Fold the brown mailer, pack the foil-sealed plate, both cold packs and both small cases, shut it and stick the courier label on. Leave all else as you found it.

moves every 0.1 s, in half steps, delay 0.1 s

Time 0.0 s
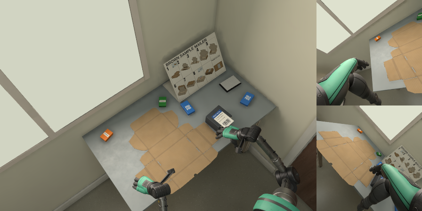C558 R562863412500600500418500558096t515488623i521606624m504606625r487607622l472604602e633872366 L460855351500600500581500442096t515512623i521394624m504394625r487393622l472396602e487858269

hold
R500492500 L500492498
R502478498e500480498 L502476498e514484505
R502460498e502462496 L502456498e524466506
R502444498502500502500e502448496 L504442498502500502500e528450506
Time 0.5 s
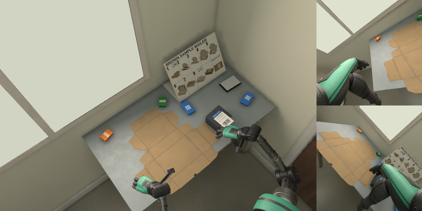C558 R562861412500600500418500558096t515488623i521606624m504606625r487607622l472604602e633871366 L460852351500600500581500442096t515512623i521394624m504394625r487393622l472396602e488857269

R502444498e504446500 L502446498e524450504
R500448500e504448500 L500450500e522452506
R498456502e502452500 L498458500e520454504
R498462502e502454496 L498464502e520458502
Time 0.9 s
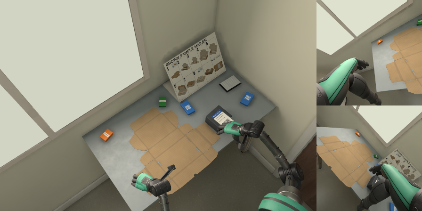C558 R562849412499600500418499558096t515488623i521606624m504606625r487607622l472604602e634860366 L460841350499600500581501442096t515512623i521394624m504394625r487393622l472396602e493847270

R500470500e505458492 L498472502e522462500
R500486498498500498500e503474490 L498488500498500498500e520478502
Re500490496
L500504500500500500500
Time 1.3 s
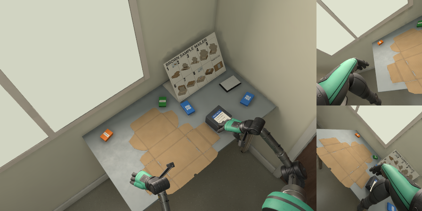C558 R562845412500600500418500558096t515488623i521606624m504606625r487607622l472604602e634852365 L460836350500600499581499442096t515512623i521394624m504394625r487393622l472396602e497839271

R498500502
hold
hold
B501500499
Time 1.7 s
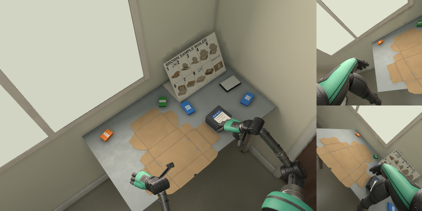C558 R561845412500600499418500558096t515488623i521606624m504606625r487607622l472604602e634852365 L460837351500600500581500442096t515512623i521394624m504394625r487393622l472396602e497840271

B505499497
B511497493
B517495489
R498502506500500500500 B523493485
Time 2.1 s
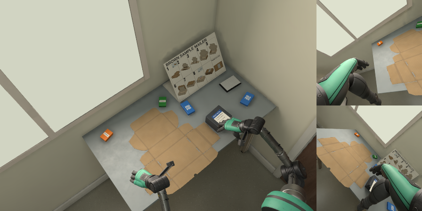C558 R562844414500600500419500559096t515488623i521606624m504606625r487607622l472604602e634852366 L460836354500600500580500441096t515512623i521394624m504394625r487393622l472396602e496840273

B528491481
B533489478
L500500502 B536489476
B540488474
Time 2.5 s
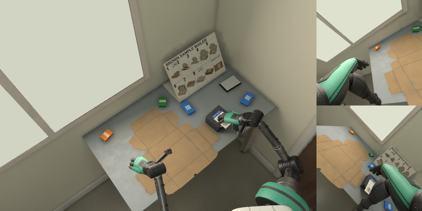C558 R563845425500600500423500563096t515488623i521606624m504606625r487607622l472604602e632852372 L457837371500600500577500436096t515512623i521394624m504394625r487393622l472396602e490840286

B542487472
B544486471
B543486471
B543486471
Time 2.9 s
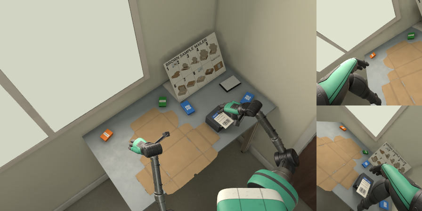C558 R565845440500600500428500569096t515488623i521606624m504606625r487607622l472604602e630852382 L455837394500600500572500431096t515512623i521394624m504394625r487393622l472396602e481840307

B541487473
B539488474
B535489477
B531491479
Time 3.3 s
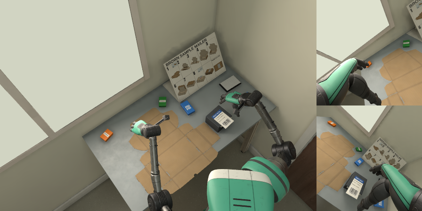C558 R568845455500600500433500574096t515488623i521606624m504606625r487607622l472604602e628852392 L455837418500600500566500425096t515512623i521394624m504394625r487393622l472396602e475840329

B526492483
R501498496 B520494486
B514496491
B508498495
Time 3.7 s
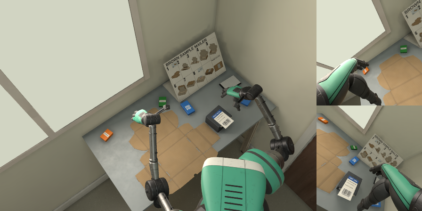C558 R570845464500600500437500577096t515488623i521606624m504606625r487607622l472604602e628852398 L456837432500600500563500422096t515512623i521394624m504394625r487393622l472396602e471840343

hold
hold
hold
hold
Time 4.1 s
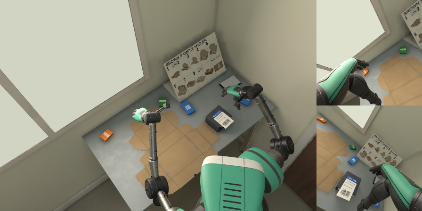C558 R571845464500600500437500578096t515488623i521606624m504606625r487607622l472604602e628852399 L456837433500600500563500422096t515512623i521394624m504394625r487393622l472396602e471840346

hold
E502501
E518505
E546514
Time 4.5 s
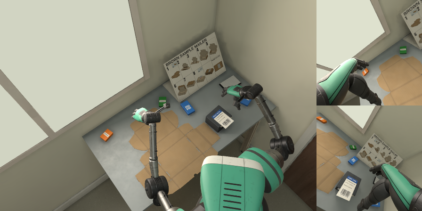C558 R571845464500600500437500578096t515488623i521606624m504606625r487607622l472604602e628852399 L456837433500600500563500422096t515512623i521394624m504394625r487393622l472396602e471840346

E582524
E613534
E632539
E634540
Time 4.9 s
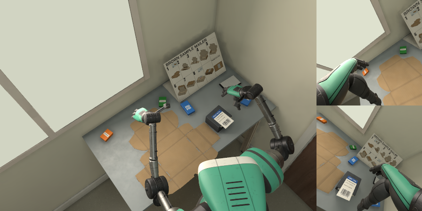C558 R571845464500600500437500578096t515488623i521606624m504606625r487607622l472604602e628852399 L456837433500600500563500422096t515512623i521394624m504394625r487393622l472396602e471840346

E619536
E589527
hold
hold
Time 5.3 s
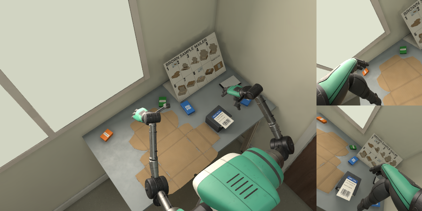C558 R571845464500600500437500578096t515488623i521606624m504606625r487607622l472604602e628852399 L456837433500600500563500422096t515512623i521394624m504394625r487393622l472396602e471840346

hold
hold
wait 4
Li499500500m500513500r500505501
Li496500500m500539491r500528499l501515506
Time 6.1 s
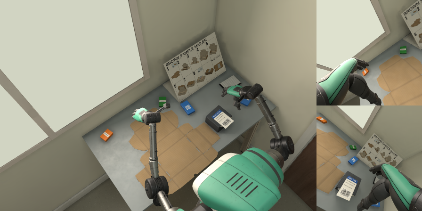C558 R571845464500600500437500578096t515488623i521606624m504606625r487607622l472604602e628852399 L456837433500600500563500422096t515512623i521394624m504394625r487393622l472396602e471840346

Li495500500m501557468r501560478l505546502
Li495500500m502547453r502559452l507564478
Lm502524459r504536447l506548454
Ll503521458
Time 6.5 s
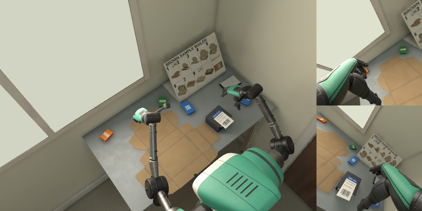C558 R571845464500600500437500578096t515488623i521606624m504606625r487607622l472604602e628852399 L456837433500600500563500422074t515512623i516395624m505450596r488451601l475441604e471840346

Ll500500478
Lr500499497l500499493
Lr500500499l500499497
Ri499500500m500496500 Ll501500498
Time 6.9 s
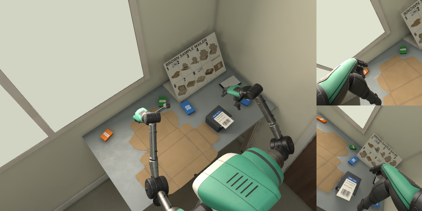C558 R571845464500600500437500578096t515488623i521606624m504606625r487607622l472604602e628852399 L456837433500600500563500422072t515512623i515395624m506456575r490460567l478461561e471840346

Ri497500500m500476497r500484501l500495502
Ri496500500m501449480r500456492l502471507
Ri495500500m502445456r502437465l506442492
Rm502465456r503451448l507441464
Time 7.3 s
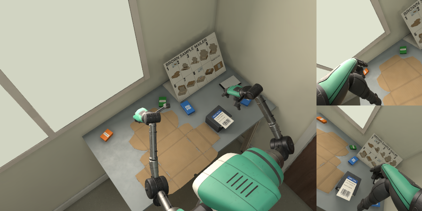C558 R571845464500600500437500578083t515488623i518605624m505568615r487576619l473587608e628852399 L456837433500600500563500422072t515512623i515395624m506456575r490460566l479461560e471840346

Rm501487472r502477457l505465455
Rl501492465
Rm500498495l500500488
Rr500500498l501500498
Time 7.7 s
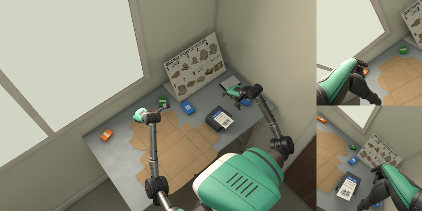C558 R571845464500600500437500578072t515488623i515605624m506544578r490539570l478539563e628852399 L456837433500600500563500422072t515512623i515395624m506456575r490460566l479461560e471840346

Rr500500498l501500498
R497500498500498500500t500502501i500492502m500500499r500501496l500501497 L498500499500502500500t500498501i500508502
R472510480500488500500t500507502i500487502 L489514489502512501500t500493502i500513502e476514479
R441522461502474501500t500512501i500484497 L479532475503524500500t500488501i500516497e451526456
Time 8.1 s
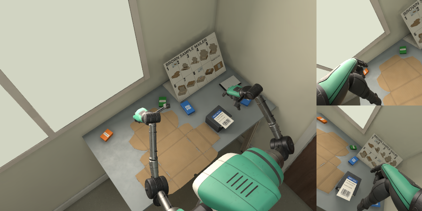C558 R570845464500600500436500577069t515488623i515601625m506543574r490540567l479539560e628852399 L456837433500600500562500421069t515511623i515399625m506456575r490460566l479461560e471840346

R414532445502462501500t500513501i500488494 L464552461503534500500t500487501i500512494e432536431
R401536435500456503500t500510500i500490487 L458562457504542498500t500490500i500510487e428536417
R395538433500454503500i501489485 L456566452504546498500i501511485e431534410
R395538433500454503500t500501498i501490489 L457566451504548498500t500499497i501509489e450534415
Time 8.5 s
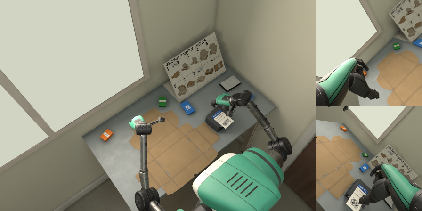C558 R553852452499600501418499558045t515503626i515583616m506543574r490540566l478539560e626855399 L449847426500600502540502409044t515497626i515417616m506456575r490460566l479461560e459846334

R397538434500454503500t500505493i500496494 L456566452504548498500t500495493i500503495
R398538432499454504500t500510486i500498499 L456566452506548499500t500490485i500502499
R398538432499454504500t501511483e453518514 L456566452506548499500t500489484
R395538433499454504500t501509488e443522514 L454566451506546499500t500491490
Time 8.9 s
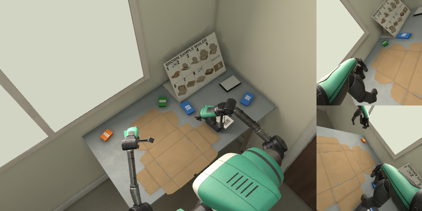C558 R532859439497600500404497529033t516512616i516576608m506543574r490540566l478539560e620857401 L441861416501600505508505400033t516488615i516424608m506456575r490460566l479461560e451853318

R397544434500454503500t500503502i501494498m500500499r500500499l501500499e440522511 L453566453504546498500t500497502i501506498m500500498r500500499l500500499
R401552435500454503500t499497503i500500499m501500500r501500500l501500500e438522507 L455568454503546500500t500503503i500500499m500500499r500499500
R412566438502456501500t500502498i500499500 L456566455503548500500t500499498i500502499
R419578438500458500500t501510493i501495499m500500498r500500498l500500498 L456566452504548501500t501491494i501506498m500500498r500499498l500500498
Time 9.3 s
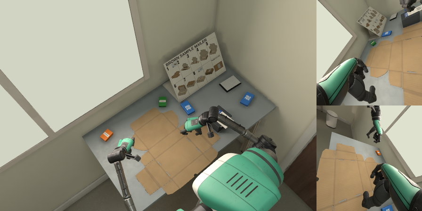C558 R512869425497600500400497497028t516515612i517573606m506543574r490540566l479539559e608861403 L432874407504600508476508403028t515485612i517427607m506456573r490460566l479461559e449856307

R429588441500458497500t501517492i502488496m500500497r500500497 L456564452506548499500t501483493i502513496m500500497r500500497l501500497
R437596445500460497500t501515494i502488495m500500497l500500497 L458564454504546498500t502485495i502512496m500500497r500500497
R444594451501466496500t500494501i499508502m500500502r500500502l500500502 L463558460503542500500t500505500i498492503m500500502r500500502l500500502
R454584458502470497500i498512504m500500502r500500502l500500502 L468548467502534501500i498487504m500500502r500500502l500500502
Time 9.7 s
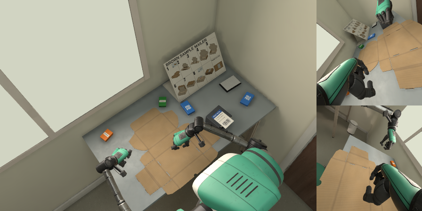C558 R498887413499600499405499469006t517531603i519562603m507543571r491540563l479539557e598865402 L424887397507599509446512417007t517469605i519438603m506457571r490459563l479461557e447855304

R473552473501480498500 L481528480502522501500m500500502
R491522488m500500501r500500501l500500501 L493510492m500500502r500500501l500500501
hold
Lm500500501
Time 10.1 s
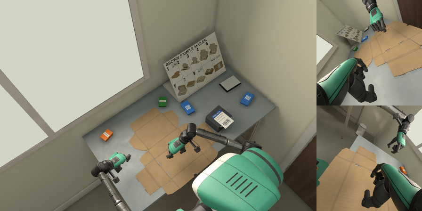C558 R493896408501600500409501458025t517519607i516575607m507543574r491540566l479539559e592867400 L420893394508599509436513425025t516481607i516425607m506457574r490459566l479461559e446853306

hold
hold
R508536506500502500500
R517572508
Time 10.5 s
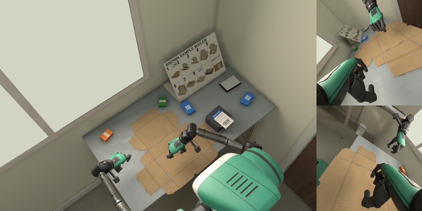C558 R493896408501600500409501458025t517519607i516575607m507543574r491540566l479539560e592867400 L420893394508599509436512424025t516481607i516425607m506457574r490459566l478461559e446853306

R521592509500504500500
R517584508
R511568506
R504550501
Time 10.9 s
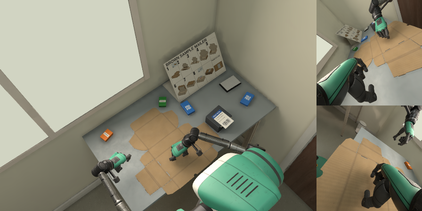C558 R497914410501600500408501460025t517519607i516575607m507543574r491540566l479539560e596869396 L420893394508599509436512424025t516481607i516425607m506457574r490459566l478461559e446853306

R501526498
R500524497
R481524488i500501502
R462524480
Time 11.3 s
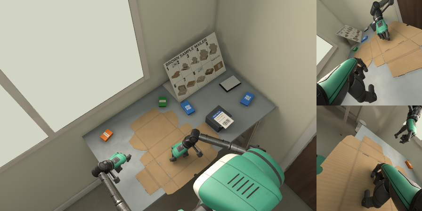C558 R497916410500600501408501460025t517519606i517574606m507543574r491540566l479539560e597870396 L421892393508599509436512424025t516481607i516425607m506457574r490459566l478461559e446853306

R448524472t499499501 L496502502
R445524469i499504503
R446524468
R447524471t500499501i498505503
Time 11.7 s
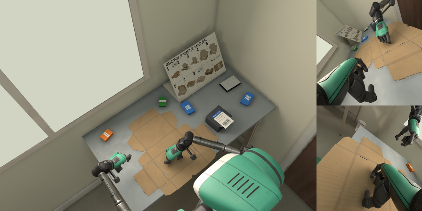C558 R487915406500600501408501460024t516519606i517572606m507543574r491540566l479539560e589871395 L421892393508599509436512424025t516481607i516425607m506457574r490459566l478461559e446853306

R448524472i499506503
R451524472t501499501i498507504
R468524480
Rt501498501i498508504
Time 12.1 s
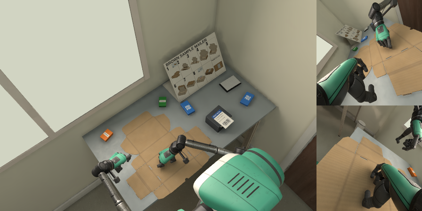C558 R477915401500600501408501460024t515519606i517572606m507543574r491540566l479539560e580871394 L421892393508599509436512424025t516481607i516425607m506457574r490459566l478461559e446853306

hold
Rt502499501i498509504
Ri498510504
R495526493
R486526489i498511504
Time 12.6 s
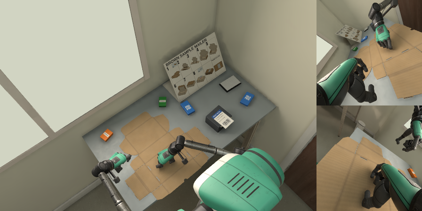C558 R476915400500600501408500460025t516519606i517573607m507543574r491540566l479539560e578871393 L421892393508599509436512424025t516481607i516425607m506457574r490459566l478461559e446853306

R480526487t502499501
R480526487
R487522490
R495518493t501499501i498509504
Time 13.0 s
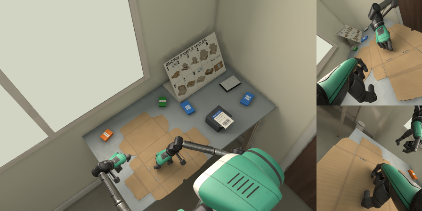C558 R473915399499600501408500460026t517518606i516576607m507543574r491540566l479539560e576871393 L421892393508599509436512424025t516481607i516425607m506457574r490459566l478461559e446853306

R498498496i498508504
R500466497e497500500
R506442515498500499500t499500500
R519434543499498502500i500497499
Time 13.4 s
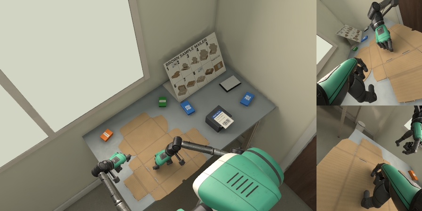C558 R472913398500600500409501460030t517517607i515582611m507543574r491540566l479539560e575871393 L420893394508599509436512424025t516481607i516425607m506457574r490459566l478461559e446853306

R536452577499496504500t499501499i501493497
R546478600498496506500i502492497
R549496612495496506500i501495498 L505512504
R548502614495494506500 L508530506
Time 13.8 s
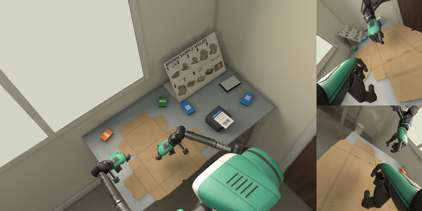C558 R478903411498600499409498458027t516518607i516577608m507543574r491540566l479539560e578868399 L420892393508599509436512424025t516481607i516425607m506457574r490459566l478461559e446853306

R548502614497494508500 L513548510500502500500
R549502612497496508500 L517560514
R549502615498496506500 L520566513500502500500
R549502615498494506500 L519564512
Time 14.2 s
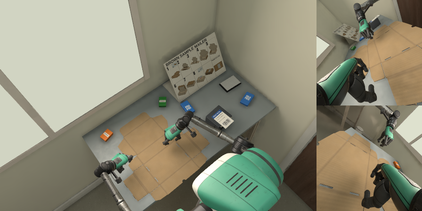C558 R487904435493600496411492455026t516519606i516575608m507543574r491540566l479539560e581863405 L422901395508599509435512425025t516481607i516425607m506457574r490459566l478461559e448854308

R540516595498496506500 L511554509
R525540558 L505540504
R511554524 L500528500
R503550505 L500524500
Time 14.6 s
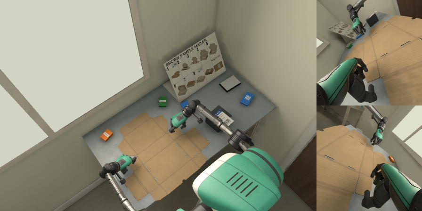C558 R495908453489599493413488453026t516519606i516575608m507543574r491540566l479539560e577857411 L425912398508599509435512425025t516481607i516425607m506457574r490459566l478461559e451856311

R500532500 L500518500
hold
R500504500502500501500
hold
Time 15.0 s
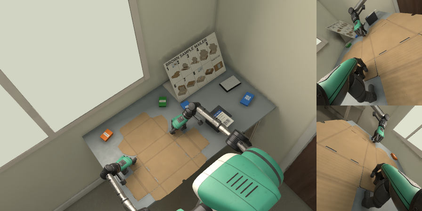C558 R495915454490599494413488453026t516519606i516575608m507543574r491540566l479539560e574857411 L425915398508599509435512425025t516481606i516425607m506457574r490459566l478461559e452856312

Lt500501500
hold
R500502500
R500504500
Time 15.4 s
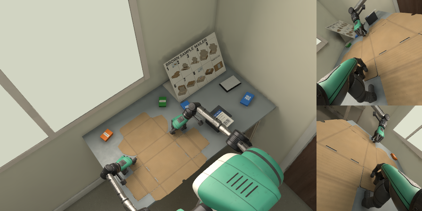C558 R496915454489599494413488452026t516519606i516575608m507543574r491540566l479539560e575857410 L425915398508599509435512425025t516481606i516425607m506457574r490459566l478461559e452856312

R498504499
hold
Lt501501501
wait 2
R497502498 L503502500
R494502495t501500501 L506502502
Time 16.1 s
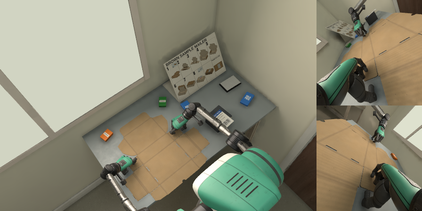C558 R495915454489599495413488452026t516518606i516575608m507543574r491540566l479539560e575857410 L425915398508599509435512425026t516481606i516425607m506457574r490459566l478461559e452856312

R491502493 L509502505
R489502491 L511502509
R490502490t500500501 L511502509
R492504491 L511502509
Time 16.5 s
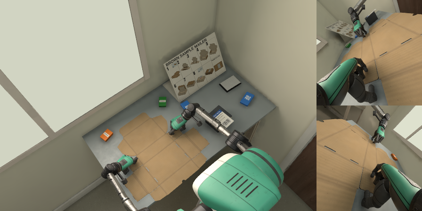C558 R494915453489599495413488452026t517518607i516575608m507543574r491540566l479539560e574857410 L426915399508599509435512425026t517482607i516425607m506457574r490459566l478461559e452856313

R491504493t499500500 L512502507
R489504491 L512502507
R500500500 L498502499
R503502502t500502499
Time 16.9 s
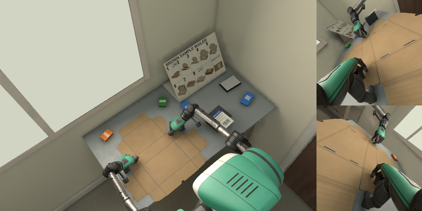C558 R493915452490599495413488452028t516516607i516575608m507543574r491540566l479539560e573857410 L428915400507599509435511425028t516484607i516425607m506457574r490459566l478461559e453857313

Rt501503499 Lt501498499
hold
Rt500501500
hold
R498500499 L502500501t500499500
R497494498 L504494501
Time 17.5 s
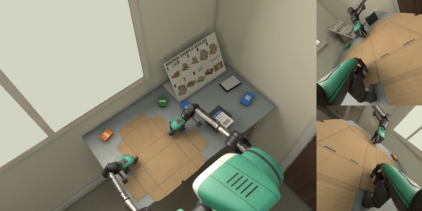C558 R493915452489599494413488452026t516519607i516575608m507543574r491540566l479539560e574857410 L427915399508599509435512425026t517482606i516425607m506457574r490459566l478461559e452857313

R494486495498500499500 L508486503
R492474494 L508474506t500499500
R491464493 L511462509
R486458489 L516456512t500498499
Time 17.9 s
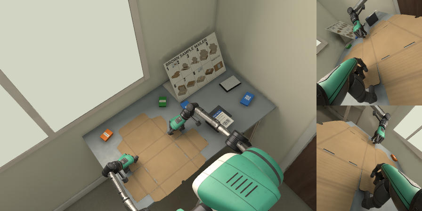C558 R492912452490599494413488453027t516517608i516575608m507543574r491540566l479539560e574857410 L428912400508599509435512425027t516483608i516425607m506457574r490459566l478461559e452857312

R480456484t501503498 L520454516
R472456478 L527456521t500496498
R464462471 L533462526
R458474467t501503499 L540472534
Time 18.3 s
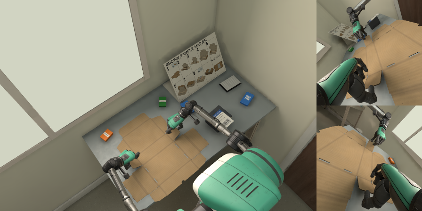C558 R489903449490599494413488453026t516518606i516575608m507543574r491540566l479539560e575857411 L431903402508599509435512425027t516483607i516425607m506457574r490459566l478461559e452857311

R453486463499498502500 L546486539502502497500
R450504460496498505500t501502499 L549502541505502494500t501497499
R450518463491500511500 L546516539507500491500
R455528467487500520500t502498501 L541528535514500483500
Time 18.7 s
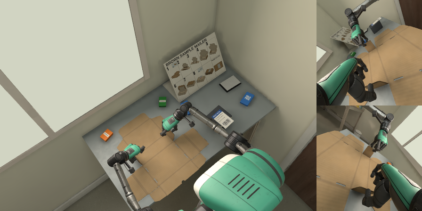C558 R481897442487599494413486452021t516523604i516575608m507543574r491540566l479539560e571857410 L440897409509599512434515426022t516478604i516425607m506457574r490459566l478461559e453857314

R463532473483500525500 L536532531520500478500t501504502
R465530477482500529500t502494502 L532532528525500474500t500506502
R469520478485502532500t500496502 L531520522527500478500t500504501
R479524478486502530500 L527524514525500479500t499503501
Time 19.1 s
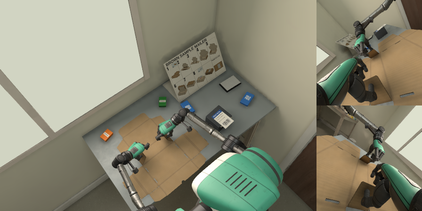C558 R472903436471594483417466455025t518519606i516575608m507543574r491540566l479539560e568861405 L447902416523594525438534429025t517480606i516425607m506457574r490459566l478461559e458861316

R485528483487500526500 L520528511522500482500
R489528491488500521500t499499500 L511530509518500484500t501502501
R492528497492500517500t499500500 L507528508511500489500
R495522496 L505522504508500493500t501500500
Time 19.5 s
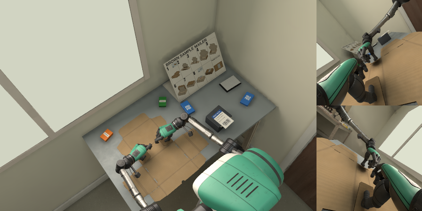C558 R469908433456586475424449459027t517517607i516575608m507543574r491540566l479539560e565863401 L452907419534586538443551436027t517483607i516425607m506457574r490459566l478461559e463862319

R498516496t499501500 L506516502
R498516496 L504516501t499499500
R499508502500500497500 L502508501496500502500t500499500
R508480509504500485500t500501499 L494478498485500509500
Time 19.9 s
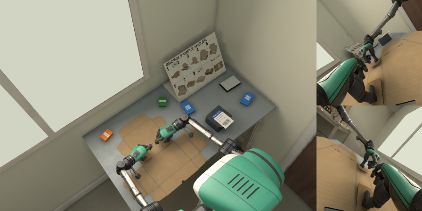C558 R469909432454585475425448459027t516517607i516575608m507543574r491540566l479539560e564862401 L452909419534585540443553437027t516483607i516425607m506457574r490459566l478461559e463861321

R522446520511500473500 L483442489475500519500t501499499
R540414527519500464500 L473410473469500529500
R560410527520498462500 L469408452468500531500t500499500
R583434527518498468500 L460436428473500525500
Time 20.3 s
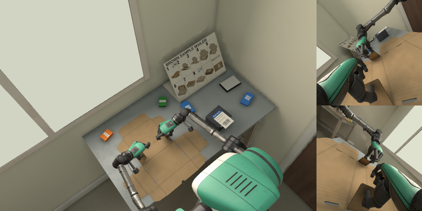C558 R475898437472595484417468455026t516518606i516575608m507543574r491540566l479539560e569862404 L447897415521595524437531429026t517482606i516425607m506457574r490459566l478461559e459861316

R601466527513500477500 L455470408480500515500t499500500
R613496512508500483500 L465500393487500510500
R613510490506498487500 L486514389491500508500
R605526461502498491500 L517530391e502520392
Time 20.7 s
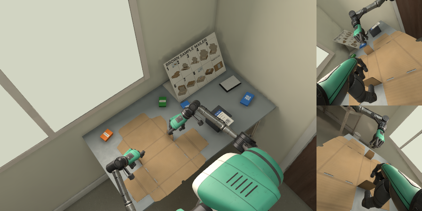C558 R495892442486599493413485453026t516518606i516575608m507543574r491540566l479539560e583861408 L440892396509599512435515426026t516482606i516425607m506457574r490459566l478461559e452861303

R592536438e605518461 L541540397497500500500e513520390
R584546423500500497500 L555548401e524520392
R579548420 L559548406e533516396
R577550418498498499500 L559548409498502499500
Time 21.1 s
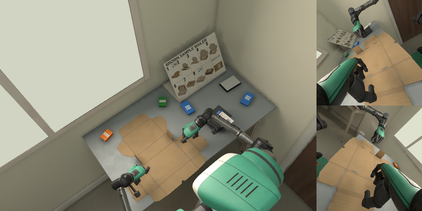C558 R514900430489599494413488453026t516518606i516575608m507543574r491540566l479539560e604864401 L448900375508599510435513425026t516482606i516425607m506457574r490459566l478461559e455865281

R574550423 L557548412
R562552434 L547552425
R547550450 L535550443
R524544473 L518546471
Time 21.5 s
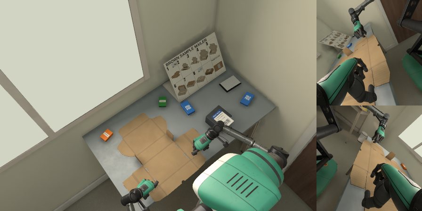C558 R528910415489599494413488452026t516518606i516575608m507543574r491540566l479539560e622864390 L459910359508599510434513426026t516482606i516425607m506457574r490459566l478461559e463865261

R507536491 L507536491
R500522500 L500522500
hold
Rt502500501
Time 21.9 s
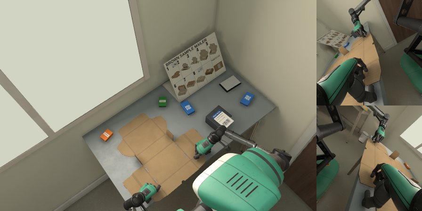C558 R530916413489599494413488452025t516519606i516575608m507543574r491540566l479539560e625864386 L460915357508599510434513426025t516481606i516425607m506457574r490459566l478461559e465865258

hold
Rt502499501 Lt501501501
R497504498t501499501 L502504501
R494502495 L505502504
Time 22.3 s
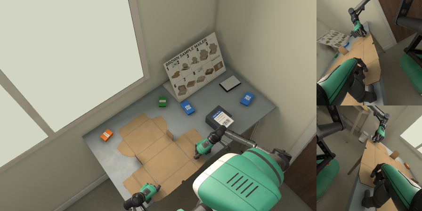C558 R530916413490599494413488452025t516519606i516575608m507543574r491540566l479539560e625864386 L460915356508599509434512426025t516481606i516425607m506457574r490459566l478461559e465865258

R492502494 L508502506
R491502493 L511502509
R489502491 L511502509
R489502491 L511502509
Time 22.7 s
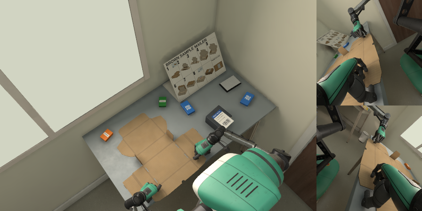C558 R529916412490599494413488452026t517518606i516575608m507543574r491540566l479539560e624865386 L462915358508599509434512426026t516482606i516425607m506457574r490459566l478461559e465866259

R489502491 L511502509
R500500500500500500500t500500501 L500500500500500500500
R502502501
Rt500501500 Lt500498500
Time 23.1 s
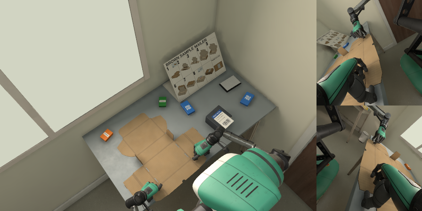C558 R528915411490599494413488452026t517518607i516575608m507543574r491540566l479539560e624865386 L462915358508599509434512426026t516482607i516425607m506457574r490459566l478461559e466866259

hold
Rt499500500
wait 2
R498498499499500502500 L500496503t500499500
R497490498 L503488505
R494478495499498502500 L505478507501498498500
R492468494t500501499 L508468506
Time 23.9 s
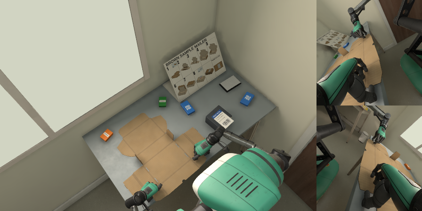C558 R528915411489599494413488452027t516518607i516575608m507543574r491540566l479539560e624865386 L463914358508599509434512426027t516482607i516425607m506457574r490459566l478461559e465866259

R489462491 L512462507t501498498
R484456488t500503498 L516456512500500500500t501497498
R476456481 L522456517
R470458476 L530458524
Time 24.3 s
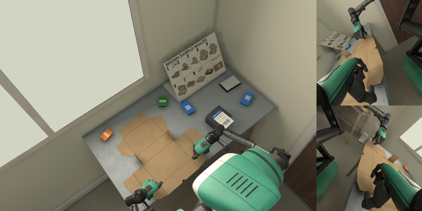C558 R527908410489599494413488452028t516516607i516575608m507543574r491540566l479539560e624864388 L464907360508599509435512425027t516483607i516425607m506457574r490459566l478461559e464865259

R462466470t501504498 L536468529
R456478465 L542478533t501497499
R453494463496500505500 L546492536502500497500
R451508462494500508500 L549506538506500492500
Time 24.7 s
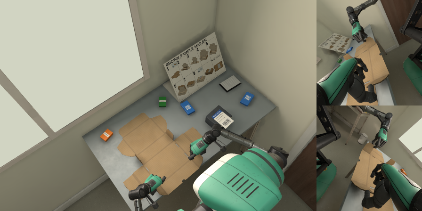C558 R521899406489599495413488452025t516519605i516575608m507543574r491540566l479539560e621865390 L470899364507599509435512425025t516481606i516425607m506457574r490459566l478461559e463866263

R454520464489500514500 L546518536511500486500
R458528469484500523500t501496503 L541526532519500479500t501503501
R464532474482500529500t501492504 L535532527524500476500t501507503
R467520477482502532500t501495502 L531522525527500475500t500505502
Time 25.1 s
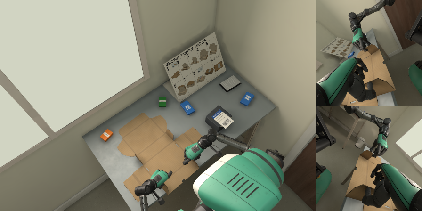C558 R512900398480597489415477452022t517522605i516575608m507543574r491540566l479539560e617869387 L479900372515598516436522426022t517478605i516425607m506457574r490459566l478461559e467870267

R476522476485502529500t500497501 L526524518525500479500t500504501
R481528482486500527500t499498501 L522528515523500480500t500503501
R486530489489500524500 L515530510521500483500
R489528494489500520500 L509530507516500487500
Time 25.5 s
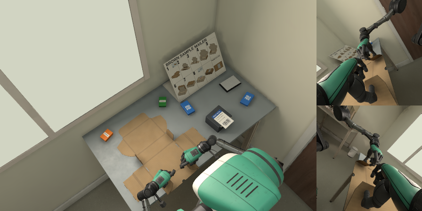C558 R506905393461590478422456457027t517517607i516575608m507543574r491540566l479539560e615873378 L485904377529590533441544432027t517483607i516425607m506457574r490459566l478461559e475874266

R494524495493500512500t499500500 L506524505510498490500t500499500
R495520496 L505520504
R500514497 L504514501
R500514497t499501499 L503512502
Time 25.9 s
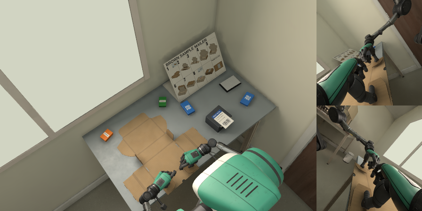C558 R504909392453584474426446459027t516517607i516575608m507543574r491540566l479539560e614875375 L487908378535584541445554436027t516483607i516425607m506457574r490459566l478461559e479875266

R502492501503500492500 L494492498492502507500t501499499
R508458509510500477500 L483458489482502516500e467486494
R517422524517500465500t502500500e514474557 L466424481474500523500
R530406536521500461500t501500500 L450406473468498528500
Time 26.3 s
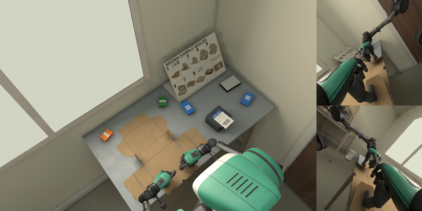C558 R505906392460589477422454457026t515518606i516575608m507543574r491540566l479539560e615873378 L485906377530589535441546433026t517482606i516425607m506457574r490459566l478461559e476874266

R540424559520500465500 L430422470469500526500
R547456583514500473500 L407454470475500521500t499500500
R549490602509500482500 L389486473483500512500
R548510607506498487500 L383506477488500509500
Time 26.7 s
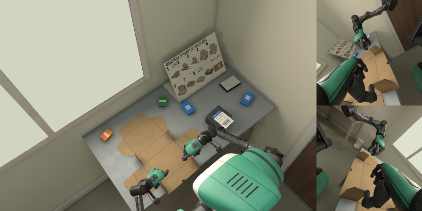C558 R513892404482598490414479453026t516518606i516575608m507543574r491540566l479539560e616866392 L471892370513598516436521426026t517482606i516425607m506457574r490459566l478461559e462866267

R544528606505498491500 L385526481492500507500
R536544603 L390544484
R532558599 L395558488498500503500
R528564596 L398564491
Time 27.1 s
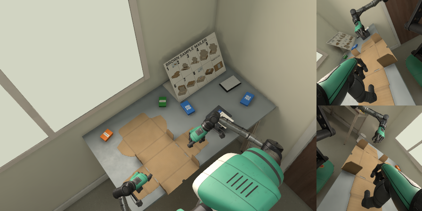C558 R522897426488599493414486452026t516518606i516575608m507543574r491540566l479539560e616862398 L448896365509599510435514425026t516482606i516425607m506457574r490459566l478461559e455862268

R524564585 L410566495
R519562569503502500500 L427564496
R513556541 L456556498
R506544518 L481544498
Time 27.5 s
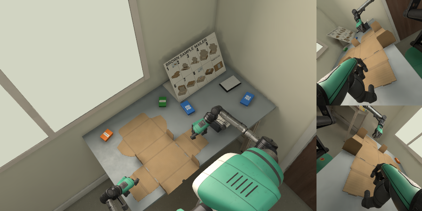C558 R527910443489599493414486452026t516518606i516575608m507543574r491540566l479539560e609862402 L430909364509599509435513425026t516482606i516425607m506457574r490459566l478461559e453862275

R502528504 L497528500
L501514498
R501508498500500500500 Lt501500500
Rt501499501 L500504500
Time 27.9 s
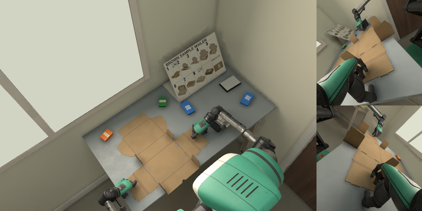C558 R528916446489599494413487452025t516519606i516575608m507543574r491540566l479539560e607862402 L427915364508599510435513425026t516481606i516425607m506457574r490459566l478461559e453862277

Lt502501501
R500506497 L502504501
R497504495t500499501 L506502502
R493500492 L509502505t500501501
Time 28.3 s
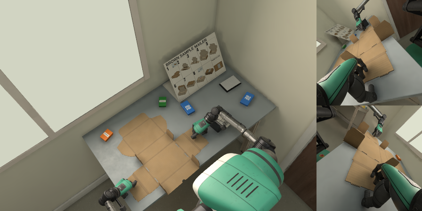C558 R528916446489599494413487452025t517519606i516575608m507543574r491540566l479539560e607862402 L427915364508599510435512425025t517481606i516425607m506457574r490459566l478461559e453862277

R492500491t500499501 L509502507
R489500491 L509502507
R489500491 L511502509
R489502491 L514502508
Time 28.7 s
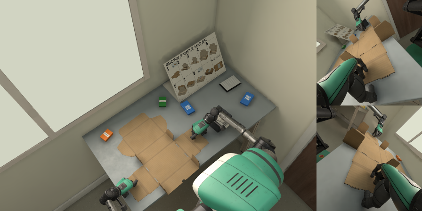C558 R526915444489599494413487452026t516518607i516575608m507543574r491540566l479539560e607863402 L428915365508599509435512425026t517482607i516425607m506457574r490459566l478461559e453863277

R490502490 L513502510
R500500500500500500500 L500500500500500500500
L498502499t500499500
Rt500501499
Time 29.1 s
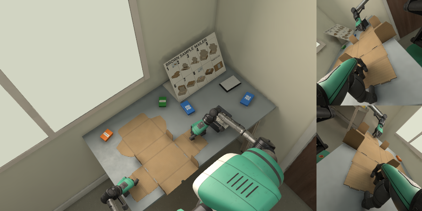C558 R525915443489599494413488452027t516517607i516575608m507543574r491540566l479539560e607863402 L429915366507599509435512425027t516483607i516425607m506457574r490459566l478461559e453863277

Lt500499500
Lt499499500
Rt500501500
R500500500
R498494499 L502496501501500498500
R497484495500498500500 L505486504501498496500
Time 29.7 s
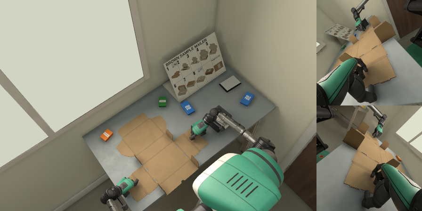C558 R525915444489599494413487452026t516518607i516575608m507543574r491540566l479539560e607863402 L429915365507599509435512425026t516482607i516425607m506457574r490459566l478461559e453863277

R495472493 L506474505
R492466494 L509464507
R487460490t501502499 L514460508
R483458486 L517456514t501497498
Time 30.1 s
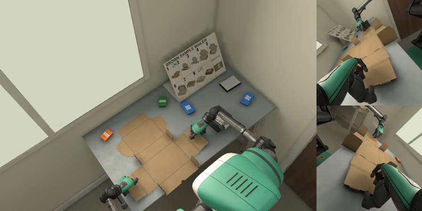C558 R525910443489599494414488451027t516517608i516575608m507543574r491540566l479539560e608862402 L430910366509599509436513424028t515483608i516425607m506457574r490459566l478461559e453862277

R478458480t501503498 L524458519
R475464477 L528462522t502496497
R488474493498500503500t501504498 L514472508502500497500
R511486521494500508500 L486484486508500493500
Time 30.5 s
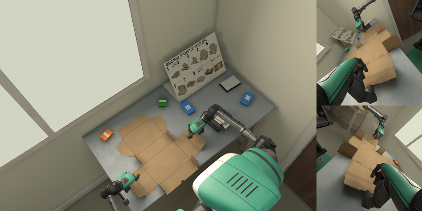C558 R521902440489599494414488451026t516518606i516575608m507543574r491540566l479539560e608861403 L433902369509599510436513424026t516481606i516425607m506457574r490459566l478461559e452861277

R527510540494500508500t500501500 L465512470508500493500t500499500
R533540536t500499501 L462542470t500502501
R522560520499500502500t500498501 L475562480t499502501
R511564509 L489564491
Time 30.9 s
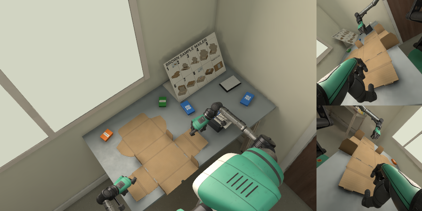C558 R526906446485598491414482451024t517520606i516575608m507543574r491540566l479539560e607861404 L428906364512598514436518425025t517480606i516425607m506457574r490459566l478461559e452861275

R495546496 L508546503
R483524486 L519522515
R473504479 L527504521
R473498476 L528498522
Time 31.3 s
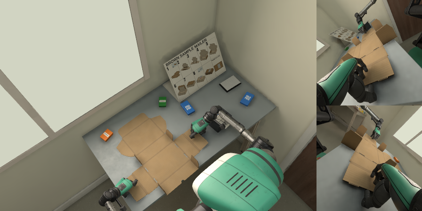C558 R524914445485598491414482451026t517518606i516575608m507543574r491540566l479539560e605863403 L429914366512598513436518425026t516481606i516425607m506457574r490459566l478461559e454863277

R473484476501500498500t500501500 L533484526499500502500
R475466477504500495500t500502499 L538466530495500503500
R476450481504500495500 L536450529
R473452479t500504499 L533452526t501498500
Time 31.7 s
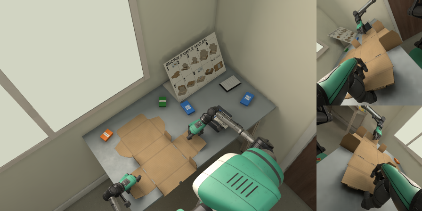C558 R520909441487599493414485451028t516516607i516575608m507543574r491540566l479539560e605863402 L435909370510599511436515425027t516482606i516425607m506457574r490459566l478461559e454864278

R472452478 L528452522
R468448472 L530448524500500500500
R465446470t500503499 L535444527
R460446466t500503499 L541444532
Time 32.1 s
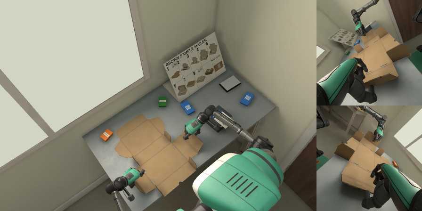C558 R515899437488599493414486451027t516518607i516575608m507543574r491540566l479539560e605862403 L440899375510599511436515425027t516482607i516425607m506457574r490459566l478461559e453863279

R458452467 L547446537
R456458465t501502500 L555448543
R462468470 L562454551t501497499
R471476475 L565464554l501500500
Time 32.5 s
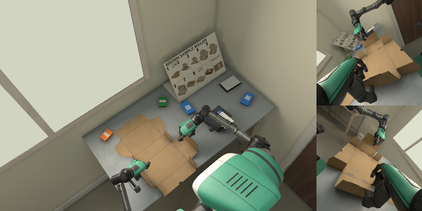C558 R506890430488599493414486451025t516519606i516575608m507543574r491540566l479539560e601862405 L450889383510599511436515425027t516483607i516425607m506457574r490459566l479461560e453863284

R482486484t501501500 L552478541
L527488521
R505498504 L495498496
R517498514 L473504479t500497499l500501500
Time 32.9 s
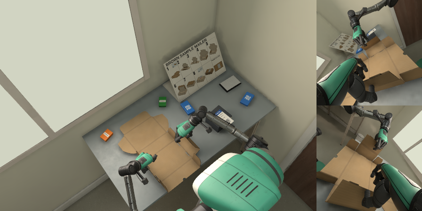C558 R503887428487599493414486451025t516520606i516575608m507543574r491540566l479539560e598862405 L458885390510599511436514425026t517482607i516425607m506457574r490459566l479460560e453864291

R527494521t501500500 L459508468
R531488525499500502500 L454508464t499498499
R534482524498500503500 L454500461501500498500
R537474521498500503500 L454490461502500497500
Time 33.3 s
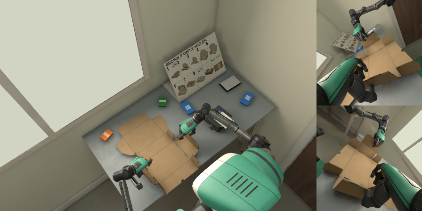C558 R508886432487599493414485451025t517519606i516575608m507543574r491540566l479539560e601861406 L450886383510599511436515425025t517481606i516425607m506457574r490459566l479461560e452863286

R538468513t500499501 L461476459
R537464501501498496500 L472462455500500500500
R534466496502500494500t499499500 L483456454498500503500t500501500
R529470492502500494500 L495458458495500503500t500502501
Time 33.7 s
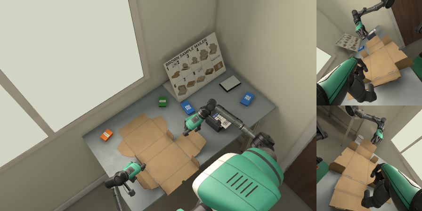C558 R516879434487599492414485451025t517519607i516575608m507543574r491540566l479539560e606859407 L443881375511599513436517425024t516480606i516425607m506457574r490459566l479461560e450860280

R519480495502500497500 L501470470495500503500
R510490497 L501484486496500502500
hold
hold
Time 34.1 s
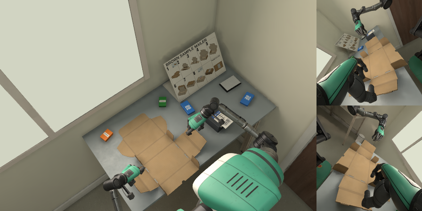C558 R519876433489599494414487451026t516518606i516575608m507543574r491540566l479539560e609857407 L443876369509599510436513424026t516481607i516425607m506457574r490459566l479461560e448858275

hold
Li500500501
Lt501502505i500496507m500500506r500501501
Lt502510513i500486515m499494524r499501516l501502506
Lt501521516i502476515m498470544r498488541l500498528
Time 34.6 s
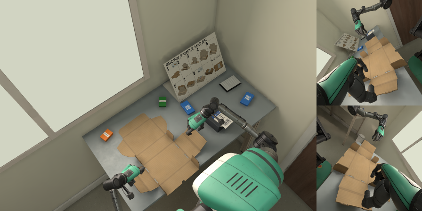C558 R519876433489599494414487451026t516518606i516575608m507543574r491540566l479539560e609857407 L443876369509599509436513424027t516482608i516424609m506457575r490460566l479461560e448858275

Lt497527511i504478509m496447543r496452553l496472547
Lt499520504i505488503m496448526r496440540l491439538
Lt499511500m501470508r499451515l493441517
Lt500504499i501497499m502483500r501473500l496460495
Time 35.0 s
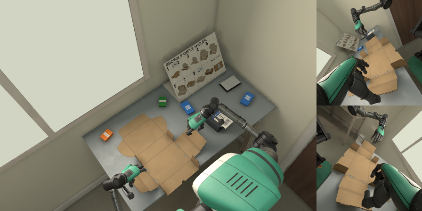C558 R519876434489599494414487451026t516518606i516575608m507543574r491540566l479539560e609857407 L443876369509599509436513424089t515508624i520397625m502411625r487422622l476437608e448858275

Lr501487498l500485493
hold
Li500499500m500498500
R483500486500506497500 L512500497502502504500t500489502i500511502m500507500r500506500l500506503
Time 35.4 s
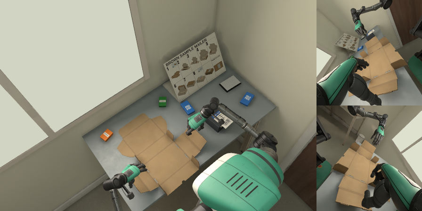C558 R519876434489599494414487451026t516518606i516575608m507543574r491540566l479539560e609857407 L443876369509599509436513424096t515512623i521395624m504394625r487394622l473399604e448858275

R452504464501518496500 L535502492505504509500t500483502i500517502m500512500r500512500l500511505
R421508442501530493500 L557504486506506515500t500483501m500512500l500511505
R403510429502538491500 L575506483508508519500t500488500i500511500m500512500r500511500l500511502
R396508423502542491500 L583506482508510522500t499489500i500511500m500512500r500511500l500511501
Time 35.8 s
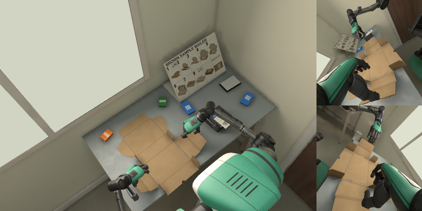C558 R511877427491599495409490461026t516518606i516575608m507543574r491540566l479539560e606859406 L449876368503599512433511426075t516497625i521410626m504405625r487404622l473409608e450858272

R391508422503544492500e422532482 L586506481510512523500t499487500i500511500m500512500r500511500l500511500
R390510423503544492500e409532476 L579512484508512522500t500487500i500511500m500512500r500511500l500511500
R391514422503544492500e400528472 L568522485508510519500t500490500i500512500m500512500r500512500l500509500
R404536432502538494500 L550532488506506512500t500492500i500506500m500512500r500512500l500504500
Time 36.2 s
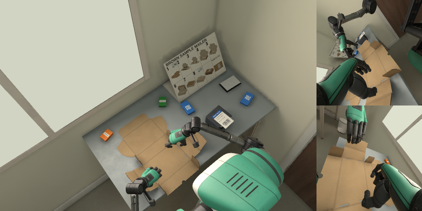C558 R490879412497600498401497489026t516518606i516575608m507543574r491540566l479539560e591865403 L465878365489598518427504432047t515483625i521422626m504419625r487417622l473423609e454859264

R427570447502528497500 L529538492503504505500t500498500i500505500m500505500r500507500l500503500
R458606469502518497500 L512540497502502501500t500497500m500505500r500506500l500501500
R483626486 L504540501t501493499i500506499m500502500
R497624498 L502538501t500499500i500501500
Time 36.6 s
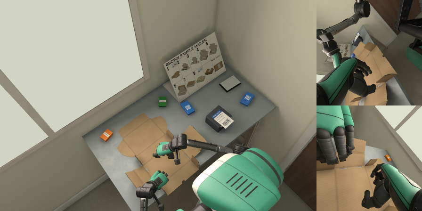C558 R475891400501600499400501509026t516518606i516575608m507543574r491540566l479539560e579870396 L472885364483596521425501434032t515477625i521430626m504429625r487428622l473428609e457860260

R502610501 L502538501
R502588501 L500538500t500502500e516510492
R503566500 L500538500t500501500
R502540501 L501528498
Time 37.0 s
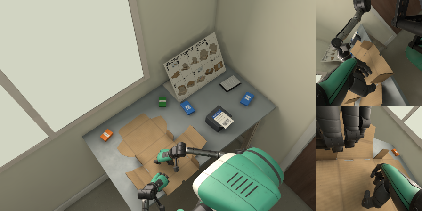C558 R474913400501600499400501510026t516518606i516575608m507543574r491540566l479539560e582873391 L472893364483596521425501434029t515475624i521431626m504431625r487430622l473428609e460862258

R506528499 L500514500
Ri499502502
hold
hold
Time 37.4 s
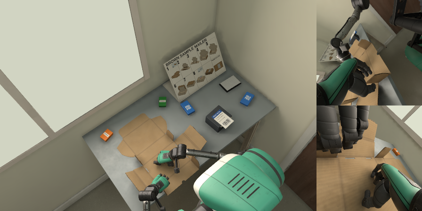C558 R474915400499600500401499510025t516519606i516574606m507543574r491540566l479539560e582873390 L472897363483596521425501434029t515475624i521431626m504431625r487430622l473428609e461862258

Rt500499501
R504528501
L495500503
Ri499503503
hold
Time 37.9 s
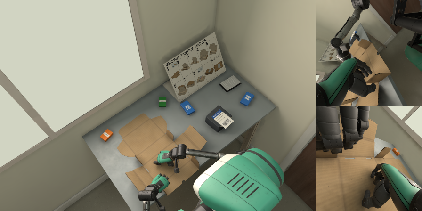C558 R474915400500600500401500510025t516519606i517574606m507543574r491540566l479539560e582873390 L472897364483596521425501434029t515475624i521431626m504431625r487430622l473428609e461862258

hold
Rt501498501 Lt501484499i501508500m499508501
Ri499504504 Lt504472494i501517495m500516493
Rt501498502 Lt504472493i500517495m500516493
Lt504478492i499516494m501515492
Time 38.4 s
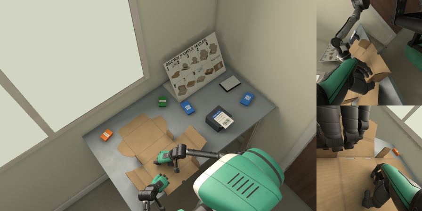C558 R474915400499600500401499510025t516519606i517574607m507543574r491540566l479539560e582874390 L472897364483596521425501434009t516463624i522439625m504438625r487430622l473428609e461862258

Ri499505504 Lt504476488i498515492m501514491
Ri499506503 Lt505471484
Li499515493
hold
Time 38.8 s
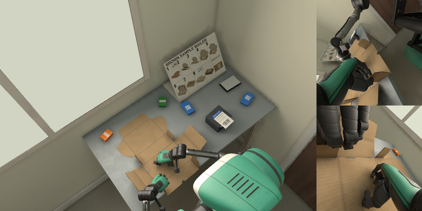C558 R474915400499600500400499510025t516518606i517574607m507543574r491540566l479539560e582874390 L472897364483596521425501434000t517456622i520444622m504444621r487430622l473428609e461862258

Ri499507504
L498500503
hold
Ri499508504
hold
Ri498508504 L495502506
Ri498509504 L489502514498500499500
L481502521497500498500
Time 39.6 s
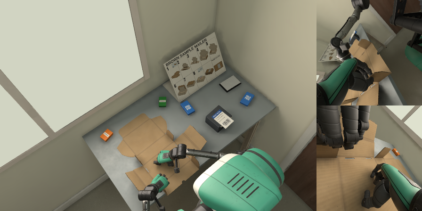C558 R474915400499600500401499510025t516519606i517574607m507543574r491540566l479539560e582874390 L472897364483596521424501435000t518456622i522444623m504444621r487430622l473428609e461862258

Ri498509504 L476502527495498496500
Ri498509504 L473504535494498495500
L469506539492498494500
Rt501497502i498509504 L465514541492498494500
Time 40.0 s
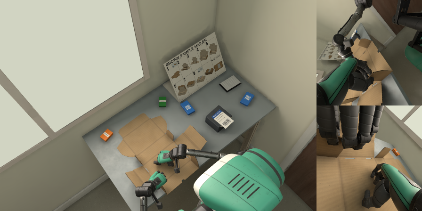C558 R474915400499600500401499510025t516519606i516575607m507543574r491540566l479539560e582873390 L469896368486597518424501435000t519456622i522444623m504443621r487430622l473428609e459864264

L465520544494498495500
Ri498509504 L468528541494500495500
Rt501496502 L470536538492500494500
L474542530492498494500
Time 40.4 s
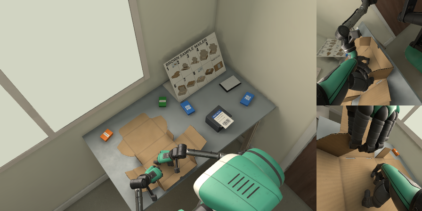C558 R474915400498600500401498510025t516520606i516576607m507543574r491540566l479539560e582873390 L464897375490599514424501435000t519456622i522444623m504443621r487430622l473428609e457865275

L477546525492498494500
Rt501495502 L484548518492500494500
L487546513492500497500
L493538505494500498500
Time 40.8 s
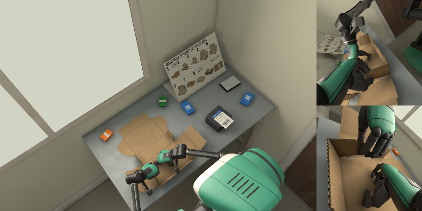C558 R474915400499600500401499510025t516519606i516575607m507543574r491540566l479539560e582874390 L460902381495599509425502434000t518455622i522444623m504443621r487430622l473428609e456866282

Ri498508505 L498528499
L501520496
Rt501495502
hold
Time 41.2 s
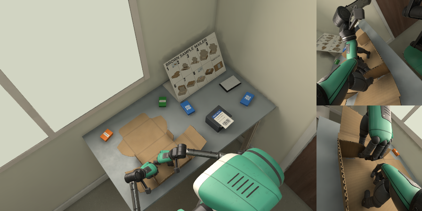C558 R474915400499600500400499510026t516519607i516575608m507543574r491540566l479539560e582873390 L459905382496600507425502434000t517455622i522444623m504443621r487430622l473428609e456866284

Ri498509504 Lt504478489i498512495m501510494
Lt501492497i499504499m500504498
L502512494t500501500i500499500m500499500r500499500l500499500
L502482491t500501500i501499500m500499500r500498500l500498500
Rt501496501 L501448488t501502500i501499500m500499500r500497500l500497500
L495418493t501502500i500498500m500498500r500497500l500497500
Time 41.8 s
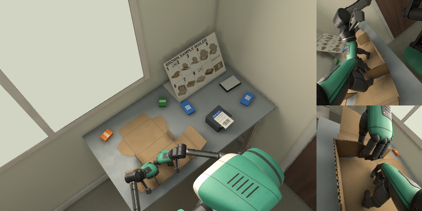C558 R474915400498600500400498510026t516519607i516575608m507543574r491540566l479539560e582874390 L459903381496600507425501434001t517458622i522442623m503441621r487429622l473427609e456866284

L489410504498498499500t500508500i500494500m500493501r500495500l500494500
Ri498510504 L466424537497496498500t499514501i499490501m500491502
L443448569494496495500t498514502i499492502m500492503r500499500l500498500
Rt501495501 L424470596493496492500m501496503r500502500l500501500
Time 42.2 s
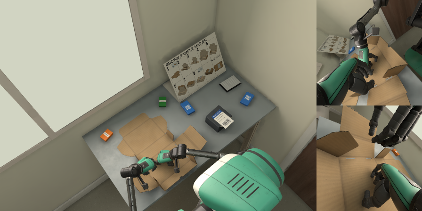C558 R474915400498600500401498510025t516519607i516575608m507543574r491540566l479539560e582874390 L455886384496600506426501433018t516467623i522435624m503434623r487424622l472421610e452862287

L419484602495494493500t499505501i499498501r500504500l500503500
Ri498509503 L423498597495494496500r500504500l500504500
L432512586497494498500t500502500i500499500r500504500l500505500
Rt501495500 L454534558498496499500l500505500
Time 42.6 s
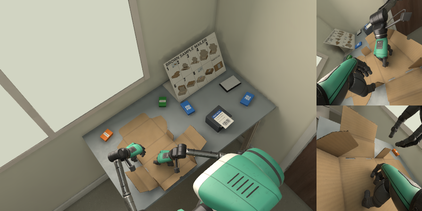C558 R474915400498600500400498510025t516519607i516575608m507543574r491540566l479539560e582874390 L440883403501600501428501431027t515474624i521432625m504431625r487428622l472425610e448854310

L478554528
L491564508
Rt502495500 L496560502
Rt503495500 L497540500
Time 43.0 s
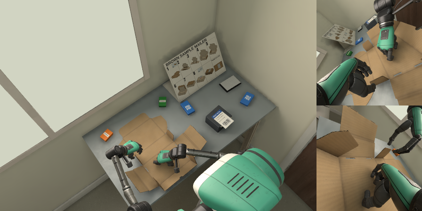C558 R474915400499600500400499510026t516519606i516575607m507543574r491540566l479539560e582874390 L436893408501600501429501430029t515475624i521431625m504431625r487430622l472429610e450850319

L499518502500500500500
hold
hold
hold
hold
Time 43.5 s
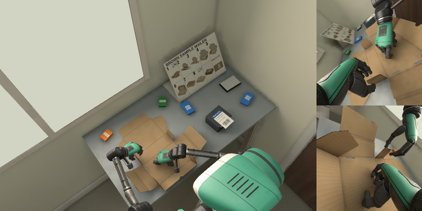C558 R474915400499600500400498510026t516519606i516575607m507543574r491540566l479539560e582873390 L436896408501600501429501430029t515475624i521431625m504431625r487430622l472429610e451851319

Rt504494501 L498504503
hold
Rt504494500i498510504
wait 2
Lt501486500i500508500m499509500
Rt504495500 Lt504473494i500516495m500516493
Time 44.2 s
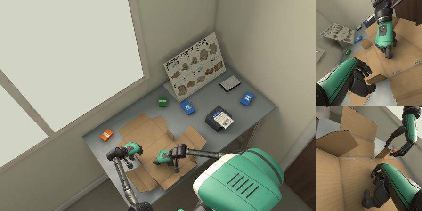C558 R474915400499600500400499509026t516518606i516575607m507543574r491540566l479539560e582873391 L436897408501600501429501430029t515475624i521431625m504431625r487430622l472429610e451851319

Lt504472493i500516495m500516493
Lt504478493i499516494m501515492
Lt504474487i499515492m501514491
Lt505469483i499515492
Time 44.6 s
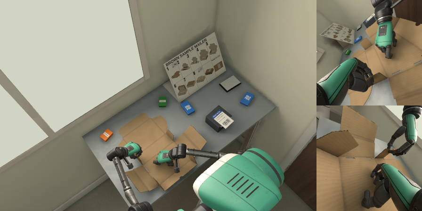C558 R474915400499600500400499509026t517518606i516575607m507543574r491540566l479539560e582873391 L436897408501600501429501430000t517458623i521445622m504443622r487430622l472429610e451851319

hold
hold
Rt503495500
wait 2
L502500497502498501500
L507496491503498502500
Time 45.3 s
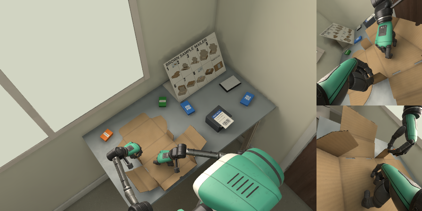C558 R474915400499600500400498509026t517518606i516575607m507543574r491540566l479539560e582873391 L436897408501600501429501430000t518457623i523446622m504443621r487430622l472429610e451851319

Rt503494500 L514492483505500507500
L519492476507500508500
L525494469509500507500
L529498464509500507500
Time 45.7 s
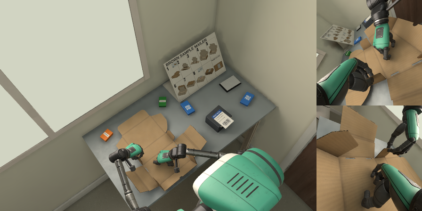C558 R473915400499600500400499509026t517518606i516576607m507543574r491540566l479539560e582873391 L439895406496600505429501430000t517457623i523446622m504443620r487430622l472429610e451855312

L533504462508500509500
L533510462510498510500
Rt500499500i500501501 L534520463510500510500
Rt499505499i500495499m500500498r500501498l500500499 L533528462510500510500
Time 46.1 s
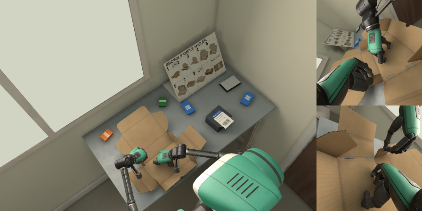C558 R473915400499600500400499509029t517517607i516577608m507543574r491540566l479539560e582873391 L444894399488598513429501430000t516457623i523446622m504444619r487430622l472429610e452861300

Rt499509499i501491498m500500497r500500497l501500497 L533536462508500509500
Rt500511498i502488497m500500497 L530542462508500509500
Ri501491498m500500497r500500497 L525546469507500508500
Rt501506500i500498500m500500497r500500497l501500498 L520546475507500508500
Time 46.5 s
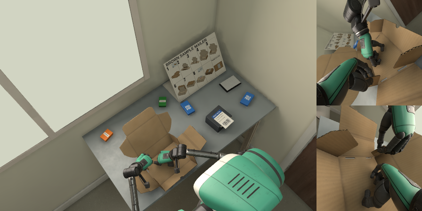C558 R474915400500600500400500510021t516521605i517570606m507543572r491540564l479539557e582873390 L451897393480596522429501430000t515457623i523445622m504444618r487430622l472429610e454865287

Rt501496502i499509503m500500503r500500502l500500502 L511544483506500505500
R498518503i498510503r499501503l500500502 L504538488503500502500
R499486504t500494503i498511503 L498528496
R501446506t500495502i498508503r500500502l500500502
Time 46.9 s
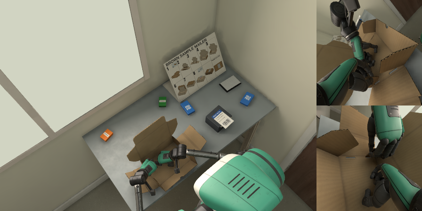C558 R474915400500600500400500510021t516521605i517571606m507543573r491540564l479539558e582874390 L454902389475593528429502430000t515457622i524445622m504445618r487430622l472429610e457867279

R499400507t500498501i499505502 L494516501
R509378507499496504500t500501500i500499500
R543390506499480514500t500502499
R582414509497460526500
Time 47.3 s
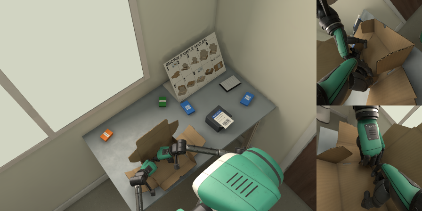C558 R475899401499600500400499509029t516517607i516578608m507543574r490540566l479539560e581871394 L454904389475593527429501430000t515457623i524445622m504445618r487430622l472429610e458867278

R612444510497446536500i500498499 L497510500
R622460510497442539500i500499500
R615472509497444539500
R598476508497450533500e606456489
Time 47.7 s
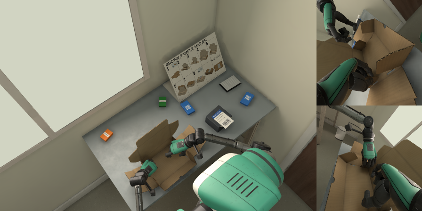C558 R494886402478597495405478478026t516519606i516575607m507543574r491540566l479539560e607866399 L454904389475593527429501430000t515457623i524445622m504445618r487430622l472429610e458867279

R559486506498468522500 Le508506503
R523494503498486509500
hold
hold
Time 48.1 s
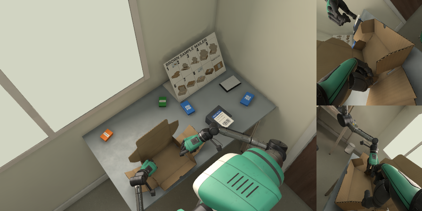C558 R507882403464593488418463457026t516519606i516575608m507543574r491540566l479539560e621860397 L454904389475593527429501430000t515457623i524445622m504445618r487430622l472429610e458867279

R499502502
hold
hold
R499502502
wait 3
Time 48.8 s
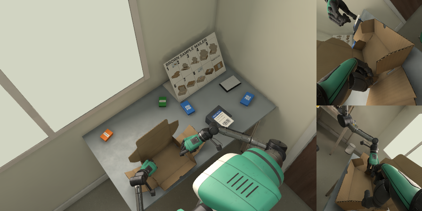C558 R507882404465593487418463457026t516519606i516575608m507543574r491540566l479539560e621860397 L454904389475593527429501430000t515457623i524445622m504445618r487430622l472429610e458867279

Rt504502501i500503501m500500502
Rt526515504i500518507m499499515r499499505l500500501
Rt545535497i503542505m497528545r498509535l499500514
Rt547554483i505558492m497581544r493551554l493521540
Rt526562469i508544488m499602516r493596532l483562538
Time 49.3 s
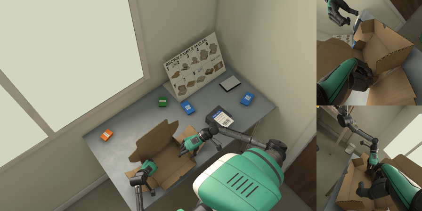C558 R507882404465593487418463457025t551539609i517605616m505552607r489540587l479538568e621860397 L454904389475593527429501430000t515457623i524445622m504445618r487430622l472429610e458867279

Rt498555468i508523487m501580488r494596497l481578514
Ri506509492l485560490
Rt486515492m500511491l495529482
Rt492504499i501504495m500507493r500505495l500510490
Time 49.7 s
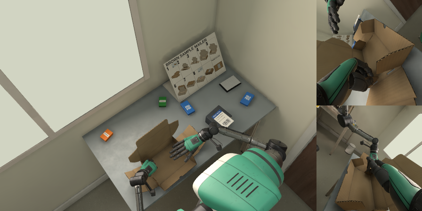C558 R507882404465593487418463457028t561601574i526641600m505648608r483642601l459615592e621860397 L454904389475593527429501430000t515457623i524445622m504445618r487430622l472429610e458867279

R500514503500496503500l501505495
R503538510501490508500t498501500r500501499
R506562515501484511500
R508578519503480515500
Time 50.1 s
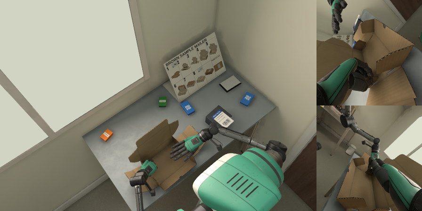C558 R507887405462591486421460454030t556604574i526643597m504653602r482645598l460622585e621861396 L454904389475593527429501430000t515457623i524445622m504445618r487430622l472429610e458867279

R509582517502478517500
R509576517503480515500
R506560515503486510500
R503548510502494504500
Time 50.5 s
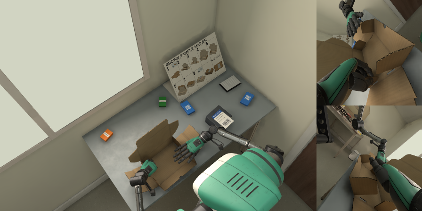C558 R509903408455587482433453442029t555604575i526643597m504654602r482645598l460622585e617865392 L454904389475593527429501430000t515457623i524445622m504445618r487430622l472429610e458867279

R501540506
R499534507497500498500
R493526512492500494500
R485522519487500487500
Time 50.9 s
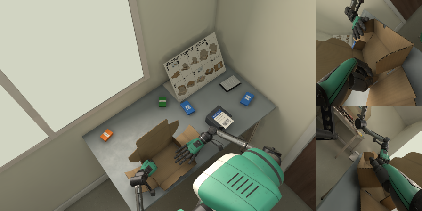C558 R509909409454587480434452442029t555604573i526643597m504654602r482645598l460622585e614868391 L454904389475593527429501430000t515457623i524445622m504445618r487430622l472429610e458867279

R480526525485502480500
R478530528485502473500t500499502
R477528525485500470500t500499502
R481528524489498469500t500499503
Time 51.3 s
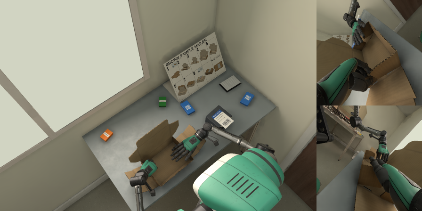C558 R506911413467590471428456447029t556605573i526643597m504654602r482645598l460622585e606867396 L454904389475593527429501430000t515457623i524445622m504445618r487430622l472429610e458867279

R487528520494498469500
R489528517494498472500t500498503
R494524511496498479500
R499522504497500488500t499499502
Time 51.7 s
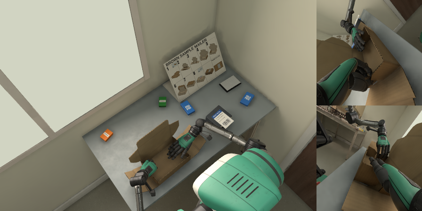C558 R503914416484592465422467448030t556604575i526643597m504654602r482645598l460623585e596865402 L454904388475593527429501430000t515457623i524445622m504445618r487430622l472429610e458867279

hold
R503522502
Rl500501500
hold
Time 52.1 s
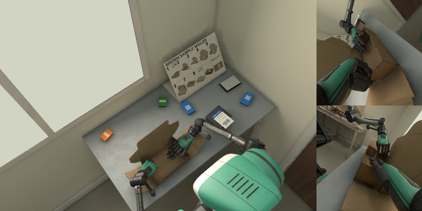C558 R503914417486593466421469447030t556604575i526643597m504654602r482645598l460623585e595865403 L454904388475593527429501430000t515457623i524445622m504445618r487430622l472429610e459867279

Rm500492508r502490509
Rm499486514r503486513
Rm499485513r503486512
Rm499484512r502485511
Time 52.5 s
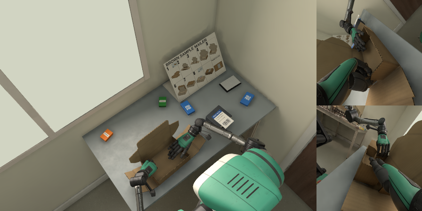C558 R503914417485593467421469447025t555604575i526643597m504644612r485634607l460623585e595865403 L454904388475593527429501430000t515457623i524445622m504445618r487430622l472429610e459867279

Rm500483511r501484510
Rm500483509r501484509
Rm500483508r501483507
Rm500488505r501487505
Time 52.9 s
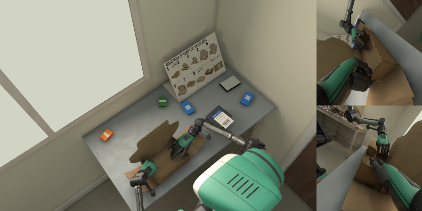C558 R503914417485593466421469447014t555604575i526643597m504623625r486616619l460623585e595865403 L454904388475593527429501430000t515457623i524445622m504445618r487430622l472429610e458867279

Rm500490503r500490503
hold
hold
Lt504482492i498508496m500507497
L496502502t500498500i500501500m500501500
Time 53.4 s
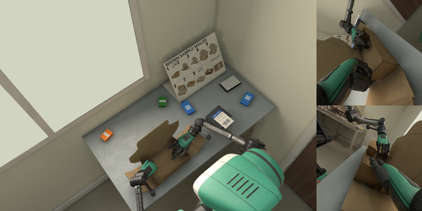C558 R503914417486593466421469447008t555604575i526643597m504611629r487603623l460623585e595865403 L454904388475593527429501430000t515457623i524445622m504445618r487430622l472429610e458867279

L498480499t500501500i500499500m500499500r500499500l500499500
L498454496t500501500i501498500m500498500r500498500l500498500
L502430494t501501499i500498500m500498500r500497500l500497500
L501420493t501501499i501497500m500498500r500496500l500496500
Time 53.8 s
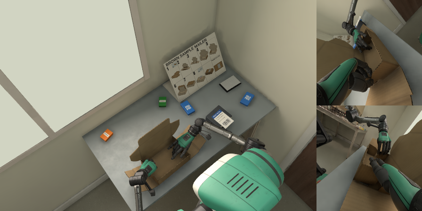C558 R503914417485593467421469447008t555604575i526643597m504611629r487603623l460623585e595865403 L454898387475593527429501430002t515460623i524443622m504442619r487429622l472428610e457866278

L496416492496500492500t500512501i500491502m500491503r500494500l500494500
L487418490494500482500t500514501i499490502m500490504r500497500l500497500
L476426489490498471500t500512501i498492502m500491505r500501500l500500499
L472440488489498466500t500507501i497497502r500504500l500503500
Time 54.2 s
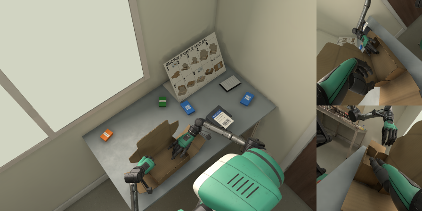C558 R503914417485593467421469447008t554604575i526643597m504611629r487603623l460623585e595865403 L454881384482595525429505430021t515470624i524434624m504434622r487424622l472423610e452863280

L479464494491500475500i498499501m500499502r500505499l500504500
L490488500496500489500r500505499l500504500
Li500499500m500500501
Li500499500
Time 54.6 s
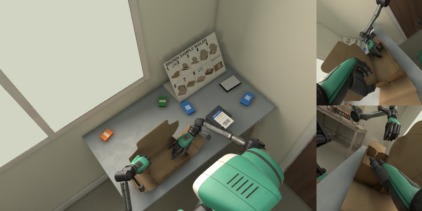C558 R503914417485593467421469447008t554604575i526643597m504611629r487603623l460623585e595865403 L451875382496598520431512429028t515475625i521432625m504432625r487430621l472427609e449860283

hold
hold
hold
L501500506
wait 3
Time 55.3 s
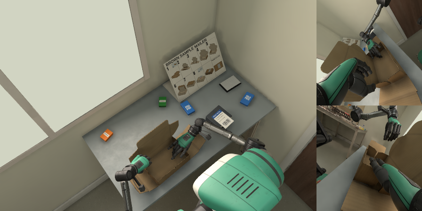C558 R503914417485593467421469447008t554604575i526643597m504611629r487603623l460623585e595865403 L451875383495598520431511429029t515475625i521431625m504431625r487431621l472428609e449860283

Lt500501500i499498501m500501500
Lt500509501i499489502m501507496r500505498l501502500
Lt500522502i497476502m501522478r501518486l503514495
Lt500531499i495469498m502523461r502529466l507531479
Lt500528497i495475496m501515460r502522456l506531460
Li498486496m500504475r502511464l504518460
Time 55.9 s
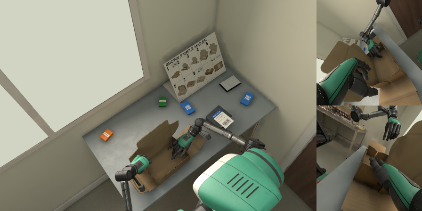C558 R503914417485593467421469447008t554604575i526643597m504611629r487603623l460623585e595865403 L451875383495598520431511429049t515495627i519409627m505452604r488450606l476444603e449860283

Li499494498m501502490r501501478l500503472
Lm500501494
Lm501500495r500499496
Lr500500498l500500498
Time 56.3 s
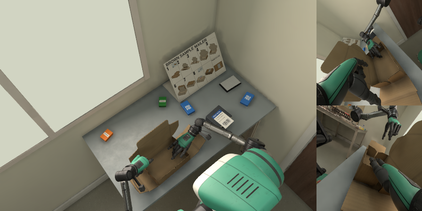C558 R503914417485593467421469447008t554604575i526643597m504611629r487603623l460623585e595865403 L451875383495598520431511429071t515511623i516394623m506457578r490460568l479461561e449860283

hold
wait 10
L496502502t500498501i499502501
L482504491501502496500t500489501i499513502
L466506478503504490500t500484501i499518502
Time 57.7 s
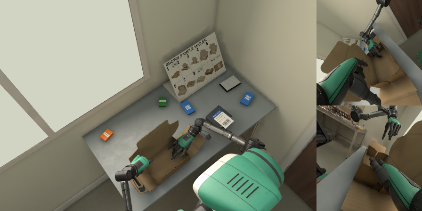C558 R503914417485593467421469447008t554604575i526643597m504611629r487603623l460623585e595865403 L451875383495598520431511429071t515511623i515394623m507456574r490460566l478461560e449860283

L452508467502506484500t500488501i500515501
L443510460505508481500t500493501i500511500
L438508456505508481500t500498499i500511500
L438510456505508481500t500499498i500511500
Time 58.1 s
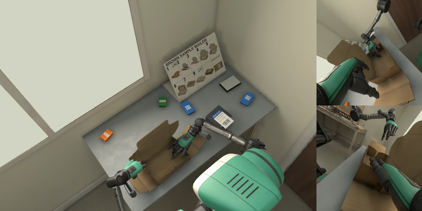C558 R503914417485593467421469447008t554604575i526643597m504611629r487603623l460623585e595865403 L443876376505597523429520432046t515496627i515413626m507456574r490460566l478461560e449859278

L438510456505508481500t500494499i500511500
L438510456503508480500t500491500i500505500
L436510455503508480500t500490500i500506500
L438512456505508481500t500490500
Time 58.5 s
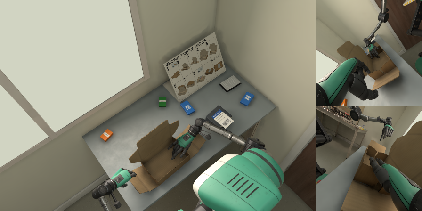C558 R503914417485593467421469447008t554604575i526643597m504611629r487603623l460623585e595865403 L432877366520594527429533437035t515491625i515426626m507456574r490460566l478461560e448858275

L444524461505506481500t500490500
L455536470505506484500t501498499i501505499
L471548482506504487500t501486497i502516496m500500498r500499498l501499498
L486554492505502491500t500497500i500499500m499500500r500499500l501500500
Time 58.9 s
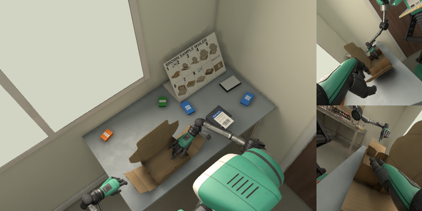C558 R503914417485593467421469447008t554604575i526643597m504611629r487603623l460623585e595865403 L421881358533589530432545442023t515481625i515430625m507456574r490460566l478461560e446856278

L494558501503500492500t500491499i500505499m500500499r500500499l500500499
L498558503502500494500t500503501i499491502m500500501r500500501l500500501
L498558503504500495500
L500558503504500495500
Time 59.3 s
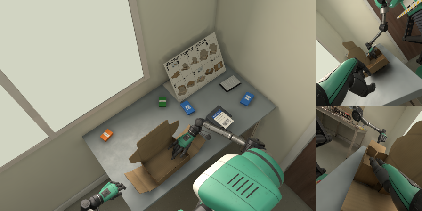C558 R503914417485593467421469447008t554604575i526643597m504611629r487603623l460623585e595865403 L420892357539586533434551445013t515473624i516435624m506456573r490460565l479461559e447858281

L500554503504500495500
L502548507505500494500
L517534521511500486500
L538522535517500478500
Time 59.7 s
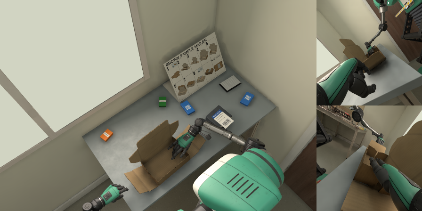C558 R503914417485593467421469447008t554604575i526643597m504611629r487603623l460623585e595865403 L420902357543583536436556447019t515477624i515430626m506456574r490460566l479461559e448859286

L551508545517500478500
L554498548515500481500
L554484551514500483500
L554474548514500483500
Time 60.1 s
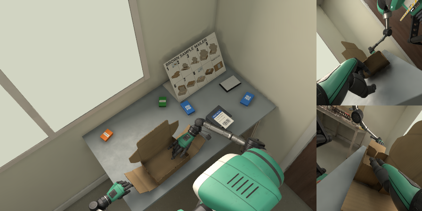C558 R503914417485593467421469447008t554604575i526643597m504611629r487603623l460623585e595865403 L430904365554571545445570454019t515477624i515430626m506456574r490460566l479461559e453863291

L552462547515500481500
L551458545515500481500
L548458546514500483500
L545466543511500486500
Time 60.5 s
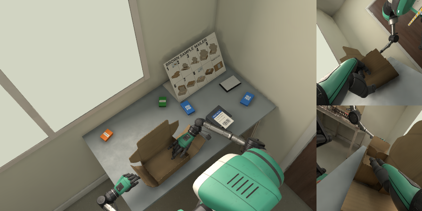C558 R503914417485593467421469447008t554604575i526643597m504611629r487603623l460623585e595865403 L441897374562560551454580462019t515477624i515430625m506456574r490460566l479461559e459868293

L545478540i499498500
L541490538499500502500i499497500
L535504533484500518500e507504485
L529512528471500533500
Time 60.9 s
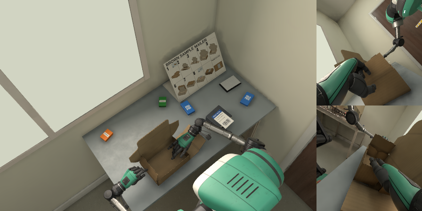C558 R503914417485593467421469447008t554604575i526643597m504611629r487603623l460623585e595865403 L450891382565554554458584465019t515477624i515430625m506456574r490460566l479461559e464871295

L521514522462498544500
L516516518459498549500i500497500
L515516517456500552500
L513514516458500553500
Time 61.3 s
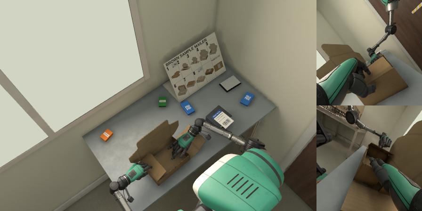C558 R503914417486593467421469447008t554604575i526643597m504611629r487603623l460623585e595865403 L454894385546580538439559448020t515477624i515429625m506456574r490460566l479461559e462870290

L512514514458500553500i500499501
L510514513462500549500i500500501
L504510508474500530500i500501501
Li500502500
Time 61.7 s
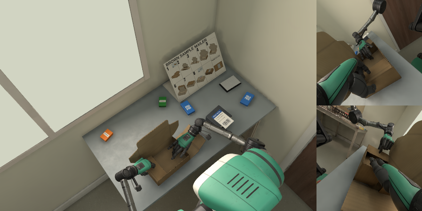C558 R503914417485593467421469447008t554604575i526643597m504611629r487603623l460623585e595865403 L456897387513599511424517437021t515477624i515426626m506456574r490460566l479461559e455865292

L498504503498500503500i500502500
Li500503500
L498504503500500500500
hold
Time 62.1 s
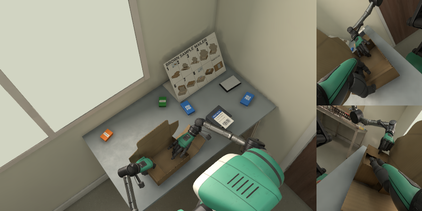C558 R503914417485593467421469447008t554604575i526643597m504611629r487603623l460623585e595865403 L456898387507600506424509436020t515477624i515428626m506456574r490460566l479461559e455864293

L499502504t500496500
L504502508
L505504509t500496500
Lt500496499i501508498
L499506504t500493498i501509498m500500499r500500499l500500499
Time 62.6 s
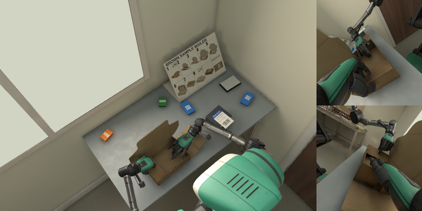C558 R503914417486593467421469447008t554604575i526643597m504611629r487603623l460623585e595865403 L457898387507600506424510436018t515476624i515430626m506456574r490460566l479461559e455865293

L498506503497502500500t501492498m500500498r500500498l500500498
hold
L498504503499500502500t500493499m500500498
L496506502
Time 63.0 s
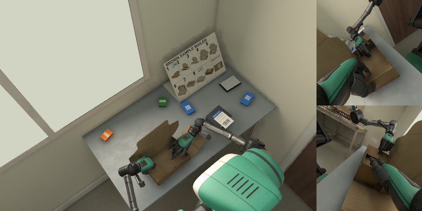C558 R503914417486593467421469447008t554604575i526643597m504611629r487603623l460623585e595865403 L457898387507600505423508436016t516475624i515432625m507456572r490460564l479461558e455864294

hold
L496506502
L496506502497500500500
L494506501
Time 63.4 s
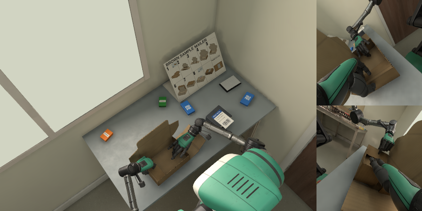C558 R503914417486593467421469447008t554604575i526643597m504611629r487603623l460623585e595865403 L456898387506600505423508436015t516474624i515432625m507456571r490460564l479461558e455864293

hold
L494508501499500502500
L494508501
L494508501
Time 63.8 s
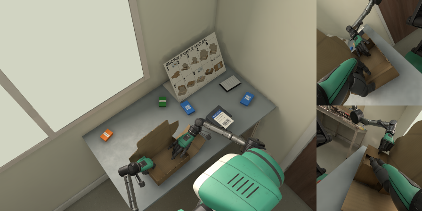C558 R503914417485593467421469447008t554604575i526643597m504611629r487603623l460623585e595865403 L456898387505600504423507436014t516473624i515432625m507456571r490460564l479461558e454864294

L494508501497500500500
L493508499
L493506499499500502500
L493506499499500502500t500498500i500508499r500500499
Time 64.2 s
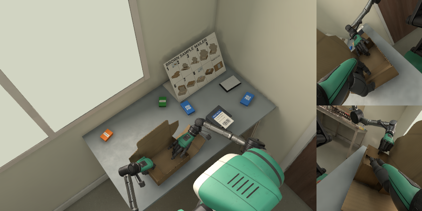C558 R503914417486593467421469447008t554604575i526643597m504611629r487603623l460623585e595865403 L456899387505600503423506436012t515471623i515432625m507456571r490460564l479461558e454864294

L493506499
L493508499i501509498
L493508499499500502500
L491506498
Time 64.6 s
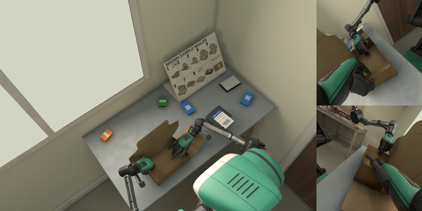C558 R503914417485593466421469447008t554604575i526643597m504611629r487603623l460623585e595865403 L456899386504600503423505436011t515470624i515432626m507456571r490460563l479461557e454864293

L491504498496500502500i501507498
L491504498
L493506499
hold
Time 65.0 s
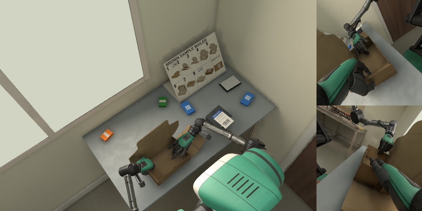C558 R503914417485593467421469447008t554604575i526643597m504611629r487603623l460623585e595865403 L455900386503600502423503436010t516470623i515432625m507456571r490460563l479461557e454864293

L493504499i501507499
hold
hold
R498502503500500500500 L498502503
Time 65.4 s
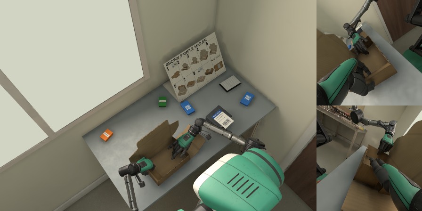C558 R503914417485593467421469447008t554604575i526643597m504611629r487603623l460623585e595865403 L455900386503600502423503436010t516469623i515432625m507456571r490460563l479461557e454864293

hold
Rm500495500r501496499
Lt500495499i500506499
Rt499500500m500495500r500496499 Ll500500499
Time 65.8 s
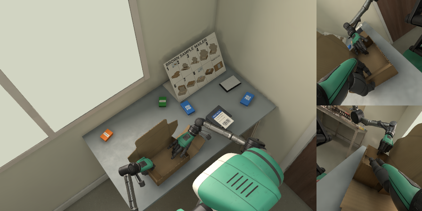C558 R503913418484593467421468447008t555603576i526643597m504609629r487602623l460623585e596865403 L455900386503600501423503436010t516471624i516434625m507456571r490460563l479461557e454864294

R501508498497500495500m500495499r500494499
R504520495495500491500t498500500r500494499 L495504496i501507499
R507530495491500488500m500495499r500494499 L494504495500500503500t500495498i501508498m500500499
R508530496t500499501m500495499 L494504495t500494499i501510498r500499499
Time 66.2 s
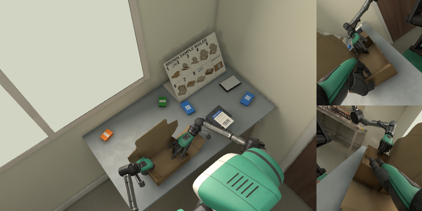C558 R503913417486593466421469447004t555604575i526643597m504602629r487595622l460623585e595865403 L455900386503600502423503436009t515469624i515434625m507456571r490460563l478461557e454864293

R507530498t502499502m500495499
Rm500495498 Li502511497
Lt501495499i502513497
Lt501494498i502514496m500500499
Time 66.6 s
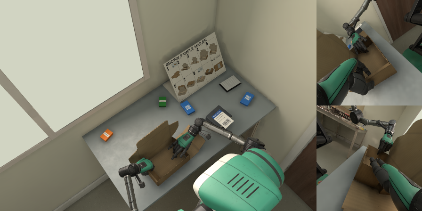C558 R503914417487593466421469448000t554604574i526643597m504596627r487592621l460623585e595865403 L454900385501600502423502436006t515466623i515435625m507456570r490459562l478461556e454864293

Lt501492498i502515496l501499499
L500502503t501491497i502515495r499500499
L503502505t501490497i502515495
Lt502489497i503516495m500500499
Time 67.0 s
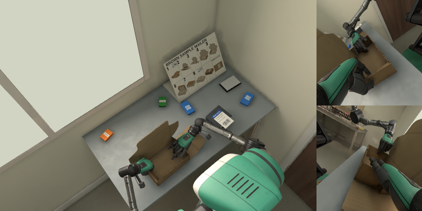C558 R503914417487593466421469448000t555604574i526643597m504594626r487592621l460623585e595865403 L454900385501600502423502436003t515465623i515437625m507456569r490459562l479460556e454864293

L502500507t502487496i503516495r500500499l500500499
Lt502485495i503516495
Lt502482494i503517494
hold
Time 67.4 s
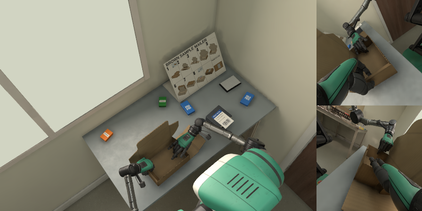C558 R503914417486593466421469448000t555604574i526643597m504594626r487592621l460623585e595865403 L455900386501600502423502436003t516467623i516440625m507456568r490459561l479460555e454864293

Lt502480493i503518493m500500499r500500499
Lt502479492i502519492l500500499
Lt502478491i502520491
Lt502477491i502521491m500500499r500499499
Lt503476490i504522490
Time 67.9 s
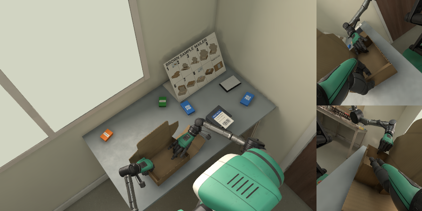C558 R503914417487593466420469448000t555604574i526643597m504594626r487592621l460623585e595865403 L455900386501600502423502436003t516466623i516440625m507456567r490459560l478460554e454864293

hold
Lt503474489i504524489m500499499r500500499
hold
Lt501472488i501526488l500499499
Lt502471487i502527487m500500499
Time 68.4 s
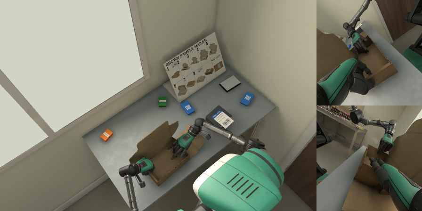C558 R503914417487593466421469448000t555604574i526643597m504594626r487592621l460623585e595865403 L455900386501600502423502436003t517466623i518440625m507455566r490458559l478460554e454864293

hold
L499502504t503469486i504528486r500499499l501500499
L498502503500500497500t504468484i505529485m500500499
L496502502509500489500
L494502501516500480500t504467483i506531484r500500499
L494504501521500473500
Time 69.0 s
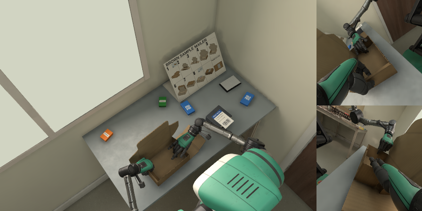C558 R503914417487593466421469448000t555604574i526643597m504594626r487592621l460623585e595865403 L455900385504600504423506436002t516466623i516440625m507455565r490457558l479459552e454864292

L494504501521500473500t505466483i507533482m500500499l500499499
L496504502520500475500i507535480
L499504504515500481500t505467483i508536479r499499499
L502504507501500498500
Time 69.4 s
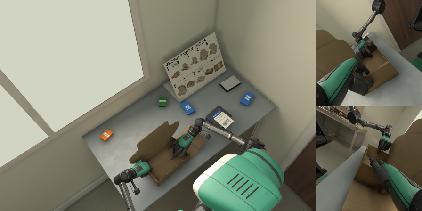C558 R503914417487593466420469448000t555604574i526643597m504594626r487592621l460623585e595865403 L454900385521596518426528438001t516463622i516439625m507455564r490458557l478458551e457867289

L505504509488500516500
L507508511479500524500
L507512511477500525500
L507516511476500527500
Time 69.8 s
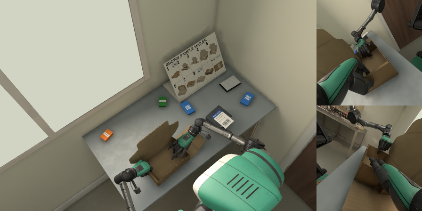C558 R503914417487593466420469448000t555604574i526643597m504594626r487592621l460623585e595865403 L454900385515598513425520437001t516464622i516440625m507455564r489457556l478458551e456866290

L505520509477500525500
L502520507485500516500
hold
hold
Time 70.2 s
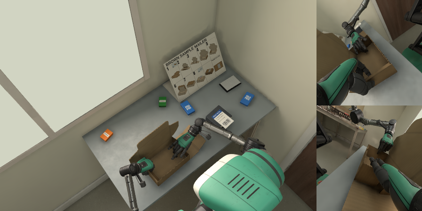C558 R504914417487593466420469448000t554605574i526643597m504594626r487592621l460623585e595865403 L455901386499600500423500436003t516466623i516442624m507455564r489457556l478458551e454863294

L497522500502500494500t503466483i506531483m500499499r500500499
L496526499506500489500t502473489i505524489
L496532499505500491500t502478492i504520492
L497536500t501482494i503517494
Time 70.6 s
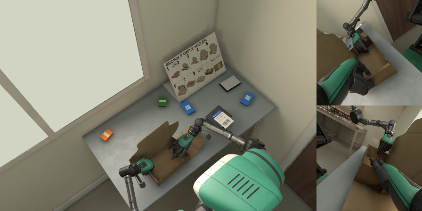C558 R504914417487593466420469448000t554605574i526643597m504594626r487592621l460623585e595865403 L455901386503600503423504436003t516466623i516442624m507455563r490457556l478458551e454864293

L499542502t500485495i501515494
L502546497t498487496i496513495
L498546499t500487496i500511496
L496548499t501487497i501509498
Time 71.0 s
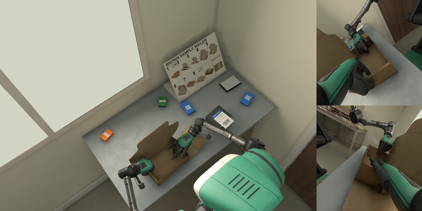C558 R504914417487593466420469448000t554605574i526643597m504594626r487592621l460623585e594865403 L455902386504600505424507436005t516469624i517442623m507454563r490457556l478458551e454864292

hold
Lt500488497i501510498
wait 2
L496532499t501490497i502509497
L496534499t500491498i501508498
hold
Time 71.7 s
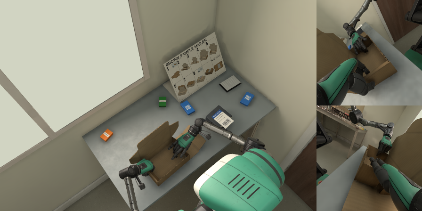C558 R504914417487593465420469448000t554605574i526643597m504594626r487592621l460623585e594865403 L455904386504600505423506436008t515469624i516439625m507454561r490457556l478458551e455865292

Lt500491498i500507498
Lt500491498
Lt500492498i501506498
Li501506499
Lm500501503r500500501
hold
L494532498
L496534499m499501504l500501501
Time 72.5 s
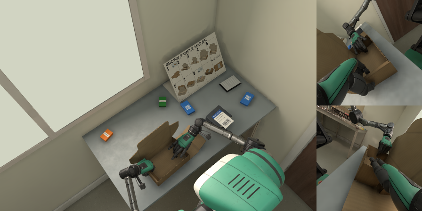C558 R504914417487593465420469448000t554605574i526643597m504594626r487592621l460623585e594865403 L455904386504600505423506436009t515471624i516439625m507454560r490457557l478458551e455865292

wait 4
L496536499
L496538499
hold
hold
hold
L496524499490500503500t501482495i502514495m500501506r500501501l501500501
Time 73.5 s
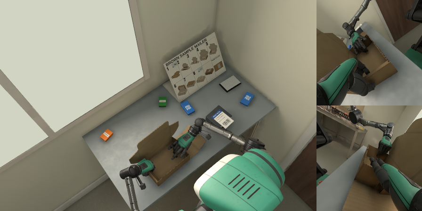C558 R504914417487593465420469448000t554605574i526643597m504594626r487592621l460623585e594865403 L455904387503600506423506436009t515471624i516440625m506455559r490457557l478459552e455865292

L496510499485500509500t503468488i505526488
L497500500484500513500t505459480i508536479m500501505l501500500
L497494500484500513500m500500503r500499499
L497492500487500513500i508537479r500499498l500499499
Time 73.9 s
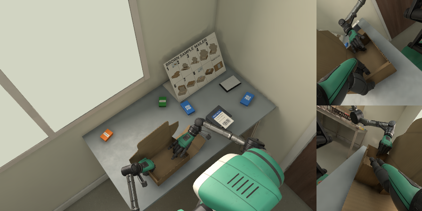C558 R503914417487593465421469448000t554605574i526643597m504594626r487592621l460623585e595865403 L455904386497600498423496436006t515469624i516440625m506456563r490458558l478459553e454864294

Rm500494499 L494496501490500510500m500499500l500499499
Rm500490498 L493500499
Rm500488499r501499501 L493502499
Rm500486498 L492502497505500494500
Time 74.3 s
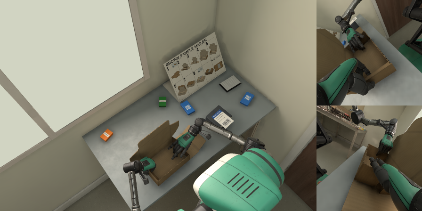C558 R504914417486593465421469448000t554604574i526643597m504592624r487592621l460623585e595865403 L456902386492600494423490436006t515469624i516440625m506455563r490457556l478458551e453863296

Rm499487500r501498501 L489502494514500483500
L487502494520500475500
L487502494522500472500
Rm500504502r499501499 L487500494524500470500
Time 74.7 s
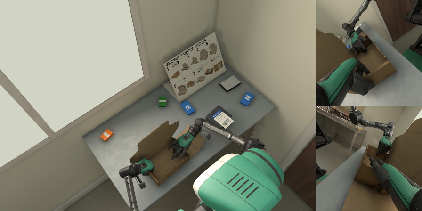C558 R503914417486592465421468448000t555604574i526643597m504588624r488590622l460623585e595865403 L455903386505600505423507437006t515468624i516440625m506453562r490457556l478458551e454864292

Rm500507502 L485498496525498469500
Rm500508502 L487498497524498470500
Rm499509501 L490498497520500475500
L491498498512500484500
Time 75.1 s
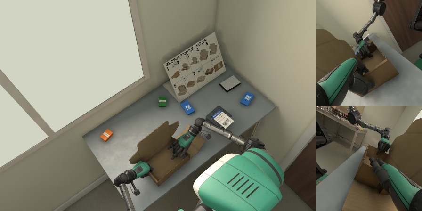C558 R503914417487593465421469448000t554604574i526643597m504594626r487591621l460623585e595865403 L455902385524595521427532439006t515468624i516440625m506453562r490457556l478458551e457867289

R504528498496500492500m499499499
hold
hold
Lt503468486i506530484r500499499l500500499
L496498502497500500500t502476490i504523489m500502500
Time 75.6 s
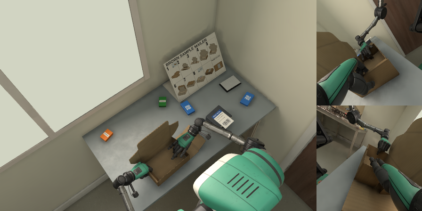C558 R503914417487593466421469447000t555604574i526643597m503595625r487591621l460623585e595865403 L455902385527593524428536441006t515468624i516441625m506453562r490457556l478458551e458868288

L498496503490500510500t501483494i503517493
L499492504482500519500t500487496i501513495
L499490504477500525500t499490497i499511496
Rm501494500 L501490506475500529500t500493498i501509497
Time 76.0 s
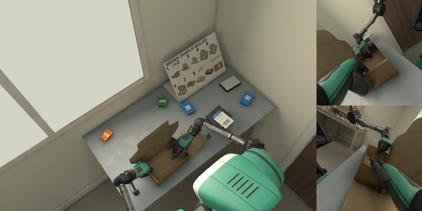C558 R503914417487593466421469447000t555604574i526643597m503595625r487592621l460623585e595865403 L454902385521596518426528439006t516468624i516439625m506454562r490456556l478458550e457867289

Rm502489500r501499501 L501494506474500530500t500495499i501508498
Rm502485499r501498501 L501496506474500530500t501496499i501507498m500500501r500501501l501500501
Rm502484499 L501498506475500531500t501497499m500500502
Rm500484499 L499498507478500528500i501507498m500501502r500501502l501501502
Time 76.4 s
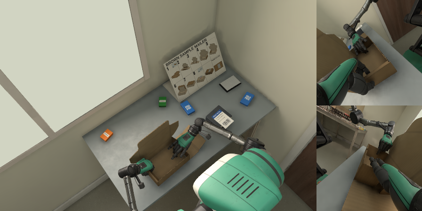C558 R503914417486593465421469448000t555604574i526643597m505592625r488591622l460623585e595865403 L455901385501600501423502436006t515467624i515438626m506455562r490457556l478458551e453863293

Rm499487500r499499500 L498498506486500517500t500498500i501507498m500501502
Lm500501502r500501502l500501502
L496500502499498502500i501506498m500500502
Lt500498499m500500502
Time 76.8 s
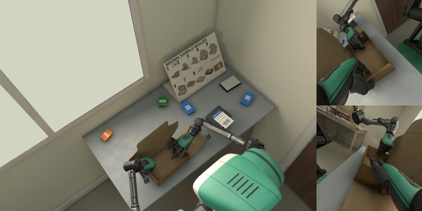C558 R503914417486593465421468448000t555604575i526643597m506587625r487590622l460623585e594865403 L455901385489599491424485437006t516468624i515438626m506456565r490458558l478459553e452862296

Lm500500502r500500501l501500501
hold
L498502503t500490497i502517494m500500502r500500502l501500501
Lt502477491i505529487m500500501r500500501
Lt504464482i508540477m500499499r500500499l500500499
L498500503m500500497r500499497l500500498
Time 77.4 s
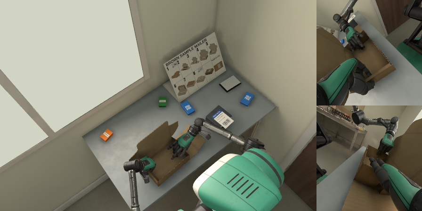C558 R503914417486593465421468448000t555604575i526643597m505587625r487590622l460623585e594865403 L455901385488599491424485436004t515467624i516439625m506456568r490458560l479459554e452862296

Li508537478
Lm500500497r500499497l500499498
L499502502505502494500t504465482i507534479m500499498
Rm498506500r500502500 L499500502514502483500t504465482i507531481
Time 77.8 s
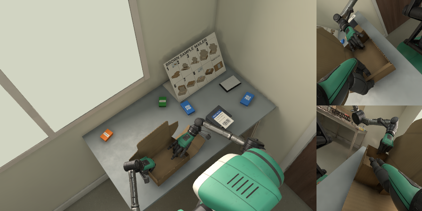C558 R503914417486593465421468448000t555604575i526643597m505587625r487590622l460623585e594865403 L454901385488599491424485436000t516464623i517446623m507456565r490457557l479459552e452862296

Rm496510500 L496500499521500473500
Rm493515499 L496502499524500470500
Rm494513499 L496504499525500469500
Rm500500501 L497504500525502469500
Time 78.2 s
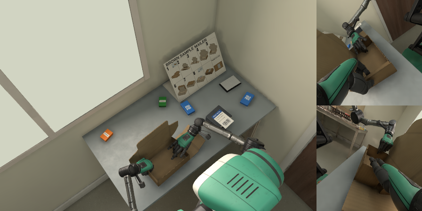C558 R503914417487593466421469447000t554604574i526643597m502596625r487591622l460623585e594865403 L454901385503600504423505436000t516463623i517446624m507455563r490457556l478458551e453863292

Rm504493501 L496504502525500469500
L498504503524500470500t504467483i507533479m500500499
L499504502521500473500
L500504503517502478500t504469484i508535478
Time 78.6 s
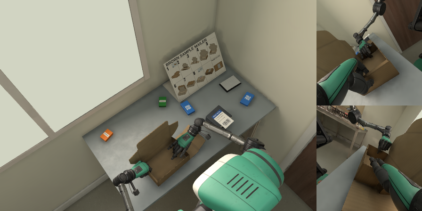C558 R503914417487593466421470447000t554604574i526643597m503594626r487592622l460623585e594865403 L454901385523595521427531439000t515462622i516444624m507455563r490457556l478458551e456866288

L501504506511502486500
L502502507506502492500
hold
hold
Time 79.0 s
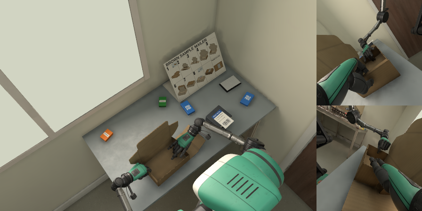C558 R503914417487593466421470447000t554604574i526643597m504593625r487592622l460623585e595865403 L453901385533590528431543442000t515461622i516443625m507455562r490457556l478458551e458868288

L504500508491500508500
L504500508482500519500
L505502509479500524500
L505504509479500524500t504470485i508536476
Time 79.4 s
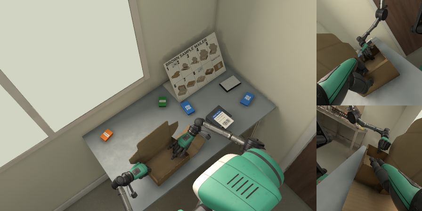C558 R503914417487593466421470447000t554605574i526643597m504593625r487592622l460623585e595865403 L453901385527594523428535440000t515461622i516444625m507455562r490457556l478458551e457867288

L505506509477500525500
L505510509478500528500
L505512507479500527500
L503516505480500522500
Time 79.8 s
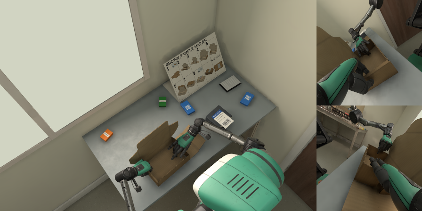C558 R503914417487593466421470447000t554605574i526643597m504593625r487592622l460623585e594865403 L454901385510599509424513436000t516462622i517445624m507455562r490457556l478458551e454864290

L501516506486500514500t504468483i507534478
hold
hold
L497520500502502494500t503470485i506530482
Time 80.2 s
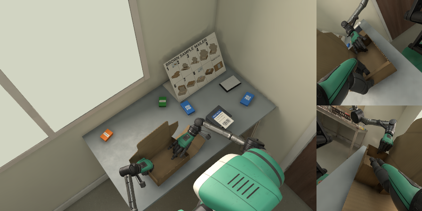C558 R503914417487593466421470447000t554605574i526643597m504593625r487592622l460623585e594865403 L454901385499600500423499436000t516463623i517446624m507455562r490457556l478458551e452863293

L496524499506502489500t502477490i504524487l500500499
L496528499505500491500t502480492i503518492
L497534500t501484494i502515494
L499538502t501486496i502513495
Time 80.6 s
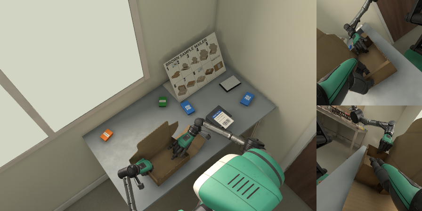C558 R503914417487593466421470447000t554605574i526643597m504593625r487592622l460623585e594865403 L454901385504600505423506436000t516463623i517445624m507455562r490457556l478458551e453863291

L499542502t500488497i501511496
L499536502t501489497i502510496
L497538500t501489497i501509497
Lt500490496i501507497
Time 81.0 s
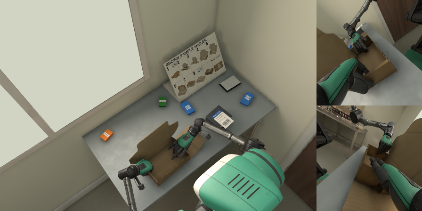C558 R503914417487593466421470447000t553605574i526643597m504593625r487592622l460623585e594865403 L454903385504600506424506436000t516465624i516446624m507454560r490457556l478458550e454864291

Lt501490497i501507498
Li501506498
L497536498t500490497
hold
Lt500491498i500504499
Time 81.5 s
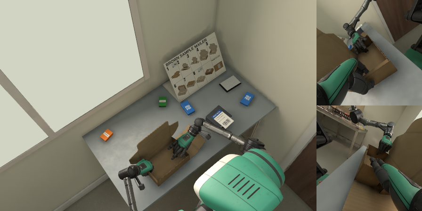C558 R503914417487593465421470447000t553605574i526643597m504593625r487592622l460623585e594865403 L454903386503600506423506436000t516466624i517446624m507455559r490457556l478458550e454864291

L497538498t500492498i500503499
L497540498t500493498
Lt500493498i500502499
Lm500500504
Lt500493498l500500501
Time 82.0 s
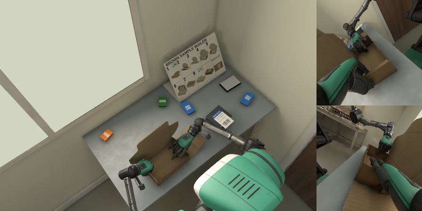C558 R503914417487593465421470447000t553605574i526643597m504593625r487592622l460623585e594865403 L454903386503600506423506436001t516467624i517446624m507455559r490457556l478458551e454864291

hold
Lm500500505
Li500501500
Lt500494499r499500501
L497540498
L497542498
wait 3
L497544498
L497546498
Ll501500501
Lm499500506
hold
hold
L497532495t501485495i502509496m500501507r500501501
L498520493492498497500t502474490i504519491
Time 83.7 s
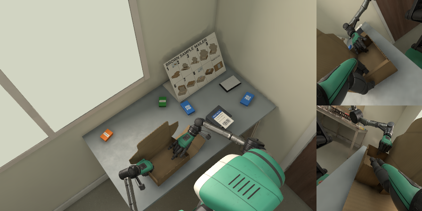C558 R504914417488593465421470447000t553605574i526643597m504593625r487592622l460623585e594865403 L454903386503600506423506436002t516468624i516446624m506455558r489457557l478458552e454864291

L498512493t503468485i505525486m500500506r500500499
L499506494495498496500m500500505l500500499
Lt504469486i506526486m500500504
Lm500500503
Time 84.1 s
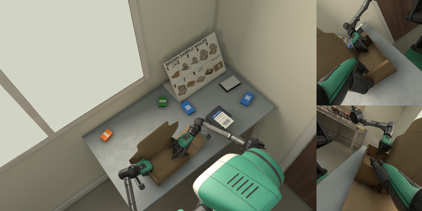C558 R503914417487593466421470447000t554605574i526643597m504593625r487592622l460623585e594865403 L454903385503600505424506435000t515465624i517446624m506455560r490457557l478459552e454864291

Lr500499499
Li506527485
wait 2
L498512499t504471487i505526486
L498518499t504472487i505525486
L498524499i505524487
L498530499t504473488
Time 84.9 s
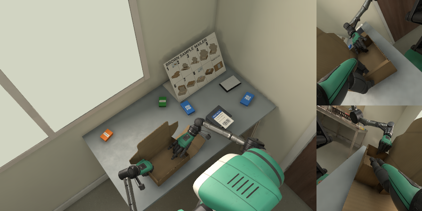C558 R503914417487593466421470447000t554605574i526643597m504593625r487592622l460623585e594865403 L454903385504600505424506435000t515465624i517446624m507454560r490457556l478459551e454864290

L498536499t503473488i504522488
L497540498
L497542498i504521489
L498544496
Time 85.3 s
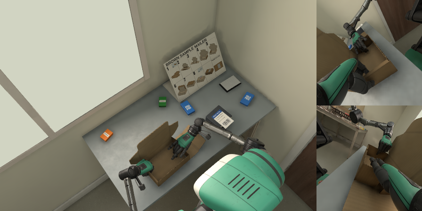C558 R503914417487593465421470447000t553605574i526643597m504593625r487592622l460623585e594865403 L454903385503600506424506435000t516465624i517447624m507455559r490457556l478459551e454864291

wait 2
L497544495t502477491i503516492
Lt501480493i502513494
Lt501482494i502511495
Lt501484495i502509496
Lt501485495i501508497
Lt501486495
Lt501486496i501507498
Lt501487496
Li501506497
L495540496i501506497
L495530493
L495522493t501488496i501506498
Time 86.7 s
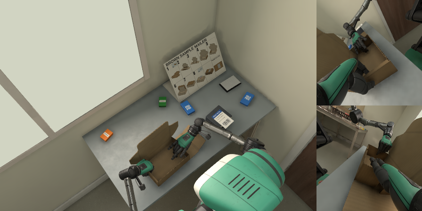C558 R503914417488593465421470447000t553605574i526643597m504593625r487592622l460623585e594865403 L455903385503600506424506435001t515467624i517447623m507455559r490457556l478459551e454864291

L495514496i501506498
L497512498
L497512498
hold
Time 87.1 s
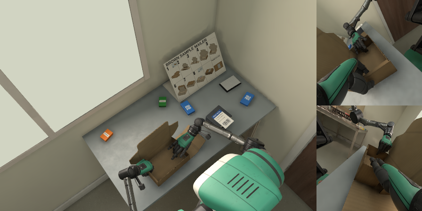C558 R503914417487593466421470447000t554605574i526643597m504593625r487592622l460623585e594865403 L454903385504600505424506435001t515465624i516445624m507454560r490457556l478459551e454864291

hold
L498520499t501490498
L498528499t501491498i501507498
L498534499i501506498
L497540498i501505498
L497544498t501491497
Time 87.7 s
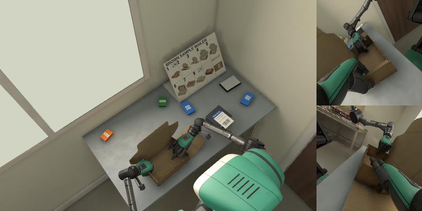C558 R503914417487593466421470447000t553605574i526643597m504593625r487592622l460623585e594865403 L455903385504600506424506435001t515466624i516446624m507454559r490457556l478459551e454864291

L495546496
L495548496i500504499
L497550495
hold
R503528500
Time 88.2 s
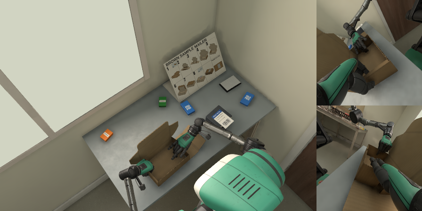C558 R504914417488593465421470447000t553605574i526643597m504593625r487592622l460623585e594865403 L455903386503600506424506435001t516468624i517447624m507455558r490457556l478459551e454864291

L495550493
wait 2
R503520500t501499501m501496500 L495536493
R503514500r501500499 L495524493
R503508500m501496500 L494514495
R503502500m501496500 L497506495
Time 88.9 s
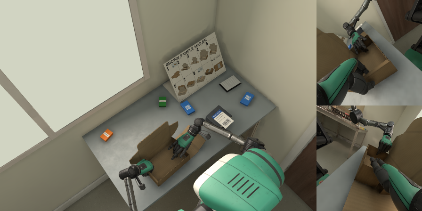C558 R504914417488593465420470447000t553605574i526643597m504591625r488592622l460623585e594865404 L455903385503600505424505435001t515467624i516446624m507455559r490457556l478459551e454864291

R503500500m500497500 L495504496
R500500500m499499500r499500500 L497504498
R500500500m499502500
Li501507497
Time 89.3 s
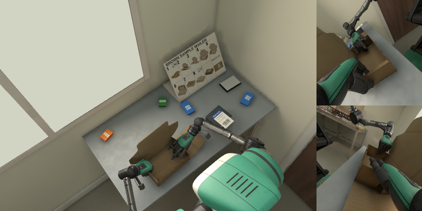C558 R504913417490593464420471448000t554604575i526643597m504588625r488592621l460623585e595865404 L454903385504600504424506435001t515465624i516444625m507454561r490457556l478459551e453864290

L498510499
R500502500498500499500 L498516499
L498522499
L498526499
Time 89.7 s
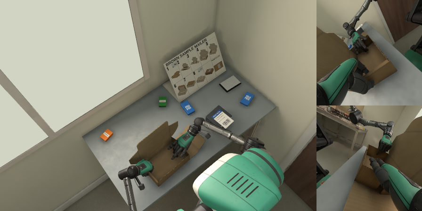C558 R504913416490593464420471448000t554604575i526643597m504590625r487592621l460623585e595864404 L454903385504600505424506435001t515465624i516445624m507454560r490457556l478459551e454864290

L498532496
L498536496
hold
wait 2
L496502502500500500500
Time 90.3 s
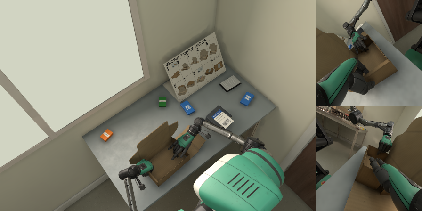C558 R504913416490593464420471448000t554604575i526643597m504590625r487592621l460623585e594864404 L454903385503600506424506435001t516467624i517446624m507455559r490457556l478459551e454864290

hold
hold
hold
hold
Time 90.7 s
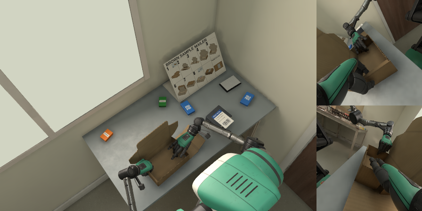C558 R504913417490593464420471448000t554604575i526643597m504590625r487592621l460623585e595864404 L454903386503600506424506435001t516466624i516445624m507454561r490457556l478459551e454864290

R500500500500500500500 L502522497497500498500
R499500502502500501500 L504536495492500497500
L503538492t500491498i501505499
hold
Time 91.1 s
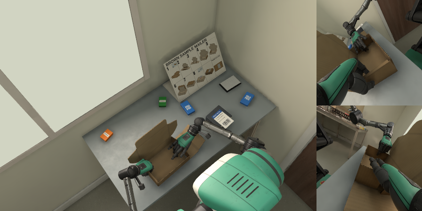C558 R504913417489593465420471447000t554604575i526643597m504590625r487592621l460623585e595864404 L454904386504600505424506435001t515467624i517447624m507454560r490457556l478459551e454864291

hold
R497502500t501499501
hold
R497486500 L501524493t501483495i501510496m500501504r500501500
R497458500 L501506493t502475491i503517492
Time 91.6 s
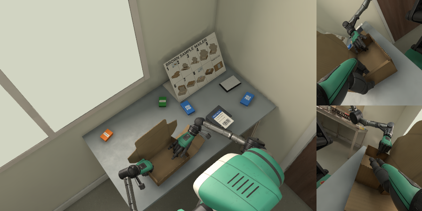C558 R504913417489593465420471448000t555604575i526643597m504590625r487592621l460623585e595864404 L454904386503600505424506435001t515467624i517447624m506454559r490457556l478459551e454864291

R497430500 L502498494t503473489i504519490
R499432502 Li504521490
R500460500 L502500497m500500502r500499499
hold
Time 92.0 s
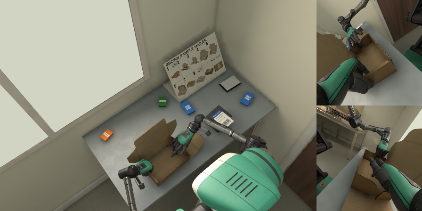C558 R504902417489593465420471448000t555603576i526643597m504590625r487592621l460623585e597862406 L454903385504600503424505435000t515465624i517447624m507455561r490458556l478459551e453864291

Li504521489
R500502500
R500494500 L500500500500500500500
R500480500 L498498499
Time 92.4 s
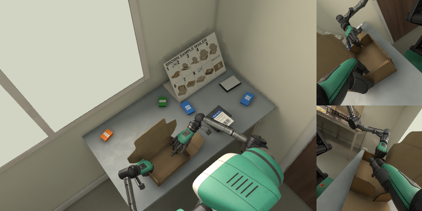C558 R504900417489593465420471448000t555603576i526643597m504590625r487592621l460623585e597862406 L455903385504600503424505435000t515465624i517447625m507454561r490457556l478459551e454864291

R502460501502502501500 L498496499
R509436502504506501500
R519420505512514501500 L498498503500504500500
R535420507520526501500 L490498513500514500500
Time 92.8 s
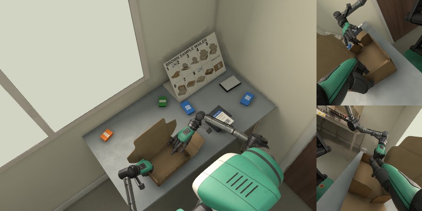C558 R504893417488593466419471449000t555603576i526643597m504590625r487592621l460623585e600861407 L454903385504600503424505435000t515465624i517446624m507454561r490457556l478459551e453864290

R547430509527534501500 L485498522500524500500
R550442511529536502500 L483500528500530500500
R541454509524530501500 L482500529500530500500
R525474504514518501500 L485500529500530500500
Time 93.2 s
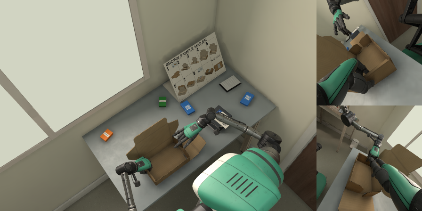C558 R512878420482597486410478463000t555603576i526643597m504590625r487592621l460623585e617854406 L452903388504600503416505446000t516465624i517446625m507454561r490457556l478459551e452861298

L486498524500526500500
L490500515500516500500
hold
hold
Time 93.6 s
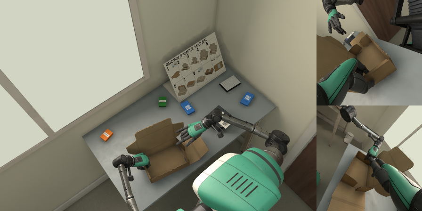C558 R515875421480598494407479469000t555603576i526643597m504590625r487592621l460623585e623851405 L449903393505600502408505461000t516465624i517446624m507454561r490457556l478459551e451857309

hold
hold
hold
L502498497
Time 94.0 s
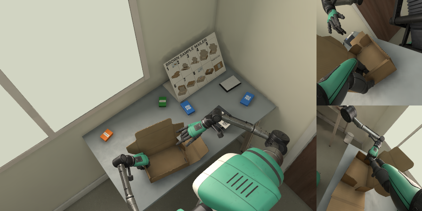C558 R515875421480598493407479469000t555603576i526643597m504590625r487592621l460623585e622851405 L449903393505600502408505462000t516465624i517446624m507454561r490457556l478459551e451857309

R500498497 Lt501475490i504522489
L502498497
L501498498
hold
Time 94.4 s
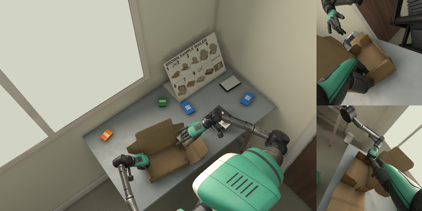C558 R515875421480598493407479469000t555603576i526643597m504590625r487592621l460623585e622851405 L449903393505600502408505461000t516465624i517446624m507454561r490457556l478459551e451857308

hold
Rt502498501i499499501
Rt514482513i496492509m500490498r500494500l500499501
Rt514447535i492479519m500469485r500476493l501486512
Rt488414547i491470523m502456462r502455473l509444518
Rt453408535i493471518m502466455r503456451l517420492
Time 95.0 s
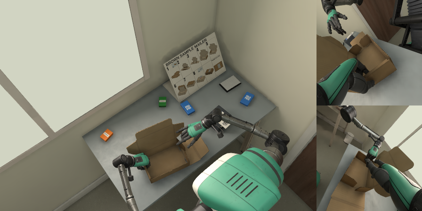C558 R515875421480598493407479469006t567586590i522636605m504578622r487583620l460620588e622851405 L449903393505600502408505461000t516465624i517446624m507454561r490457556l478459551e451857308

Rt448431516i496480510m502484468r504474457l516433464
Rt468463500l513471459
Rt490484496m500499494r500499493l506497479
Rt494494498r500500495l501500492
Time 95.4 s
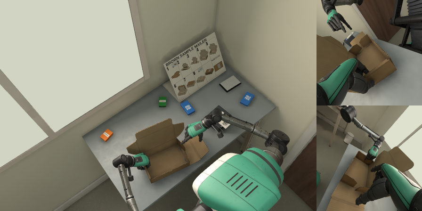C558 R515875421480598493407479469066t521494625i515606623m506544578r490540571l478539568e622851405 L449903393505600502408505461000t516465624i517446624m507454561r490457556l478459551e451857308

Rl501500496
hold
hold
hold
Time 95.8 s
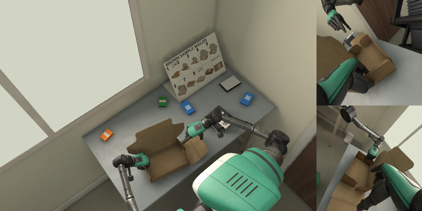C558 R515875421480598493407479469072t515488623i515605624m506543575r490540567l479539560e622851405 L449903393505600502408505461000t516465624i517446624m507454561r490457556l478459551e451857308

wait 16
Lt500476490i504523488
hold
hold
hold
hold
hold
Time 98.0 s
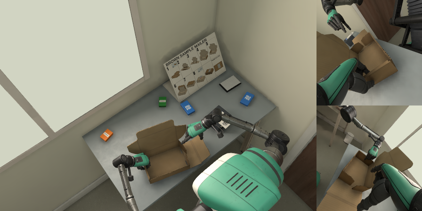C558 R515875421480598493407479469072t515488623i515605624m506543575r490540567l479539560e622851405 L449903393505600502408505461000t515465624i518447625m507454562r490457556l478459551e451857308

hold
hold
hold
hold
hold
hold
hold
hold
hold
hold
hold
hold
Lt502476490
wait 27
Lt503476490
hold
hold
hold
hold
hold
hold
hold
hold
hold
hold
hold
hold
hold
hold
hold
hold
hold
hold
hold
hold
hold
R518500504499502502500t500508502i500492502 L500510500
R535502507498504506500t500514502i500486502 L500518500
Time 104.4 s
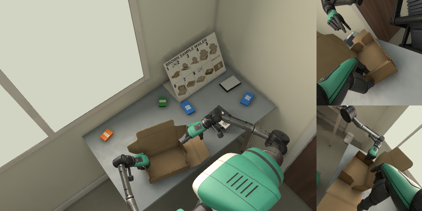C558 R515875421480598493407479469071t515488623i515605624m506543575r490540567l479539560e622851405 L449903393505600502408505462000t516465624i518447625m507454562r490457556l478459551e451857308

R554504509497504510500t500516501i500484501 L501516498
R563506511497504513500t499511500i500489500
R566508514497506513500t499509499i500490499
R566508514496506515500t500511500i500489500
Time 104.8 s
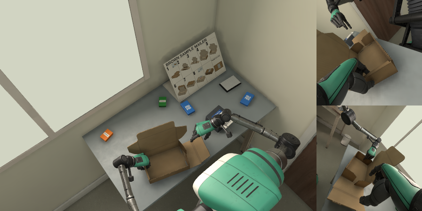C558 R527876423472596492408471473046t515505625i515588625m506543575r490540567l479539560e632848399 L449903393504600503408505462000t515466624i518447624m507454561r490457556l478459551e451857308

R567508515494506513500t500513500i500488500 Lt504475490
R569510516494506513500t500512500i500489500
R567514515496506512500t500509500i500495500
R561522513497504513500t500497500i500499500
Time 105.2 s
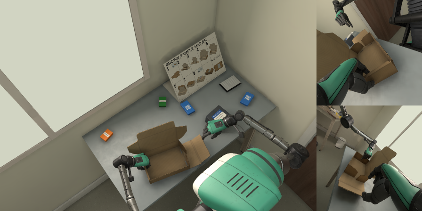C558 R540877426462592491410461478025t515518625i515574625m506543574r490540567l479539560e640850386 L449903393504600503408505462000t515466624i518447624m507454561r490457556l478459551e451858308

R544534509496502512500t501504499i501492499m500500499r500500499l500500499
R528546507497502510500t500501500i500498500m500501500l501500500
R513552506498502509500t500505499i500496499
R505552504498500506500t501514497i501488497m500500498r500501498l500501498
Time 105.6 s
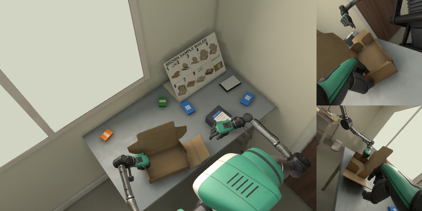C558 R548885428454589491414454481021t515521624i516570625m506544574r490540566l479539559e641855376 L449903393504600503408505462000t515466624i518447624m507454561r490457556l478459551e451858308

R499552502498500506500t500501500i500499500m500500501r500500501l500500501
R499552502498500506500t500507499i500493499m500500499r500500499l500500499e488514493
R499552502498500506500t499494502i499508502m500500501r500500501l500500501e488514493
R500552503499500507500e487516494
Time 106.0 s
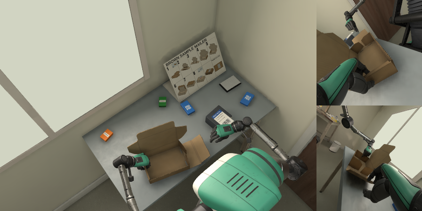C558 R549895428450586489416449482012t515527623i516564624m506544573r490540565l479539559e638859373 L449903393504600503408505462000t515466624i518447624m507454561r490457556l478459551e451858308

R500550503499500507500m500500501l500500501e483520492
R496544499499500507500
R473526492497500513500
R448512482495500522500
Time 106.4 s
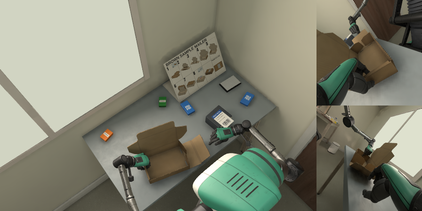C558 R548905427446583488419445482019t515523625i515571625m506544574r490540566l479539560e635862372 L449903393504600503408505462000t515466624i518447624m507454561r490457556l478459551e451858308

R433498478496500525500
R429492477494502523500
R427484476495502522500
R429478474495500522500
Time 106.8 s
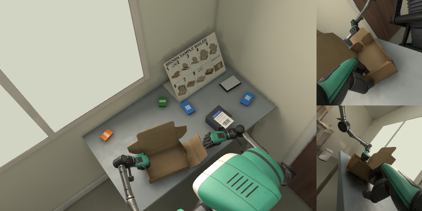C558 R534904423433573485429431485019t515523625i515571625m506544574r490540566l479539560e627869369 L449903393504600503408505462000t515466624i518447624m507454561r490457556l478459551e451858308

R430464475496500525500
R433458475493500525500
R435456476494500523500i499505501e466518491 Lt505475490i503521489
R436462478496500518500i499506501
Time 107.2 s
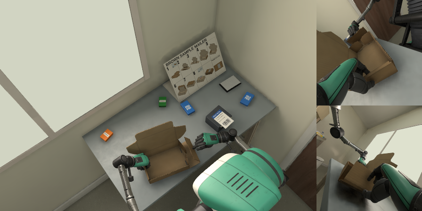C558 R520896417422560483442420488018t515523625i516567625m506544574r490540566l479539560e619874366 L449904393504600503408505462000t515466624i518448624m507454561r490457556l478459551e451858308

R439470480499500512500i499505501
R441486479500500500500i500501500
R447500483503498480500i500499500
R456510488508494461500t501501500
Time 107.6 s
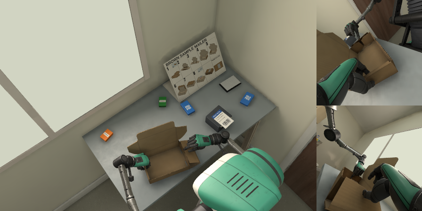C558 R508891413419556482445417488019t515524624i515572626m506544574r490540566l479539560e614876365 L449904393504600503408505462000t516466624i517448624m507454561r490457556l478459551e451858308

R468516492513490444500t501498500
R472522493517490437500t501495501
R477524494518490432500t501491502
R478528493518490432500t500487503
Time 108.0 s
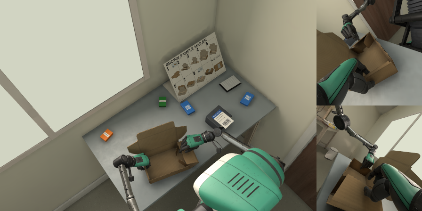C558 R504893412447584485420445476010t516533622i515571626m506544574r490540566l479539560e617871380 L449904393504600503408504462000t515466624i517448624m507454561r490457556l478459551e451858308

R479532494519490434500t500484503
R482536496520492436500t500482504
R490536497513496457500t499480504
Rt498479504
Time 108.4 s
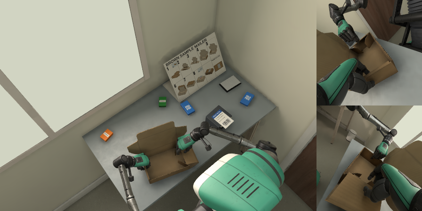C558 R501894411488599497407488466012t517531622i515571626m506544574r490540566l479539560e608865399 L449903393504600503408505462000t515466624i517448624m507454561r490457556l478459551e451857309

R504532501t497479504
hold
Rt499497500
Rt499502500
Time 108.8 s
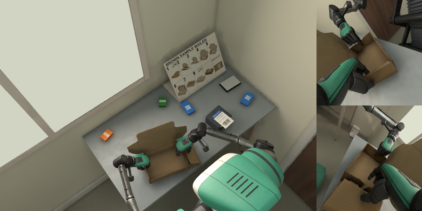C558 R502898411492600497406491466033t515510626i515571626m506544574r490540566l479539560e606865400 L449904393504600503408505462000t516466624i517448624m507454561r490457556l478459551e451858308

Rt499506500
Rt500508499
Rt500509499
Rt500509499
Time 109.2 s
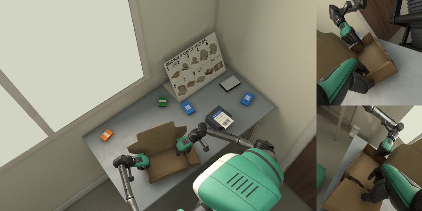C558 R502898411492600497406491466028t515515626i515571626m506544574r490540566l479539560e606865400 L449904393504600503408505462000t516466624i517448624m507454561r490457556l478459551e451858308

Rt500508499
Rt500508499
Rt500508498
hold
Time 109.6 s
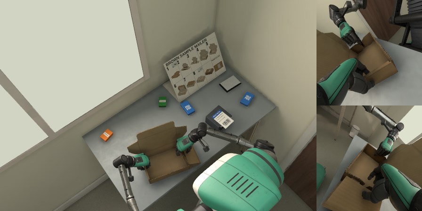C558 R502898411492600497406491466022t515520625i515571626m506544574r490540566l479539560e606865400 L449904393504600503408505462000t516466624i517448624m507454561r490457556l478459551e451858308

Rt500506499
R497500500t500505499
R497476500
R498446499
R503422502499502502500t500501500e497490513
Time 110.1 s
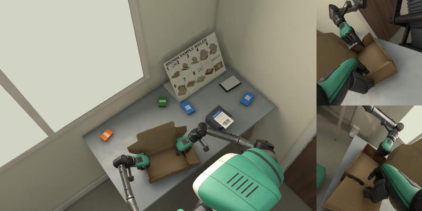C558 R502896411492600497406491466017t515525623i515571626m506544574r490540566l479539560e606865400 L449904393504600503408505462000t516466624i517448624m507454561r490457556l478459551e451858308

R512416504498504506500
R528424510495510516500t500497501
R546438516493516525500t500497501
R538464513494514521500t500497501
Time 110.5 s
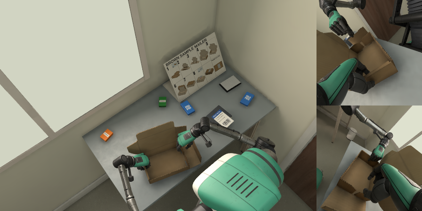C558 R504880412486599496406486469017t515526623i515571626m506544574r490540566l479539560e609862402 L449904393504600503408505462000t516466624i517448624m507454561r490457556l478459551e451858308

R519486508
hold
hold
hold
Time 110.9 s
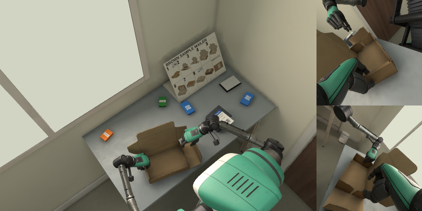C558 R509875414477597495406476476019t515523624i515571626m506544574r490540566l479539560e617861399 L449904393504600503408505462000t516466624i517448624m507454561r490457556l478459551e451858308

R499500502
R500500503499502502500t501502500i500497500
R519504508498502503500t501505500i500494500
R544508515497504508500t500505500i500494500
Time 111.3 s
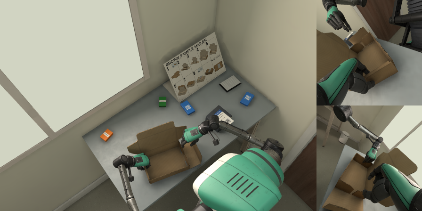C558 R509875414477597494406476476019t515523624i515571626m506544574r490540566l479539560e617861399 L449904393504600503408505462000t516466624i517448624m507454561r490457556l478459551e451858308

R562512521497504510500t500505500i500493500
R568514523499504512500t499504500i500493500
R569516526499504512500t500504500i500493500
R567520525497506513500t500504500i501493500
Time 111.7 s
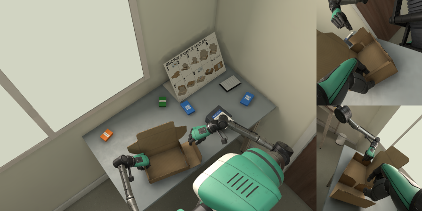C558 R520877418470595494407469479009t515529624i515563626m506544574r490540566l479539560e628859392 L449904393504600503408505462000t516466624i517448624m507454561r490457556l478459551e451858308

R555538521496504512500t500504500
R539558515496502512500t500504500
R518570509497502510500t500505500
R505576504498502509500t500503499i500496498
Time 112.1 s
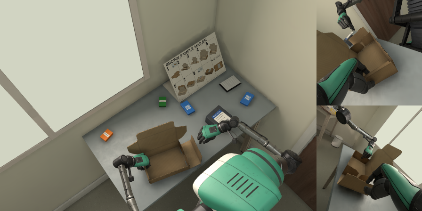C558 R531884422461592492410461483001t515534624i516556626m506544574r490540566l479539560e634860380 L449904393504600503408505462000t516466624i517448624m507454561r490457556l478459551e451858308

R500576500498500509500t500503500i500500499
R499578502500500510500t500501500i500501500
R499574502500500510500
R497570500498500509500
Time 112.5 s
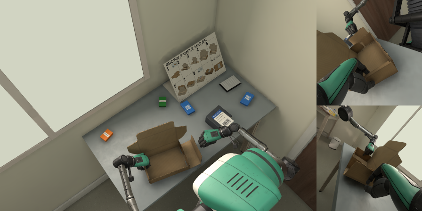C558 R532900422455589491413454484000t515537624i516555625m506544574r490540566l479539560e631865373 L449904393504600503408505462000t516466624i517448624m507454561r490457556l478459551e451858308

R490548497498500509500
R478522493499500507500
R469504491501500506500
R469500488499500504500
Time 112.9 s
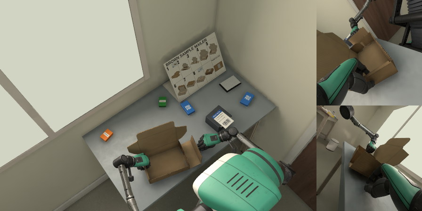C558 R529910421449586491416448484000t515537624i516556626m506544574r490540566l479539560e626869370 L449904393504600503408505462000t516466624i517448624m507454561r490457556l478459551e451858308

R472496490498500506500
R473490492498500509500
R476484491499500512500
R477480490496500515500i499506502 Lt505473489i503520490
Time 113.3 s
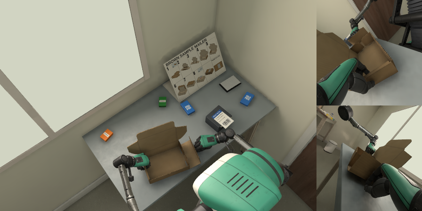C558 R524909420445583490418445484000t515537624i517551624m506544574r490540566l479539560e623871370 L449904393504600503408505462000t516466624i517448624m507454561r490457556l478459551e451858308

R476476489495500519500i498509503 L501512498
R473474489495500522500i498511503
R473474492496500525500i498510503
R473476492495500526500i498509502
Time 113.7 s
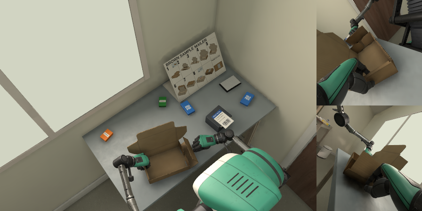C558 R519903418436576488426434486000t515537624i517552625m506544574r490540566l479539560e620873367 L449904393504600503408505462000t516466624i518448624m507454561r490457556l478459551e451858308

R473478492495500526500i499507502
R473478492496500525500i499505501
R473482492497500520500
R475488493498500516500i500502500
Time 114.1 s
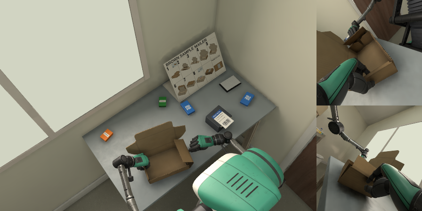C558 R514898415423563485439422488000t515537624i516559627m506544574r490540566l479539560e615876363 L448904393504600503408505461000t516466624i518448624m507454561r490457556l478459551e451858308

R481492495497500510500
Ri500502500
hold
hold
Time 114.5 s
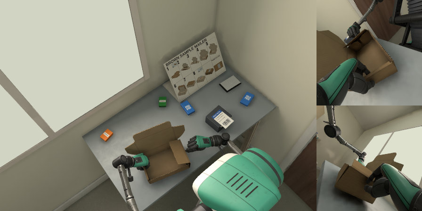C558 R510896414419556484445417490000t515537624i516557626m506544574r490540566l479539560e611878362 L448904393504600503408505461000t516466624i518448624m507454561r490457556l478459551e451857308

R501498498500500503500t500495500i499508500
R503494500t500489500i498515500
R502492501499500507500t500486500i498521499
R499492502498500509500i498521499
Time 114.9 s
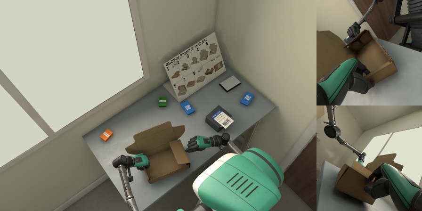C558 R510896414418555484446417490004t515533624i516561625m506544574r490540566l479539560e611878362 L448904393504600503408505461000t516466624i518448624m507454561r490457556l478459551e451857308

R497494500498500509500i499512499
R496492499i500500501
R494492498500500503500t500509499i501495501
R492492497t501513498i502492500m500500498r500500498l500500498
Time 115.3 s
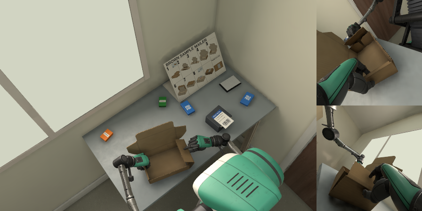C558 R510894414415551484450414491024t515522624i514579624m506544574r490540566l479539560e610878361 L449904393504600503408505462000t516466624i518448624m507454561r490457556l478459551e451857308

R492492497m500500497
R490490497m500500497r500500497l500500498
R488492496498500499500t500491501i499499501m500500502r500500502l501500501
R485494496499500494500t500488501i499499501r500500502
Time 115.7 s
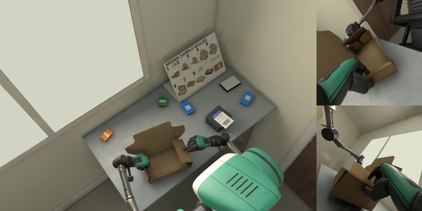C558 R509892413415550484451414490010t515532623i516572624m506544572r490540564l478539558e609878361 L448904393504600503408505461000t516466624i518448624m507454561r490457556l478459551e451857308

R481500495502498481500t500487501m500500502l500500502
R475504493506496467500t501492501m500500501l500500501
R475508493510492455500
R478510495512490449500t501499500
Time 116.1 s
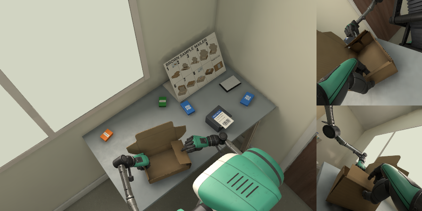C558 R505892412422560484441420488023t514519624i515571625m506543574r490540566l479539559e611877364 L449904393504600503408505462001t516466624i518448624m507454562r490457556l478459551e451857308

R481510498513488444500t501502500
R483510499513488444500t501503500
R486510499515490446500t501504500
R486510499515490446500
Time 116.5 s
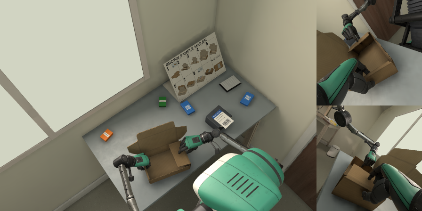C558 R503895411451586486418449476024t515518625i515571625m506543574r490540566l479539560e614872381 L449904393504600503408504462001t516466624i518448624m507453562r490457556l478459551e451858308

R486510499517490447500t500504500
R487510500517492450500
R493510499512496466500t500503500
hold
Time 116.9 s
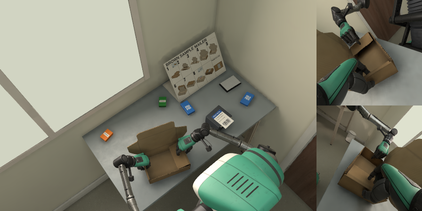C558 R501897411485599495407485466020t516522625i515571625m506543574r490540566l479539560e606868395 L449904393503600503408504462001t516466624i518448624m507453562r490457556l478459551e451857308

Rt499502499
R499504502
hold
R496504499t500508499i501493499m500500499r500500499l500500499
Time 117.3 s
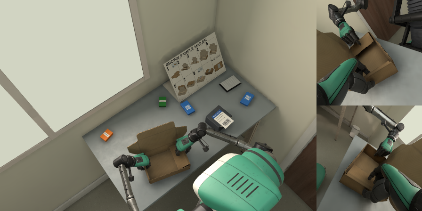C558 R501897411492600497407491465019t515523624i515571625m506543574r490540566l479539560e604867397 L449904393503600503408504462001t516466624i518448624m507453562r490457556l478459551e451858308

R491504495500500497500m500500498r500500498
R488504496501500496500l500500498 Lt506472489i503519491
R492504497501500496500m500500498
Rt500508498r500500499
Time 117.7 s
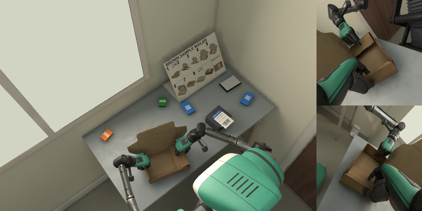C558 R500898411494600498406493465017t515524624i516569625m506543572r490540564l479539558e603867398 L449904393503600503408504462001t516466625i517448624m507453562r490457556l478459551e451858308

R498504499500500497500t500509498
R498504499500500497500t501509498i500495499m500500499
R498504499500500497500
R498504499501500498500
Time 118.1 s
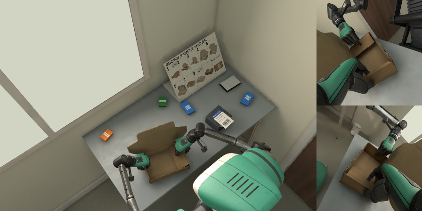C558 R501898411496600498406496466016t515525624i515569625m506543571r490540563l479539558e602867398 L449903393504600502408504462001t516467625i517448624m507453562r490457556l478459551e451857309

R498504499501500498500
R498504499500500497500
R500506500500500497500
R500506500500498497500
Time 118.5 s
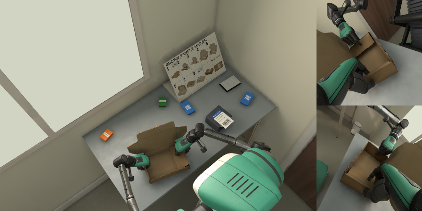C558 R501898411498600499406498466015t515526624i515569625m506543571r490540563l479539558e602867399 L449903393504600502408504462001t516467625i517448624m507453562r490457556l478459551e451857309

R500506500501498496500t502508499i501493499r500501499l500501499
hold
R500506500500500497500
R500506500500500497500t501508498i501492498m500500499
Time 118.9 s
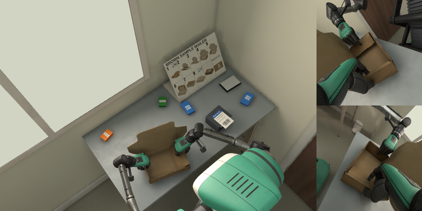C558 R501898411500600500406501465014t515527624i515569625m506543571r490541563l478540557e601867399 L449903393504600502408504462001t516467625i517448624m507453562r490457556l478459551e451857309

R500506500500500497500t501510498i501489498l501500499
R500506500500500497500
R500506500500500497500t501511498i501488497r499500499
R500506500500500497500t502512497i502487496
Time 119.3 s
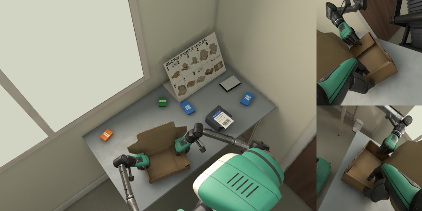C558 R501899411502600501406503466012t515528624i515567625m506543570r491541563l479540556e601867400 L449903393504600502408504462001t516467625i517448624m507453562r490457556l478459551e451857309

R500506500500500497500t502513497i502486496m500501499
R500506500500500497500t502514496i502486496r500500499
R501506498501500498500
R501506498501498498500t502515496i502486496l500500499
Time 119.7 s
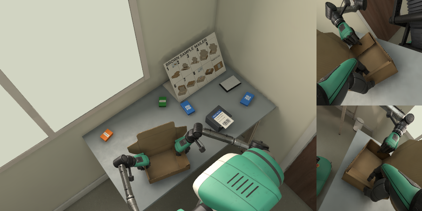C558 R502899412505600502406505466009t516530623i516564624m506544569r490541562l479540556e600866400 L449903393504600502408504462001t516467625i517448624m507453562r490457556l478459551e451857309

R500506500500498497500t502516495i502485495m500500499r500500499
R500506500500500497500t502516495i502484495 Lt505472489i504518491
R500506500500500497500t502517495i503483495
R498506499500500497500t502517494i503483494r500501499l500500499
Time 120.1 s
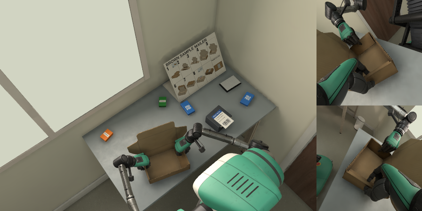C558 R502899412507600503406507466005t516533623i515562624m506544568r490541561l478540555e600866400 L449903393504600502408504462001t516467625i517448624m507453562r490457556l478459551e451857309

R498506499500500497500t502518494i503483493m500500499
R498506499500500497500t502519494i502482493r500501499
R500506497500498497500t502520493i503481492r500500499
Rt503521492i504480492
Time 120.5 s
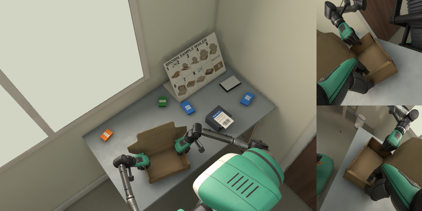C558 R503899412509600504406510466002t516535623i516560624m507544567r490542560l478540554e599866401 L449904393504600502408504462001t516467625i517448624m507453562r490457556l478459551e451857309

Rt503522491i504478491r500500499l501501499
hold
Rt503524490i503476489m500500499
hold
Rt504526489i505475488m500501499r500501499
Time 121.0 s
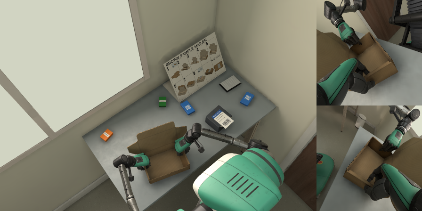C558 R503899412510599504407511466002t516535623i516560624m507544566r490542559l479541553e599866401 L449904393504600502408504462001t516467625i517448624m507453562r490457556l478459551e451857309

Rt503527488i504474487m500501499l500500499
hold
Rt504529487i505472487m500500499r500500499
Rt505530486i506471486
R500508500499500502500
R501508498496500505500t505531485i506470484m500500499r499500499
R503508500493500515500t505532483i507469483l500501499
R503508500489498527500
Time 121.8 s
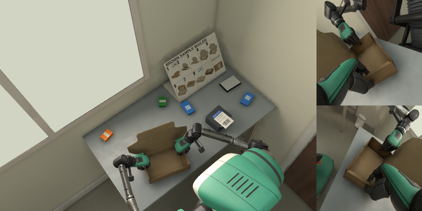C558 R503899412509600503406509466002t516536623i516560624m507545564r490542557l478541552e600866401 L449904393504600502408504462001t516467625i517448624m507453562r490457556l478459551e451857309

R506506499488498534500t505533483i507468482m500500499r500501499
R506506499486500537500 Lt504472489
R503506500486500537500
R503506500486500534500i507466481
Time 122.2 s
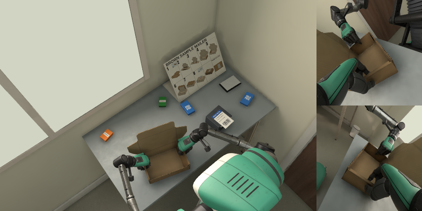C558 R504899412488599496407488465000t516538622i516560624m507545563r490543556l478542551e608867396 L449904393504600502408504462001t516467625i517448624m507453562r490457556l478459551e451857309

R502506501487500533500t505530485
R500506500488500531500
R498506499493500522500t505528486i507465479
R496504499494500513500
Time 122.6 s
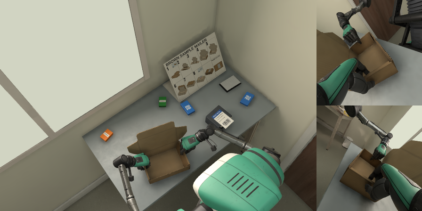C558 R504900412468594488412465467000t516540621i516561625m507545563r490543556l478542551e613869390 L449904393504600502408504462001t515467625i517448624m507453562r490457556l478459551e451857309

Rt505526487i508464478
hold
hold
Ri507466480
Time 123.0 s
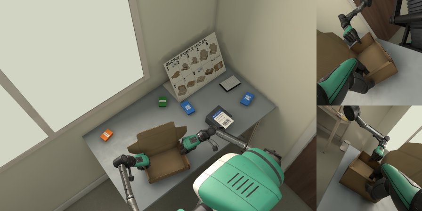C558 R504900412463592486414461468000t516540620i516560624m507545563r490543556l478542551e614869388 L449904393504600502408504462001t515467625i517448624m507453562r490457556l478459551e451857309

hold
hold
R495502496502502497500t504522490i506471484m500501500r500500499
R495502496503500490500t503515495i504478489m500501499l500500499
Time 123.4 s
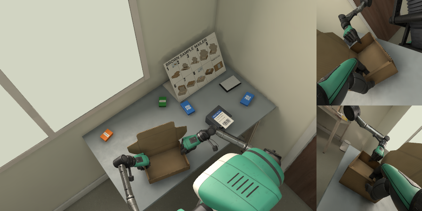C558 R504900412463592486414461468000t516541620i516558624m507545563r490543556l478542551e614869388 L449904393504600502408504462001t515467625i517448624m507453562r490457556l478459551e451857309

R492504497506500479500t502507499i503485494
R492506497511500470500t502503501i502489496e477494525
R491508495513500464500t501500501i501492497
R491510495511500463500t501499501i500494498
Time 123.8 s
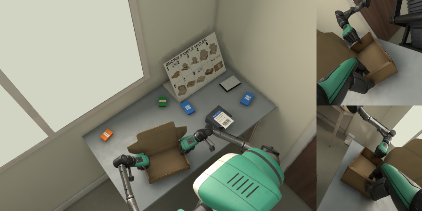C558 R504900412479597493409478466000t517539622i517558624m507545562r490543555l478542550e612868392 L449903393504600502408504462001t515467625i517448624m507453562r490457556l478459551e451857309

R492510497511500463500i500496499m500500501
R494510498513500462500t500503500
R494506501513500464500t500503500i500497500l501500501
R494504501512500469500t500502500r500500501
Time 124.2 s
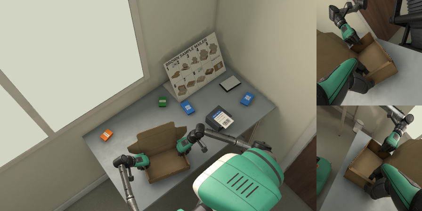C558 R504901412505600501406505465000t517537623i516558624m507545563r490543555l478542550e603866399 L449903393504600502408504462001t515467625i517448624m507453562r490457556l478459551e451857309

R497504500508500481500m500499501
hold
Rm500499502r500500501l500499501
Rr500499501
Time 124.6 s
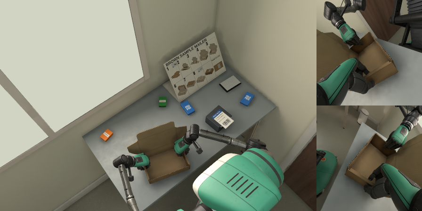C558 R503901412516598506408518466000t517537624i516558624m507544564r490543557l478541552e597865402 L449903393504600502408504462001t515467625i517448624m507453562r490457556l478459551e451857309

hold
R499502502t500511496i502487495m500500502r500499502l501500502
Rt502525489i505475488
Rt504535481i508465479m499500500r500501500l501500500
R499500502m500501498r500501498
Rl500501498
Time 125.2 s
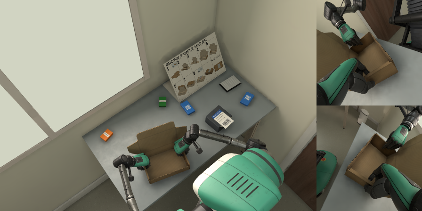C558 R503902412516598506408517466000t517538623i516556624m506544565r490542559l479541553e597865402 L449903393504600502408504462001t515467625i517448624m507453562r490457556l478459551e451857309

R500500500499500502500i507467480m500501498r500501498
R502500501496500512500
R504500501491500524500t504535481
R506500502487500533500
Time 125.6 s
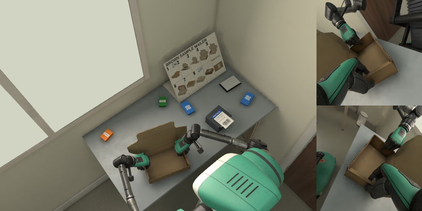C558 R503901412511599504407512465000t517538623i516556624m507545563r490543556l478542551e598865401 L449904393504600502408504462001t515467625i517448624m507453562r490457556l478459551e451857309

R506500502486500537500
R505498504487500536500 Lt503472488
R503498502488500534500
R503500502488500534500t504532482
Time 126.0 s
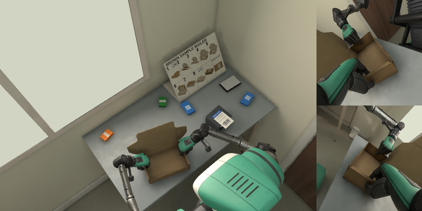C558 R504901412487599495407486465000t517540623i516557624m506545563r490543556l478542551e608867396 L449904393504600502408504462001t515467625i517448624m507453562r490457556l478459551e451857308

R502500501488500531500i508465478
R500500503491500524500
R499500502495500516500t503530484i508464477
Ri508464478
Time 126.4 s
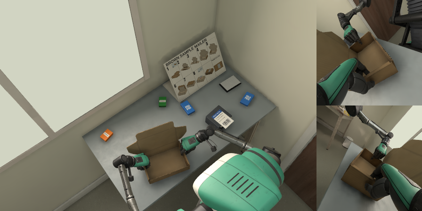C558 R504901412469594488412467467000t517541622i516559625m506545563r490543556l478542551e613868391 L449904393504600502408504462001t515467624i517448624m507453562r490457556l478459551e451857309

hold
hold
R496500499503500492500t502523489i506469483l500500499 L501508498t503474490i503515493
R494500501505500484500t501518492i505473486 L503504500t503476491i503514494
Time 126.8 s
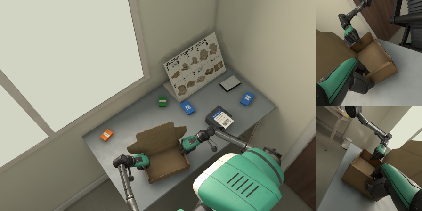C558 R505901412468594488412465467000t516542622i516559625m506545563r490543556l478542551e614868390 L449904393504600502408504462001t515467624i517448624m507453562r490457556l478459551e451857309

R497500508509498476500t501515494i504476488 L508502503500498497500i502513494
R502500517508494473500t501513495i504478490 L515502507500494497500t502478492i501512494
R511500531510490475500t500512496i502480491 L526504513501490498500
R518498545509486476500t500512496i503481492 L534504519500486500500i502511495
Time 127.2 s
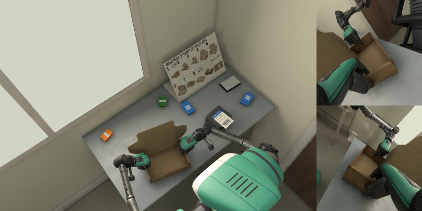C558 R505902415484598493409482463000t516540623i516558625m506545563r490543556l478542550e611866395 L450903394504600502409505459001t515467624i517448624m507454562r490457556l478459551e452858308

R524498557509484482500t501511496i504483493 L541504525500482500500t502479492
R526498564506482489500i503483493 L546504529501480498500t502479493
R528500568502480494500t500511496 L548504530501480498500
R526498567501480498500 L548504530500480497500
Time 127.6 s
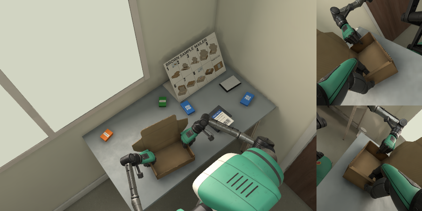C558 R510901426495600497412494452000t517539623i517558625m506545563r490543556l478542550e606862403 L458903399504600503414505449001t515466624i517447624m507453562r490457556l478459551e454860308

R526498561500482500500t500510496i503484493 L545504528500482497500
R522500553500484500500 L540504524501484498500
R517500539500488500500 L532504518501486498500
R510500526500492500500 L521504512500490500500
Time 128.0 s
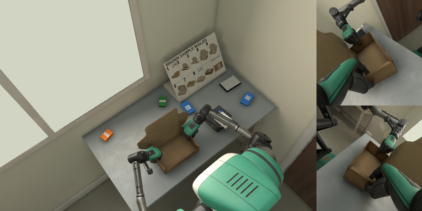C558 R515901438496600497419494442000t516539623i516558624m506545563r490543556l478542550e602859408 L467903404504600503421505439001t515466625i517447624m507453562r490457556l478459551e458863309

R504500514 L511504506t502480493
hold
hold
hold
L500500500500500500500
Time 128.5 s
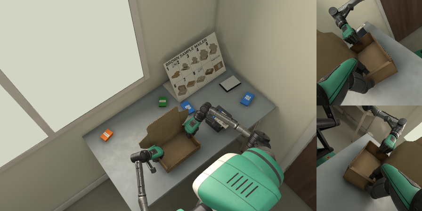C558 R516901440496600496420494440000t516538623i516557624m506545563r490543556l478542550e601858409 L469903405503600503423504437001t515466625i517447624m507453562r490457556l478459551e459864310

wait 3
Rt500507498i501491497 Lt501488496i501507497
Rt500501500i500498500 Lt500498500i500501500m500500501
Rt500499500i500501500 Lt500501500i500499500
Rt500499500i500501500 Lt500501500i500499500
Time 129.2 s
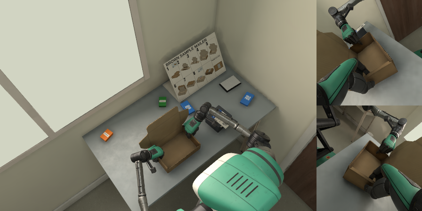C558 R516901440496600497420494440000t516537623i516559625m506545563r490543556l478542550e601858409 L469903406503600503423504437002t515467625i516446625m507453562r490457556l478459551e459864310

Rt500498500i500502500 Lt500502500i500498500
Rt500498500i500502500 Lt500502500i499498500
Rt500490500i500508500m500499503r500498502l500499502 Lt500506499i499490500m500502504r500501502l501501502
Rt499489501i499509500r500499503l500499503 Lt500509499i499486500m500503508r500502506l500501503
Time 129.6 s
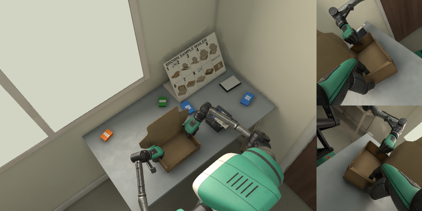C558 R516901440496600496420494440003t516535623i516561625m506545563r490543556l478542550e601858409 L469903406503600503423504437006t515470625i516444625m507453563r490457556l478459551e459864310

Rt499490501m500499507r500498507l501498506 Li499487501r500501504l501503504
Rm500500506r500500505l501499503 Lt500504500m499501511r500502506l501501505
Rt500497500i500502500m500500506 Lm499500511r500501505
Rm500500502r500500502l500500502 Lm499499511
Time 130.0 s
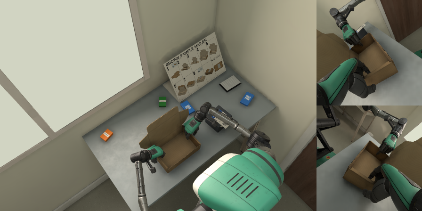C558 R516901440496600497420494440018t515524624i515570625m506544570r490541562l479540556e601858409 L469902406503600504423505437019t515478624i515430626m506458568r490459562l479461556e459864310

R500494503t500499500m500500502 L500504500m500497511l500500502
R500480503m500500502r500500502 L502494501498500499500m500497511r500500501
R500464503r500500502l500500502 L502480501
R500454500m500500502r500499501 L503468500m499497507l500500501
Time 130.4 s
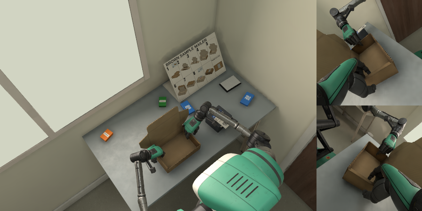C558 R516899440496600497420494440019t515523624i515571625m506544573r490541564l478540557e601857410 L469901405504600504423505437019t515477624i515429626m506457577r490460565l479461559e459863309

R502440494501500498500r500499501 L500448497m500499499
R512416481 L497426485501498498500m500501494
R523398467l501499501 L488412467501494498500
R538394449 L478418437501488498500m500501496
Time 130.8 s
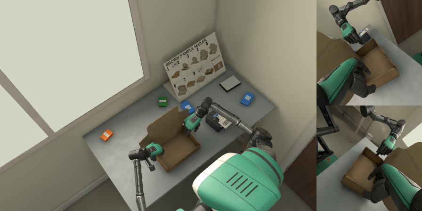C558 R517885439496600497420495440019t515523624i515571625m507544574r490541566l478540559e603855411 L468889404504600504423506436020t515477624i515430626m506456577r490460566l478461560e456862309

R546402439 L470432412501484498500
R545412436498498499500 L465444399502482497500m500500499
R537432447 L463450395502482497500
R520464472 L465452393501482496500
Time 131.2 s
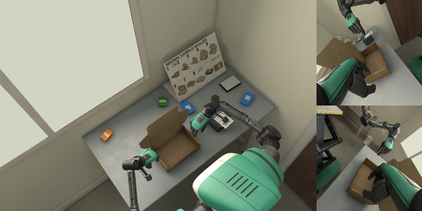C558 R526865427496600498421495440019t515523624i515571625m507544574r490540566l479539560e613850412 L462875387505600507431508428019t515477624i515430626m506456575r490460566l478461560e451861295

R506490492 L463452395501480496500
L463452395501480496500
R500500500 L462452393502482497500e509480398
L463452392502482497500e522484405
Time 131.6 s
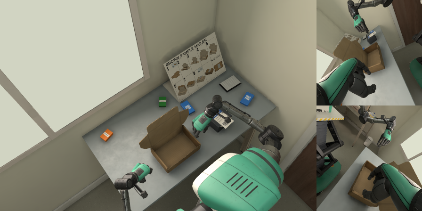C558 R527863425496600497421495440019t515523624i515571625m507544574r490540566l479539560e615848411 L455866365506599510442511419019t515477624i515430626m506456575r490460566l478461560e450858273

L465454396501482496500e530490417
L468458408500484497500
L475468429500488497500
L485482460
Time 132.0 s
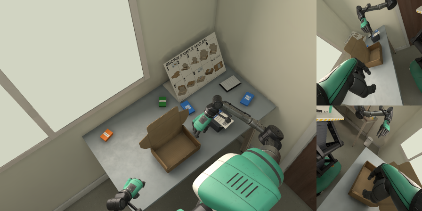C558 R527863425496600497421495439019t515523624i515571625m507544574r490540566l479539560e615849411 L449856346506599513452514413019t515477624i515430626m506456575r490460566l478461560e456856256

L494494488498498499500
L498500499
hold
hold
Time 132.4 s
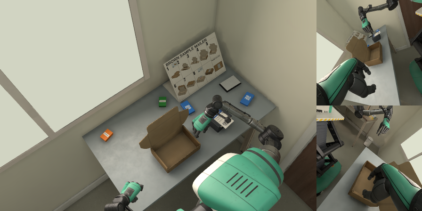C558 R527863425496600497421495439019t515523624i515571625m507544574r490540566l479539560e615849411 L448855342506599512454514412019t515477624i515430626m506456575r490460566l478461560e458856253

Rt500498500i500504501m500500502r500500501 L500500500
Rt500488502i501512502m499502517r499498510l500499503
Rt500476501i501522501m497522540r498507535l501498520
Rt500470499i505529498m498544545r497537553l498518543
Rt500476497i505522497m499554533r497559544l493554543
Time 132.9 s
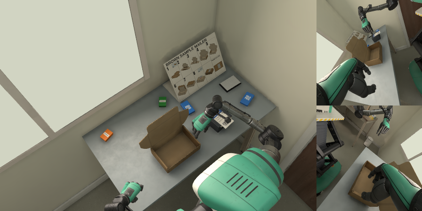C558 R527863425496600497421495439037t515512626i516583627m505546593r490538578l479537565e615849411 L448855342506599512454514412019t515477624i515430626m506456575r490460566l478461560e458856253

Ri504513497m500543512r498554522l490564523
Ri502505499m500523502r501530504l495544502
Rm500510499r501516498l499521493
Rm500504500l501508496
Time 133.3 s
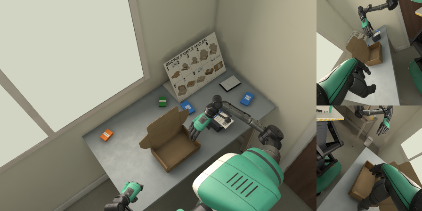C558 R527863425496600497421495439096t515489623i521605624m504602625r487598623l471597606e615849411 L448855342506599512454514412019t515477624i515430626m506456575r490460566l478461560e458856253

Li500499500
Lt500506501i500491501m500499505r500501503
Lt500518502i500479501m499493527r500503518l501503510
Lt500528500i502474500m498467546r497482546l500495533
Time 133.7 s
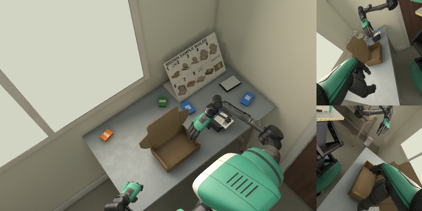C558 R527863425496600497421495439096t515488623i521606624m504606625r488606621l472604602e615849411 L448855342506599512454514412021t515478625i515428626m506456575r490460566l478461560e458856253

Lt500528498i505475498m498443543r497444552l496466547
Lt500519497i504486498m499444524r497438537l491437534
Li502492498m499472507r500451511l492444512
Li502497499m500487499r501481499l498469496
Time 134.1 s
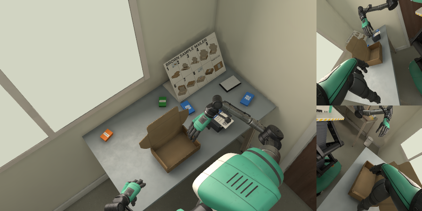C558 R527863425496600497421495439096t515488623i521606624m504606625r488606621l472604602e615849411 L448855342506599512454514412092t515509624i519397625m504406626r487416623l475432608e458856253

Lr500490498l501489496
Lr500495499l501495497
Ll500497499 B505494499
Ll500498499 B514483497
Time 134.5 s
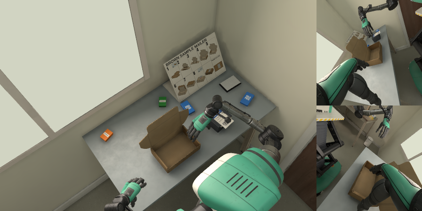C558 R527863425496600497421495439096t515488623i521606624m504606625r488606621l472604602e615849411 L448855342506599512454514412096t515512623i521396625m504394625r487394622l472399604e458856253

B524470495
Ll500499499 B531461493
B535457492
B534458492
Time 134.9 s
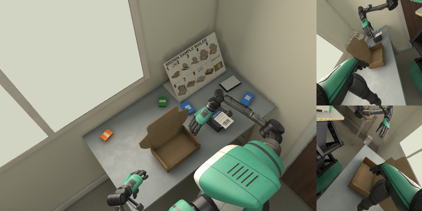C558 R531862437496600497420495440096t515488623i521606624m504606625r488606621l472604602e619849423 L450855356507599513453514413096t515512623i521396625m504393625r487393622l473399604e460857267

B529465494
B520475496
B510488498
hold
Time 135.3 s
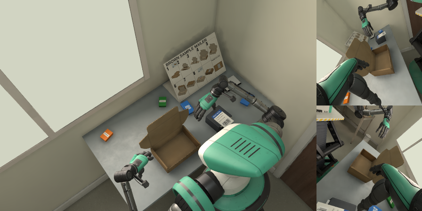C558 R538863458496600496419495442096t515488623i521606624m504606625r488606621l472604602e625849440 L456855378507599511451513414096t515512623i521396625m504393625r487393622l473399604e462856287

hold
hold
hold
hold
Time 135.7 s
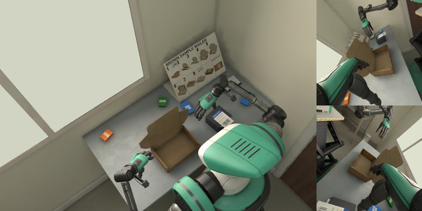C558 R538862457496600497419495442096t515488623i521606624m504606625r488606621l472604602e625849441 L455855377507599512451514414096t515512623i521396625m504393625r487393622l473399604e463856288

hold
hold
hold
hold
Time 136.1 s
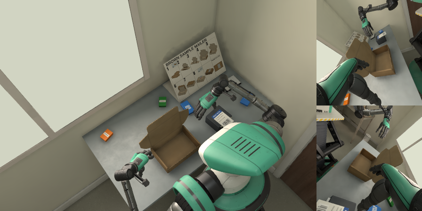C558 R538863458496600497419495442096t515488623i521606624m504606625r488606621l472604602e625849441 L456855378507599512451514414096t515512623i521396625m504393625r487393622l473399604e463856288

R500508500e502506501 L500506500e498504499
R500522503e502518504 L500522503e497516498
R500540500498500499500e504534505 L500540503e497534498
R500552500e504544505 L500552500498500499500e500546497
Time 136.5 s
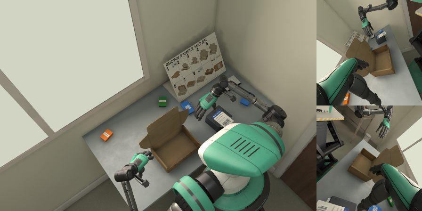C558 R538865458496600497419495442096t515488623i521606624m504606625r488606621l472604602e626850441 L456857378507599512451514414096t515512623i521396625m504393625r487393622l473399604e463858288

R497560500e505548504 L498558499e504550498
R499552502e505544504 L500552500e503548500
R500542500e505540506 L500542500e499546502
R501538498e504540508 L501538498e498546503
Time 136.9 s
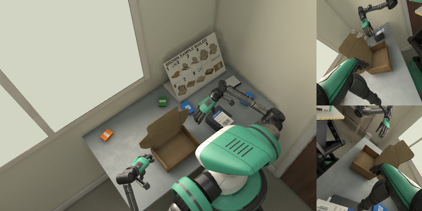C558 R538876458497600496419495442096t515488623i521606624m504606625r488606621l472604602e627859442 L455868378507599511451514414096t515512623i521396625m504393625r487393622l473399604e463867287

R501532498e503540510 L501534498e495546504
R501516498e503528510 L500518500502500501500e492534504
R500502500502500501500
hold
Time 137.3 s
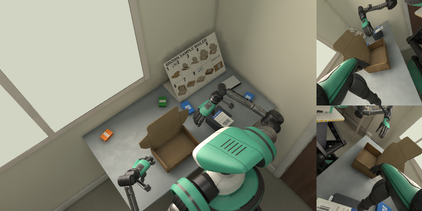C558 R538883458497600496419495442096t515488623i521606624m504606625r488606621l472604602e627867444 L455875378507599512451514414096t515512623i521396625m504393625r487393622l473399604e462876288

R501498498
hold
R500502500
hold
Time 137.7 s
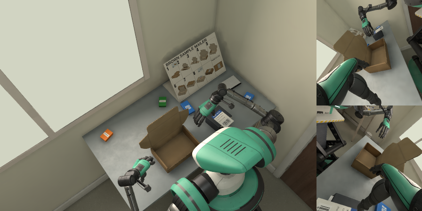C558 R538882458496600497419495442096t515488623i521606624m504606625r488606621l472604602e628866444 L456874378507599512451514414096t515512623i521396625m504393625r487393622l473399604e462876288

hold
L501500498
hold
hold
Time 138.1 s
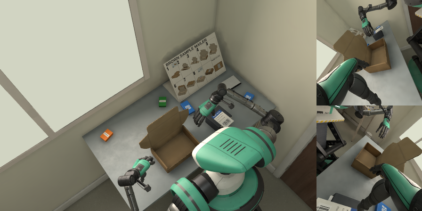C558 R538882458496600497419495442096t515488623i521606624m504606625r488606621l472604602e628866444 L455875378507599512451514414096t515512623i521396625m504393625r487393622l473399604e462876288

hold
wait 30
R517504530500516500500
R537506565501534498500
R555510593501550498500
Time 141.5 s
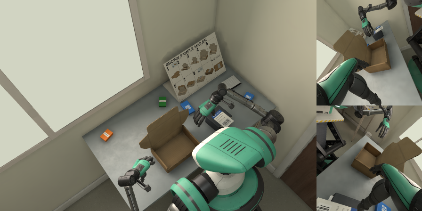C558 R539882460496600497417495445096t515488623i521606624m504606625r488606621l472604602e629866444 L455875378507599512451514414096t515512623i521396625m504393625r487393622l473399604e462876288

R561510605501558498500
R564508612501562498500
R564506615501564498500
R564504615501564496500
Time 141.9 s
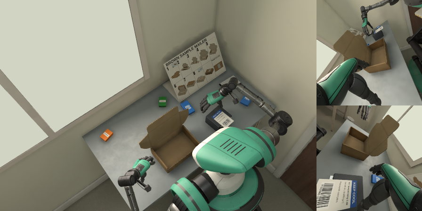C558 R551885480496600499402496480096t515488623i521606624m504606625r488606621l472604602e637862439 L456875378507599512451514414096t515512623i521396625m504393625r487393622l473399604e462876288

R564502615501562496500
R564498615502562497500
R566498616501564498500
R566500616501564498500
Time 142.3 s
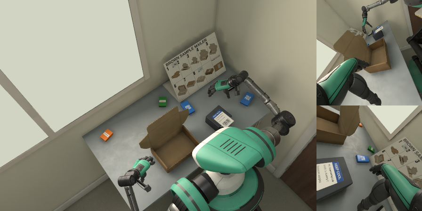C558 R564885503498600499403498524096t515488623i521606624m504606625r488606621l472604602e640860439 L455875378507599512451514414096t515512623i521396625m504393625r487393622l473399604e462876288

R566504616500564497500
R564516615500562497500
R562528611502560497500
R556534599502554497500
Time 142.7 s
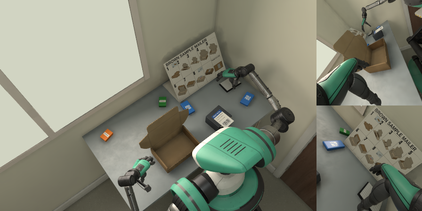C558 R577887527499600499422500563096t515488623i521606624m504606625r488606621l472604602e638856443 L456875378507599512451514414096t515512623i521396625m504393625r487393622l473399604e462876288

R546532579501544498500
R525520546501526498500
R509508519
hold
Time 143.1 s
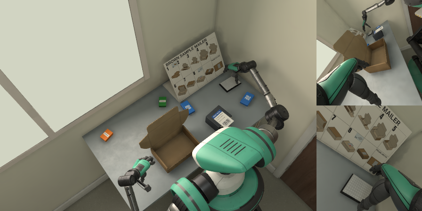C558 R586893543500600499444501583096t515488623i521606624m504606625r488606621l472604602e632857447 L456875378507599512451514414096t515512623i521396625m504393625r487393622l473399604e462876288

hold
hold
hold
hold
hold
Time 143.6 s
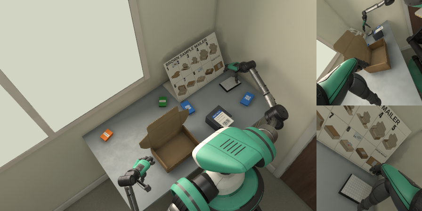C558 R586893543500600500444501583096t515488623i521606624m504606625r488606621l472604602e631857447 L455875378507599512451514414096t515512623i521396625m504393625r487393622l473399604e462876288

R500498500
hold
hold
R500500500
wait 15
R500504500
R502532504
R502562507
R502574504
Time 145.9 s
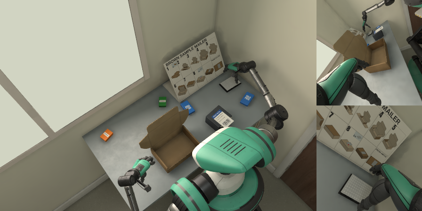C558 R586895543500600500444500583096t515488623i521606624m504606625r488606621l472604602e631858447 L455875378507599512451514414096t515512623i521396625m504393625r487393622l473399604e462876288

R502566501
R500548500
R500532500
R500516500
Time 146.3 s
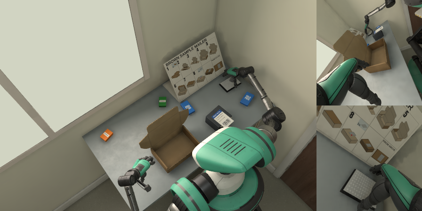C558 R586908544500600499444501583096t515488623i521606624m504606625r488606621l472604602e629862446 L456875378507599512451514414096t515512623i521396625m504393625r487393622l473399604e462876288

hold
hold
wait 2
R500502500
R500506500
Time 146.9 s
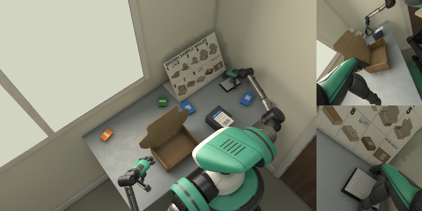C558 R586910544501600500444501583096t515488623i521606624m504606625r488606621l472604602e628863446 L455875378507599512451514414096t515512623i521396625m504393625r487393622l473399604e462876288

R500510500
R500512500
R501514498
R501512498
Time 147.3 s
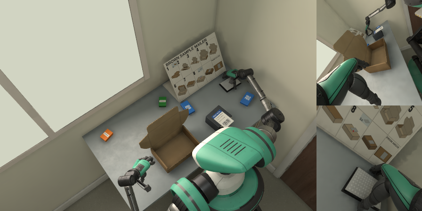C558 R586912544500600500444500583096t515488623i521606624m504606625r488606621l472604602e628864446 L455875378507599512451514414096t515512623i521396625m504393625r487393622l473399604e462876288

R500498500
hold
hold
hold
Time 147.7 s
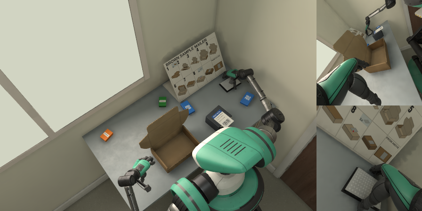C558 R586912544500600500444500583096t515488623i521606624m504606625r488606621l472604602e628864446 L456875378507599512451514414096t515512623i521396625m504393625r487393622l473399604e462876288

hold
hold
R502496501
R502494501
hold
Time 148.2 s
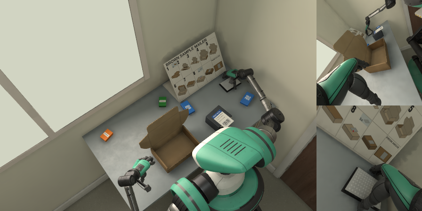C558 R586912544501600500444501583096t515488623i521606624m504606625r488606621l472604602e628864446 L455875378507599512451514414096t515512623i521396625m504393625r487393622l473399604e462876288

hold
hold
hold
Rt500507501i500493501m500497500r500496500l500498501
Rt500509501i500491501m500495500r500494500l500497502
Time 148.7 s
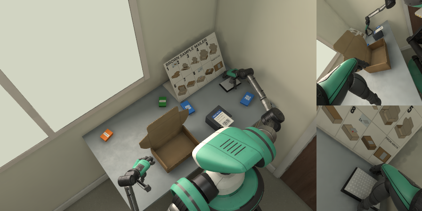C558 R586911544501600500444501583096t515488623i521606624m504606625r488606621l472604602e628864446 L455875378507599512451514414096t515512623i521396625m504393625r487393622l473399604e462876288

Rt500508501i500492501m500495500r500494500
Rt500506500i500494500m500495500r500494500
Rt500506500i500494500m500495500r500494500l500497502
Rt500506500i500494500m500495500r500494500l500496502
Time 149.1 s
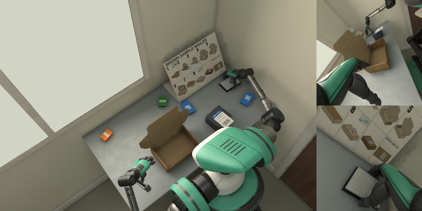C558 R586911544501600500444501583084t515498624i521595625m504600625r488598621l472601604e628864446 L456875378507599512451514414096t515512623i521396625m504393625r487393622l473399604e462876288

Rt500506500i500494500m500495500r500494500
Rt500502500i500499500m500495500r500494500
Rm500495500r500494500l500498501
R498494499m500495500r500499500
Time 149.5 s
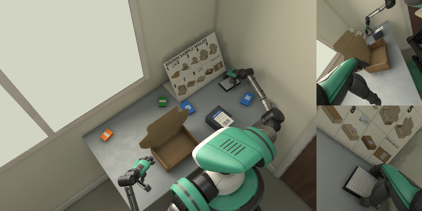C558 R586912544501600500444501583077t515501624i521592625m504594625r488592621l472598606e628864446 L456875378507599512451514414096t515512623i521396625m504393625r487393622l473399604e462876288

R498484499m500495500
R501468498m500499500l501497501
R501452498t500512501i500494501m500498500r500498500l501492503
R500434500t500522500i499489501m500496500r500497500l501492502
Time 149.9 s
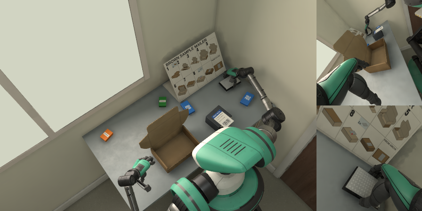C558 R586907544501600500444501583076t515501624i521592625m504591625r488591621l472595607e629863446 L455875378507599512451514414096t515512623i521396625m504393625r487393622l473399604e462876288

R500430500t501529498i499485500m500493499r500496500
R500450500t501527498m500492499
R501480498i500485500r500495501
Rt500526498
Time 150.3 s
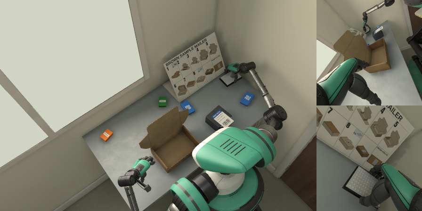C558 R586896544501600500444501583073t516503624i521591625m504591625r488591621l473587609e630859447 L455875378507599512451514414096t515512623i521396625m504393625r487393622l473399604e462876288

hold
Rr500496500
R500480500
R500444500
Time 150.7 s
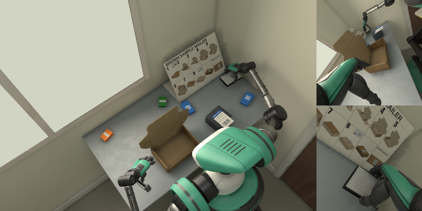C558 R586896544501600499444501583073t516503624i521591625m504591625r487591622l473588609e630859447 L456875378507599512451514414096t515512623i521396625m504393625r487393622l473399604e462876288

R500412500
R501396498
R501394498
R501392498
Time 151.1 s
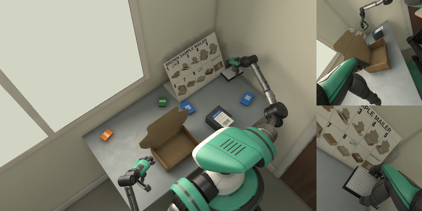C558 R586879544500600500444500583073t516503624i521591625m504591625r487591622l473588609e630854449 L456875378507599512451514414096t515512623i521396625m504393625r487393622l473399604e462876288

R500392497
R497390490t499526498
R483402470
R462422437500498500500
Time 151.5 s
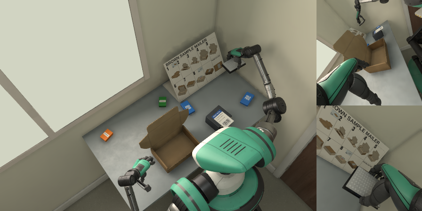C558 R586857543500600500445500583073t516503624i521591625m504591625r487591622l473588609e628847454 L455875378507599512451514414096t515512623i521396625m504393625r487393622l473399604e462876288

R443452408
R432478390
R425496380497498500500
R424502377497496500500
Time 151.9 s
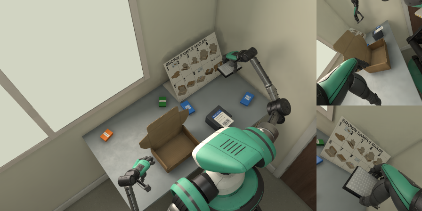C558 R575848524500600501444500583073t515503624i521591625m504591625r487591622l473588609e632846451 L456875378507599512451514414096t515512623i521396625m504393625r487393622l473399604e462876288

R423502378
R423502378
R423502378499498502500
R425504380
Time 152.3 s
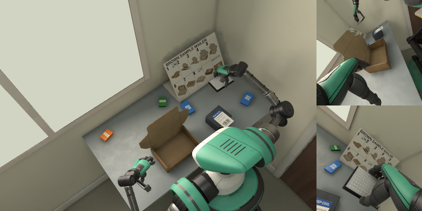C558 R560848500500600500443500582073t515503624i521591625m504591625r487591622l473588609e636848448 L455875378507599512451514414096t515512623i521396625m504393625r487393622l473399604e462876288

R421502382497498500500
R417502384497498500500e455492534
R414500387e445484541
R412500390e431476546
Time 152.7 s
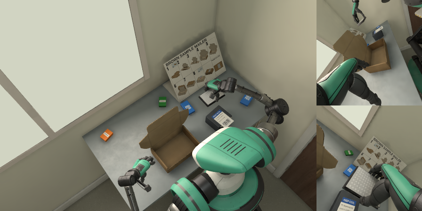C558 R544848476500600501442500581073t515503624i521591625m504591625r487591622l473588609e630848452 L456875378507599512451514414096t515512623i521396625m504393625r487393622l473399604e462876288

R408500392499498502500e412468549
R404500394499496502500e400458548
R403500396t498526498m500492500r501496500e389448542
R401498399e381434534
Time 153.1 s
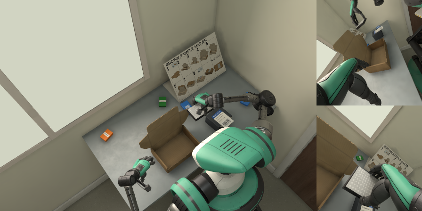C558 R525848454500600501441499580073t515503624i521591625m504591625r487591622l473588609e614842461 L456875378507599512451514414096t515512623i521396625m504393625r487393622l473399604e462876288

R399498401e377420521
R399498401499498502500e379408505
R404506401e386406490
R407518407499498502500e392408475
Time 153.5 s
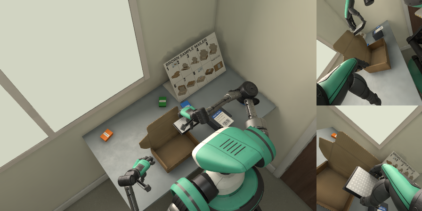C558 R505848434500600501440499580073t514503624i521591625m504592625r488592621l473588609e589826465 L455875378507599512451514414096t515512623i521396625m504393625r487393622l473399604e462876288

R426546425t501526498e412448475
R453574453e442498484
R477598478e470536497
R493606492
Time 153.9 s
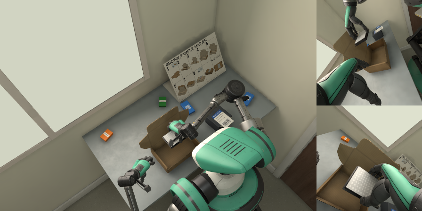C558 R493860420500600501440499580073t514503624i521591625m504592625r488592621l473588609e570815461 L455875377507599512451514414096t515512623i521396625m504393625r487393622l473399604e462876288

R500608500
R500606500
R500606497e496548502
R500606497e494548498
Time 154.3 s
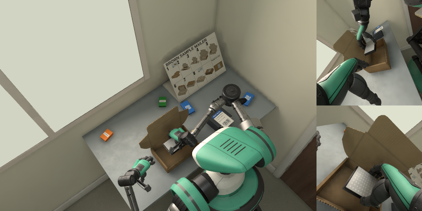C558 R492882420500600500439499579073t514503624i521591625m504592625r488592621l473588609e568825461 L456875378507599512451514414096t515512623i521396625m504393625r487393622l473399604e462876288

R500602500e494544498
R502594501t502526498e498556496
R502580501
R500560500
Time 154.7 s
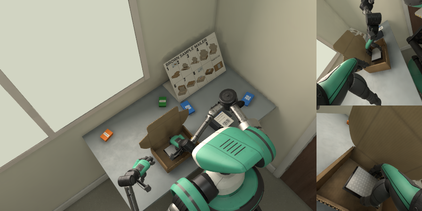C558 R492902420500600500439500579073t515503624i521591625m504591625r488591621l473588609e567835461 L455875378507599512451514414096t515512623i521396625m504393625r487393622l473399604e462876288

R500536500
hold
hold
R500498500
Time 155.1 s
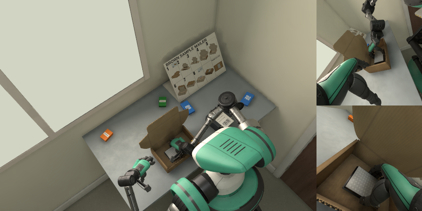C558 R492908420499600500439499579073t516503624i521591625m504591625r488591621l473588609e567841460 L455875378507599512451514414096t515512623i521396625m504393625r487393622l473399604e462876288

hold
Rt500519499i500489500m500494499r500497500
Rt500507500i500496500m500498500r500499500
Rt500499500i500501500m500501500r500501500
Rt500499500i500502500m500502500r500502500l500502500
Rt500499500i500502500m500502500r500502500l500503500
Rt500499500i500502500m500503500r500503500l500503500
Rt500494500i500505500m500505500r500506500l500505498
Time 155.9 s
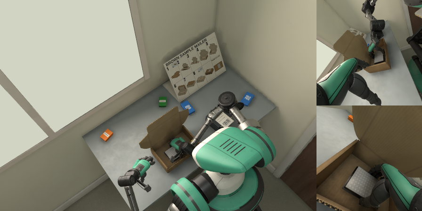C558 R492908420499600500439499579078t515501624i521593625m504593625r488593621l473590609e567841460 L455875378507599512451514414096t515512623i521396625m504393625r487393622l473399604e462876288

Rt500493500i500506500m500506500r500506500l500509496
R500500500t500495500i500504500m500504500l500508497
Rl499507497
R500494500
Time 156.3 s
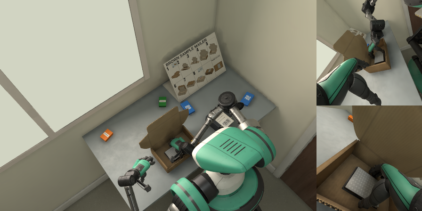C558 R492908420499600500439499579090t515494624i521599625m504599625r488599622l473596606e567841460 L455875378507599512451514414096t515512623i521396625m504393625r487393622l473399604e462876288

R500462500
R500426500
R500402500e507452508
R501396498e505446506
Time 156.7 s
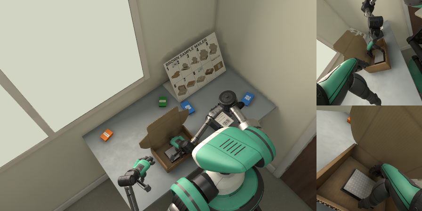C558 R492901420499600500439499579090t515494624i521599625m504599625r488599622l472600605e567838461 L455875378507599512451514414096t515512623i521396625m504393625r487393622l473399604e462876288

R501392498e505446504
R500392500e503450502
R500392500e504448501
R502392501
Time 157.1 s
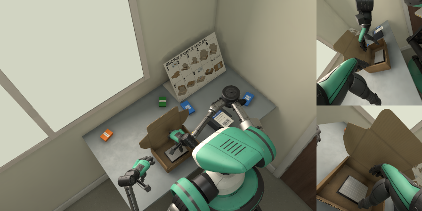C558 R492880420499600500439499579090t515494624i521599625m504599625r488599621l472600605e568827461 L455875378507599512451514414096t515512623i521396625m504393625r487393622l473399604e462876288

R503390502500498500500
R511394508498494499500e523444499
R537408527500484500500e573440509
R565428550500470500500
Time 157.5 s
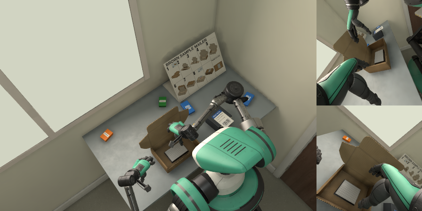C558 R493858420499600500438499578090t515494624i521599625m504599625r488599621l472600605e570817461 L455875378507599512451514414096t515512623i521396625m504393625r487393622l473399604e462876288

R594458572500458500500
R608486583498452499500
R615500587500450500500
R612502588500450500500
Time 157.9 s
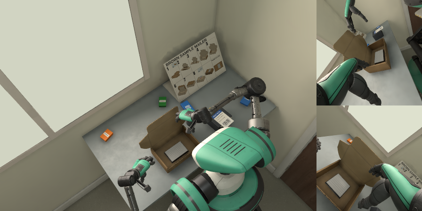C558 R509848433499600500420499560090t515494624i521599625m504599625r488599621l472600605e601818464 L455875378507599512451514414096t515512623i521396625m504393625r487393622l473399604e462876288

R607506591500448500500
R599514595501446498500
R579530606500440500500
R554550612500438500500
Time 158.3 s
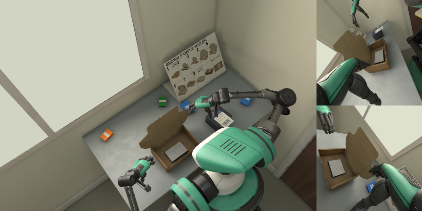C558 R531850452499600500404499527090t515494624i521599625m504599625r488599621l472600605e636826451 L456875377507599512451514414096t515512623i521396625m504393625r487393622l473399604e462876288

R512572611500440500500
R477586602502446501500
R447594588502452501500
R433596580503458500500e404528559
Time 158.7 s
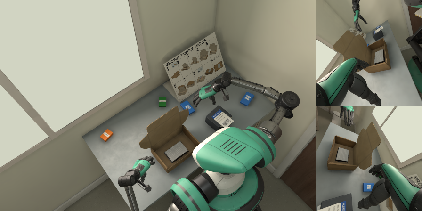C558 R535863474499600499401499487090t515494624i521599625m504599625r488599621l472600605e636830451 L456875378507599512451514414096t515512623i521396625m504393625r487393622l473399604e462876288

R425596574503462500500
R425594571504464501500
R430586560503466500500
R440572550503472500500
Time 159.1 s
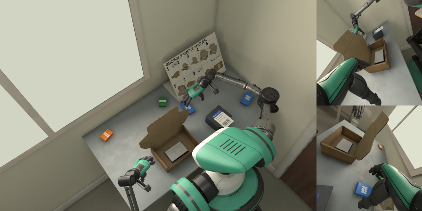C558 R521882489500600499408499461090t515494624i521599625m504599625r488599621l472600605e615837461 L456875378506599512451514414096t515512623i521396625m504393625r487393622l473399604e462876288

R463542530503482500500
hold
hold
R501496498502500501500
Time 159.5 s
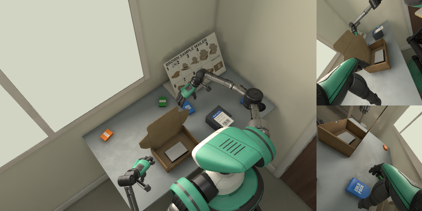C558 R513893496500600499414500448090t515494624i521599625m504599625r488599621l472600605e600841464 L455875378507599512451514414096t515512623i521396625m504393625r487393622l473399604e462876288

hold
hold
R500534497t500505500i500495500m500495500r500496500l500496502
R499564494t500508501i500496501m500499500
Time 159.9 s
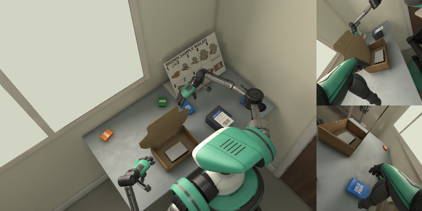C558 R513892496500600500414499448090t515494624i521599625m504599625r488599621l472600605e600841464 L455875378507599512451514414096t515512623i521396625m504393625r487393622l473399604e462876288

R502576494t500503500i500498500m500499500r500498500l500499500
R501562498t500503500i500498500m500499500r500499500l500499500e495518496
R500548500t500510501i500494500m500496500r500499500e494510498
R500532500t500501500i499500500m500499500
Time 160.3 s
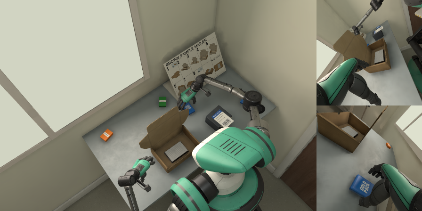C558 R513905496500600500414500448082t516499624i521595626m504597625r488596621l473595607e599846463 L455875378507599512451514414096t515512623i521396625m504393625r487393622l473399604e462876288

R500516500t499497500i500501500m500499500
R500506500
hold
hold
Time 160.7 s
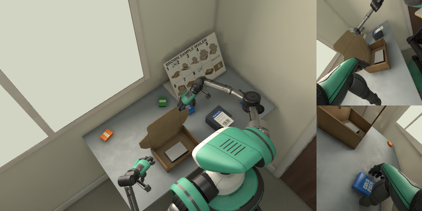C558 R513910496500600500414500448080t515499625i521594626m504595625r488595621l473592608e599847463 L455875378507599512451514414096t515512623i521396625m504393625r487393622l473399604e462876288

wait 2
Rt500501500i500498500m500497500r500497500l500496501
Rt500503500i500496500m500495500r500495500l500494501
Rr500495500l499495501
Rt500503500i500496500m500495500r500495500l499499499
Rt500503500i500496500m500495500r500495500l499502499
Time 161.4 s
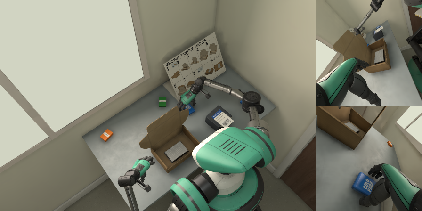C558 R513910496500600500414500448074t515501625i521591626m504591625r488591621l474584611e599847463 L455875378507599512451514414096t515512623i521396625m504393625r487393622l473399604e462876288

Rt500503500i500496500m500495500r500495500l499503498
Rt500503500i500496500m500495500r500495500l499504498
Rt500503500i500496500m500495500r500495500l499504498
Rt500503500i500496500m500495500r500495500l499508498
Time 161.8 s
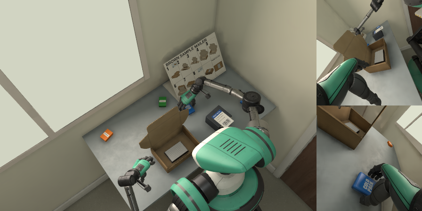C558 R513910496500600500414500448066t515505625i521586626m504585625r488585621l473582611e599847463 L455875378507599512451514414096t515512623i521396625m504393625r487393622l473399604e462876288

Rt500503500i500496500m500495500r500495500
Rt500503500i500495500m500495500r500495500
Rt500504500i500495500m500495500r500495500
Ri500495500m500495500r500495500
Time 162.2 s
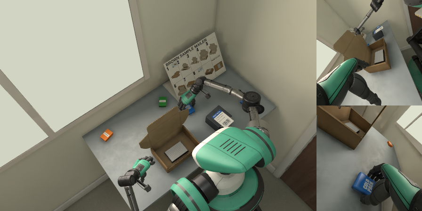C558 R513910496500600500414500448057t515508625i521581626m504579626r488579621l472590609e599847463 L455875378507599512451514414096t515512623i521396625m504393625r487393622l473399604e462876288

Rt500499500i500495500m500499500r500495500
R500498500i500494500r500501500
R500494500i500499500m500499500r499500500
R500486500t500511499i500497499m500496499r500499500
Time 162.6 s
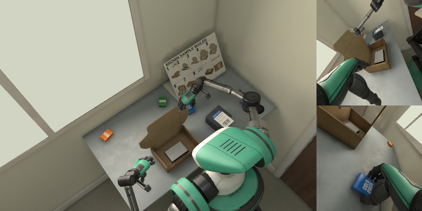C558 R513910496500600500414500448054t515507625i521576626m504577626r488575622l472590609e599847463 L455875378507599512451514414096t515512623i521396625m504393625r487393622l473399604e462876288

R500468500t501521498i500493498m500494498
R501450498t502527496i500488497m500493498r500497499l500499500
R500434500t501525497r500496499
R500430500t501526496i499485498m500490498
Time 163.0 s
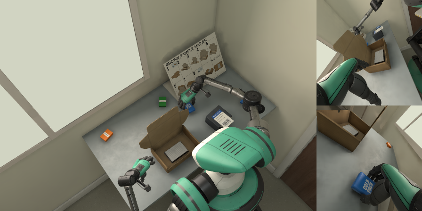C558 R513904496500600500414500448051t516510624i521576625m504576625r488576622l472590609e600845463 L455875378507599512451514414096t515512623i521396625m504393625r487393622l473399604e462876288

R500450500l500498500
hold
Rt500526496
Ri500486497l500498500
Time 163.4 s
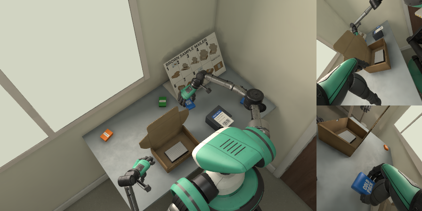C558 R513895496500600500414500448050t516510624i520575626m503575625r487575621l472587609e601842464 L455875378507599512451514414096t515512623i521396625m504393625r487393622l473399604e462876288

hold
R504478498
R509444492l500498500
R531432471e551468495
R566456437500498500500
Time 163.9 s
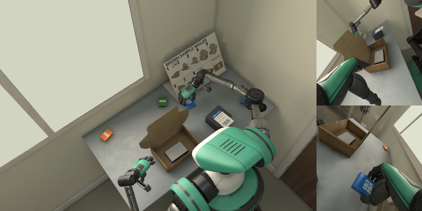C558 R514890495500600500414500448050t516510624i521575626m503575625r487575621l472585609e602841464 L455875378507599512451514414096t515512623i521396625m504393625r487393622l473399604e462876288

R594484413500496500500
R602498399500494500500t499526496l500499500
R586500390498494499500
R559500377498494499500
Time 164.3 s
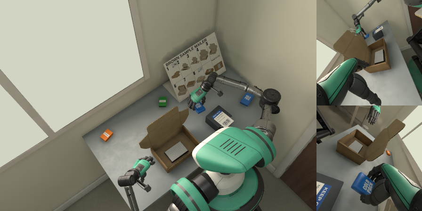C558 R530885480499600501415500447050t516510624i521575626m503575625r487575621l472583609e623837458 L456875378507599512451514414096t515512623i521396625m504393625r487393622l473399604e462876288

R512500372498494499500
R460500379498494499500m501491498l500499500
R419500391497494498500e448510534
R397500404498494499500
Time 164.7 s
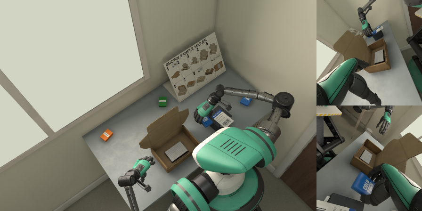C558 R534885456499600501418500443050t515510624i521575625m504575626r487575621l472582609e634835452 L456875377507599512451514414096t515512623i521396625m504393625r487393622l473399604e462876288

R388500412500494500500
R387500414499496502500l500499500
R397512421499496502500e392520532
R416538435e407522518
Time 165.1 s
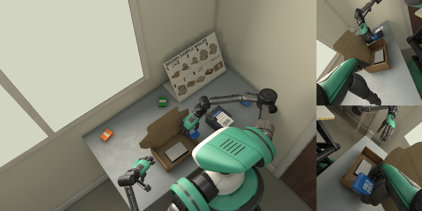C558 R513885437500600500420500440050t515510624i521575626m504575626r487575621l472582609e614839461 L455875378507599512451514414096t515512623i521396625m504393625r487393622l473399604e462876288

R444564458e436528505
R473582480l500498500e471534499
R494578495
R502562501
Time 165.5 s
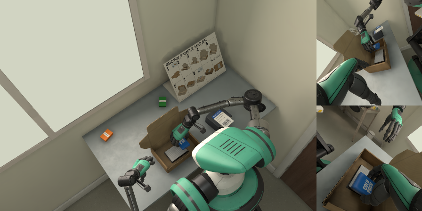C558 R500896427500600500421500439050t515510624i521575626m504575626r487575621l472581609e600844463 L455875378507599512451514414096t515512623i521396625m504393625r487393622l473399604e462876288

R502536501
R500518500l500498500
hold
R502500501
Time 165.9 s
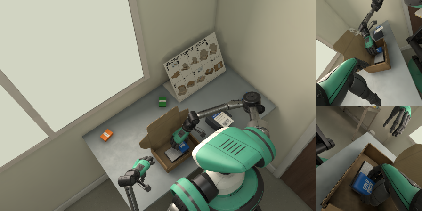C558 R500905427500600500421500439050t515510624i521575626m504575626r487575621l472579609e600848463 L455875378507599512451514414096t515512623i521396625m504393625r487393622l473399604e462876288

hold
Rt499520498i500490498m500493498r500498500l500499500
Rt500507500i500497500m500498500r500499500
Rt500499500i500501500m500501500r500501500l500501500
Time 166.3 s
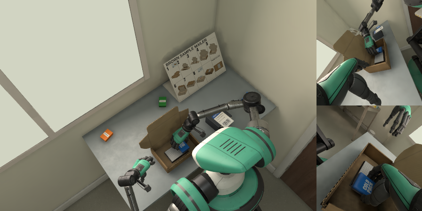C558 R500905427499600500421500439051t515509625i521575625m504575626r487575621l472577609e600848463 L455875378507599512451514414096t515512623i521396625m504393625r487393622l473399604e462876288

Rt500499500i500501500r500501500l500502500
Rt500499500i500502500m500502500r500502500l500503500
R500500500t500498500i500502500m500502500r500503500l500504500
Rt500495500i500507500m500507500r500508500l500508500
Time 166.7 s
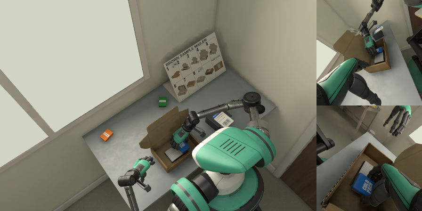C558 R500905427499600500421500439055t515507625i521577626m504577626r487577621l472579609e600848463 L455875378507599512451514414096t515512623i521396625m504393625r487393622l473399604e462876288

Ri500509500m500510500r500510500l501507500
Rt500498500
Rt500502500
R500494500t500504500l500501500
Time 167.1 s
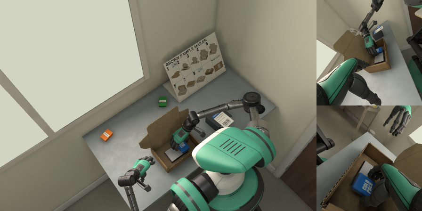C558 R500905427500600500421500439068t515503625i521586626m504586626r487586621l473587609e600848463 L455875378507599512451514414096t515512623i521396625m504393625r487393622l473399604e462876288

R500462500
R503428502
R516406512500504500500l500501500
R537408525500512500500e543456499
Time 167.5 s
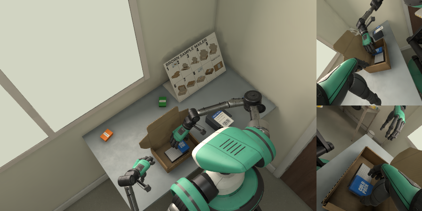C558 R501896428499600500420500439065t515506625i521586626m504587626r487587621l473588609e600845463 L455875378507599512451514414096t515512623i521396625m504393625r487393622l473399604e462876288

R566436549500522500500l500501500e588456488
R593470569498532499500
R609494581498538499500
R613500583498538499500
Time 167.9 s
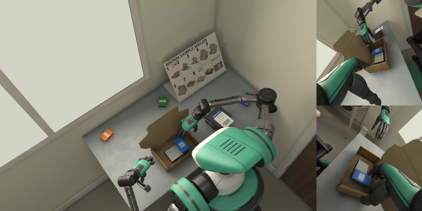C558 R515885439499600500411499454065t515506625i521586626m504587626r487587621l473589609e616838461 L455875378507599512451514414096t515512623i521396625m504393625r487393622l473399604e462876288

R611500585500538500500
R611500585500538497500
R613500583500540497500
R613502583500538497500
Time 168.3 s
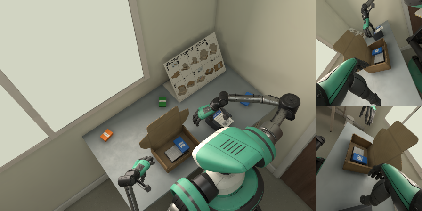C558 R537885456499600500402499480065t515506625i521586626m504587626r487587621l473589609e641832447 L456875378507599512451514414096t515512623i521396625m504393625r487393622l473399604e462876288

R612500581500538500500
R612500580500538500500e548478428
R614500582501540498500
R614500582501538498500
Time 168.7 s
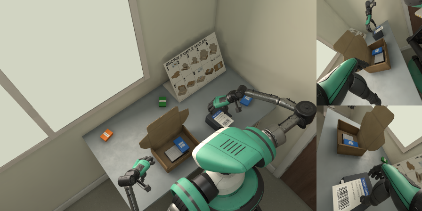C558 R560885473499600500400499507065t515506625i521586626m504587626r487587621l473589609e654825431 L456875378507599512451514414096t515512623i521396625m504393625r487393622l473399604e462876288

R615502580498538499500
R612500581500538500500
R612500580501538498500
R615498580501538498500
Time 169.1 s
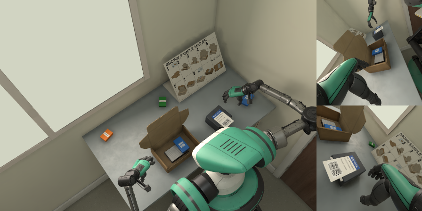C558 R583885490499600500406499533065t515506625i521586626m504587626r487587621l473589609e659822421 L456875378507599512451514414096t515512623i521396625m504393625r487393622l473399604e462876288

R616500578500540500500
R610504577500538500500
R582530558501528498500
R548552536501516498500
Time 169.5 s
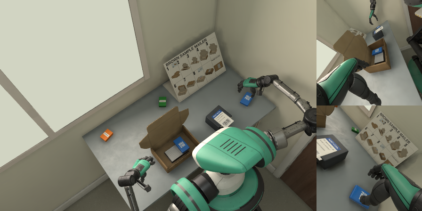C558 R606886506499600500418499557065t515506625i521586626m504587626r487587621l473589609e660821418 L456875378507599512451514414096t515512623i521396625m504393625r487393622l473399604e462876288

R519544514501508498500
R506518505
hold
hold
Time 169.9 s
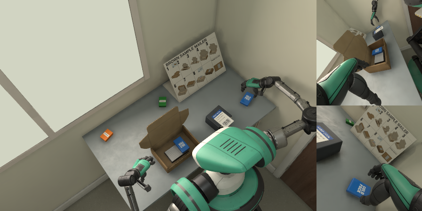C558 R610893509499600500421499561065t515506625i521586626m504587626r487587621l473589609e660822420 L456875378507599512451514414096t515512623i521396625m504393625r487393622l473399604e462876288

hold
hold
R499532512500494500500t500497500i500504500m500503500r500504500l500504499
R499564519500490500500t500493500i500508500m500507500r500508500l500507498
R500576517500492500500
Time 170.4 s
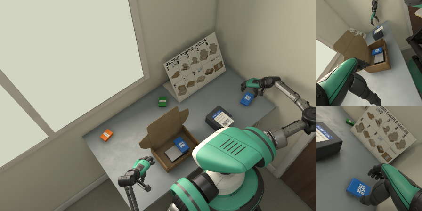C558 R610894510500600501420499560066t515506625i521587626m504588626r487588621l473590609e659823421 L456875377507599512451514414096t515512623i521396625m504393625r487393622l473399604e462876288

R500564507
R500548500
R500532497500500500500
R501516498
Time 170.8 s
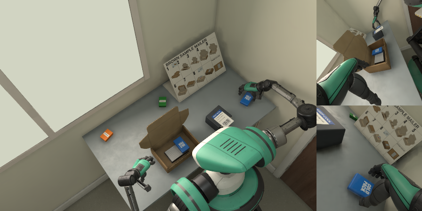C558 R610908512500600500418500557079t515500625i521594626m504594626r487595621l473594607e657826427 L456875378507599512451514414096t515512623i521396625m504393625r487393622l473399604e462876288

hold
hold
hold
hold
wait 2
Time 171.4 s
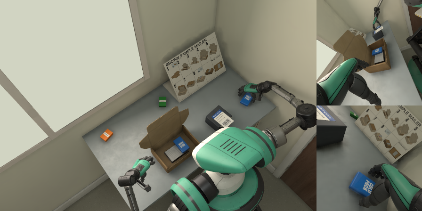C558 R610910512500600500418500557080t515499625i521594626m504594626r487595621l473594607e656826428 L456875378507599512451514414096t515512623i521396625m504393625r487393622l473399604e462876288

R498500499
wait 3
Rt500504500i500497500m500496500r500495500l500495502
hold
Rt500504500i500497500m500496500r500495500l500495501
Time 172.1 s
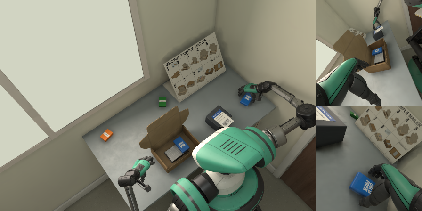C558 R610910511500600500418500557079t515500625i521594626m504593626r487594621l473593608e656826428 L456875378507599512451514414096t515512623i521396625m504393625r487393622l473399604e462876288

Rt500504500i500497500m500495500r500495500l500496500
Rt500504500i500497500r500495500l500496500
Rt500504500i500497500m500495500r500495500l499495500
Rt500504500i500497500m500495500r500495500l500495500
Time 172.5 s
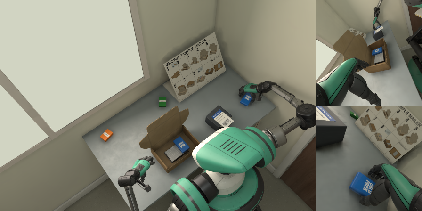C558 R610910511500600500418500557068t515505625i521589626m504587626r487587621l473586609e656826428 L456875378507599512451514414096t515512623i521396625m504393625r487393622l473399604e462876288

Rt500504500i500496500m500495500r500495500l500495500
Rt500504500m500494500r500495500l500495500
Rt500504500i500496500m500494500r500495500l500495500
Rt500504500i500496500m500494500r500495500l500495500
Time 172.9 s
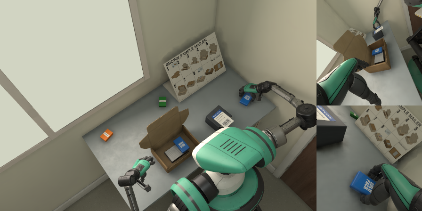C558 R610910511500600500418500557059t515509625i521585626m504581626r487581621l473580609e656826428 L456875378507599512451514414096t515512623i521396625m504393625r487393622l473399604e462876288

Rt500499500i500496500m500497500r500495500l500495500
R500496500i500496500m500500499r501500500l500495500
R500490500i500495500r500501500l500495500
R501476498i500495500l500495500
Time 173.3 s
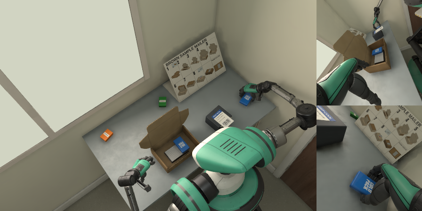C558 R609910511500600500418500557056t516508625i521581626m504578626r487577622l473573609e656826428 L456875378507599512451514414096t515512623i521396625m504393625r487393622l473399604e462876288

R501460498i500495500l500495500
R500444500t500504500i500498500m500499500l500504500e510498480
R500432500t500515499i500494499m500496500r500498500l500505500
R500440500t500503500i500497500m500498500l500497500
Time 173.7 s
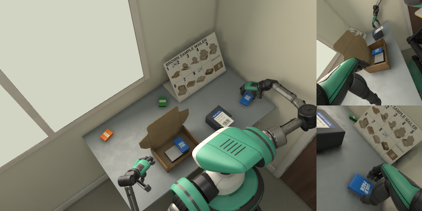C558 R610903511500600500418500557053t515509625i521575626m504578625r487578622l472569609e658825425 L456875378507599512451514414096t515512623i521396625m504393625r487393622l473399604e462876288

R501466498t500505500i500494500m500495500r500495500l500495500
Rt500505500i500496500m500495500r500495500
Rt500505500i500494500r500495500l500495500
Rt500505500i500494500m500495500r500495500l500495500
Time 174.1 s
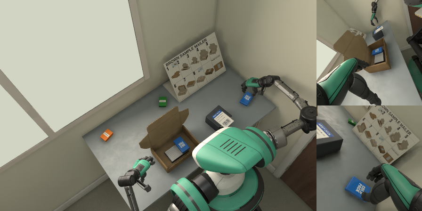C558 R610895511500600500418499557039t515517625i521570626m504573625r487574622l472567609e659825423 L455875378507599512451514414096t515512623i521396625m504393625r487393622l473399604e462876288

Rt500505500i500495500m500495500r500495500l500495500
Ri500494500r500495500l500494500
Rt500505500i500494500m500495500r500495500l500495500
Rt499505500i500494500m500495500r500495500l500494500
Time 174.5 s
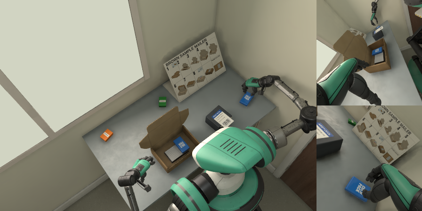C558 R610895511499600500418499557026t516524625i521563626m504567625r487568622l472561609e659825423 L456875378507599512451514414096t515512623i521396625m504393625r487393622l473399604e462876288

Rt499505500i500494500r500495500l500494500
R499502502t500497500i500511500m500506500r500506500l500514500
R495506504t500489500i500519500m500513500r500513500l500518500
R495508504500502500500t500483500i500522500m500516500r501514500l500524500
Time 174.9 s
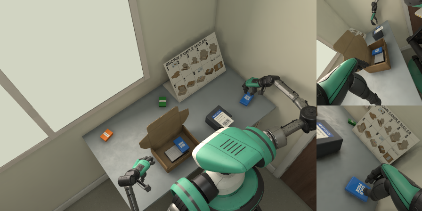C558 R610895511499600500418499557018t515528625i521558626m504564625r487564622l471557610e658825423 L456875378507599512451514414096t515512623i521396625m504393625r487393622l473399604e462876288

R496506502t500482499i500521499m500518500r500516500l500522499
Rt500482500i500519500m500519500r500516500l500520498
Rt500486500i500514500m500515500r500517500l501514497
hold
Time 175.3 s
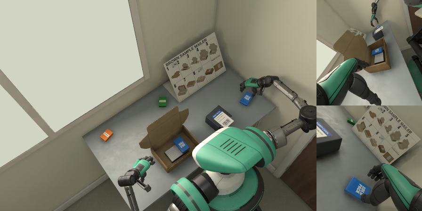C558 R609896512499600500418499558063t515508624i521586626m504586625r487584622l471588609e658825424 L456875378507599512451514414096t515512623i521396625m504393625r487393622l473399604e462876288

Rl501503499
hold
hold
hold
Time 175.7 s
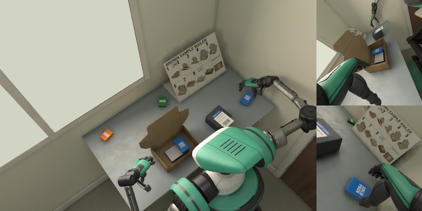C558 R609896512499600500418499558080t515499625i521594626m504594625r488595622l473594607e658825424 L456875378507599512451514414096t515512623i521396625m504393625r487393622l473399604e462876288

hold
R500508500
R500524500
R500542500
R500554500500502500500
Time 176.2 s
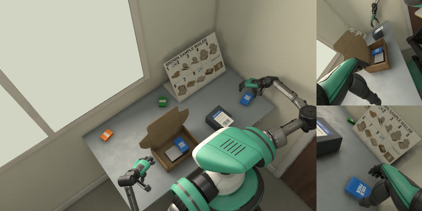C558 R609898512499600500418499558080t515499625i521594626m504594625r488595622l472595607e658825425 L456875378507599512451514414096t515512623i521396625m504393625r487393622l473399604e462876288

R500554500
R500542500
R500526500
hold
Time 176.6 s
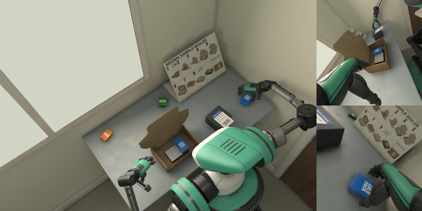C558 R609908512499600500419499559080t515499625i521594626m504594625r488595622l472595607e656827427 L456875378507599512451514414096t515512623i521396625m504393625r487393622l473399604e462876288

R500502500
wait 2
R501502498
R500506500
R500510500
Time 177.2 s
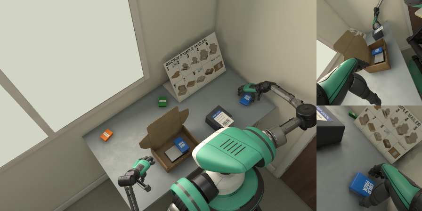C558 R609910512499600500419499558080t515499625i521594626m504594625r488595622l472595607e656827428 L456875378507599512451514414096t515512623i521396625m504393625r487393622l473399604e462876288

R500512500
R501512498
R500500500
hold
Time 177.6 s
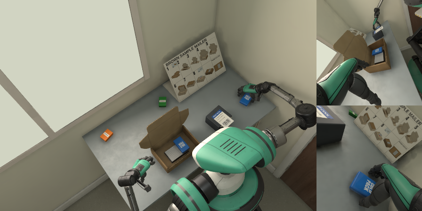C558 R609912512499600501419499559080t515499625i521594626m504594625r488595622l472595607e656827429 L455875378507599512451514414096t515512623i521396625m504393625r487393622l473399604e462876288

hold
hold
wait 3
R500498500
R500496500
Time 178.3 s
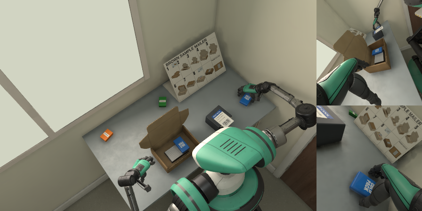C558 R609912512499600500419499558080t515499625i521594626m504594625r488595622l472595607e656827429 L456875378507599512451514414096t515512623i521396625m504393625r487393622l473399604e462876288

Rm500499500
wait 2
Rt500504500i500497500m500495500r500496500l500495502
Rm500495500
Rt500504500m500495500r500496500l500495502
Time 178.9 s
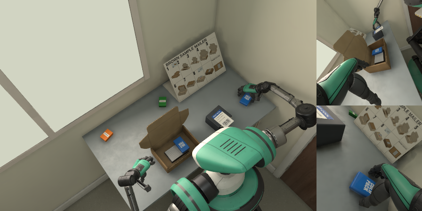C558 R609911512500600500419499558078t515500625i521593626m504593625r488594622l473594607e656827428 L456875378507599512451514414096t515512623i521396625m504393625r487393622l473399604e462876288

Rt500504500i500497500m500495500r500495500l500495501
Rt500504500m500495500
Rt500504500i500497500m500495500r500495500l500497500
Rt500504500i500497500m500495500r500495500l500497499
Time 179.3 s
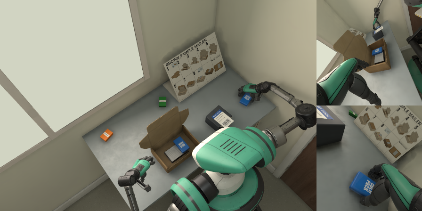C558 R609911512500600500419499558068t515505624i521589626m504586625r488588622l473586610e656827428 L456875378507599512451514414096t515512623i521396625m504393625r487393622l473399604e462876288

Rt500504500i500497500m500495500r500495500l500496500
Rt500504500i500497500m500495500r500495500l500496500
Rt500504500i500497500m500495500r500495500l500495500
Rt500504500i500497500m500495500r500495500
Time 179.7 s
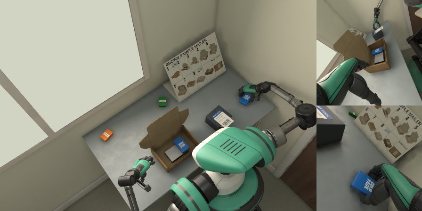C558 R609911512499600500419499558059t515509624i521586626m504580625r488582622l473582609e656827428 L456875378507599512451514414096t515512623i521396625m504393625r487393622l473399604e462876288

Rt500499500i500497500m499500500r500495500l500496500
R501496498t500499500i500496500m500501500r500495500l500495500
R501490498i500496500m500501500r500499500l500495500
R500476500i500496500l500496500
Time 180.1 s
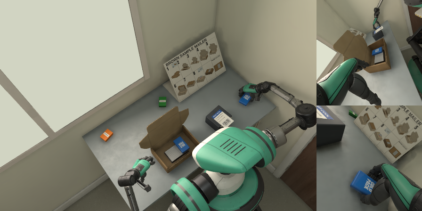C558 R609911512499600500419499558057t515509625i521582626m503579625r488577622l473577609e656827428 L455875378507599512451514414096t515512623i521396625m504393625r487393622l473399604e462876288

R500460500i500495500l500495500
R500444500i500495500r500501500l500495500
R498432499i500494500l500495500
R500440500i500494500l500495500
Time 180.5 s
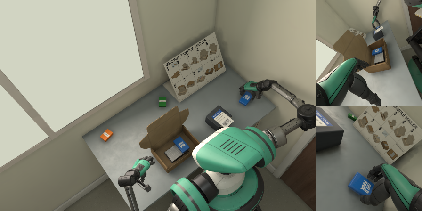C558 R609904512499600500419499559054t515509624i521576626m504579625r488577622l472570609e657826426 L456875378507599512451514414096t515512623i521396625m504393625r487393622l473399604e462876288

R498466499i500493500l500495500
Ri500493500l500495500
R500500500i500493500l500495500
Ri500493500l500495500
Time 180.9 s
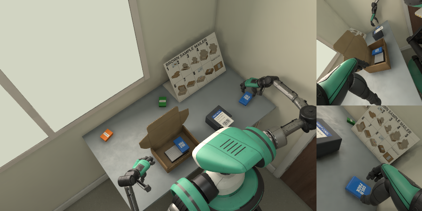C558 R609896512500600500419499559050t515509625i521568626m504579625r488578622l472564609e658824424 L455875378507599512451514414096t515512623i521396625m504393625r487393622l473399604e462876288

Ri500493500l500495500
Ri500493500l500495500
Ri500493500l500495500
Ri500493500l500495500
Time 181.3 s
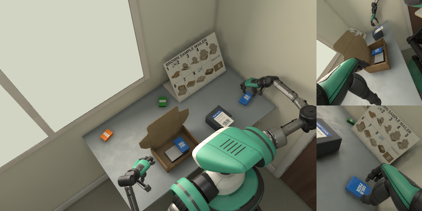C558 R609896512499600500419499559046t515509625i521560626m504579625r488578622l472558609e658824424 L456875378507599512451514414096t515512623i521396625m504393625r487393622l473399604e462876288

Ri500493499
Rt500510499i500496498m500497499r500499500l500508500
Rt501520498i500493496m500494499r500498499
Rt500507500i500499500m500495500r500495500l501498500
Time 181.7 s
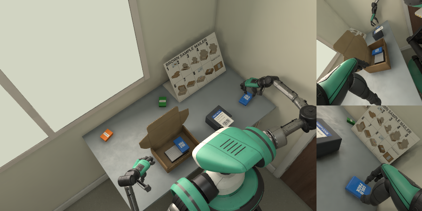C558 R609896512499600500419499559040t515510624i521552625m504579625r488578622l472555609e658824424 L456875378507599512451514414096t515512623i521396625m504393625r487393622l473399604e462876288

Rt500506500m500496500r500495500l501494500
Rt499503501m500496501r500495500
Rm500495500r500495500l500497499
Rt500505500m500495500r500495500
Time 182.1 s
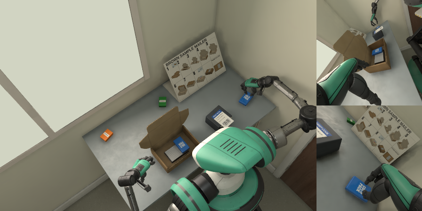C558 R609896512499600500419499559024t515522624i521551625m504573625r488572622l473555610e658824424 L456875378507599512451514414096t515512623i521396625m504393625r487393622l473399604e462876288

Rt500506500m500495500r500495500l500499500
Rt500506500m500495500r500495500
Rt500506500m500495500r500495500
Rt500505500m500495500r500495500
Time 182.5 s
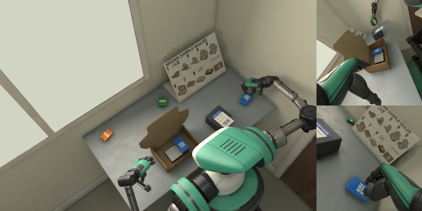C558 R609896512499600500419499559014t515529624i521551625m504566625r488566622l472553609e658824424 L456875378507599512451514414096t515512623i521396625m504393625r487393622l473399604e462876288

Rt500505500m500495500r500495500
Rt500505500m500495500r500495500
Rt500505500m500495500r500495500
Rt500505500m500495500r500495500
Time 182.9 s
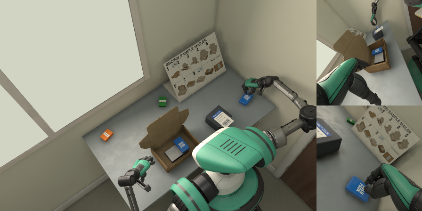C558 R609896512499600500419499559005t515535624i521551625m504560625r488560622l473553609e658824424 L456875378507599512451514414096t515512623i521396625m504393625r487393622l473399604e462876288

R499504502500502500500t500494500i500513501m500504500r500505500l500508500
R494510505498508499500t500488500i500515501m500511500r500512500l500517500
R492518507498510499500t500482500i500517501m500514500r500517500l499521500
R495522504t500481500i500519500m500515500r500518500l500519500
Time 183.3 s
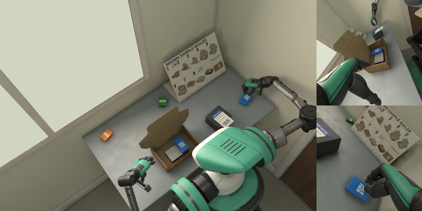C558 R608897512500600500420500560012t515533625i521560626m504561625r488562622l472560609e658824425 L456875378507599512451514414096t515512623i521396625m504393625r487393622l473399604e462876288

R499524502t500481500i500520499m500517500r500513500l499519500
R500524500500502500500t500481500i500521499m500518500r500515500l500518499
R500524500t500485500i500515500m500517500r500515500l501514498
R501524498i500509500
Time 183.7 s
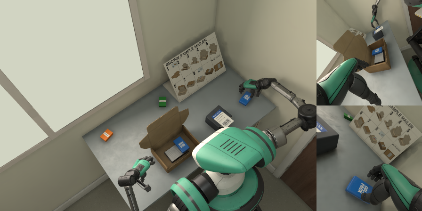C558 R608902513500600500422500563057t515510625i521583626m504582626r488581622l471586610e657825426 L456875378507599512451514414096t515512623i521396625m504393625r487393622l473399604e462876288

R501526498l501503499
R500526500
R500526500
R500522500
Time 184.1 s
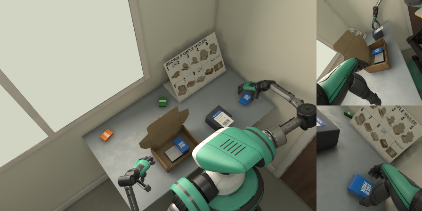C558 R608907513500600499422500563076t515501625i521592626m504592625r488593622l473594608e656826428 L456875378507599512451514414096t515512623i521396625m504393625r487393622l473399604e462876288

R500516500
hold
hold
hold
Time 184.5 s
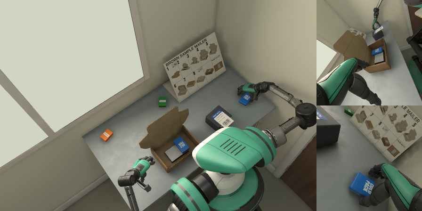C558 R608911513500600499422500563076t515501625i521592626m504593625r488593622l473594607e656826429 L456875378507599512451514414096t515512623i521396625m504393625r487393622l473399604e462876288

Rt500501500i500499500m500497500r500498500l500498501
Rt500504500i500496500m500495500r500496500l500496502
Rr500496500
Ri500496500m500495500r500496500l500496501
Rt500504500i500496500m500495500r500495500l500495500
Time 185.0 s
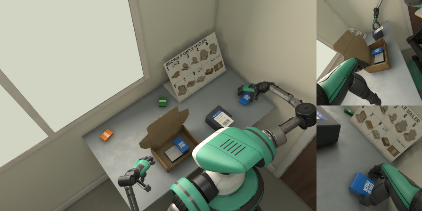C558 R608911513500600500422500563070t515504625i521589626m504588625r488589622l473590609e656826429 L456875378507599512451514414096t515512623i521396625m504393625r487393622l473399604e462876288

Ri500496500m500495500l500495500
Ri500496500m500495500r500495500l500495500
Rt500504500i500496500m500495500r500495500l500495500
Ri500496500m500495500r500495500l500495500
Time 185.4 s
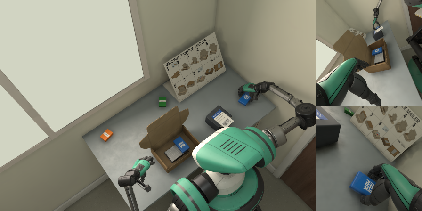C558 R608911513500600500422500563061t515507625i521584626m504582626r488583622l473583609e656826429 L456875378507599512451514414096t515512623i521396625m504393625r487393622l473399604e462876288

Rt500504500i500496500m500495500r500495500l500495500
Rt500504500i500496500m500495500r500495500l500495500
Rt500499500i500495500m500499500r500495500l500495500
Ri500495500r500495500l500495500
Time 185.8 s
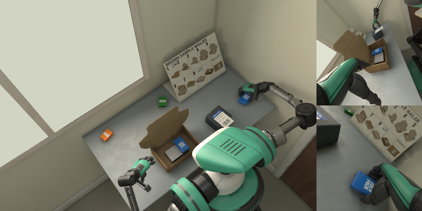C558 R608911513500600500422500563054t515509625i521579626m504578626r488578622l473577609e656826429 L456875378507599512451514414096t515512623i521396625m504393625r487393622l473399604e462876288

Ri500494500r500500499l500495500
Ri500494500r500501500l500495500
Rt500510499i500496499m500497499r500499500l500499500
Rt501521498i500493498m500494498r500498500l500502500
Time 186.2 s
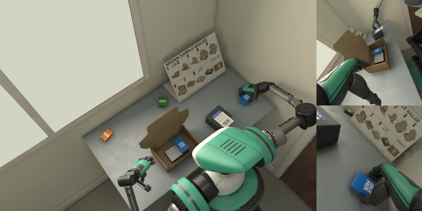C558 R608911513500600500422500563055t515507625i521575626m504577626r488577622l473571609e656826429 L455875378507599512451514414096t515512623i521396625m504393625r487393622l473399604e462876288

Rt502529496i500489497m500493498r500497499
Rt501525497i500487498r500496499
Rt501526496i500484497m500491498l500498500
Rr500497500
hold
R500496500m501492499
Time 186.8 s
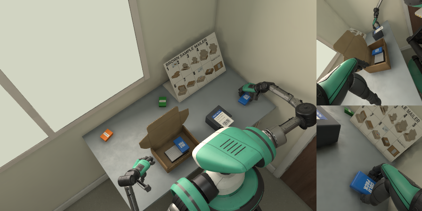C558 R608911513500600500422500563050t516510624i521575625m503576625r488576622l472571609e656826429 L456875378507599512451514414096t515512623i521396625m504393625r487393622l473399604e462876288

R500492500
R500480500
R500464500
R500444500
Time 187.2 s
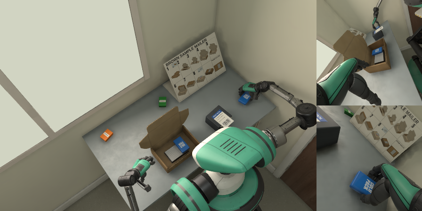C558 R608908513500600500422500563050t516510624i521575625m504576626r487576622l472571609e656826428 L456875378507599512451514414096t515512623i521396625m504393625r487393622l473399604e462876288

R500426500
R500434500
R500464500
R501490498
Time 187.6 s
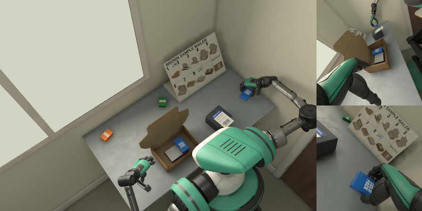C558 R608896513500600500422500563050t516510624i521575625m504576626r488576622l472571609e658824425 L456875378507599512451514414096t515512623i521396625m504393625r487393622l473399604e462876288

hold
hold
R498462499t500526496r500496499
R498426499e507498483
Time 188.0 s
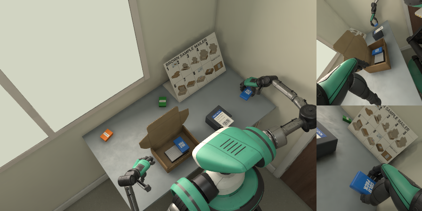C558 R608895513500600499422500563050t516510624i521575625m504576626r487576622l472571609e658824424 L456875378507599512451514414096t515512623i521396625m504393625r487393622l473399604e462876288

R500400500
R500396500
R500392500
R498392499500498500500
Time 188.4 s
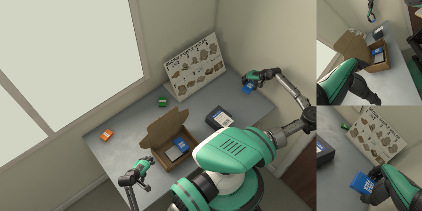C558 R608876513500600500423500563050t516510624i521575625m504575626r487575622l472571609e659823422 L456875378507599512451514414096t515512623i521396625m504393625r487393622l473399604e462876288

R495392496
R484396488
R455414467498502499500
R424438444498504499500e503498492
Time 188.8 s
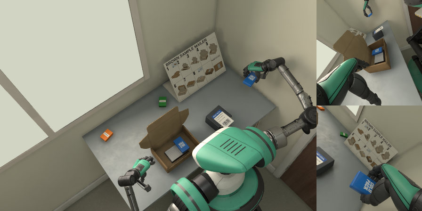C558 R606854511500600500422500563050t516510624i521575625m504575626r487575622l472571609e659822422 L456875378507599512451514414096t515512623i521396625m504393625r487393622l473399604e462876288

R402468425498506499500e504502491
R392488417500506500500
R387500417500506500500
R387502417500506500500
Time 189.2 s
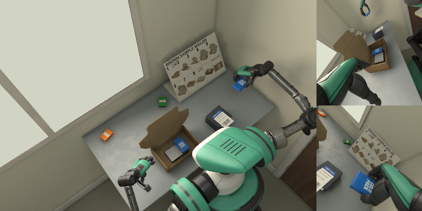C558 R586848496500600500425500566050t516510624i521575625m504575626r487575622l472571609e659821420 L455875378507599512451514414096t515512623i521396625m504393625r487393622l473399604e462876288

R386500418499506502500
R385500420499506502500
R383500423498506499500
R381500429500506500500
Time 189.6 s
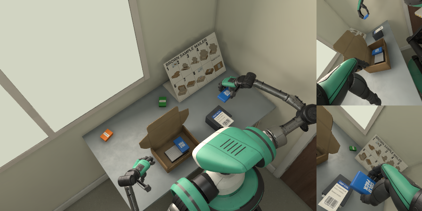C558 R563848479500600500428500569050t516510624i521575625m504575626r487575622l472571609e657821426 L456875378507599512451514414096t515512623i521396625m504393625r487393622l473399604e462876288

R377500434499506502500
R375498437
R378498432499504502500e369538610
R383498426500506500500e354522593
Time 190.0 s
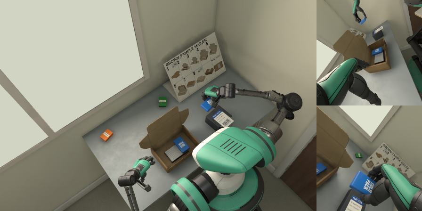C558 R538848465500600500430500572050t516510624i521575625m504575626r487575622l472571609e640828448 L456875378507599512451514414096t515512623i521396625m504393625r487393622l473399604e462876288

R390498413500506500500e348510574
R397498404500506500500e340502555
R405498397500506500500e344486536
R406500395500506500500e354450519
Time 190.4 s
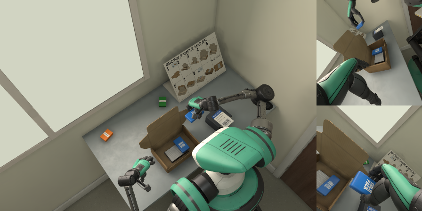C558 R517848447500600500434500575050t516510624i521575625m504575626r487575622l472571609e610831463 L455875378506599512451514414096t515512623i521396625m504393625r487393622l473399604e462876288

R402498397e364416499
R398500402500504500500e370402481
R395502410499506502500e367422464
R397512417499506502500e376444456
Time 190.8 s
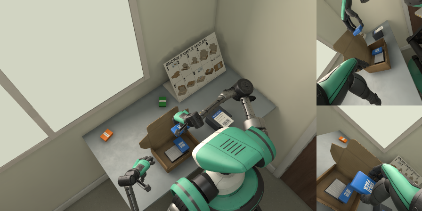C558 R497849427501600500436500577050t516510624i521575625m504575626r487575622l472571609e581817464 L455875378507599512451514414096t515512623i521396625m504393625r487393622l473399604e462876288

R418542437499504502500e404476461
R443574456499502502500e431506472
R471596479e464530491
R490604493t499527496i499485497m500491497r501496499
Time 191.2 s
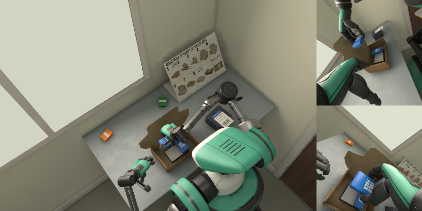C558 R482859415501600501439500579050t516510624i521575625m504575626r487575622l472571609e560811456 L455875377507599512451514414096t515512623i521396625m504393625r487393622l473399604e462876288

R500608500
R503606500
R501606498e492546501
R501604498e491556498
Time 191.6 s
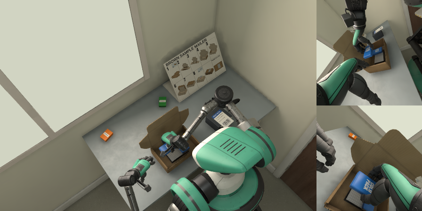C558 R482881414500600500438500579050t515510624i520575625m504575625r488575621l472571609e557821456 L455875378507599512451514414096t515512623i521396625m504393625r487393622l473399604e462876288

R500598500
R503590500
R502570501500502500500
R503548500
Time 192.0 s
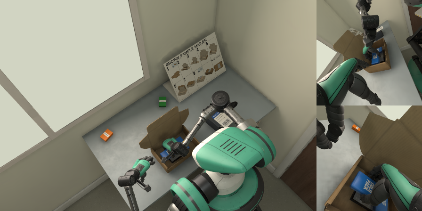C558 R482900414500600500438500579050t515510625i520575625m504575625r488575621l472571609e556831456 L455875378507599512451514414096t515512623i521396625m504393625r487393622l473399604e462876288

R500524500
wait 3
Rt500514499i500493499m500496499r500499500
Rt501500500i500499500m500499500r500499500
Rt500499500i500501500m500501500r500501500l500501500
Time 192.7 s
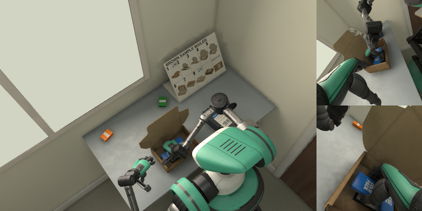C558 R482905414500600500439500579051t515510625i520575625m504575625r488575621l472571609e555835455 L455875378507599512451514414096t515512623i521396625m504393625r487393622l473399604e462876288

Rt500499500i500502500m500502500r500502500l500502500
Rt499499500i500503500m500503500r500503500l500503500
Rt500498500i500503500m500503500r500503500l500504500
Rt500495500i500509500m500509500r500510500l500511500
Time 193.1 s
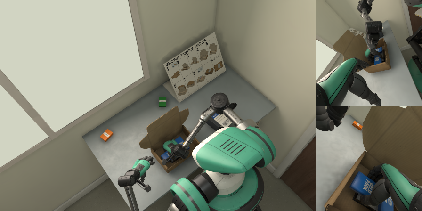C558 R482905414500600500439500579056t516507625i520577625m504577625r488577621l472573609e555835455 L455875378507599512451514414096t515512623i521396625m504393625r487393622l473399604e462876288

Rt500498500l500515500
Rt500501500
hold
R500480500t499503500
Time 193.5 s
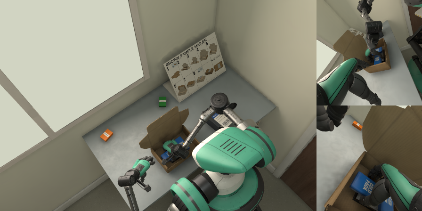C558 R482905414500600500439500579067t516504625i521586626m504586625r488586621l472588609e555835455 L455875378507599512451514414096t515512623i521396625m504393625r487393622l473399604e462876288

R500446500e504470505
R500416500e507454508
R500402500e508450506
R500396500e511452506
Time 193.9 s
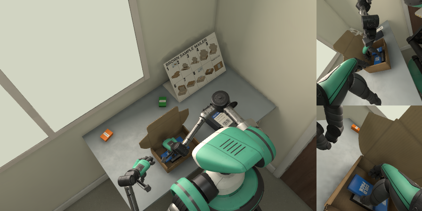C558 R482896414500600500439500579064t515507625i521586626m504586625r488587621l472589609e556830456 L455875378507599512451514414096t515512623i521396625m504393625r487393622l473399604e462876288

R500394500e509452502
R501396498e507452498
R500396500
R500396500
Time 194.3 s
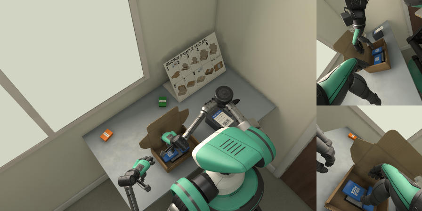C558 R482875414500600500439500579064t515507625i521586626m504586625r488587621l472589609e558820456 L455875378507599512451514414096t515512623i521396625m504393625r487393622l473399604e462876288

R500396500
R502396504500498500500
R508394509e522438494 Le498500499
R530408527503494500500e552436504
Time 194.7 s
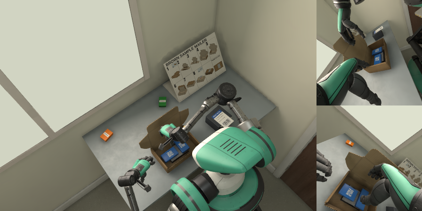C558 R482854415500600500439500579064t515507625i521586625m504586625r488587621l472589609e559812455 L455875378507599512451514414096t515512623i521396625m504393625r487393622l473399604e462876288

R559430551503488500500e591460522
R585460573504482498500e619500538
R599482585504480498500e642524540
R603496589506478499500
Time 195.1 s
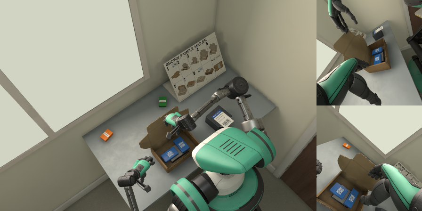C558 R492839424500600502433499574064t515507625i521586625m504586625r488587621l472589609e575804459 L455875377507599512451514414096t515512623i521396625m504393625r487393622l473399604e462876288

R603502589506478499500
R599502591504478498500
R594500595505476496500
R576500606507474498500
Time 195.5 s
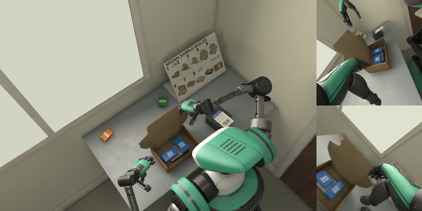C558 R512838443500600505422497563064t515507625i521586625m504586625r488587621l472589609e606814463 L456875378507599512451514414096t515512623i521396625m504393625r487393622l473399604e462876288

R549500618508472499500
R512500628507472500500
R478502628507470500500
R450512622507472500500
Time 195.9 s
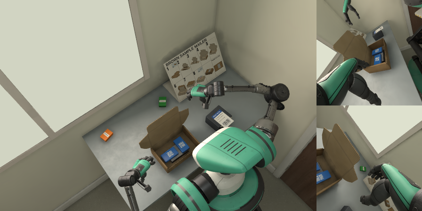C558 R523838466499600510412495547064t515507625i521586625m504586625r488587621l472589609e624821458 L456875377507599512451514414096t515512623i521396625m504393625r487393622l473399604e462876288

R434528613509474502500e445508524
R423550597509476502500
R418570577509478502500
R416590557506482502500
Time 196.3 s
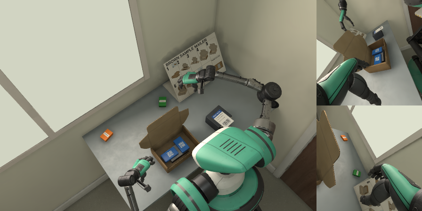C558 R511843489497599514405493529064t515507625i521586625m504586625r488587621l472589609e615824462 L455875378507599512451514414096t515512623i521396625m504393625r487393622l473399604e462876288

R415600544506484502500
R415604537505486504500
R416604533505486504500e425536507
R415606531505486504500e419536502
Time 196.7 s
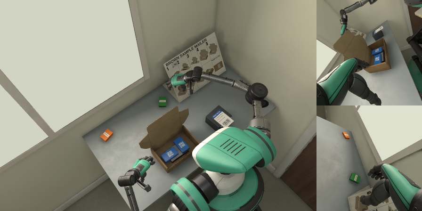C558 R494863500494598516402492518064t515507625i521586625m504586625r488587621l472589609e600831465 L455875378507599512451514414096t515512623i521396625m504393625r487393622l473399604e462876288

R415604531506486502500
R419602529504486501500
R428588526503488502500
R448564516503492502500
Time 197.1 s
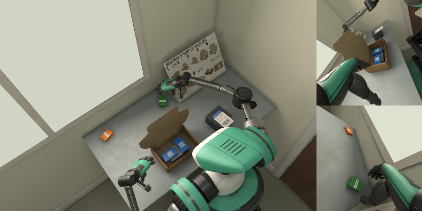C558 R478883507492598518401491508064t515507625i521586625m504586625r488587621l472589609e583839464 L456875378507599512451514414096t515512623i521396625m504393625r487393622l473399604e462876288

R474530505503496502500
hold
R498498496
hold
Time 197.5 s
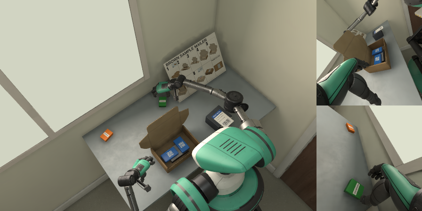C558 R471892509491598519401490504064t515507625i521586625m504586625r488587621l472589609e574843462 L455875378507599512451514414096t515512623i521396625m504393625r487393622l473399604e462876288

hold
hold
R494532505t500495500i500505500m500505500r500505500l500505499
R488562509
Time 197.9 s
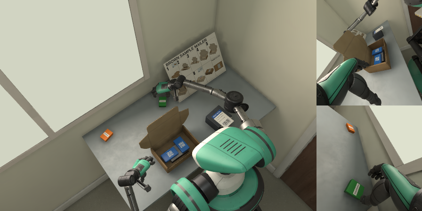C558 R471892509490598519401489504064t515507625i521586625m504586625r488587621l472589609e574843462 L455875378507599512451514414096t515512623i521396625m504393625r487393622l473399604e462876288

R489578504
R493564502
R500548500
R500532500
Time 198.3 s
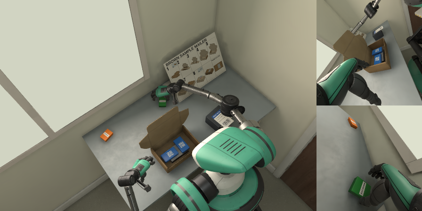C558 R469905510491598519401490504074t515502625i521591626m504591625r488592621l473592608e569849459 L455875378507599512451514414096t515512623i521396625m504393625r487393622l473399604e462876288

R502516501
hold
hold
hold
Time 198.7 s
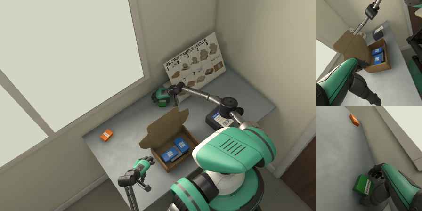C558 R469909510490598519401490504074t515502625i521591626m504591625r488592621l473592608e568851457 L455875378507599512451514414096t515512623i521396625m504393625r487393622l473399604e462876288

R501500498
R498506499
R500510500
R500512500
R502500501t501501500
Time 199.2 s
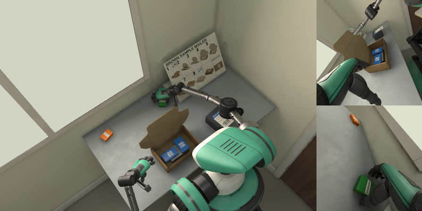C558 R469910510490598519401489504075t514501624i521591626m504591625r488592621l473592608e567851457 L456875377507599512451514414096t515512623i521396625m504393625r487393622l473399604e462876288

hold
Rt502501500
hold
hold
hold
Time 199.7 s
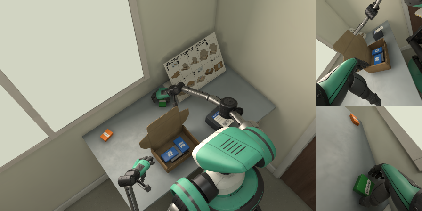C558 R469910510491598519401490504074t515502624i521591626m504591625r488592621l473592608e567851457 L456875378507599512451514414096t515512623i521396625m504393625r487393622l473399604e462876288

R500498500
R500496500
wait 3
Rt500503500i500498500m500497500r500497500l500497501
Rt500506500i500496500m500495500r500495500l500494501
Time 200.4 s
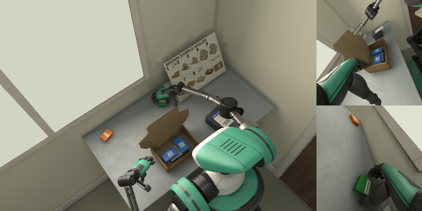C558 R469909510490598519401490504074t515502624i521591626m504591625r488592621l473592608e567851457 L455875378507599512451514414096t515512623i521396625m504393625r487393622l473399604e462876288

Rr500495500l500495501
Rt500505500i500496500m500495500r500495500l500498500
Rt499505500i500496500m500495500r500495500l499502499
Rt499505500i500496500m500495500r500495500l499503498
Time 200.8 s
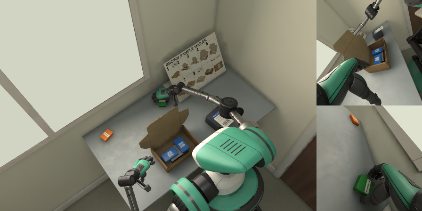C558 R469909510490598519401490504064t516508624i521587626m504586625r488586621l474583611e567851457 L455875378507599512451514414096t515512623i521396625m504393625r487393622l473399604e462876288

Rt500505500i501495500m500495500r500495500l499503498
Rt500504500i501495500m500495500r500495500l499503498
Rt500504500i500495500m500495500r500495500l499508498
Rt500504500i500495500m500495500r500495500
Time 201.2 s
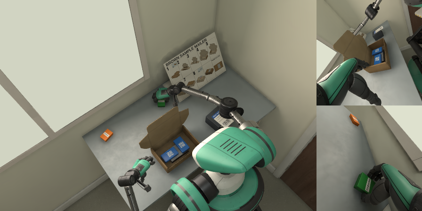C558 R469909510490598519401490504052t515513624i521581625m504580625r488580621l473582611e567851457 L455875378507599512451514414096t515512623i521396625m504393625r487393622l473399604e462876288

Rt500499500i500495500m500498500r500495500
Rt500499500i500495500m500501500r500495500
R501498498i500495500m500501500r500501500
R501496498i500499500m500499500r499500500
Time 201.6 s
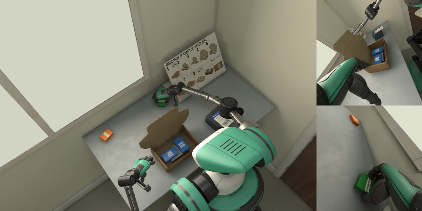C558 R469909510490598519401489504049t515512624i521575626m504577625r488574622l472590609e567851457 L455875378507599512451514414096t515512623i521396625m504393625r487393622l473399604e462876288

R500496500t500511499i500496499m500496499r500499500
Rt501521497i500492498m500494499
R500496500t502527495i499487497m500493498r500497499l500499500
R500494500t502524495r500497499
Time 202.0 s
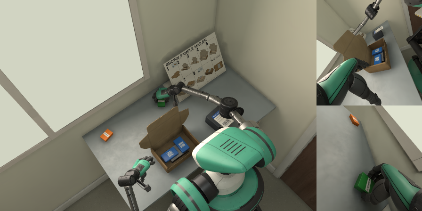C558 R469909510490598519401490504045t515515624i521575625m504576625r488575622l472590609e568851458 L455875378507599512451514414096t515512623i521396625m504393625r487393622l473399604e462876288

R500486500t502524495i499485497m501491498
R501472498r500498500l500498500
R501454498
R500436500t501524495
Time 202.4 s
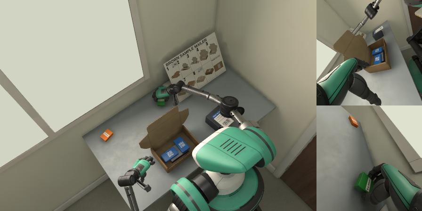C558 R469905510490598519401489504044t516516624i521575625m504576625r487572621l472588609e568850458 L455875378507599512451514414096t515512623i521396625m504393625r487393622l473399604e462876288

R500428500l500498500
R500448500
R501478498
hold
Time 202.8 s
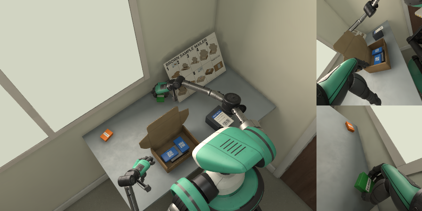C558 R469894510490598519401489504044t516516624i521575625m504576625r487572621l472585609e571845460 L455875378507599512451514414096t515512623i521396625m504393625r487393622l473399604e462876288

R500500500l500499500
hold
R504482498500498500500
R514448495500496500500t500524495l500499500
R544436485500484500500e556476519
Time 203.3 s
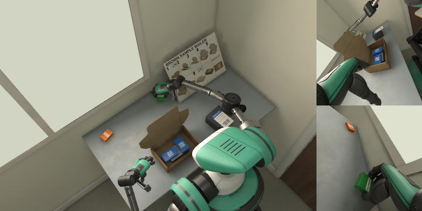C558 R469893510490598519401490503044t516516624i521575625m504576625r487572621l472584609e571845460 L455875378507599512451514414096t515512623i521396625m504393625r487393622l473399604e462876288

R589458471500468500500e597492520
R621488460500454500500e623508512
R634498457499450502500i500485497m500491498l500499500
R635500456497450500500
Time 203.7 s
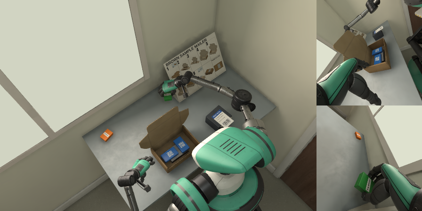C558 R484885505487597518402490485044t515516624i521575625m504576625r487572621l472583609e588843464 L455875378507599512451514414096t515512623i521396625m504393625r487393622l473399604e462876288

R633500454498450499500
R630500452498448499500
R628500448498450499500l500499500e593490475
R624500437498452499500e587482473
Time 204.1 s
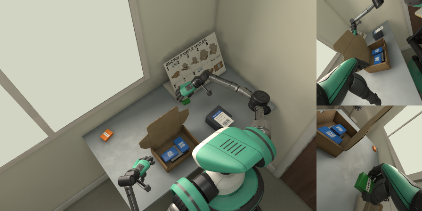C558 R510885496481597513413490452044t515516624i521575625m504576625r487572621l472582609e610844461 L455875378507599512451514414096t515512623i521396625m504393625r487393622l473399604e462876288

R613500422497458498500e588478465
R597500403497464498500e585476459
R578500388497470498500e579468457
R552502376498478499500t501524495l500499500
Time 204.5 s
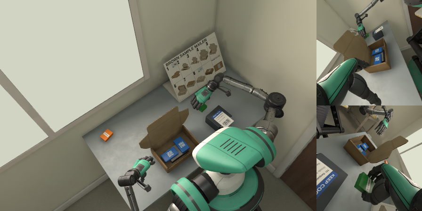C558 R533885481479597507430490429044t515516624i521575625m504576625r487572621l472582609e629840454 L456875378507599512451514414096t515512623i521396625m504393625r487393622l473399604e462876288

R519502370497486500500
R478500375
R439500388497502498500
R407502404498510499500
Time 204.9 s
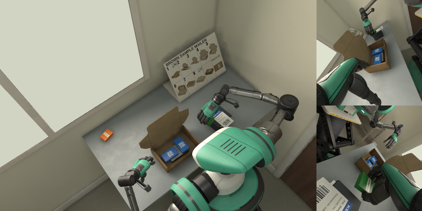C558 R538885456478597505438490422044t515516624i521575625m504576625r487572621l472581609e639835448 L456875377507599512451514414096t515512623i521396625m504393625r487393622l473399604e462876288

R391500415497514500500l500499500
R386500423499516502500
R384498424499516502500e397538545
R383498423499516502500
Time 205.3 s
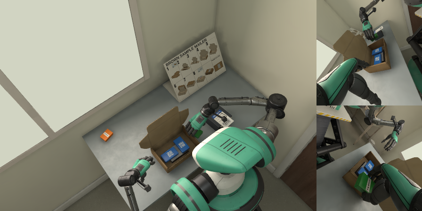C558 R518885438480598506432490427044t515516624i521575625m504576625r487572621l472580609e626843455 L455875378507599512451514414096t515512623i521396625m504393625r487393622l473399604e462876288

R383498423500516503500l500498500
R386504426502516501500
R391512429502516501500
R414532444499512502500
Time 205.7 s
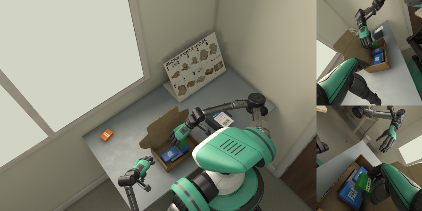C558 R495885423480598508425490435044t515516624i521575625m504576625r487572621l472579609e601850462 L455875378507599512451514414096t515512623i521396625m504393625r487393622l473399604e462876288

R454558468499508502500t502524495l500498500
R487570490
R500558500
R502536501
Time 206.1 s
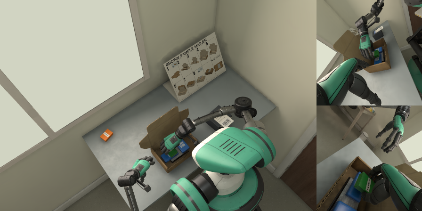C558 R484895415481598509421490440044t515516624i521575625m504576625r487572621l472577609e589856460 L455875378507599512451514414096t515512623i521396625m504393625r487393622l473399604e462876288

R500516500l500498500e503500500
R500506500
hold
hold
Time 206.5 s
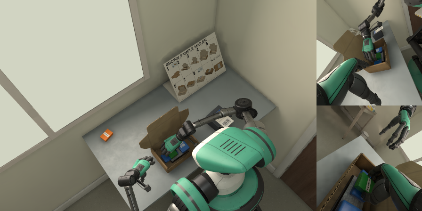C558 R484899415481598509421490440044t515516624i521575625m504576625r487572621l472575609e589857459 L455875378507599512451514414096t515512623i521396625m504393625r487393622l473399604e462876288

Rt501518497i500489498m500493498l500499500 L465506517500484500500t500498501i500502501m500503501r500503500l499504502
Rt500506499i500496499m500498499 L425512534500468500500t500492501i500508500m500509500r500508500l500505503
Rt500499500i500501500m500501500r500501500l500501500 L392518549500456500500t500488501i500511500m500512500r500511500l500505503
Rt500499500i500501500m500501500r500502500l500502500 L380520558499450502500t500487501i500510500m500511500r500511500l500503501
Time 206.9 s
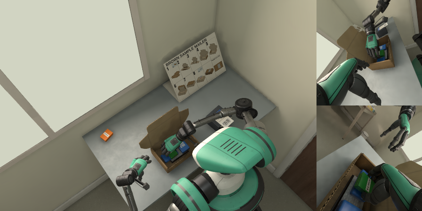C558 R484900415480598509421490440045t515516624i522575625m504576625r487572621l472574609e589858459 L449876381506599513460514409096t515510623i521400626m504397626r487397622l473404606e461875289

Rt500499500i500502500m500502500r500503500l500503500 L379520570499446502500t500495501i500499500m500499500r500505500l500501500
Rt500498500i500502500m500502500r500503500l500504500 L383520580499444502500t501484501i500506501m500502500r500504500l499500500
Rt500495500i500507500m500506500r500507500l500508500 L394520593502442501500t500506498i500502500m500504500l499498500e458490566
R500494500t500494500i500507500m500507500r500510500l500510500 L403520605502442501500t500502499m500505500r500502500e466504587
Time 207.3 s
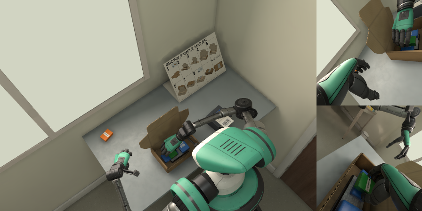C558 R484900415481598509421490440050t515513624i522577625m504578625r487575621l472577609e589858459 L425881394502599512495512401077t515497626i521407626m504403625r488406622l473409608e451870296

R500464500t500496500 L416520614502444501500i500498500m500501500e474512605
R506430502t500499500 L421520621500444503500t501483500i500507500m500504500e482512619
R532418514497506500500 L424520623502444504500t500500499i500500499m500501500
R563430529496512499500 L427520622500444503500t500496500i500501500m500502500
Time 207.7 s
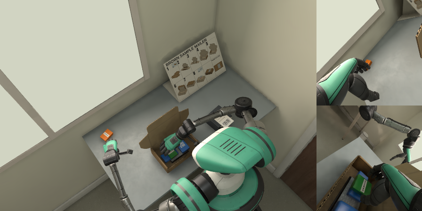C558 R484893415480598509421489440061t515508624i522584625m504585625r487584621l472587609e589855460 L406885416498599510533510406072t515496625i521410626m504408625r488408622l472407608e445871316

R592452543492516497500 L427520622500446503500t499507499i500495500m500499500
R609470551491520496500 L430518622500446503500
R615482553490522497500 L435518611500450503500
R615484553490522497500 L445514594502458504500
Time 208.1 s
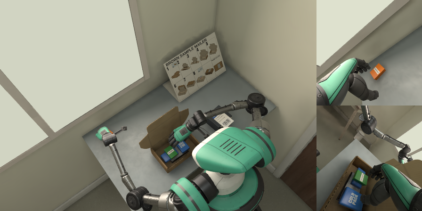C558 R500882423482598506415488449061t515509624i522584625m504585625r487585621l472587609e608848461 L391890440495600508565509424071t515496624i521409626m504410625r488408622l472407608e446868345

R616482551491520496500 L468508556502476504500
R616482551489520494500 L489500522502490504500
R616482551488522496500 L497498500
R614482552488522496500
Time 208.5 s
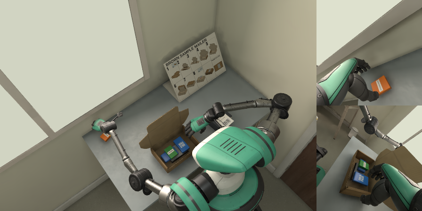C558 R524878434484599502408486463061t515509624i522584625m504585625r487585621l472587609e637836450 L384892452493600506578509438073t515497624i521409626m504409625r488408622l472407608e449860361

R605484550491520496500
R589486544492516497500e558444411
R554492528494510498500e532476447
R522496511
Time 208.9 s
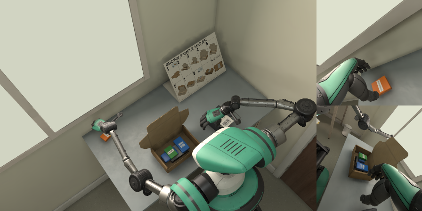C558 R544875444486599498404486477061t515509624i522584625m504585625r487585621l472587609e654821431 L384892452492599507578511438073t515497624i521409626m504409625r488408622l472407608e449860361

hold
hold
hold
R502500501
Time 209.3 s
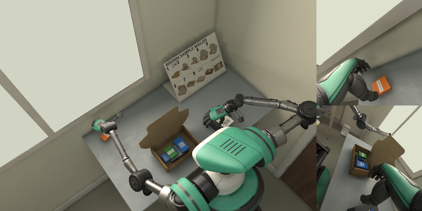C558 R547875445486599497403486479061t515509624i522584625m504585625r487585621l472587609e656820428 L383892452492599507578511438073t515497624i521409626m504409625r488408622l472407608e449860361

hold
L500498500
L500498500
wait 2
L502532497500502500500
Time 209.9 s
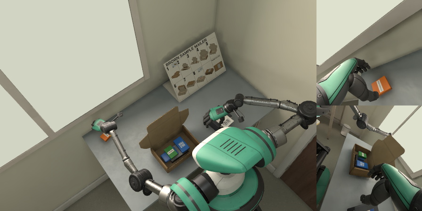C558 R547875445486599497403486479061t515509624i522584625m504585625r487585621l472587609e656820428 L384892452492599507578511438073t515497624i521409626m504409625r488408622l472407608e449860361

L504562495500506500500
L502578497
L500564500
L502550501
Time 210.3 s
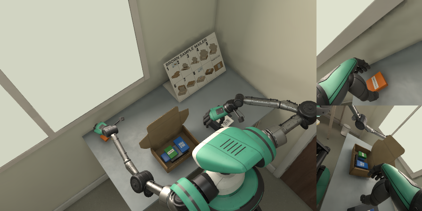C558 R547875445486599497403486479061t515509624i522584625m504585625r487585621l472587609e656820428 L384903452492599507576510436073t515497624i521409626m504409625r488408622l472407608e450863360

L503532500
L501516498
hold
hold
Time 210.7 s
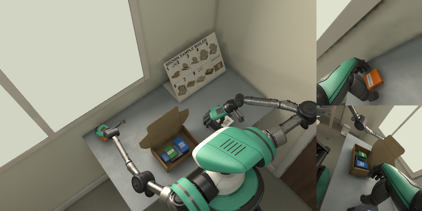C558 R547875445486599497403486479061t515509624i522584625m504585625r487585621l472587609e656820428 L384909452492599507576511436073t515497624i521409626m504409625r488408622l472407608e451865360

hold
L500502500
L500506500
L500510500
L500512500
L500512500
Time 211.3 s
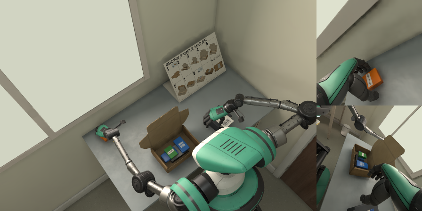C558 R547875445486599497403486479061t515509624i522584625m504585625r487585621l472587609e656820428 L384910452492599507576511436073t515497624i521409626m504409625r488408622l472407608e451865360

L500500500
hold
Lt501501501
Lt501501500
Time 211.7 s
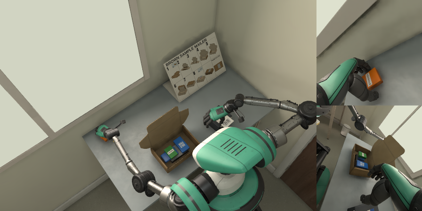C558 R547875445486599497403486479061t515509624i522584625m504585625r487585621l472587609e656820428 L384910452492599507576510436073t514497624i521409626m504409625r488408622l472407608e452865361

Lt501500500
hold
L500498500
hold
L500496500
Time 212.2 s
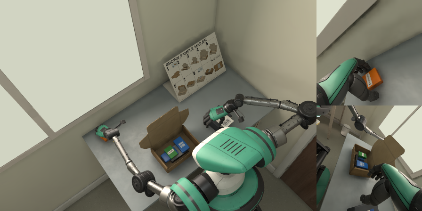C558 R547875445486599497403486479061t515509624i522584625m504585625r487585621l472587609e656820428 L384910452492599507576510436073t515497624i521409626m504409625r488408622l472407608e452865361

hold
hold
hold
Lt500495500i500503500m500504500r500504500l500509501
Lm500505500
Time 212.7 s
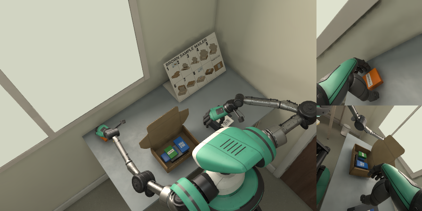C558 R547875445486599497403486479061t515509624i522584625m504585625r487585621l472587609e656820428 L384910452492599507576511436073t515497624i521409626m504409625r488408622l472407608e451865361

Lt500495500m500505500r500504500l500508501
Lt500495500i500503500m500505500r500505500l500506500
Lt500495500i500503500m500505500l500506500
Lt500495500i500503500m500505500r500505500l500506500
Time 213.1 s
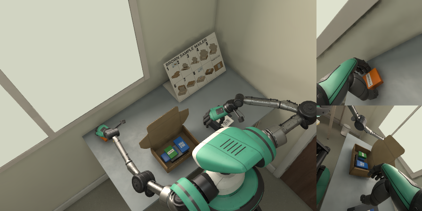C558 R547875445486599497403486479061t515509624i522584625m504585625r487585621l472587609e656820428 L384910452492599507576511436061t515491624i521413626m504416625r488414622l472419609e451865361

Lt500496500i500504500m500505500r500505500l500506500
Lt500496500m500505500r500505500l500506500
Lt500496500i500504500m500505500r500505500l500506500
Lt500496500i500504500m500505500r500505500l500506500
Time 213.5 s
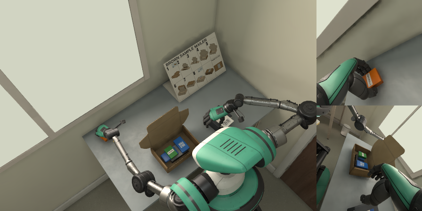C558 R547875445486599497403486479061t515509624i522584625m504585625r487585621l472587609e656820428 L384910452492599507576511436051t515486624i521417626m504422625r488420622l472426609e451865361

Lt500501500i500504500m500501500r500505500l500505500
Li500505500r500505500l500505500
Li500505500r500506500l500505500
L500496500i500506500r500500499l500505500
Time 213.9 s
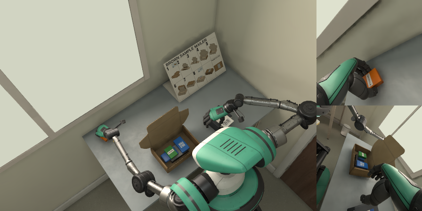C558 R547875445486599497403486479061t515509624i522584625m504585625r487585621l472587609e656820428 L384910452492599507576511436049t516487624i521422626m504423626r488425622l472433609e451865361

Li500506500r500499500l501505500
L500496500i500503500l501505500
L501496498t500490499i500504499m500503499r500501500l500492500
L501492498t501479497i500508498m500505499r500503499
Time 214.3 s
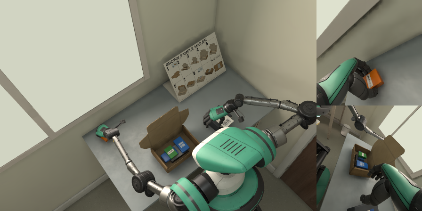C558 R547875445486599497403486479061t515509624i522584625m504585625r487585621l472587609e656820428 L384909452492599507576511436049t515488624i521426626m504423626r487425622l473439609e451865361

L500484500t502472495i500513497m500507498r500504499
L500466500i499514497
L500446500t501474495i499517497m500508499l500501500
L500430500
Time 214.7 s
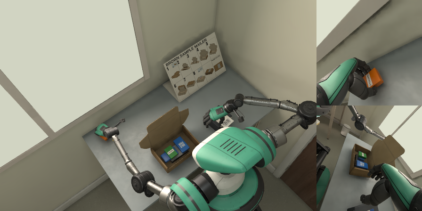C558 R547875445486599497403486479061t515509624i522584625m504585625r487585621l472587609e656820428 L384905452492599507576511436044t516484624i521425626m504425625r487426621l472429609e451865360

L500432500i500517496
L500456500m500507498
hold
hold
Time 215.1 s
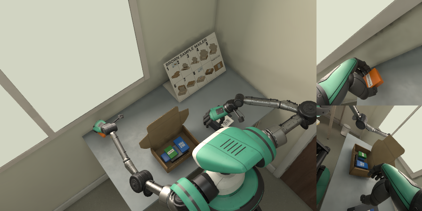C558 R547875445486599497403486479061t515509624i522584625m504585625r487585621l472587609e656820428 L384894452492599507576511436044t516485624i521426626m504426625r487426621l472430609e449862360

hold
hold
hold
L500462500
L500426500
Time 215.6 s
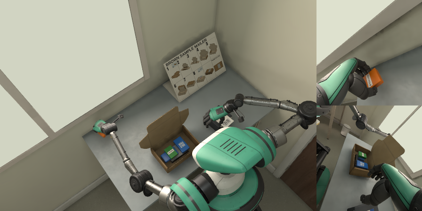C558 R547875445486599497403486479061t515509624i522584625m504585625r487585621l472587609e656820428 L384894452492599507576510436044t516485624i521426626m504426625r487426621l472430609e449862360

L500398500
L501398498
L500392500
L500392500
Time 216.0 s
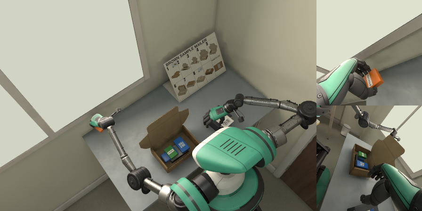C558 R547875445486599497403486479061t515509624i522584625m504585625r487585621l472587609e656820428 L384874452492599507576511436044t516485624i521426626m504426625r487426621l472430609e447856362

L500392500
L504392498
L510392493
L521398481
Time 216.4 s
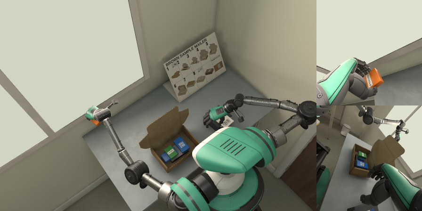C558 R547875445486599497403486479061t515509624i522584625m504585625r487585621l472587609e656820428 L384853452492599507576511436044t516485624i521426626m504426625r487426621l472430609e446845366

L549420454500502500500e482502474
L575450426500504500500
L592480406498506499500
L598494401498506499500
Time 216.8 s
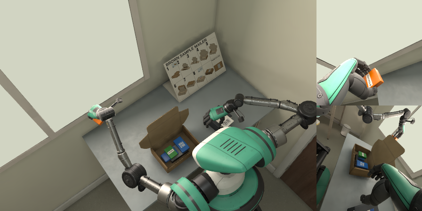C558 R547875446486599497403486479061t515509624i522584625m504585625r487585621l472587609e656820428 L396839442491599508575512435044t516485624i521426626m504426625r487426621l472430609e443845362

L601502401497506498500
L603502402497506498500e494546438
L604500403497506498500e483522423
L605500406498508499500e471494404
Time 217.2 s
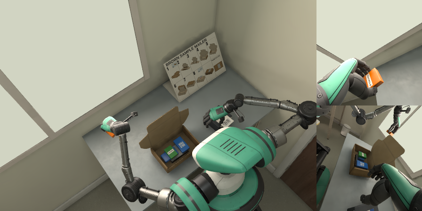C558 R547875446486599497403486479061t515509624i522584625m504585625r487585621l472587609e656820428 L416838422491599508572512432044t516485624i521426626m504426625r487426621l472430609e441857349

L608502411497508498500e468472399
L617502422498510496500e471456409
L627500452498510496500e476444445
L634502487498510496500e482436494
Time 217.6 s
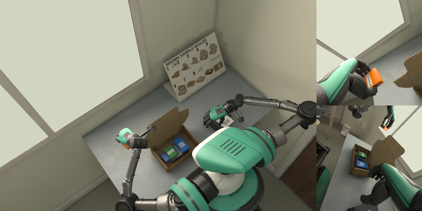C558 R547875445486599497403486479061t515509624i522584625m504585625r487585621l472587609e656820428 L438838405491599509569512428044t516485624i521426626m504426625r487426621l472430609e435853329

L633500526498508496500e487432548
L631504552498508496500e495432581
L630502564e505426601
L630500564500506497500e521426610
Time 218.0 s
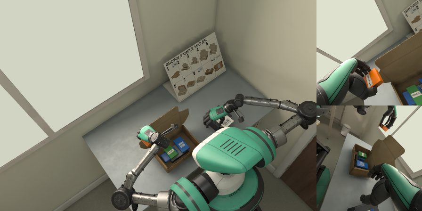C558 R547875445486599497403486479061t515509624i522584625m504585625r487585621l472587609e656820428 L465839411492599508565511425044t516485624i521426626m504426625r487426621l472430609e433840335

L630500564500506497500t500474495m501507498e534424609
L628502562500508497500e543416599
L620518559501506498500e548414583
L606540551501506498500e547428565
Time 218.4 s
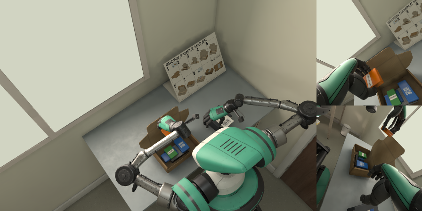C558 R547875445486599497403486479061t515509624i522584625m504585625r487585621l472587609e656820428 L490839424493599507562510422044t515485624i521426625m504426625r487426621l472430609e438824357

L571570535e532446534
L536592519e512478511
L511606506e498516503
L503608500e495536504
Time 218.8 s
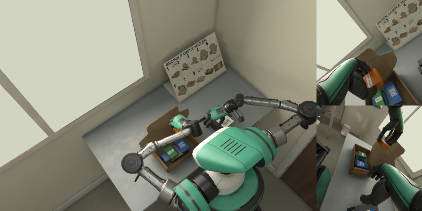C558 R547875445486599497403486479061t515509624i522584625m504585625r487585621l472587609e656820428 L502854430493599508561510421044t515485624i521426625m504426625r487426621l472430609e445813366

L500606500
L501606498
L501608498
L501606498e500548507
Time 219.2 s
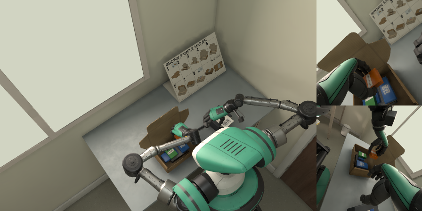C558 R547875445486599497403486479061t515509624i522584625m504585625r487585621l472587609e656820428 L502876430493599508560510421044t515485624i521426625m504426625r487426621l472430609e444822367

L500598500e504542508
L500588500e505538506
L498568499e506532505
L501548498
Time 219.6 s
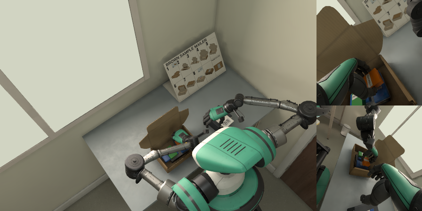C558 R547875446486599497403486479061t515509624i522584625m504585625r487585621l472587609e656820428 L502895430494599508560510421044t515485624i521426625m504426625r487426621l472430609e445831368

L501524498
L500508500
hold
hold
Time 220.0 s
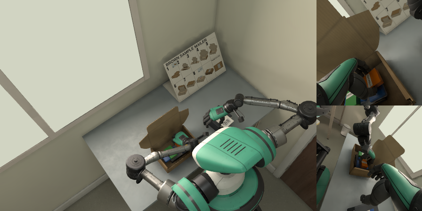C558 R547875445486599497403486479061t515509624i522584625m504585625r487585621l472587609e656820428 L502900430494599508560510421044t515485624i521426625m504426625r487426621l472430609e446834369

hold
Lt501486498i500508499m500503499r500501500
Lt500499500i500501500m500501500r500501500
Lt500501500i500499500m500499500r500499500l500499500
Lt500501500i500498500m500498500r500498500l500498500
Lt500501500i500498500m500497500r500497500l500497500
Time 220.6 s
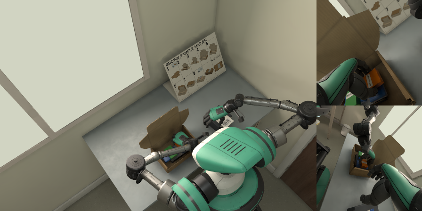C558 R547875445486599497403486479061t515509624i522584625m504585625r487585621l472587609e656820428 L502900430494599508560510421047t515487625i521425626m504426625r487426622l472430609e446834369

Lt500502500i500497500m500497500r500497500l500496500
Lt500506500i500492500m500493500r500492500l500488500
Lt500504500i500493500l500486500
Lt500501500m500495500
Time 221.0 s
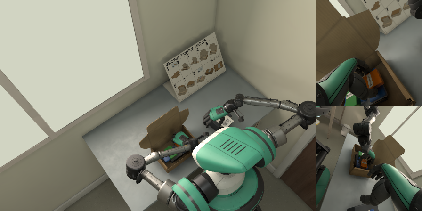C558 R547875445486599497403486479061t515509624i522584625m504585625r487585621l472587609e656820428 L502900430494599508560510421053t515490625i521421626m504421625r487422622l472424609e446834369

hold
L500480500t500498500
L500448500
L487428490500510500500
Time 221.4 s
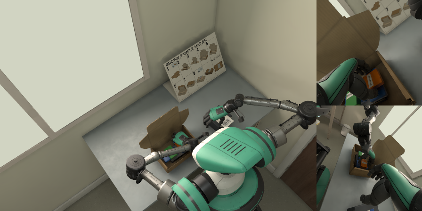C558 R547875445486599497403486479061t515509624i522584625m504585625r487585621l472587609e656820428 L502899430494599508560510421059t515491625i521416626m504417625r487416622l472414609e446834369

L467430473500526500500e454452428
L448450459500542500500e435456382
L438474449500552500500e438474352
L434494444500556500500e449492330
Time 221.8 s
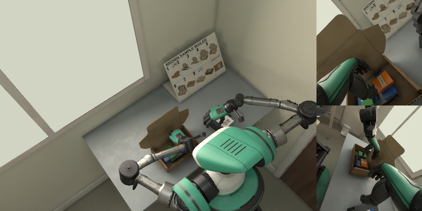C558 R547875446486599497403486479061t515509624i522584625m504585625r487585621l472587609e656820428 L497886426495599509547510412059t515490625i521416626m504417625r487416622l472414609e438826356

L433500443501558498500e470500319
L432500444501558498500e492502320
L433500446501556498500
L434500448501554498500
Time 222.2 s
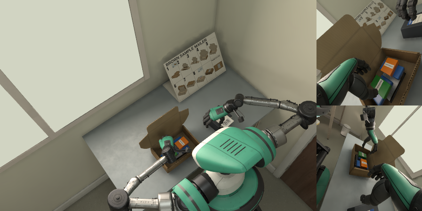C558 R547875445486599497403486479061t515509624i522584625m504585625r487585621l472587609e656820428 L484885415499599510509510401059t515490625i521416626m504417625r487416622l472414609e431825321

L436500452501552498500
L437500454500550500500
L437500454500550500500
L436500452500552500500
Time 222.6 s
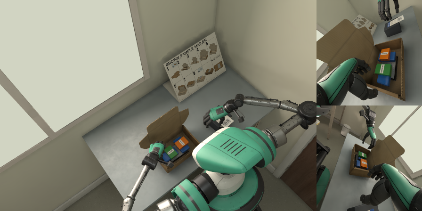C558 R547875445486599497403486479061t515509624i522584625m504585625r487585621l472587609e656820428 L471885404503599511473511404059t515490625i521416626m504417625r487416622l472414609e437827297

L435500450500554497500
L435502447498556499500
L435502447498558499500
L435502447498558499500
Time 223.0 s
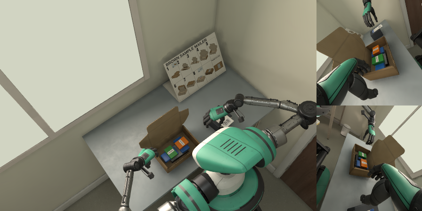C558 R547875445486599497403486479061t515509624i522584625m504585625r487585621l472587609e656820428 L459885394507599510441513421059t515490625i521416626m504417625r487416622l472414609e440829289

L435500450498558499500
L440498453498554499500
L463498470497534498500
L485500486497514498500
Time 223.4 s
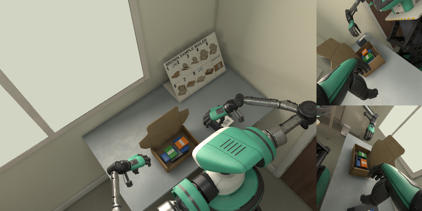C558 R547875445486599497403486479061t515509624i522584625m504585625r487585621l472587609e656820428 L446885384511599508415514449059t515490625i521416626m504417625r487416622l472414609e439829291

hold
hold
hold
hold
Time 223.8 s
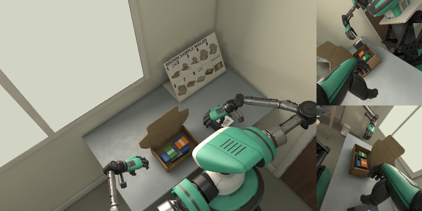C558 R547875445486599497403486479061t515509624i522584625m504585625r487585621l472587609e656820428 L444885382513599507412514454059t515490625i521416626m504417625r487416622l472414609e438828293

hold
L499502502
hold
hold
hold
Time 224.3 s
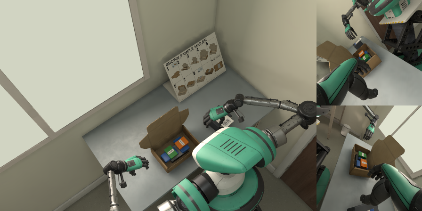C558 R547875445486599497403486479061t515509624i522584625m504585625r487585621l472587609e656820428 L444885382513599506412514454059t515490625i521416626m504417625r487416622l472414609e438828293

B496501500
B484505500
L501498496 B468509499
L503496490502500501500 B457513499
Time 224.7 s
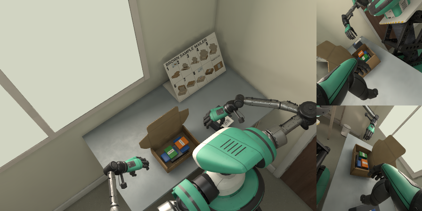C558 R548876443487599496403486479061t515509624i522584625m504585625r487585621l472587609e656820426 L445886380513599505412514454059t515490625i521416626m504417625r487416622l472414609e439828291

L505494486 B456513499
B463511499
B479506499
hold
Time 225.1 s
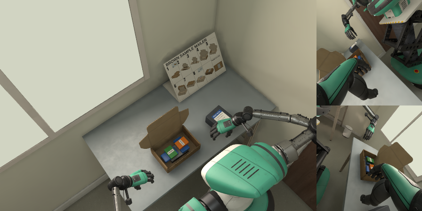C558 R556874424486599498403486479061t515509624i522584625m504585625r487585621l472587609e663820409 L452884362512599507412514455059t515490625i521416626m504417625r487416622l472414609e445828275

hold
hold
hold
hold
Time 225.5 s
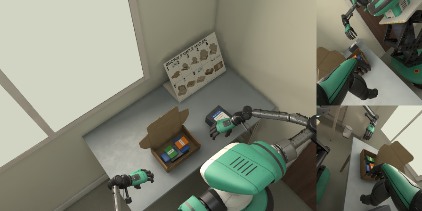C558 R555875426486599496403486479061t515509624i522584625m504585625r487585621l472587609e663820408 L451885364512599506412514454059t515490625i521416626m504417625r487416622l472414609e446829273

hold
hold
hold
hold
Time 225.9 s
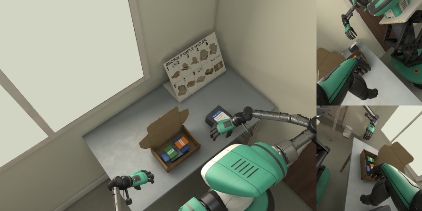C558 R555875425486599497403486479061t515509624i522584625m504585625r487585621l472587609e664820408 L452885363512599506412514454059t515490625i521416626m504417625r487416622l472414609e446828273

hold
R501496498 L501496498
R501486498e501480498 L500484500e501494498
R500468500e501460498 L500468500502500501500e504484495
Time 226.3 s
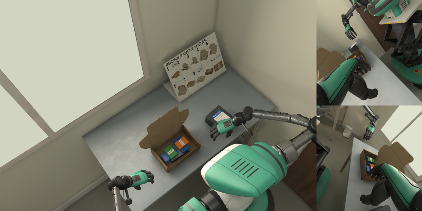C558 R555874425486599497403486479061t515509624i522584625m504585625r487585621l472587609e663820408 L452885363512599506412514455059t515490625i521416626m504417625r487416622l472414609e446828273

R501452498502500501500e501450498 L500452497e505476496
R501446498e503450500 L500446497e504470498
R501448498e502452501 L501450498e504468501
R500456500e499454504 L502454501e503468502
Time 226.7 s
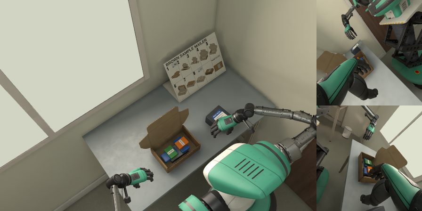C558 R555864425486599498403485479061t515509624i522584625m504585625r487585621l472587609e664811407 L452875363512599507412514455059t515490625i521416626m504417625r487416622l472414609e447824272

R499458502e499454504 L499458502e503470502
R499464502498500499500e498454506 L499464502e503474502
R500474500e498460506 L500476500498500499500e505482504
R500490500e496478505 Le503498502
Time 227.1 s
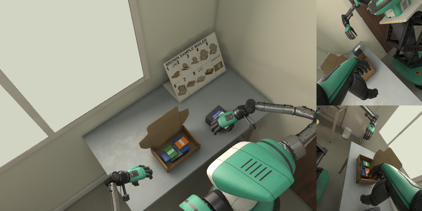C558 R555856425486599497403486479061t515509624i522584625m504585625r487585621l472587609e664802408 L452867363512599507412514455059t515490625i521416626m504417625r487416622l472414609e447818273

Re500488500
L499504502
hold
hold
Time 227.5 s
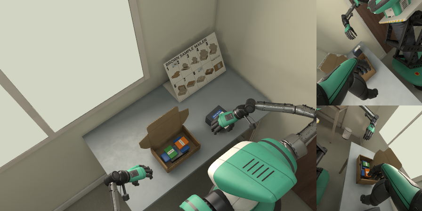C558 R555856426486599497403486479061t515509624i522584625m504585625r487585621l472587609e663799408 L452866363513599506412514455059t515490625i521416626m504417625r487416622l472414609e448818273

hold
L501498498t500501500i500498500m500502499
Lt500507501i498492501m500516493r500509498l501504500
Lt500515500i496484500m500530478r501528486l504524498
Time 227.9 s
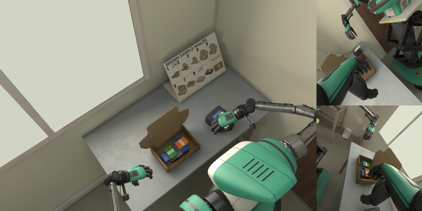C558 R555856425486599497403486479061t515509624i522584625m504585625r487585621l472587609e663799408 L452866363513599506412514455059t515491625i521415626m504418625r487417622l472414609e448818273

Lt500519499i495482498m501534461r502542462l507544480
Lt500515498i496487497m502524461r502532454l506542458
Lr502515460l503522456
Lr501502480l501504473
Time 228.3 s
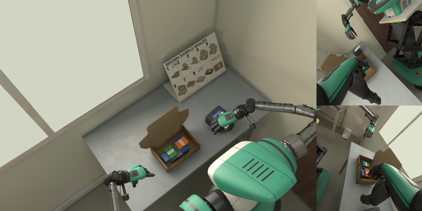C558 R555856426486599497403486479061t515509624i522584625m504585625r487585621l472587609e663799408 L452866363513599506412514455070t515511624i516396624m506455583r489459580l479461580e448818273

Lm500501494l500499489
Lr500500498l500500496
Lm500500497r500500499l500499497
Rt500497501i499505501m500492498r500498500 Ll500500498
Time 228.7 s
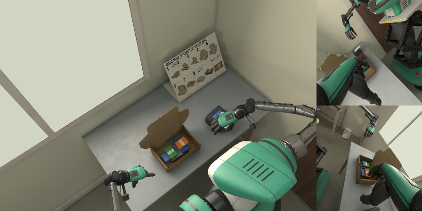C558 R555856426486599497403486479061t515509624i522584625m504585625r487585621l472587609e663799408 L452866363513599506412514455071t515512623i516395624m506457575r490460567l479461561e448818273

Rt500490501i497512501m501477487r500483494l502489501
Rt500483499i495517499m502461465r502460474l505467493
Rt500483498i495516498m502467458r502460456l507454471
Rm502483467r503475454l505465453
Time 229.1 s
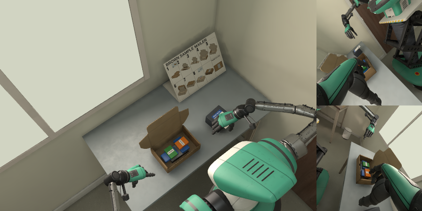C558 R555856425486599497403486479064t515496625i518599626m505553602r487555606l475564607e663799408 L452866363513599506412514455071t515512623i516395624m506457575r490460566l478461559e448818273

Rm501496485r502493471l503485460
Rm500498493r500499488l500500481
Rm500500495r500500496l501500496
Rl501500498
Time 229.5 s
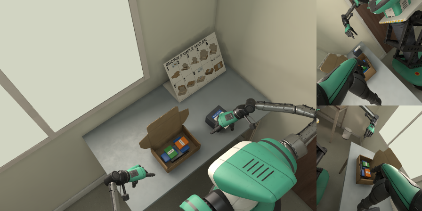C558 R555856425486599497403486479071t515488623i516604624m506543577r490540568l478539563e663799408 L452866363513599506412514455071t515512623i516395624m506457575r490460566l478461559e448818273

hold
Rl500500498
hold
Rl500500499
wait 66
R472486504501512498500t500504501i499495501 L493500517497478490500t500496501i500510501
R443468510501526498500t500510501i499489501 L484500535495458479500t500490501i500516501
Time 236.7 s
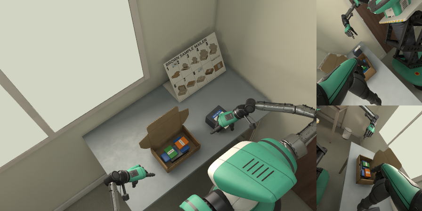C558 R555856425486599497403486479071t515488623i516604624m506544575r490540566l479539560e663799408 L452866363513599506412514455071t515512623i516395624m506457575r490460566l478461559e448818273

R415454514500538500500t500511501i500488501 L480502545495446474500t500487501i500516501
R407448519500544500500t500513500i500492499 L481502546495446474500t500487500i500514500
R400446521502548501500t500512500i500492499e404594583 L482500544496444475500t499488500i499514500
R399444523502548501500t500512500i500489500e380580583 L482500544496444475500t499488500i499513500
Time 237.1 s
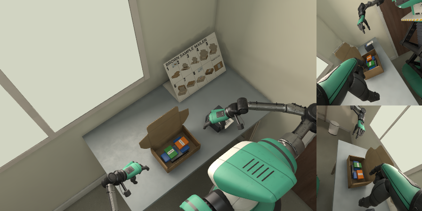C558 R541848428487599499401487501052t515500624i515591626m506544575r490540566l479539560e655811420 L449866371526596508434524428049t516499624i516413625m506457575r490460566l478461559e448820274

R396448520503548500500t500513500i500487500e359560577 L481500543496444475500t500487500i500512500
R395454522503546500500t500512500i500488500 L482504541495446474500t500489500i500510500
R391460524503546500500t500510500i500488500 L481500543495446474500t500490500i500504500
R391468527503544500500t500509500i500488500 L484502543496444475500t500491500i500504500
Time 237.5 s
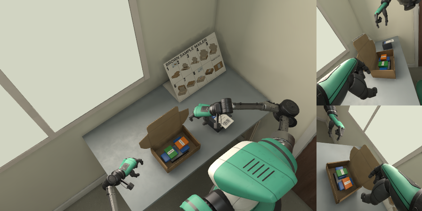C558 R520838432487599504407487533030t515515624i515577625m506544575r490540566l479539560e628825435 L446866380538591517471529409027t515484624i515428625m506457575r490460566l478461559e448820274

R391476527503542500500t500508500i500495500 L485500544496444475500t501500500i500503500
R390482528503540500500t500508500i500494500 L486500542496444475500t501493499i501512498m500499498r500500498l501499499
R389486530503540500500t500504499i500493499m500500499r500500499l500501499 L485500541496446475500t500497500i500501500m500499500r500500499l501500500
R390490531503540500500t500501500i500498500m499500500 L485502541496446475500t500493499i500505499m500500499
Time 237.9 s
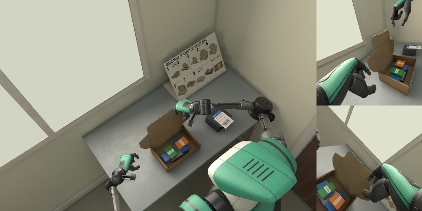C558 R498832437489599507420487559016t515525625i515568626m506544574r490540566l479539560e598824439 L442866389545584530513527405018t515478624i515433625m506457574r490460566l479461559e448820273

R402502525502536501500t500502499i500497499m499500500 L485502541493446475500t501485497i502511497m500500498r500500498l500500498
R420516521502528501500t500510498i501491498m500500498r500500499l500500498e419482478 L488500541495446476500t499500500i500497500m500500501r500500501l500500501
R453532513503518500500t500502500i500501500m501500500r500500501l501500500 L490498540495448476500t499503501i499494501l500500501
R484540505t500505499i500495499m501500499r500500499l501500500 L492498538497452478500t499508502m500500502
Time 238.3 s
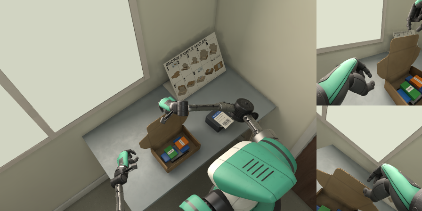C558 R478832442491599510437487577008t515529624i516562625m506544574r490540565l478539559e577820435 L439867398546577544551517416002t516466623i517442623m506456572r490460564l479461558e447820275

R500546500t500496501i499506501m500500501r500500501 L492498538495450476500i499496501
R504550498t500497501 L490500540495448476500
R504540498 L489498532496458482500
L493498517499476492500
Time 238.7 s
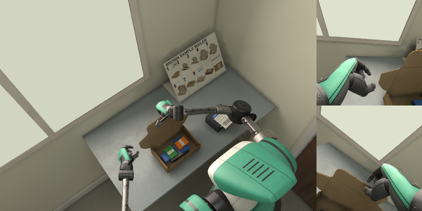C558 R476841443492599511440486579008t515530624i515562625m506544574r490540566l479539559e576823434 L437867406541572556578504438015t515474625i515432625m506456574r490460566l479461560e446822280

L495498504500492497500
hold
hold
R500500500t500504500i500498500
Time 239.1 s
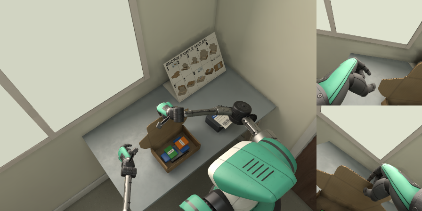C558 R476844442492599511440486578010t515529624i515564625m506544574r490540566l479539559e576825434 L435867408538571560584500446015t515474625i515432625m506456574r490460566l479461560e446824282

Rt500506500i500497500
Ri500496500
Rt500505500i501496500
Rt500504500i501496500
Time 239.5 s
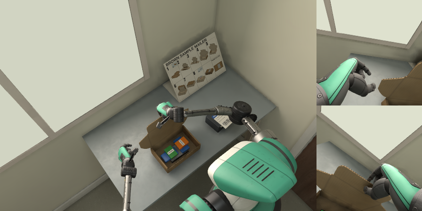C558 R476844443492599511440486578004t515534624i515562625m506544574r490540566l479539559e576825434 L435867408538571560584500446015t515474625i515432625m506456574r490460566l479461560e446824282

Rt500504500i501496500
Rt500505500i500496500
Rt500505500i500496500
Rt500505500i500496501
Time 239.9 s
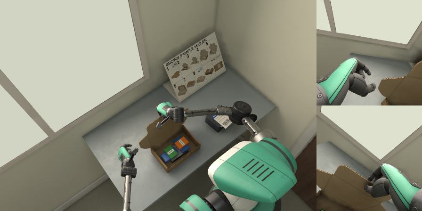C558 R476844442492599511440486578000t515538625i516557625m506544574r490540566l479539559e576825434 L435867408538571560584500446015t515474625i515432625m506456574r490460566l479461560e446824282

Rt500501499
Rt502516493i503485493m500500499r500500499l500500499
Rt503530485i506470483m500500497r500500497l500500497
R501500498503500502500t506540476i508464474
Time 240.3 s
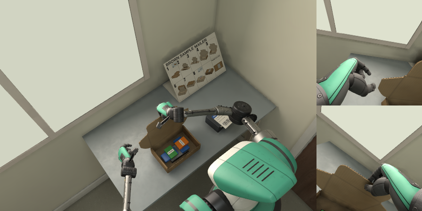C558 R476844442492599511440486578000t515540624i516554626m506544574r490540566l479539559e576825434 L435867408538571560584500446015t515474625i515432625m506456574r490460566l479461560e446824282

R504502495518500513500t505538477i507465476m500500497r500500497
R507504490532500524500m500500497r500500497l501501498
R511506488540500530500t505536479i508464476m500500497l501501498
R512508487541500532500m500500497r500500497l500501498e541524505 L503500500
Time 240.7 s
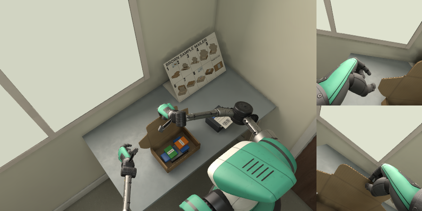C558 R476844442484596522441473576000t515544623i517554625m506544570r490540562l479540556e580827434 L435867408538571560584500446015t515474625i515432625m506456574r490460566l479461560e446824282

R513510485541500532500e538522503
R515512483542500531500m500500497r500501497l500500498e530526500 Le503508500
R516516482540502530500e525528496
R516520482537502527500m500500497r500501498l500501498
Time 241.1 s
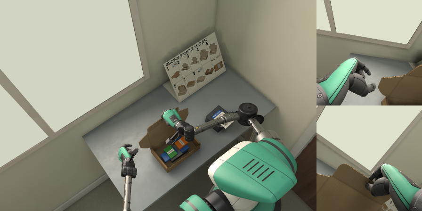C558 R478845440464581547451441564000t515544623i516555625m506544567r490540559l479541554e587832435 L436867408538571560584500446015t515474625i515432625m506456574r490460566l479461560e446824282

R516522482534500525500
R515526483531500522500t506534480m500501498r500501498l500501498
R513530485529500519500
R512536487525502516500
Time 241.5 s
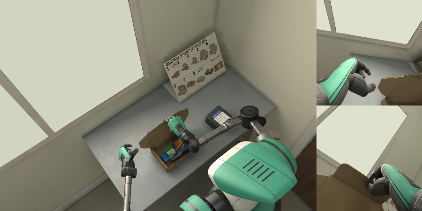C558 R481847436451560563464420548000t515545623i516556625m506544564r490541557l478542552e590837434 L436867408538571560584500446015t515474625i515432625m506456574r490460566l479461560e446825282

R511540488523502517500t506531482r499502499 L499500502
R509542492519500514500e500520490
R508544496517500510500e497516490
R506544499516502509500t505529483i509459474m500500499e495518489
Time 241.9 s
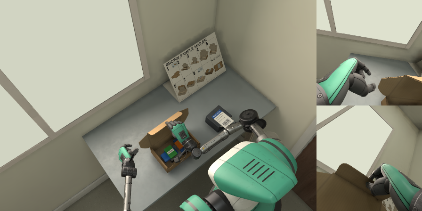C558 R483851432444542572475409534000t515547622i516558626m506545563r490543555l478542551e591842432 L436867408538571560584500446015t515474625i515432625m506456574r490460566l479461560e446825282

R503546500512502507500e494520488
R502542501506500505500
R500530503502500501500
Rt506533480i509461475
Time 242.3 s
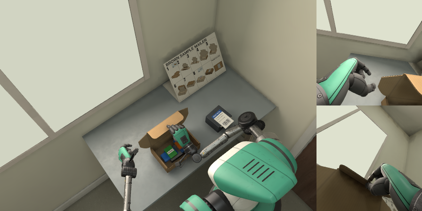C558 R484857431442531575481405525000t515545623i516556625m506545563r490543555l478542551e590845430 L436867408538571560584500446015t515474625i515432625m506456574r490460566l479461560e446825282

R500512503500502497500
hold
hold
R500510503t505532481i508463477
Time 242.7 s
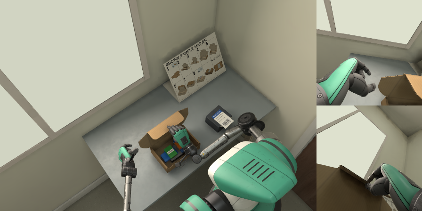C558 R484858431441529576482404523000t515544623i516556625m506545563r490543555l478542551e590846429 L436867408538571560584500446015t515474625i515432625m506456574r490460566l479461560e446825282

R508508493495500494500t502517493i504480492
R515506483492500491500t500500499i500500501
R513508485487500491500t500499500i500501500
R506512495485502489500t500499500i500501500
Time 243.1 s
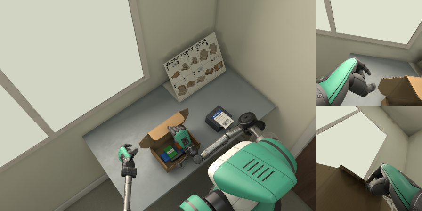C558 R485858429442532575481405525000t515543624i516557626m506545562r490543555l478542551e591846429 L436867408538571560584500446015t515474625i515432625m506456574r490460566l479461560e446825282

R502512501485502487500t500498500i500500499
R502514501483502485500t500497500i500500499
R503516502482500487500t500488500i500505498m500500502r500499502l500499501
R503518502482500487500t500484501i500509498m500499507r500498506l501498505e502494504
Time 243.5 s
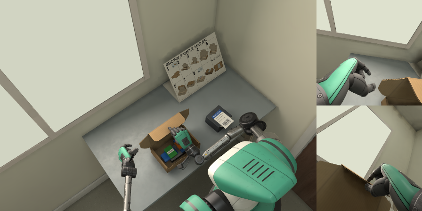C558 R486860428445543571474410534000t515541624i515564626m506545562r490543555l478542551e592846430 L436867408538571560584500446015t515474625i515432625m506456574r490460566l479461560e446825282

R502518504483502485500i500509498m500499505r500498504l500498504
R499520504483502485500m500498508r500498506l501499506
R499524504484500488500m500500506r500499505
R501526506485500489500i500496500l501500504
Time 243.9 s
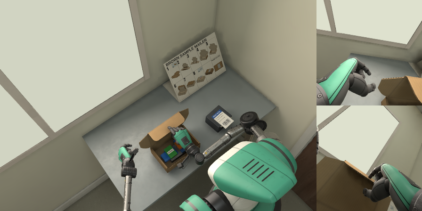C558 R487863428449555566466416543020t515526624i515578625m506543569r490541561l478540555e593846430 L436867408538571560584500446015t515474625i515432625m506456574r490460566l479461560e446825282

R498526509487502491500i500494500l500500502
R495524511489502492500i500491500m500500501r500500502
R492522514489500492500i500489500
R495518511490500490500i501488500
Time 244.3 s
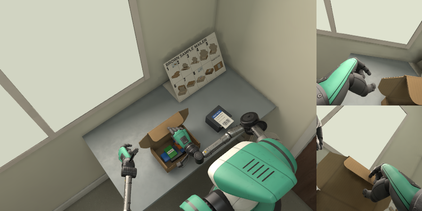C558 R486867428452563562462422550022t515525625i515580625m506544574r490540565l478539559e593846430 L436867408538571560584500446015t515474625i515432625m506456574r490460566l479461560e446825282

R511504488487500488500i501489500
R532490464482502487500i501491499e508494503
R550476455474504491500e521494505
R562474463468506499500e535496506
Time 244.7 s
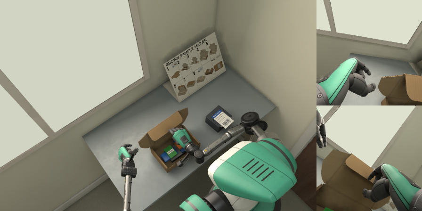C558 R489868426457571556457430556016t515525625i515569625m506544574r490540566l478539559e594846430 L436867409538571560584500446015t515474625i515432625m506456574r490460566l479461560e446825282

R566482494460510510500i500502501
R567494524454516518500
R564502545452518522500
R562506548452518524500
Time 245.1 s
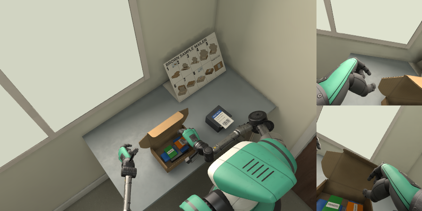C558 R501865423456581538464445576016t515525625i516568625m506544574r490540566l478539559e605845431 L436867408538571560584500446015t515474625i515432625m506456574r490460566l479461560e446825282

R561506549452518524500e598470495
R561506549452518524500e599458493
R561506555452516524500e601446487
R558508563452512524500
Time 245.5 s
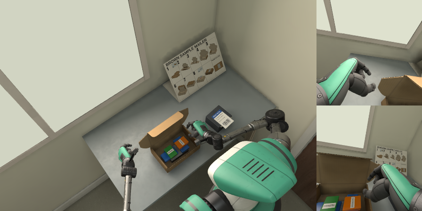C558 R513866433445582516482470594016t515525625i516569625m506544574r490540566l478539559e625840430 L436867408538571560584500446015t515474625i515432625m506456574r490460566l479461560e446825282

R548506587457504521500
R532504608465496517500
R512498623479484515500
R496496624492476511500
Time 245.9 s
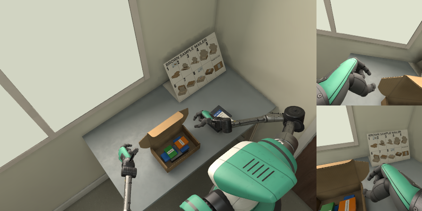C558 R522868448435575494488498599016t515525625i516569625m506544574r490540566l478539559e642828426 L436867408538571560584500446015t515474625i515432625m506456574r490460566l479461560e446825282

R488496615498474506500
R486496597501478506500
R492496558
R498498523
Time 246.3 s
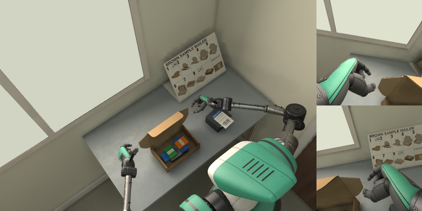C558 R520867470432571479472501596016t515525625i516569625m506544574r490540566l478539559e641826428 L436867409538571560584500446015t515474625i515432625m506456574r490460566l479461560e446825282

R499500502
R498502499501498498500
R498502499
hold
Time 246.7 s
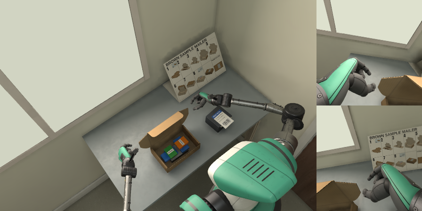C558 R520867473432571479470500595016t515525625i516569625m506544574r490540566l478539559e640826429 L436867408538571560584500446015t515474625i515432625m506456574r490460566l479461560e446825282

hold
hold
R486500492e491498506 L510498510
R473500485 L522500521
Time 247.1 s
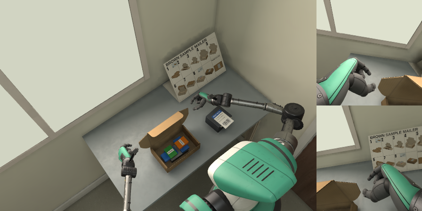C558 R520867473433571478470500595016t515525625i516569625m506543574r490540566l478539559e640826429 L436867408538571560584500446015t515474625i515432625m506456574r490460566l479461560e446825282

R465500480 L531500528
R465500477 L533500526
R465500474 L535498526
R467498474 L534500525
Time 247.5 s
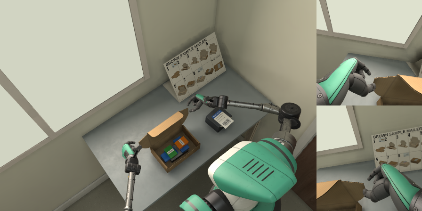C558 R514867470433571478470500595016t515525625i516569625m506544574r490540566l478539559e636828431 L441867413538571560584500446015t515474625i515432625m506456574r490460566l479461560e446827286

R479498482 L521500515
R492498494 L508500506
hold
hold
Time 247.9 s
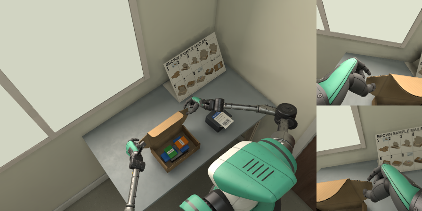C558 R509867466433571478470500595016t515525625i516569625m506543574r490540566l478539559e633830431 L445867417538571560584500446015t515474625i515432625m506456574r490460566l479461560e446830289

hold
Rt500504500i499497500 Lt501495500i500502500
Rt500506500i500495500 Lt500493500i500504500
Ri500495500 Li500504500
Rt500505500i500494500 Lt500494500i500505500
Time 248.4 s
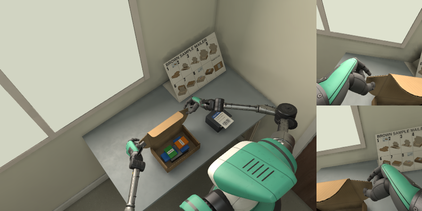C558 R509867466433571478470500595010t515529625i515565626m506543574r490540566l478539559e633830431 L445867417538571560584500446009t515470625i515435625m506456574r490460566l479461560e446830289

Rt500505500i500495500 Lt500495500i500505500
Rt500505500i500494500 Lt500495500i500505500
Rt500505500i501494500 Lt500495500i501505500
Rt500505500i501494500 Lt500495500i501505500
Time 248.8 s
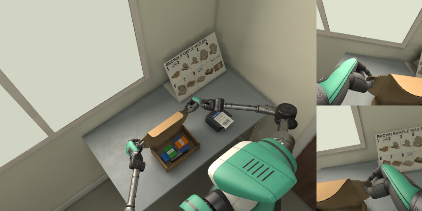C558 R509867466433571478470500595002t515535625i516559626m506544574r490540566l478539559e633830431 L445867417538571560584500446001t515464625i516440626m506456574r490460566l479461560e446830289

Rt500505500i501494500 Lt500494500i501505500
Rt500505500i501494500 Lt500496500i500505500
R501500498500502500500t500503499i500496499 L501500498500498500500t500500499i500505500
R504502491499508502500t501510496i502489495m500500499r500500499l501500499 L508502493501492498500t501489496i501509496m500500499r500500499l500500499
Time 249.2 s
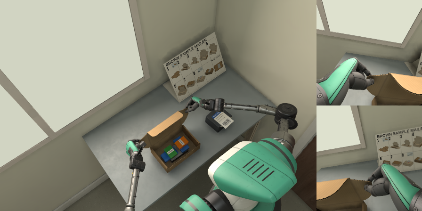C558 R509867466433571478470500595000t515538625i516555627m506544574r490540566l478539559e633830431 L445867417538571560584500446000t515460625i516444626m506456574r490460566l479461560e446830289

R509504482499516504500t502521491i503481491m500500497r500500497l501500498 L515504486504484498500t502479492i503518492m500500497r500500497l500500497
R513504472499524504500t503528487i505477487 L523504479504476498500t503471487i505523487l501500497
R513502465499532504500t503525489m500500497r500500497l501500497 L529502477504468498500t503474488m500500497r500500497
R511502458501538506500t503523490i503475488m500500497r500500497 L535502479507462498500i505525488m500500497r500500497l501499497
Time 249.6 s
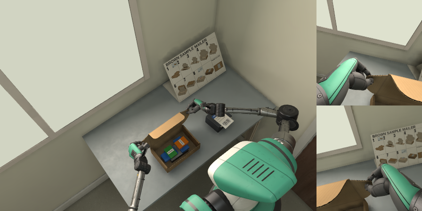C558 R511867463429569487482500598000t515541623i518553625m506544571r490540564l479540557e635831430 L448867414531569565590500457000t514457624i516446625m506456572r490460564l479461557e447831287

R506502455501542508500i504475488m500500497l500500498 L541502481510458497500m500500497
R499504450502544511500m500500497r500500497l500500498 L547502487512456497500t505478490i505525488m500500497r500500497e514546528
R491504448499544514500t506520491m500500497l500500498 L554504495515456496500i505527487m500500497r500500497l500500498e518556543
R483506445502542514500 L558504503514458498500t507481492i505527487m500500497l500500498e525564558
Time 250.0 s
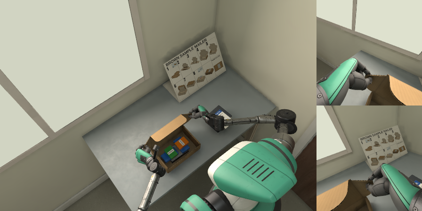C558 R514867456424564510512499599000t513544623i516555626m507544568r490540560l479540554e633838428 L454867410510564576599501486000t512454623i516443626m506456568r490460560l479460554e449838287

R478508449502540511500t505519491m500500497r500501497l500501498 L557506507511460498500m500500497r500499497l500500498e532568568
R479510455503536512500 L552508511513464499500e536562566
R478512462503530512500 L545510510514470501500t503478490m500500497l500499499
R486516462505522514500t502522490m500501498r500501499l500501499 L541514505514478501500
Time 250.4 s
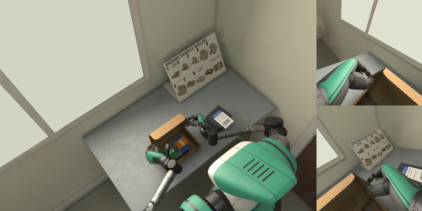C558 R511867447424556532539500592000t517541624i517554626m507544565r490541558l478541552e622850425 L463867410489557582599501513000t516457624i517444626m506456565r490459557l479460552e454850299

R493522462506514512500e476528485 L537520497516486502500m500499498r499499499l500499499
R504528461507504515500e502520484 L535528486516496502500
R510536463507498515500t500523490r500501499e522524474 L534534480518502503500e520526473
R516542462507494515500e536530462 L532540476516506502500t501477489r500498499l500499500e525528456
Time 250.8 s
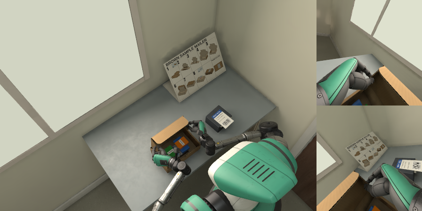C558 R511870441422547542548499588000t518540624i517554626m507545563r490541557l478541552e617856422 L469870408479547586597501523000t517457624i517444626m506455563r490458557l478459551e460856303

R517546463505492514500e542528456 L529546474516508502500e529528450
R517548470503490512500e545522459 L523546475514510501500e527522446
R517546477503490512500e546514462 L517546477513510499500e523514445
R515538489503486510500e545500473 L505536484508514499500e512500449
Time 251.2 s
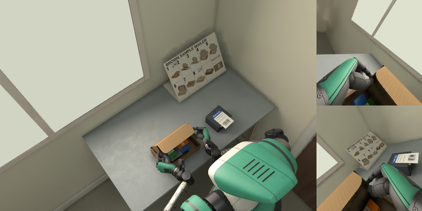C558 R516877435417536543546499589000t516540624i517554626m507545563r490542556l478541551e624861414 L473877402480536591598501521000t515458624i517444626m506455563r490457556l478458551e465862293

R512530497501484506500e542490486 L498528489506516499500e499490457
L498518496e495490474
R500512500497492498500 L502512501498508499500e497494490
Rt504525489r499501499 Lt504473489
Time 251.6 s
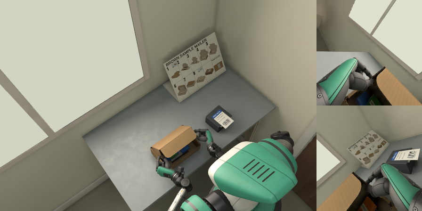C558 R518881435413531539540499592000t515539624i517553626m507545563r490542556l478541551e632861410 L473880399485531594599501515000t515460625i517446625m506455563r490457556l478458551e466861285

hold
hold
R499500502500500500500
hold
hold
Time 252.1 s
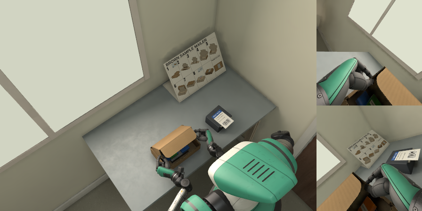C558 R519880435413531539540499592000t515538625i517553626m507545563r490543556l478542551e632861410 L473880399486531594599501515000t515460625i517445625m506455563r490457556l478458551e466861285

L500508503
Rt504524490i503478489
R500504500497496498500t502511496i501490496
R498508499495494496500t500499500i499500500e508498496
R500510497495494496500i500501500e510502490 Lt505473488
R501510496497494498500t500499500i500502500e511504488
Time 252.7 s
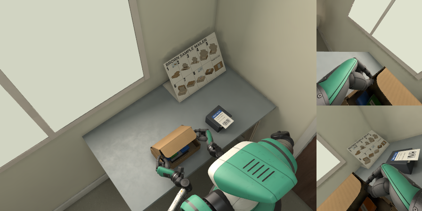C558 R519881435413532538540499592000t515537625i517553626m507545563r490543556l478542551e632861410 L473881399486531594599501514000t515460625i517445625m506455563r490457556l478458551e466861285

R508512489496490492500t499498500i500501500e521492495
R521516481493484485500t499496499i499502499
R534496490489482472500t500491500i499509499m500499505r500498504l500499502
R543466509485486457500t500487500i498516499m500499504r500499504l501498505
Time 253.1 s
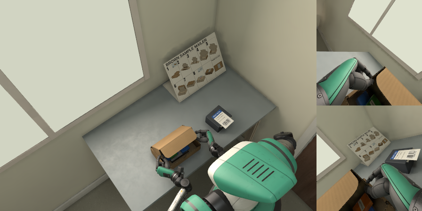C558 R521883432413537531534500594001t515535625i517557626m507545563r490543556l478542551e636859409 L473881400486531594599501514000t515460625i517446625m506455563r490457556l478458551e466861285

R539430531484490444500t500484500i499519500m500499508r500498507l500499504
R528412540486492438500t500483500i499518500e485442561
R506414529493480438500t500483500i500516500m500500506r500500504l500500502
R482430511501464441500t500489500r500500502
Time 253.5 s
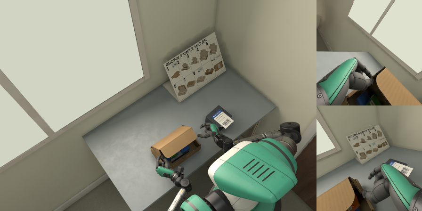C558 R529874436429568520527499596027t515518625i515576625m507543570r490540562l478540556e640847418 L473881400486531594599501514000t515460625i517445625m506455563r490457556l478458551e466861285

R463450493507450446500r500500502
R453462483510444453500r500500502l501500502
R449468478512442457500m500500501e437482538
R448470477512442459500e434474539
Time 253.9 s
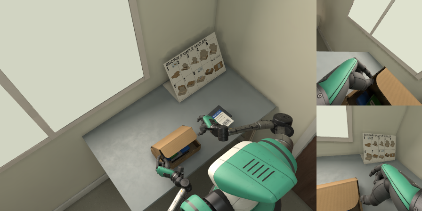C558 R524863435456589507494490599043t515507625i515587625m507543574r490540565l478540557e628844427 L473881400486531594599501514000t515460625i517445625m506455563r490457556l478458551e466861285

R446472475511442458500l500499501e425474534
R441474472508442459500e415478527
R427484464502450460500e390484521
R411498459494462461500e366488511 Lt506473488i504524488
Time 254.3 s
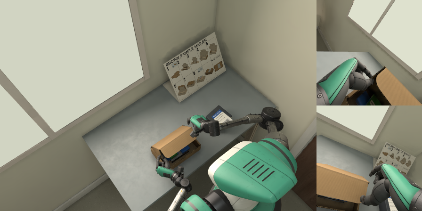C558 R514858430482598501453490587043t515507625i515587625m507543574r490541566l478539559e613839433 L473881400486531594599501514000t515460625i517446625m506455563r490457556l478458551e466861285

R403518456486480468500e362496495
R410534461482496477500e381502480
R437550474485506487500
R471552489
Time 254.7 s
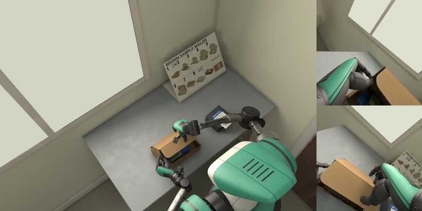C558 R497861421506600493438509578043t515507625i515587625m507543574r490541566l478539559e587838433 L473881400486531594599501514000t515460625i516446625m506455563r490457556l478458551e466861285

R496542499
hold
hold
hold
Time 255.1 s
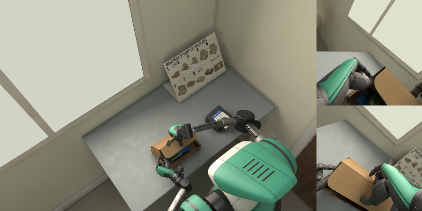C558 R493868419508599490440513579043t515507625i515587625m507543574r490541566l478539559e584840430 L473881400486531594599501514000t515460625i516446625m506455563r490457556l478458551e466861285

R500502500500500500500
L500500500500500500500
hold
hold
hold
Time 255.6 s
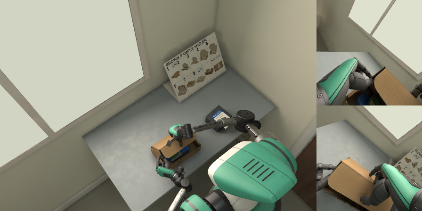C558 R493869419508599490440513579043t515507625i515587625m507543574r490541566l478539559e584841430 L473881400485531594599502515000t515460625i516446625m506455563r490457556l478458551e466861285

Rt500500499
R500502500497502498500 L502502501t503486495i502512495
R500504500492504494500 L502504501497504498500t499500500i500501500e502500494
R499506502490504493500 L503506500495506496500t500501500i500499500e505502489
L503506500t500501500i500499500
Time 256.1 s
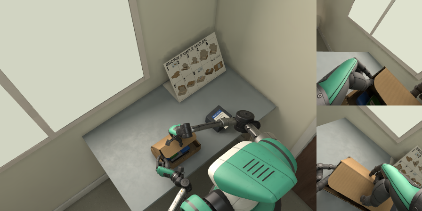C558 R494869419511598486442518579043t515507624i515587625m507543574r490541566l478539559e583841430 L473881400486532594599501514000t515461625i516445625m506455563r490457556l478458551e467861285

R500502500500502500500 L506510492494508498500t500501500i500499500e500494480
R501502498505500504500t501501501 L508514479488518499500t500502499i500498499
R504506495506500505500 L502508467477522498500t500511499i499492499m500502503r500502503l501502502
R506510492508500506500 L487488463466520500500t500513499i499487499m500503505r500501503l500501503
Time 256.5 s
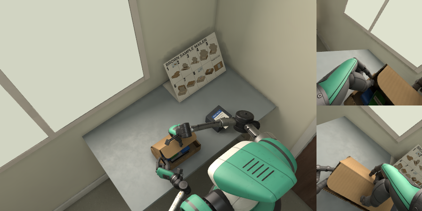C558 R494870419510599486442517580044t515506624i515587625m507543574r490541566l478539559e582841430 L475884397495538592600500506000t515463625i516442625m506455563r490457556l478458551e466859280

R507516490511500508500 L470460470458512499500t500510500i499490500m500501507r500502507l501502505
R508522489515500511500t500501500i500499500 L455436480453504500500t500504500i499497501m500500504r500500504l500501504
R510528490519500514500 L452426487453496500500i500501501m500500503
R511536488525500516500i500499500 L453426490454494501500m500500502r500500502l500500502e465464534
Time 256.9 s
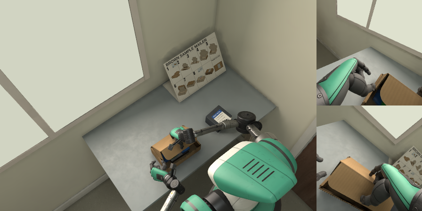C558 R495873417504600495442506581044t515507624i515587625m507543574r490541566l478539559e586843430 L468876390501563578600500499015t515474624i515431625m506457569r490459562l478460556e458847276

R511542488527500517500 L466446492467496501500m500500502
R508542489524500518500m499500501 L482470497482498501500m500500502r500500502l500500502
R506540492521500515500t500503500 Lm500500502r500500502
R506536492519500514500 Lm500500502
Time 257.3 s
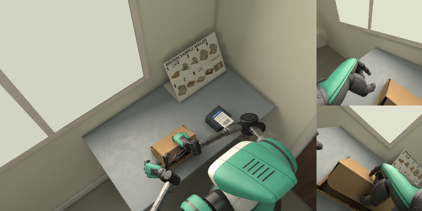C558 R496880415492599512442486580045t515505624i515587625m506543574r490541566l478539559e591846429 L463867388499577564600500501014t515474624i515432626m506458571r490459564l478460558e453842281

R505534494515502511500t501504500m500500501 Lr500501501l501500501
R505530496511500508500 Lm500499502r500501501
R504524498
R503520500500500500500t502505500m500500501e502500501
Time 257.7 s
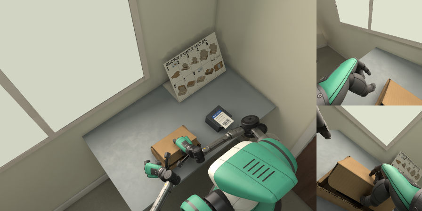C558 R497885414484597521443474578045t516505624i515587625m506543574r490541566l478539559e593850427 L463867388499577564600500502014t515474624i515432626m506457573r490460566l479460559e453842282

R503514500489502492500
R503508500474502481500i500499501
R503502500463500473500t502504501
R504502498458500469500i500498501
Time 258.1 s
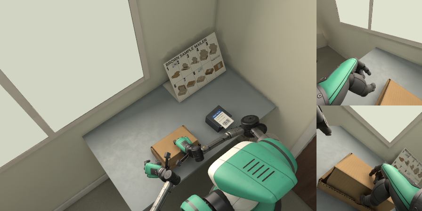C558 R497887413492599511442486581042t517509624i515588625m506543575r490541566l478539559e593849428 L463867388499577564600500502014t515474624i515432626m506457574r490460566l479460559e453842282

R504504498457500471500t499499500
R505506496462500474500t497497500i500496500 L500500500
R504510495470500480500i500494500
R502516497481500486500i500494500
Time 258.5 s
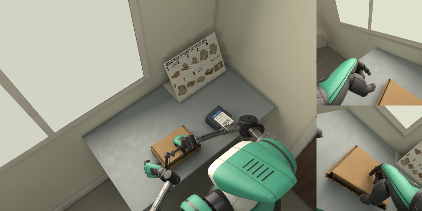C558 R499888412511598485443519580043t516508625i515589626m506543575r490541566l478539559e590849427 L463867389499577564600500502014t515474624i515432626m506457574r490460566l479460559e453842282

R502518497489500492500i500495500
R501516498494500495500
R500512500
Re500496503
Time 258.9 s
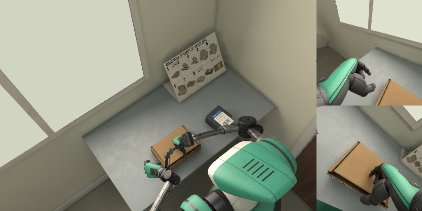C558 R499890411516596478444528578042t515507625i514584625m506543575r490541566l478539559e588849427 L463867388499577564600500502014t515474624i515432626m506457574r490460566l479460559e453842282

Ri501500500
Ri501501500
hold
R503504500503500502500i501496501 Lt500497500i500504500
R511482508522500514500t500506500i500491501 Lt500495500i500506500
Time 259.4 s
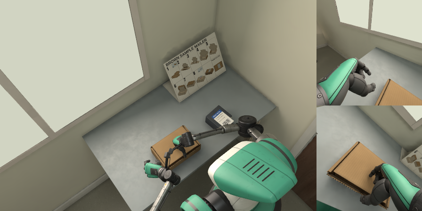C558 R499890412516596478444527578041t515507625i515584625m506543575r490541566l478539559e588849427 L463867388499577564600500502014t515474624i515432626m506457574r490460566l479460559e453842282

R521456518541500528500t500510499i500487500 Li500506500
R529438524556500539500t500510500i500488500 Lt500496500i500506500
R536442529559500541500t500510500i500493500 Lt500496500i501506500
R550458537561498542500t500510500i500494500e588482512 Lt500496500i501506500
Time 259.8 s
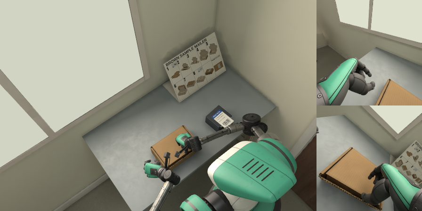C558 R502884415499600502442498581027t515515624i515572626m506543575r490541566l478539559e596847429 L463868389499577564600500502006t515469624i515438626m506457574r490460566l479460559e453842282

R564478547560498544500t500506500i500498500e610480506 Lt500496500i501507500
R580496556561498545500t501504499i501491498m500500499r500500499e629480493 Lt500496500i501506500
R592508560560496544500t500501500i500499500r500499500e634478479 Lt500496500i501506499
R603514556556494541500t500503499i500496499e629470470 Lt500495500i500504499
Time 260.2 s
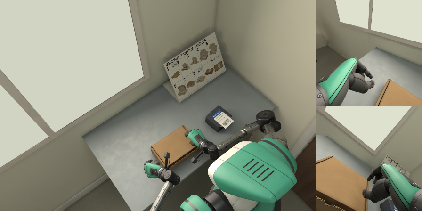C558 R513878426470586541449449570016t515524624i516567626m506543575r490541566l478539559e616844431 L463868388499577564600500502000t515464624i516446626m506457574r490460566l479460559e453842282

R612520547550494537500t501511497i501491497m500500498r500500498l501501498e614464467 Lt500495500
R617524534539494528500t499500500i500501500m500500501r500501500l501500500e596458467 Lt500495500
R619526520526494519500t500505499i500496499m500500499r500500499l501500500 Lt500496499i501505499
R620526509515496511500t499496502i499507502m500500501r500500501l500500501 Lt501488495i502513495m500500498r500500498l500500498
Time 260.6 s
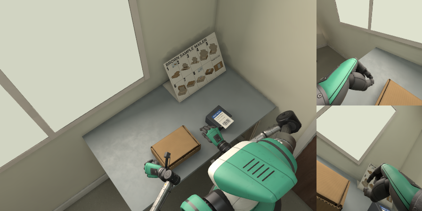C558 R534880437450558564464419546006t516531623i516559623m506543573r490540565l479539558e640837425 L463867389499577564600500502000t515460625i516448626m506457574r490460566l479460559e453842282

R620526502508496506500r500500501l500500501 Lt502480492i504521491m500500497r500500497
R618526502505498504500 Lt501492498i501505499m500500497r500500497l500500497
R611528507503498502500 Lt501489497i501505498m500500497r500500497
R595530523503498502500 Lt501494499i500501500r500499499
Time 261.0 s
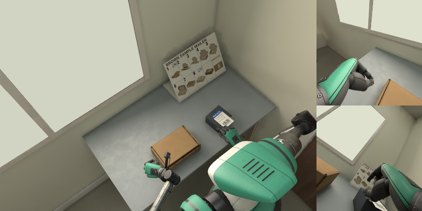C558 R558886438445551566467414539012t515527624i516566625m506543574r490540566l479539560e653826418 L463867389499577564600500502000t514461625i517452625m506457572r490460563l479460557e453842282

R579532538505496504500 Lt501497499i500499500m500500501r500500501l500500501
R563530549505498504500 Lm500500503r500500503l500500502
R552528548503498502500 Lt501496499
R529516531 Lm500500502r500500502l500500502
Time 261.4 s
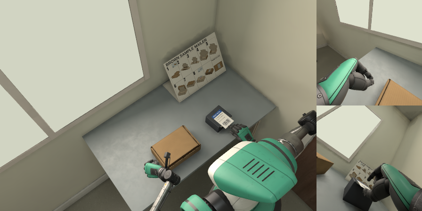C558 R575892445442548566468412536013t515527625i516566625m506543574r490540566l479539560e657821415 L463867388499577564600500502000t514461625i517450625m506457571r490460563l478460557e453842282

R511506513
Lm500500501
hold
hold
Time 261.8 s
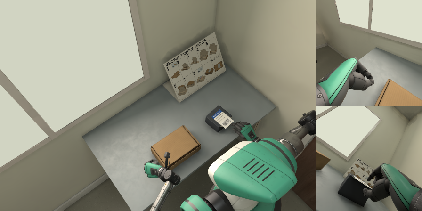C558 R578894449441547566468412535013t515527625i516566625m506543574r490540566l479539560e658821415 L463867389499577564600500502000t515461625i517450625m506457573r490460565l478460559e453842282

Lr500500501
hold
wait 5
R492500511
R481502523
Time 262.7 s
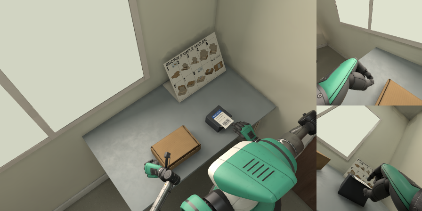C558 R578894449442548566468412535013t515527625i516566625m506543574r490540566l479539560e658821415 L463867389499577564600500502000t515461625i517450625m506457574r490460566l478460559e453842282

R475502531
R475502527
R484500518
hold
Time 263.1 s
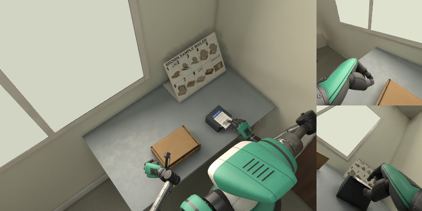C558 R573895455441547566468412535013t515527625i516566625m506543574r490540566l479539560e656823416 L463867389499577564600500502000t515461625i517450625m506457574r490460566l478460559e453842282

hold
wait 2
Rt500507500i500495500
hold
Ri500495500
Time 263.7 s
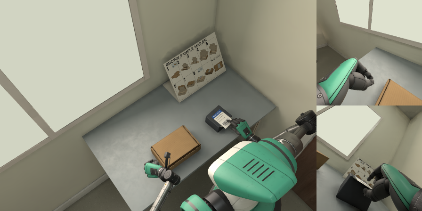C558 R573895455442548566468412535012t515528625i516565625m506543574r490540566l479539560e656823417 L463867389499577564600500502000t515461625i517450625m506457574r490460566l478460559e453842282

Rt500505500i500495500
Rt500505500i500495500
Rt500505500i500495500
Rt500505500i501494500
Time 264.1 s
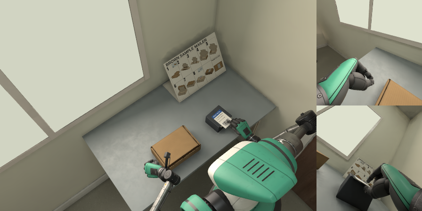C558 R573895455442548566468412535001t515535625i516559626m506543574r490540566l479539560e656823417 L463867389499577564600500502000t515461625i517450625m506457574r490460566l478460559e453842282

Rt500505500i501494500
Rt500503500
Rt501506498i501494498r500500499l500500499
Rt501511496i502489496m500500497r500500497l500500497
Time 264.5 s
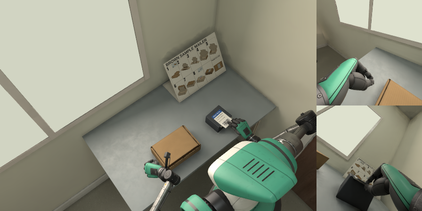C558 R573895455442548566468412535000t515539625i516554626m506543574r490540566l479539560e656823417 L463867388499577564600500502000t515461625i517450625m506457574r490460566l478460559e453842282

Rt501514494i502487494l501500497
Rt501513495m500500497r500500497
Rt501513495i502485494m500500497r500500497l501501497
Rm500500497
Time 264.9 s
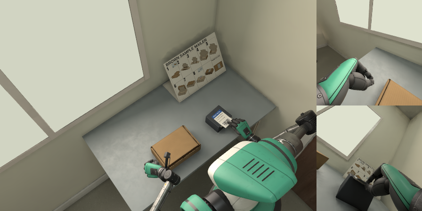C558 R573894455442547566468412535000t515542624i516553626m506543571r490540563l479539557e656823417 L463867389499577564600500502000t515461625i517450625m506457574r490460566l478460559e453842282

Rm500500497r500500497
Rm500500497r500501497l500500498
Rm500500497l500500498
Rm500500497r500501497l500501498
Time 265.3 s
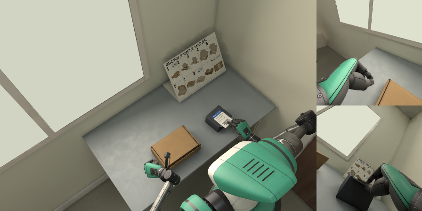C558 R573895455442547566468412535000t515542624i516553626m506543567r490540560l479540554e656823417 L463867389499577564600500502000t515461625i517450625m506457574r490460566l478460559e453842282

hold
Rm500501498r500501498l500501499
hold
hold
R498484503m500501499r500501499l500501499 L504502508503520510500
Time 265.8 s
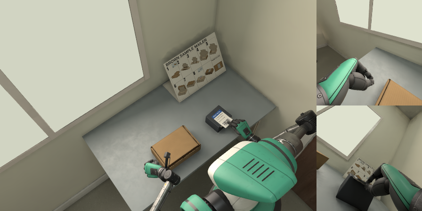C558 R573895455442547566468412535000t515542624i516553626m506544564r490542557l478541552e656823417 L463867389499577564600500502000t515461625i517450625m506457574r490460566l478460559e453842282

R494466505 L506506519507540520500
R489448512 L509508524508552526500
R485440517 L511506523510552527500
R482434521 L511506523510552527500
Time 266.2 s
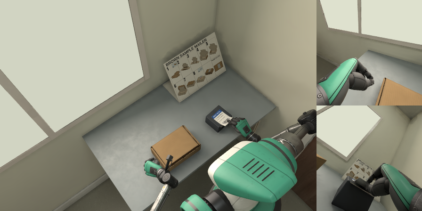C558 R572889456442548566468412536000t515542624i516552625m506545563r490543556l478542551e657820416 L464868392505575566597512480000t515461625i517450625m506457574r490460566l478460559e452838277

R479430522 L509508524510552527500
R481424519502498501500 L509508524508552526500
R481420513 L509508524508552526500
R466424495500500500500 L509506524510552527500
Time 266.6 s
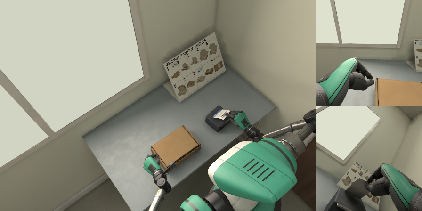C558 R568875460442547566468412535000t515542624i516552625m506545563r490543556l478542551e661812413 L466870397515573567581530449000t515461625i517450625m506457574r490460566l478460559e452832272

R443438476500502500500 L508506523510552527500
R418466457500504500500 L508506523508552526500
R399492448500504500500 L508508526508552526500
R390508444500504500500e432588559 L510506527508552526500
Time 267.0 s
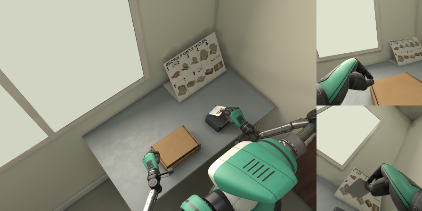C558 R558863457442547567469412535000t515542624i516552625m506545563r490543556l478542551e661811413 L469871402525573564551547428000t515461625i517450625m506457574r490460566l478460559e451831272

R388512443500506500500 L510506527510552527500
R389512441 L509504529511552525500
R391516440500504500500 L510506527509552524500
R391516440500504500500 L508504526508550526500
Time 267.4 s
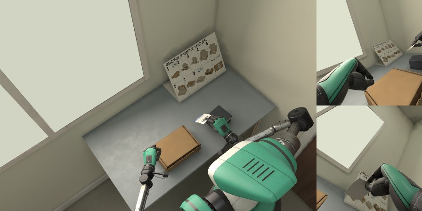C558 R535865445445547569470412536000t515542624i516552625m506545563r490543556l478542551e645829424 L471873407534574558513557419000t515461625i517450625m506457574r490460566l478460559e448829279

R392520438500506500500e377588516 L509506524507550528500
R393522439e373578504 L511506525507552528500e491506563
R393522439500504500500e375570490 L511506525508552526500e496510566
R401520445498504499500e387560479 L510506527508550526500
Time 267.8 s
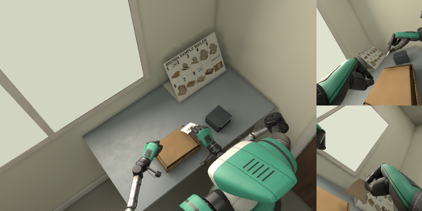C558 R514868432447547571472411537000t515542624i516552625m506545563r490543556l478542551e621847428 L473874412539578550473561425000t515461625i517450625m506457574r490460566l478460559e445828291

R418516452e405544475 L509504524507546525500
R451510472 L508502516504530515500
R484504488500500500500 L505500506502512507500
R500498497
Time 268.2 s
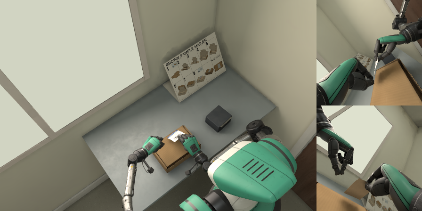C558 R497872423449547572472412538000t515542624i516552625m506545563r490543556l478542551e602856423 L475876416540582541444557441000t515461625i517450625m506457574r490460566l478460559e445829304

L500498500500500500500
R500498500 L498500499
hold
hold
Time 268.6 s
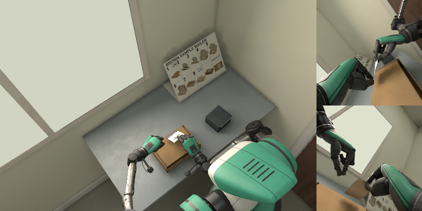C558 R497871422449547572472412538000t515542624i516552625m506545563r490543556l478542551e602857423 L475875417540582541443557442000t515461625i517450625m506457574r490460566l478460559e445829305

hold
hold
L503498500
hold
hold
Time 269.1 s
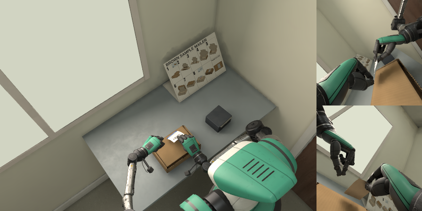C558 R497871423449547572472412538000t515542624i516552625m506545563r490543556l478542551e602856423 L476875417540582541443557442000t515461625i517450625m506457574r490460566l478460559e445829304

hold
Li500501500
Lt501495499
Rt502511496 Lt501488496i501508497r500500499
Lt503473488i504524488m500500497r500500497l501500497
Lt503474489
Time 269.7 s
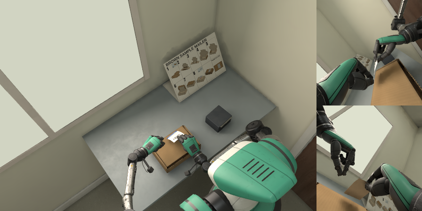C558 R497872423449547572472412538000t515542624i516552625m506545563r490543556l478542551e602856423 L476875417540582541443557441000t514459625i517449625m506457574r490460566l478460559e445829304

Lt504473488i505526487m500500497r500500497
R500506500 L505500504t505474488m500500497r500500497l500500498
R499524502 L515500513t505475489i504524488m500500497r500500497l500500498
R500538500 L528502523t505479491i504521490m500500497r500500497l500500498
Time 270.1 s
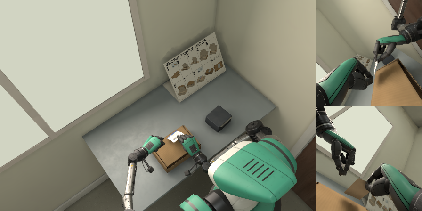C558 R497872423449547572472412538000t515542624i516552625m506545563r490543556l478542551e602857423 L476875417540582541443557441000t512457624i517450625m506457570r490460562l479460556e445829305

R507540490498502499500 L540506530t505482493i503518492m500500497r500500497l500499498
R514534481495502496500 L550510534t505480492i504520491m500500497r500499498l500499498
R517534477492500494500 L557512537t505479491i504521490l500499498
R514534481488500493500e505506494 L553518536m500499498r499499499
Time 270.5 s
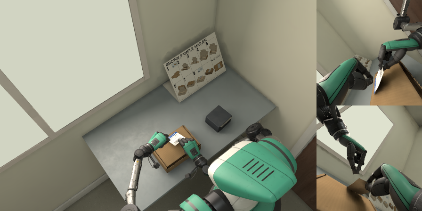C558 R499880420450549571471413540000t515542624i516552625m506545563r490543556l478542551e602859420 L484877423540582541443557441000t513458624i517450625m507456566r491459559l479459553e446830310

R512536484486500492500 L545528530i504520491r499499499
R507532488489500492500 L532538524t505478491i504522490
R503520492 L521550513r500499499
L510552507t504484494i503516493r500499499
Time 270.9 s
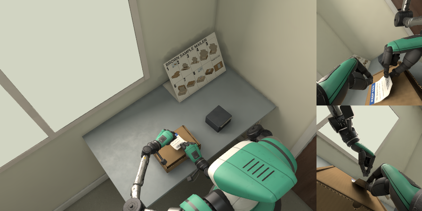C558 R501888417453557567467418547000t515542624i516552625m506545563r490543556l478542551e603861419 L493883429540582541443557441000t512458624i517450625m506455564r490459558l478459552e448834317

L503548502t503499500i500499500m500501503r500500502l501501502
L500536500t503499500m500501506r500501505l501501504
L501530498t505476490i504523489m500500504r500501503l500501503
L501524498t505473488i505527487m500499499r500499499l500499499
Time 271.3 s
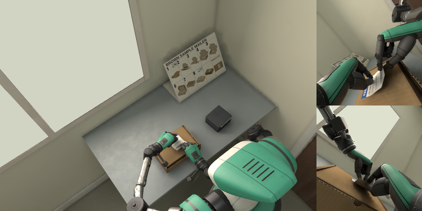C558 R501888417453558567467418547000t515542624i516552625m506545563r490543556l478542551e603861419 L493892430540582541443558442000t513458624i517447626m506457568r490459561l479460555e451840319

Lm500500497r500500497l500499498
Lt507480491i505527487m500500497r500499497l501499498
Lt507482492i504525488m500500497r500499497l500499498
Lt507483492i504524489r500499498
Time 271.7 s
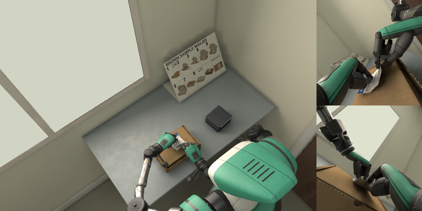C558 R501888417453557567467418547000t515542624i516552625m506545563r490543556l478542551e603861419 L494893430540582541443558442000t510452622i517448626m506456566r490458558l479459553e452841319

hold
Rt502510497i502488496
Rt501504499i501495498
Rt500499500i500501500
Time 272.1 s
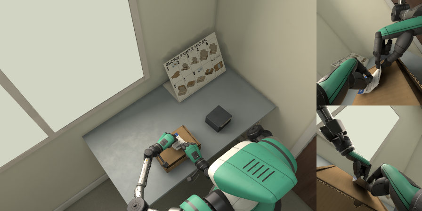C558 R501888417453557567467418547000t515542624i516552626m506545563r490543556l478542551e603861419 L493893430540582541443558442000t510452622i517448626m507456564r490458557l478458552e452841319

Rt500499500 Lt507483493
Rt500498500i500502500
Rt500497500i500502500
Rt500495500i499505500m500500501 Lt507484493i503523489
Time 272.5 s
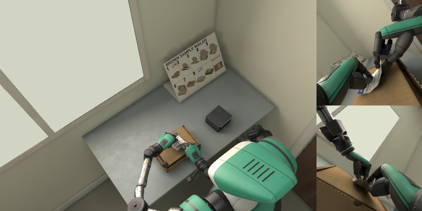C558 R501887417453557567467418547000t515540624i516554626m506545563r490543556l478542551e603861419 L494893430540582541443558442000t510452622i517448626m507456564r490458557l478458552e452841319

Rt500491500i499507500m500501503r500498503l500499501 Lt507485494i503522490
Rt500491500m500499506r500498506l501498505 Lt507484493
Rt500492500m500496506r500499505l501497505 Lt508482492i504527486
Rt500494500m500498506r500499503l501498506 Lt507487495i503522490
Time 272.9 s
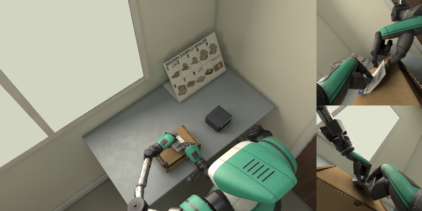C558 R501888417453557567467418547006t515531624i516560625m506545567r490541560l478540554e603861419 L493893430540582541443558442000t510452622i518449626m507456564r490458557l478458552e452841319

R506498492t500497500m500500505r500500502 Lt506493498i501516494m500500501r500500501l501501501
R514498481r500500502l500500503 Lt506498500i501510496m500500502r500501502l501501502
R523496465t500501500m500500502r500500502 Lm500501504r500501503l501501503
R530496460t500503500m500500501r500500502 Lr500501503l500501503
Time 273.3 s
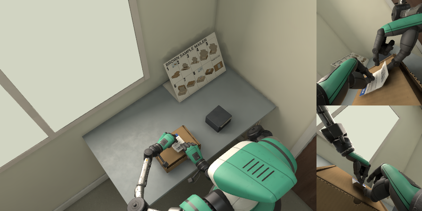C558 R503887415453557567467418547010t515527624i516561626m506544573r490541563l479539558e604861418 L494894430540582541443558442000t511450622i521454624m506456565r490458558l479459553e452841320

R528496459t500504500m500500501r500500502l500500501e508506493 Lm500501503
R525498466r500500502 Lm500500503r500500502
R513498479t500502500
hold
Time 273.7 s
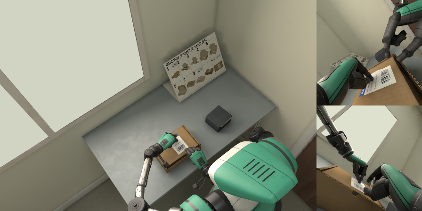C558 R508886407453557567467418547006t515531624i516561626m506544574r490541565l478539560e605863417 L494894430540582541443558442000t508451621i518454624m506456568r490459561l478460555e452841320

R500500500
hold
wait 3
R499502502
hold
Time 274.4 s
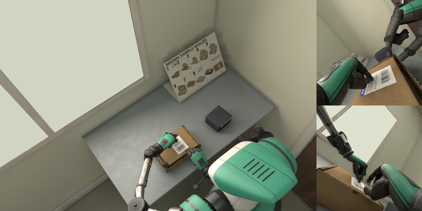C558 R509886407453557567467418547006t515532624i516561626m506544574r490540566l478539560e606863416 L494894430540582541443558442000t508451621i518454624m506456569r490459562l478460556e452841320

hold
hold
R494482525497494498500
R485468551492488494500
R475474571489486492500
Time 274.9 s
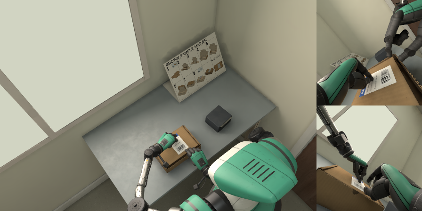C558 R508886408452558566466419547006t515532624i516561626m506544574r490540566l478539560e606862417 L494894430540582541443558442000t508450621i518454624m506456569r490459562l478460556e452841320

R468494571489486492500e517456537
R466516567492488494500e506466529
R465532558494490495500
R474546543495492496500
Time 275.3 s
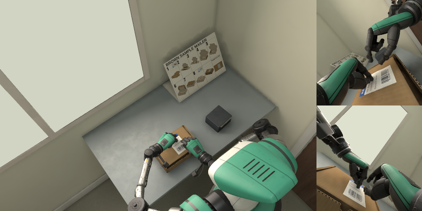C558 R502884421450565557457424548006t515532624i516561626m506544574r490540566l478539560e610854425 L494894430540582541443558442000t508451621i518454624m506456569r490459562l478460556e452841320

R484550525 L496506502
R499538504 L491506506
R509520487 L485506511
R515514476498500499500 L478506516
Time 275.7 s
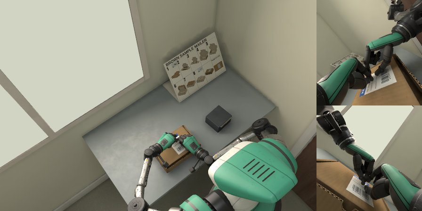C558 R498892427449566555454425548000t516538622i515562626m506544574r490540566l478539560e609854425 L494894430540582541443558442000t508450621i518454624m506456569r490459562l478460556e452841320

R519510471t499490503 L475506517
R520510470t499487504e506504495 L478506516
R521508471t499485504e505504496 L483506517499500502500
R518508476t499483504 L484506518
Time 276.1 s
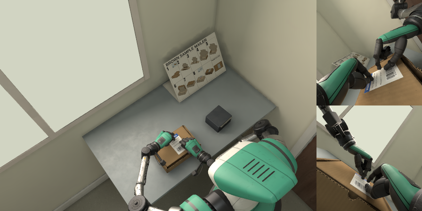C558 R502893422449567554454425548000t516541622i516561626m506544574r490540566l478539560e611855423 L490894433541582541443558442000t508450621i518454624m506456569r490459562l478460556e453841323

R514510481t499482504 L487506518
R508510489t499480504 L491506513
Rt499478504
Rt499477504
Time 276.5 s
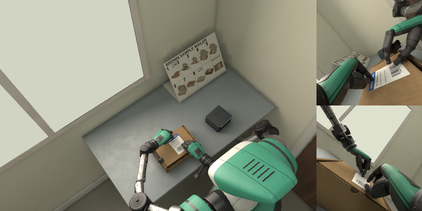C558 R504892418448566554455425548000t516540622i516561626m506544574r490540566l478539560e612856423 L488894435540582541442558442000t508450621i518454624m506456569r490459562l478460556e454841326

Rt499475504
Rt499474504
R504500498t499467503i500505500 L496490499t507505502i500500501m500500501l501500501
R508480496t499459501i500510500 L492460497t504527506i497476505m500500502r500500502l500500502
R512458497t499452498i499516500 L487430488500498500500t505550504i496455504m500501504l501501503
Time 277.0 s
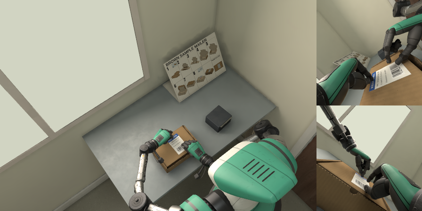C558 R505891418448566554455425548005t516534624i516563626m506544574r490540566l478539560e612856423 L487892435540582541442557442000t508453622i518454624m506456570r490459562l479460556e454841325

R517444497t499453495i499518500e518476516 L482412474500496500500t505554502i497443500m500500504r500500502l500501503
R525440503496496495500t502461492i500518500 L476422448499490502500t504539496i500459495r500500502l500500502
R535438513494490491500t502477493i500518500 L471444421496484502500t503519496l500500501
R547446527489484487500t501498501i500518500 L465466400495478504500r500501501
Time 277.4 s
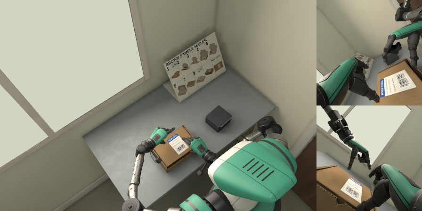C558 R508880419449569552452427549068t517482620i515585626m506544574r490540566l478539560e616851426 L483877428537583542445556438064t514507624i515400625m506456574r490459565l479461559e447832317

R558456540487480483500t501507504i500517498 L462472393495476504500r500501501
R563466546484476481500 L462476393493476502500
R566472549483474480500t498506502 L462478393494478501500
R561476545484476481500i500503499 L463482398496478502500
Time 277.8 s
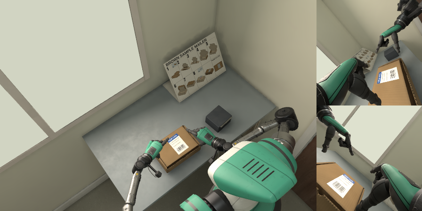C558 R520872426452579538436439547073t518485622i515603625m506544574r490540566l478539560e635834429 L475872407528585545455552428070t515512623i515398625m506456574r490460566l479461559e444822292

R553480539485480484500i500503499 L467484409496480502500
R535484526488486489500 L477488433496486502500
R517492515 L489494467
hold
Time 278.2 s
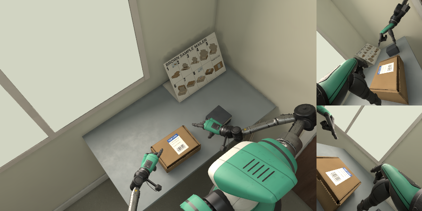C558 R530869433457586525425450543072t515488623i515605624m506544574r490540566l478539560e651818423 L470868390520586546464550422070t515512623i515398625m506456574r490460566l479461559e448815271

R499502504 L498502503
hold
hold
hold
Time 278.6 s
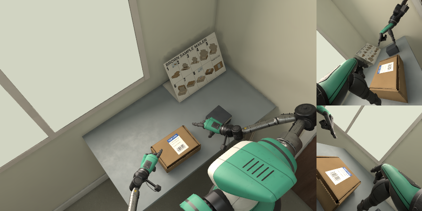C558 R529869434457587525425450543072t515488623i515605624m506544574r490540566l478539560e651817422 L469869391521587546464550422070t515512623i515398625m506456574r490460566l479461559e449815270

hold
R501500498
hold
hold
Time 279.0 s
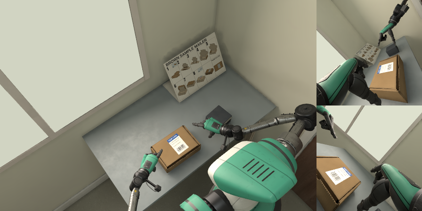C558 R530869433457587525425450543072t515488623i515605624m506544574r490540566l478539560e651817422 L469869390521587546463550422070t515512623i515398625m506456574r490460566l479461559e449815271

hold
hold
hold
hold
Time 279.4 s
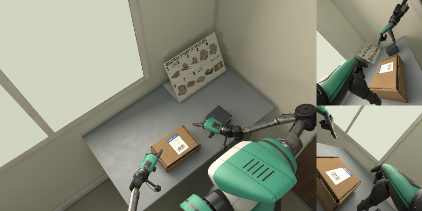C558 R530869433457587525425450543072t515488623i515605624m506544574r490540566l478539560e652817422 L469868390521587546463550422070t515512623i515398625m506456574r490460566l479461559e449815271

hold
hold
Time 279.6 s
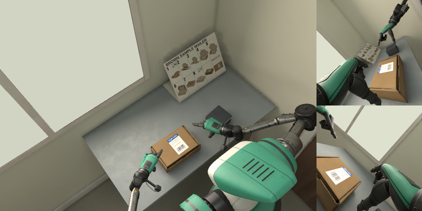C558 R530869433457587525425450543072t515488623i515605624m506544574r490540566l478539560e651817422 L469869390521587546463550422070t515512623i515398625m506456574r490460566l479461559e449815271

hold
hold
hold
hold
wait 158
done
